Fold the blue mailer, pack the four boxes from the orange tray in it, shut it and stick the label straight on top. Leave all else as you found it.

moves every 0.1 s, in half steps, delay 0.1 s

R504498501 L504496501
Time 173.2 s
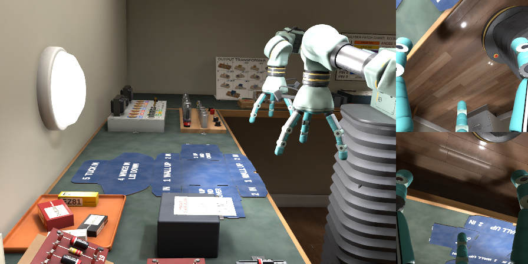C515 R568566562500600500486500401142t500418647i571541647m429541647e596498626 L568561456500600500514500599142t500582647i571459647m429459647e608519401

hold
hold
L501498503
R501498503 L501498503
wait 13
R502496501500498500500t500501500i499500500m501500500 L503496503500498500500t500499500i499501500m501501500
R494484498500488500500t500509500i492496500m508496500 L502494513499488502500t500491500i492505500m508505500
R483468493500474500500t500512500i490494500m510494500 L499490529499474502500t500488500i490506500m510506500
R466446487500450500500t500511500i491494500m509494500 L495484553501454504500t500489500i490506500m510506500
R449432481500428500500t500508499i491495499m509495499 L492480575502434507500t500492500i491505500m509505500
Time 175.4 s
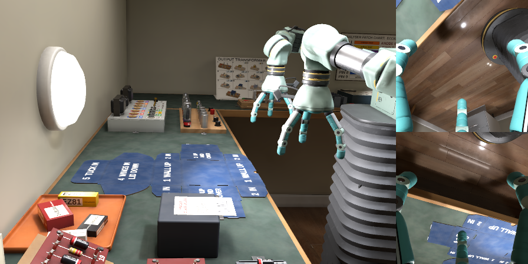C515 R567564561500600500493500400128t500428647i562536647m438536647e596496624 L568560458500600500507500600128t500572647i562464647m438464647e606519403

R437434475499412502500t500506500i491495500m509495500 L491476594504416508500t500494500i490505500m510505500
R430448471499402502500t500505500i491495500m509495500 L491476604504404508500t500495500i490505500m510505500
R426468470500396500500t500506500i490494500m510494500 L495480612506398508500t500495500i490505500m510505500
R424484467500392500500t500507500i490494500m510494500 L501484614508394509500t500493500i490506500m510506500
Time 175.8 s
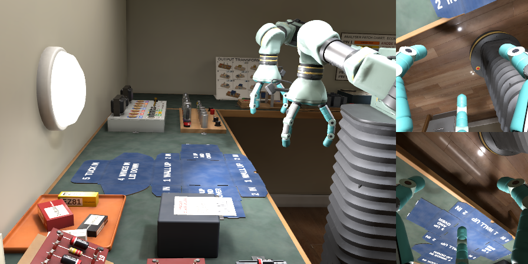C515 R557555557500600500537500407107t500436647i552530647m448530647e594490616 L566557472496600500465498594106t500564647i551470647m449470647e594520412

R424492467500390500500t500508500i491495500m509495500 L505488615510394507500t500492500i490506500m510506500
R425496465497390501500t500508500i496498500m504498500 L511492615510394507500t500492500i490506499m510506499
R429496466497394501500t500508500i497498500m503498500 L516494614512394508500t500492499i490506494m510506494
R434498470499402502500t500508500 L522498614512394508500t500492499i490506490m510506490
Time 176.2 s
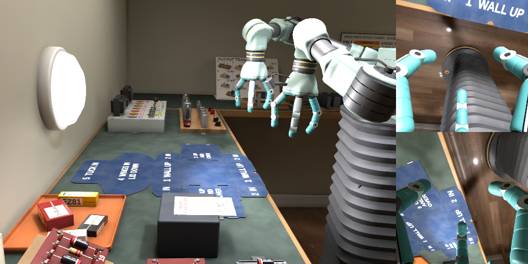C515 R545554552501600500582499442087t500445647i543525647m457525647e591490604 L566556489491600501421492561082t500555647i540477646m460477646e583523427

R447498475499420502500t500504500i488493498m512493498 L526498614515394507500t500491500i489507487m511507487
R462498481499438502500i499499500m501499500e488512452 L531498613515396507500t500488496i490506491m510506491e456454591
R478498489499462502500t500509499i491495499m509495499e490510465 L537498613517396506500t500488492i490506495m510506495e465444590
Rt500501500i505503501m495503501 L542496612517394506500t500488489i492504498m508504498e466438592
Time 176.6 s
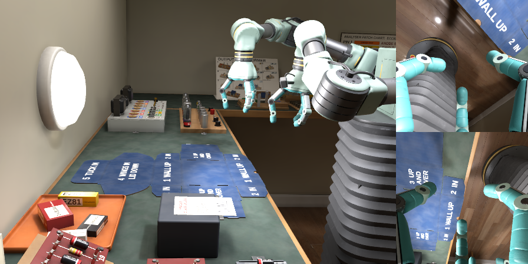C515 R537554548501600500598499481074t500451647i537522646m463522646e588491596 L569556506486599502402486511053t500543645i526485634m473485634e575521442

L552498613521390507500t500488489e466462605
L553498608521394507500t500490494e470478612
L552498599521400507500t500492497i499501500m501501500e478474608
L551498590520408504500t500495499e482484601
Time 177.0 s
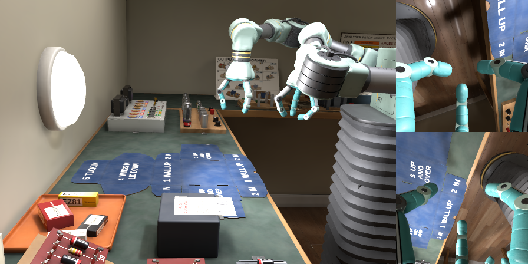C515 R536554548500600500599500486079t500452647i541524647m459524647e588492595 L576556523481598502412484456034t500528633i520488632m480488632e570515459

L542498572518424504500t500500501e489486585
L533498555514444502500t500501500i493504496m507504496e494496565
L521498532510466501500t500498500i500501500m501500500e497500535
Li501500501m499499501
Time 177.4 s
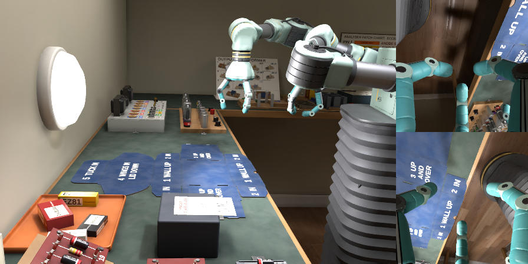C515 R536554548500600500599500486080t500452647i541524647m459524647e588492595 L582556534478598503436488424029t500527633i517490631m483490631e568513470

R502496501 L506498506502492501500i503498502m497498502
Lm498499501
Lt500499500
L502496501500500500500
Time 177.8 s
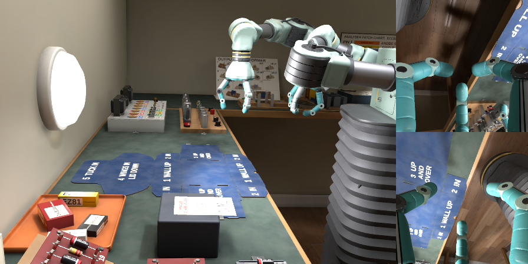C515 R535554548500600500599500486080t500452647i541524647m459524647e588491595 L583556535478597503440489421030t500524633i519489633m481489633e568513472

hold
hold
R506496500
hold
hold
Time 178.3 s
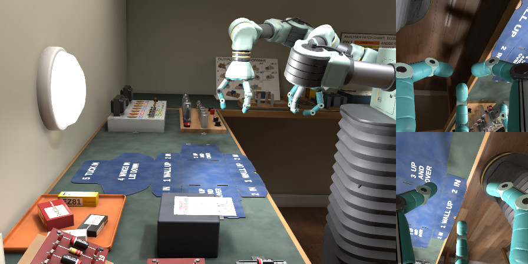C515 R536554548500600500599500486080t500452647i541524647m459524647e589491595 L583556535478597503440489421030t500523633i520489633m480488633e568513471

hold
R504496501
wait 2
B503501502
B510502507
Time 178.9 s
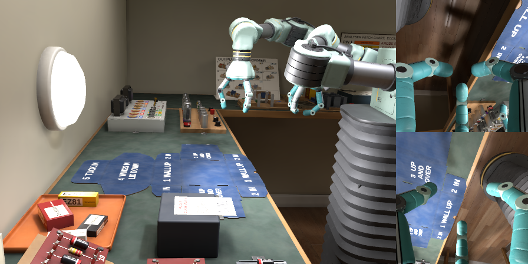C515 R536553548500600500599500486080t500452647i541524647m459524647e588491595 L583556535478597503440489421030t500523633i520489633m480488633e568513471

B520505515
B531508523
B540511530
B546512534
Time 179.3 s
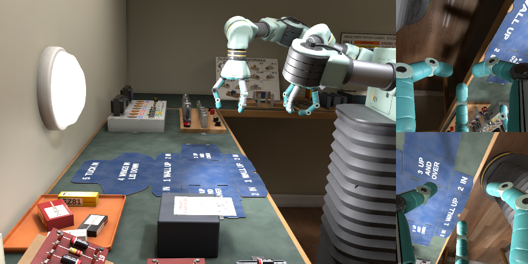C515 R527553541500600500600500491080t500452647i541524647m459524647e573492588 L574555530477597502444489418030t500523633i520489633m480488633e560513463

B548513536
B547512535
B543511532
B536510528
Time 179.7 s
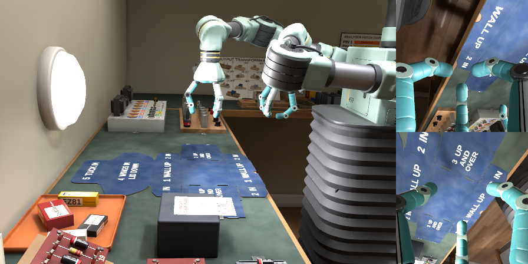C515 R505554522500600500600500501080t500452647i541524647m459524647e548491575 L553556516478598500452489413030t500523633i520489633m480488633e548513450

L508496502 B528508521
B518505513
hold
hold
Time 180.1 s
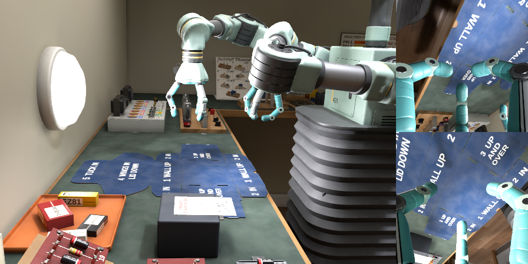C515 R495554511500600500600500506080t500452647i541524647m459524647e538491569 L544556508478598499457489411030t500523633i520489633m480488633e543513443

hold
hold
hold
hold
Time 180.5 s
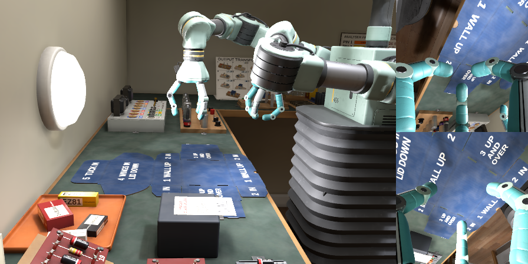C515 R497553512500600500600500506080t500452647i541524647m459524647e538491569 L545555509477597499456489411030t500523633i520489633m480488633e543513443

hold
hold
hold
hold
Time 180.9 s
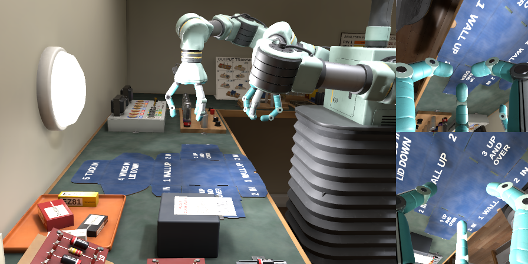C515 R496554512500600500600500506080t500452647i541524647m459524647e538491569 L544556509478598499457489411030t500523633i520489633m480488633e543513443

hold
hold
R502514501 L502518501
R503534499 L503540499
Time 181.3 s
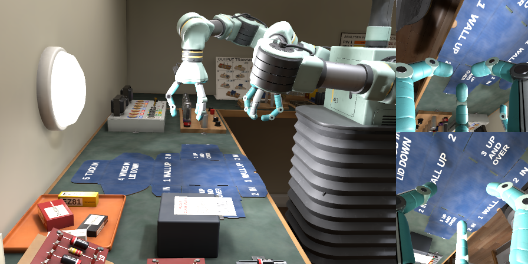C515 R496553512500600500600500506080t500452647i541524647m459524647e538491569 L544556509478597499457489411030t500523633i520489633m480488633e543513443

R503568499 L503576497
R503596499e490540499 L501602496e502572486
R503620497e480578498 L503622497e506576483
R503628497 L503626497
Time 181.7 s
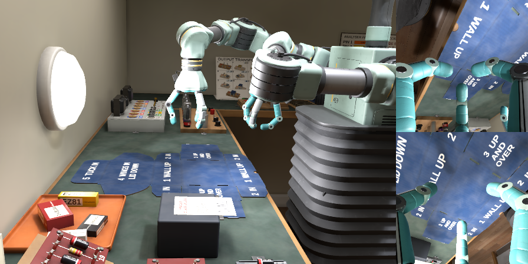C515 R496564512500600500600500506080t500452647i541524647m459524647e536497569 L544567508478597499457489411030t500523633i520489633m480488633e543522442

R504626495 L505610497
R503612497 L505586497e507554490
R503588499 L503552499e506530496
R503568499
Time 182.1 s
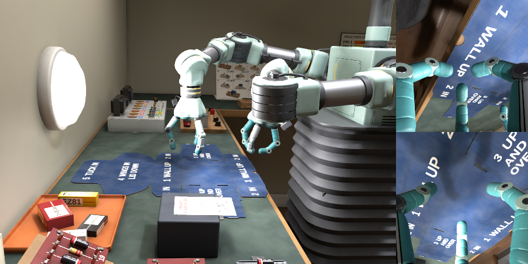C515 R496583511500600500600500506080t500452647i541524647m459524647e534510569 L545584508478598499457489411030t500523633i520489633m480488633e544531441

R504552501
R504542501
R504528501
R502514501
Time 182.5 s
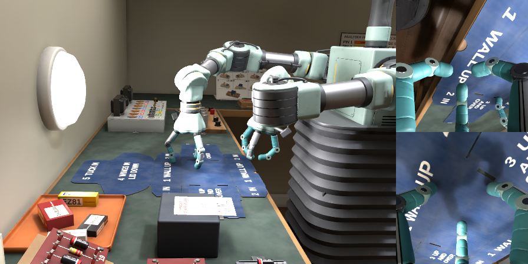C515 R496591511500600500600500506080t500452647i542524647m459524647e533515568 L545586508478597499457489411030t500523633i520489633m480488633e544532440

hold
hold
Rm499500500
hold
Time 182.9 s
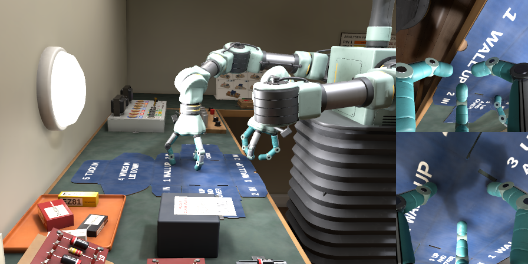C515 R496591511500600500600500506080t500452647i542524646m459524646e533515568 L545586508478597499457489411030t500523633i520489633m480488633e544532440

hold
L502496501
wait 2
R503516503i499500501 L501516503501500498500
R503522503 L499536502500500494500
R501524503t500501500 L499552502501500492500
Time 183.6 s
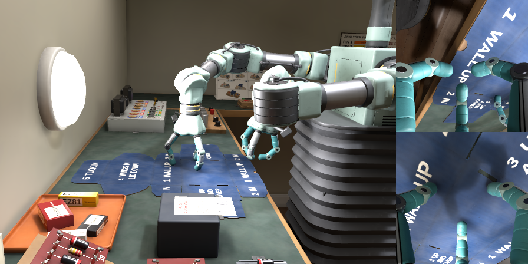C515 R496591511500600500600500506080t500452647i542524646m459524646e533515568 L545587508478598499457489411030t500523633i520489633m480488633e544533440

Rm498500501 L496554501501500492500
L487540500500500494500
L477524499
R504524501i498499501 L469508498500498500500
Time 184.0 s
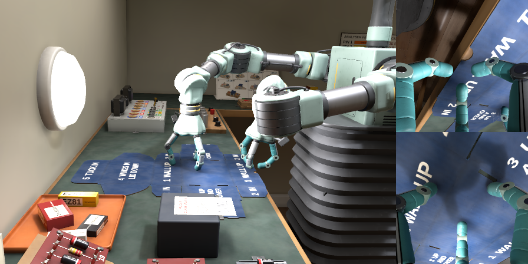C515 R496592511500600500600500506080t500452647i542525646m459525646e533515567 L544595508482598499456491411030t500523633i520489633m480488633e545539439

Rm498499502 L467500498500500506500
L473494498498500518500e496476501
Rm498499502 L480490498498500531500e491456510
L487486500498500539500i493504499e486442518
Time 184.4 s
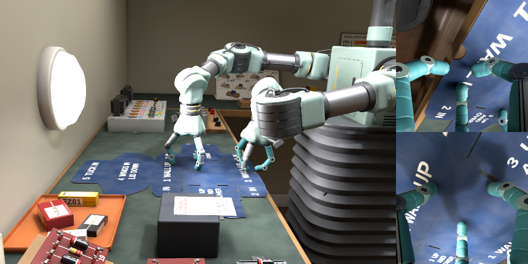C515 R496591511500600500600500506080t500452647i542524646m459524646e533515567 L541595508479598498456489411035t500523633i526484634m480488633e545536439

R501524503 L491480501498498546500i491506498e482434530
Ri498500502 L491472501498500546500i488508497e483426541
L487464500499500544500i486509495e484410543
L477454499500500532500i483511493e492408531
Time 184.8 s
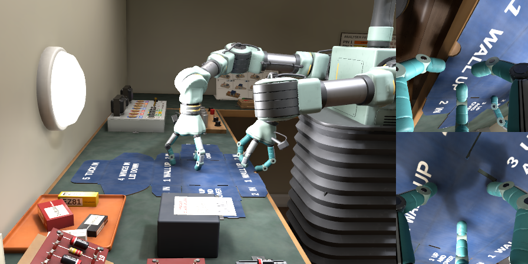C515 R496591511501600500600499506080t500452647i542524646m459524647e533516567 L540592508459591497460479411038t500523633i530482637m480488633e542526445

Ri498500502m497500502 L467444498i480513491e501424511
L451440497501498511500i478513489e505440485
Rt500499500m497504501 L439440495i478512489
Rm496506501 L425444486i477511489
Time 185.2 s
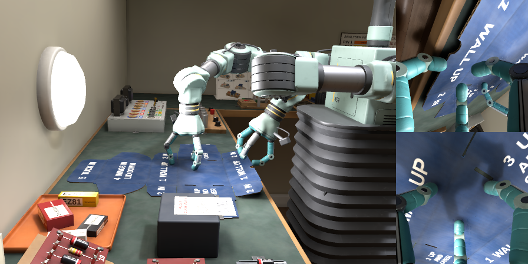C515 R495591511500600500600500506075t500453647i541518646m458517647e533515567 L536584507450586497462475411033t500523633i525488634m480488633e542515445

Ri500507502 L432454470501500498500i496501499
Ri500508502m496507501 L442468446501500490500i507495505
Ri501509501m496508501 L449478425502500482500i511493506
Ri501510501 L451490411502500473500
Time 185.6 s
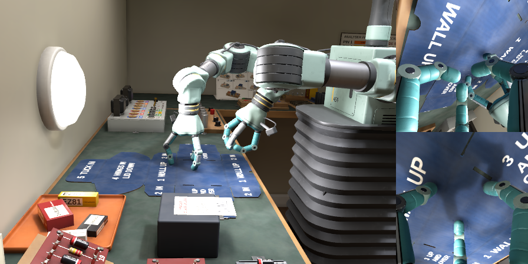C515 R495591511500600500600500506076t500452647i540519646m457518646e533515567 L525578502451587497462476411025t500523633i514492630m480488633e546512434

Ri501511501m497509501 L451498404501500471500
Ri501511502m497510502 L450506408502500469500
Ri502512502m497511502 L449512416501500471500
Ri502512502m497512502 L449518435502500475500
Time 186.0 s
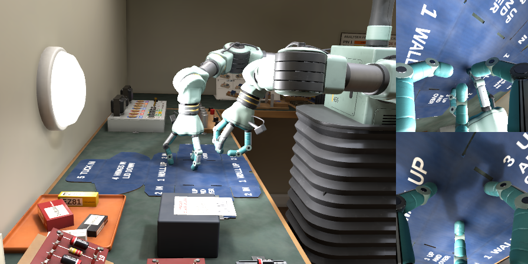C515 R494591511500600500600500506077t500452647i541520646m458519646e533515567 L518578488465594497459482411029t500523633i519489632m480488633e552514421

Ri502513501m497512501 L452524455502500482500
Rm497513501 L457528471502500486500
Ri502511501 L464526482501500490500
L489508490
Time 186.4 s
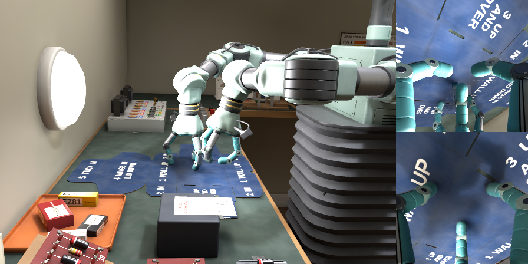C515 R495591510500600500600500506080t500452647i541525646m458524646e533515567 L511582481475597499457488410030t500523633i520489632m480488633e554517418

Rm497510501 L518486497
Ri503509502 L559466500
L591454498
L608446491e528464467
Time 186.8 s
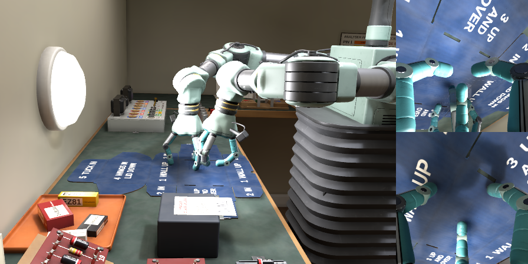C515 R495591510500600500600500506080t500452647i541525646m458525647e533515567 L513581480477597499457489410030t500523633i520489632m480488633e555515416

L607442486e533456462
L591446485e529462467
Ri504509501m499505501 L569454487
L543468491
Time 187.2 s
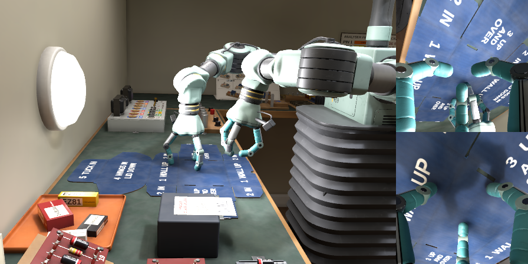C515 R495591510500600500600500506082t500452647i541524647m456528647e533515567 L529572478477597499457489410030t500523633i520489632m480488633e560509410

Rm501502501
Rm501501501
Rm502499501
hold
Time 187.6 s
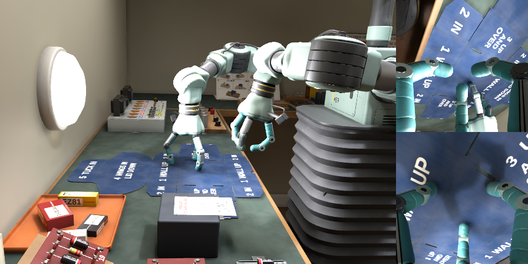C515 R495591510500600500600500506083t500452647i541523646m456529647e533515567 L533570477477597499457489410030t500523633i520489632m480488633e561508409

Ri504511501m503497500
R509522505m503496500 L501498504
R509510505m504495500 L505500518
R507496504 L511504537
R499486502t500504500i496500501 L521512566500502500500
R491480501499504502500t500509499i489493499m509493500 L530516590500504500500
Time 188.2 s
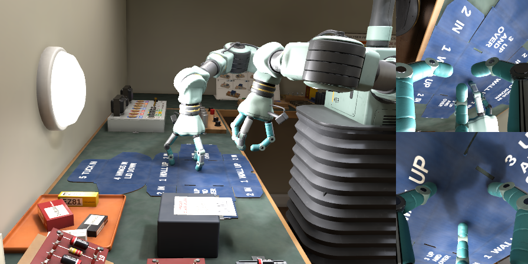C515 R496591510501600500600499507084t500451647i543528647m457526647e533515567 L534570479477597499457489410030t500523633i520489632m480488633e558508413

R487488500499506502500t500513498i482486496m514491498 L536520608
R488502498t500497500i502498499m499500500 L540522616500504500500
R494520498 L538528609
R498530499 L532538595500504500500
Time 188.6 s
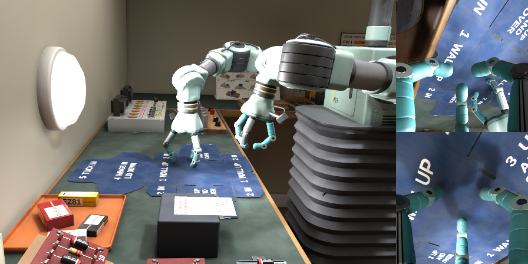C515 R494591510500600500600500504065t500458646i533520646m465521646e534515566 L538573495477597499455489411030t500523633i520489632m480488633e549511428

R502528501 L520558567
R502526501m495501501 L512580540501502498500
R502528501i504502501m494501501 L503588518501500496500e490564518
L498584506500500494500e496556507
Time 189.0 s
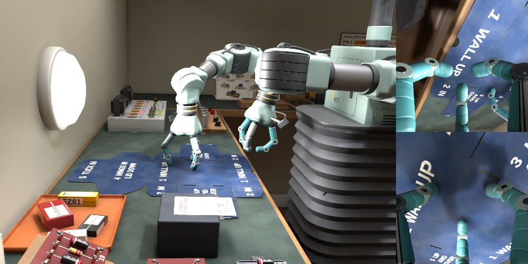C515 R493592510500600500600500504075t500453646i539523645m462523646e534516565 L542582505477597499454488412030t500523633i520489632m480488633e544518437

Ri505502502m493502501 L496570501501500492500
R504526501m492501502 L496556501501500492500
R504526501500500500500i506502502m491501502 L491538501
Rt500498501i506502503m490501503 L485520500501500496500
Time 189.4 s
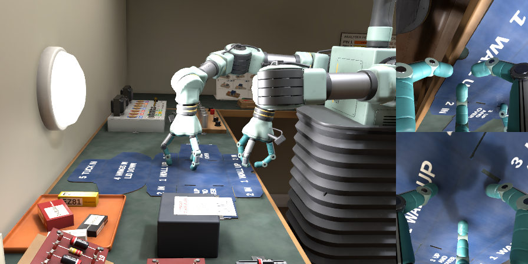C515 R493592510500600500600500504075t500453646i539523645m462524645e534516565 L541593506482598499454491412030t500523633i520489632m480488633e544525438

Ri507502503
Rt500497501m488501502
Ri508503503
Rm487502501
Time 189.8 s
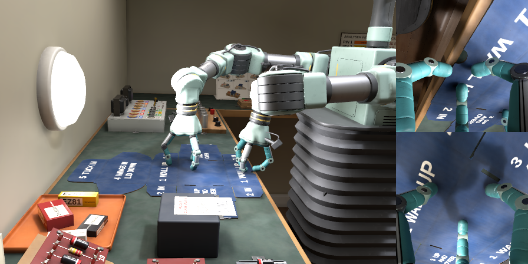C515 R493591510500600500600500503076t500452647i539523646m462523646e534516565 L540595506483598500454491412030t500523633i520488632m480488633e544526437

Rt500498500i509503502m487502501 Li499501501
Ri509504502
R503528503i510504502 L496500501
L494500500499500502500i499502501
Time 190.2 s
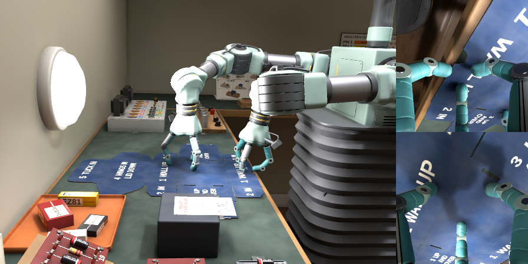C515 R493591510500600500600500503080t500451647i540523646m456524646e534516564 L540595506483599500454492412031t500523633i521488632m480488633e544526437

Ri510504502m493502502 L489500501498500506500
L487500500499500510500
Rt500500499i511505502m496501502 L487498500499500516500
Rt500501499m497501501 L490496499499500523500i497503501
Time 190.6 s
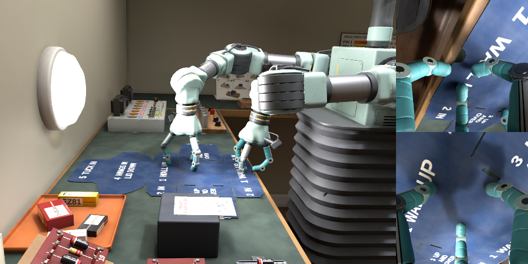C515 R493591509501600500600499504082t500450647i540523647m454524647e534516564 L539595506481598499454490412032t500523633i523487633m480488633e544525438

Rt500502500 L490496499499500529500i495504500
Rm498501501 L492494499498500531500
Ri512506502m499501501 L492494499498500531500i493505499
Ri512506501m500501501 L492490499500500527500i492506499
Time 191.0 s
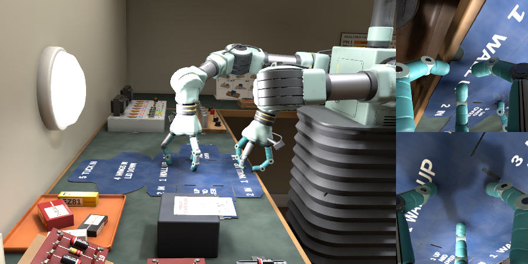C515 R493591509501600500600499503081t500452647i541523647m455524647e534517564 L539593505468595499455484412033t500523633i524486634m480488633e543523440

L492490499500498525500i491507498
Ri512507501m501501501 L492490499
Li489509497
Rm501501500 L491496501i488509496
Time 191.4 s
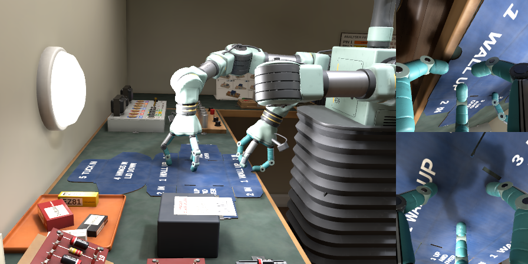C515 R493591509501600499600499503081t500452647i541523646m455524647e534517564 L539592505458591499457479412034t500523633i525485635m480488633e543521442

Rm502501500 L491498501501500504500i487510494
Ri511507501 Li487509494
Ri511508501m503502501 Li486509493
Rm503502501 Li486509493
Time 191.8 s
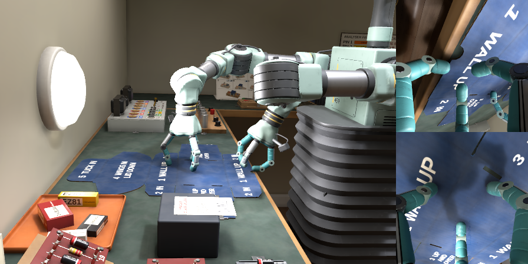C515 R493591509501600500600499503081t500452647i542523646m456524646e534516564 L539592505457590499458479412032t500523633i524487635m480488633e543521442

Ri510508501 Li486509493
Rm504502501 Li486509493
Li487507493
hold
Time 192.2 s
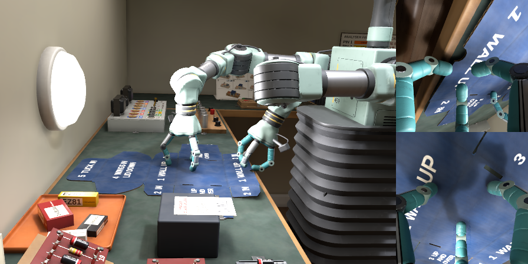C515 R493591509500600500600500503081t500452647i543523646m457523646e534516564 L539592505457590499458479412030t500523633i521489633m480488633e543521442

Ri508509502m504503501
Rm504504501
Ri507509502
L489496503i489505496
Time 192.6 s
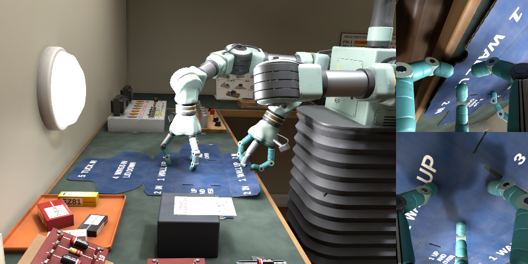C515 R493591509500600500600500503081t500452647i543523646m457523646e534516564 L539592505457590499458479412029t500523633i520490631m480488633e543521442

L487488500499500510500
Ri506509501m505504501 L485476500500502519500i489505497
Ri506510501 L481464500500502521500
Rm505505501 L474456502
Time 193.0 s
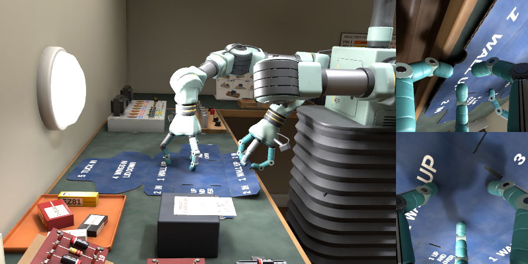C515 R493591509500600500600500503081t500452647i543523647m457523646e534516564 L539590505452588499458476412030t500523633i520489632m480488633e543519443

Rm505505501 L460450502i489506497
Ri505510502 L447448502i489505497
L433448499
Ri502509502 L427454498i490504497
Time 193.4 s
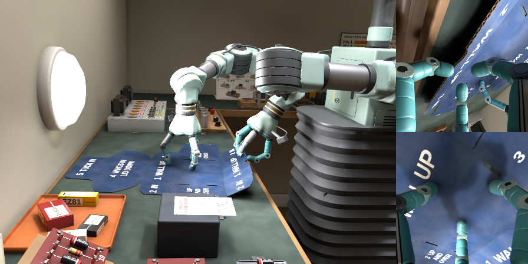C515 R493591510500600500600500503080t500452647i545525647m461523647e534516564 L534582505449586499458475413027t500523633i517491630m480488633e543514441

Ri501509501m501506501 L424464482500500500500e517478455
Ri500509501 L428474464500500494500i498500502
Rm500504501 L437480440500500487500i500500501
Ri499507501m499503501 L445484423502500482500i502500501
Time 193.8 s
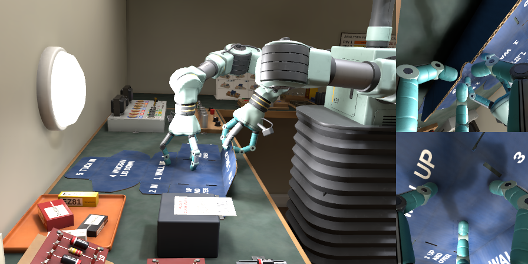C515 R492591510500600500600500504081t500452647i545526647m461526646e534516564 L523578501451587499458475413025t500523633i513490631m480488633e546511434

Ri499507501m499502501 L448492414502500475500i503501500
Ri498507501m499502501 L447500411501500471500i503501500
Ri498507501m498502501 L445506417501500471500i502502500
Ri497507502 L445512423500500473500i502502500
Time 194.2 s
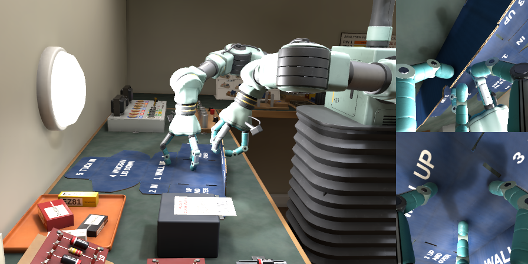C515 R492591510500600500600500504081t500452647i545525646m460525646e534516564 L516578488464593499455482413029t500523633i518488633m480488633e552512421

Ri497506502 L446518440501500477500
Ri496506502m498502502 L449524456502500482500
Rm498501502 L452526472500500487500
Ri496506501m497501502 L457526482499498489500i500503499
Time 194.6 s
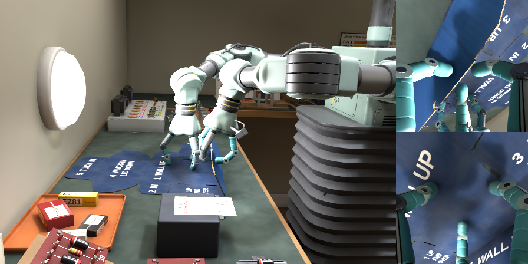C515 R492591510500600500600500504081t500452647i544525647m460525646e534516564 L508581480475597500453488413030t500523633i520488633m480488633e554515418

Ri495506501 L480510489
L508492494
Ri495506501 L550470495
Rm497501501 L585458492
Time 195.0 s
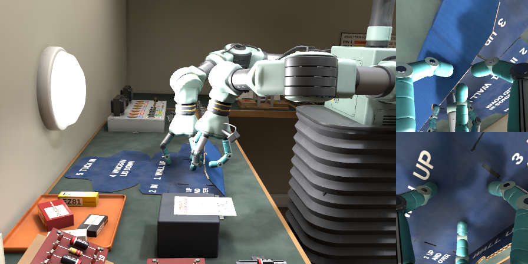C515 R493591510501600500600499504081t500452647i543525647m459525647e534516565 L508581479478597499453489412030t500523633i520490632m480488633e554514418

Ri494505501 L605450486i500501500e536462455
L609444481
Rm496501501 L595444480i499500500
Ri493505501 L573450482i499499500
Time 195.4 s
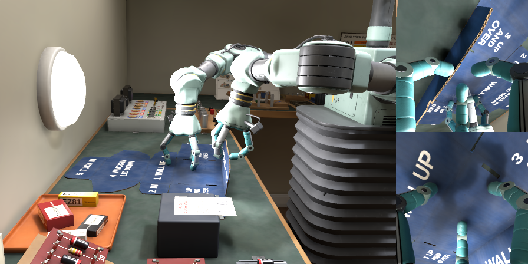C515 R493591510501600500600499504081t500452647i543525647m459524646e534516565 L523574476477597499453488412029t500523633i520490632m480488633e560509411

L548464488i500498500
L525480493
Ri493505501
Rm496501502
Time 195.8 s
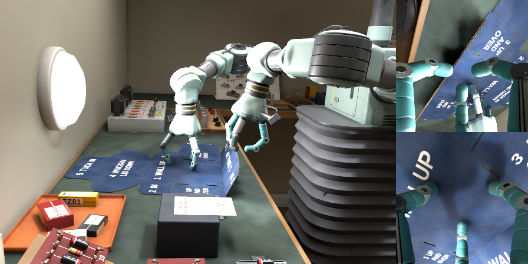C515 R493591510501600500600499504081t500452647i543525647m459524646e534516565 L529569475477597499453488412030t500523633i520489632m480488633e562506408

Rt500499500i492505501
hold
L500498500500502500500
R509516499m496500502 L506502496498512499500
R509502499i492504501 L513504487494526498500
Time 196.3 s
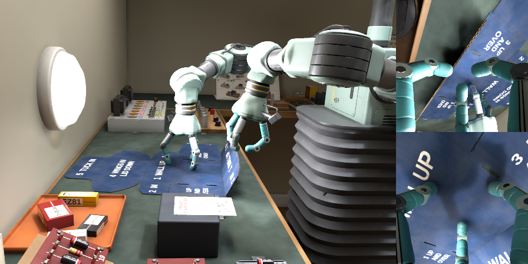C515 R493591510501600500600499504081t500452647i543525647m459524647e534516565 L529569475477597499452488413030t500523633i520488632m480488633e563506408

R519490500499502502500i492504501 L523510474491548495500
R532484504499504502500i493503500m496501501 L535514463486570491500
R555480512499506502500i496502500 L545518452484588491500
R572480519499508502500i503498500m499501500 L553520448482600490500
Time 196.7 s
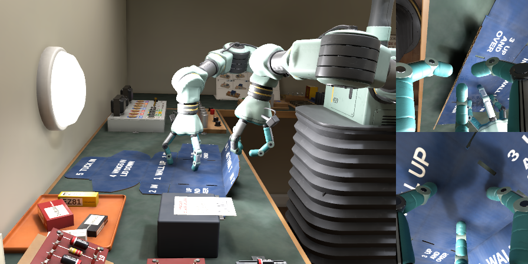C515 R496590510501600500600499503080t500452647i535529647m455524648e533514568 L533572469481598500428486432030t500523633i520488632m480488633e567505404

R584484525499508502500i506496500m502500499 L555522446482606490500
R588492526500508500500m503500499 L553524448482606490500e550490457
R573504521i504498499 L538534455486594491500
R552516515500504500500i502499499 L519548466490574493500
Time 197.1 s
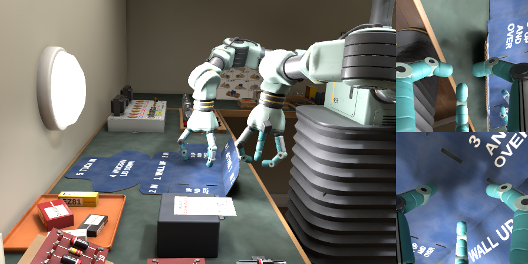C515 R508589514500600500600500499080t500452647i540525647m458524647e534511577 L541576461486599500403486481030t500523633i520488632m480488633e574504397

R531526508 L494564481494548494500
R515534505 L473574493
R507528504 L453558504497512495500
L438532509498504493500
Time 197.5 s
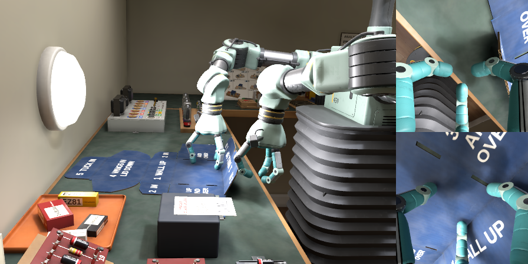C515 R512591514499600499600501498080t500452647i542524646m458524646e533512579 L539586459489599500401489502030t500523633i520488632m480488633e573509397

L425506511499502489500
L418488513500500487500
Ri500501502 L427482525500500487500
L443482538499500489500t500501500
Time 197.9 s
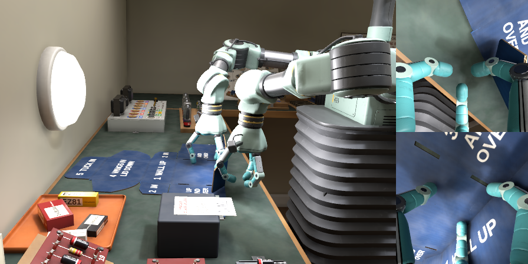C515 R512592514500600499600500498080t500452647i542524645m458524646e533512579 L527586460495600500400495502030t500523633i520488632m480488633e567509403

L464486558
Rt500501500 L484492575
Ri500501502 L495494587
L502496591500502500500
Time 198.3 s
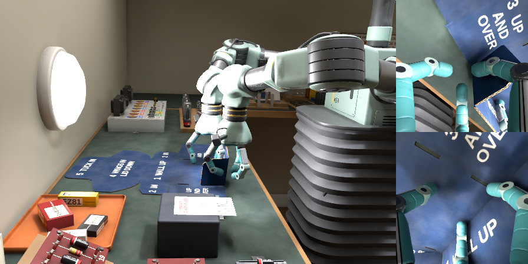C515 R512592514500600500600500498080t500452647i541524646m458524646e533512578 L523585470498600500400498502030t500523633i520488632m480488633e559508412

Rm501501501 L505498583500514500500
L504498573500530500500
Ri501502502 L504498554500552500500
L503498537500566500500i499501500
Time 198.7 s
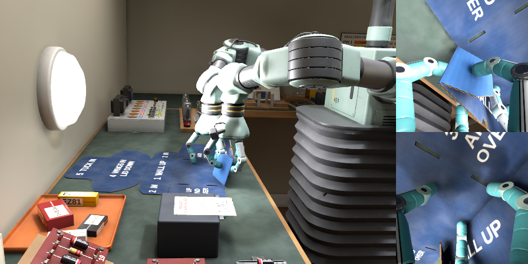C515 R512591514500600500600500498080t500452647i541524646m458524646e533512578 L523585481498600500401498514032t500524633i521487633m480488633e554508420

Ri501502503m501502502 L501486521t500499500
Rt500499500 L500470513500520500500i498503500e498474512
Rt500499500 L501446509500482500500i498503499
Ri501502502 L500426506500454500500i498504499
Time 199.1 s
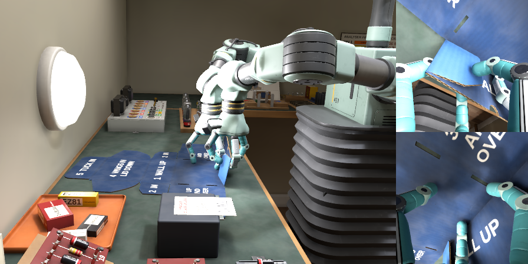C515 R512591514500600500600500497080t500452647i541524647m459524647e533512578 L523582484498600501405498531031t500524633i520487634m480488633e553505422

L502422507500446500500t500499499i498504498
L501430504500452500500
L501454503500466500500i499502499
Ri502502501m500502500 L501474503i501499500
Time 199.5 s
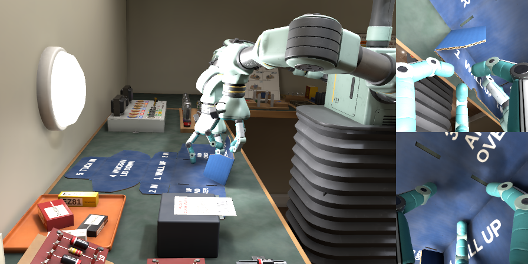C515 R512591514500600500600500497080t500452647i541524647m458524647e533512578 L524571484498600500400498506028t500523632i519490632m480488633e554499422

hold
hold
R505522504499500502500
hold
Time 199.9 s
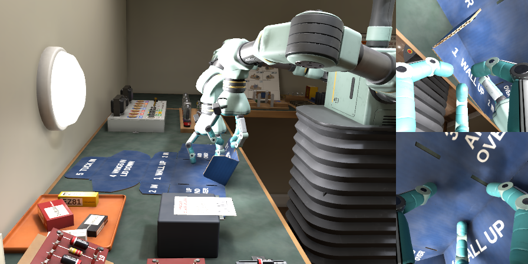C515 R512591514501600500600499497080t500452647i541524647m458524646e533512578 L524570484498600500400498502029t500523632i520489632m480488633e555498422

hold
R504506506 L490498497502488501500
R501490504i502503501 L475498492504474499500
R488480505 L450498486507450498500
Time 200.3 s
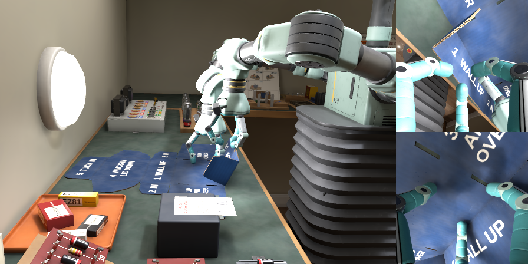C515 R512591514501600500600499497080t500452647i541523647m458524647e533512578 L522570484498600501400498498029t500523632i520489632m480488633e555499422

R470474501 L429496479509430497500
R446476499i501500500m501499500 L412494474512414495500
R427484498i499498499m500498500 L402494471514404494500
R415494496 L397494469515398492500
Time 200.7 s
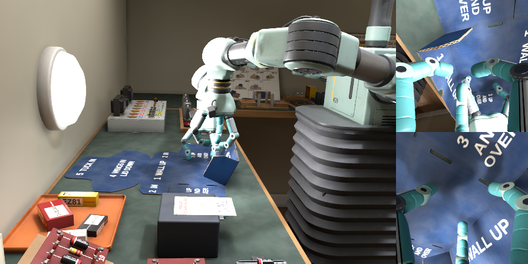C515 R505588514500600500600500497082t500452647i543525647m458525647e534511576 L510569480499600506409501459029t500523632i520489632m480488633e554502422

R415502496 L393494467514394490500
R434512497 L393494467514394488500
R458524501 L393494466513394485500
R480534502 L397498467514398483500
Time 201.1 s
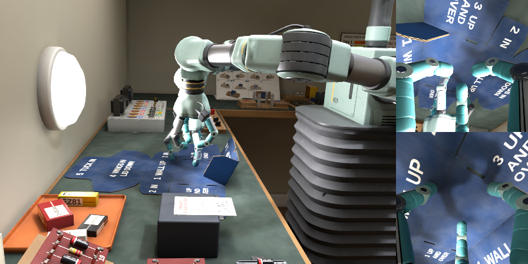C515 R494590513500600500600500497080t500452647i542524647m458524647e533514570 L493569475500599513445511417029t500523632i520489632m480488633e551506426

R493536502 L402504464512404483500
R499528504 L419524459511420487500
L436548450507438490500
L458578440504460493500
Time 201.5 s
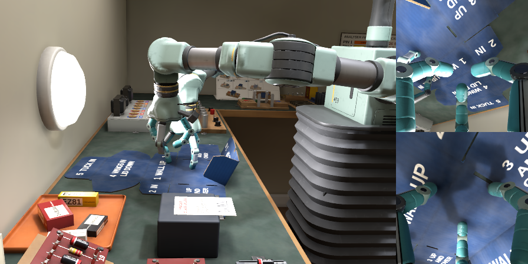C515 R493592513500600499600500497081t500452647i542525646m458525646e533516569 L480571470501598520488520403029t500523632i520489632m480488633e546512435

Ri499498501 L477598436
Rm500498501 L490604446498490499500
Ri498497502m500497501 L496598461496498501500
L498582480493500502500
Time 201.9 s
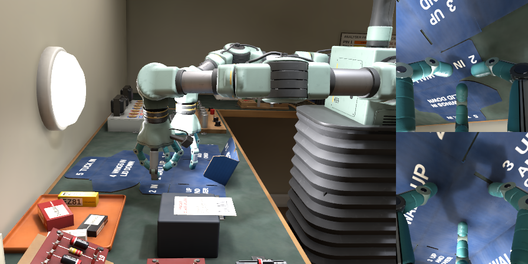C515 R492592513500600499600500497081t500452646i543526646m458526646e533516569 L477586461501598520498520402029t500523632i520489632m480488633e545521435

L499566496
Rm500496501 L501544509496500501500
Ri498496502 L502522520
L503508524502500501500
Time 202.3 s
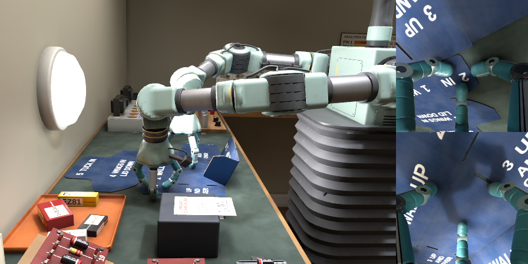C515 R493592513501600500600499497081t500452646i542525646m458525646e533516568 L477595460500598518498518402029t500523632i520489632m480488633e545526436

Rm500496501 L503498524506500500500
Rt500501500m500496501 L502496520517500499500t500500501
Ri497496502m500495501 L501494517528500498500
Rm500495502 L502492513532500498500t500497500
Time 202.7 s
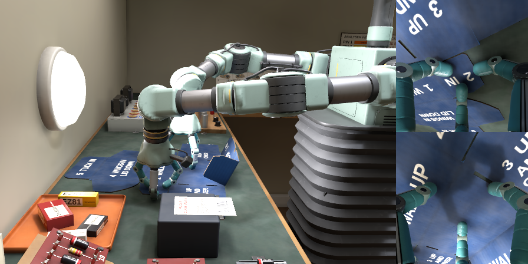C515 R493591513501600500600499497081t500452646i543525646m458525646e533516568 L477594462500597523498523403032t500527633i520489632m480488633e545527436

L501490511532500498500t500495499
Ri497496502 L503490511530502499500t500494499
L503488511528502498500t500493498
Ri496496501 L501480515525502500500t500492497
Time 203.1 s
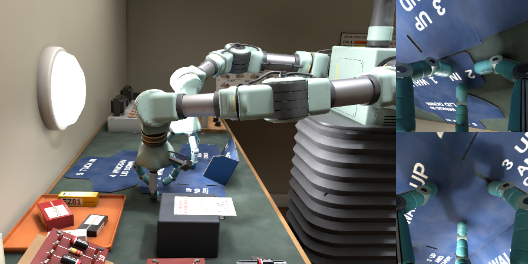C515 R493591513501600500600499498080t500452646i543524647m459524647e533516568 L477592462500593537498537407033t500528635i520489632m480488633e546529434

L502468520523502499500t500491497
L502452532t500490496
Rt500499500m499495501 L504440547t500489496
Ri495495501 L505440569t500488495
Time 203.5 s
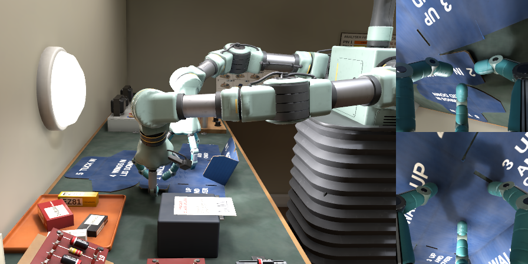C515 R493591513501600500600499497080t500452646i543525647m460524647e533516568 L476587463500589545498545411032t500526633i520489632m480488633e546527433

L508452587t500489496
Rm497496501 L507476601496500499500
Ri494496501 L506502605488500498500t500500503
R499528502i494496501 L505528602475500498500t500504505
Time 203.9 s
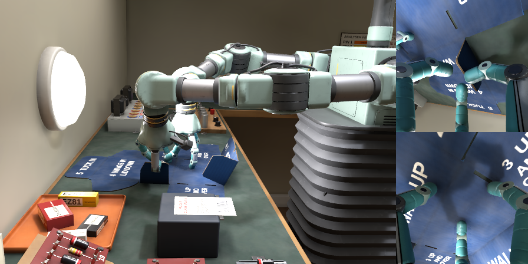C515 R493591514501600500600499497080t500452646i542524647m458523647e533516568 L477580477501590544498544410023t500513627i520489632m480488633e545524435

Rm499497501 L505544596468500500500t500507506
L502550578470500501500t500506505
L502554559477500501500t500506504
L501552536485500501500t500505503
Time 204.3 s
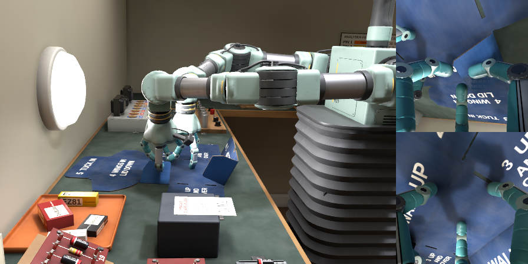C515 R493591514501600500600499497080t500452646i542524647m458523647e533516568 L477588489501595530498530405028t500520633i520489632m480488633e542524446

Rt500500501m499497501 L502542520489500501500t500505502
L501514504
L501484490
Rm499498500 L500458473496500499500t500503501
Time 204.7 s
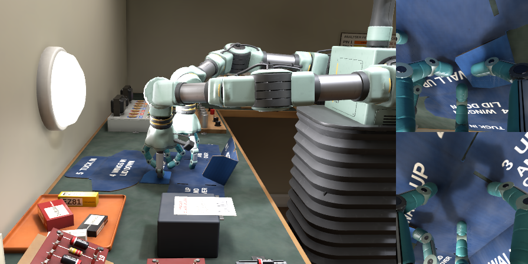C515 R493591514501600500600499497080t500452647i542524647m458524647e533516568 L478592491500597525498525403030t500524634i520489632m480488633e541526449

L498436455494500500500
Ri494495501 L497426444491500501500
Rt500499500 L492424441487500502500t500500499
L480442445479498506500t500498499
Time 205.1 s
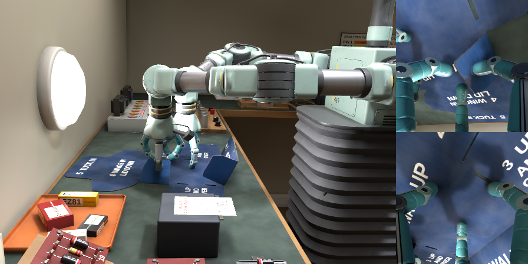C515 R493591514500600501600500497080t500453647i542525647m458524646e533516568 L477582483500598522498522402031t500525634i520489632m480488633e542519445

Rm499497501 L465462451471498512500t500498499
L459482457466498514500
Ri493494500 L459492466468500515500
L470498476475500511500
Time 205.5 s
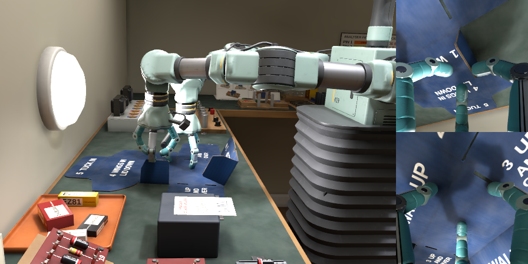C515 R493591514501600501600499497080t500452647i542525647m458524646e533516568 L472577476494600506498506400030t500524633i520489632m480488633e541514449

L483500486
Rt500499500m499497502
hold
hold
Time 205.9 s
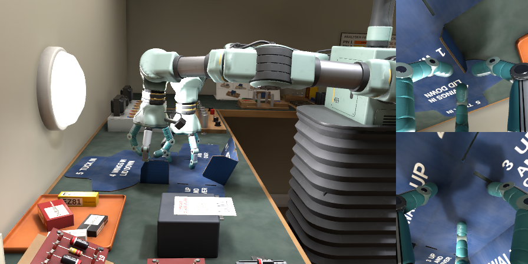C515 R493591514501600500600499497080t500452647i542524646m458524646e533516568 L469577474491600500497500400030t500524633i520489632m480488633e541514451

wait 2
Ri493494501
Rt500499500
Ri492493501 L501502498
hold
Rm498498501
hold
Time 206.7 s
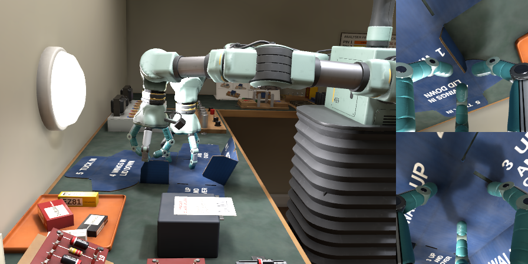C515 R493591514501600500600499497080t500452647i542524647m458524647e533516568 L469577474491600500497500400030t500524633i520489632m480488633e541514451

Rt500499500 L502502501
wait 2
L499512502t500495499i496502500m504503500
L497524503
L497544503500502500500t500495500i496502500m504503500
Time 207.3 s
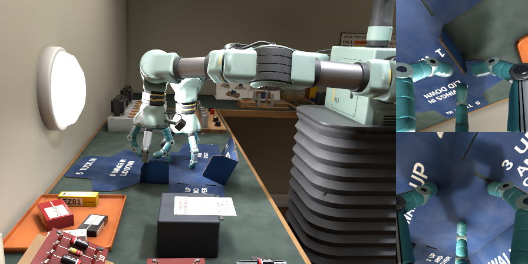C515 R493591514501600500600499497080t500452646i542524647m458524647e533516568 L469579474491600500497500400024t500520632i518490632m483490633e541515451

R500524500i491493500m498499501 L497556503t500496500i496502500m505502500
R500510500 L497556501i496502500m505502500
R500494500 L497546501t500496500i496502500m505502500
R500478500 L500530500t500496500i496502500m505503500
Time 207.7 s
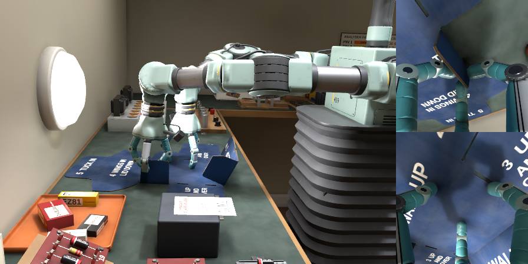C515 R493591514501600500600499497078t500451646i539522647m458524647e533515568 L468587475491600500497500400014t500516633i513492632m488493633e540520453

R502466501 Lt500496500i496502500m504503500
R504464499t500501500i502502500m500499500 Lt500496500i496502500m504503500
Ri506505500m501501499 L508496501500500500500t500496500i496502500m505503500
Ri507506500m502501499 Lt500501500i496502500m500500499
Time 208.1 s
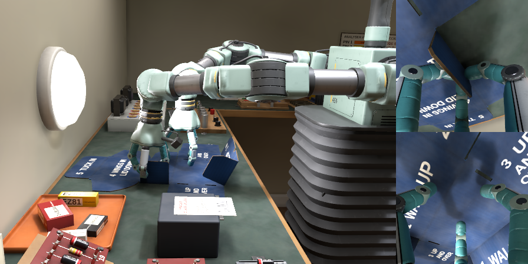C515 R492587513500600500600500498076t500452647i536520647m457523647e533512569 L468589474491600500497500400006t500512633i509494633m492495634e541521452

Li496503500
Ri503502500 Lt500501499i495503500m499500499
Lt500495498i496503497m505504497
Lt500489493i490506489m513508490
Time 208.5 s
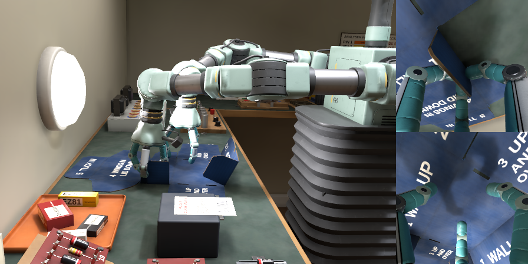C515 R492587514500600500600500497079t500452647i541524647m458524647e534512569 L468589475491600500496500400004t500513633i506496633m492495633e540521453

L506496500t500484489i484510482m520511483
Lt500484488i483511481m520511481
hold
L508494501t500485489m519512482
L510492501
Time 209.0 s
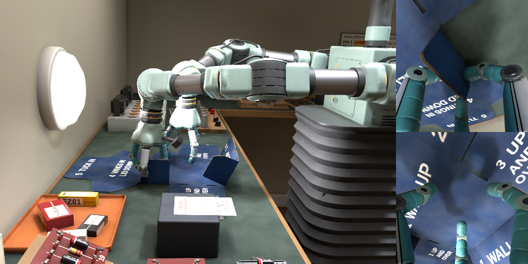C515 R492587513500600500600500497079t500452647i541524647m459524647e534512569 L468589474491600500496500400000t500510632i505496632m494496632e540521453

L510492501
hold
hold
hold
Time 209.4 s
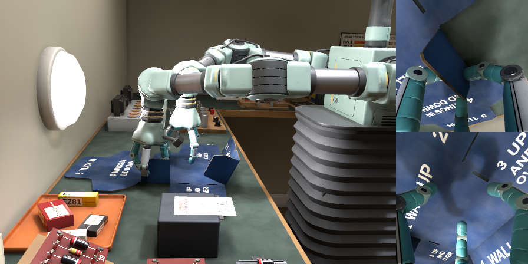C515 R492587513500600500600500497079t500452647i541524647m459524647e534512569 L469589474491600500497500400000t500511632i505496632m495496632e541520451

R505496510500498500500 L510496507
R508496520500496500500 L516496516500498500500
R514496536500492500500 L526496529500494500500
R518498548500490500500 L535496541500490500500i482511482
R523498558500488500500 L541496549500488500500
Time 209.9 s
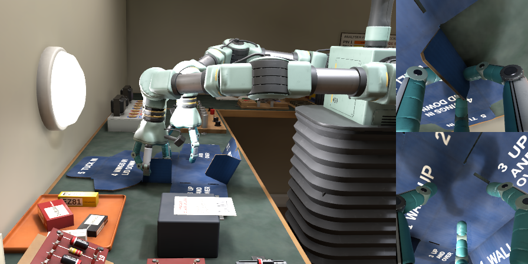C515 R493587516500600500600500500079t500452647i541524647m459524647e533511574 L470589477491600500498500400000t500511632i505496632m495496632e541519450

R522498562500488500500 L541496549500488500500
R521498553500488500500 L536496543500488500500
R516498541 L529496535
R511498525 L520498521500494500500
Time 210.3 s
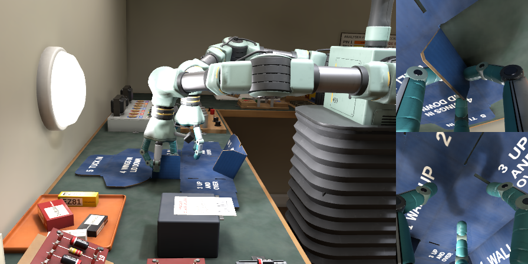C515 R496587525500600500600500506079t500452647i541524647m459524647e534510583 L476588484491600500504500400000t500510632i505496632m495496632e541518448

L511498510
hold
hold
hold
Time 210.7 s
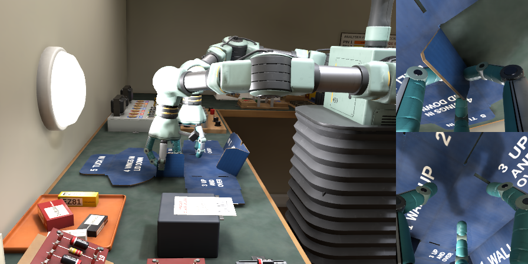C515 R497587527500600500600500507079t500452647i541524647m459524647e534509585 L477589486491600499506500400000t500510632i505496632m495496632e541518448

hold
hold
L502498501
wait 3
R508506496 Lt500488492i486509487m515509487
R511516493500502500500 Lt500496497i495503496m506504496
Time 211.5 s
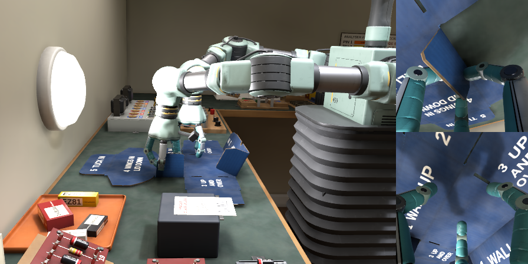C515 R497587527500600500600500507079t500452647i541524647m459524647e534509585 L477589486491600500506500400000t500510632i505496632m495496632e541518449

R511528491 Lt500501500i501500500m499500500
R508534494 Lt500502500i502499500m498499500
R505536497500502500500 Lt500504500i503498500m497498500
R504532499 L504496501t500504499i503498499m497498499
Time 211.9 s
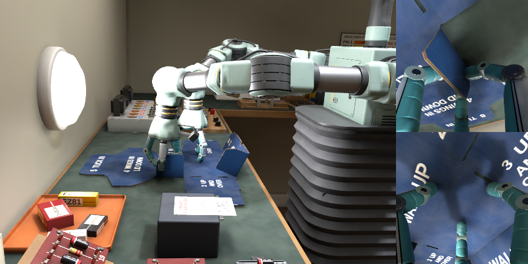C515 R498591526500600500600500506080t500452647i542524646m459524646e534512584 L477589486491600499506500400005t500513633i508495633m493495632e541518449

R504528501 L504484501t500512500i511494500m489494500
L502468501t500509500i511494500m489494500
Rm499500501 L500448500m490495501
L498432499t500501500
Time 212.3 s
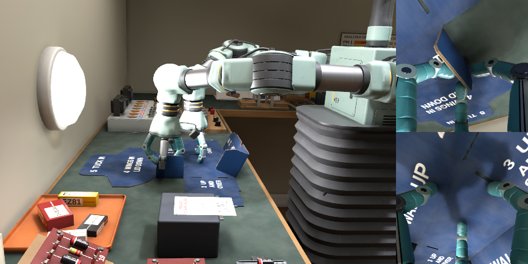C515 R498592526500600500600500506080t500452646i542524646m459524646e534513583 L477585486491600499506500400027t500523632i518489632m483489632e541516449

L500432500
Rm498500502 L500442500i501500500m499500500
Ri498500502 L502462501
Rm498499502
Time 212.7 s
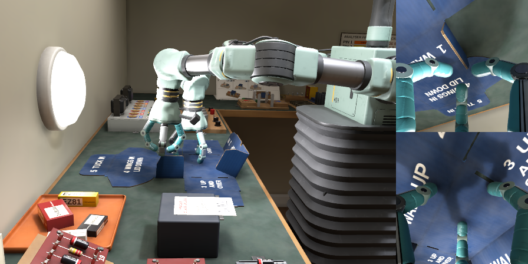C515 R498592526500600500600500506080t500452646i542524646m459524646e534513583 L477576486491600499506500400030t500523632i520488633m480488632e542510449

L500490500
Rt500499501
Ri498501502m497499502
hold
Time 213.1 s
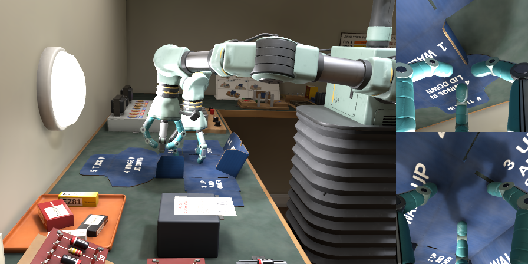C515 R498591526500600500600500506079t500452647i542524646m459524646e534513583 L477575486491600499506500400030t500523632i520489633m480488632e542510449

hold
Ri498501502
Rt500499500 L500500500
L498502499
Rm496499502
Ri498501502 L498500499
hold
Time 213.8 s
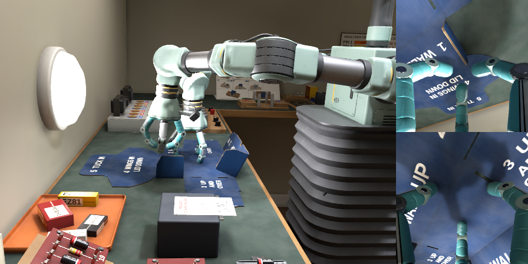C515 R498591526501600500600499506079t500452647i542524647m459524647e534513583 L477575486491600499506500400030t500523632i520489633m480488632e542510449

hold
Rm496500501
hold
Rm495500501 L510496495
L525490487
Rt500499499 L549482472
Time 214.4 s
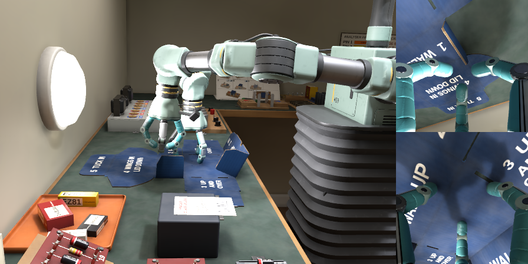C515 R498591526501600500600499506079t500452647i542524647m459524647e534513583 L478575485491600499506500400030t500523632i520489633m480488632e542509448

Ri498501501 L577472458
L599470440505500497500
Rt500501500 L613472423509500497500
L619482406517502493500
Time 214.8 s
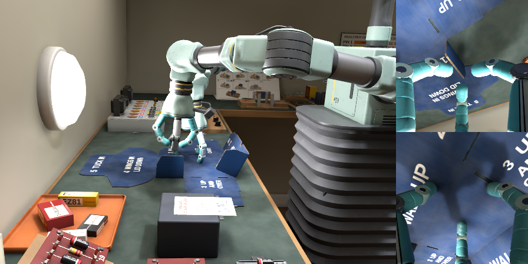C515 R498591526501600500600499506080t500451646i541524647m458524647e534513583 L491571478491600501506501400030t500523632i520488633m480488632e548505431

L617494391526502490500
Ri499502501m495500501 L606512385529502488500
L592532385529502488500
L570558392522502490500
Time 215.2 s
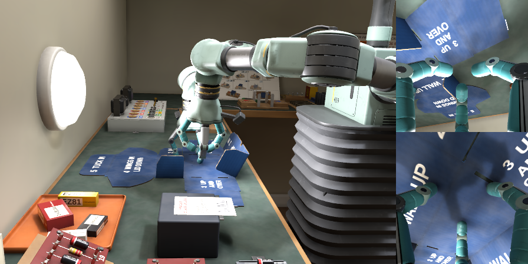C515 R498591526501600500600499506079t500452646i542524646m459524646e534513583 L508571461496599514506515401030t500523632i520488633m480488632e563508407

L547582402
L526596420
L512598443501500498500
L505590466496500499500
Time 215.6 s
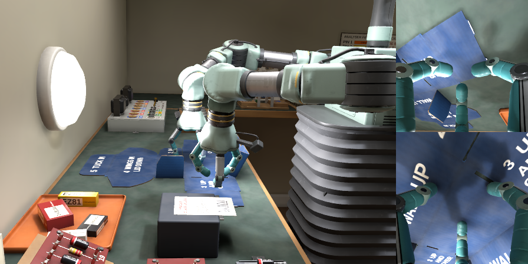C515 R498591526501600500600499506079t500452646i542524646m459524646e534513583 L513584448499598520506521402030t500523632i520489633m480488632e572517397

Rt500500501 L503576484494500500500
L500556500494500500500
Rt500499501m494500501 L500532515
L499514523500500500500
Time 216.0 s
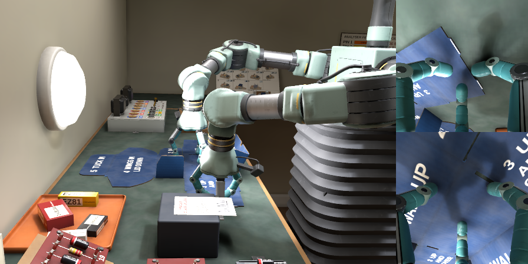C515 R498591526501600500600499506079t500453647i542524646m459524646e534513583 L514595446499598518505518402030t500523632i520489633m480488632e571522397

L498502525504500499500
Rm493499501 L498498520513500500500
L499496516523500501500t500500501
Ri498502502 L500494513531500502500e518516485
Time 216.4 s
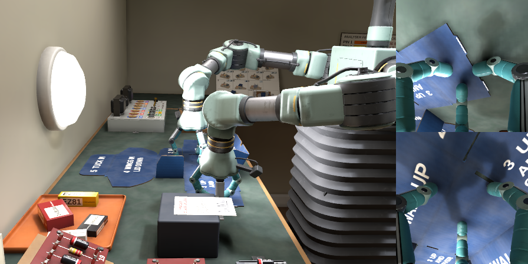C515 R498591526500600500600500506079t500452647i542524646m459524646e534513583 L514594448499598522506522403032t500526633i520489633m480488632e571523397

L499492510533500502500t500497500
L499492508531500502500t500495500
L499490508527500500500t500494499
L499486510525502502500t500493498
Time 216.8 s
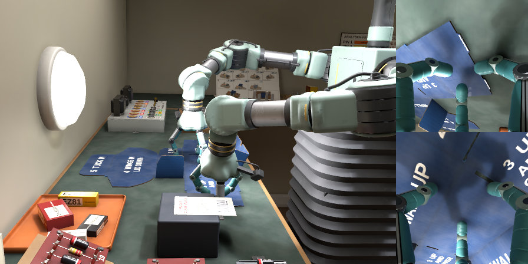C515 R498591526500600501600500506079t500452647i542524647m459524646e534513583 L514593449497593536506536407033t500528634i520489633m480488632e575524394

Rt500498500 L500476513525502502500t500491498
Rm492499502 L499466516521502500500t500490497
L499454523t500489496
Ri497502501 L497444535t500487495
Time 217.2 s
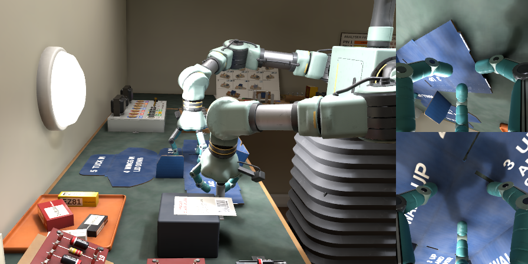C515 R498591526501600501600499506080t500452647i542524647m460524646e534513583 L514589449497589545506545411034t500529635i520489633m480488632e577525393

L497436549t500487494
Rm491500502 L496436564t500487495
L496444577t500488496
Rt500500499m490500502 L496464583497502501500
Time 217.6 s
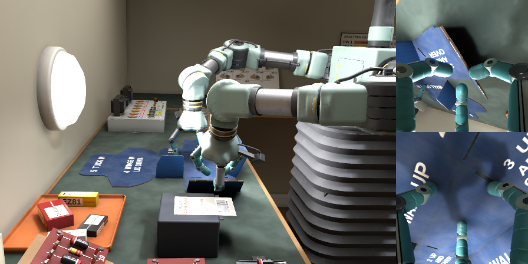C515 R498591526501600500600499506080t500451647i542524647m459524647e534513583 L513579455497589546505546411025t500515626i520489633m480488632e575521394

Rm491500501 L494484582487500500500t500500503
L496502577475500498500t500504505
Rt500501500 L495518568463500497500t500507507
L498522552463500498500t500510509
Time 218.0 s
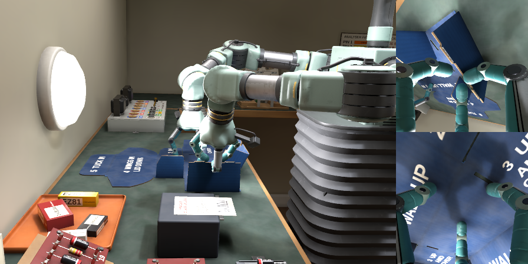C515 R498591526501600500600499506080t500451646i541524646m458524647e534513583 L513578467498593537506537407024t500515629i520489633m480488632e568518401

L498514533473500500500t500509506
Ri499502501 Lt500507504
Lt500505502
hold
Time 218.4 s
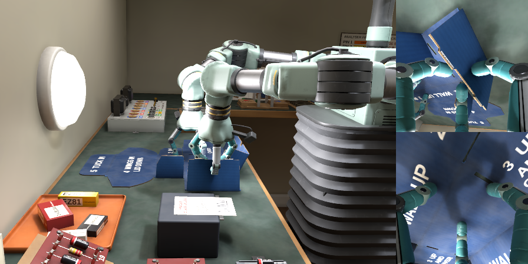C515 R498591526501600500600499506080t500452646i541524646m458524646e534513583 L512580470498597526506526404031t500525635i520489633m480488632e563515406

Lt500501500
Rt500500501i499502502 Lt500499499
L499500502t500497498i497502500m503502500
L499504502496500499500t500497498i496503500m504503500
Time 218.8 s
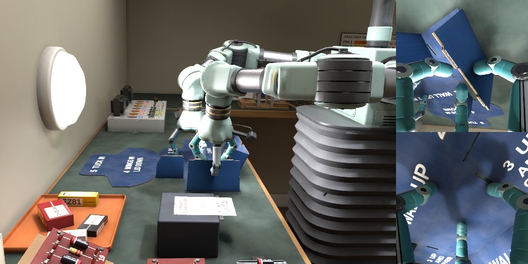C515 R498591526501600500600499506080t500452647i541524646m458524646e534513583 L512580470498597526506526404031t500526634i519489632m481489632e563515406

L499510504490500499500
Ri500502501 L499516504485500500500i496502500m504502500
Rm492499501 L499518504484500499500i496502500m504502500
Li496502500m504502500
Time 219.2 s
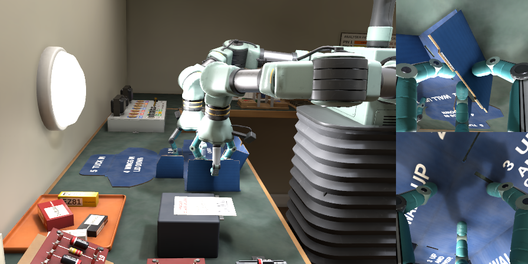C515 R498591526501600500600499506080t500452647i541524646m458524646e534513583 L512582470499598520506520402023t500524633i515492633m485492633e561515408

Li496502500m504502500
Li496502500m504502500
Li496502500m504502500
Li496503500m504503500
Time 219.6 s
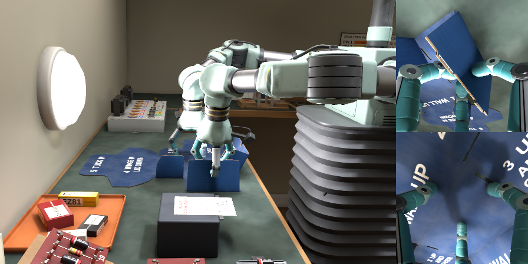C515 R498591526500600500600500506080t500452647i541524646m458524646e534513583 L512583470499598517506517402016t500524633i510494633m490494633e560514409

Rm493499502 L499498502i496503500m504503500
Ri501502502 L499488502i495503500m504503500
L499474502i495502500m505502500
Rt500500499 L501458504t500494497i496502496m504502496
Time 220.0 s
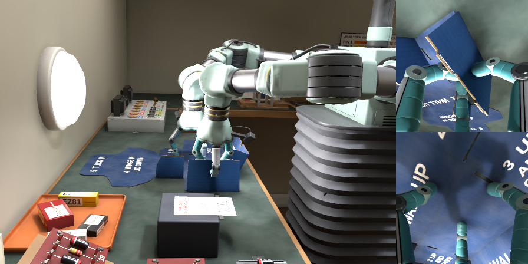C515 R498591526501600500600499506080t500452647i541524647m459524647e534513583 L512581470499598517506517402010t500524633i506497634m493497634e560514409

Rm492499501 L500448506498500499500t500488494i490505490m510505490
L500440515496500501500t500484491i484508483m516508483
L498434525492500499500t500487492i483507483m517508483
L497434543487500500500t500487493i482508485m518508485
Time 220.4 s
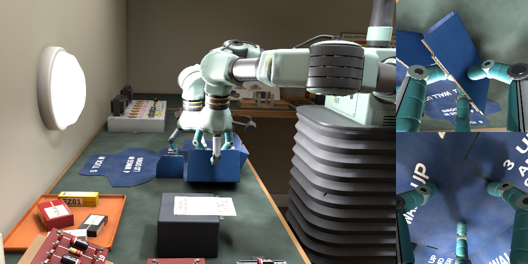C515 R498591526501600500600499506080t500452646i542524647m459524647e534513583 L512573471499599516506516401003t500517630i506499630m495499630e560509410

L496438558484500499500t500488494
Rm491500501 L496448572477500499500
L496460578473500498500
L496474585471500499500i482508484
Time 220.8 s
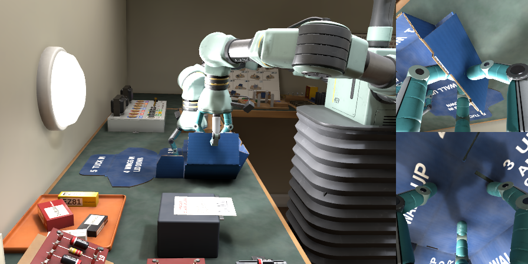C515 R498591526501600500600499506080t500452646i542524647m459524647e534513583 L512565480500600505506505400002t500516631i505499631m495499631e555500421

L496486585469500498500
Rm491500501 L496494577471500499500
Rt500500501 L496498564475500498500
Ri500503501 L499500544
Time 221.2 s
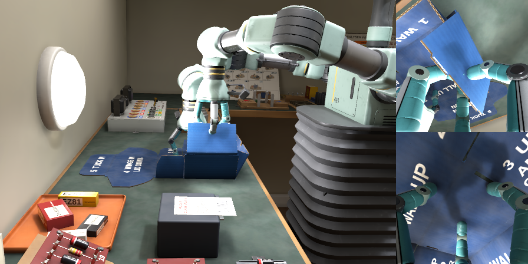C515 R498591526501600500600499506080t500452646i541524647m458524646e534513583 L511563491500599489506489401002t500516630i505499632m495498631e548495438

hold
hold
Ri501502501
hold
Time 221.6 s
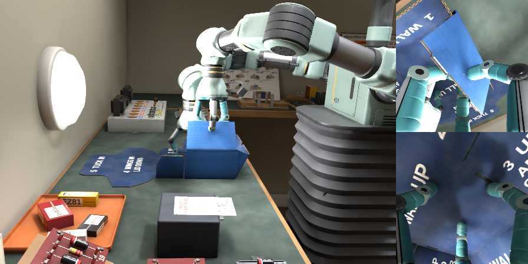C515 R498591526501600500600499506080t500452647i541524646m458524646e534513583 L511563494501599486506486401002t500516630i505499632m495498631e547494443

hold
L501498492504500499500t500490494i485507486m515507486
L501492484510500501500t500496498i496501494m504501494
Ri502502502 L502484475515500500500t500504502i509493500m490493500
L502476473516500501500t500507503i514490501m485490501
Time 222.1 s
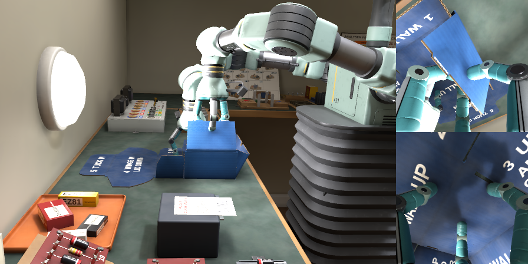C515 R498591526501600500600499506080t500452647i541524646m458524646e534513583 L511562492500599489506489401004t500516630i507497631m494497630e548494439

L502460475518500502500t500508503
L500448479519500500500t500507502
Rt500499500 L499444483519500500500t500503500
L500452487515500500500t500500499
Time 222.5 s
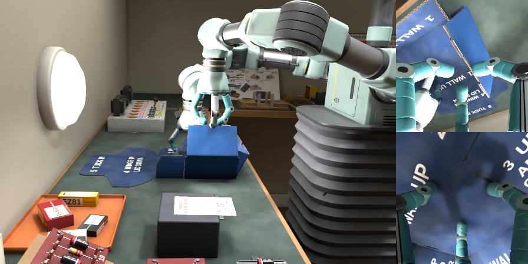C515 R498591526501600500600499506080t500452647i541524646m458524646e534513583 L511556489500600499506499400031t500525634i519489632m480489632e551493432

L501466492510500501500t500498499
hold
hold
hold
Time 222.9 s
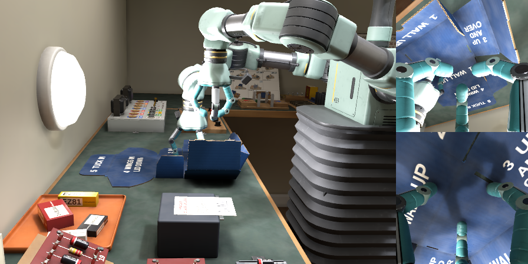C515 R498591526501600500600499506080t500452647i541524646m458524646e534513583 L511551488499600503506503400030t500523633i519489633m480488632e553492429

Rm492499502
Ri503502502
R504524499t500504499i498499500m499497501 L500500500500504500500t500504500i504498500m496498500
R504510501t500511493i490494491m509494491 L495506503500516500500t500510503i512493505m489494505
R505492504t500512490m510494490 L491512508500536500500t500514509i518489514m482490514
R510460514t500512489i489494490m512494489 L486520512499560502500t500520513i518489513m482490513
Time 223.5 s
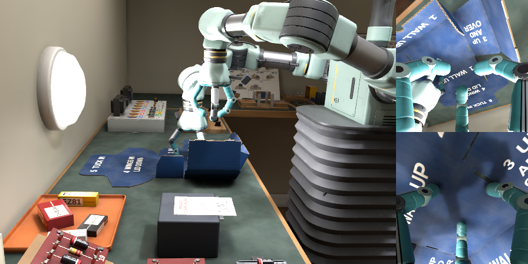C515 R498593526501600500600499506062t500461641i534519640m465519641e534513583 L510552488500600503500503400050t500532636i529483638m471483638e553492430

R519420525t500512492i489494492m512494492 L484524518497580501500i512493508
R531390540i490494495m511494495 L485526520497594503500
R543382550i491495497 L484528522497602503500
R551390556499500502500t500502499m505497499 L480530523497604503500
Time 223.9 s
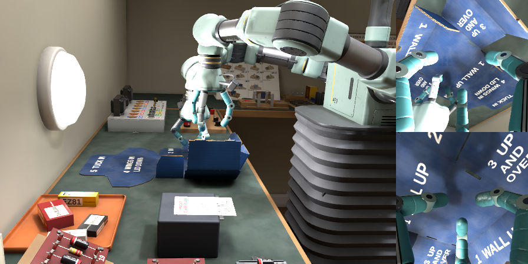C515 R501579530500600500600500506037t500472633i523513633m478513633e536504590 L508556491500600502456502410078t500547647i541476646m459477646e551493433

R561408558t500503499 L478532522497604503500t500502500
R581440556501500504500t500500501 L476534522497604501500t500501500
R600470553501500504500t500505497i489494494m511494494 L479534520499604502500
R617498553500500506500t500503500i499500500m501500500 L479536520499600502500
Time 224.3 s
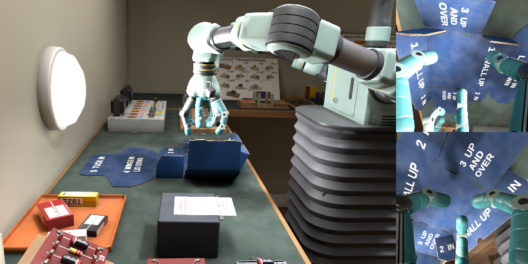C515 R512568539498600500600502506030t500474633i519511632m481511632e541495602 L504562494500600501416501446079t500548647i541476646m459477646e548495439

R628514552499500508500t500506497i494497497m506497497 L482542517499594502500
R635524552499500508500t500501501i505503503m495503503 L484554516497576501500
R635528550499500508500i504502502 L487568513497554501500
R631528549499500508500 L489584507500532500500
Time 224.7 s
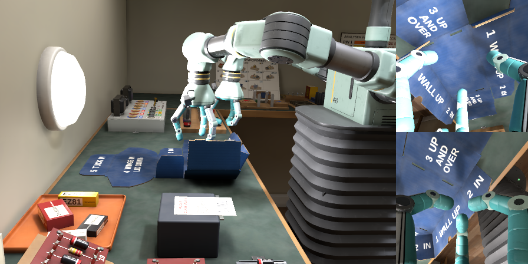C515 R531571547493600499600507506026t500478632i518510632m482511632e546496615 L501569497500600500401500487079t500548646i541476646m459477646e546499443

R622526544499500508500 L492596504500516500500
R602520537500500506500 L496592501
R577514527501500504500 L498582499
R548508515 L500568500
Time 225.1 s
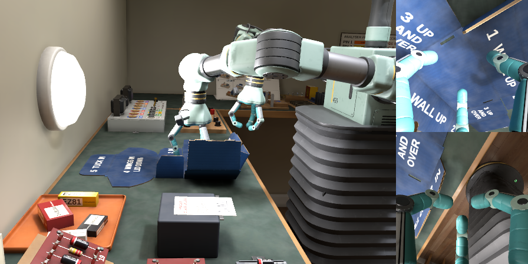C515 R547575553489599499599511506029t500478632i520511633m480512633e549498621 L499584497500600500400500494079t500548646i541476646m459477646e543508444

L501558498
L503548499
L503540499
L503528499
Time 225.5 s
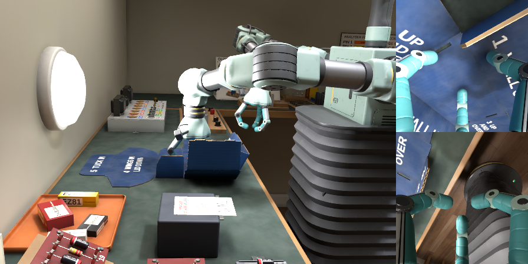C515 R550575554488599499599512506029t500478632i520511633m480512633e549498621 L499591497500600500400500494079t500548646i541476646m459476646e543513445

hold
Lm499500501
Li501500501
Li501500502m499499502
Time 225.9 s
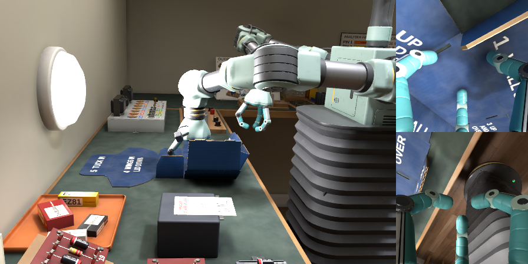C515 R550575554488599499599512506029t500478632i520511633m480512633e549498621 L499592497500600500400500494079t500547646i541476645m459476646e542514445

R500498500 Lt500501501
hold
Lm498500502
Li501500502
Lt500502500
R499500497 Lm497500501
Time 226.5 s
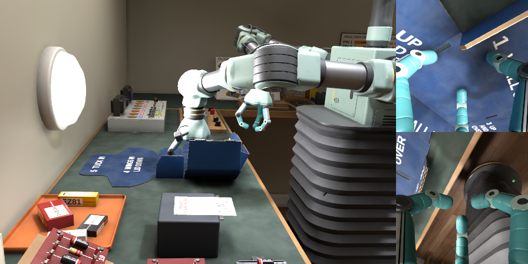C515 R550575555488599499599512506029t500478632i520511633m480512633e549498622 L499591497500600500400500494079t500547647i541476646m460476647e542514445

R497500497
hold
Lm496499501
hold
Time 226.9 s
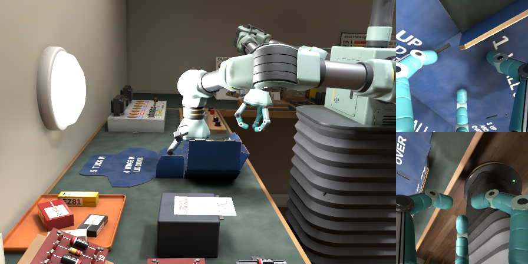C515 R550576554488599499599512506029t500478632i520511633m480512633e549498621 L499591497501600500400501494079t500548647i541476647m460476646e542514445

hold
R495514496 L503524497
R487532496 L503526497m495499502
R473558493
R461574492
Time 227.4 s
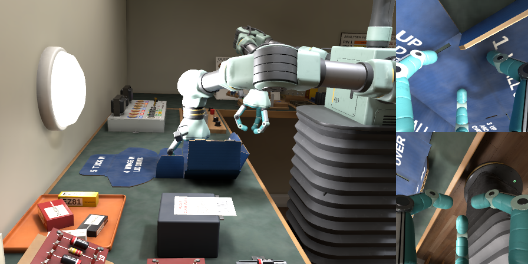C515 R548579554488599499599512506029t500478632i520511633m480512633e548501621 L499591497501600500400501494080t500548647i541476647m459476647e542514445

R451566490501500498500 Lm495499501
R442546490500500494500e487526487 Lm494499501
R432518489499500489500
R426498489500500487500
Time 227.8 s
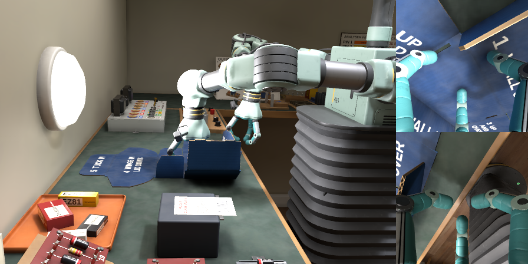C515 R540588553491600500599509506029t500478632i520511633m480512633e545507619 L499591497501600500400501494080t500548647i541476646m459476647e542514445

R423484486500500485500t500499501
R425480480500500485500
R442482464500500487500 Li502501502m493499501
R464488448501500492500t500499500
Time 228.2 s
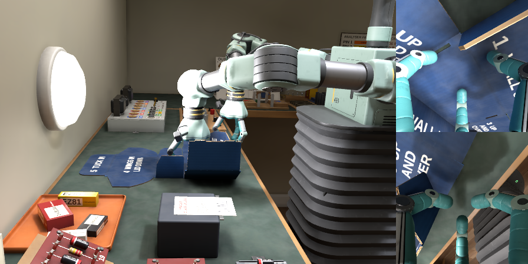C515 R529586550498600500600502505029t500477633i520511633m480512633e544505615 L499591497501600500400501494080t500548647i541476646m459476647e542514445

R484494432
R496496421
R502498415
R506498416500496500500 Lm492499501
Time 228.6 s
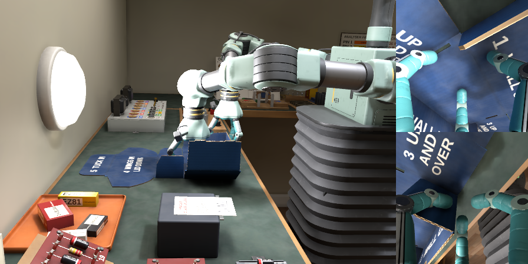C515 R527585540500600500600500505030t500477633i520511633m480512633e539506605 L499591497501600500400501494080t500548647i541476647m459476646e542514445

R507498427500482500500
R505498441500464500500t500500499m499499500 Li502501501
R503498457500444500500t500501499
R501496471500434500500i499499499 L504526499i503501501
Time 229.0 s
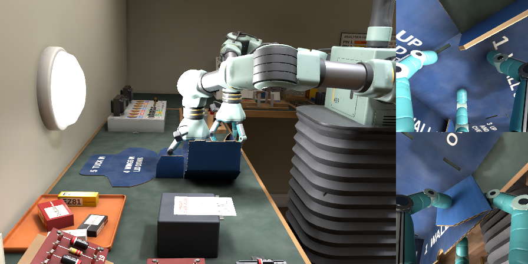C515 R528585530500600500598500519032t500476633i521513634m480511633e537506596 L499591497501600500400501494080t500548647i541476647m459476646e542514446

R499484483500456500500 Lt500500499m492499501
R497466491500490500500t500502500
R494442494500526500500i498496498 Lm491498501
R493426496500548500500 Lt500500501
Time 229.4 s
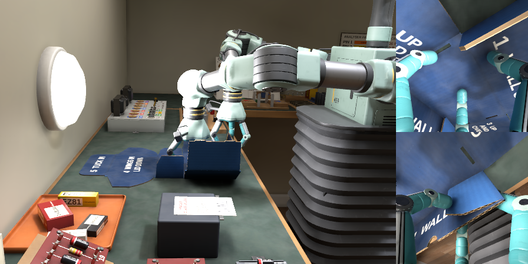C515 R528582527500600500594500533031t500477633i520514633m480511633e537503594 L499591497501600500400501494080t500548646i541476646m459476646e542514445

R492424498500554500500i498496498 Lt500500501
R494438498500546500500i499496498
R496458499500530500500
Rt500499500i500500501 Li504501502
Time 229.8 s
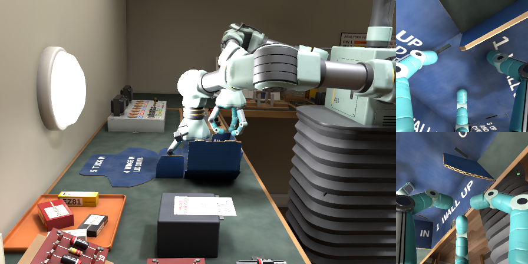C515 R527571527500600500600500509028t500478633i519509631m480511633e538497594 L499591497501600500400501494080t500548647i541476646m459476646e542514445

Ri501502501 Lm491498501
hold
Lm490498501
hold
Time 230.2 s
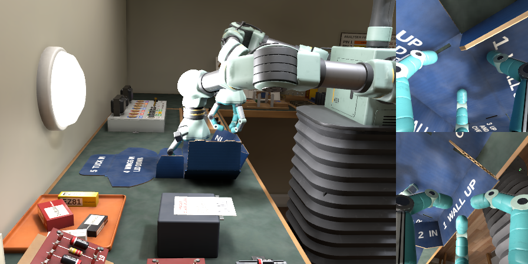C515 R527570527500600500600500506030t500477633i520511632m480511633e538497594 L499591497501600500400501494080t500548647i541476646m459476646e542514445

hold
Lt500499500
Li505501502m490498502
R500500500
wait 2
R488500505498512499500 Lm489498501
R474498508496528499500
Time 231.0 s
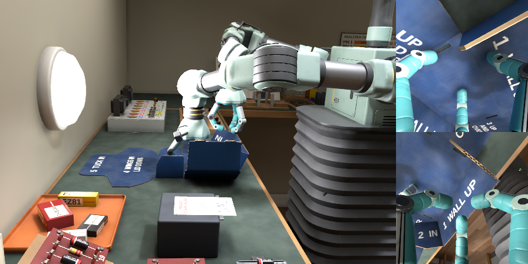C515 R527570527500600500600500505030t500477633i520511632m480511633e538497594 L499591497501600500400501494079t500548647i541476647m459476647e542514445

R451498516494550498500
R430496522490570497500 Lm489497501
R414496527489588496500 Li506501502
R402496531487598494500 Lm488497501
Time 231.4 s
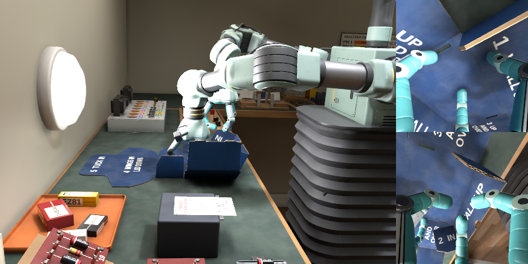C515 R518570529501600496597498474030t500477633i520511632m480511633e539500598 L499591497501600500400501494079t500548647i541476647m459476647e542514445

R397496532488604492500
R395494533488604492500
R395494531487606489500
R395496533487604487500
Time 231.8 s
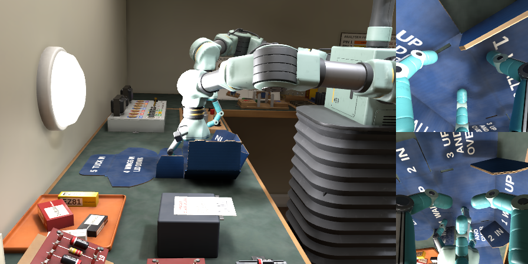C515 R502569534501599489569491428030t500477633i520511632m480511633e538504600 L499591497501600500400501494079t500548647i541476647m459476647e542514445

R397500534488602486500
R402506536488596484500 Li507501501
R419524541490580486500 Lt500500501m487497500
R438548549493562489500
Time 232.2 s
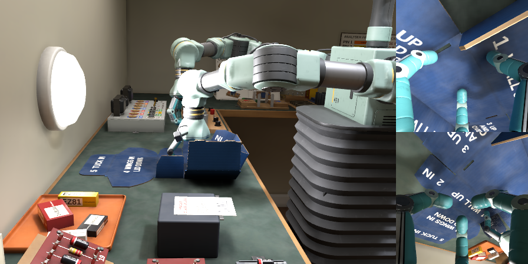C515 R487570539502598481523482404030t500477633i520511632m480511633e537509598 L499591497501600500400501494080t500548647i541476647m459476647e542514445

R460576559496538494500
R477598564499520497500 Lt500501500
R489604553 Lm494498501
R495598541504504501500 Lm496499501
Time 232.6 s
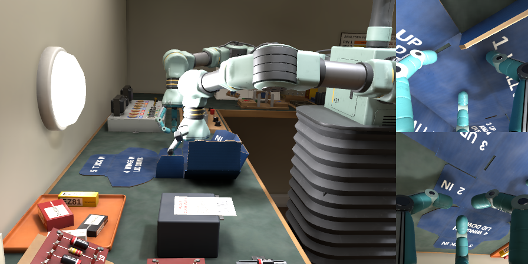C515 R482583548501598479506479402030t500477633i520511632m480511633e537518602 L499591498500600500400500494085t500548647i542476646m452474646e542514445

R498582520506502500500 Lt500497500i498503501m503500501
R500566506506500500500 Lt500493499i490506499m510504500
R501542490 Lt500488498i484509498m517508499
R502522480 Lt500486498i482510497m519509498
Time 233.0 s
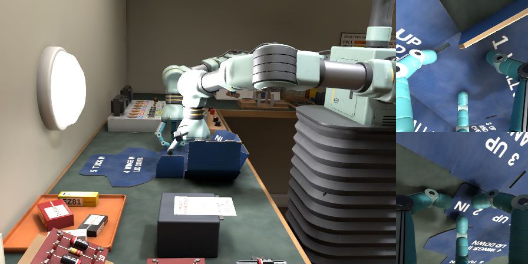C515 R481595551501598482506482402030t500477633i520511632m480511633e537524602 L499591498501600500400501494081t500544646i542476646m453475646e542514445

R502506475497500501500 Lt500491499i485508498m515507499
R504502476492500499500 Lt500500501i490505500m507502501
R503500478482500498500 Lt500506501i499500501m505502501
R504498480472498497500t500504500 Lt500508502i504497502m501501502
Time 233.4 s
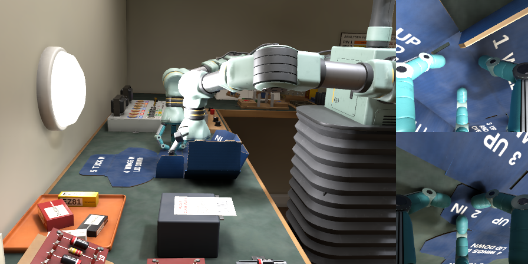C515 R481595549501598480505480402033t500473633i520511632m480511633e537525601 L499592498500600501400500494060t500536645i532483644m464479645e542514445

R503496484467498498500 Lt500508502i505496502m499500502
R503494484467498498500t500507500 Lt500508501i506495502m498499501
R503494484471498499500t500508499 Lt500508501i506495502m497499501
R503492484473498498500t500510498 Lt500508501i506495502m496498501
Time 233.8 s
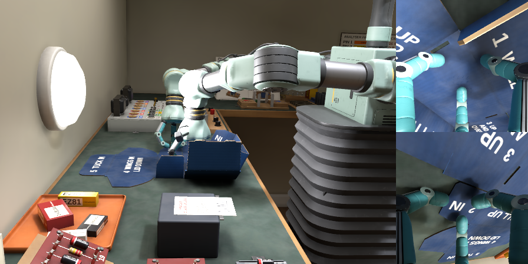C515 R481593549501594466505466406034t500471635i520511632m480511633e538528606 L499592498500600501400500494063t500540645i533482644m465479645e542514445

R506484483473498498500t500511497 Li507495502
R505472478476498496500t500512496 Lm495498502
R507456466480498498500t500513495 Lt500506501i507495502
R509440452t500514494
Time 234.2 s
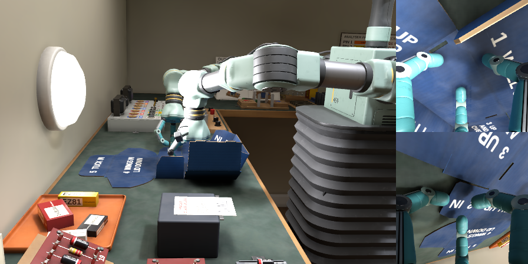C515 R481590548502590456505456410033t500473635i520511632m480511633e540529609 L499592498500600500400500494065t500542645i535481645m467478645e542514445

R511440432t500514494 Lt500505501
R513448416498498499500
R512474403504500499500
R510498396515500500500t500499504
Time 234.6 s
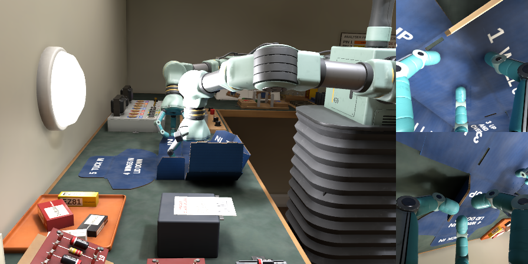C515 R482581538502589454506454411022t500489625i520511632m480511633e538525605 L499592497500600500400500494071t500545646i539480645m466478645e542514445

R510526398525500500500t500494506
R508544404531500502500t500491507
R506550422531500502500t500492504
R505552441525500502500t500493503
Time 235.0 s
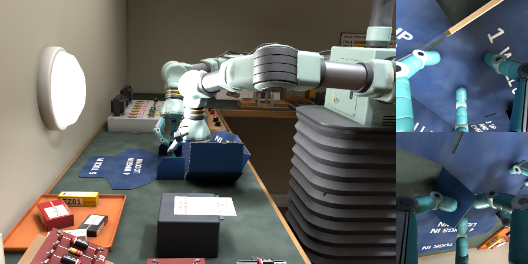C515 R483586523502594467506467406028t500482631i520512633m479513633e534524590 L499592497500600500400500494072t500545646i539479645m463478645e542514445

R503552463516500501500t500493504
R502544480t500494503
R501516496
R499486508502500501500
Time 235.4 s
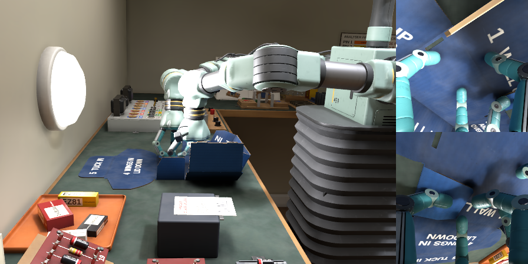C515 R483592519502597474506474404030t500477632i520512632m480512633e533526582 L499592497500600500400500494072t500545646i539480645m463478645e542514445

R499464523504500501500
R497444535506500500500
R498428531508500501500
R500424521t500501499
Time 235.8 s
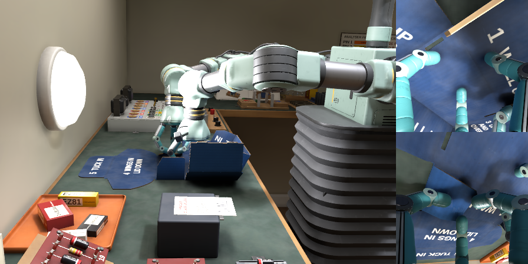C515 R483586523501597477506476403032t500474634i520512632m480511633e533521585 L499592497500600500400500494072t500545646i539479645m463478645e542514445

R503430505506500500500t500502498
R503442497
R502460494t500502499
hold
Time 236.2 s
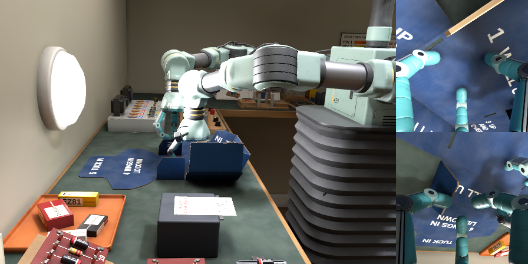C515 R483577524501598479506479402031t500476633i520512632m480511633e534514584 L499592497500600500400500494072t500545646i539479645m463478645e542514445

hold
hold
hold
hold
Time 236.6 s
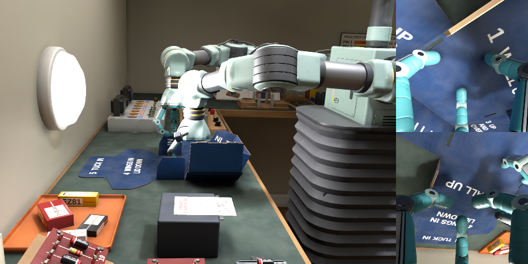C515 R483576523501598479506479402030t500477633i520512632m480511633e534513584 L499592497500600500400500494072t500545646i539479645m463478645e542514445

hold
R507494517
R515486538 L505526497
R525476573e513478576
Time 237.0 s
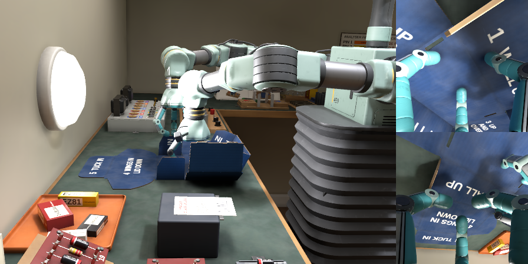C515 R484575525501598479506479402030t500477633i520512632m480511633e534513586 L499592497500600501400500494072t500545646i539479645m463478645e542514445

R537470600e525468605
R549470623e533472624
R562476634
R575488638501498498500
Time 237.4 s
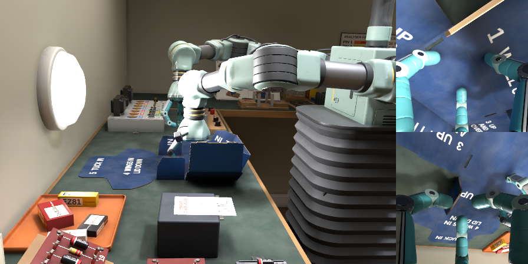C515 R490571542501598479506479402030t500477633i520512632m480511633e539508604 L499592497500600500400500494072t500545646i539479645m463478645e542514445

R582500636
R580520631
R568542623500498500500
R547568610
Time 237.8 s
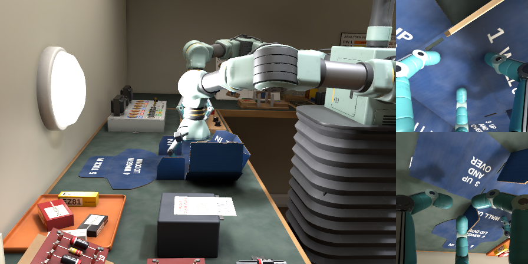C515 R502572562501598479507479402030t500477633i520512632m480511633e549509626 L499592497500600500400500494072t500545646i539479645m463478645e542514445

R526590595501498498500
R511600571503498499500
R503598549504498499500
R500584525506500500500
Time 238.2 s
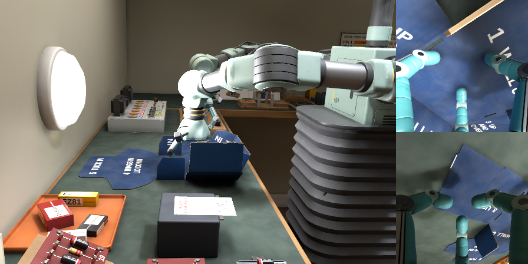C515 R505587575502598480508480402030t500477633i520512632m480511633e555517634 L499592497500600500400500494072t500545646i539479645m463477645e542514445

R499568508506500500500 L505526497
R501544492
R500524479
R502506475497500501500
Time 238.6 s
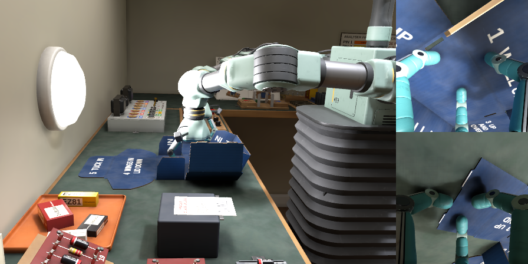C515 R505595576501598482507482402030t500478632i520512632m480511633e554521633 L499592497500600500400500494072t500545646i539479645m463477645e542514445

R502502475492500499500
R503500478482500498500
R502498482472500497500
R503496484468498496500t500504500
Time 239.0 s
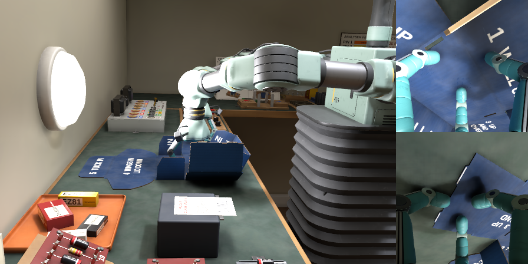C515 R505594574501597476507476403033t500472633i520512632m480511633e554522634 L499592498500600500400500494073t500545646i540479645m464478645e542514445

R502494486468498496500t500506500
R502494488472498497500t500508500
R502492488473500498500t500510499
R502484486473498498500t500511497
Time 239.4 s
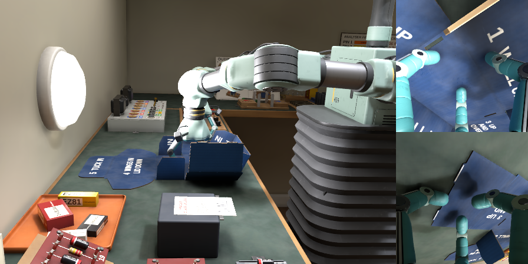C515 R505592574502593464507464407035t500470636i520512632m480511633e558525638 L499592498500600500400500494073t500545646i540479645m464478645e542514445

R504474482475498498500t500513496
R504462476480498498500t500514495
R504450468t500515494
R504440455t500517492e492474493
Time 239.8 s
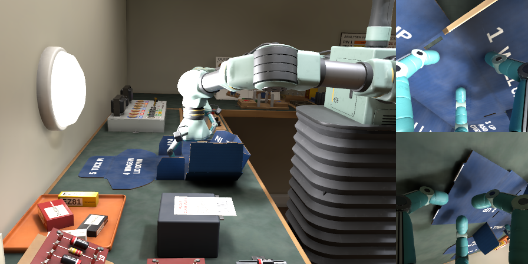C515 R505588574503589455506455411034t500471636i520512632m480511633e560525640 L499592497500600500400500494073t500546646i542479645m466477645e542514445

R506434443t500517492
R506440428t500515494
R507452418500498500500t500509498
R506474418508500501500t500501502
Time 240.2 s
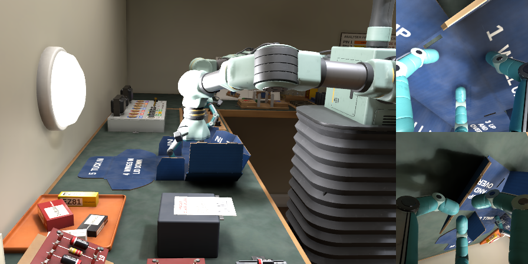C515 R505579565503589454507454412022t500490625i520512632m480511633e557520637 L499592497500600500400500495073t500546646i542480645m466478645e542514445

R507492420518500502500t500496504
R507510427531500502500t500492507
R506520437539500502500t500489509
R503518457533500502500t500488508
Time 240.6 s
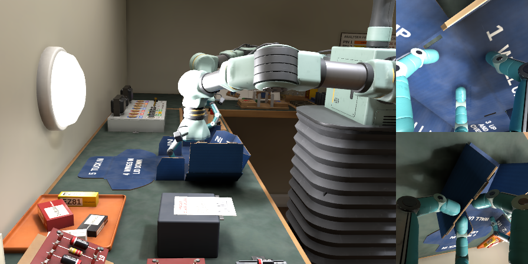C515 R506579555503594466507465406026t500483630i520512632m480511633e550517628 L499592497500600500400500495073t500546646i542479645m466478645e542514445

Rt500492505
R501502490t500494503
R501500496
Rt500499500
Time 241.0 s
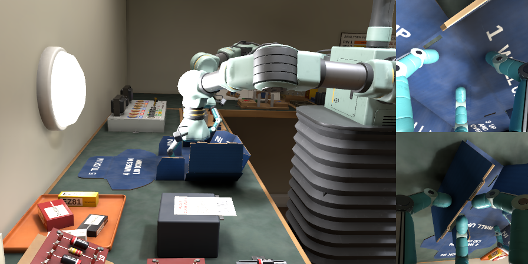C515 R506580553502597474507474404032t500474635i520512632m480511633e547514624 L499592497500600500400500495073t500546646i542479645m466478645e542514445

hold
Rt500502498i497498500m504498500
R499504496504500499500t500503498i496498500
R499508496506500500500i496498500m505498500
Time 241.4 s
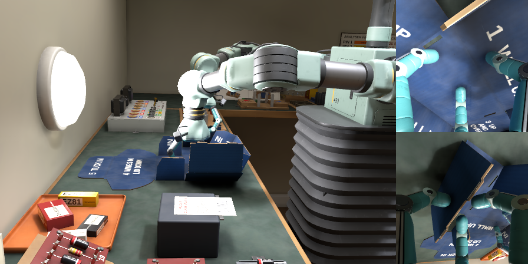C515 R506580552502597474507474404029t500475634i518510632m482510633e547514623 L499592497500600500400500495073t500546646i542479645m466478645e542514445

R499510496510500501500i496498500m505497500
R499512496510498501500t500501499i496498500m505497500
R497512495510498501500i496498500m504497500
R497512495510498501500i496498500m505497500
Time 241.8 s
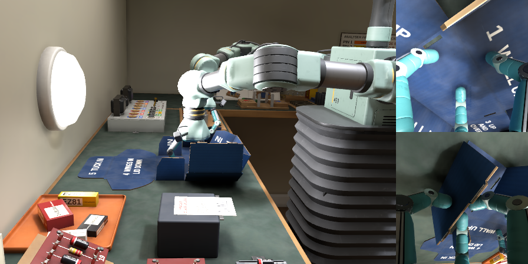C515 R506582552501598479508479403020t500476632i514508633m487507633e546514621 L499592497500600500400500495073t500546646i542479645m466478645e542514445

R499508496508500501500i496498500m505497500
Ri496497500m505497500
Ri496497500m505497499
R501498498i496497500m505497499
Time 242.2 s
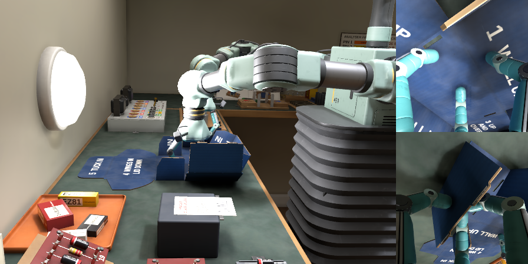C515 R506583552501598483508483402013t500476632i510505633m493504633e545513619 L499592497500600500400500495073t500546646i542479645m466478645e542514445

R501486498i496498500m504498500
R501472498i495498500
R499458496t500504499i498499498m502499498
R501448492502500501500t500509497i492496493m508496493
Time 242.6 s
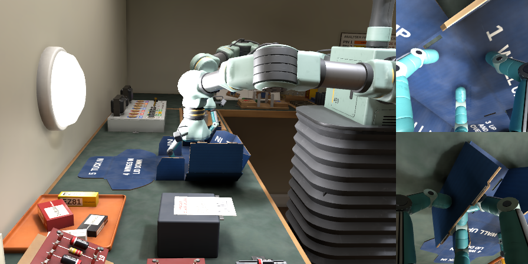C515 R506580552501598483508483402009t500476633i507503634m494502634e545511619 L499592497500600500400500495073t500546646i542479645m466478645e542514445

R500440485504500499500t500514493i486493486m514493486
R502434475508500501500t500515491i482491482m518491482
R503434459513500500500i483492484m517493484
R504438442516500501500t500513493i482492484m519492484
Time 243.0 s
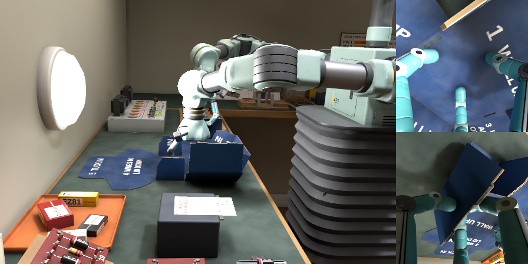C515 R506571549501599486508486401003t500483630i506501631m496500631e544505616 L499592497500600500400500495073t500546646i542479645m466478645e542514445

R506450430523500501500i481492485
R506462422527500502500
R508476416528500503500
R508486416530500504500
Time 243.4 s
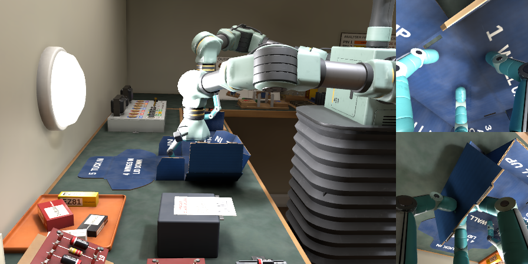C515 R507564539500600499508499400002t500483631i506501632m496500632e540497601 L499592497500600500400500495073t500546646i542479645m466478645e542514445

R508494425528500503500
R506498437525500502500
R505500458t500510495i485493487m516493487
Rt500507496i488495490m513495490
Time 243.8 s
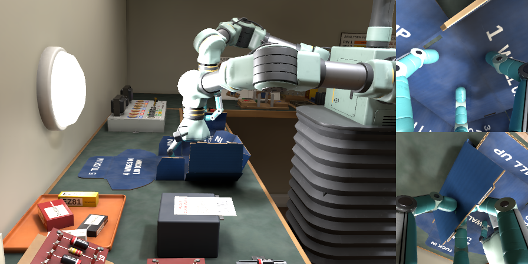C515 R508563529499599513508513401002t500483631i506502632m496501632e538493585 L499592497500600500400500495073t500546646i542479645m466478645e542514445

Rt500504498i491497493m510496493
R501502496500500500500t500502499i494499496m506498496
Rt500501500i495499497m506499497
Rt500502500
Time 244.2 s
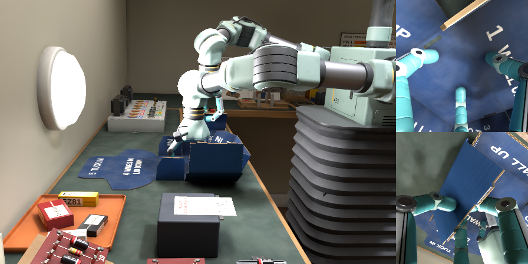C515 R508563528499599514508514401003t500482631i507502633m495501633e538493583 L499592497500600500400500495073t500546646i542479645m466478645e542514445

hold
R500498506496500499500t500501500i497500497m503500497
R499492516492500499500t500498500i504504498m494505499
R499486523488500498500t500496501i511508499m487509499
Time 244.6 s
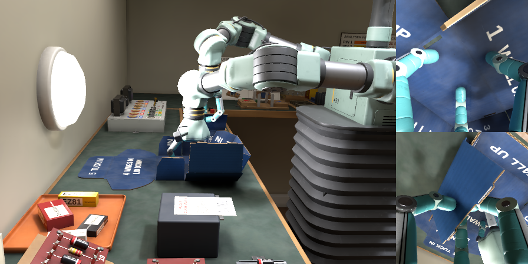C515 R508563529499599513508513401006t500482632i508504633m495502632e538493584 L499592497500600500400500495073t500546646i542479645m466478645e542514445

R500478527485500500500t500495501i512508500m485509500
R498464525484500499500t500496501
R499450523482500498500m494503501
R498444518482500498500
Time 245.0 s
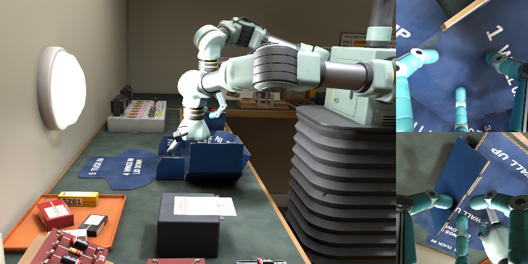C515 R508559532500600505508505400029t500476633i519511633m481511632e539492592 L499592497500600500400500495073t500546646i542479645m466478645e542514445

R500448515484500499500
R499462510488500498500t500501500
hold
R499490502
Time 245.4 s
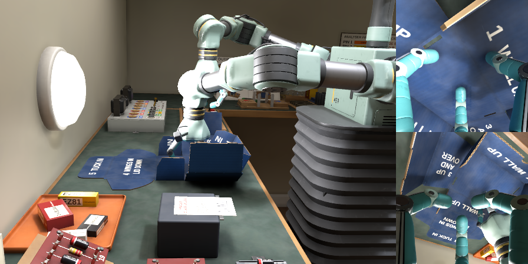C515 R508552534500600497508497400030t500477633i520511633m480511633e541491597 L499592497500600500400500495073t500546646i542479645m466478645e542514445

hold
hold
R484506499499500502500 L506510500
R465514499501500504500 L508494501500496500500
R434526496502500507500 L514486502500480500500
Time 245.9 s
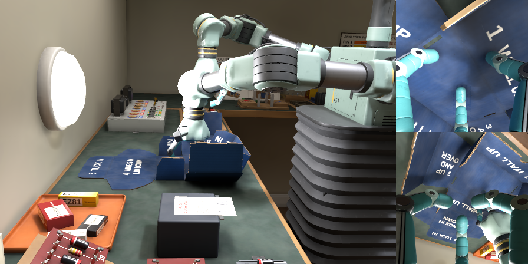C515 R507552534500600496508496400030t500477633i520511633m480511633e541491597 L499592497500600500400500495073t500547646i542479645m466478645e542514445

R411536494504500508500 L522480505500460500500
R395542493503500509500 L529478507500434500500t500501501i501498501m494498501
R389546493503502511500 L537480508500416500500t500501500
R391552494503502511500 L541488509500404500500t500501500m498499500
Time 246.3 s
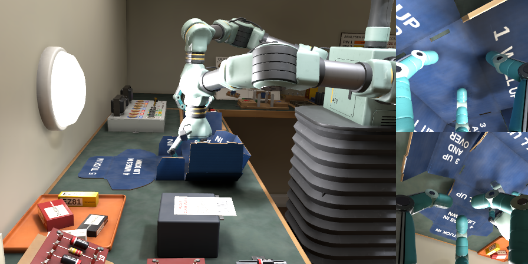C515 R493558533497600498508498400030t500477633i520511633m480511633e538496589 L501590498500600500403500474078t500548647i541476647m460477647e543512443

R399560495503502511500 L543492510500400500500
R422572496 L543496510500398500500e504502489
R446582497 L543498510500400500500e501508492
R469578498 L535506507500418500500
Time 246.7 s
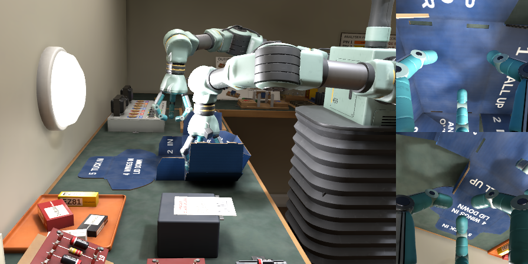C515 R477568532493600499508500400030t500477633i520511633m480511633e535504579 L508589499500600500429500429080t500548647i542476647m458476647e544512441

R484566499 L527516507500440500500
R494542500 L518528504500464500500
L510532503
R502506501 L504526501
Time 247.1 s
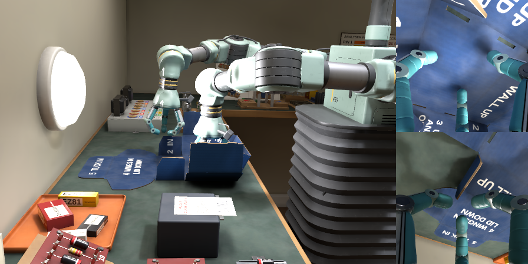C515 R474577532492600499507500400030t500477633i520511633m480511633e534510577 L511591500500600500455500410080t500548647i542476647m458476647e544515440

Li499499500
hold
Li499497501
hold
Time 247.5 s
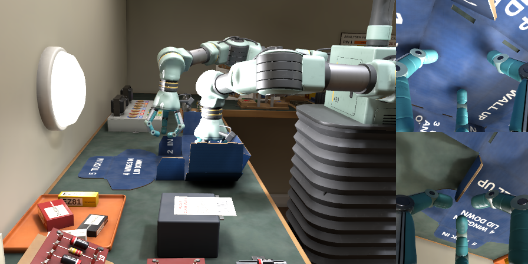C515 R474578532491600499507500400030t500477633i520511633m480511633e533510577 L511592500500600501457501410080t500548646i543478646m459476646e544516440

Li498497501
R502502501t500505500i496498500m504498500 Li498496501
R501510503i495497500m505498500 Lm499500501
R501524503t500505500m505498500 Lt500500501i498496502
R501542504t500504500i495497500m505497500
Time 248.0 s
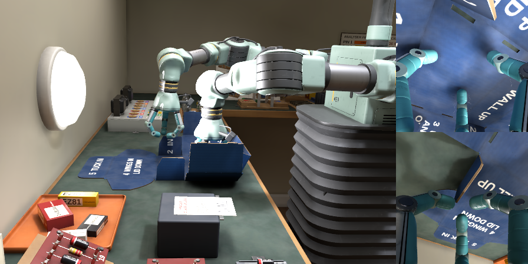C515 R474579532491600499507500400021t500482633i516509633m484509633e533511577 L511591500500600501457501410080t500548646i543477646m459476646e544516440

R501554503t500504500i495497500m504497500 Li497495502
R503554503t500504500i495497500m505497500
R501544503t500504500i495497500m505497500 Lm499500501
R502530501t500505500i495497500m505497500 Li497495501
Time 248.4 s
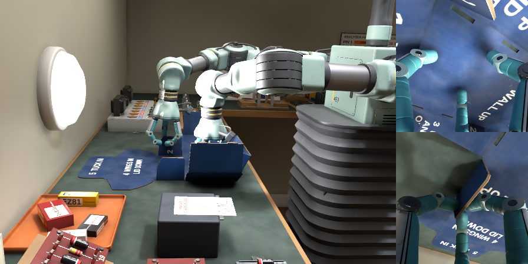C515 R474587532491600499507500400009t500486633i510506633m489506633e533516577 L511591500500600500457501410080t500548647i542477646m459476646e544516440

Rt500505499i495497499m505497499 Li497494501
Rt500500499i495497499m505497499
R502502501t500501499i499499499m503498499 Lt500501500
Rt500506496i493495494m507495494 Lm499500501
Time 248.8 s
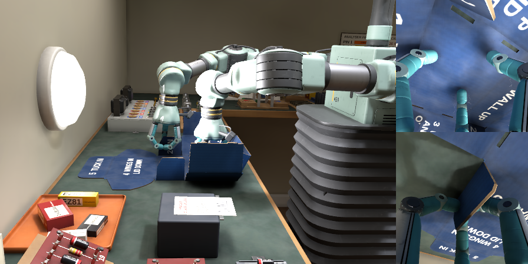C515 R474589532491600499507500400003t500488633i507504633m493504633e533517577 L511591500500600500457501410080t500547647i542477646m458476646e544516440

Rt500513491i486491486m514492486 Li497494501m499501502
Rt500516488i480488480m519489480
Rt500515489 Li496493501
Ri482488482m518488482
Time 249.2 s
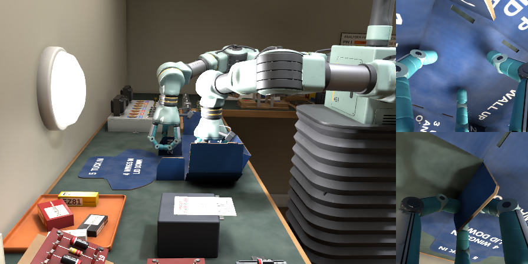C515 R474589532491600499508500400000t500490632i505505632m494505632e533517577 L511591500500600501457501410080t500548647i542475647m459476647e544516440

Lt500501500
R501496503499500502500 Lm498500501
R510486501499500508500 L503522499i498497501
R518474502500500515500 Li498498501
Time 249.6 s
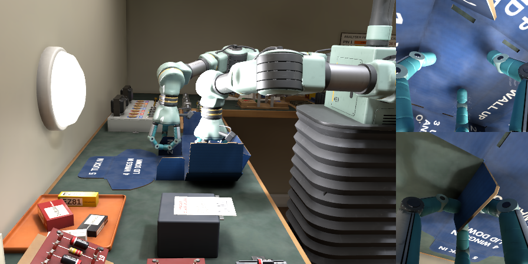C515 R474589532490600499508500400000t500490632i505505632m494505632e533517578 L511591500500600501457501410080t500548647i540472647m459476647e544516440

R533462502499500523500
R543458503498500527500 Li498500501
R556458503497500528500 Li499500501
R564462504497500528500 Li499501501
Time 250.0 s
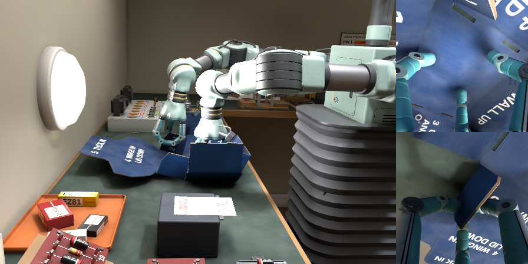C515 R479584533478597499508500400000t500490632i504505632m494505632e534511588 L511591501500600501457501410081t500548646i541472647m460476647e544516440

R570470504497500528500 Li499502501m496500500
R573480502497500528500 Li498503501
R575494503497500528500 Li498503501
R573504502498500527500 L501522496i498504501m494500501
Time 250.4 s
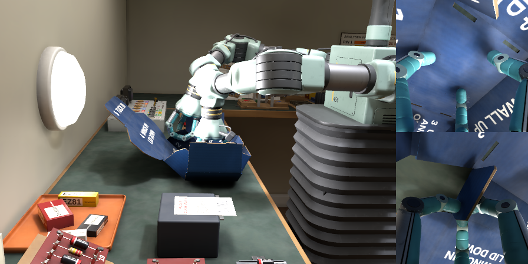C515 R488579534462592497507500400000t500490632i504505632m494504632e537507598 L512591501501600501457501410081t500549646i542473646m460476646e544516440

R565512502498500525500e508496521
R554516501498498520500e505500512 Li498504501m494500501
R536516499 Lt500499500i498505501m493500501
hold
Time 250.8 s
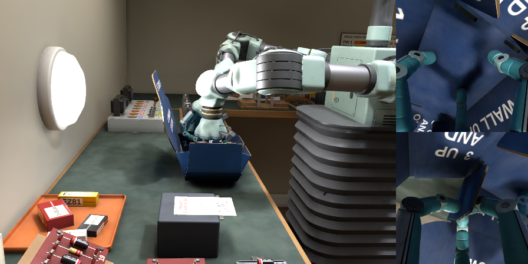C515 R496580534450587496508500400000t500490632i504505632m494504632e538506601 L512591501501600501457501410081t500549646i542474646m460476646e544516440

Lt500498501
Li498505502
hold
R503506499 Li499503501m497499501
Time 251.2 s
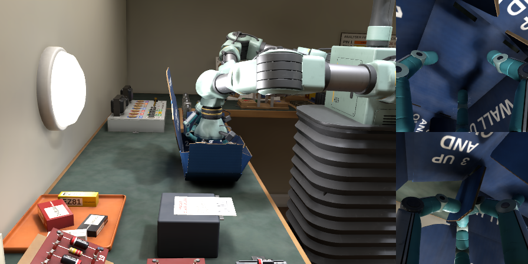C515 R497580534450586496508500400000t500490632i504505632m494504632e538506601 L511591501500600501458501409080t500548647i540477647m455477646e544516440

Li500502501
Lt500499500i501502501m499499501
Lm500499501
Li502501501
Lm501499501
Lm502499501
Li502501501
Lt500499500i503501501m503499501
Li503500501
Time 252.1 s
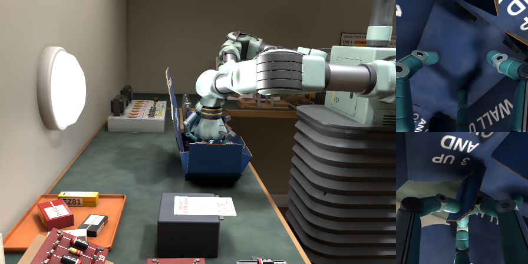C515 R497580534450586496508500400000t500490632i504505632m494504632e538506601 L511591501500600501458501409080t500547647i541477646m456476647e544516440

Lm504499501
Li503500501
Lm504499501
Lt500500499
Li503500501
Lt500501500m505499501
Li502499501
Li502499502
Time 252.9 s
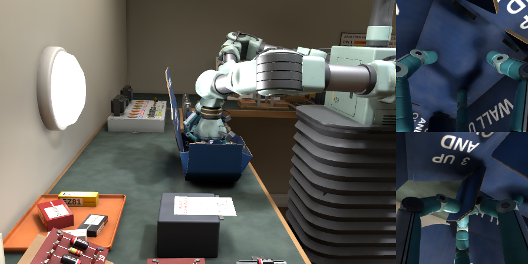C515 R497580534450586495508500400000t500490632i504505632m494504632e538506601 L511591501500600502458501409080t500547646i542477646m457476647e544516440

Lm505499500
hold
hold
R507510498502500507500 Li502498501
R509514499500500513500 Lm505499500
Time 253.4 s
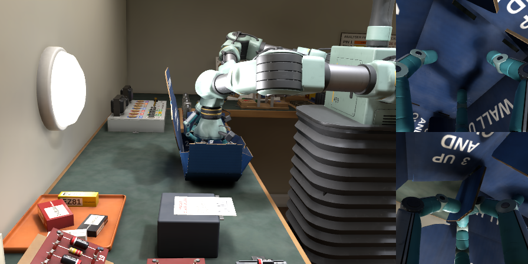C515 R497580534449586496508500400000t500490632i504505632m494504632e538506601 L511591501500600501458501409080t500547646i542477646m458476647e544516440

R513516498501500517500
R513518498500500519500e495526496 L506520496t500502501i501498502
R511516499 L506504496
L506484496
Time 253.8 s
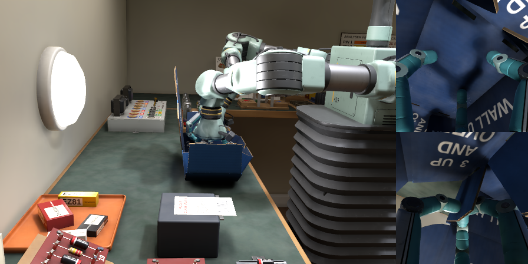C515 R498581534441581496508500400000t500490632i504505632m494504632e538507601 L511591501500600501457501409079t500548647i541477647m459475647e544516440

L508454496i502497501m504500500
R501512498500500500500 L508424496499502502500m502501501
Rt500515489 L510394495t500499499i500500499m498501500
L516382490i499501499m496501500
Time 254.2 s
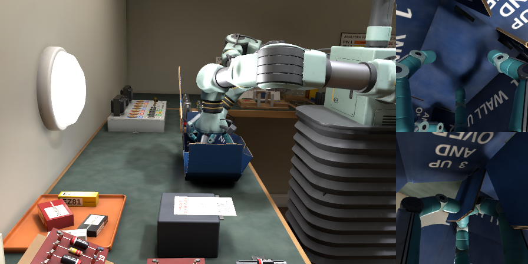C515 R498581534440580496508500400000t500490632i504505632m494504632e538507601 L512583500500600500457500410080t500549647i543474648m462475647e545510439

L516380476502500501500i499502499
L518382457506500502500
L516390430510502503500
L518398405513502504500
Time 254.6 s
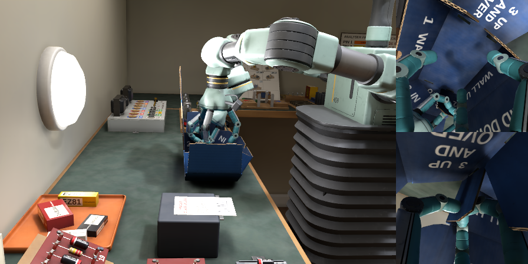C515 R498581534440580495508500400000t500490632i504505632m494504632e538508601 L515565495499600502457501410080t500548646i542476647m459476647e549499432

L522412387515502505500
L527428376517502506500
L537452371517502506500
L544472369517502507500
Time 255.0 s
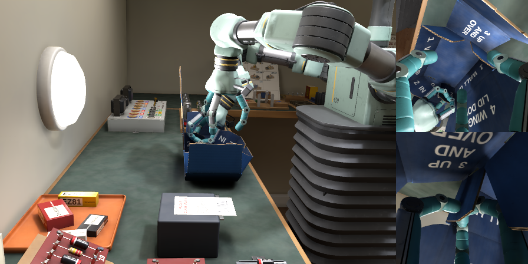C515 R498581534440580496507500400000t500490632i504505632m494504632e538508601 L518553478496599511456508411080t500548646i542476647m459476647e561495414

L554498366515502507500
L560514366515502507500
L561524369515500505500e624542391
L559528376515500505500e624548403
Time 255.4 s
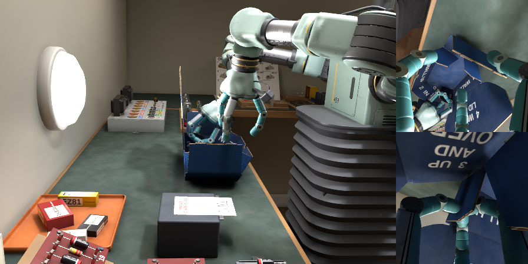C515 R498581534440580496507500400000t500490632i504505632m494504632e538508601 L526554457492598519454514412080t500548646i542476647m459476647e579501395

L550524396513500504500e605536429
L540518422e579534450
L524510453e547518473
L513504479502502501500
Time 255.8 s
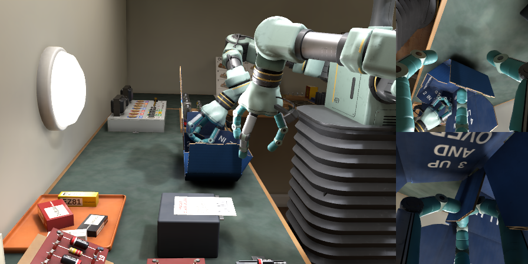C515 R498581534440580496507500400000t500489632i504505632m494504632e538508601 L533557443490596525454518413080t500548646i542476647m459476647e593506385

hold
hold
hold
hold
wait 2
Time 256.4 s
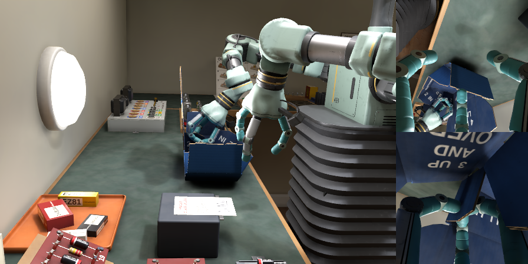C515 R498581534440580496507500400000t500489632i504505632m494504632e538508601 L534557442490596526453518413080t500548646i542476647m459476647e595507384

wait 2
Rt500518486i481486478m521487478 L501502511
Ri480486477m522487477 L501510517500498500500
R502512501m522487476 L500536525
L498564525
Rt500519485 L498586527
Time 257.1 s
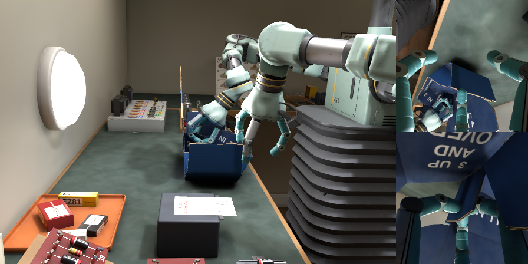C515 R499581534440580496507500400000t500490632i504505632m494504632e538508601 L533561445490596526454518413080t500548646i542476647m459476647e593508385

L498592527502500501500
L498572539511498506500
L499548550521496513500
L500522565532494519500
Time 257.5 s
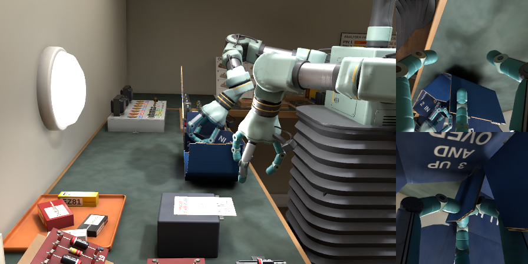C515 R499581534440580496507500400000t500490632i504505632m494504632e538508601 L533574450488595529454521414080t500548646i542476647m459476647e591514385

L501510574537492522500
L501500582539490523500
L500498584535488522500
L499496588531488521500e495524503
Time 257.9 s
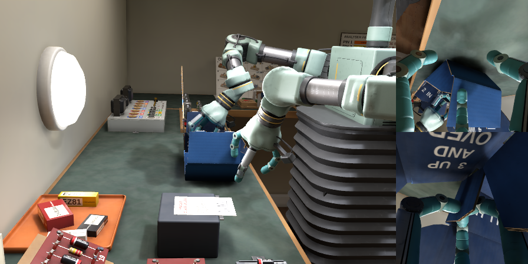C515 R499581534440580496507500400000t500490632i504505632m494504632e538508601 L532575462475586545455531416080t500548646i542476647m459476647e594520383

L500494590529488520500
L500492590524490518500
L501490589520490517500
L500488584512490516500m499499500
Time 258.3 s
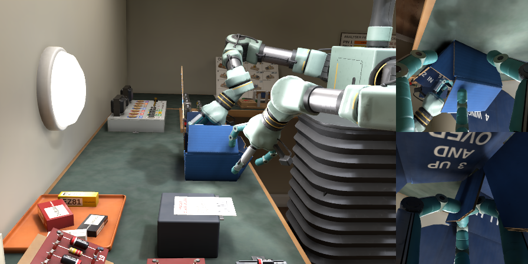C515 R499581534440580496507500400000t500490632i504505632m494504632e538508601 L532574476464576554457538418080t500548646i542476647m459477647e590523385

L499486580508490515500
L499484573504490514500
L499484563505492512500m500499500e447508535
L499488544m500499500e462504526
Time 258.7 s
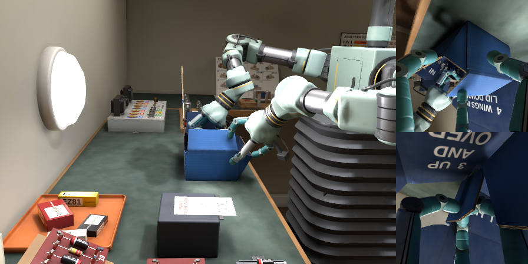C515 R499581534440580496507500400000t500490632i504505632m494504632e538508601 L531572487456571555458538417081t500548646i542476647m458476647e582526389

hold
Li499499500m500499500
hold
hold
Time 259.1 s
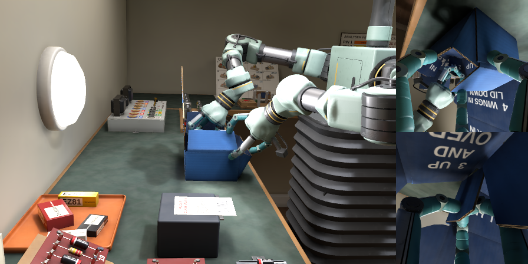C515 R499581534440580496507500400000t500490632i504505632m494504632e538508601 L531571490454570555458538417081t500548646i542476647m458476646e580526391

Li499500500
hold
Li500501500
L501500503
Lm501500500
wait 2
R500512500500498500500 L499502502m507504496
L496504501501498498500m510506491
R502512501501498503500 L494504500m510506491
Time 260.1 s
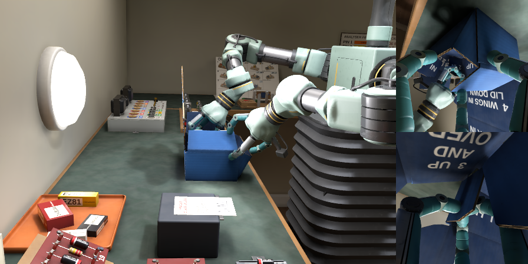C515 R499581534439579495508500400000t500490632i504505632m494504632e538508601 L531571490454570555458538417077t500548646i542476647m463479643e580526391

L492506498503500499500m512507489
R500512500500500500500 L492506498t500494500i493504499m505503500
L492506498503502499500t500493500i491506499m502501503
R500510500501500498500 L490506497t500492499i491507499m499499503
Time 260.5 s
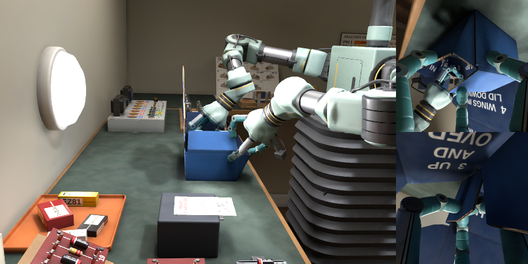C515 R499581534439579496507500400000t500490632i504505632m494504632e538508601 L530572489454569556459539418065t500545646i538478646m471484638e580527391

L488506498501502498500t500493499i492506499m503502497
L488506498i496503499m504503495
L485506500501502498500
L485508500499502497500i498501500
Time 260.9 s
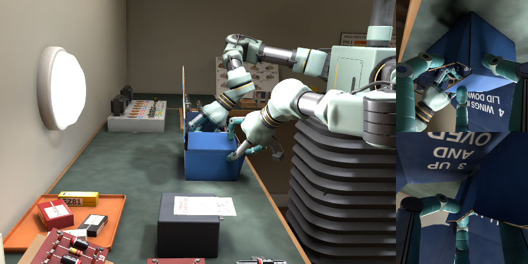C515 R499581534439579496507500400000t500490632i504505632m494504632e538508601 L528573488456570556459540418055t500539645i533482645m474485635e581527391

L485508501t500497498i497502497m502502497
L485508500497504497500t500496497i496502497
L485508500497504497500m501501498
L488506498495504496500t500498498i498502498
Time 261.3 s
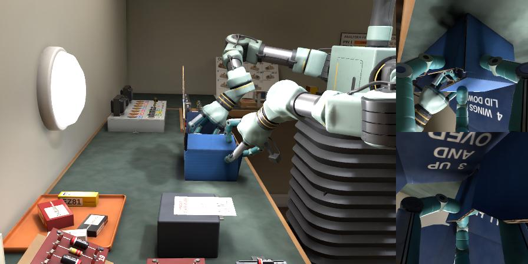C515 R499581534439579496507500400000t500490632i504505632m494504632e538508601 L526575488458571556458540418050t500536643i530482643m476486632e580527391

L488506498495504496500t500497497i497503496m502501500
hold
L496502501t500497497i497503496m503502500
Lt500497496i497502496
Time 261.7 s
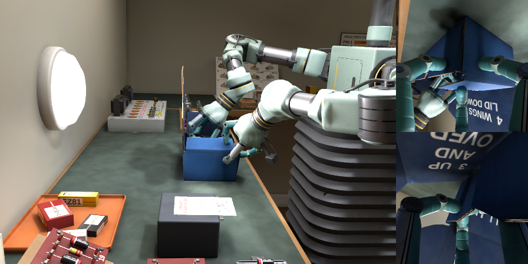C515 R499581534439579496507500400000t500490632i504505632m494504632e538508601 L525576487460573555458539418047t500534640i529483640m477486632e579527392

Lm503503500
Lt500496497i497502497m503503500
Lt500497498
Li498501498
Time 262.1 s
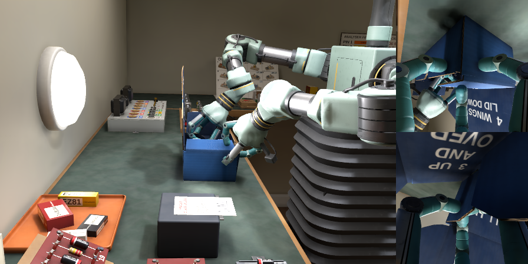C515 R499581534439579496507500400000t500490632i504505632m494504632e538508601 L525576487460573555458539418045t500534637i527484637m478487632e579526392

hold
L499500502498500499500
L498506499490504497500
L497514497482508496500t500495497i498501497m504504499
L497524497473508493500
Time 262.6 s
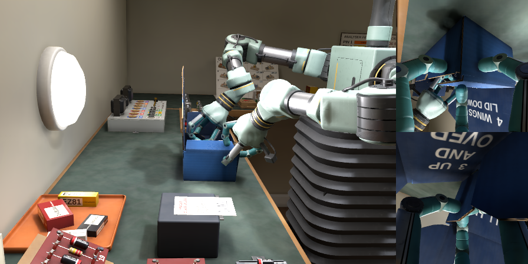C515 R499581534439579496507501400000t500490632i504505632m494504632e538508601 L525576487461575553457536417043t500532636i527484636m479487632e578526393

L498532499470508490500t500497497
L500536500472506489500e455478536
L500538500477506486500
L502538501485506487500i499501499m503501498
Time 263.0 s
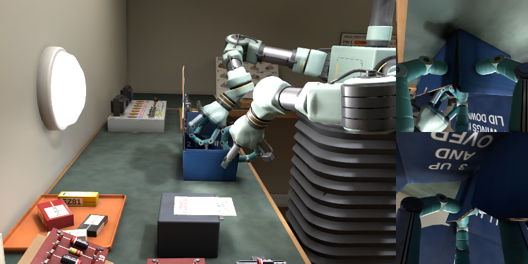C515 R499581534439579496507500400000t500490632i504505632m494504632e538508601 L525581487467584544455526415038t500530633i525485633m481489632e572522397

R500510500 L500534500492506487500t500495498i494504497m508504498
L500526500i493504496m508504497
Lt500495498
Lt500497499i498503499m505504498
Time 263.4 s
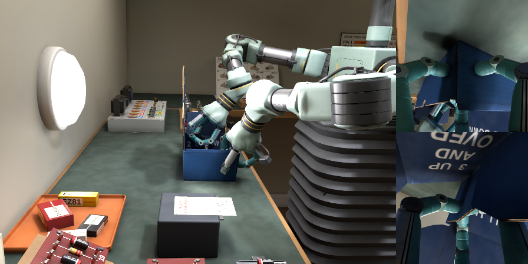C515 R499582534439579496507500400000t500490632i504505632m494504632e538508601 L525585486472587541454526415034t500528632i522485631m483489632e570522399

Lt500499500i500503500m503504499
L502508501501500498500i501502501m503503499
Lt500500501i501501501m502503499
Lt500499500i499502500m504505498
L501506498t500493497i491506495m511509492
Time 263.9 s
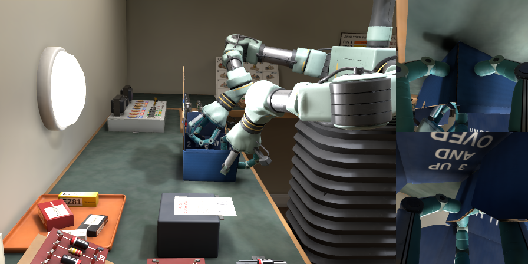C515 R499582534439579496507500400000t500490632i504505632m494504632e538508601 L525585486472587542454526415034t500528632i523486632m483489632e570523399

L502506494t500492497i490506495m512510492
L504506493501502498500t500490497i489506495m513511491
L504506493i489507495m513510491
L505506491499502496500t500491497i489509494m514510490
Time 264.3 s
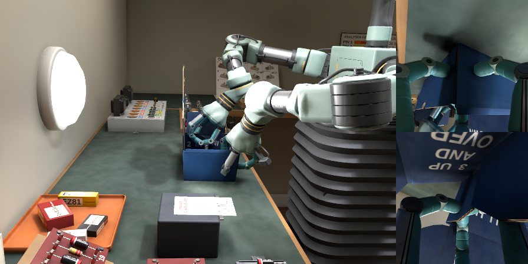C515 R499582534439579496507500400000t500490632i504505632m494505632e538508601 L525586486473587542453526415031t500526631i521486631m484491632e570523399

L505506491t500491496i489510493m515510488
L505506491
L505506491499500496500t500491496i489511492m516510487
L506506489497500495500
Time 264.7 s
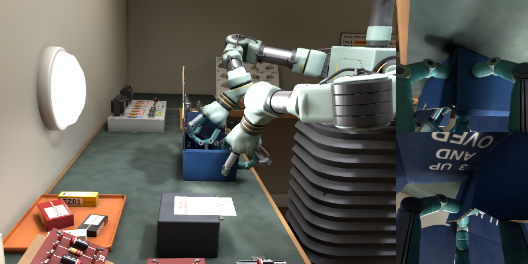C515 R499582534439579496508500400000t500490632i504505632m494505632e538508601 L525586486474587542453526416027t500524631i519486631m485492632e570523398

L506508489495500496500i489511492m517510486
L507508492486500498500
L508508496475500498500t500492497i490511492m517510485
R499510502 L507508498463500497500t500492497i490511492
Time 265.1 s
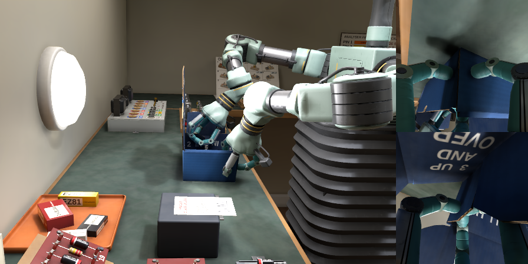C515 R499582534439579495508500400000t500490632i504505632m494505632e538508601 L526587485476589538453524415021t500522630i516488630m488493631e569521400

L506508500454500498500t500491496m516510485
L504508499453500497500e438446575
L504508499452498499500t500491495
L503506499458498499500t500490494i494509495
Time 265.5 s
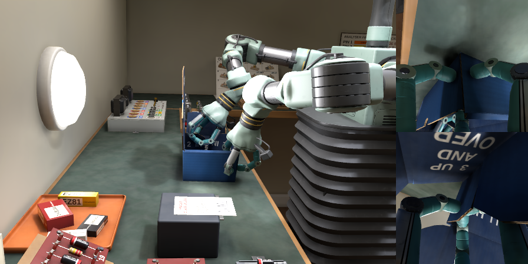C515 R499582534439579495508500400000t500490632i504505632m494505632e538508601 L527588484477596518453505412015t500521630i513491627m492495628e560514410

L503506497465498499500i494509496
L501504496t500489494i494508497m512509488
L501502496487500500500t500489493
Lt500489492i493507496m512509488
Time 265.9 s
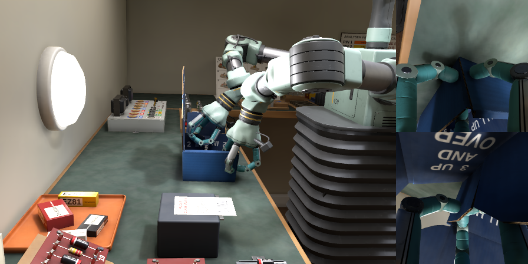C515 R499582534439579495508500400000t500490632i504505632m494505632e538508601 L527589484477597501454490412012t500520630i512493627m494496626e554509418

Lt500488492m512509487
Lt500488491i492508495m513510486
hold
L501502496499500496500t500490492i494507496m511509488
L497504495500500475500t500492494i497505499m509508491
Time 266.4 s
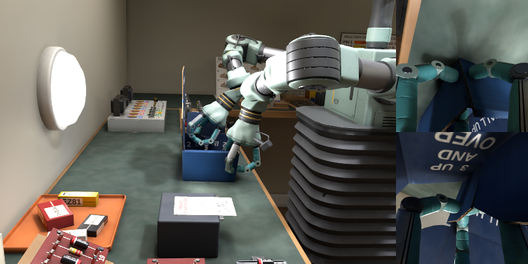C515 R499582534439579495508500400000t500490632i504505632m494505632e538508601 L527589484477597499453489412012t500520630i512493627m493496627e554509419

L496506492500500449500t500493495i500504501m507507493
L495508490501500427500t500494495i502503501m505507494
L497514491504500417500t500495497i502502501m504507496
L500522494506500430500t500496498i501500501m503507497
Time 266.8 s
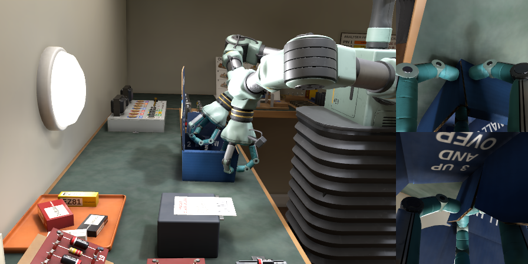C515 R499582534439579495508500400000t500490632i504505632m494505632e538508601 L527589483501600498452499412012t500519628i514495629m494495626e552510423

L501534496506500449500t500497499m502508497
Rt500518486 L501544496i500499500m501508498
L501548496t500498499
L503546497
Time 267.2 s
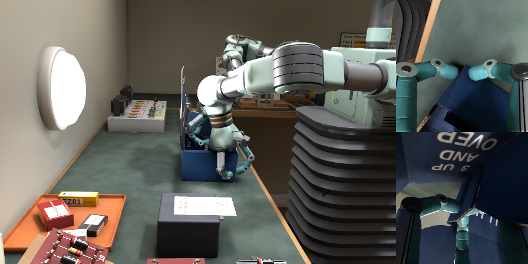C515 R499582534439579495508500400000t500490632i504505632m494505632e538508601 L527593483528596501454514412013t500519628i515494629m493495625e549514427

L504548495t500493499i491503495m508506498
L504546495
Lm507505498
Li492503496
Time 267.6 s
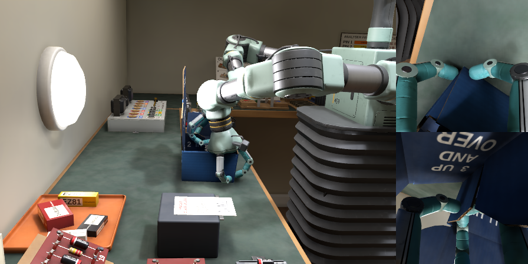C515 R499582534439579495508500400000t500490632i504505632m494505632e538509601 L527594483524597501453512412013t500519630i515493629m495495627e549515427

hold
hold
L502528494498502487500t500497499i496502498m503503499
L496520492496504486500t500500499i499500500m501500500
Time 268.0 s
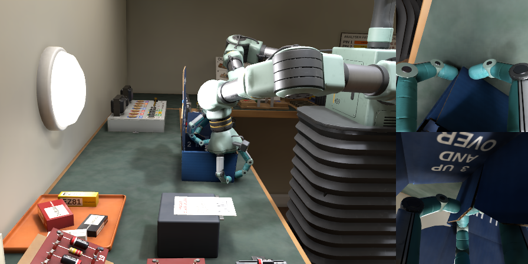C515 R499582534439579495508500400000t500490632i504505632m494505632e538509601 L527594483524597500454512412012t500519630i514493629m495494626e549515427

L492516491t500502500i501499500m499499500
L490518493495504488500t500503500i502499500m498499500
L494524494t500504500i502499500m497498500
L497532495t500501500
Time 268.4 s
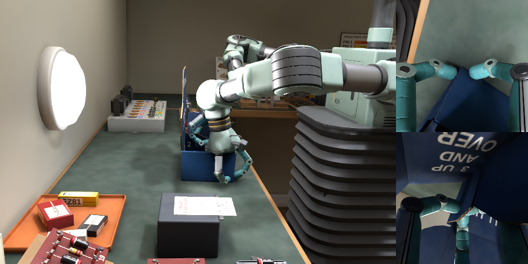C515 R499582534439579495508500400000t500490632i504505632m494505632e538509601 L526594482524597498452510413017t500521630i517492629m494494626e548514429

L501540496i501500500
L502546494
L504544495i500500499
hold
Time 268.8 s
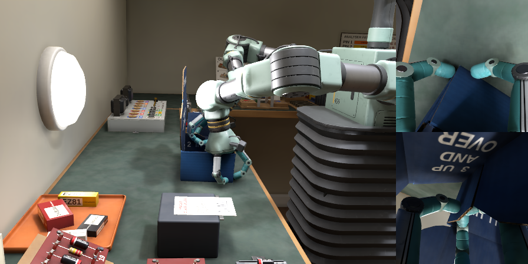C515 R499582534439579495508500400000t500490632i504505632m494505632e538509601 L525596483522598497451508413020t500522630i519492630m492492627e547515430

hold
Li498500499
Lm499500502
Li497500499
Lt500500503i500497502m493499507
L507526490t500497502i498499501m496501505
L507514490t500495500i494501499m499502502
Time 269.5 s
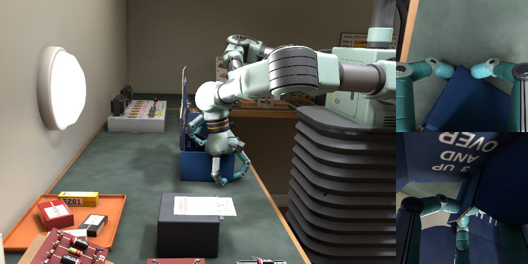C515 R499582534439579495508500400000t500490632i504505632m494505632e538509601 L524596483523597496450508414021t500522630i519489631m492492627e547515431

L507502490t500494499i493503497m501503500
L507490490t500493498i493504497m502504500
L507482490504498487500
L507476490t500493497i494504497m503503499
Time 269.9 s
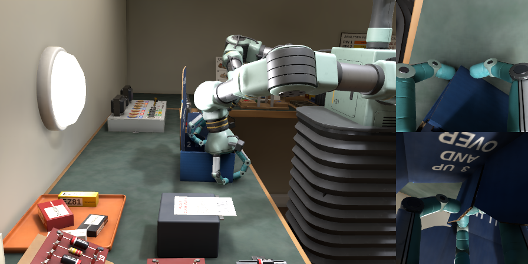C515 R499582534439579495508500400000t500490632i504505632m494505632e538508601 L525595482526596495450509414015t500520632i515491630m493495628e547514431

L509480492506498494500t500492497
Lt500493497i497503498m502501500
L505490497t500495499i499502500m501501501
L503494499t500498499i501501501m500501500
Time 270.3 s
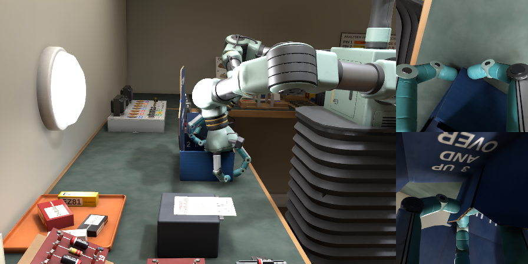C515 R499582533439579495508500400000t500490632i504505632m494505632e538508601 L526593482528596496450511414012t500517632i513492630m492494630e548513430

Lt500499500i502499502m500501500
hold
Lt500499500i500500501m501500500
hold
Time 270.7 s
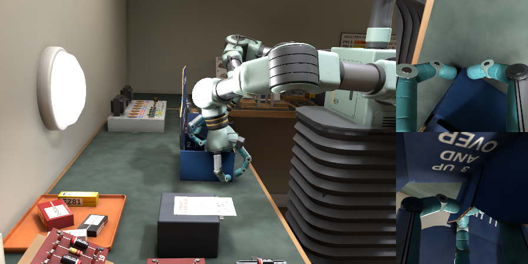C515 R499582533439579495508500400000t500490632i504505632m494505632e538508601 L526592481529596497451513414013t500516632i514492632m491494631e548513429

Lt500499500i500501500
hold
Li501500500m500501500
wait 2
L498502499m500500501
L497508497t500500499m501500500
L497518497t500502500i501499500m499499500
L499524497t500503500i502499500m497499499
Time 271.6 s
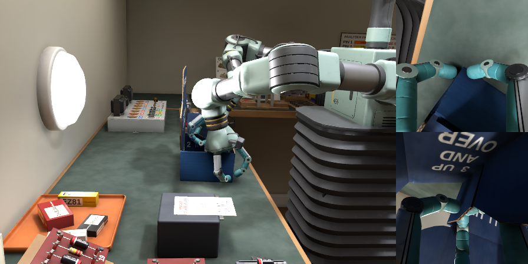C515 R499582533439579495508500400000t500490632i504505632m494505632e538508601 L526593481529596498451513414014t500516632i515492632m491494632e548513429

L501528498t500505501i504498500m496498500
L501534496501498498500t500505500i505497500m491495500
Ri480486476 L503540497m492496501
L506546496t500502500i501499501
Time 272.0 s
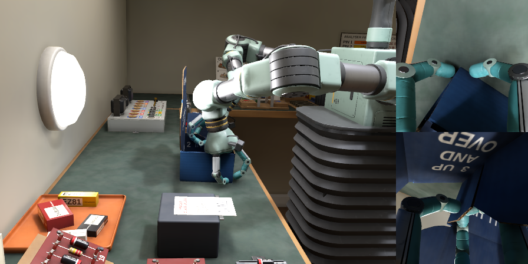C515 R499582533439579495508500400000t500490632i504505632m494505632e538509601 L525594481525597498451511414025t500522633i519489632m485491632e548514428

hold
Lm496499501
L511542493m495499502
Lm494499503
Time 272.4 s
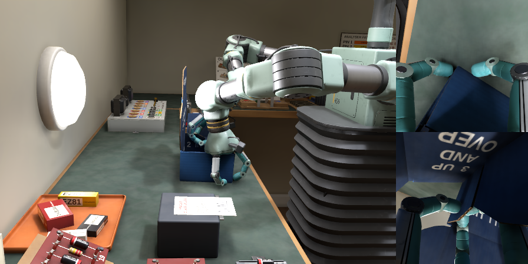C515 R499582533438579495508500400000t500490632i504505632m494505632e538509601 L524595482521598499450510414028t500523633i520489633m484489630e549515428

Lm494499504
Lm493499504
Rt500514489i484489483m518489483 Li500499500m492499505
Rt500505497i494496495m507496495 L513532494m491498505
Rt500499500i501500500m499500500 L513524494
Rt500498500i502501500m498501500 L513522494m490498506
R499504502t500496500i503501500m497501500 Lm490498506
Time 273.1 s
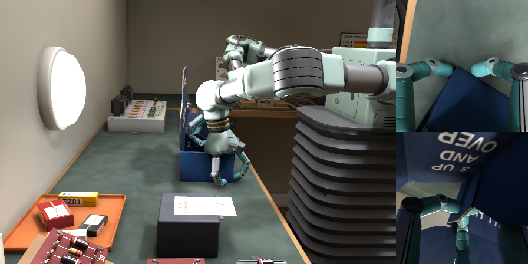C515 R499582534439579495508500400002t500490632i505506632m493506632e538509601 L524595482522598499450510414029t500523633i520488633m483489631e549514428

R501490503t500495500i503502500m497502500 Lm490498506
R506474502t500488501i514506500m488506500 L510524495499500485500m490497506
R515450500t500482501i525511499m479511499 Lm490497506
R523428499t500481506i532515508m473514508e511446510 Lm489497506
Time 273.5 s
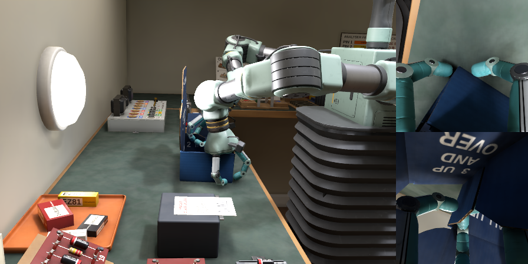C515 R499581534439579496508501400018t500481632i512510632m486509632e538507601 L524595481523597499450511414029t500523633i520488633m481490632e549514428

R536410505500494494500t500476513i527514514m475514514e521432519 Lm489496506
R550402514502488486500t500482512i515509513m484509513
R564398531502480475500i505503507m493504507 L508526494
R572404551502474467500 Lm489495506
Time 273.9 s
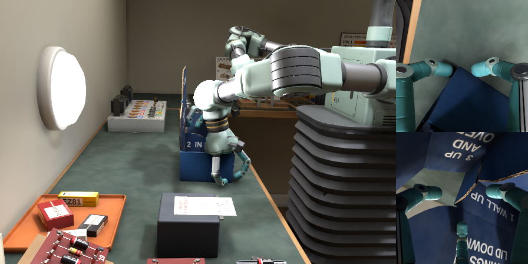C515 R505568535442581494511501401079t500455645i542525645m458524645e542496606 L524594481524597499450511414029t500523633i520488633m481490632e548514428

R572424576500468462500
R570448596498464461500t500499500
R566474616496464461500
R562492627494462460500 Lm489494506
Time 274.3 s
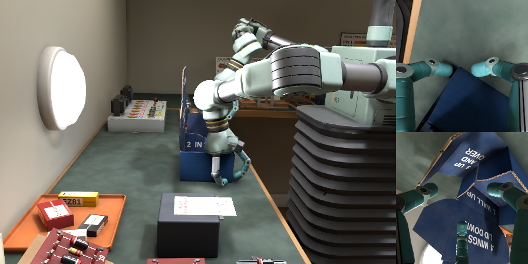C515 R516557547460591487527497404080t500453646i541524646m458525646e553493625 L524594481524597499450511414029t500523633i520488633m481490632e548514428

R558502632493464462500e602534627
R554506627492464466500 Lm488494507
R546504605492470472500 Lm488493507
R536502579494476479500
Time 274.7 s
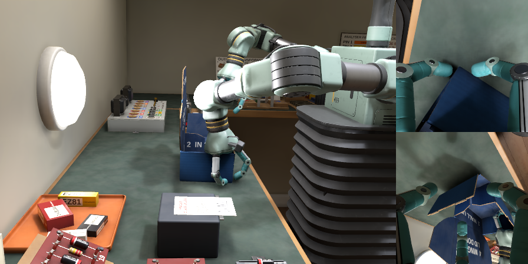C515 R526557566481596478543487410080t500452646i541524646m458524646e569498644 L524594481524597499450511414029t500523633i520488633m481490632e549514428

R521502545496486486500
R510500522
Lm488492507
Lm487492507
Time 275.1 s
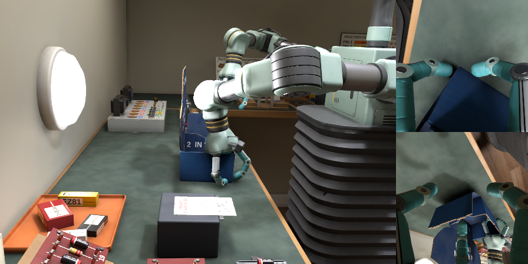C515 R529558574491596474549481415080t500452646i541524646m458524646e573501648 L524594481524597499450511414029t500523633i520488633m481490632e548514428

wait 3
Lm487491508
R499498496
Lm486491508
hold
hold
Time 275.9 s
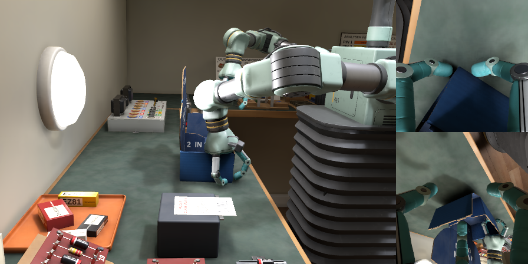C515 R529558574491596474548482415080t500452646i541524646m458524646e573500648 L524594481524597499450511414030t500523633i520488633m481489632e548514428

Lm486490508
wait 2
R501508498 Lm485490508
R501522498
R501550492
R501574484500498500500 Lm485489508
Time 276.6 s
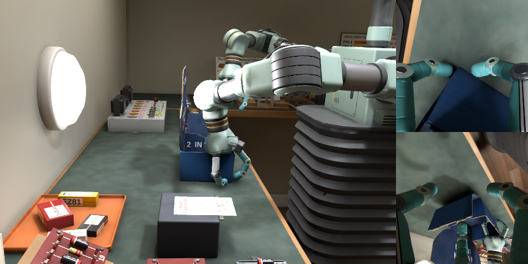C515 R529560574491596474548482415080t500452646i541524646m458524646e573502648 L524594481524597498450511414030t500523633i520488633m481489632e548514428

R500588475
R500588468497500501500
R499566458488502505500e480534491
R501538444478504510500 Lm484489509
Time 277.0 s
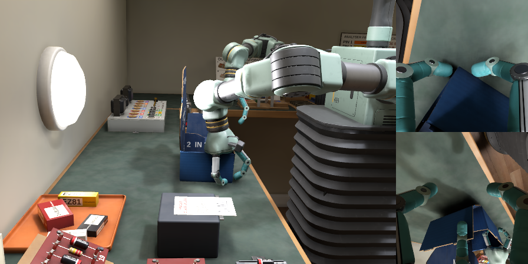C515 R529574570491596473549481415080t500452646i541524646m458524646e569508647 L524594481524597498450511414030t500523633i520488633m481489632e548514428

R501514431468504513500
R502500423464504514500
R502494416465504512500 Lm484488509
R501492412467504510500
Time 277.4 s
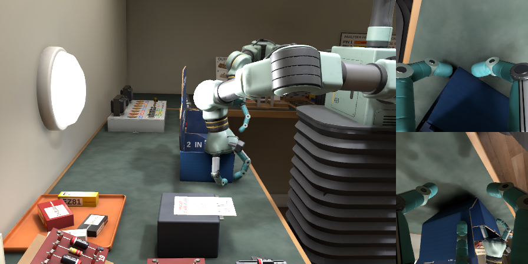C515 R529575559484589458549470418079t500452646i541524646m458524646e568513647 L524594481524597498450511414030t500523633i520488633m481489632e548514428

R500490410470504507500
R500490408475504507500 Lm484488509
R502492410484504505500e452512459
R501496412494504506500e441502443
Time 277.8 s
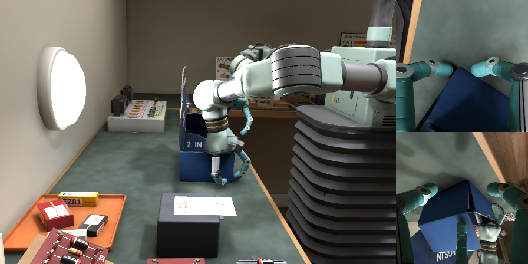C515 R529574546479582446548460422079t500452646i541524646m459524646e563517643 L524594482524597499451512414032t500523633i520488633m479486633e549514428

R500500414501504509500e434494432 Lm485492509
R500504416508504509500e429490420
R499506424512506508500 Lm485493509
R500506435513506506500
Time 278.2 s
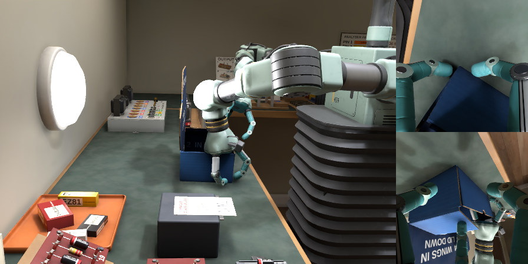C515 R529574533475582448548464420079t500452646i541524646m458524646e553515632 L524594482524597499451512414032t500523633i520488633m479486633e549514428

R500504454509504505500 Lm486494509
hold
Lm486495509
R501500496502500501500
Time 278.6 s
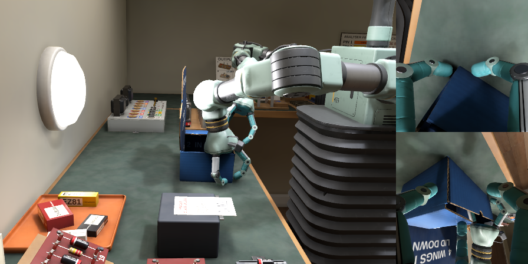C515 R529575528472583452547468418080t500452646i541524646m458524646e548514625 L524594482524597499450512414032t500523633i520488633m479486633e548514428

R501500498m500501501 Lm486496509
hold
R499500497t500504500i497498500m504498500 Lm487496509
R497500497499500502500t500510494i490494491m510494492 Lm487497508
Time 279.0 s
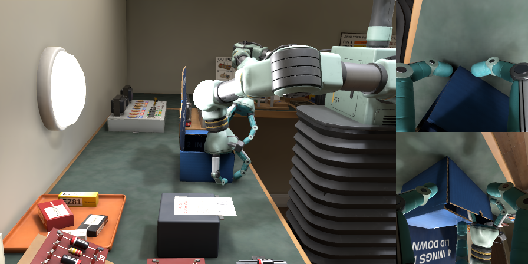C515 R529575528472583452547469418079t500453646i541524646m458524647e548514625 L524594482525597500451512414031t500523633i520488633m479487633e549514428

R494502498497502501500t500512490m510494491
R492504499495502503500t500510492i489493488m511494488
R492502499494504504500t500502501i493496495m500500501 Lm487497508
R491502501494502504500t500503502i496498502m504497502 Lm488498508
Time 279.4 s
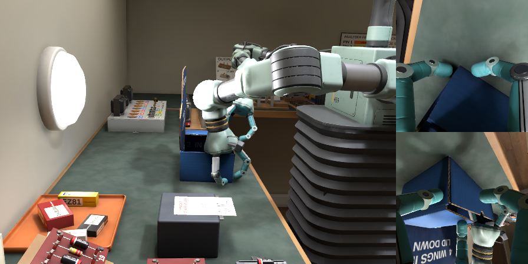C515 R528575528470582451547467418054t500463639i528516635m469518637e548516626 L524594482525597500451512414031t500523633i520488633m479487633e549514428

R492502499494502504500i499500504
R490506499494502504500t500505497i499499501m506496498 Lm488498508
R490506499494502504500i498499498
R488504498494502504500 Lm488499508
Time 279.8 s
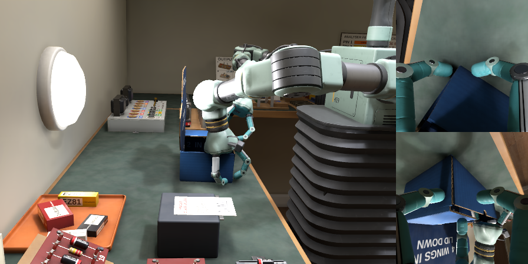C515 R527576529467579449546466418049t500465639i526515637m471517639e549518628 L524594482525597500451512414031t500523633i520488633m479487633e549514428

R490504499494502504500m502498498
R490504499492502504500t500502499i500500499
R490504499492504504500t500502499 Lm489499508
R489502501492504504500
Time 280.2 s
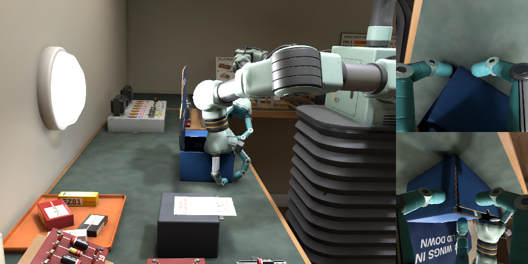C515 R526576529465577446546464419047t500466638i525515636m473516637e551520629 L524594482525597500451513414031t500523633i520488633m479487633e549514428

R491500501494502504500t500503498i499499498m501498498 Lm489500508
R491500503494502504500t500503498 Lm489500507
R492500504t500503497i497498495m503497495e512528516
R495508503504500499500t500504495m503497495e500516500
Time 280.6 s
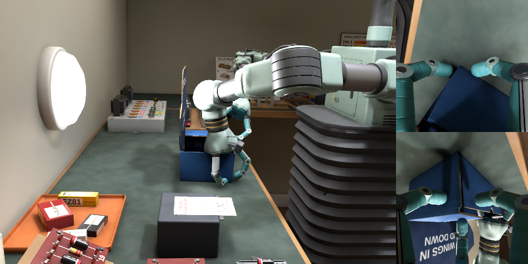C515 R524576530462574444546463419043t500469636i524514633m473515635e552523631 L524594482525597500451513414031t500523633i520488633m479487633e549514428

R498516499518500497500
R499526496527498494500t500504497i498499499m503497497 Lm489501507
R502532494532496491500
R502536494527494488500m504498499
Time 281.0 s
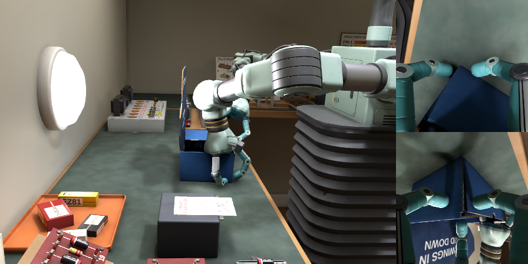C515 R524579530464580452546470416038t500472631i521512630m474514632e549522627 L524594482525597500451513414031t500523633i520488633m479488633e549514428

R503536497521494488500t500503500i498499500m505497499
R503536499513494487500
R501534498506494487500m504498499
R501526498t500502500i498499500m504498499 Lm490502507
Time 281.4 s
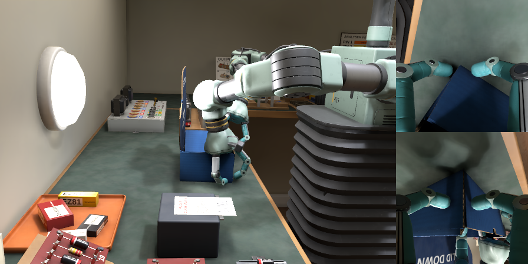C515 R524584530471586458547475415034t500474631i519511630m477513631e547521623 L524594482525597500451513414031t500523633i520488633m479488633e549514428

Rt500503500i497499500m505497499 Lm490502506
Rt500504500i497498499m505497499
hold
Rt500502500i500500501m502498500
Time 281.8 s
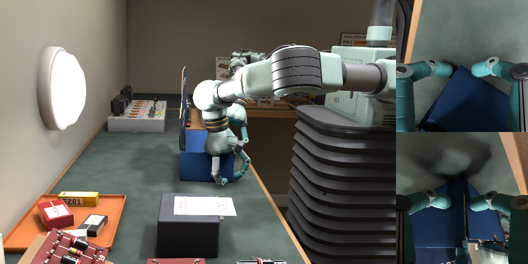C515 R524586531473587458547474416030t500475632i517510630m479512631e547522623 L524594482525597500451513414031t500523633i520488633m480488633e549514428

Rt500501501i501500500m500499501
Rt500502500i498499498m501498500
R501502496t500506498i494497497m508495496 L508526488
R501504498501500498500t500507497i494496497m509494495 L507524485
R502504501t500508497i492495495m510493495 Lm491502506
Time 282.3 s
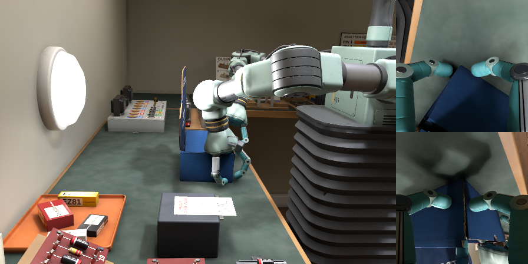C515 R524586531473587458547474416029t500475632i516510629m479512632e547522623 L524594482525597500451513414031t500523633i520488633m479488633e549514427

R501504503t500509497i491494494m510493495
R501506503501498498500i490493493 Lm492503505
R501506504501498496500i490492492m511493494
R501506504i490492492m512493494
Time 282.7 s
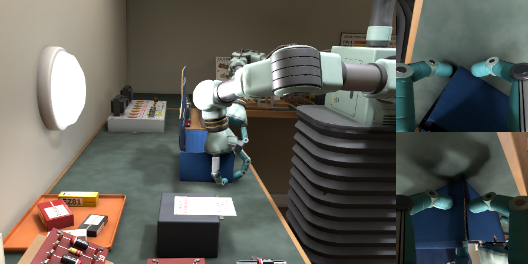C515 R525586531474587458547474416026t500478632i514510629m480512632e547522624 L525594482525597500450513414032t500523633i520488633m478487633e549514428

R501506504t500507498i489491490m513493493 Lm493504505
R500508506501500496500t500507498i489491489m514492492
R500508506506500496500i489491489 Lm494505505
R498508506514500496500t500506498i488491488m515491491e488478479 Le495514509
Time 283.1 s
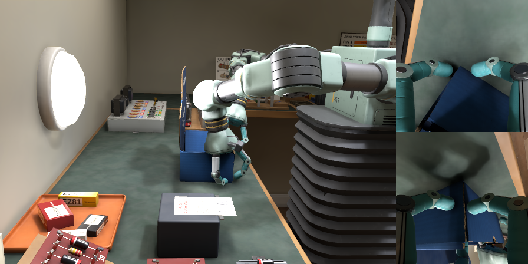C515 R525587532475587458548473416023t500480631i513509627m480512633e547522624 L525594482525597500450513414032t500523633i520488633m478487633e548514428

R499508502527500496500 Lm494505504
R499508502539500498500t500505498i488490488m516491490 Lm495505504
R498510499547500498500t500505499i488490488 Lm495506504
R497510501549500499500t500506498i489490488m514491491
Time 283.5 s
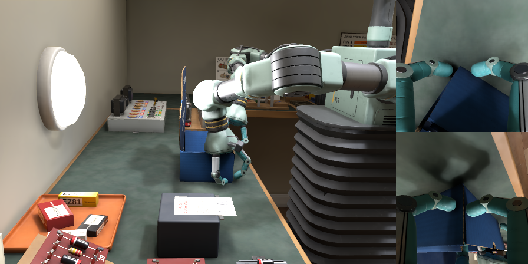C515 R526588532477592470548484414017t500482631i509508624m484511632e543516616 L525594482525597500450513414032t500523633i520488633m478487633e548514428

R496508501549502499500i490491489 Lm496506504
R499506502542502499500t500507496m511491492
R499506502534502498500t500508496
R499504504523502499500t500508495i491494492m511492493 Lm495501504
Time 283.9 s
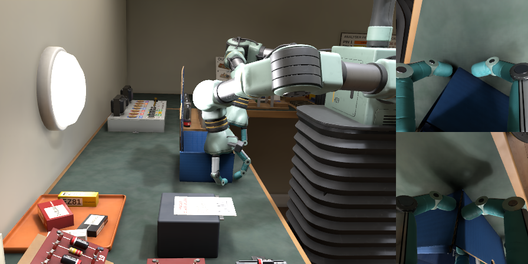C515 R525589532477597492548505412012t500482632i506504620m486508630e538509602 L524594481525597499450512414030t500523633i520488633m480491633e548514428

R499504504t500508495m512492493 Lm495500504
Rt500509494i491494492
Rm513492492
Rt500510494i491494492 Lm495499505
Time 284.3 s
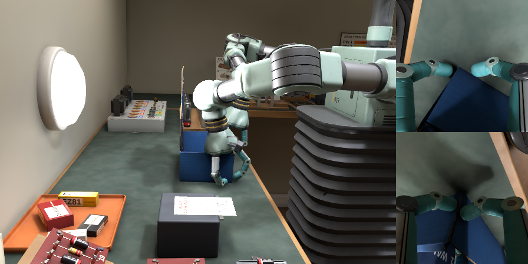C515 R525589533477597500547511413010t500483632i506503620m486507630e537507598 L524594481525597499450512414030t500523633i520488633m480491633e548514428

Rt500510493i490493491m514492491
R497504503502500492500t500508495i492495493m511494493 Lm495498505
R492508504502498467500t500503498i497498498m504498498
R486514504503498440500t500499500i501500500m500501500 Lm495497505
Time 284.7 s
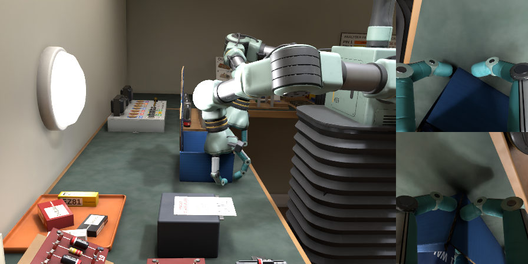C515 R526589533478597500548511413010t500483632i506503620m486507630e537507598 L524594481525597499450512414030t500523633i520488633m480491633e548514428

R482518505502498416500t500497500i502501500m498501500
R480520502499496411500t500495500i502501501m497501500 Lm495496505
R485512500496498429500i502501501
Rt500497500
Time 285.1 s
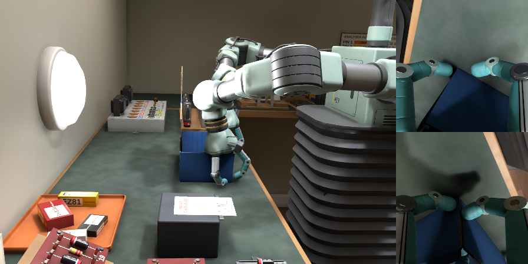C515 R524591533517599502550494414017t500480631i509505620m483510630e535513595 L524594481525597499450512414030t500523633i520488633m481489633e549514428

Rm499499500
Lm494497504
Ri498500499m499498500
R498502499
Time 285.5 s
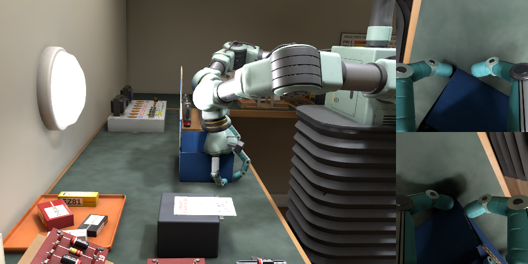C515 R524591533529596500549485414021t500478631i511506621m482510630e535514594 L524594481525597499450512414030t500523633i520488633m480489633e549514428

Rt500505501i509506511m497501502
Ri510506511
Rt500505501m498502502
Rt500505500 Lm494496505
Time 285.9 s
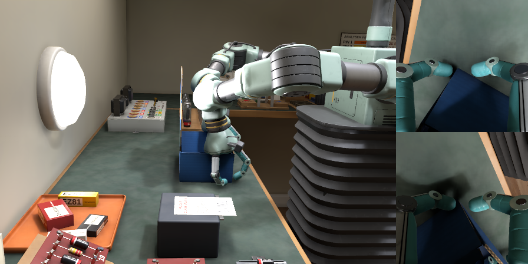C515 R524592533529596500549485414026t500483632i519511631m479512632e535515594 L524594481525597499450511414030t500523633i520488633m480489632e549513428

Rt500504500
Rt500499500
Rt500506496i490494495m510494494
Rt500513490i481489487m519488486 Lm493496505
Rt500514490i481489487m519488486
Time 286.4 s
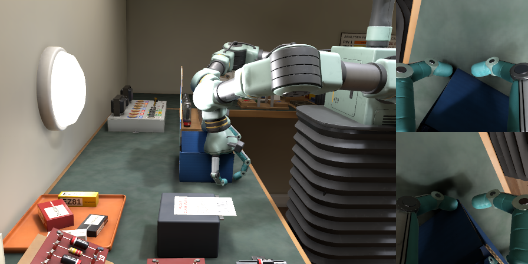C515 R524592533529596500549485414021t500485632i516509630m482511631e535515594 L524594481524597499450511414030t500523633i520488633m481489632e549513428

Rt500512492i491495495m511492493 L510522495
Rt500513492i493495496m509492495
Rt500514490i491494494m511492493
Rt500516488i489492490m514490490
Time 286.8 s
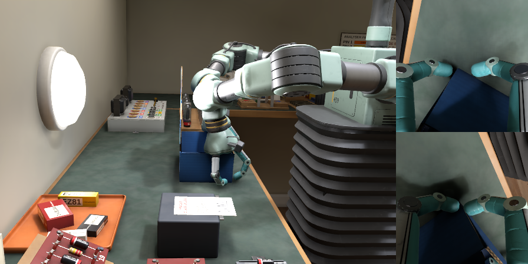C515 R524592534529596500549486414010t500487632i510506627m487509629e535514594 L524594481525597499451511414030t500523633i520488633m480489632e549513428

Rt500517485i487491487m516489487
Rt500517486
Ri487490488m515490488 Lm493495505
Rt500515488i488491489m513491490
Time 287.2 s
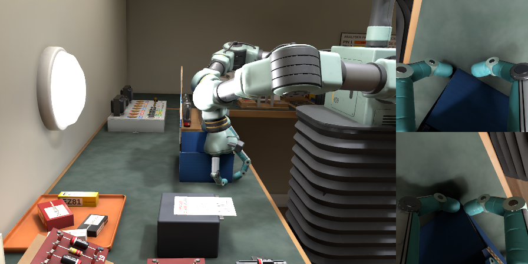C515 R524592534529596500548486414009t500488631i509506627m488508629e535514594 L524594481525597499451511414030t500523633i520488633m480489632e549513428

R502506494500496500500t500513490i491492492m510492493
R501518496500494500500t500511492i493493494m507494495
R501528496t500510492i495494495m506494496
R503538499499494497500t500509493i496494495m504495497
R503546497t500508495i496498497m507495495 Lm493494505
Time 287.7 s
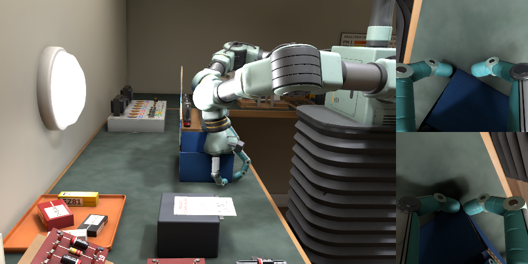C515 R524593534528596501550486415009t500488629i510504627m487508628e535515594 L524594481525597499451511414030t500523633i520488633m480489632e548514428

R503550497i496500498m507495496
R505548497t500507497i496500499m506495497
Rt500506497
Ri496499499m505495498
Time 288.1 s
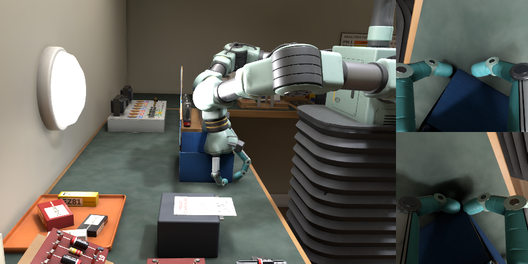C515 R524594534525597500551487415010t500488629i511505627m489509627e535516595 L524594481525597499451511414030t500523633i520488633m480489632e548514428

R508542496503498490500
Lm493493505
Rm504495499
Rt500506497
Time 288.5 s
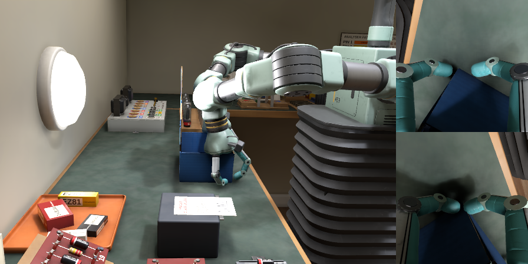C515 R523594534524597500551487415010t500488630i511505627m489509627e535516595 L524594481525597499451511414030t500523633i520488633m480489632e548514428

hold
hold
hold
R508528496504498487500t500505498i496499499m503496499
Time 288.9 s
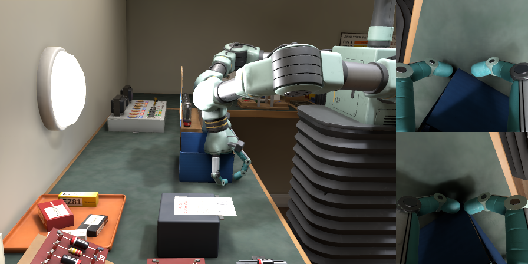C515 R523594534524597500551487415010t500488630i512505627m489509627e535516595 L524594481525597499451511414030t500523633i520488633m480489632e548514428

R508516496t500502499i498500499m501498499 Lm493492506
R506506496506498487500t500499500i501500500m499500500
R506500496t500498500i501501500m498501500
R506508496506498489500t500497500i502502500m497502500
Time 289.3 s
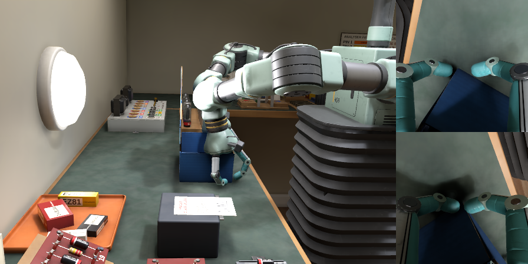C515 R524594534525597501551487415012t500487630i513505628m488509628e535515594 L524594481525597499451511414030t500523633i520488633m480489632e548514428

R506518496t500496500i503502500m496503500
R506528496i503502500m498501500
R506536496t500495501i502502502m498500502
R505544497t500495501i503503503m497500503
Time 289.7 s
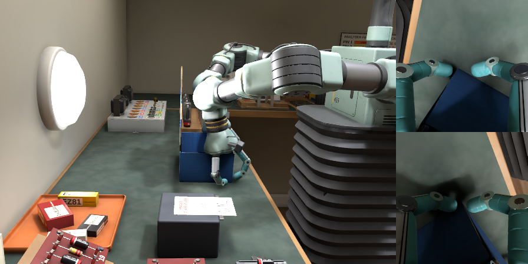C515 R523594534525597500550487415019t500482630i516508628m485511628e535516594 L524594481525597499451511414030t500523633i520488633m480489633e548514428

R507548498t500495502i503503504m496500504
R507550498i503503503
Rm497500502
Ri502501501
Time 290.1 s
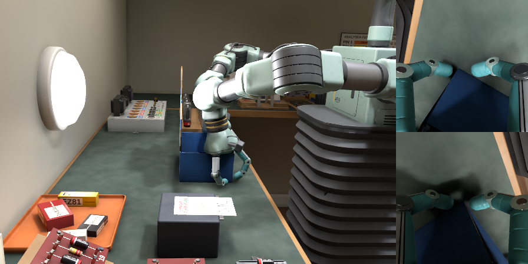C515 R523595533521598499551488415027t500478632i519511632m482511631e535516595 L524594481525597499451512414031t500523633i520488633m480488633e548514428

hold
Rm497501502
Lm493495505
R512542502m496501502 L508522494m494496505
R512528502 L508508494
R512512502m495501503 L508494494
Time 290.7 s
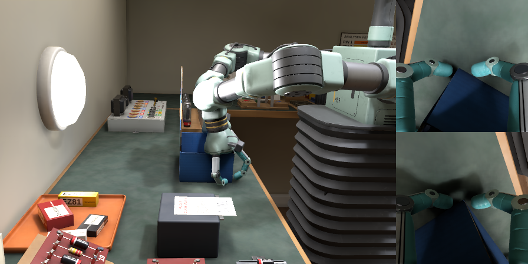C515 R523595533521598499551488415028t500477632i520511632m482511631e535516595 L524594481525597499451512414031t500523633i520488633m480487633e548514428

R513492500508496482500 L508476494m494497505
R513470500508496488500 L508458496499500496500m495498504
R511440499505496497500m497501502 L507434498500500506500m497499502
R511410499504498508500m500501500 L508410501501500515500m502502498
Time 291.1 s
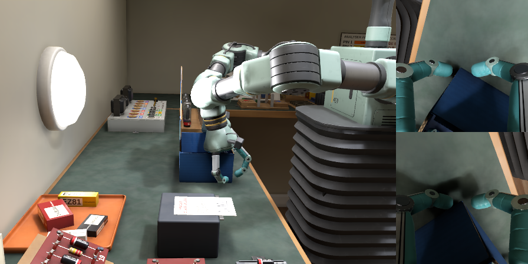C515 R523592533525597502551489415031t500477632i520511632m478512634e535513594 L525590480528596498451513414035t500523633i520488633m475484638e549510427

R510388501501498517500m502500499 L511396499501500523500m505504496
R510382503499500523500 L510390501502498526500m505503496
R505384512497500522500 L510396495500492527500
R498390525497500522500 L515402486498480525500m502501498
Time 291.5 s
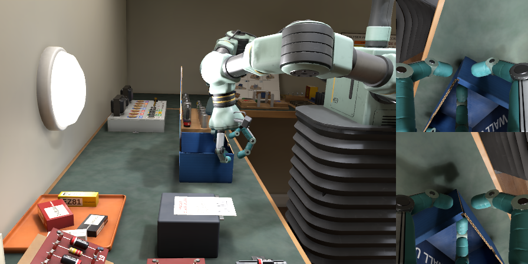C515 R524575533514599502553494415030t500477632i520511632m479512633e538501597 L526574480515599499451507413031t500523633i520488633m479488634e554500422

R490394551499500516500 L526410466496456520500
R485398579498500514500 L539416450494432517500
R480398601499500510500 L549422440496416513500
R479398611499500510500 L551428439498412512500
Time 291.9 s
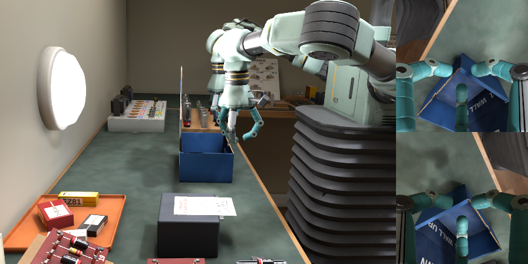C515 R521559543506600500553497415030t500477632i520511632m480512633e545491607 L530561474505600499477501403030t500523633i520488633m480488633e562493414

R478400613499500508500 L544440447499426510500
R478406606499500508500e561450566 L532454460500442506500
R482422589500500506500 L521472475499464504500
R487440567500500506500
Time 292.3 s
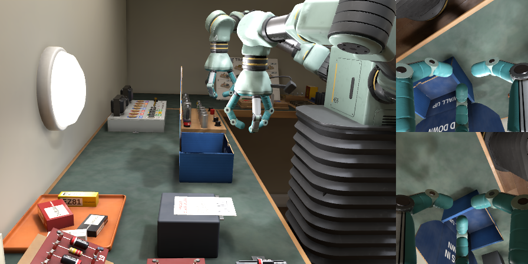C515 R518545559502600500553499415030t500477632i520511632m480512633e554483619 L535553466500600500511500401030t500523633i520488633m480488633e571490406

R493462542 L506494496
hold
hold
hold
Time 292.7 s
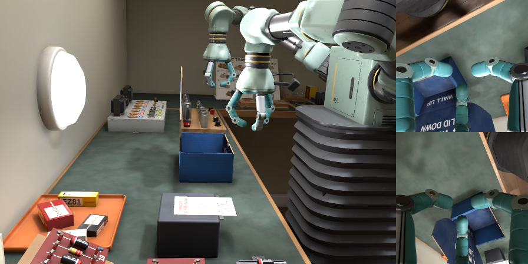C515 R516540565500600500553500415030t500477632i520511632m480512633e557481622 L535553466500600500515500401030t500523633i520488633m480488633e571490405

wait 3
R504498501
R506498502 L504498501
hold
hold
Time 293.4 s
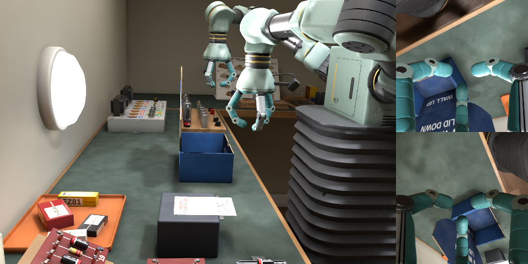C515 R517540565500600500553500415030t500477632i520511632m480512633e558481622 L536553466500600500515500401030t500523633i520488633m480488633e571490405

hold
hold
R504510487501500498500
R508524469501500496500
R512546443501500492500
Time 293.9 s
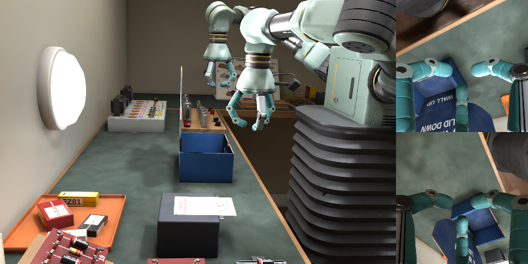C515 R517542563501600500553500415030t500477632i520511632m480512633e557481621 L536553466500600500515500401030t500523633i520488633m480488633e571490405

R516564419501498490500
R519580401502498486500
R521588391502498486500
R522592387500500485500
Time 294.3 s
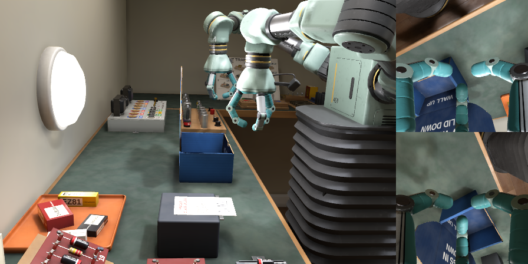C515 R519553550507600502554498416030t500477632i520511632m480512633e548486611 L536553466500600500515500401030t500523633i520488633m480488633e571490405

R523594390500500485500
R519596409502500482500
R513598435503500478500
R508600463502500473500
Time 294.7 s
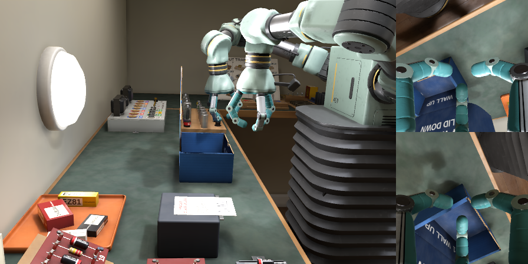C515 R522567535516599503553494416030t500477632i520511632m480512633e539496597 L536553466500600500515500401030t500523633i520488633m480488633e571490405

R503600484502500473500
R503594497500500479500
R502584501
R503572503
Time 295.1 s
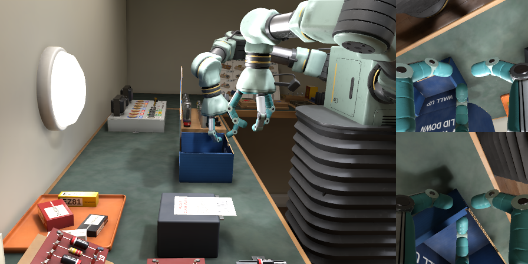C515 R523582533528596504552488415030t500477632i520511632m480512633e536507592 L536553466500600500515500401030t500523633i520488633m480488633e571490405

R504558501501500498500
R501540503
hold
hold
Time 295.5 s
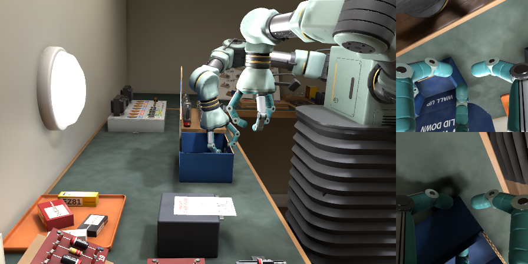C515 R523590533529595504552488415030t500477632i520511632m480512633e535512591 L536553466500600500515500401030t500523633i520488633m480488633e571490405

hold
R504498501
hold
R504500501
R502510501
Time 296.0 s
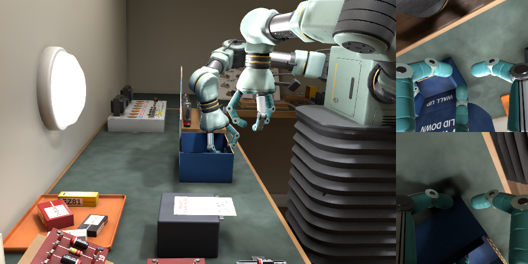C515 R523590533529596504552488415030t500477632i520511632m480512633e535512591 L536553466500600500515500401030t500523633i520488633m480488633e571490405

R502522501
R503532499
R503534499
R502534501
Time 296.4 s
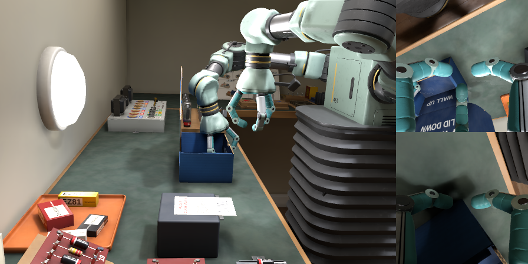C515 R523593532528596504552488415030t500477632i520511632m480512633e534514591 L536553466500600500515500401030t500523633i520488633m480488633e571490405

R505540504
R507548504
R508552507
R508550507
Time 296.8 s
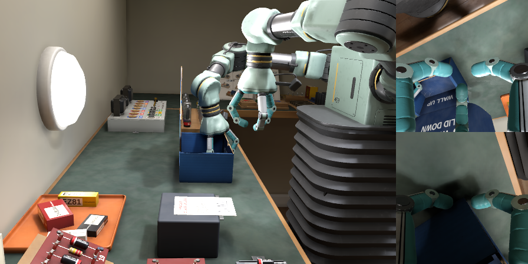C515 R522595532524597503552490415028t500477632i520511632m483512631e534515591 L536552466500600500515500401030t500523633i520488633m480488633e571490405

Rm497499502
Rm495499503
R513546511m494499504
Rm492500506
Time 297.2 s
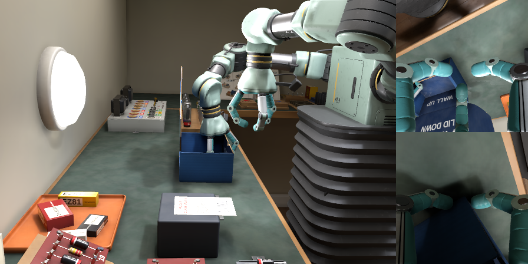C515 R521596531523597504553491416026t500477631i520511632m485511627e534516590 L536553465500600500515500401030t500523633i520488633m480488633e571490405

Rt500500502m491501508
R513540513500502485500i499500500m493501507
R511528510t500502500i496498498m497500504
R512514508t500504500i494497497m500498503
R512498508t500504499i494497497m501498502
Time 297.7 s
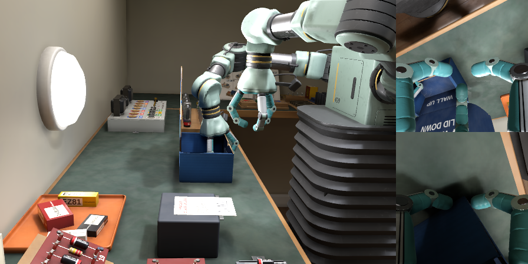C515 R521596531523597504553491416026t500477631i518510632m485510627e534516590 L536553466500600500515500401030t500523633i520488633m480488633e571490406

R510482507
R510470507t500504499i497498498m500499502
R506460506t500503500i499499500m500500502
R505462504m499500502
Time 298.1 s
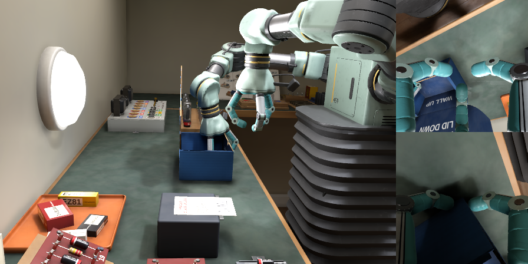C515 R523594532528596505552489415021t500480631i515509630m485509629e534514590 L535553466500600500514500401030t500523633i520488633m480488633e571490405

Rt500498501i503501501m497501502
Rt500496501i505503502m495503502
hold
Rt500498501m497502501
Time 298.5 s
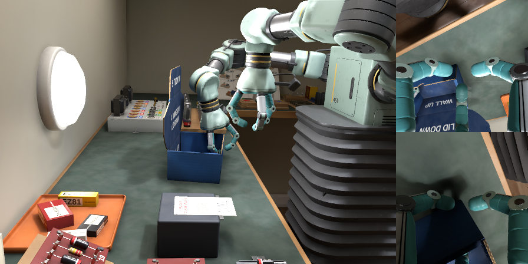C515 R523590532529596504552488415026t500478632i518510632m482510632e535512591 L536553466500600500515500401030t500523633i520488633m480488633e571490405

hold
R504496501
R503482499
R503462497499500502500
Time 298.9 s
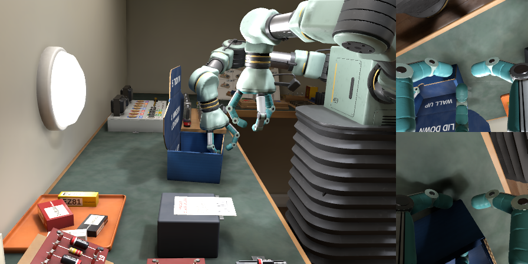C515 R523590532529596504552488415030t500477633i520512632m480512632e535512590 L536553466500600500515500401030t500523633i520488633m480488633e571490405

R504436495499500510500
R505414497498500520500
R506398502496500530500
R508388509495500534500
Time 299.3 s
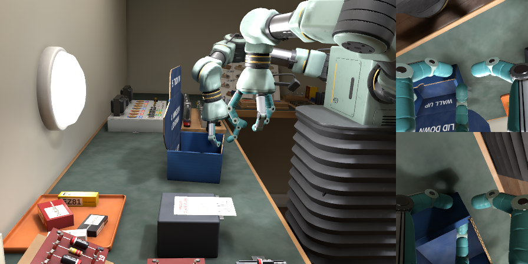C515 R523579531522598503552491415030t500477633i520512632m480512632e536504593 L536553466500600500515500401030t500523633i520488633m480488633e571490405

R512390533495500530500
R517396558496500524500
R520402586496500518500
R524406602498500514500
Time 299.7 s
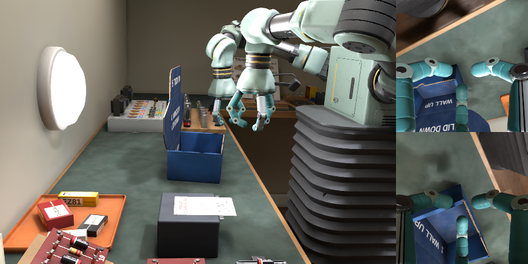C515 R524563537507600501553497415030t500477633i520512632m480512632e542493603 L536553466500600500515500401030t500523633i520488633m480488633e571490405

R526408609499500510500e569442600
R527412605499500508500
R524426588500500506500
R521444566501500504500
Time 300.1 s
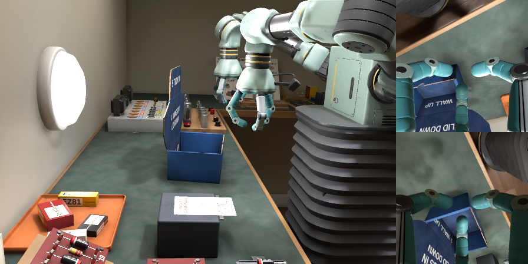C515 R527549553501600500553499415030t500477633i520512632m480512632e553484618 L536553466500600500515500401030t500523633i520488633m480488633e571490405

R512466540
hold
hold
hold
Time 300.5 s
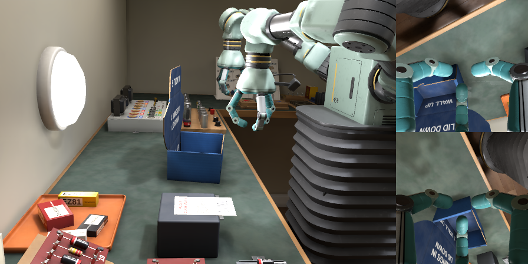C515 R529545558500600500553500415030t500477633i520512632m480512632e557482623 L536553466500600500515500401030t500523633i520488633m480488633e571490405

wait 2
Lt500502502i502499502m498499502
Lt500514510i513493510m487493511
Lt500536516i532482516m469482516
Lt500550512i544475512m456475512
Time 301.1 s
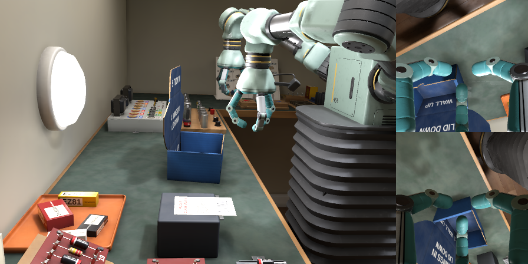C515 R529545558500600500553500415030t500477633i520512632m480512632e557482623 L536553466500600500514500401045t500530639i526484639m474485639e571490405

Lt500540505i539478504m461477504
Lt500527498
hold
hold
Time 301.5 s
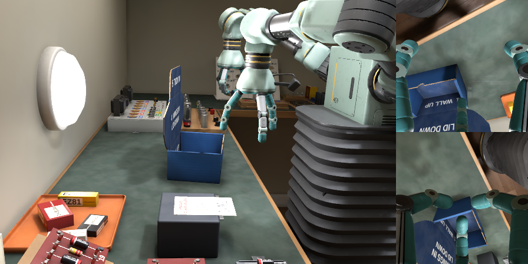C515 R529545558500600500553500415030t500477633i520512632m480512632e557482623 L536553466500600500515500401142t500579648i569460648m431460648e571490405

Lm499500499
B500502498
B498507490
B496515479
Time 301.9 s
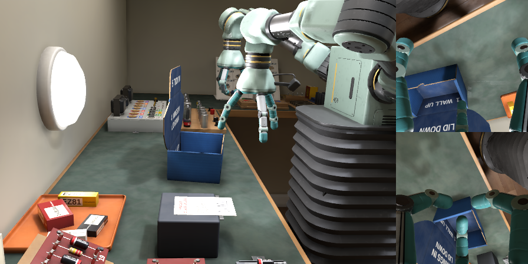C515 R529545559501600500553500415030t500477633i520512632m480512632e558482622 L536553466500600500514500401142t500582647i570459647m430459647e570490405

B494523467
B493531457
B492538447
B491544438
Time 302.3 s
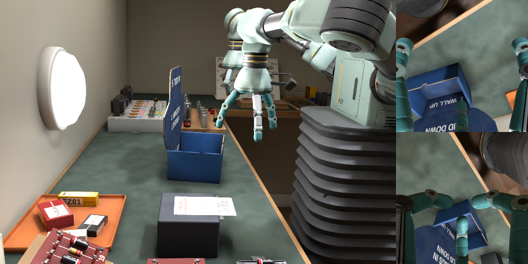C515 R536545560500600500544500410030t500477633i520512632m480512632e573482619 L534552467500600500504500400142t500582647i570459647m429459646e561490402

B490549430
B490553424
B490557420
B489559417
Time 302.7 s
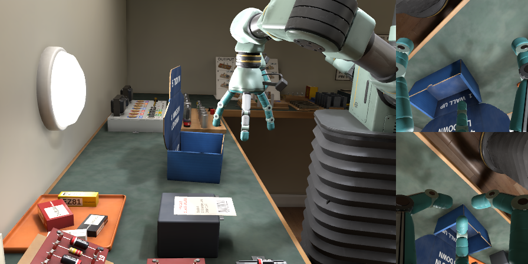C515 R550545559500600500526500403030t500477633i520512632m480512632e600482610 L529552468500600500484500401142t500582647i570459647m429459646e542490400

B489560415
B489560415
B489559417
B489556421
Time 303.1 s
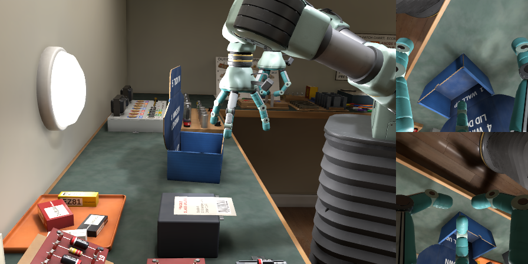C515 R566545554500600500502500400030t500477633i520512632m480512632e626482592 L524553471500600500461500408142t500582647i570459647m429459646e521490402

B490552426
B491547433
B491542441
B492535450
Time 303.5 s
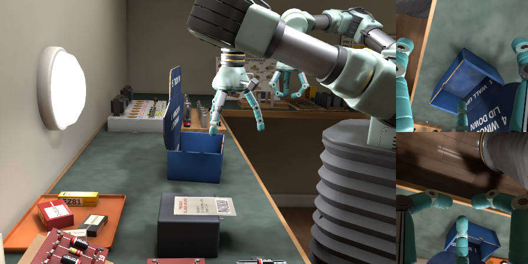C515 R578545547501600500481500402030t500477633i520512632m480512632e645482573 L521553474500600500443500418142t500582647i570459647m429459646e504490407

B494528460
B496520471
B497512483
hold
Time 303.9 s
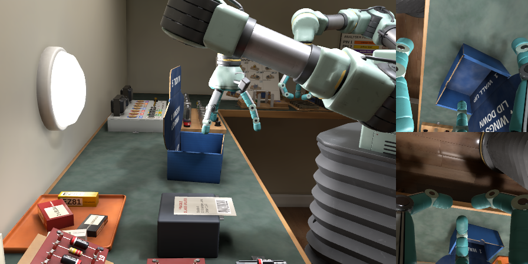C515 R584545543501600500471500404030t500477633i520512632m480512632e652482563 L519553476500600500435500424142t500582647i570459647m429459646e497490411

hold
hold
hold
hold
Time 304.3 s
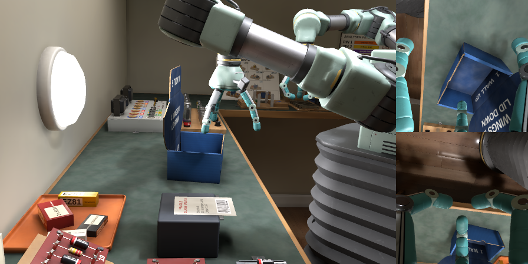C515 R585546543500600500471500404030t500477633i520512632m480512632e652482563 L520553477500600500435500424142t500582647i570459647m429459646e497490410

L487510489500502500500t500498500i499500499m502501500
L470522482500506500500t500490500i492505499m509505500
L445540468500510500500t500488500i491505499m511506500
L424548450500514500500t500489500i490506500m510506500
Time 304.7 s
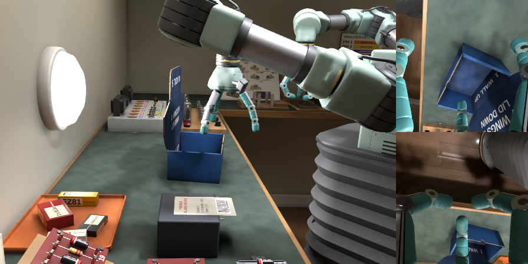C515 R585545543500600500471500404030t500477633i520512632m480512632e652482563 L517554476500600500433500425135t500576647i565462647m435462647e496492408

L408544422500518500500t500492500i490506500m510506500
L397530395500520500500t500494500i490506500m510506500
L394514373502522501500t500495500i490506500m510506500
L393506362500524500500t500494500i490506500m510506500
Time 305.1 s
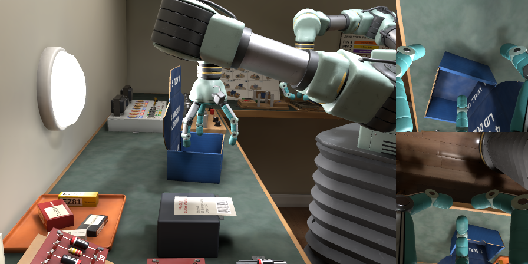C515 R585545543500600500471500404030t500477633i520512632m480512632e652482563 L503561464500600500427500432109t500565647i553469647m447470647e495498391

L392504360500524500500t500493500i490506500m510506500
L388508365499524502500t500492500i490506500m510506500e528530387
L384516372499524502500t500492500i491505500m504502500
L379524379499524502500t500491500i496502500m504502500
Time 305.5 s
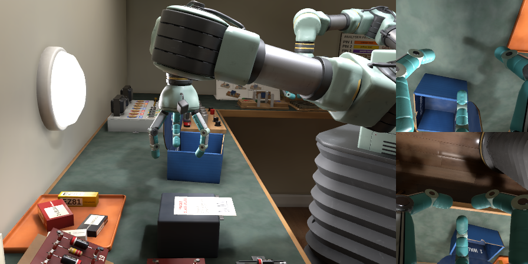C515 R585545542500600500471500404030t500477633i520512632m480512632e652482563 L486562443500600501419501441086t500557647i542476647m459476647e499503372

L375536386497524501500t500491500i497502500m503502500
L371542393497524501500t500491500i498501500
L374546402497522501500t500498499i494503499m505503499
L383546414499522502500t500488497i482510495m519511495
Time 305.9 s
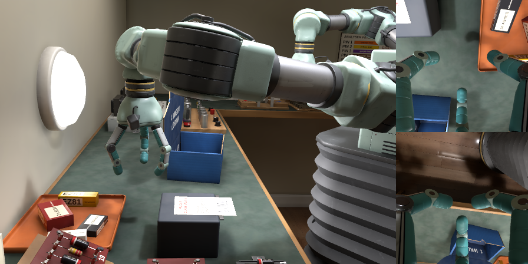C515 R585545542501600500471500404030t500477633i520512632m480512632e652482563 L466568426501600500412501452074t500546647i538478647m462478647e502508365

L406538432499518502500t500496499i496502499m504502499
L432526451t500498501i505497501m496498501
L461514471499508502500
L482504486
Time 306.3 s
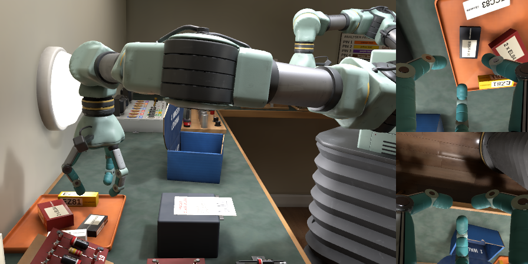C515 R585545543501600500471500404030t500477633i520512632m480512632e652482563 L452574416501600500408501460063t500542646i533481646m467481646e501510365

hold
hold
hold
hold
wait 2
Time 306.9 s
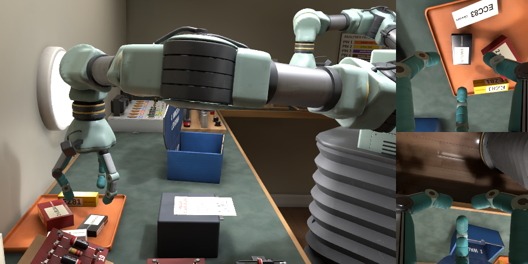C515 R585545543501600500471500404030t500477633i520512632m480512632e652482563 L450575414500600500408500461070t500543647i538478647m463479647e501510365

L506494502
hold
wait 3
L502508501t500495500i496503500m504502500
L502524501500498500500
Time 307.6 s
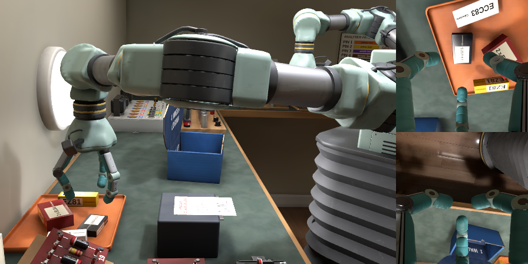C515 R585545543501600500471500404030t500477633i520512632m480512632e652482563 L450575415500600500408500461069t500542647i537479647m463479647e501510365

L499542502t500498500i499501500m501500500
L499554502500496500500t500492498i491505498m509505498
L500560500t500499500i498501500m501501500
L502560501i499500500
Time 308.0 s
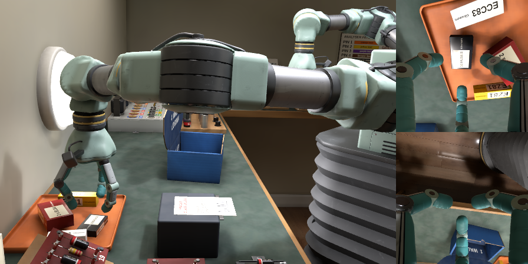C515 R585545543501600500471500404030t500477633i520512632m480512632e652482563 L449582415500600500409500460055t500535646i531483646m469482646e500513367

L504552499
L504542499t500502500
L504526499
hold
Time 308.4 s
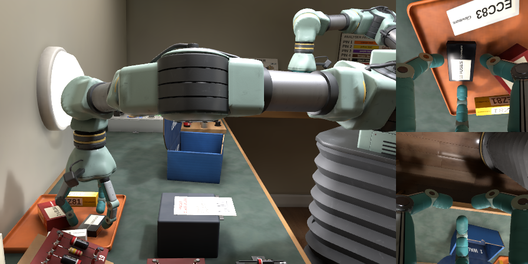C515 R585545543501600500471500404030t500477633i520512632m480512632e652482563 L450590415501600500409501459060t500538647i533481646m467481647e500515367

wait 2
L502496501
hold
Lt500495500i497502500m504502500
Li496502500
Lt500495500m505502500
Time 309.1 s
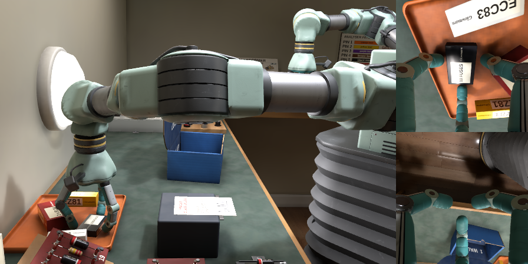C515 R585545543501600500471500404030t500477633i520512632m480512632e652482563 L450591415500600500409500459057t500536647i532482646m468482647e499515367

Lt500495500i496502500m505502500
Lt500495500i496502500m504502500
Lt500495500i496502500m504503500
Lt500494500i496502500m504503500
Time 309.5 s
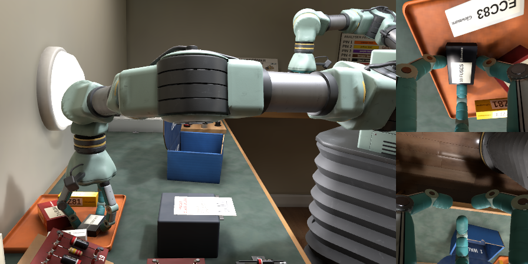C515 R585545543501600500471500404030t500477633i520512632m480512632e652482563 L450591415500600500409500459046t500530647i527484646m473484647e499515367

Lt500498499i498502499m502502499
Lt500495498i494504498m506504498
Lt500492496i490507496m511506495
Lt500490497i489507496
Lt500491497
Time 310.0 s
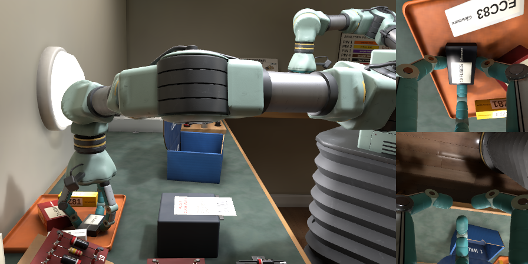C515 R585545543501600500471500404030t500477633i520512632m480512632e652482563 L450591415500600500409500459043t500529646i526484646m475485646e499515367

hold
hold
L503476499
L504456501
L509430505
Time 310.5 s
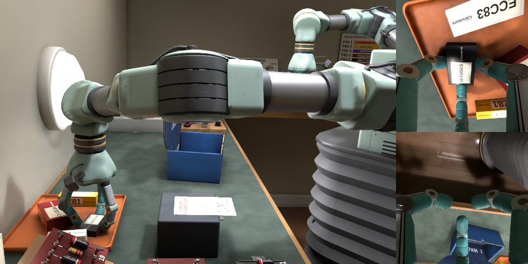C515 R585545543501600500471500404030t500477633i520512632m480512632e652482563 L449590415500600500409500459042t500528646i526484646m476485646e500515367

L524416512
L551410531
L582412552
L611418572
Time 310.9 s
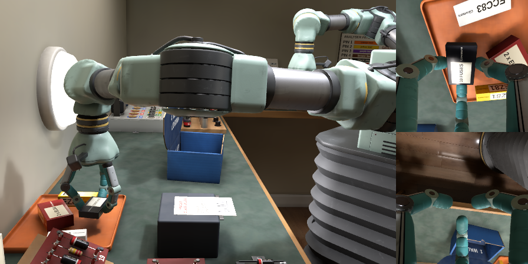C515 R585545543501600500471500404030t500477633i520512632m480512632e652482563 L453578418500600500409500459042t500528646i526484646m476485646e501511365

L626424585
L631430595e493462529
L630440605
L624452616
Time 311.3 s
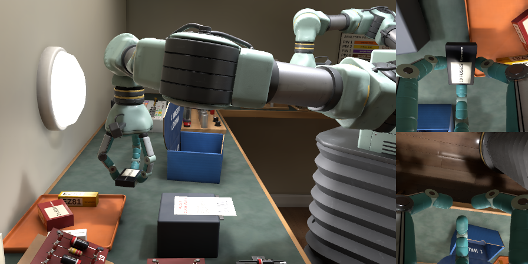C515 R585545543501600500471500404030t500477633i520512632m480512632e652482563 L471567431500600500409500459042t500528646i526484646m476485646e501507367

L617464626
L609476636
L603486645
L594494652e476468652
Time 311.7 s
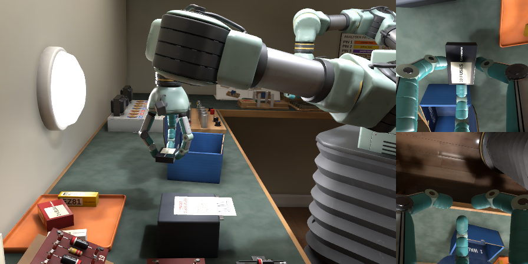C515 R585545543501600500471500404030t500477633i520512632m480512632e652482563 L488562450500600500409500459042t500528646i526484646m476485646e496501383

L583500659
L560506665
L539514666
L520526652
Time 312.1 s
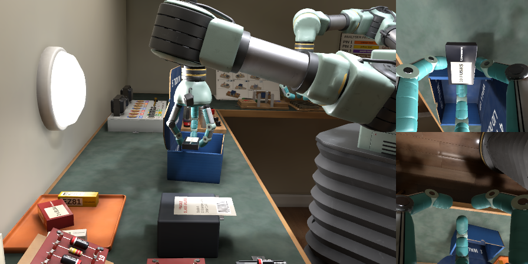C515 R585545543501600500471500404030t500477633i520512632m480512632e652482563 L500562474500600499409500459042t500528646i526484646m476485646e494497408

L508540631
L503560589
L499578554
L501594523
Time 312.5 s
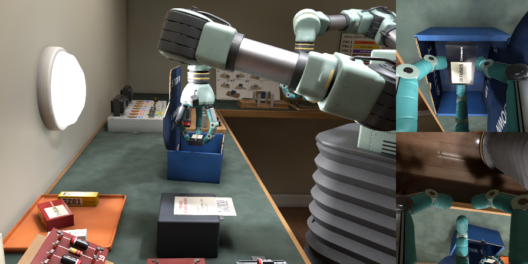C515 R585546543501600500471500404030t500477633i520512632m480512632e652482563 L501569494501600499409500459042t500528646i526484646m476485646e495502425

L499600508
L502590501
L501574498
L503556499
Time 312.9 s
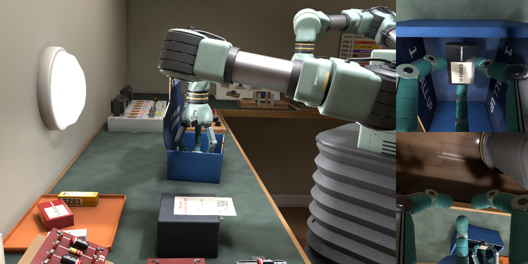C515 R585545543500600500471500404030t500477633i520512632m480512632e652482563 L501584496501600500409500459042t500528646i526484646m476485646e494511427

L503542499
L503528499
hold
hold
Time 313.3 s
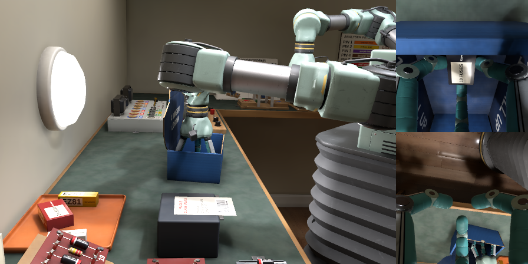C515 R585545543500600500471500404030t500477633i520512632m480512632e652482563 L501590496500600500409500459042t500528646i526484646m476485646e494514428

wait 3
Lm509505497
L499498496
hold
hold
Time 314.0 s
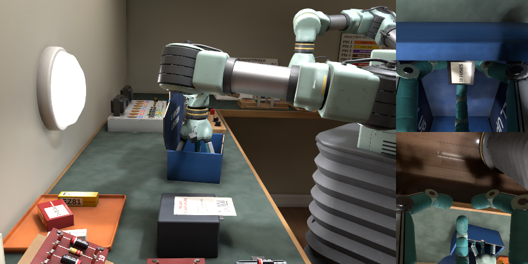C515 R585545543500600500471500404030t500477633i520512632m480512632e652482563 L501591496500600500409500459042t500528646i526484646m476485646e494514427

hold
Li489507495
hold
hold
Lt500496499i494504499m505502499
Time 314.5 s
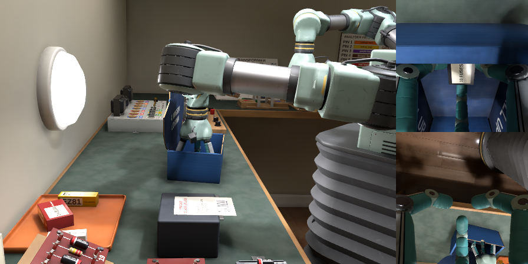C515 R585545543500600500471500404030t500477633i520512632m480512632e652482563 L501591496500600500409500459042t500528646i526485646m476485646e494514427

Lt500499500i500500501m501500500
Lt500502500i501499500m499499500
Lt500503500i502499500m498499500
Lt500504500i503498500m497498500
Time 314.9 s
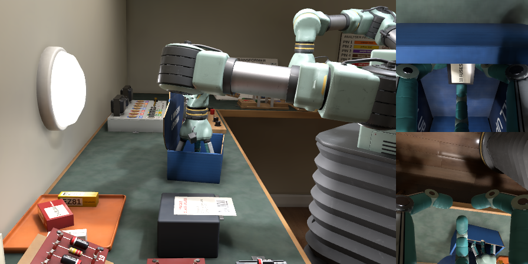C515 R585545543500600500471500404030t500477633i520512632m480512632e652482563 L501591496500600500409500459046t500530647i528483646m474484646e494514427

Lt500508500i507496500m493496500
Lt500508500i506497500m493496500
Lm494497500
hold
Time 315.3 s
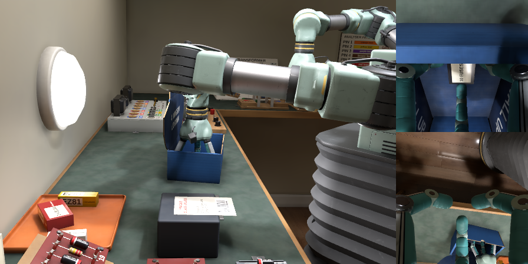C515 R585545543500600500471500404030t500477633i520512632m480512632e652482563 L501591496500600500409500459060t500538647i533480646m468481646e494514427

hold
L501486498m499500500
L501468498
L501438498
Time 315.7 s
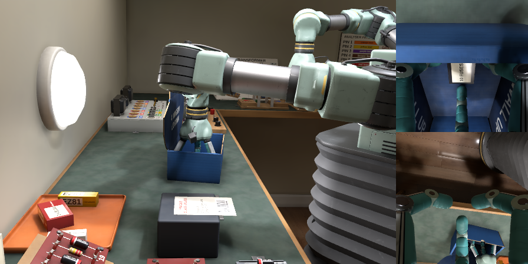C515 R585545543501600500471500404030t500477633i520512632m480512632e652482563 L501590496500600500409500459063t500540647i534480646m466480646e494514427

L503406499
L503382497
L505372491
L511384472500502500500
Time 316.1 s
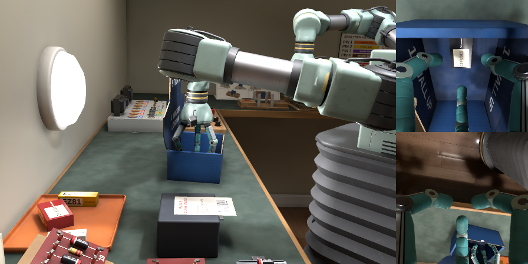C515 R585545543501600500471500404030t500477633i520512632m480512632e652482563 L501575495500600500409500459063t500540647i534480646m466480646e495505426

L521410442500506500500
L526438406500510500500e496460415
L527462372500512500500
L510476352500512500500
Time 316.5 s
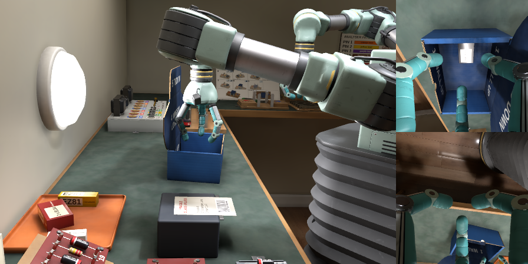C515 R585545543500600500471500404030t500477633i520512632m480512632e652482563 L504563484500600501407500463063t500540647i534480646m466480646e495497414

L482486347500514500500
L445492352498514499500
L413496358498516499500
L389498368498516499500
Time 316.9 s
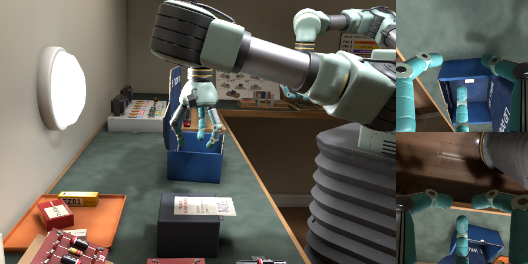C515 R585545543500600500471500404030t500477633i520512632m480512632e652482563 L498562462500600501405500470063t500540647i534480646m466480646e495499391

L377502374498516499500
L369506380500514500500
L362510386499514502500e517520434
L358514393499514502500e512516458
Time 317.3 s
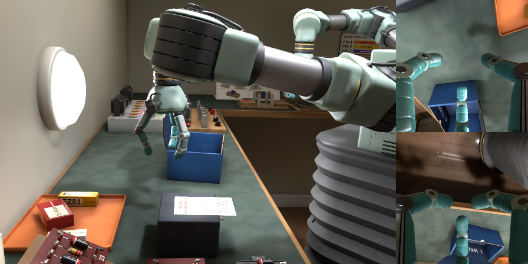C515 R585545543501600500471500404030t500477633i520512632m480512632e652482563 L478563443501600501403501477063t500540647i534480646m466480646e498503375

L352518400499516502500e507508479
L348520405499516502500e497508503
L347520407499516502500
L356522413497514501500
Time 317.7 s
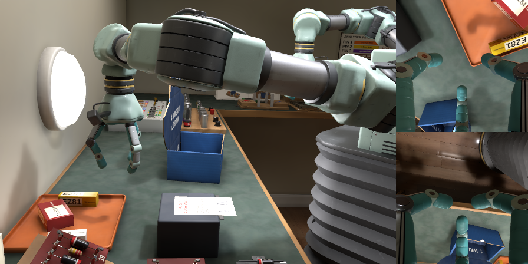C515 R585545543501600500471500404030t500477633i520512632m480512632e652482563 L455566428501600501401501485063t500540647i534480646m466480646e499505372

L370526427497512501500
L395530447499510504500
L421534470
L450530486
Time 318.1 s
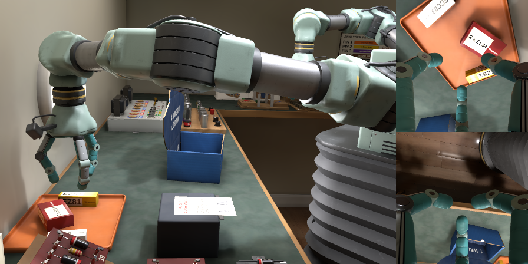C515 R585545543501600500471500404030t500477633i520512632m480512632e652482563 L437571418501600501400501490063t500540647i534480646m466480646e496507380

L474518496
hold
hold
hold
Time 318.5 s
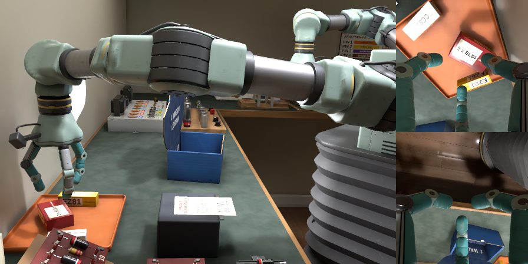C515 R585545543501600500471500404030t500477633i520512632m480512632e652482563 L433573417500600500400500491063t500540647i534480646m466480646e495508383

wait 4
L506496502
hold
hold
hold
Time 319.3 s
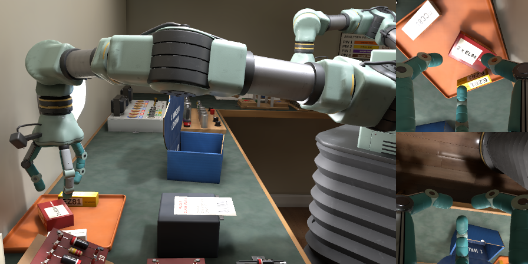C515 R585545543501600500471500404030t500477633i520512632m480512632e652482563 L433574418500600500400500491063t500540647i534480646m466480646e495508383

L500506500t500504500i504498500m496498500
L498516499t500510500i509495500m491495500
L494526500
L492530499
L492530499
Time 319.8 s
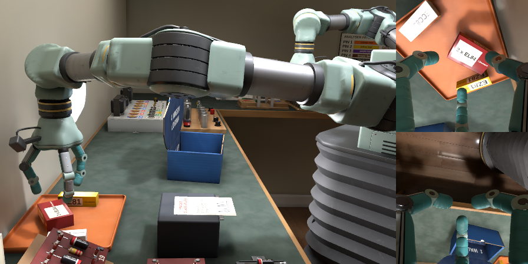C515 R585545543501600500471500404030t500477633i520512632m480512632e652482563 L432576418500600500400500491080t500548647i542476647m459476646e494510384

L492532499
L494538500
L496546499
L496548499
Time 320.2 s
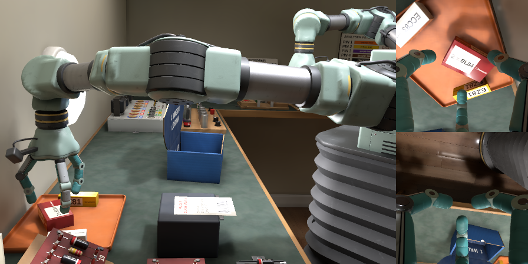C515 R585545543501600500471500404030t500477633i520512632m480512632e652482563 L430582418500600500400500491083t500549647i543475646m457475646e493513386

L498546499
L500532500
hold
hold
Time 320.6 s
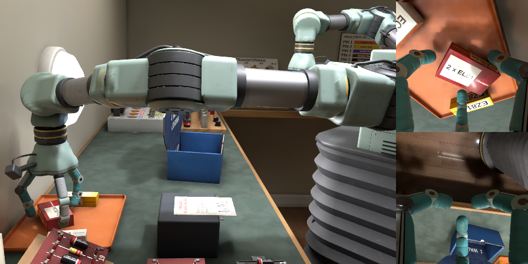C515 R585545543501600500471500404030t500477633i520512632m480512632e652482563 L430589418500600500400500491083t500549647i543475646m457475646e493517388

hold
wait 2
Lt500496500i496502500m504502500
Lt500495500i496503500m504503500
Lt500495500i496503500m504503500
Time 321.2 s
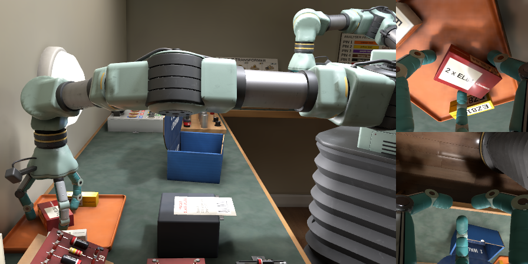C515 R585545543501600500471500404030t500477633i520512632m480512632e652482563 L430590418500600500400500491078t500547647i541476646m460477646e493517388

Lt500495500i496503500m504503500
Lt500495500i496502500m504502500
Lt500495500i496502500m504502500
Lt500495500i496502500m504502500
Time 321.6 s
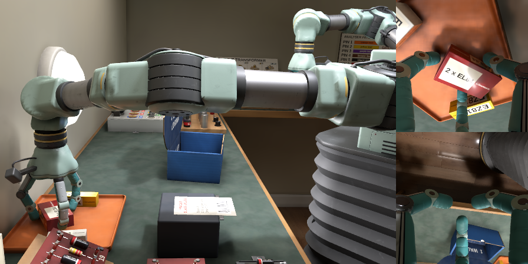C515 R585545543501600500471500404030t500477633i520512632m480512632e652482563 L430590418500600500400500491067t500541647i537479647m464479646e493517388

Lt500495500i496502500m504502500
Lt500495500i496502500m504502500
Lt500498500i496502500m504502500
Lt500497499
Lt500494498i493504498m507504498
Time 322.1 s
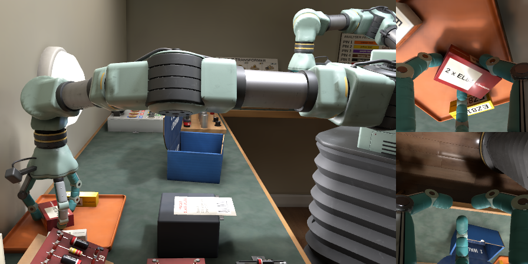C515 R585545543501600500471500404030t500477633i520512632m480512632e652482563 L430590418500600500400500491060t500537647i534480647m467481647e493517388

Lt500490498i489507497m511507497
Lt500491498i488507497
hold
hold
L508476501i490506497m511506497
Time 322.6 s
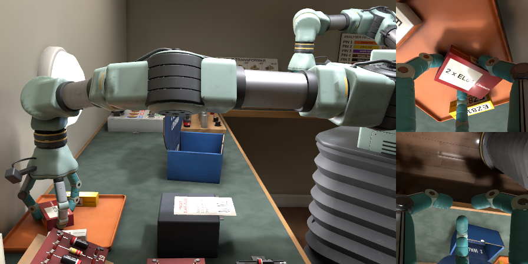C515 R585545543501600500471500404030t500477633i520512632m480512632e652482563 L430590418500600500400500491058t500536647i532481646m467481646e493517388

L512456502
L521426500
L529406501
L549396505500498500500
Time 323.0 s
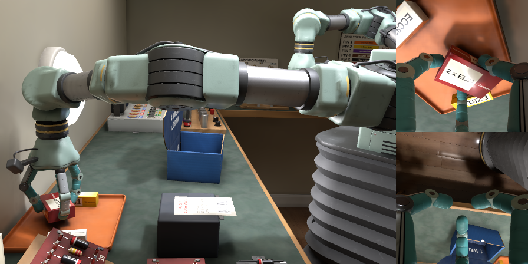C515 R585545543501600500471500404030t500477633i520512632m480512632e652482563 L431582418500600500400500491057t500536647i532481646m468481646e494512384

L568398509500496500500
L599416526500490500500
L626438539498482499500
L648454554499474497500
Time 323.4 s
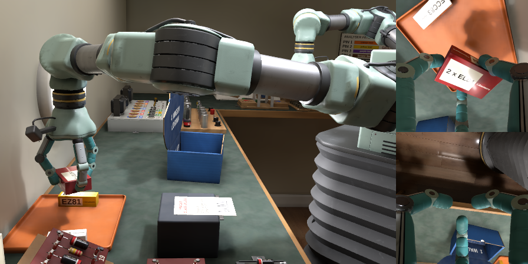C515 R585545543501600500471500404030t500477633i520512632m480512632e652482563 L444568421499600500401500487057t500536647i532482646m468481646e498506374

L661464562501470498500e520488456
L664468570501468498500e512490476
L662472578500466500500m510508497e505484497
L656478588501466498500
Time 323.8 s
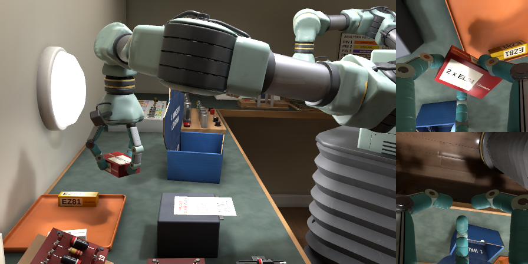C515 R585545543501600500471500404030t500477633i520512632m480512632e652482563 L467564431499600500404499471057t500536647i532482646m468481646e501505368

L648482600501466498500
L638488612501468498500
L630490624501468498500
L620494636501466498500
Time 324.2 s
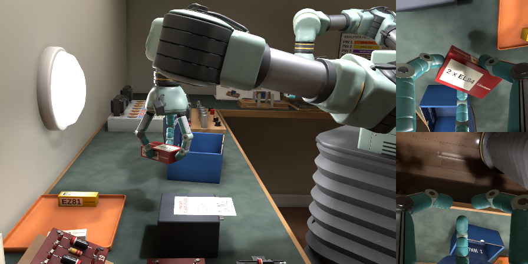C515 R585545543501600500471500404030t500477633i520512632m480512632e652482563 L488562447499600500411499455057t500536647i532482646m468482646e498501377

L607496644501466498500
L590500651501466498500
L569502657501466498500e490484667
L544504662501466498500
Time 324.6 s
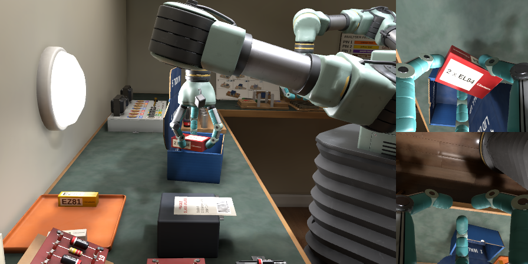C515 R585545543501600500471500404030t500477633i520512632m480512632e652482563 L503562470500600499420499440057t500536647i532482646m468482646e494498400

L522504667503466499500
L502506671502468501500
L486508672502468501500
L481516656502472501500
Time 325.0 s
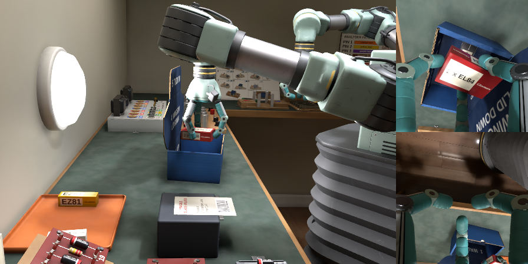C515 R585545543501600500471500404030t500477633i520512632m480512632e652482563 L504563496500600499432500427057t500536647i532482646m468482646e497498426

L481528630502476501500
L486552588502482501500
L490572551
L495592522
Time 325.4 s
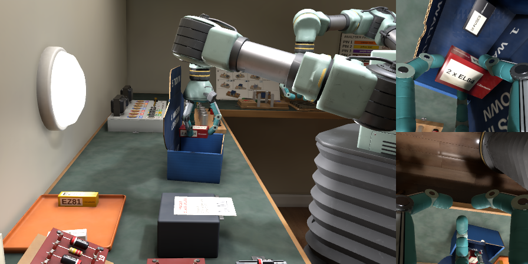C515 R585546543500600500471500404030t500477633i520512632m480512632e652482563 L502569513501600499441500420057t500536647i532482646m468482646e501503443

L498598508i492506498
L500590500
L501574498
L501556498
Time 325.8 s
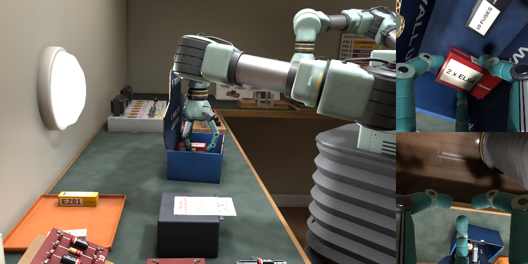C515 R585545543500600500471500404030t500477633i520512632m480512632e652482563 L501584514500600500441500419057t500536647i532482646m468482646e500512445

L501544496
L501528496
hold
hold
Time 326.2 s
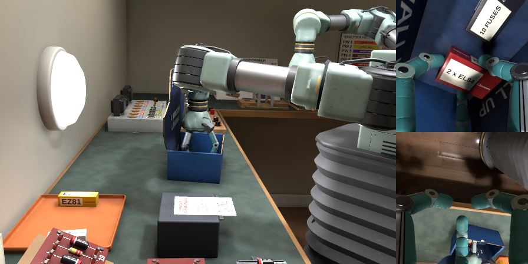C515 R585545543500600500471500404030t500477633i520512632m480512632e652482563 L501590514500600500441500419057t500536647i532482646m468482646e500516445

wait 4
L499498497
L499498496
hold
hold
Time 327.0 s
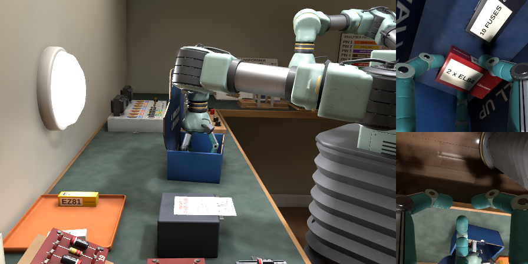C515 R585545543500600500471500404030t500477633i520512632m480512632e652482563 L501590514500600500441500419057t500536647i532482646m468482646e500516445

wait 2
Lt500496499i496503499m505504499
Lt500499500i499500500m501500500
Lt500501500i501499500m499499500
Lt500503500i502499500m498499500
Lt500504500i503498500m497499500
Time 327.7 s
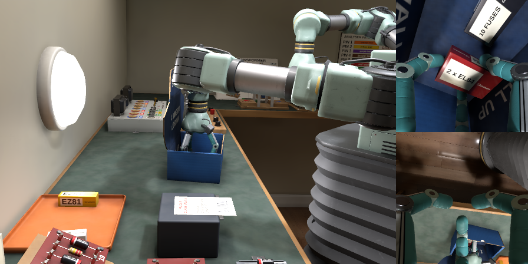C515 R585545543500600500471500404030t500477633i520512632m480512632e652482563 L501590514500600500441500419062t500538647i533481646m466480647e500516444

Lt500508500i506497500m494497500
L501498498t500506500m495497500
hold
Lm499499500
hold
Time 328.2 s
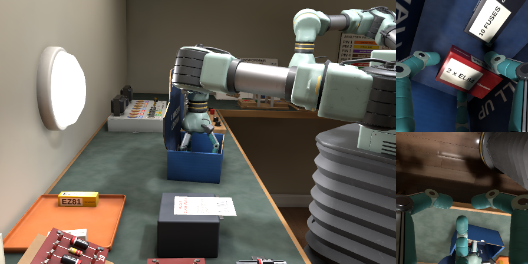C515 R585545543500600500471500404030t500477633i520512632m480512632e652482563 L501590514500600500441500419074t500545647i539478646m461478647e500516444

L501488498
L501470498
L501440498
L503408497
L504386495
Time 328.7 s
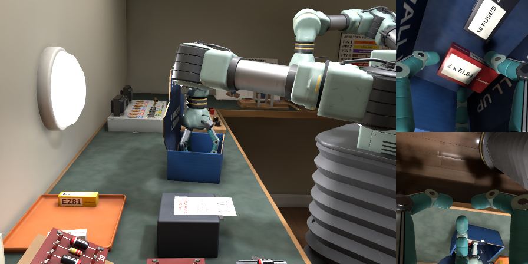C515 R585545543501600500471500404030t500477633i520512632m480512632e652482563 L501584514500600500441500419074t500545647i539478646m461478647e500512444

L503376490
L507390471500502500500
L513416441500504500500
L519444403500508500500
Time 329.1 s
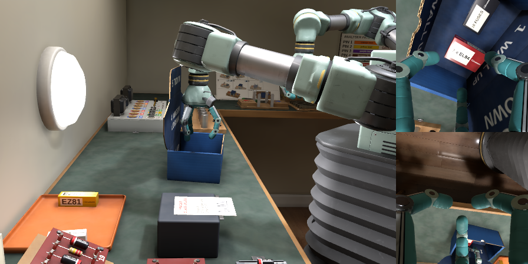C515 R585545543500600500471500404030t500477633i520512632m480512632e652482563 L502567511500600500440500420074t500545647i539478646m461478647e500502440

L522466366500510500500
L522480341500512500500
L519486330500514500500
L507490328498514499500e481496343
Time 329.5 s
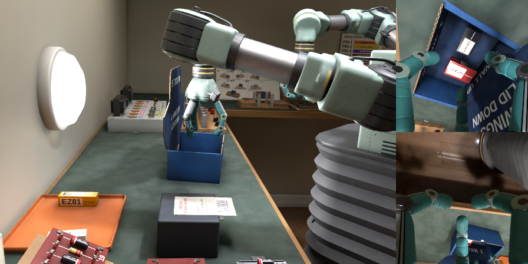C515 R585545543500600500471500404030t500477633i520512632m480512632e652482563 L505563490500600501436500423074t500545647i539478646m461478647e495499419

L493490332498514499500e492498342
L473494336498514499500
L452496342498514499500
L433496344498514499500
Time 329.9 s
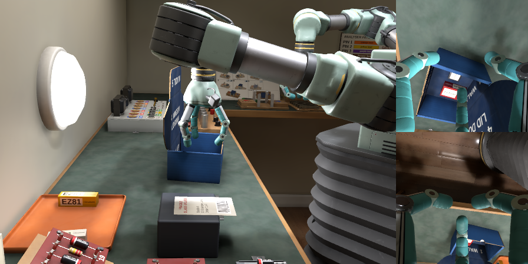C515 R585545543500600500471500404030t500477633i520512632m480512632e652482563 L502562464500600501430500428074t500545647i539478646m461478647e495499394

L419496348498514499500
L408498357498514499500
L399500371500514500500
L389504395500514500500
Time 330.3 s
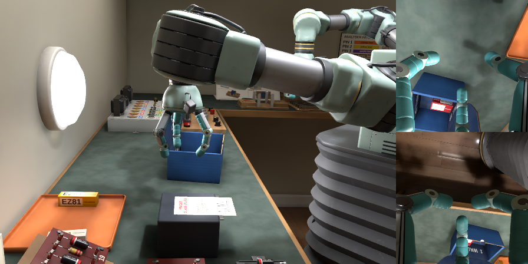C515 R585545542500600500471500404030t500477633i520512632m480512632e652482563 L488561442500600501425501434074t500545647i539478646m461478647e499504372

L378506421500514500500
L364510452497514501500e497496510
L353512480497514501500
L343516504497514501500
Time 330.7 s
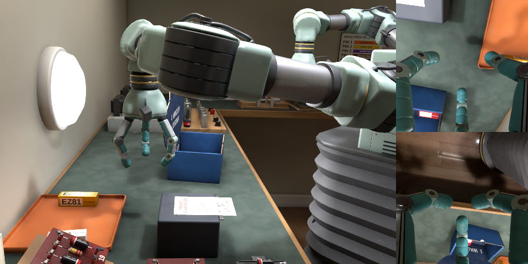C515 R585545542501600500471500404030t500477633i520512632m480512632e652482563 L468563432501600501421501439074t500545647i539478646m461478647e500506369

L338516521499514502500
L346520528499514504500
L365522528501512504500
L396526521
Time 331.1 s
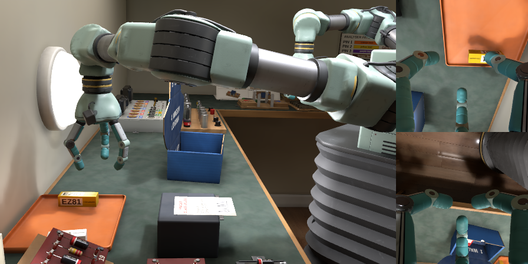C515 R585545543501600500471500404030t500477633i520512632m480512632e652482563 L444567435501600500417501445074t500545647i539478646m461477647e495504386

L431532513
L460530508
L482522505
hold
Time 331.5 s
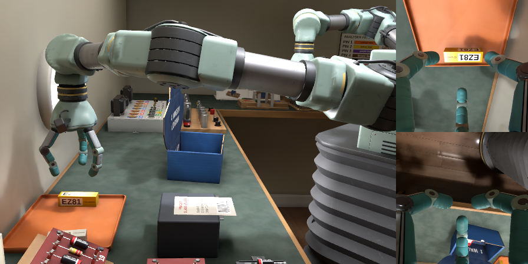C515 R585545543501600500471500404030t500477633i520512632m480512632e652482563 L434571437500600500416500446074t500545647i539478646m461478647e493507396

hold
hold
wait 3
L506496500
hold
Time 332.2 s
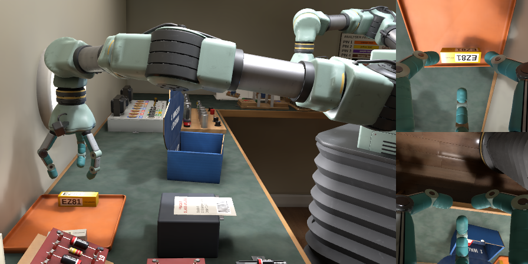C515 R585545543501600500471500404030t500477633i520512632m480512632e652482563 L434572437500600500416500446074t500545647i539478646m461478647e492508396

L506494502
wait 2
L504496499
hold
L504498499t500496500i496502500m504502500
L504506499t500488500i490506500m510506500
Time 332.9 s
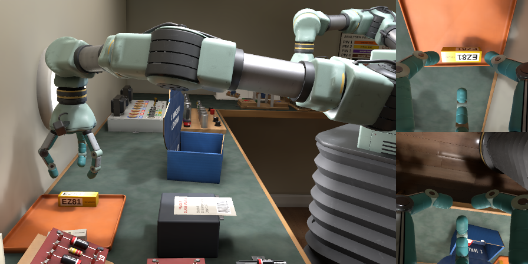C515 R585545543501600500471500404030t500477633i520512632m480512632e652482563 L434572437500600500416500446074t500545647i539478646m461478647e492508396

L504516499t500496499i495502499m505503499
L503524499t500498500i498501500m502501500
L503528499t500499500i499500500m501500500
L503530499500498500500t500494499i495503499m505503499
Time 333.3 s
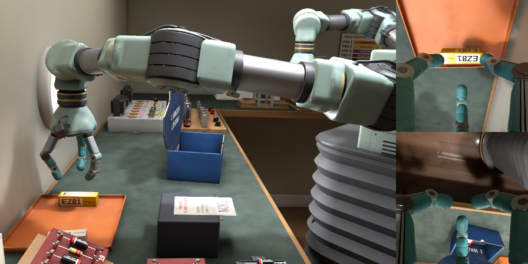C515 R585545543501600500471500404030t500477633i520512632m480512632e652482563 L434575437500600500416500446061t500539647i533481646m467481646e492509396

L504532501t500497500i498501500m503502500
L504538501m501501500
L504544499t500496499i496502499m504503499
L503548499t500498500i498501500m501501500
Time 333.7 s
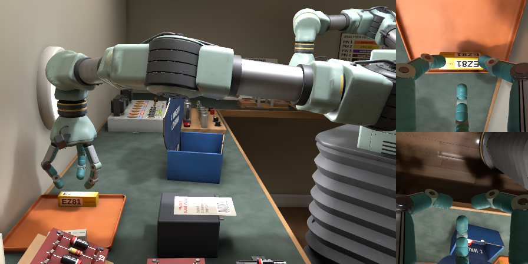C515 R585545543501600500471500404030t500477633i520512632m480512632e652482563 L434580437500600500416500446054t500535646i531482646m470483646e492513397

L503548499t500497500i497502500m503502500
L503534499t500501501i501500501m499499501
Li501500501
hold
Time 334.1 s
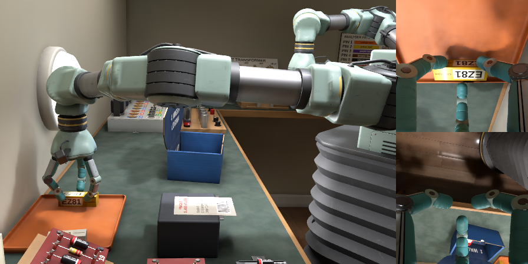C515 R585545543501600500471500404030t500477633i520512632m480512632e652482563 L434588437500600500416500446049t500533647i528484646m472484646e492516397

hold
hold
Lt500495500i496502500m504502500
hold
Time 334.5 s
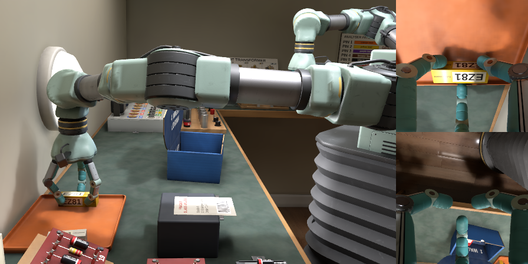C515 R585545543501600500471500404030t500477633i520512632m480512632e652482563 L434588437500600500416500446050t500533647i529484647m471483647e491516397

Lt500495500i496502500m504502500
Lt500495500i496502500m504503500
Lt500495500i496502500m504503500
Lt500495500i496502500m504503500
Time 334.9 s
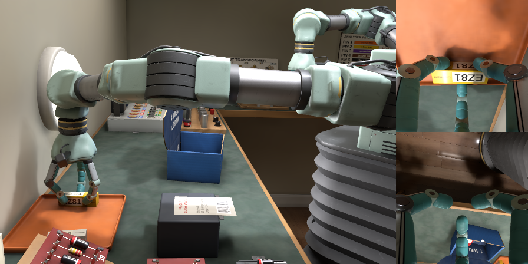C515 R585545543501600500471500404030t500477633i520512632m480512632e652482563 L434588437500600500416500446038t500526647i524486647m476486647e491516397

Lt500495500i496503500m501500500
Lt500500499i495503500
Li495503500
Li495502500
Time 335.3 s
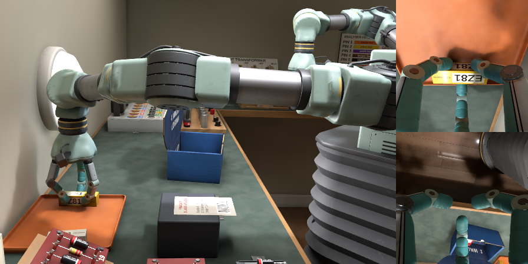C515 R585545543501600500471500404030t500477633i520512632m480512632e652482563 L434588437500600500416500446034t500524646i521489647m476486647e491516397

Lt500501500i494503499m501501499
Li494503499
Li493503499
Lt500499500i496501498m505502499
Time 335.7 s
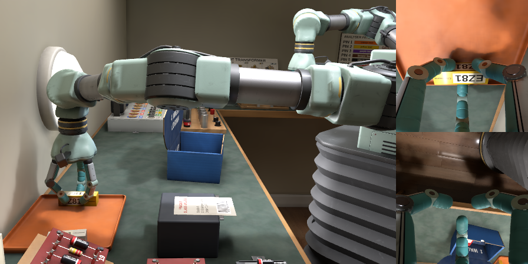C515 R585545543501600500471500404030t500477633i520512632m480512632e652482563 L434588437500600500416500446033t500525646i517491647m475487647e491516397

Lt500495498i493503496m509504497
Lt500492497i489505494m513506495
Lm513506495
Lt500494498i489504495
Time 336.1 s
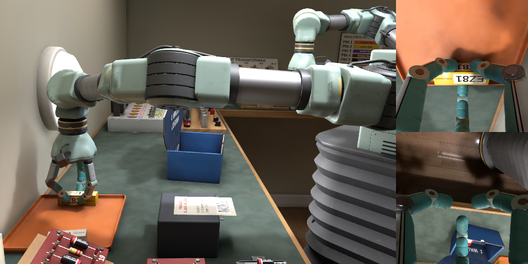C515 R585545543501600500471500404030t500477633i520512632m480512632e652482563 L434588437500600500416500446026t500520645i515495645m476488646e491516397

Lt500496499i490502496m513506495
hold
Li490500496
hold
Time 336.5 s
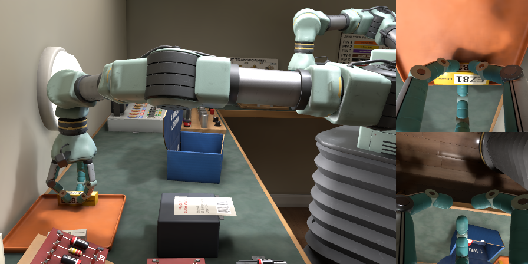C515 R585545543501600500471500404030t500477633i520512632m480512632e652482563 L434588437500600500416500446025t500520645i514495645m476488646e491516397

hold
L504478499
L504456499
L506424500i490499496
L513404500
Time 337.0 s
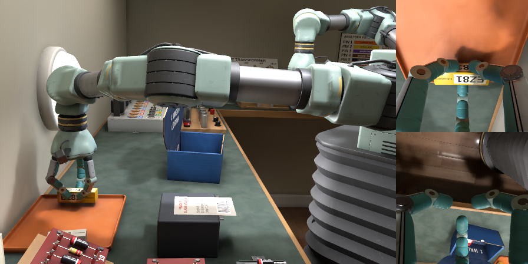C515 R585545543501600500471500404030t500477633i520512632m480512632e652482563 L434584437500600500416500446025t500520645i514495645m476488646e492514396

L527394500
L546398500
L580420499500502500500
L614442497500504500500
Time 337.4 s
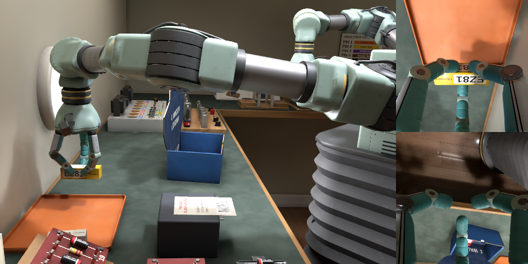C515 R585545543501600500471500404030t500477633i520512632m480512632e652482563 L439569437500600501416500446025t500519645i514495645m476488646e494506391

L647462495498506499500i490499497
L666470495498506499500e528490408
L673474505501508498500i490498497e524496426
L673478518501508498500e518496451
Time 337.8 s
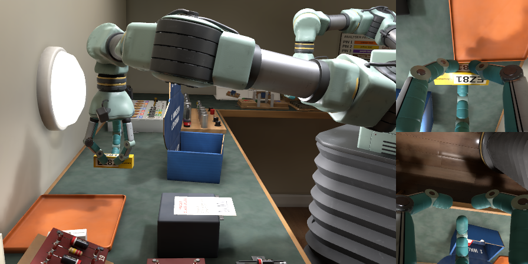C515 R585545542501600500471500404030t500477633i520512632m480512632e652482563 L462564437499600500414499448025t500519645i514495645m476488646e498504376

L663482542501508498500e506492487
L654486564501508498500e495486522
L641490590499508497500e483476566
L632494612499508497500t500498499e476472600
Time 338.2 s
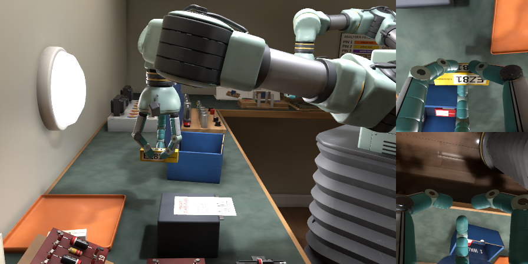C515 R585545542501600500471500404030t500477633i520512632m480512632e652482563 L485562445499600500412500452025t500519645i514494645m475487646e498502375

L620496629t500497499i491503496e475470629
L611496639501506498500e479472649
L587498646501508498500
L558500651503508499500i491501496
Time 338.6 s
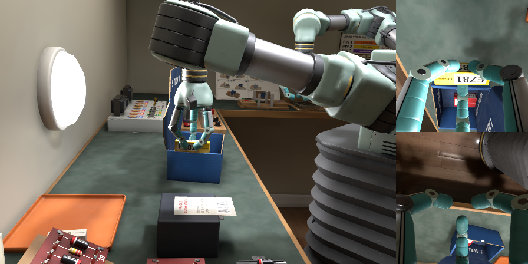C515 R585545543501600500471500404030t500477633i520512632m480512632e652482563 L502561465500600500411500455025t500519645i514496645m476488646e495497396

L520506652503508499500
L490512648502506501500
L476530618i491500496
L477550585502504501500
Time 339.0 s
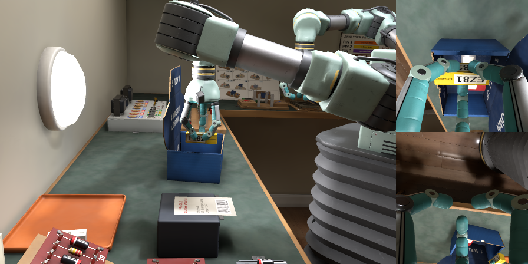C515 R585545543501600500471500404030t500477633i520512632m480512632e652482563 L503563488500600500409500458025t500519645i514496645m476488646e495497418

L485574546
L494590519
L498586506
L500574500i491499496m513507495
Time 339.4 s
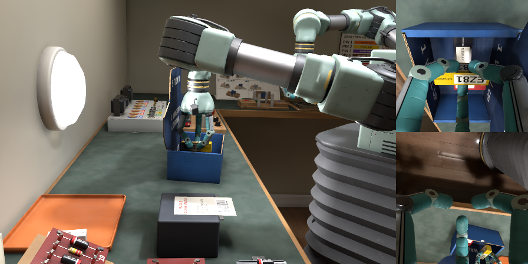C515 R585545543500600500471500404030t500477633i520512632m480512632e652482563 L501576494500600500409500460025t500519645i514496645m476488646e495504424

L503558499
L503546499i491499497
L503530499
Lt500497498
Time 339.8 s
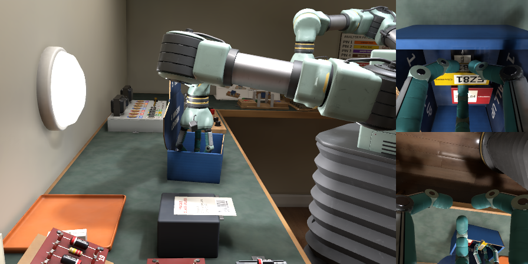C515 R585545543500600500471500404030t500477633i520512632m480512632e652482563 L501584494500600500409500460025t500519645i514495645m475488646e494510425

hold
hold
L501498498
Lt500497499
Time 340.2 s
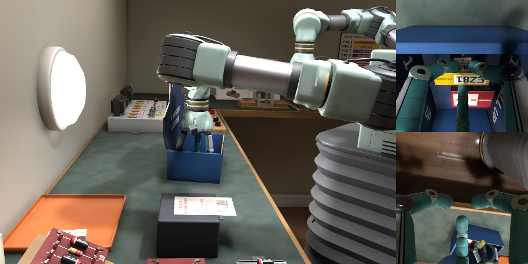C515 R585545543500600500471500404030t500477633i520512632m480512632e652482563 L501585494500600500409500460025t500519644i514495645m475488646e494510425

Li490499497
hold
hold
L499498497
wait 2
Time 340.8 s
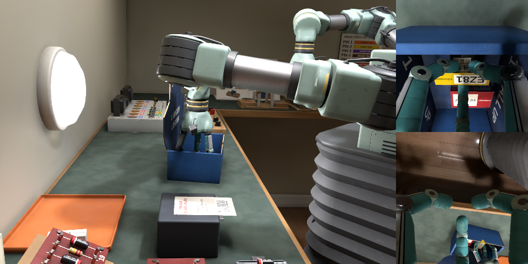C515 R585545543500600500471500404030t500477633i520512632m480512632e652482563 L501585494500600501409500460025t500519644i514495645m475488646e494510425

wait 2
Lt500498499i495499498m508504497
Lt500499500i499500500m501500500
Lt500501500i501499500m499499500
Lt500503500i502498500m498499500
Lt500504500i503498500m497499500
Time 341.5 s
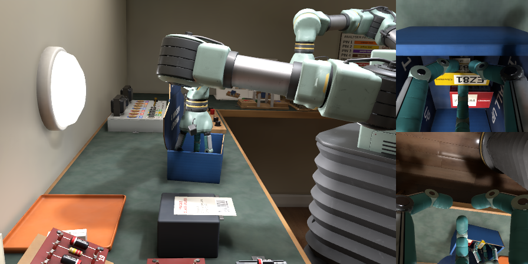C515 R585545543500600500471500404030t500477633i520512632m480512632e652482563 L501585494500600501409500459028t500520644i515495645m473487647e494510425

Lt500509501i510493501m495496500
Lt500510502i513491501m495496500
Li510492501m499497500
Lm502500500
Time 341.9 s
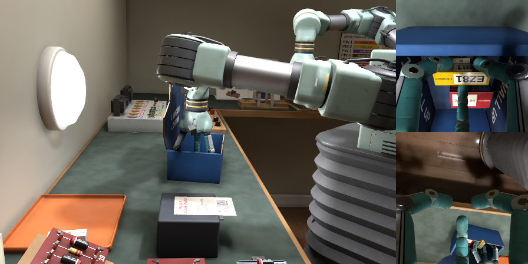C515 R585545543501600500471500404030t500477633i520512632m480512632e652482563 L501585494500600500409500460047t500530646i526487646m469483647e494510425

Li502497500
L503488499m503501500
L503470499
L503442499
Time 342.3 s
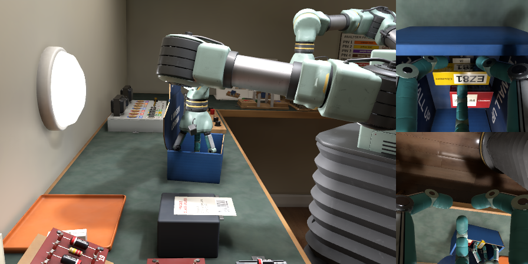C515 R585545543501600500471500404030t500477633i520512632m480512632e652482563 L501584494500600501409500460048t500532646i528484646m472484647e494510425

L501410496
L504390489500496500500
L507386473500492500500
L514398444498480499500
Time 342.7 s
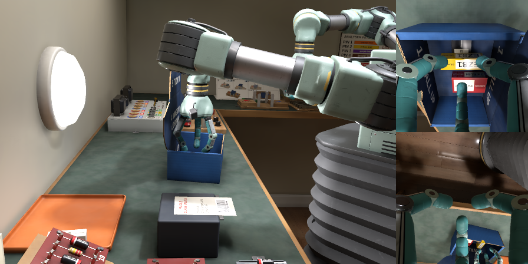C515 R585545543501600500471500404030t500477633i520512632m480512632e652482563 L501570493500600501409500458048t500532646i528484646m472484647e495502422

L521416404498466499500e501452412
L522430368498454499500
L516442347500446500500
L498452344500442500500
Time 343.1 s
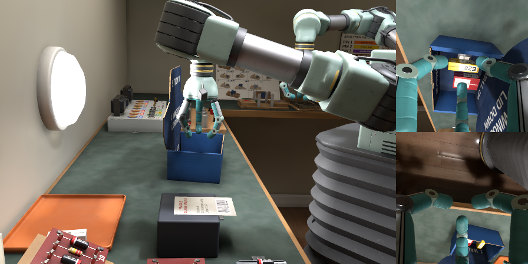C515 R585545543500600500471500404030t500477633i520512632m480512632e652482563 L503558477500600500419500441048t500532646i528484646m472484647e495495406

L472462352500440500500
L439472365498438499500
L407482378498440499500
L383492387498440499500
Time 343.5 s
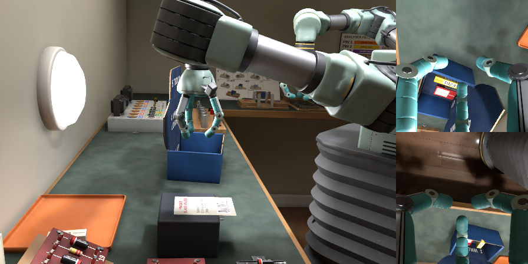C515 R585545543500600500471500404030t500477633i520512632m480512632e652482563 L496553455500600501442500418048t500532646i528484646m472484647e497497384

L367502392498440499500
L362514392500440500500
L363524391500438500500e513528447
L366534389499440502500
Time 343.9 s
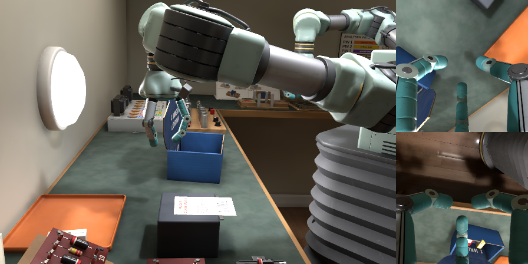C515 R585545543501600500471500404030t500477633i520512632m480512632e652482563 L475555439501600501471501404048t500532646i528484646m472484647e499502372

L371544387497440501500
L372552387497440501500
L377556387497440501500
L388556392492446504500
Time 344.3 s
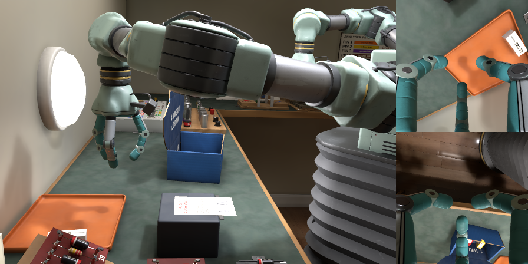C515 R585545542501600500471500404030t500477633i520512632m480512632e652482563 L455562422501600500502500400048t500532646i528484646m472484647e500507368

L412554400481458506500
L441548416470472507500
L467540433461486509500
L484528451464494507500
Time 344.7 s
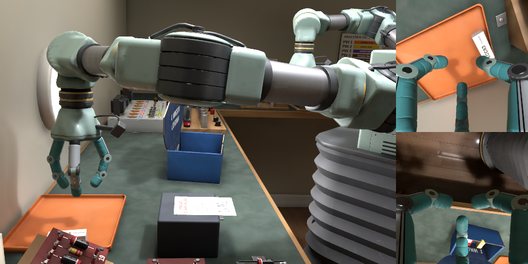C515 R585545542501600500471500404030t500477633i520512632m480512632e652482563 L443571407499599489521489403048t500532646i528484646m472484647e499509370

L495516471
hold
L502500494
hold
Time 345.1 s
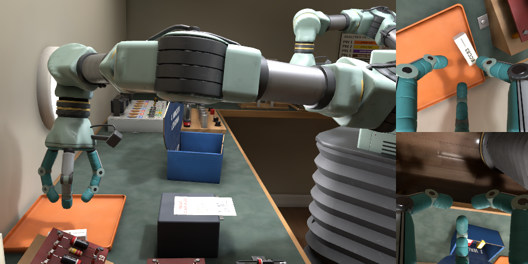C515 R585545543501600500471500404030t500477633i520512632m480512632e652482563 L442573403497598478522479405048t500532646i528484646m472484647e498509371

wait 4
L506496502
hold
hold
hold
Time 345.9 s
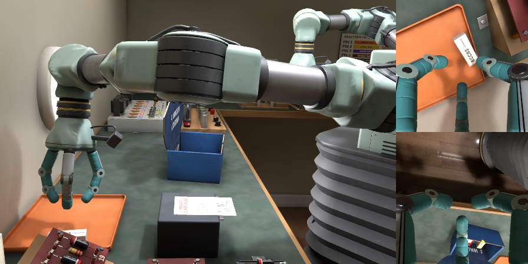C515 R585545543501600500471500404030t500477633i520512632m480512632e652482563 L442573403497598478522479405048t500532646i528484646m472484647e498509371

L504508493t500504500i503498500m497498500
L502524486t500506500i505497500m495497500
L499540479t500505500
L498550474498502499500
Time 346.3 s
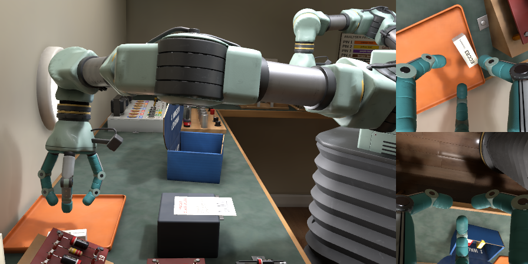C515 R585545543501600500471500404030t500477633i520512632m480512632e652482563 L442576402497598478522479405057t500537646i531482646m469482647e499511370

L497556476
L499556483
L501552490500500500500
L502544492
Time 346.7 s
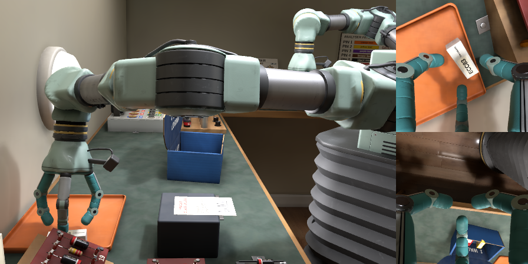C515 R585545542501600500471500404030t500477633i520512632m480512632e652482563 L441585399498597477521478405059t500537646i533481646m467481647e498515370

L504530495
hold
hold
hold
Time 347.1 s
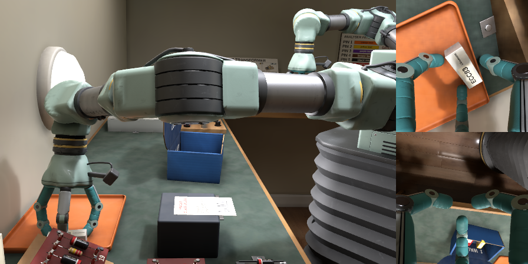C515 R585545543501600500471500404030t500477633i520512632m480512632e652482563 L442589398498597478522479405059t500537646i532481646m467481647e498516370

hold
Li500500501
Lt500496500i497502501m504502500
Lt500495500i496502501m505503500
Li496502500
Lt500495500i495503500m505503500
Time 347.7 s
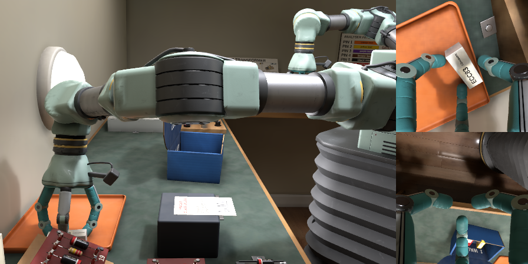C515 R585545543501600500471500404030t500477633i520512632m480512632e652482563 L442590398498597478521479405051t500533646i529483647m471483647e498516370

Lt500495500i495503500m505503500
Lm505503500
Lt500495500i496502500m505503500
Lt500496500i496502500m505503500
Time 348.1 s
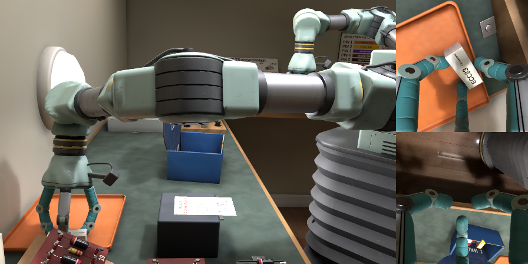C515 R585545543501600500471500404030t500477633i520512632m480512632e652482563 L441590398498597477521478405039t500528646i524486647m477486647e498516370

Lt500495500i496502500m505503500
Lt500501500i496503500m505503500
Li495503500m506504500
Lm506504499
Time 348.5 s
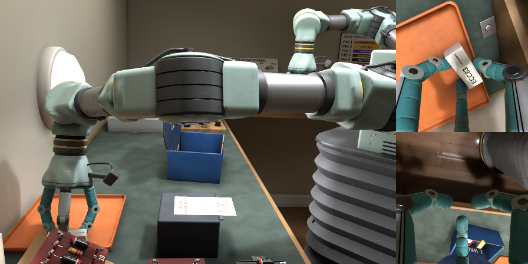C515 R585545543501600500471500404030t500477633i520512632m480512632e652482563 L442590398498597477521478405034t500528647i521488647m481488648e498516370

Li495503500m506504499
Li495503500m506505499
Li495503499m506504499
Li499501499m506505499
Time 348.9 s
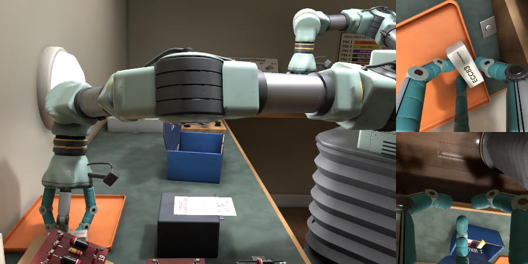C515 R585545543501600500471500404030t500477633i520512632m480512632e652482563 L441590398498597477521479405028t500530647i516490647m485490648e498516370

Lm506505499
Lm506505499
Lm507505498
Lm507506498
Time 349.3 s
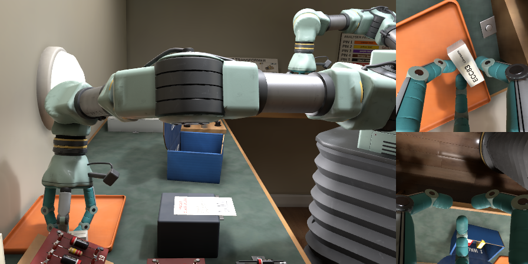C515 R585545543501600500471500404030t500477633i520512632m480512632e652482563 L441590398498597477521479405026t500530647i516491646m489492648e498516370

Lm507506498
Lt500497499i499501500m504504498
Lt500493498i495503498m507507495
Lt500489496i491505495m511509492
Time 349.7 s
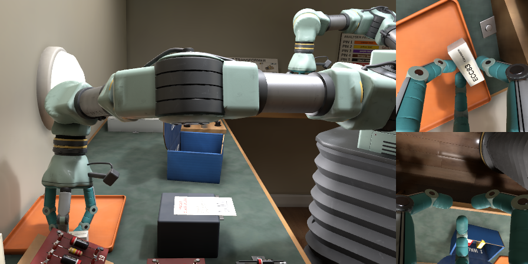C515 R585545543501600500471500404030t500477633i520512632m480512632e652482563 L441590398498597477521478405023t500531647i515491646m492492648e498516370

Lt500488496i490506495m512510492
hold
Li496503498m507510493
Lm506510494
hold
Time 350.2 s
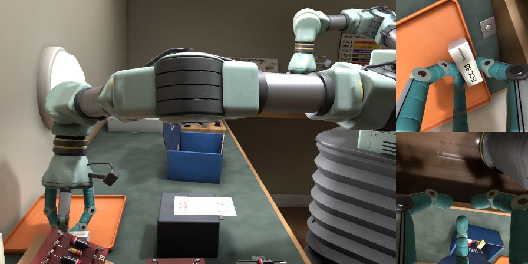C515 R585545543501600500471500404030t500477633i520512632m480512632e652482563 L442590398498597477521478405017t500529647i510494644m496493646e498516370

hold
L503478505
L503456509i497504499m506511495
L506428521504500499500
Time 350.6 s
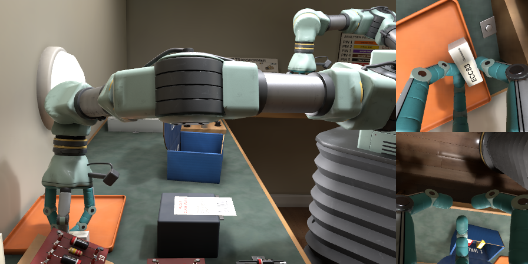C515 R585545543501600500471500404030t500477633i520512632m480512632e652482563 L441589399498597477521479405017t500529647i509494644m496492646e498516370

L507410532511500499500
L511400552524500497500
L520398569537502497500
L539402588537510495500i498504497m505512494
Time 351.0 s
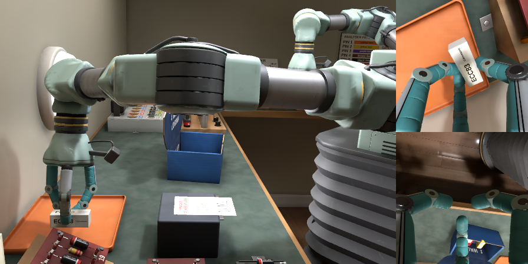C515 R585545543501600500471500404030t500477633i520512632m480512632e652482563 L442576404498599484521485403017t500529647i509494644m496493646e499511369

L562406600528518497500
L586408610516526497500e503462509
L602408615507530498500
L612410616503534499500
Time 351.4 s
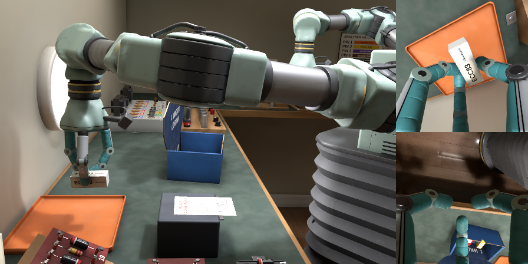C515 R585545542501600500471500404030t500477633i520512632m480512632e652482563 L451562420499600499512499401017t500530647i510494643m496493646e500507369

L614412617501536498500
L619420614501540498500
L623428613501544498500
L631444609500550500500
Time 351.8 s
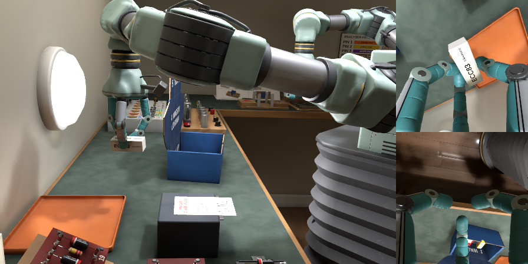C515 R585545543501600500471500404030t500477633i520512632m480512632e652482563 L468550438500600500493500400017t500530647i510494643m496493646e499499376

L635456609500556500500t500488496i498504499m504512495e491456573
L640472606500562500500e491460579
L640486606501568498500
L630502611501574498500
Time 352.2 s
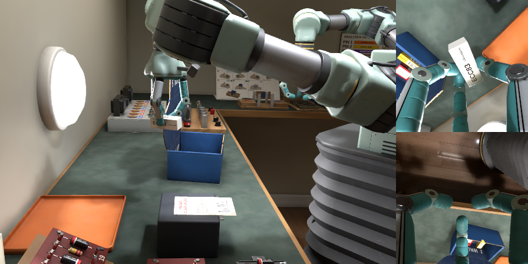C515 R585545543501600500471500404030t500477633i520512632m480512632e652482563 L488543455499600500464499407017t500530647i510494644m496493646e497493387

L612516616501580498500
L585530628501586498500
L556542638501592498500
L529554650501596498500i499504499m503513495
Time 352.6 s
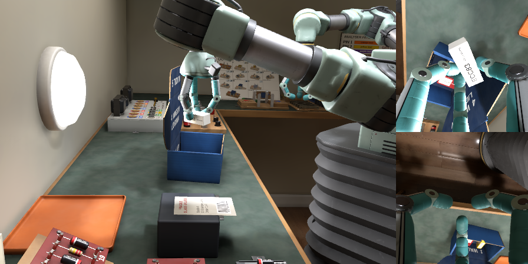C515 R585545543501600500471500404030t500477633i520512632m480512632e652482563 L504546473500600499429499430017t500530647i510494644m496493646e496491406

L510562657503598499500
L496568661502600501500
L491572657501598503500
L491578632503584509500
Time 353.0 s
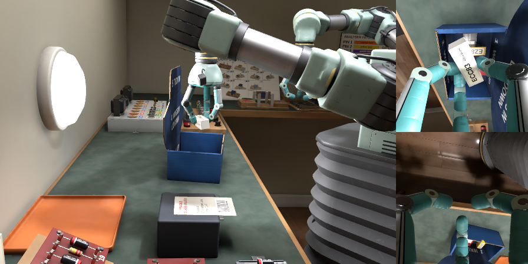C515 R585545543501600500471500404030t500477633i520512632m480512632e652482563 L506555497501600499403500474017t500530647i510494644m496493646e499494430

L493584599507564517500
L496592558510540526500
L498596527514520534500
L501586509513508532500
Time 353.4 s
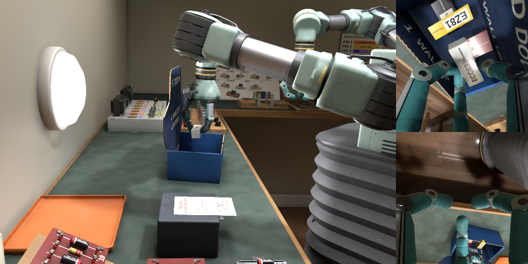C515 R585546543500600500471500404030t500477633i520512632m480512632e652482563 L504569513492600503401492508017t500530647i510494644m496493646e501501441

L502572501512504523500
L503556499508502513500
L503544497
L501528498
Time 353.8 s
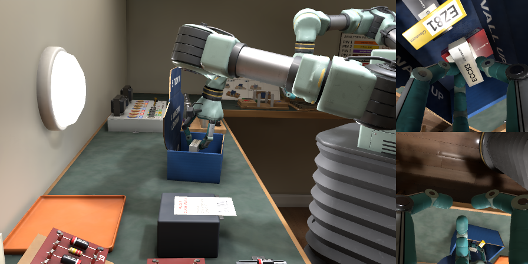C515 R585545543500600500471500404030t500477633i520512632m480512632e652482563 L504580514480598509403480510017t500530647i510494644m496493646e500507442

hold
L501504498
hold
Li500505499m503512496
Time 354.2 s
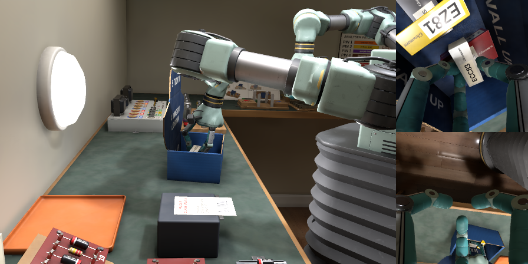C515 R585545543500600500471500404030t500477633i520512632m480512632e652482563 L504583514480597509403479510017t500530647i510494644m496493646e499508442

hold
hold
hold
L499498496
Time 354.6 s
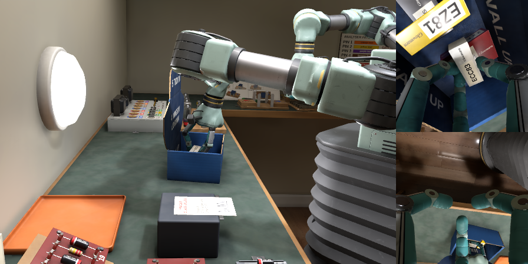C515 R585545543500600500471500404030t500477633i520512632m480512632e652482563 L504583514480597509403479510017t500530647i510494644m496493646e499508442

hold
hold
L499498496
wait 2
R494496504500488500500 Lt500494498i500503499m502505498
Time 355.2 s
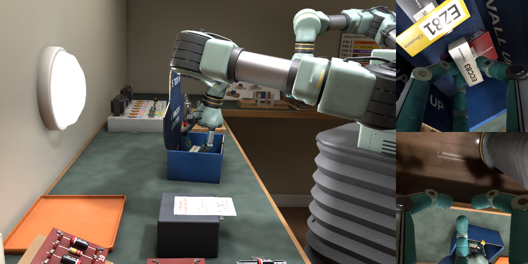C515 R585545543500600500471500404030t500477633i520512632m480512632e652482563 L504583513480597509403479510017t500530647i510494644m496493646e499508441

R486494512499472502500 L501496498t500499500i500500501m501500500
R471490526499448504500 L501478498t500501500i501499500m499499500
R457486536499428504500 L501456498t500503500i503498500m497499500
R447484546498412506500 L501420498t500504500i504498500m496499500
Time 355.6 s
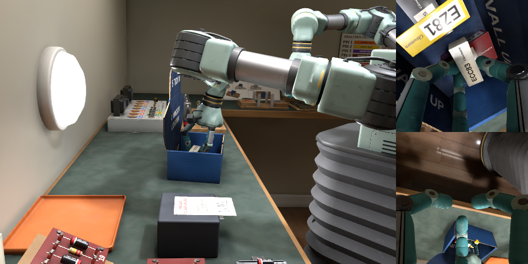C515 R581545546499600499491499400030t500477633i520512632m480512632e650482563 L504581513480597509403479510020t500532647i511493644m495492647e499507441

R442482551498402506500 L504394495498504499500t500507500i512494501m488495500
R439482554498396508500 L508378488496520499500t500508500i515492502m478491500
R439482554499394508500 L516378476490542497500t500504499i514492501
R439482554499394508500 L524386464487570494500t500499499i509495501
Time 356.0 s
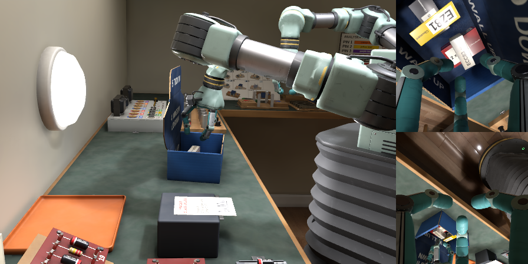C515 R572542554497600496542498409030t500477633i520512632m480512632e644482562 L504565512481598509404479518047t500540647i524486646m478485647e501497438

R439480554501394509500 L531392455485590493500t500495500
R439480554503394511500 L534398448486602491500t500494500m497499500
R439482554503392511500 L536400447488608492500t500496500
R439482554503392511500 L537400445490610493500
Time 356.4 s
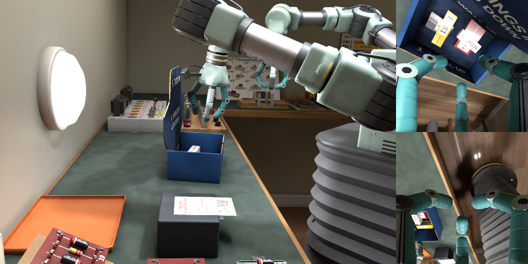C515 R562540563495600494584501445030t500477633i520512632m480512632e636482560 L509549505489599509423486562051t500534647i528484646m471483647e502487430

R439482554503394511500 L539400445492612491500
R441482552505398512500 L537402445494612492500
R444484549505404512500 L537402445496612492500
R455484540505420512500 L536404447499608491500
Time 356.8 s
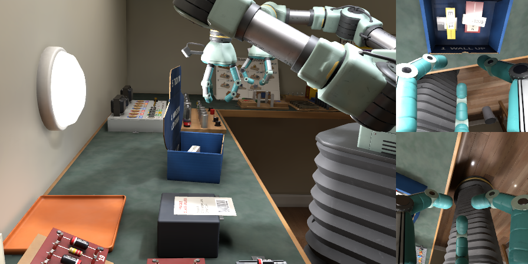C515 R553537571493599492600507496030t500477633i520512632m480512632e625484557 L515535497499600509470491595051t500534646i528484646m471483647e503479422

R465488529503438509500 L536408448501602492500
R482492517502462507500 L531424457502586492500
L523442468504566495500
R499496502 L515464480503542497500
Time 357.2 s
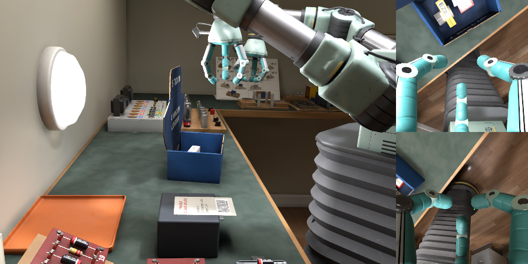C515 R548536575491599491597511523030t500477633i520512632m480512632e619485554 L520522490507599509517490598051t500534646i528484646m471483647e505474416

L509480490
hold
hold
hold
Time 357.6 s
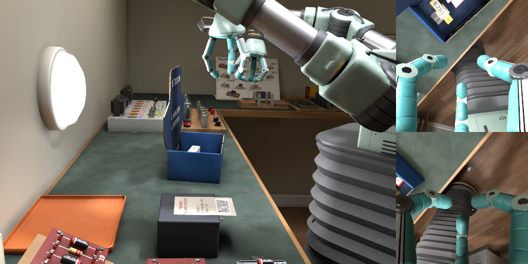C515 R548536575491599491596511524030t500477633i520512632m480512632e619485554 L521520489509599509527489596051t500534646i528484646m471483647e505473415

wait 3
R504498499 L504498499
R506498500
hold
R505498497
hold
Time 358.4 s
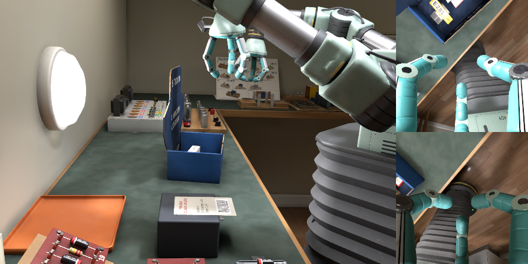C515 R548536575491599491596511524030t500477633i520512632m480512632e619485554 L521520489509599509527489596051t500534646i528484646m471483647e505473415

hold
L503498499
hold
Rt500493506i506503506m494503506
Rt500480513i522512515m478512515
Rt500458515i537521515m463521515
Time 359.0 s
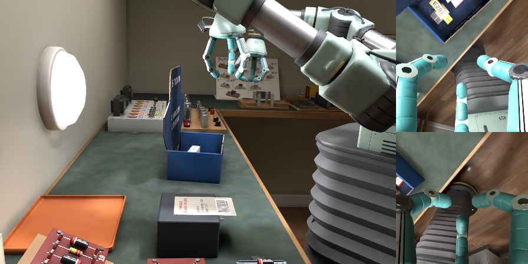C515 R548536575491599491596511524044t500470639i526515639m474515639e619485554 L521520489509599509527489596051t500534646i528484646m471483647e505473415

Rt500451508i543525508m457525508
Rt500462501i530517501m470517501
Rt500479498i516510498m484510498
Ri507504498m493504498
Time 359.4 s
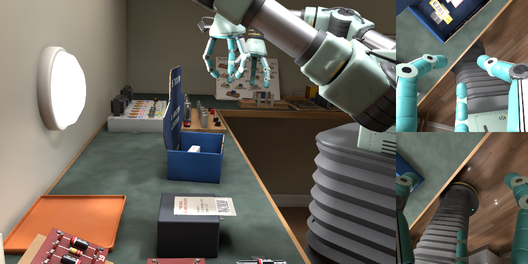C515 R548536575491599491596511524140t500420647i567539648m433539648e619485554 L521520489509599509527489596051t500534646i528484646m471483647e505473415

hold
hold
Rm499501500 B501496506
B503490517
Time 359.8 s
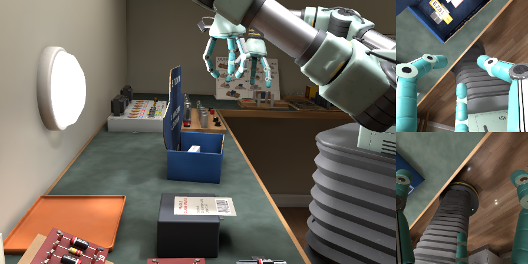C515 R547536575491599491596511524142t500418647i570540647m429541647e619485555 L521520489509599509526489596051t500534646i528484646m471483647e506473415

R504498499 B505483531
B508477544
B510470555
B512465564
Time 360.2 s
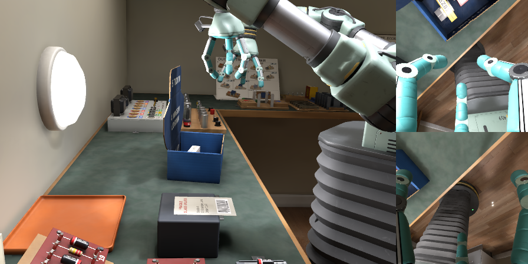C515 R536536573492599490593511535142t500418647i570540647m429541647e609485561 L519520485508599510515489598051t500534646i528484646m471483647e513473410

B513461571
B515459577
B516457581
B516457583
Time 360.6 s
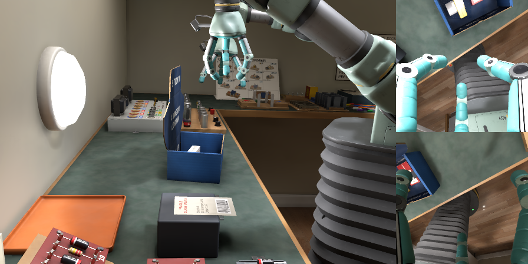C515 R517536567494599489583511554142t500418647i570540647m429541647e590485570 L519520477506599511494489599051t500534646i528484646m471483647e528473402

B515457581
B515459578
B514461572
B512465565
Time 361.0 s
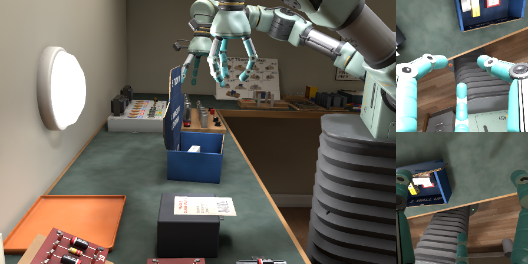C515 R498536555497599488569511571142t500418647i570540647m429541647e569485575 L520520468503599512472489595051t500534646i528484646m471483647e545473397

B510470555
B508477544
B506483532
B503490519
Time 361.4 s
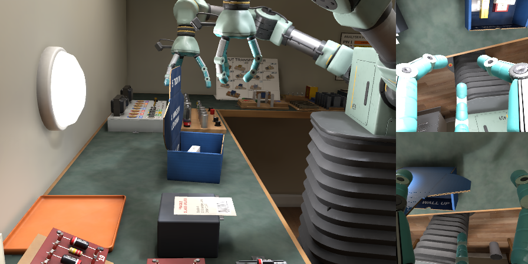C515 R488536547499599487560511580142t500418647i570540647m429541647e556485575 L521520464501599512460489591051t500534646i528484646m471483647e556473396

hold
hold
hold
hold
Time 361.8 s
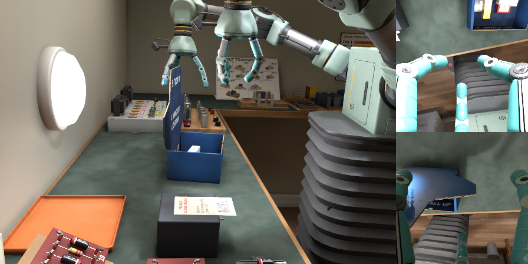C515 R487536546499599487558511580142t500418647i570540647m429541647e555485576 L522520462501599513459489590051t500534646i528484646m471483647e557473396

hold
hold
R504498501t500507500i494497500m506497500 L491492516499500502500t500495500i496502500m504503500
Rt500512500i490494500m510494500 L477486532498500506500
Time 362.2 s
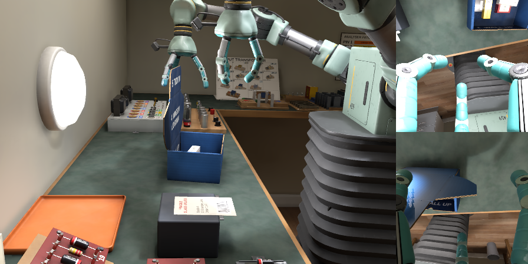C515 R487536546499599487558511580142t500419647i569540647m430540647e555485575 L521520463501599512459489590049t500533646i528484646m472483647e557473396

Ri490494500m510494500 L453478561497500510500t500495500m504503500
Rt500509499i491495499m509495499 L432470587494500513500t500495500i496502500m504503500
Rt500506499i490495499m509495499 L414464609493500515500t500495500i496502500m504503500
Rt500506500i490494500m509494500 L404460620493500517500t500495500m504502500
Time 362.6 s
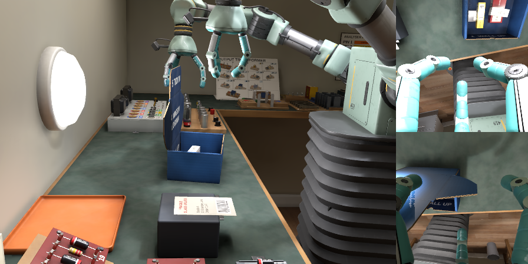C515 R487536545499599488558511580115t500433647i556532646m443533647e555485575 L512517473496599510459489591037t500526646i523486646m477487647e553470410

Rt500506500i489494500m510494500 L400464621492500518500t500495500i496502500m504502500
Rt500507500i489493500m511494500 L396472614493498521500t500495500i496502500m504502500
Rt500508500i489494500m510494500 L393486598494498519500t500495500i496502500m504502500
Rt500508500i489494500m510494500 L391498583494498519500t500495500i496502500m504502500
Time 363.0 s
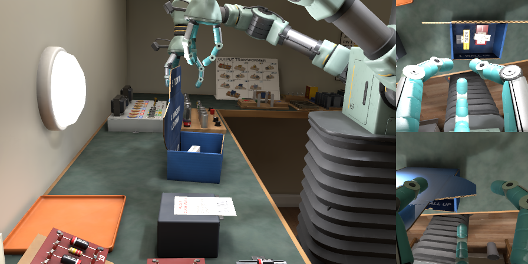C515 R487536546499599487558511580091t500441647i543525646m455526647e555485575 L495512491487599506460489591026t500520646i519489646m481489647e548468435

Rt500508500i490494500m510494500 L399506564495500515500t500495500i496503500m504502500
Rt500509500i490494500m510494500 L413510550496500513500t500495500m504503500
Rt500509500i490494500m510494500 L428512535496500511500t500495500i496503500m504503500
Rt500511500i490494500m510494500 L454514525497500510500t500495500i496502500m505503500
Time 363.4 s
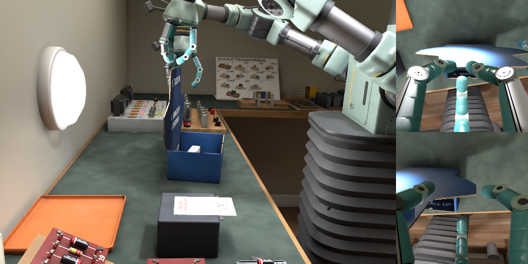C515 R487536546499599487558511580067t500451647i532518646m466519647e555485576 L480513501481598503460489591016t500514646i515491646m485492647e546475457

Rt500512500i490494500m511494500 L481514515497500510500t500495500i496502500m505502500
Rt500512500i496498500m510494500 L507516504t500495500i496502500m505502500
Rt500512500i496498500m505497500 L527518496500500506500t500495500i496502500m505503500
Rt500513500i497498500m504498500 L539516490t500495500i496502500m505503500
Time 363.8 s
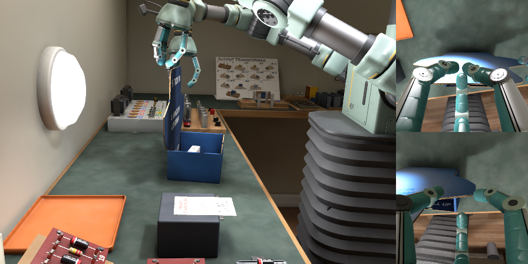C515 R487536546499599487558511580042t500466647i524514647m477513647e555485576 L478516503477597502461489591005t500508647i510494647m491494647e546477459

Rt500503499i496497499m504498499 L547512490503500505500i496503500m505503500
Rt500511495i482490492m517490492 L551508493503500505500i496503500m505503499
Rt500503500i499500500m501499500 L551508493502500507500i495503500
Rt500512497i489494495m511494495 L550510495502500507500t500495498i496502498m505503497
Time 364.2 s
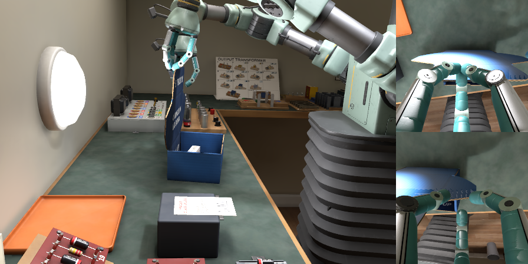C515 R487536546499599487558511580019t500477644i513508643m487507643e555485576 L484518502474597503461487591000t500507648i508496648m494496648e546473448

Rt500496503i508504504m492505504 L548512495501500509500t500494497i494503496m506504496
Rt500499502 L546514494501500509500
Rt500496502 L547518492501500509500m506504497
L551524491501500511500i495503497
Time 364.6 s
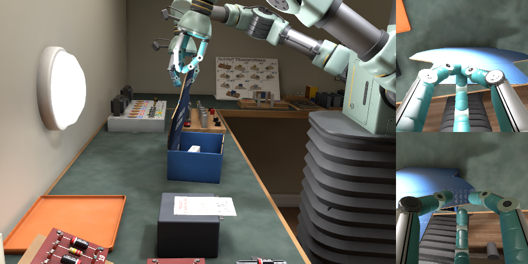C515 R487536546499599487558511580029t500476647i519511646m481511646e555485575 L491520501470595503462485591000t500506647i507496647m494496647e547470440

L557534491501500515500
L561546492502500520500t500495497
L559562492503500524500m505503497
L549578493504500527500t500496497
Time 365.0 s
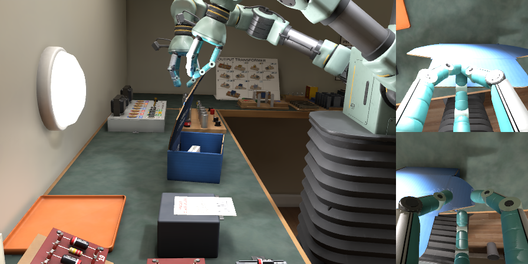C515 R488535546499599487558511580031t500476647i521511647m480512647e555485575 L500524500461592504463481591000t500506647i508496647m495496647e548469432

L538588493503500528500
L523588495503500530500
L513584498503500530500m505502497
L503576499502500526500
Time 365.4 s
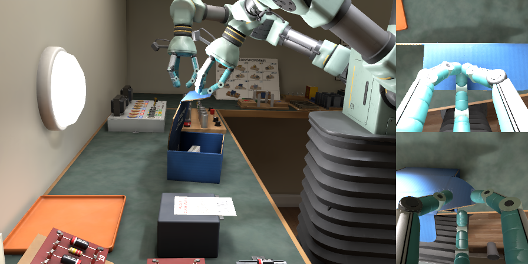C515 R487536546499599487558511580031t500476647i521511647m480512647e555485575 L504537500448585505467474591000t500507647i508496647m495496647e546473428

L494566500502500520500t500496498
L491532501501500509500m504501498
L494496500499500497500
L487450500499500485500t500486492i483509489m516509489
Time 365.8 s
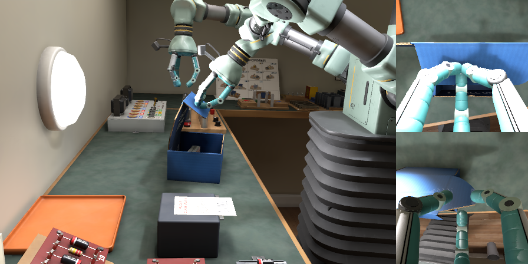C515 R487536546499599487558511580031t500476647i521511647m480512647e555485575 L503543500442581506469471590000t500507647i507496647m495496647e544476429

L481416500497500476500t500475483i470517475m529517474
L468398502497500472500t500468475i464521463m536521462
L457394503497500472500t500469476i465520464
L456408505499502477500m535521463
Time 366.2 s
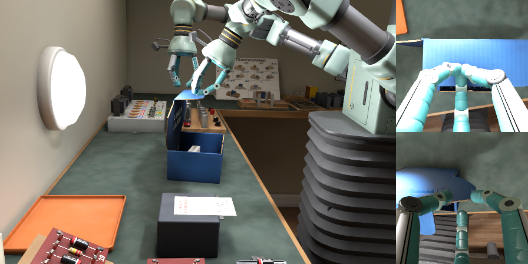C515 R487536546499599487558511580031t500476647i521511647m480512647e555485575 L499531500453588504465477591000t500505646i506497646m496496646e547471430

L463426505499502483500t500470477
L478452503
Lt500472479i467519467m533520466
L498488499t500478484i473515476m528517475
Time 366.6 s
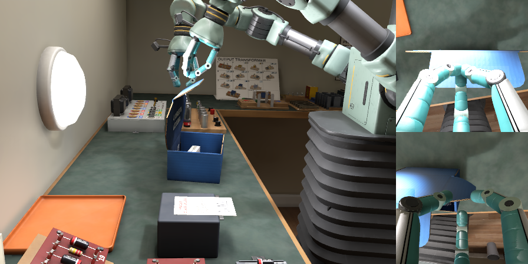C515 R487536546499599487558511580031t500476647i521511647m480512647e555485575 L494522501460591504464480591000t500504645i506497646m496496646e548469434

Lt500484489i479511484m521513483
Lt500490494i487507491m514508491
Lt500497498i495502497m506503497
Lt500499499i498500499m503501499
Li498501498m503501498
L503498497t500498498m503501498
R504498495 L502498494
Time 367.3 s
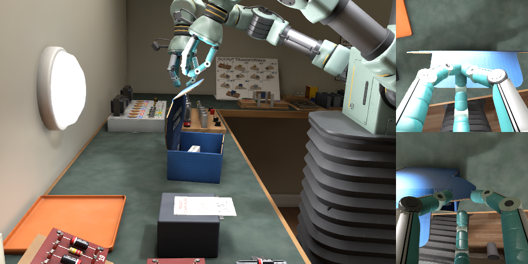C515 R487536546499599487558511580031t500476647i521511647m480512647e555485576 L494521501459591504464480591000t500507646i508495646m495495647e548469434

hold
hold
hold
Lt500504501i501499501m499499501
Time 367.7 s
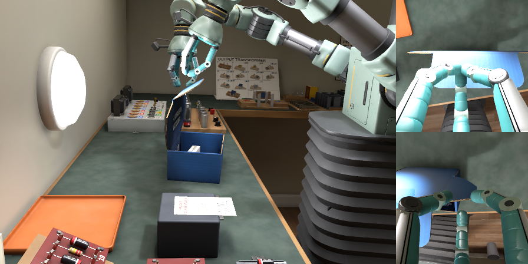C515 R487536545499599487558511580031t500476647i521511647m480512647e555485575 L494521500459591504464480591000t500507645i508495646m495495646e548469434

Lt500501501i499500501m500500501
R504498499
R510502503501500503500 L503500490501500498500t500511500i508495500m490494500
R518508508502498507500 L504504476502500494500t500518500i514491500m484491500
R526516511503498511500 L503510451503500490500t500516500i513492500
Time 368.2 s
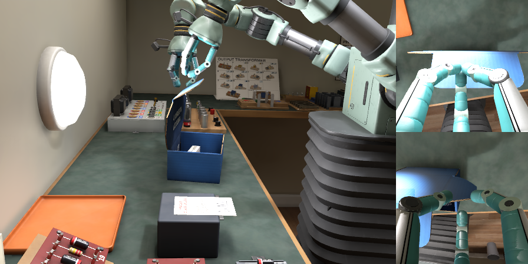C515 R487536546498599488558511580031t500476647i521511647m480512647e556485577 L494522500460591504464480591010t500514646i511493647m490492647e548469433

R527530509501498511500 L502518421503502484500t500508500m491495500
R520542502501498509500 L502524391505502478500m497499500
R509556497 L501532368504502474500i501500500
R502558492 L501536355505502470500t500499500
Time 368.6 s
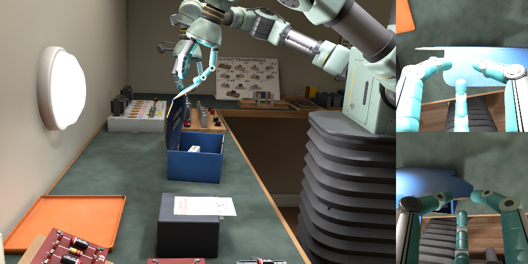C515 R490541547493599488557513581031t500476647i521511647m480512647e558487585 L494525489468594506463481591035t500525646i522487647m479486647e547472420

R499554491 L500538351505502470500m500501499
R500542494 L495536366507502471500
L488534400506502475500t500499500i499501499
L471532447505502478500m500501500
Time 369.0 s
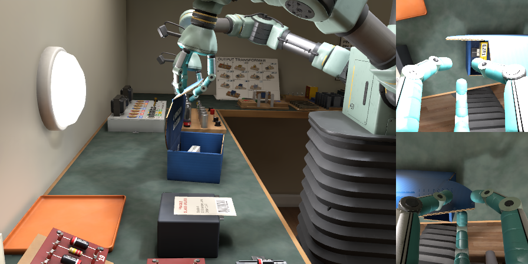C515 R490549546493599489557513581031t500476647i521511647m480512647e557491586 L494531467482598510461484591033t500524646i522487647m479487646e549478405

L451532501504502482500
L440536537503502484500
L442542551502502488500
L456548545
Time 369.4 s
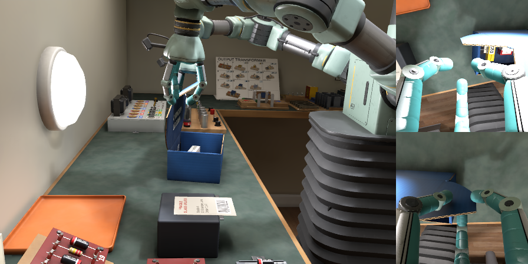C515 R490550546493599489557513581031t500476647i521511647m480512647e557491586 L487536465493599512461486591032t500524646i521488646m479488646e543483413

L475558532
L488560519
R505496497 L496558511
L500548506
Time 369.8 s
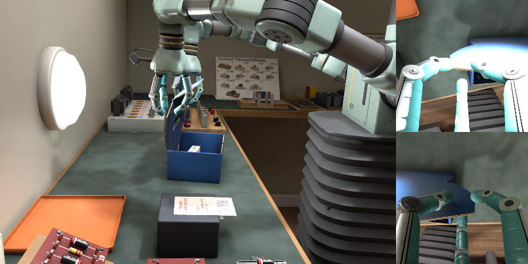C515 R490550546493599489557513581031t500476647i521511647m480512647e557491586 L482545471495599512461487591032t500524646i521488646m479488646e540489418

hold
hold
hold
hold
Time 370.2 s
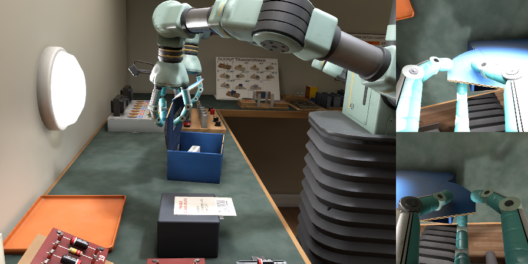C515 R490550546493599489557513581031t500476647i521511647m480512647e557491586 L482550471495599513461487591032t500524646i521488646m479488646e539491417

hold
Rt500505500i495498500m505497500 L503498499t500496500i496502500m504502500
hold
Rt500505500i495498500 Lt500496500m504502500
Rt500505500i495497500m505497500 Lt500496500i496502500m504502500
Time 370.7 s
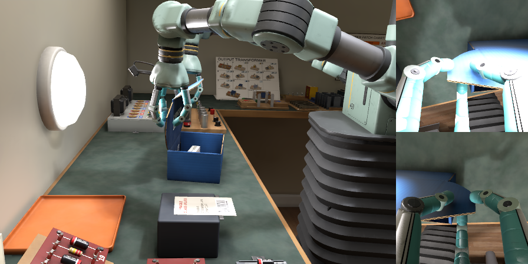C515 R490550546493599489557513581023t500480647i517510647m483510647e557491586 L482550471495599513461486591025t500520646i518490646m482490647e539491417

Rt500505500i495497500m505497500 Lt500496500i496502500m504502500
Rt500505500i495497500m505497500 Lt500496500i496502500m504503500
Rt500505500i495497500m505497500 Lt500496500i496502500m504503500
Rt500505500i495497500m505497500 Lt500496500i496502500m504503500
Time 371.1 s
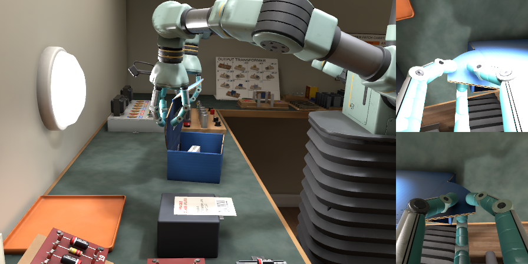C515 R490550546493599489557513581011t500486647i512507647m488507647e557491586 L482550471495599513461486591016t500516646i514492646m486492647e539491417

Rt500505500i495497500m505497500 Lt500496500i496502500m505502500
Rt500505500i494497499m501499499 Lt500496500i496503500m505502500
Rt500506500i499500499 Lt500496500i496503500m505503500
Rt500507500 Lt500495500i496503500m501500500
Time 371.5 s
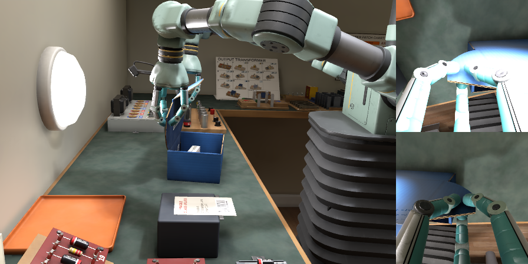C515 R490550546493599489557513581004t500490647i508504648m490506648e557491586 L482550471495599513461486591007t500512647i510494647m490494647e539491417

Rt500504498i494497497m507496497 Lt500495500i499500500m500500499
Rt500506495i490494495m512493494 Lt500494500
Rt500509493i486491492m517490491 Lt500497498i496502498m506503497
Lt500495496i491505495m511507495
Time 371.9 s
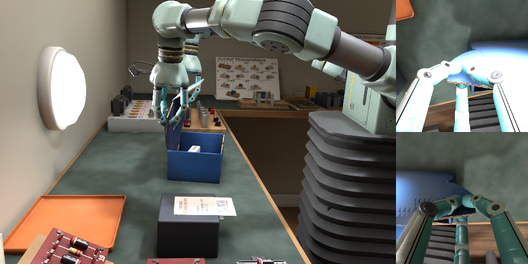C515 R490550546493599489557513581001t500492647i506503646m490505647e557491586 L482550471495599513461486591004t500508648i509495647m489493647e539491417

Lt500492494i487507493m515509492
Rt500509495 Lt500491494i487507492m515509491
Lt500494497i492504496m511506494
hold
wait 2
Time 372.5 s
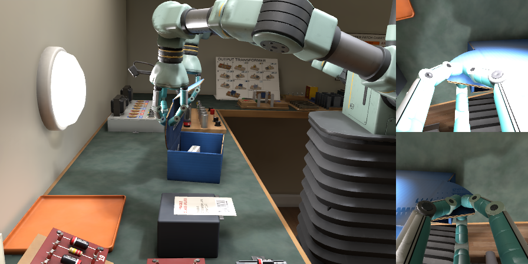C515 R490550546493599489557513581000t500492647i506502646m491505647e557491586 L482550471495599513461487591001t500508646i507497646m491495647e539491417

R507496498498508499500 L506498500501492498500
R514498496495526496500 L515498500502474494500
R525498493492546491500 L525500500506454489500
R533500490491564489500 L535500503507436485500
R538502487488576486500 L541502505510426482500t500493497i491503495m511508494
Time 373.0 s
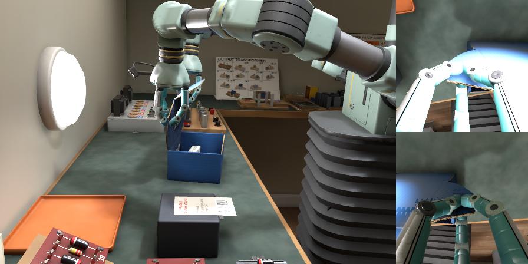C515 R492551546494599487568514572000t500492646i507502646m492505647e558491588 L483550471496599513448487585001t500508646i507497646m492494647e539491416

R540502481486582485500m514491491 L543502510512420481500t500493496i489504494m511509493
R539502477482584484500i486495492 L544502514514416482500t500492495i487505492m512511492
R538502472480584485500m512489491 L542502520516416482500
R535502469477584486500 L541502524518416483500
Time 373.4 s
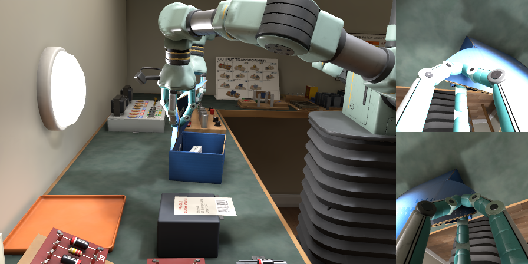C515 R497551544495598483592511537000t500492646i507502646m493506647e560493593 L489551472499598518417489555000t500507646i507497646m492493647e540493410

R532504466474584489500 L538504527522416484500t500492496
R526504464473584491500i487494492 L535504528523416487500
R522504463473584493500 L530504531525418487500i488505493m514509491
R518504464472582495500m515491491 L527504532526418490500
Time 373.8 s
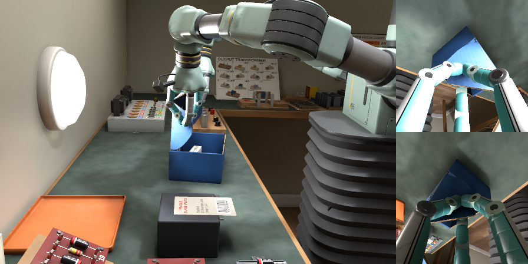C515 R501551539490596474599508493000t500492646i506502646m491505647e563496599 L494551476496596528401492513001t500508646i507498646m491494647e542496404

R514504463473582498500 L522504535525420493500
R514506463476578503500 L522506536524424497500
R516508463479570508500 L523510533522432503500e507514477
R522518469481554519500 L529518526520446515500
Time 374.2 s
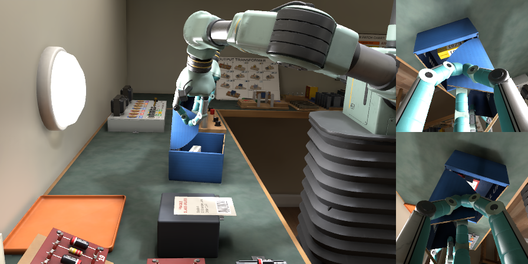C515 R503552534478592468587504452001t500492646i506501646m491506648e566499603 L497552481486592536404496471001t500507646i506498646m491494648e543499399

R534532479489532534500 L540532513517470531500
R545546489497510547500e532532544 L547546503512490546500
R550556495505494556500e533540546 L552558496507508555500
R549560499509486557500e529544539 L549560493504516558500
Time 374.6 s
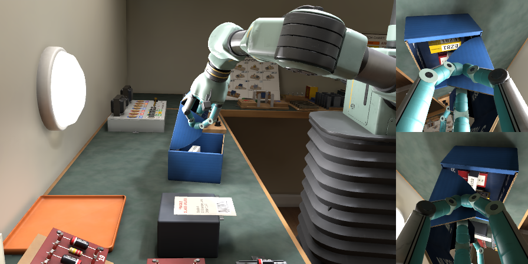C515 R507556531457585470576516436001t500492646i507501646m491506648e570503609 L502556482464585539413484454001t500507646i506498645m491493648e546501392

R542558499510484554500e521556532 L540560494502516553500
R532546498507486542500e514548521 L530548497501512542500
R520530496504492527500e506534513 L521530500502508528500
Re502522507 L512516502
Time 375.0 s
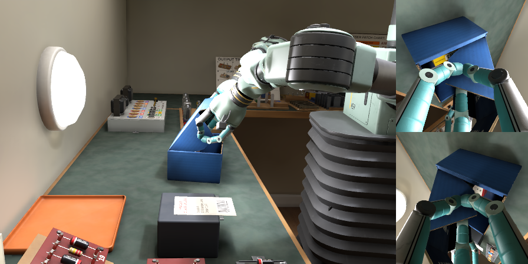C515 R512564531438572470572539443001t500492646i506501646m491506648e573510614 L507564481446573542417461460001t500508646i506498645m491493648e547509388

hold
hold
hold
hold
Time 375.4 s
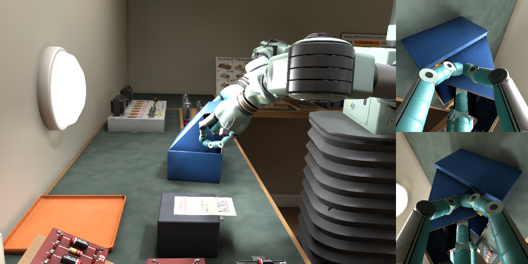C515 R513565531435570470571542443001t500492646i506501646m491506648e573511614 L508565481443570543419458460001t500508646i506498645m490493648e547510387

Rt500505497i491497495m512492492
Rt500484502i511509502m492504499
Rt500462503i534522504m467518501
R503498499t500451501i546530501m459523500
Ri544528497m463521499
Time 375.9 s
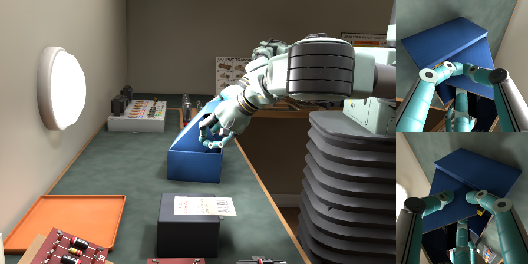C515 R513565531435570470571542444057t500459650i528515649m468519650e573511614 L508565481443570543419458460001t500508646i506498645m490494648e547510387

Rt500479497i533521495m474515495
Ri530521495m483510495
R504508501501500498500i529521495m488507496
Ri507505499m498501500
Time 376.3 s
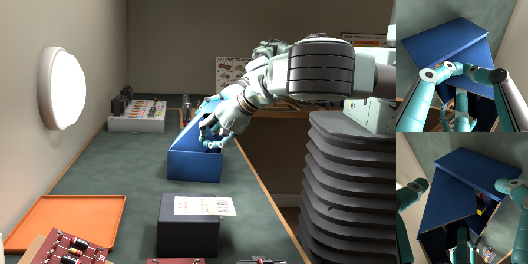C515 R513566531436570470572542444117t500439647i561536644m441534645e573511614 L508565481443570543418458460001t500508646i506499645m490494648e547510387

Ri494496502m504497502
Ri490493504m507496502
Rm507496502
R510496501497500497500i496497501
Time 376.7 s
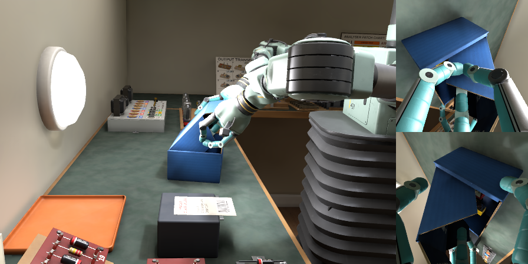C515 R513566531435570470572542444109t500438647i555532646m446531646e573511614 L508565481443570543418458460001t500508646i506499645m490494648e547510387

R525494500490500491500m503498501
R543490497482502484500
R558488498476502476500
R561486505476502471500m499501500
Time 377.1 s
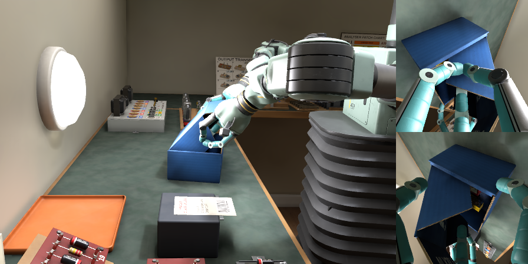C515 R518565530440572465574533441105t500438647i553531646m449530647e576512616 L508565481443570543418458460001t500508646i506499645m490494648e547510387

R556484522485500470500e545488531
R546482546495500469500m498501499e551468531
R535478574509496467500e555456530
R525468586517494466500
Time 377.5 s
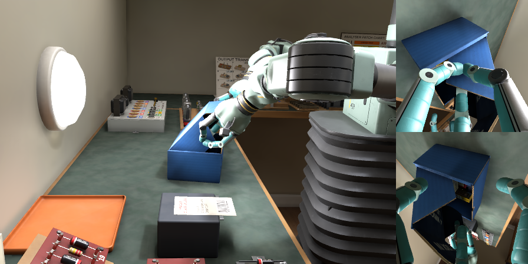C515 R526563536452579461578518440107t500438647i553531646m447530647e584509622 L508565481443570543418458460001t500508646i506499645m490494648e547510387

R516450581522490469500
R507426555525484474500
R500396521530478480500
R490380484534474486500
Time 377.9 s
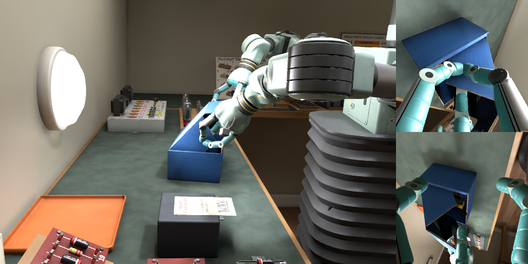C515 R527554547467589469584513447107t500438647i553531646m447531646e588499622 L508565481443570543418458460001t500508646i506499645m490494648e547510387

R482384452535472488500
R476406425535470490500
R471434402532470491500e415408372
R465458386530472491500
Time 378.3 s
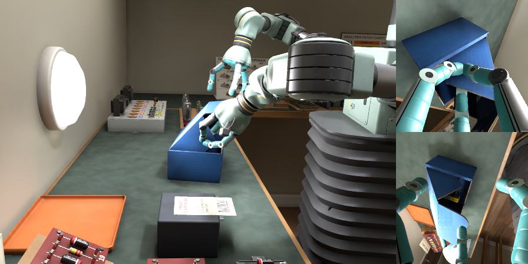C515 R524539538476595482592516463107t500438647i553531646m447531646e577484608 L508565481443570543418458460001t500508646i506499645m490494648e547510387

R463474374528472490500
R462482370528472490500
R463484368527472488500
R468490378525474489500
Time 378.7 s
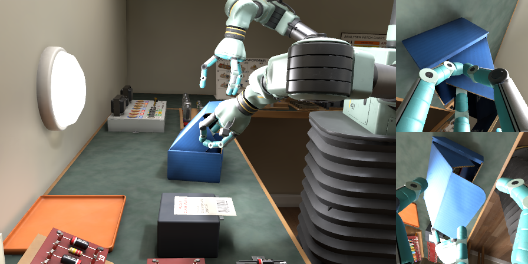C515 R518536519483598494597515480107t500438647i553531646m447531646e565474583 L508565481443570543418458461001t500508646i506499645m491494648e547510387

R477502402520480492500
R488516433512486495500
R499530464507492498500
R504532487
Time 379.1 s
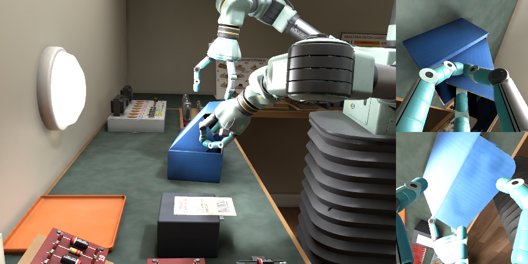C515 R515537506488599501599512490107t500438647i553531646m447531646e559473566 L508565481443570543418458461001t500508646i507499645m491494648e547510387

R505524497
hold
hold
hold
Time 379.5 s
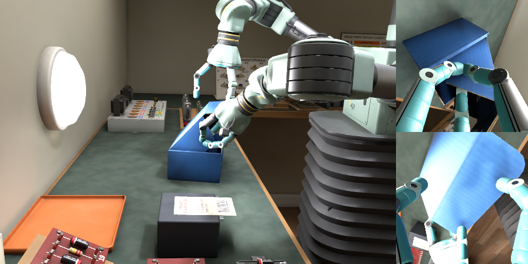C515 R516540506488599501599512491107t500438647i553531646m447531646e558475566 L508565481443570543418458461001t500508646i507499645m491494648e547510387

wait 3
R503498505
hold
R502498507
R501498504
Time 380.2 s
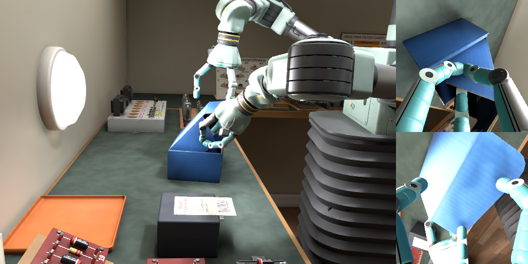C515 R516541506488599501599512491107t500438647i553531646m447531646e558475566 L508565481443570543418458461001t500508646i507499645m491494648e547510387

hold
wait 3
Lt500495497i492502496m511507493
Lt500504499i502496499m501502496
Lt500512500i510491501m493497498
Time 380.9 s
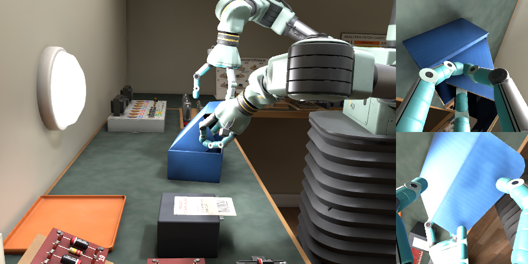C515 R515541506488599501599512491107t500438647i553531646m447531646e558475566 L508565481443570543418458461002t500509646i507499645m490494647e547510387

Lt500512501i511490502m491496499
Li512490502m491494500
Li506496501m495497501
Li502499500
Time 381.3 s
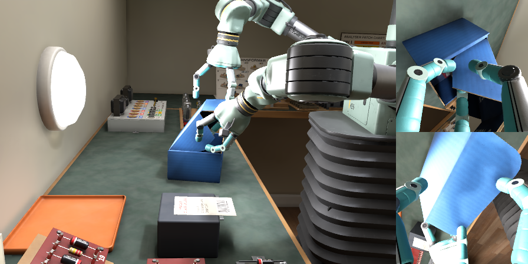C515 R515541506488599501599512491107t500438647i553531646m447530646e558475566 L508566481443570543418458461027t500520647i519489647m481489646e547510387

hold
Lm501500500
hold
L515494500504500493500
L532492498509498484500
L550488495516498476500
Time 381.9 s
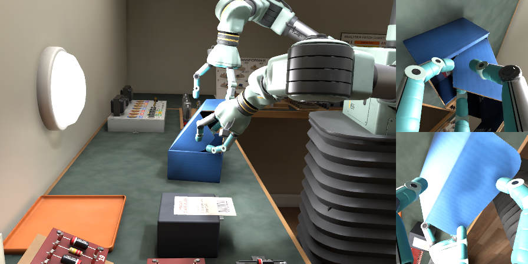C515 R515541506488599501599512491107t500438647i553531646m446531646e558475566 L509565481445571545417461460027t500521647i519489646m482489646e548510386

L561488492520498471500
L557486479515498467500
L546484460506500468500e539480456
L528478433491502468500e546460456
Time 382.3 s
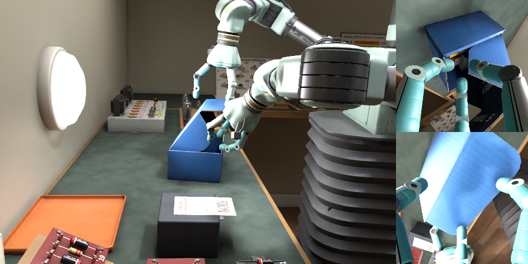C515 R515541506488599501599512491107t500438647i553531646m446531646e558475566 L518564478456575550413478456027t500521647i519489646m482489646e553510380

L512474411479506468500
R505508504 L503462400466508464500
R506520506499502497500 L499448399453510462500
R506534506499502496500 L499430405440512458500
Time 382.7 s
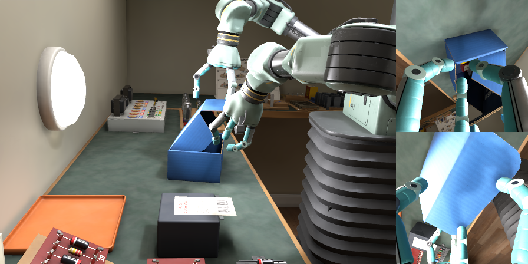C515 R516542506488599501599512491107t500438647i553531646m446530646e557475567 L519560463472588539409488461026t500521647i519489646m482489646e559502375

R504544508499502496500 L499414418431514454500
R499548508499500491500 L500416435434512458500
R496550507498500487500 L501426452445510463500
R492546506499500485500 L504448470464506476500
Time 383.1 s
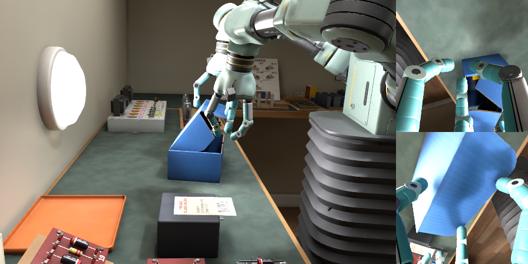C515 R516549507492600501599508490107t500438647i553531646m446530646e555480567 L519549451494599509405497470026t500521647i519489646m482489646e558485385

R491542501497500482500
R494530500498500487500
L503494497496500499500
Ri500499501
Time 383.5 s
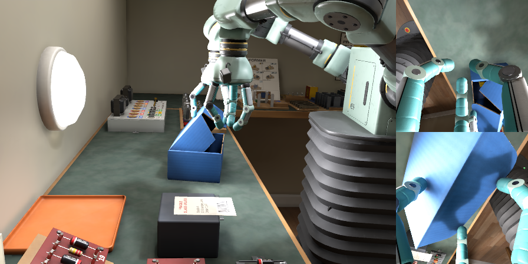C515 R514554507500600500599500490108t500437646i554532646m447531646e552484566 L519545448500600501404500471026t500521647i519489646m482489646e557481389

Rm500499501
Rt500502501
hold
Ri500498500
Rt500503500i498498500m502498500
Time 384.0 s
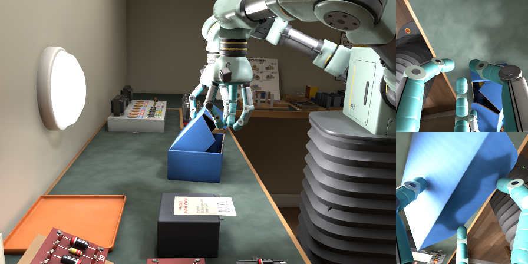C515 R514554507500600500599500490108t500438647i554532647m447531647e552484566 L519545448500600500404500471026t500521647i519489646m482489646e557481389

Rt500507500i493495500m508495500 L503498505
hold
Rt500507500i493495500
Rt500507500i494496500m506496500
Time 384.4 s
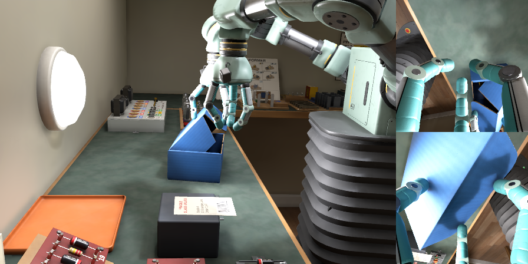C515 R514555507500600500599500490098t500441647i548529647m452528647e552485566 L519546448500600500404500471026t500521647i519489646m482489646e557481389

Rt500507500i496497500m504497500 L503496503
Rt500505500i499498500m501498500
Rt500504500i501500500m499500500
Rt500503500i502500500m498500500
R504500501501500503500t500507500i497497500m503497500
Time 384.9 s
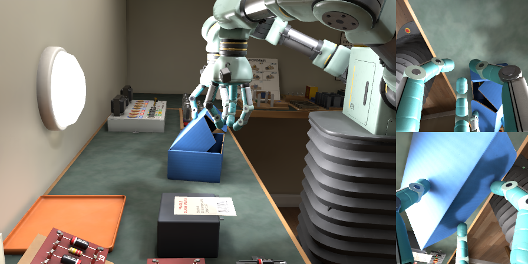C515 R514554507500600500599500490094t500442646i546528647m454527647e552485566 L519545449500600500404500471026t500521647i519489646m482489646e557481389

R502506501501500509500
R502510501503500518500t500510500i494495500m506495500
R501512503501500521500i494496500m506496500
R501512503503500524500t500509499i494496499m506496499
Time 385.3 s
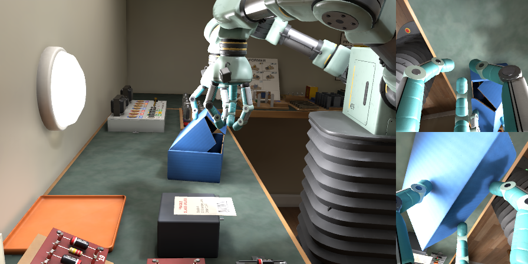C515 R514556507494600501599506490085t500446647i543525647m458525647e553484567 L519545449500600500404500471026t500521647i519489646m482489646e557481389

R499510502503500524500t500509499i494496499m506496499
R497510501503500524500t500509499i494496499m506496499
R497508501501500523500t500509500i495496500m506496500
R497508501501500521500t500509500i495496500m506496500
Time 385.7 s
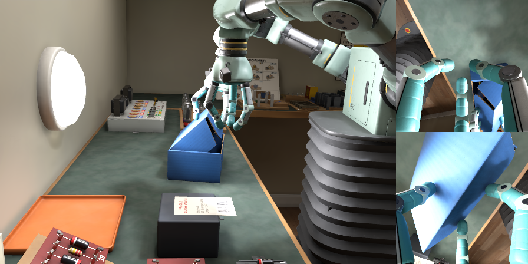C515 R513558507482598502598519490075t500452646i538523646m462523646e553483568 L519545449500600500404500471026t500521647i519489646m482489646e557481389

R497508503501500521500t500509500i495496500m505496500
R497508503501498521500t500509499i495496499m505496499
R497508503501498521500t500508499i494496499m505495499
R497508501502500520500t500508499i494496499m505495499
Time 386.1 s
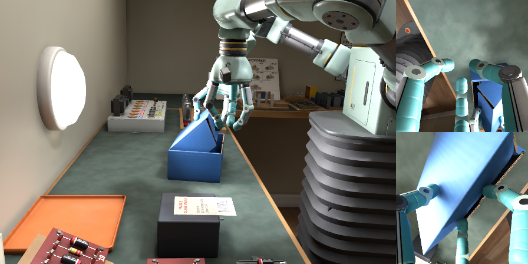C515 R512559507470595503595530490066t500457646i535521646m467521646e554483569 L519545449500600500404500471026t500521647i519489646m482489646e557481389

Rt500508499i495496499m505496499
R502508501503500511500t500508499i495496499m505496499
R510518501502500520500t500505500i498498500m502498500
R518532502504500533500t500504500i500499500m500499500e496500486
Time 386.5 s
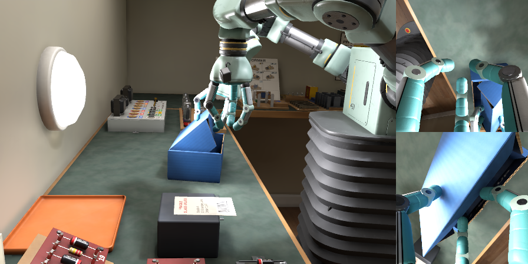C515 R511560507463593504592537491059t500460646i531519645m469519646e554483568 L519545449500600500404500471026t500521647i519489646m482489646e557481389

R525546500504500541500t500502500i502500501m498499501e493500477
R525544500502500532500t500501500i503500501m498500501e490506474
R519528500500500500500
R510506503497500463500t500501500i503500500m498500500
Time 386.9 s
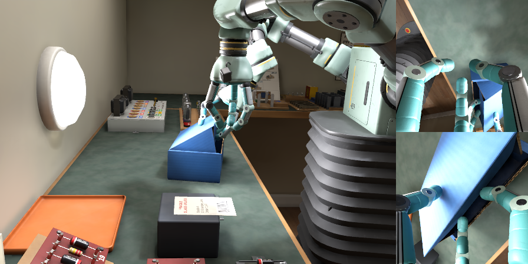C515 R514566507448585506585552491062t500459647i532521646m468520647e553482565 L519545449500600500404500471026t500521647i519489646m482489646e557481389

R501488504494500429500
R494476504490500408500i502499500m498499500
R489470503488500400500
R488470498486500401500
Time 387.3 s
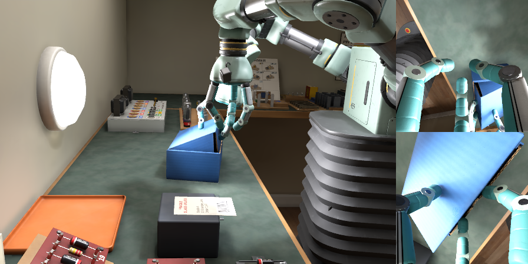C515 R514564508485599504598516490065t500460646i535521646m466521647e552485567 L519545449500600500404500471026t500521647i519489646m482489646e557481389

R490482497485500409500
R495496496487500424500t500496500i503501500m497501500
R502518494488500448500t500501500i500499500m501499500
R506534496491498468500t500496501i503501500m497501500
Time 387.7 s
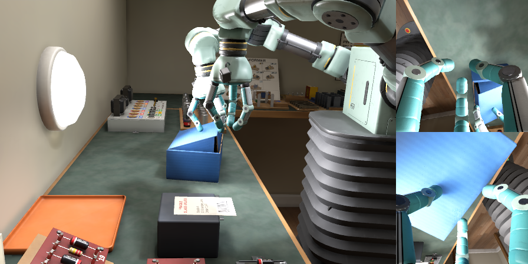C515 R514562508526597499596474490067t500459646i536521646m464521647e548492558 L519545449500600500404500471026t500521647i519489646m482489646e557481389

R508540496t500495501i503502500m497501500
R509536499t500494501
R506524500t500494500
Rt500494500m499501500
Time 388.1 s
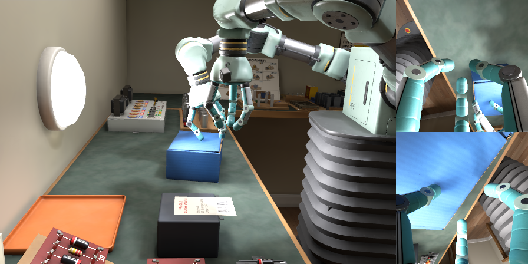C515 R515568507532595497594467491072t500457646i539522646m462522647e546497556 L519545449500600500404500471026t500521647i519489646m482489646e557481389

R504506501500500500500
Rt500494501
Rt500493501
hold
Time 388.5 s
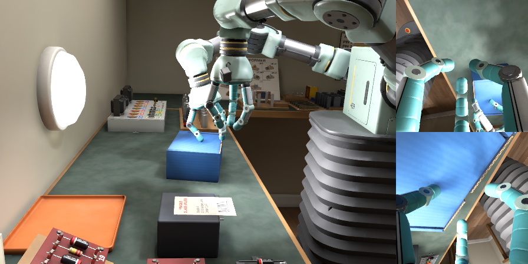C515 R515568507532595497594468490072t500457646i539523646m461523647e546497557 L519545449500600500404500471026t500521647i519489646m482489646e557481389

R502500501t500502501i496498500m504497500
R502490501t500503501
R504474501t500504501i496497500m504497500
R506454502t500504500i496497500m505497500
R504436506t500505500i496497500m505498500
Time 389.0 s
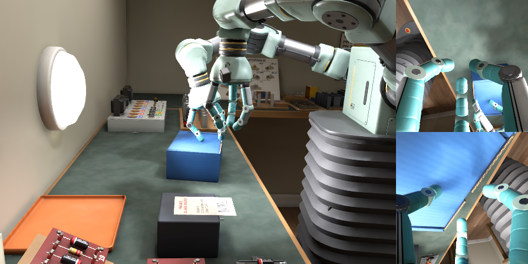C515 R514567507532595497594468490065t500460647i536520647m465520647e546495556 L519546449500600500404500471026t500521647i519489646m482489646e557481389

R500430519499500504500t500505500i496498500m505497500
R492432539501500511500t500505500i496498500m505497500
R482440570502500520500t500505500i496498500m505497500
R472448598502500526500t500505500i496498500m505497500
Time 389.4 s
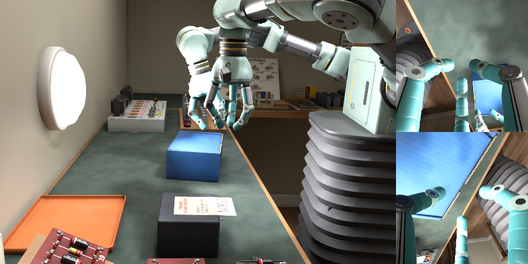C515 R514557510530595497595470491053t500466647i531518647m471517647e549489559 L519545448500600500404500471026t500521647i519489646m482489646e557481389

R466454617503500530500t500505500i496498500m505497500
R464456625504500533500t500505500i496498500m505497500
R464458623504500533500t500505500i496498500m505497500
R468462612503500530500t500505500i496498500m505497500
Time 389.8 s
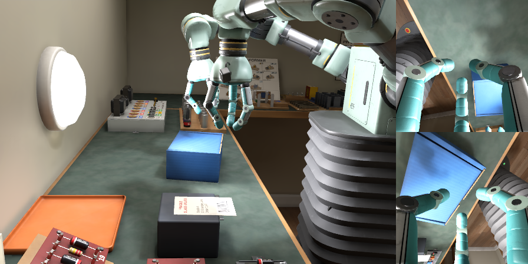C515 R508550527515599499598485490041t500472647i527515647m476514647e555483573 L519545449500600500404500471026t500521647i519489646m482489646e557481389

R475470591502500526500t500505500i496498500m505497500
R483478566502500520500t500505500i496498500m505497500
Rt500505500i496497500m505497500
R496492518t500505500i496497500m505497500
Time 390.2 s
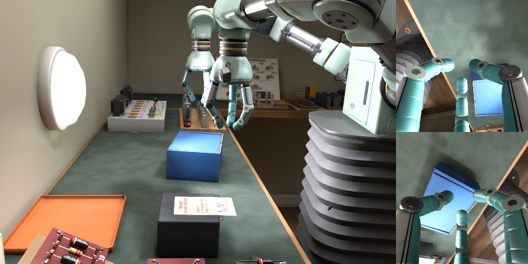C515 R503546540501600500600499490029t500478647i522513647m482510647e560480582 L519545449500600500404500471026t500521647i519489646m482489646e557481389

Rt500505500i496497500m505497500
Rt500505500i496498500m505497500
Rt500505500i496498500m505497499
Rt500505500i496498500m505497499
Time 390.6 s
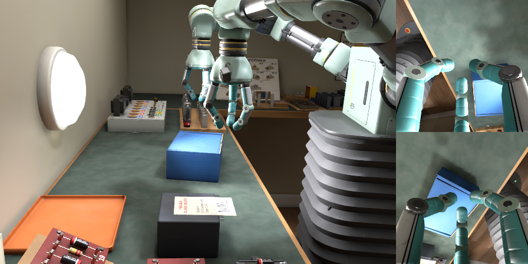C515 R502546542500600500600500490017t500485647i518510647m488507647e560480583 L519545449500600500404500471026t500521647i519489646m482489646e557481389

Rt500505500i496498500m505497500
Rt500505500i496498500m504498500
Rt500505500i495498500m504498500
R504498499t500505500i495497500m504498500
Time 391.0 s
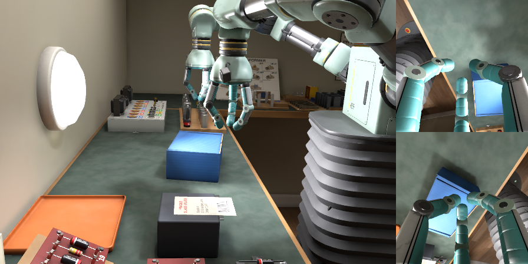C515 R502545542500600500600500490006t500491647i514508647m493504647e560480583 L519545449500600500404500471026t500521647i519489646m482489646e557481389

Rt500505500i495497500
Ri495497500
Ri495497500
Ri495497500
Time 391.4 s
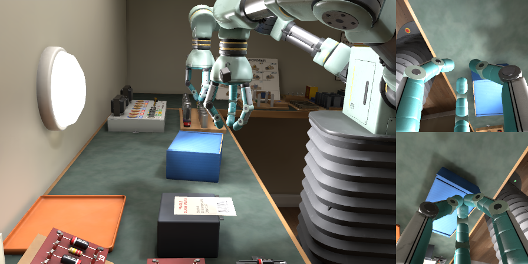C515 R503546541500600500600500490000t500493648i509505647m494505648e560480583 L519545449500600500404500471026t500521647i519489646m482489646e557481389

Rt500505498i496498498m506495497
Rt500505497i496497496m507495496
Ri496498497m506496497
Rt500505497i495497497m506495496
Rt500506497m507495496
B500500505
Rt500505497m506495496 B500500517
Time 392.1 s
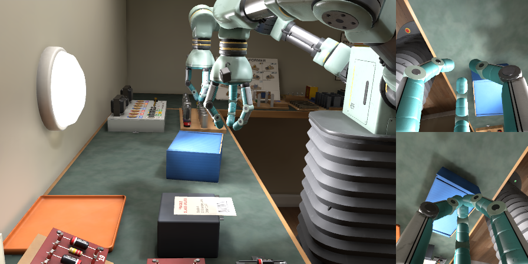C515 R503546541500600500600500490000t500494647i508504647m495505648e560480582 L519545449500600500404500471026t500521647i519489646m482489646e557481389

B499500534
Rm506496496 B499500550
B499500563
B499500571
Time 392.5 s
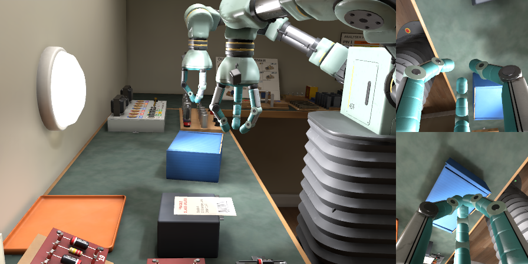C515 R498546527500600500600500501000t500494647i508504647m495505648e549480572 L524545437500600500408500461026t500521647i519489646m482489646e571481380

B499500573
Rt500504498 B499500571
B500500564
R501498503 B500500553
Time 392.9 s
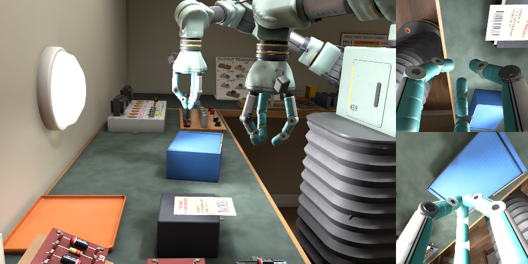C515 R494546498500600500598500521000t500494647i508504647m495505648e535480552 L538545414500600500417500444026t500521647i519489646m482489646e595481368

B500500538
B499500521
hold
Rm505497496
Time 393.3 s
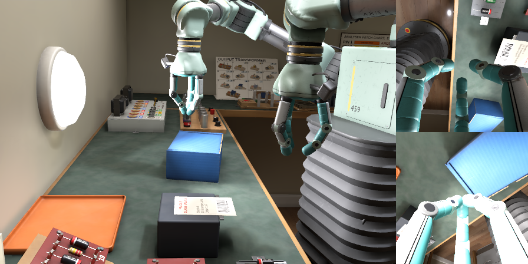C515 R494546484500600500595500530000t500494647i508504647m495505648e531480545 L546545405500600500423500436026t500521647i519489646m482489646e604481365

hold
Rm505497497
hold
hold
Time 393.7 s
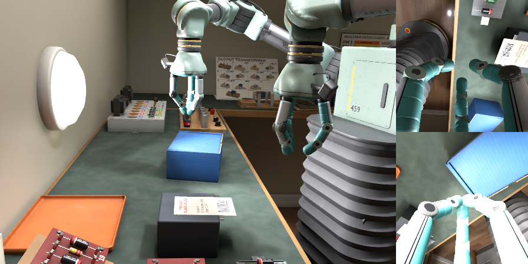C515 R494546485500600500595500530000t500494647i508504647m494505647e531480545 L546545406500600500423500436026t500521647i519489646m482489646e604481366

Ri495497497
hold
Rt500503497
hold
hold
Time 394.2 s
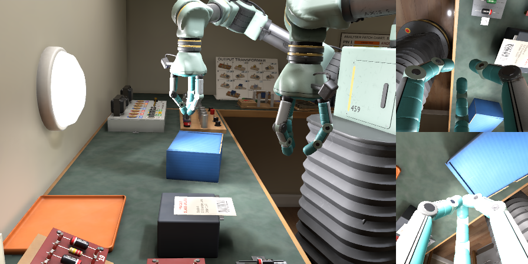C515 R494546484500600500595500530000t500493646i507504647m494505647e531480545 L546545406500600500423500436026t500521647i519489646m482489646e604481366

Rt500504498
hold
Lt500501500m499500500
L503498503501506504500t500507500i506497500m494497500
L503500503503516509500
L503502503505534518500i505497500
L506506502506554527500
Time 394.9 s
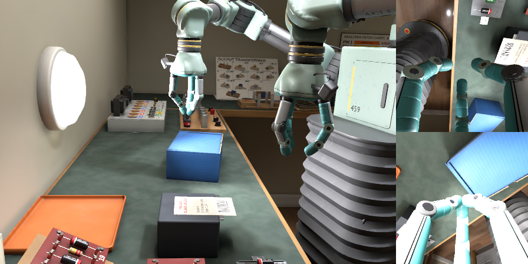C515 R494546484500600500595500530000t500493646i507504647m494504647e531480545 L546546406498600501421499439037t500527647i523487646m477487646e605482364

L506510502505572537500
L508512502502584545500
L507512504498588552500
L507512504495590555500
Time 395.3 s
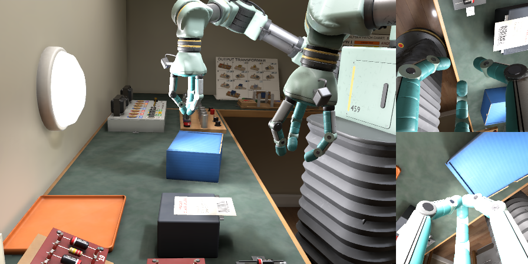C515 R494546484500600500595500530000t500493646i507504647m494504647e531480545 L546547406480598507406483472040t500528647i524486647m476486646e614488357

L506512506488588557500
L506514506483586560500
L508514507478584562500e574556465
L508514507473580565500
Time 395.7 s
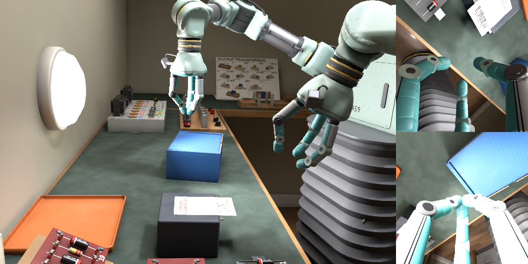C515 R494546484500600500595500530000t500493646i507504647m494504647e531480545 L546550407457589516412455517040t500528647i524486647m476486646e625497350

L508514507468578567500
L506514506463574568500
L504516508459568569500
L502520507458562566500
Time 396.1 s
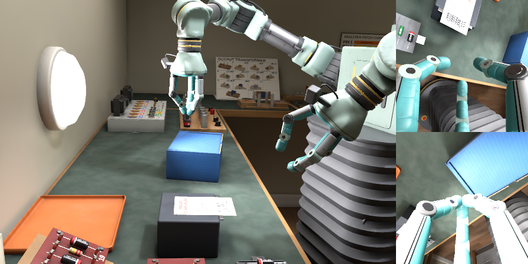C515 R494545484500600500595500530000t500493646i507504647m494504647e531480545 L546552407437573525448436557040t500528647i524486647m476486646e637506346

L494528506460550559500
L482540505469536545500
L467554504480522529500
L453568502489512515500
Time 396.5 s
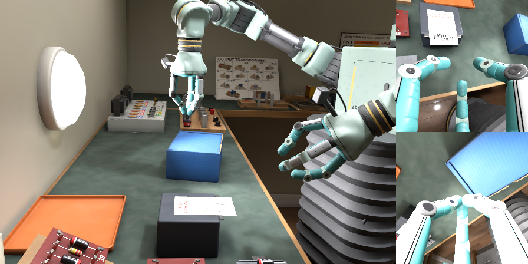C515 R494545484500600500595500530000t500493646i507504647m494504647e531480545 L544556408424558530485440578040t500528647i524486647m476486646e641514345

L449570500e442526504
L456562500497502503500e446518504
L468544502e456514505
hold
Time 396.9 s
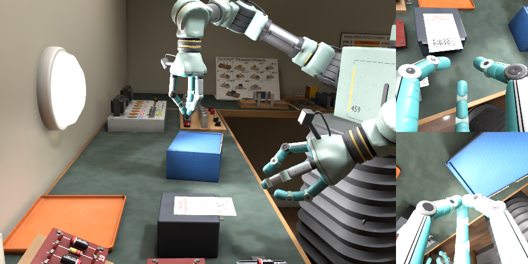C515 R494546484500600500595500530000t500493646i507504647m494504647e531480545 L536567408423556531490442581040t500528647i524486647m476486646e634517346

hold
hold
hold
hold
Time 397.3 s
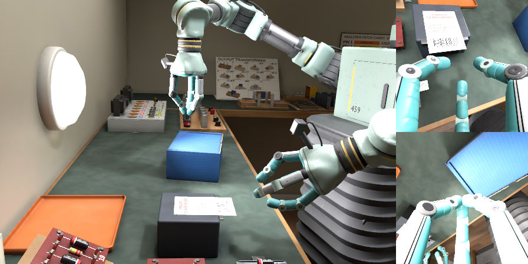C515 R494545484500600500595500530000t500493646i507504647m494504647e531481545 L535569408422555530491442581040t500528647i524486647m476486646e632518346

L487506500
Rm505498497 L472514497500502500500
L454524493
L444528492
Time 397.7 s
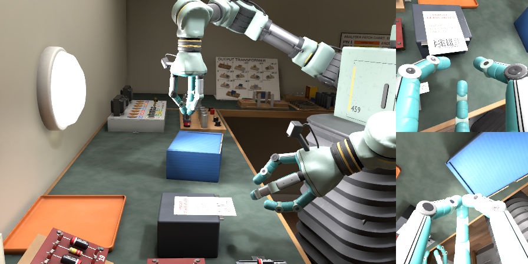C515 R494545484500600500595500530000t500493646i507504647m494505647e531481545 L531571407423555531491442581040t500528647i524486647m476486646e629519346

Re497502495 L441524494e448518511
L444516497e450516511
L450508499
L456502499
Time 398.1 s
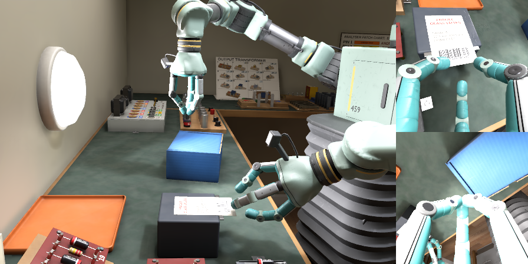C515 R494546484500600500595500530000t500493646i507504647m494505647e531480545 L522574406423555531491442581040t500528647i524486647m476486646e622521348

L470500501
hold
hold
L499496502
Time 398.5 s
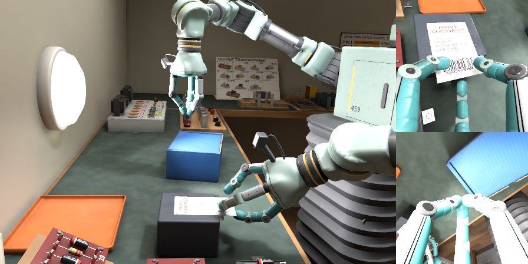C515 R494546484500600500595500530000t500493646i507504647m494505647e531480545 L518575406423555531491442581040t500528647i524486647m476486646e619521349

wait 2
Lt500495500i497502500m503502500
Li496502500m504502500
Lt500494500i496502500m504502500
Lt500494500i496503500m504502500
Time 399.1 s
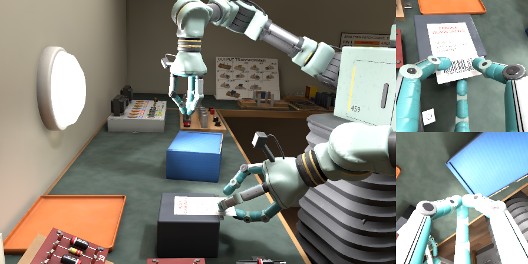C515 R494546484500600500595500530000t500493646i507504647m494505647e531480545 L518575406423555531491442581033t500524647i522487647m478488646e619521349

Lt500495500i496503500m504502500
Lt500495500i496503500m504502500
Lt500495500i496502500m504502500
Lt500495500i495502500m504503500
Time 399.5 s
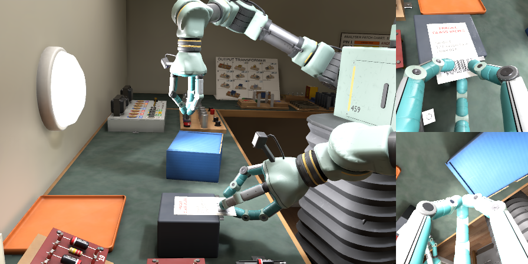C515 R494546484500600500595500530000t500493646i507504647m494505647e531480545 L518574406423555531491442581022t500517647i517490647m483490647e619521349

Lt500495500i495502500m504503500
Lt500494500i495503500m504503500
Lt500494500i495503500m504502500
Lt500494500i495503500m505502500
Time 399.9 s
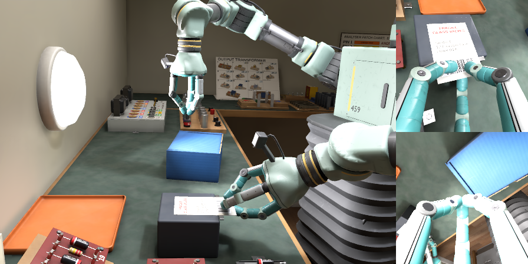C515 R494546484500600500595500530000t500493646i507504647m494505647e531480545 L518574406423555531491442581012t500511647i513493647m486492647e619521349

Lt500494500i494502500m505503500
Li493502499m506503499
Li493502499m502501499
Lt500497498i494501497m505503497
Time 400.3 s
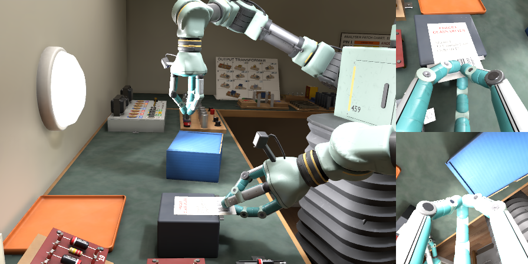C515 R494545484500600500595500530000t500493646i507504647m494505647e531480545 L519574405423555531491442581004t500505647i511496648m488494648e619521348

Lt500493496i489504494m511506494
Lt500489493i485507490m516508491
Lt500489494i483507490m516509491
Lt500489494
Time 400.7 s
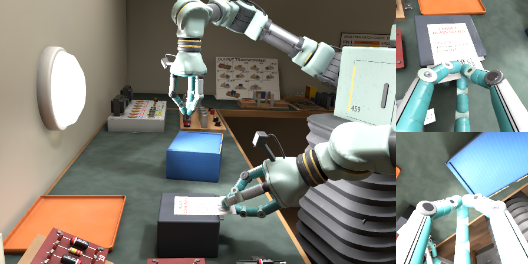C515 R494546484500600500595500530000t500493646i507504647m494505647e531480545 L518574406423555531491442581001t500504646i509497647m490494647e619521348

hold
hold
L501500503
hold
L499498502
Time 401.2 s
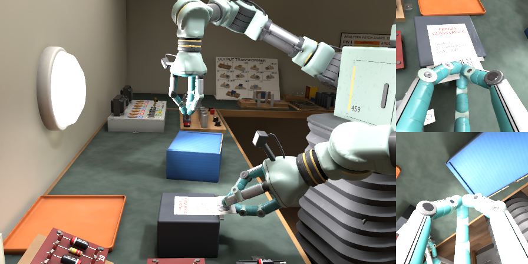C515 R494546484500600500595500530000t500493646i507504647m494505647e531480545 L518574406422555531492442581000t500504646i509497647m490494647e619521348

L499496502
L499496502
L499496502
L499496502
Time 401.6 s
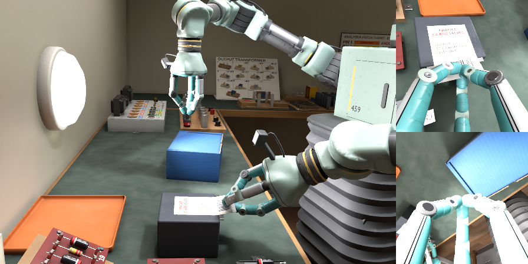C515 R494545484500600500595500530000t500493646i507504647m494505647e531480545 L518573406422555531492442581000t500504646i508496647m491495647e619521349

L499496502
L497494501
L495482503
L491470501
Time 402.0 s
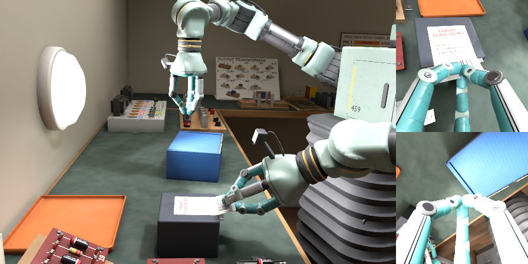C515 R494546484500600500595500530000t500493646i507504647m494505647e531480545 L518573406423555531491442581000t500504646i508496647m491495646e619520349

L489458501
L491450501t500492495i488507492m511506493
L495434503t500495497i492505495m506504496e494448506
L497420503i493504496m506503497
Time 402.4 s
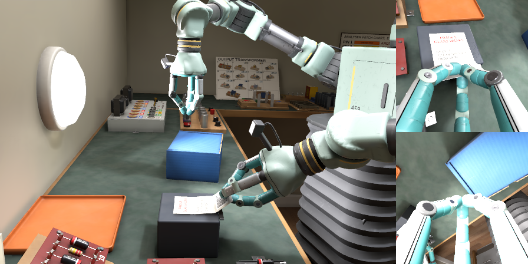C515 R494546484500600500595500530000t500493646i507504647m494505647e531480545 L516567406423555531491442581000t500504646i508496647m492496646e618515349

L499406502
L501402503t500494497i491505495m507504496
L503410503t500493496i489506494m509505495
L503424505
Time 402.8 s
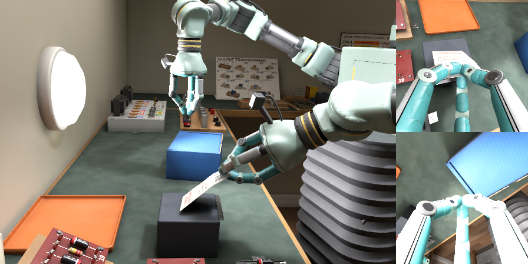C515 R494545484500600500595500530000t500493646i507504647m494505647e531480545 L516554405423555531491442581000t500504646i508496647m492495646e620505350

L501448504
hold
hold
hold
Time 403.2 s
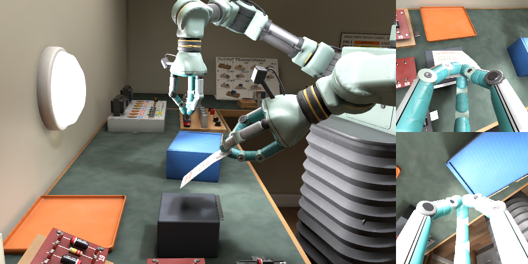C515 R494546484500600500595500530000t500493646i507504647m494505647e531480545 L516546406423555531491442581000t500504646i508496647m492495646e620502350

hold
R502500520500504500500 L502496520
R502504540500510500500 L499496542503502499500
R499508573500516500500 L494496576e448492519
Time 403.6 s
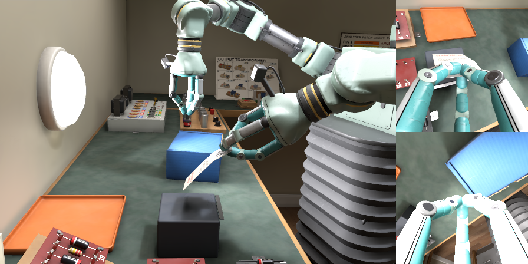C515 R494546485500600500596500529000t500493646i507504647m494505647e532481546 L516546406423555531491442581000t500504646i508496647m492495646e619502351

R497514600500522500500 L491494606503502497500e425486530
R495516620500528500500 L488494629504502495500
R494518630500530500500 L488494641504502495500
R497518633500532500500 L489494646504502495500
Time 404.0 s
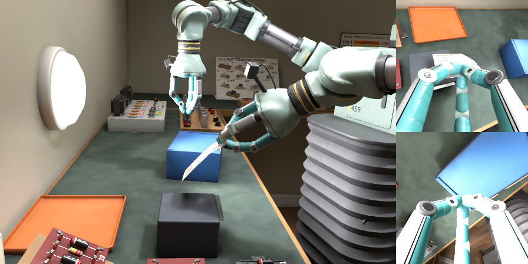C515 R494548499500600500598500518000t500493646i507504647m494505647e533482560 L514546421424556533491441580000t500504646i508496647m492495646e608500356

R497518632500532500500 L488494647504502495500e387488571
R498520630500532500500 L488494647504502495500e385486583
R498518623500530500500 L487494649504502495500e389482590
R498514604500526500500 L489494650506502494500e393486598
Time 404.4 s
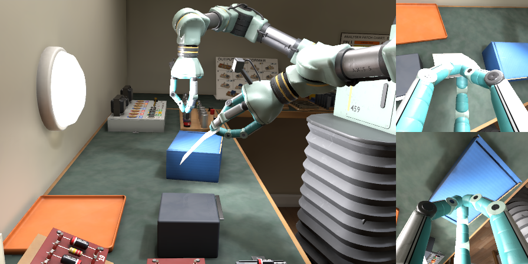C515 R493551519500600500600500501000t500493646i507504647m494505647e538485576 L512545444426558535490440579000t500504646i508496647m492495646e591497367

R500510578500520500500 L488494647e399486604
R502506547 L489494646506502494500
L489494646
R502498507 L489494646504502495500
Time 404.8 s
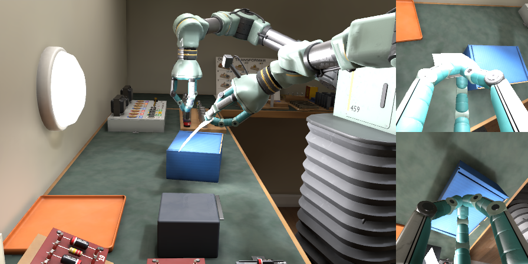C515 R492553532500600499600500490000t500493646i507504647m494505647e541487583 L509545467429560537489438578000t500504646i508496647m492495646e576495383

L489494644504502495500e427494621
L490498634504502495500e438500614
L492504622e448502607
L495510608e456512597
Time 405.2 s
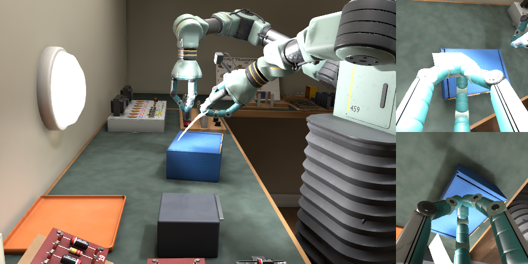C515 R492553532500600500600500490000t500493646i507504647m494505647e541486583 L507545488431561539488437577000t500504646i508496647m492495646e565494401

L496514597e462516591
L496514583502500501500e470516579
L497512566
L499508542
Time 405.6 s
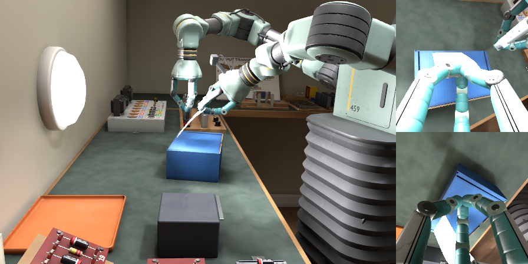C515 R492553532500600500600500490000t500493646i507504647m494505647e541486583 L506547503431561539487437576000t500504646i508496647m492495646e560496414

hold
hold
hold
hold
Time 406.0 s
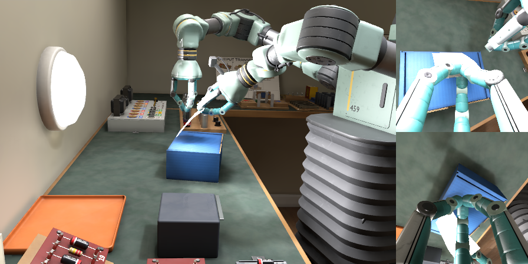C515 R492553532500600500600500490000t500493646i507504647m494505647e541486583 L506548507431561539487436576000t500504646i508496647m492495646e559496417

hold
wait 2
L505496497
R503496497
L504496495
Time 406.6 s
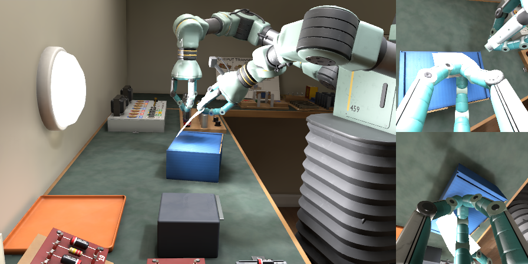C515 R492553532500600500600500490000t500493646i507504647m494505647e541486583 L506548507431561540487436576000t500504646i508496647m492495646e559496417

L503496497
hold
hold
L503510499500502500500
R504498495 L500522500499502502500
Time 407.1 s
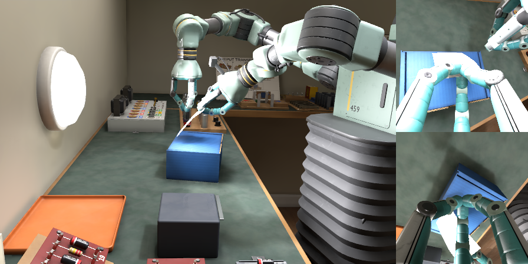C515 R492553532500600500600500490000t500493646i507504647m494505647e541486583 L506548507431561540487436576000t500504646i508496647m492495646e559496417

R504502480 L503532499
R504510461 L506536500
R502520435 L516536497
R502528415 L525536495
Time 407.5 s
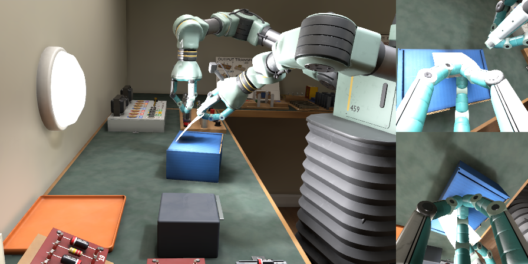C515 R492555528500600500600500490000t500493646i507504647m494505647e539487580 L506554507431561540488437576000t500504646i508496647m492495646e558501417

R502538408500502500500 L529536495
R504546411 L529538495
R505554426 L527542496
R506558443 L524544497
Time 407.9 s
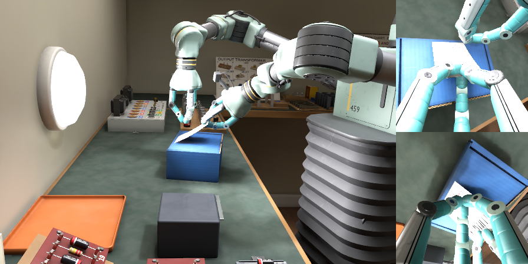C515 R492561514500600500599500490000t500493646i507504647m494505647e533490571 L510560507431560540488436576000t500504646i508496647m492495646e558505416

R506554462 L519542500
R505546478 L517538499
R504538489 L511526499
R504532495
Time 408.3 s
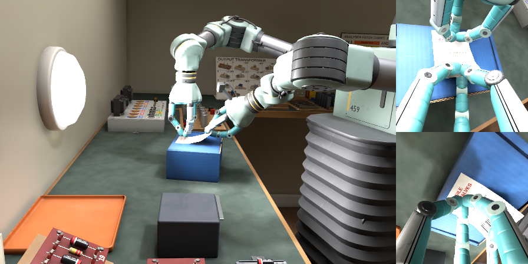C515 R492570510500600500599500489000t500493646i507504647m494505647e530494567 L512566507431560540488436576000t500504646i508496647m492495646e557509416

R503522497
hold
Rt500515492i481490488m518489488
Rt500526483i469483474m530482473 Lm508506495
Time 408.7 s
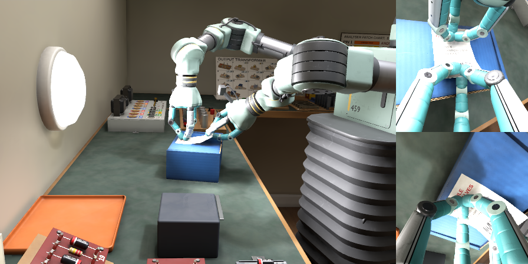C515 R492571509499600499599501489000t500494646i507503646m495505646e530495567 L512567507431560540489436576000t500504646i508496647m492495646e557510416

Rt500531476i464480464m536478462
Rt500530477
Rm535478463
L503498499
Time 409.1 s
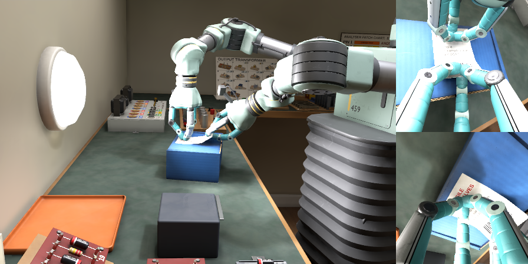C515 R492571509499600499599501489000t500496645i506503645m497505645e530495567 L512567507431560540489436576000t500504646i508496647m492495646e557510416

L501496498t500496498i495503497m504503498
Rt500530477m535477463 L496492499t500501500i499500500m500501500e501494496
L494490498t500502500i501499500m499499500e502490494
L492488498t500503500i502499500m498498500
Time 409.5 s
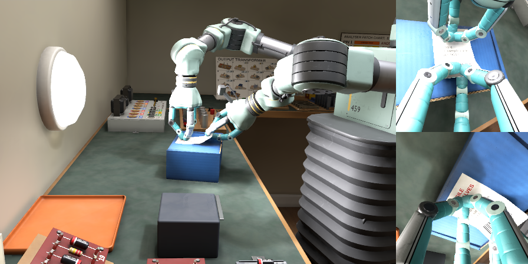C515 R492571509499600499599501489000t500496645i506503645m497505645e530495567 L512566506431560540489436576002t500505646i509495647m491495646e557509416

L494490498t500504500i503498500m497498500
Lt500510500i506496499m493495500
Lt500515500i510494499m486491499
Lt500513500m485491499
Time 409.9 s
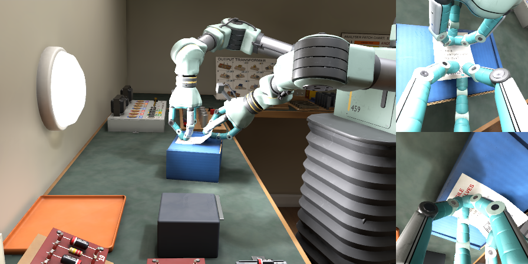C515 R492571509499600499599501489000t500496645i506503645m497505645e530495567 L511565506431560540489436576017t500515646i515492646m484491646e557508416

Lm487492499
Lm491495500
Li500499500
L504498499m497500500
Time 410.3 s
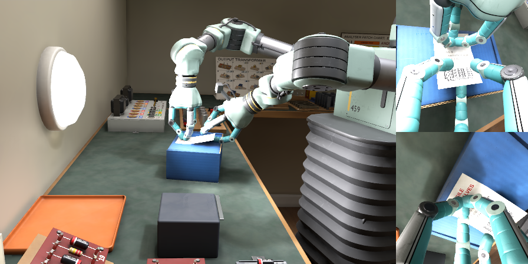C515 R492571509499600499599500489000t500496645i506503645m497505645e530495567 L511565506431560540489436576036t500522646i520489646m472483646e557508416

Lm503503500
L503498499m508505500
L511498497m508505500
L520498496m506504500
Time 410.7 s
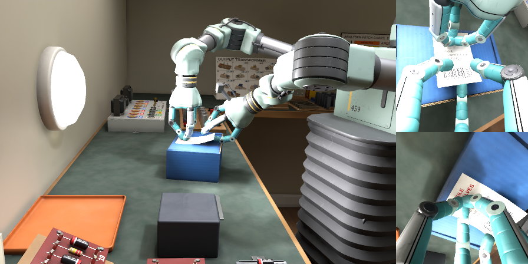C515 R492571509499600499599501489000t500496645i506503645m497505645e530495567 L511565506431560540489436576032t500523646i520488646m477487646e557508416

L531496495501500496500
L537494495500500494500
L539492496499500489500
L537490497500500487500
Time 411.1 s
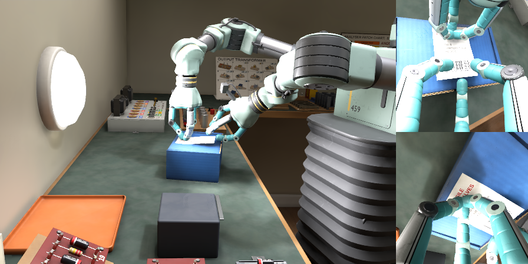C515 R492571509499600499599501489000t500496645i506503645m497505645e530495567 L516565506433562540487437576030t500523646i520488646m480489646e557507416

L527492496
hold
L507498498499500497500
hold
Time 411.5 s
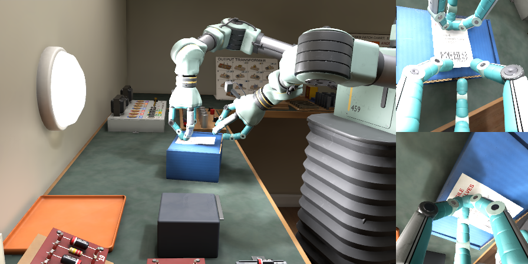C515 R492571509499600499599501489000t500496645i506503645m497505645e530495567 L519564505435565540484437576030t500523646i520488646m480489646e558506415

hold
hold
L503498499
hold
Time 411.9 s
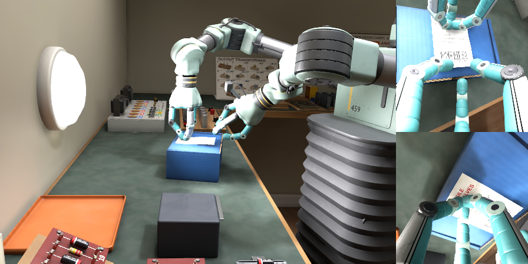C515 R492571509499600499599501489000t500496645i506503645m497505645e530495567 L519565506435565540484438577030t500523646i520488646m480489646e558505415

R503506503 L506490489495500490500
R503502503 L509478473487500477500
R504496501 L512462451475500460500e520432483
R504492501 L518448432465500445500e523432482
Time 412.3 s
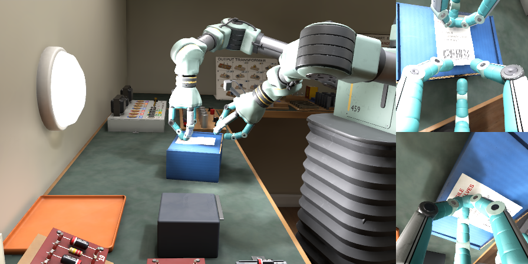C515 R492571509500600499599500489000t500496645i506503646m497505646e530495567 L520563502441573536479444580030t500523646i520488646m480489646e559500414

R506484502t500530478 L521440416461500437500e525432481
R511476499 L517434401462502435500e528436480
R524470497500498500500m535477463 L508432383467502441500e529440476
R544476493 L498432371471502447500
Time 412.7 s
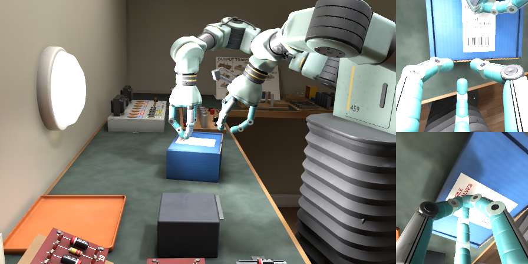C515 R493569509500600500599500490000t500496646i506503646m497505646e530493568 L522555488468593518465471589030t500523646i520488646m480489646e563490411

R555486493 L491436365473502453500
R548502495 L487440365476500458500
R533516496t500530477 L487446378480500464500
R520526498t500528479i466482468m534478466 L488456401484500472500
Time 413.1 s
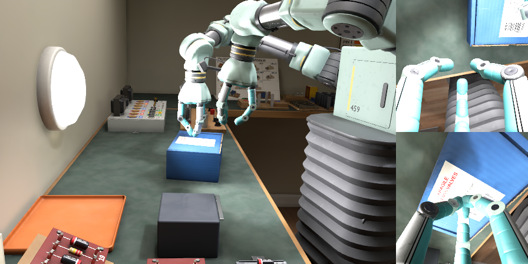C515 R500568509500600500600500490000t500496646i506503646m497505646e532492570 L521546467491599505460491591030t500523646i520488646m480489646e568482407

R511524499t500523484i472485476m528482474 L491468430488502479500
R507508498t500517489i479489484m521486483 L496480459
R509488499t500510494i486494491m514490490
R515474499i487494492m513490491
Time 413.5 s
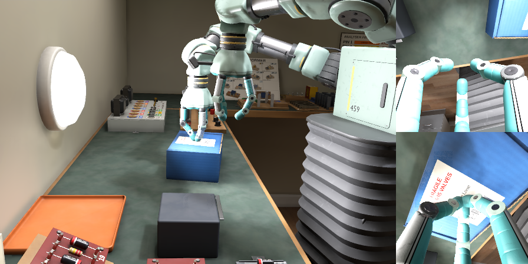C515 R501571509500600500600500490000t500495646i507504646m496505646e531494570 L519542458500600501460499592030t500523646i520488646m480489646e569479407

R528470497t500521485i473486478m527482476
R546476494t500530476i464480464m535477462e510478503
R554488494e506488502
R548504495t500530477m535477462e502496501
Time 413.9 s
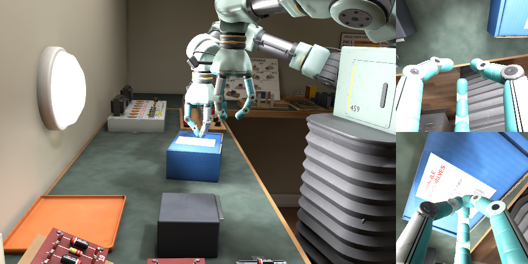C515 R506567508500600500600500490000t500496645i507503646m497505646e533491571 L519542458500600500460500592030t500523646i520488646m480489646e569479408

R535516497
R520526498t500527479i466482467m533478465
R511522497t500522484i472486476m527482474
R507506498t500516489i479490484m521486482
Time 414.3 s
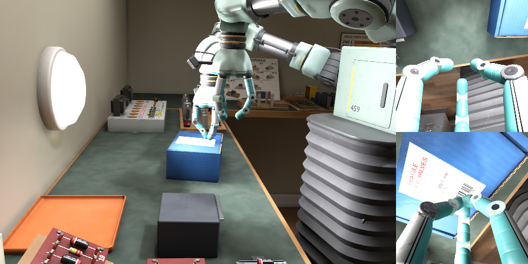C515 R510571508500600500600500490000t500496645i507503646m497506646e533492572 L519542458500600500460500592030t500523646i520488646m480489646e569479408

R503486499t500509494i486494491m513490490
R503466499t500503498i495499497m505495496
R503450503t500500499i498500499m502498498
R507436511
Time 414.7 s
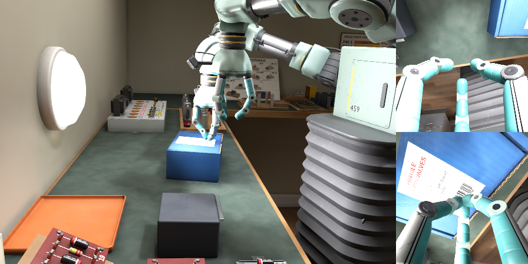C515 R510568508500600500600500490000t500494646i508504646m496506646e533491572 L519542458500600500460500592030t500523646i520488646m480489646e569479408

R514430530
R523428560
R532432590
R538434611
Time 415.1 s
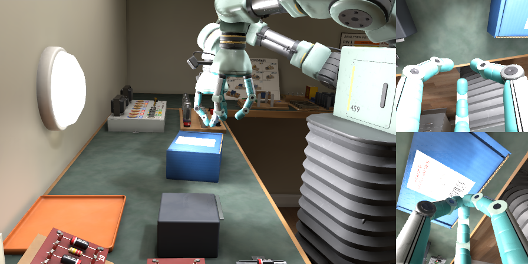C515 R512557515500600499600500490000t500493645i509504646m495506646e539486580 L519542458500600500460500592030t500523646i520488646m480489646e569479408

R543434621
R544434625
R543436621t500503499
R539440613503502499500e573518587
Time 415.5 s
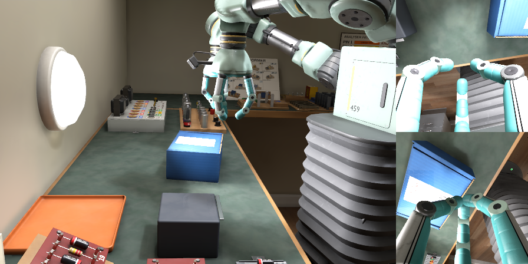C515 R518548534500600499600500490000t500493646i509504646m495506646e551485597 L519542458500600500460500592030t500523646i520488646m480489646e569479408

R536450598
R528460576
R521472551m504497498
R512482527e513512517
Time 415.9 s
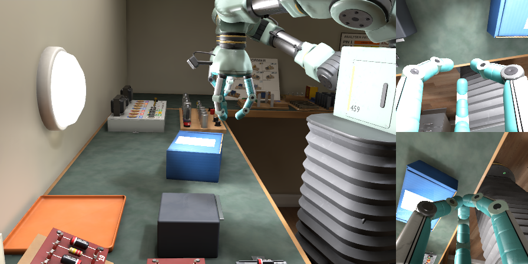C515 R522541547500600499599500489000t500494646i509504646m495506646e560488607 L519542458500600500460500592030t500523646i520488646m480489646e569479407

Ri496500498
hold
hold
hold
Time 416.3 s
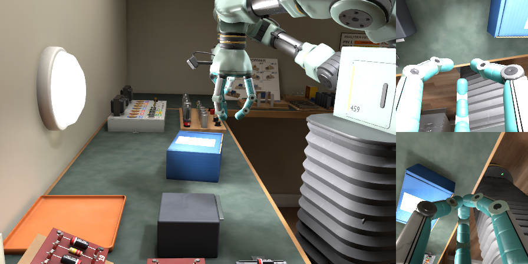C515 R523540549500600500599500489000t500494646i509505646m495506647e561489608 L519542458500600500460500592030t500523646i520488646m480489646e569479407

Rm504497498 Lt500505500i504498500m497498500
Rt500496500i501502500m498501500 Lt500510500i509495500m492495500
Rt500482501i513509501m486508501 Lm492495500
Rt500478500i520513501m477513501 Lt500506500m494496500
Rt500476500i520512501m478512500 Lm497498500
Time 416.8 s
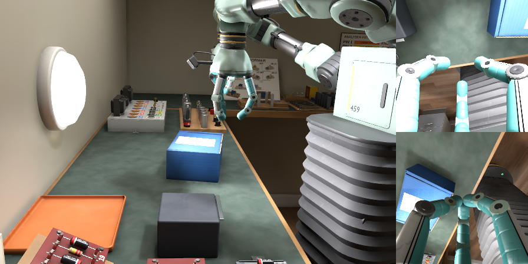C515 R523540549500600500599500489015t500484646i514509646m490509647e561489608 L519542458500600500460500592046t500532646i527484646m473485646e569479407

Rt500486500i512507500m485507500 Lm499499500
hold
Rm497500500
hold
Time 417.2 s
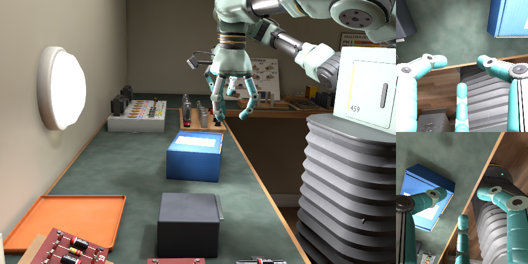C515 R523540549500600500599500489052t500466646i529518647m471519647e561489608 L519542458500600500460500592050t500533646i529483646m472483646e569479407

Rt500501500i500499500m500499500
hold
hold
hold
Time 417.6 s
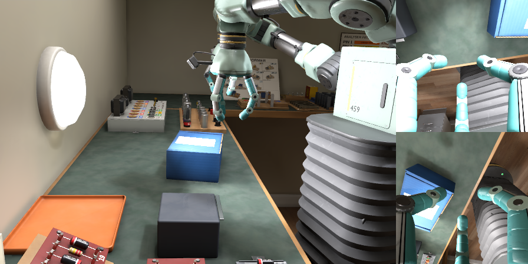C515 R523540549500600500599500489051t500466646i529517647m471518647e561489608 L519542458500600500460500592050t500533646i529483646m472483646e569479407

Rm500499499
hold
hold
hold
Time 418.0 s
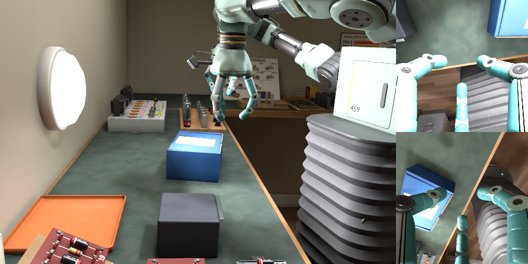C515 R523540549500600500599500489051t500467646i529517647m471517647e561489608 L519542458500600500460500592050t500533646i529483646m472483646e569479407

done
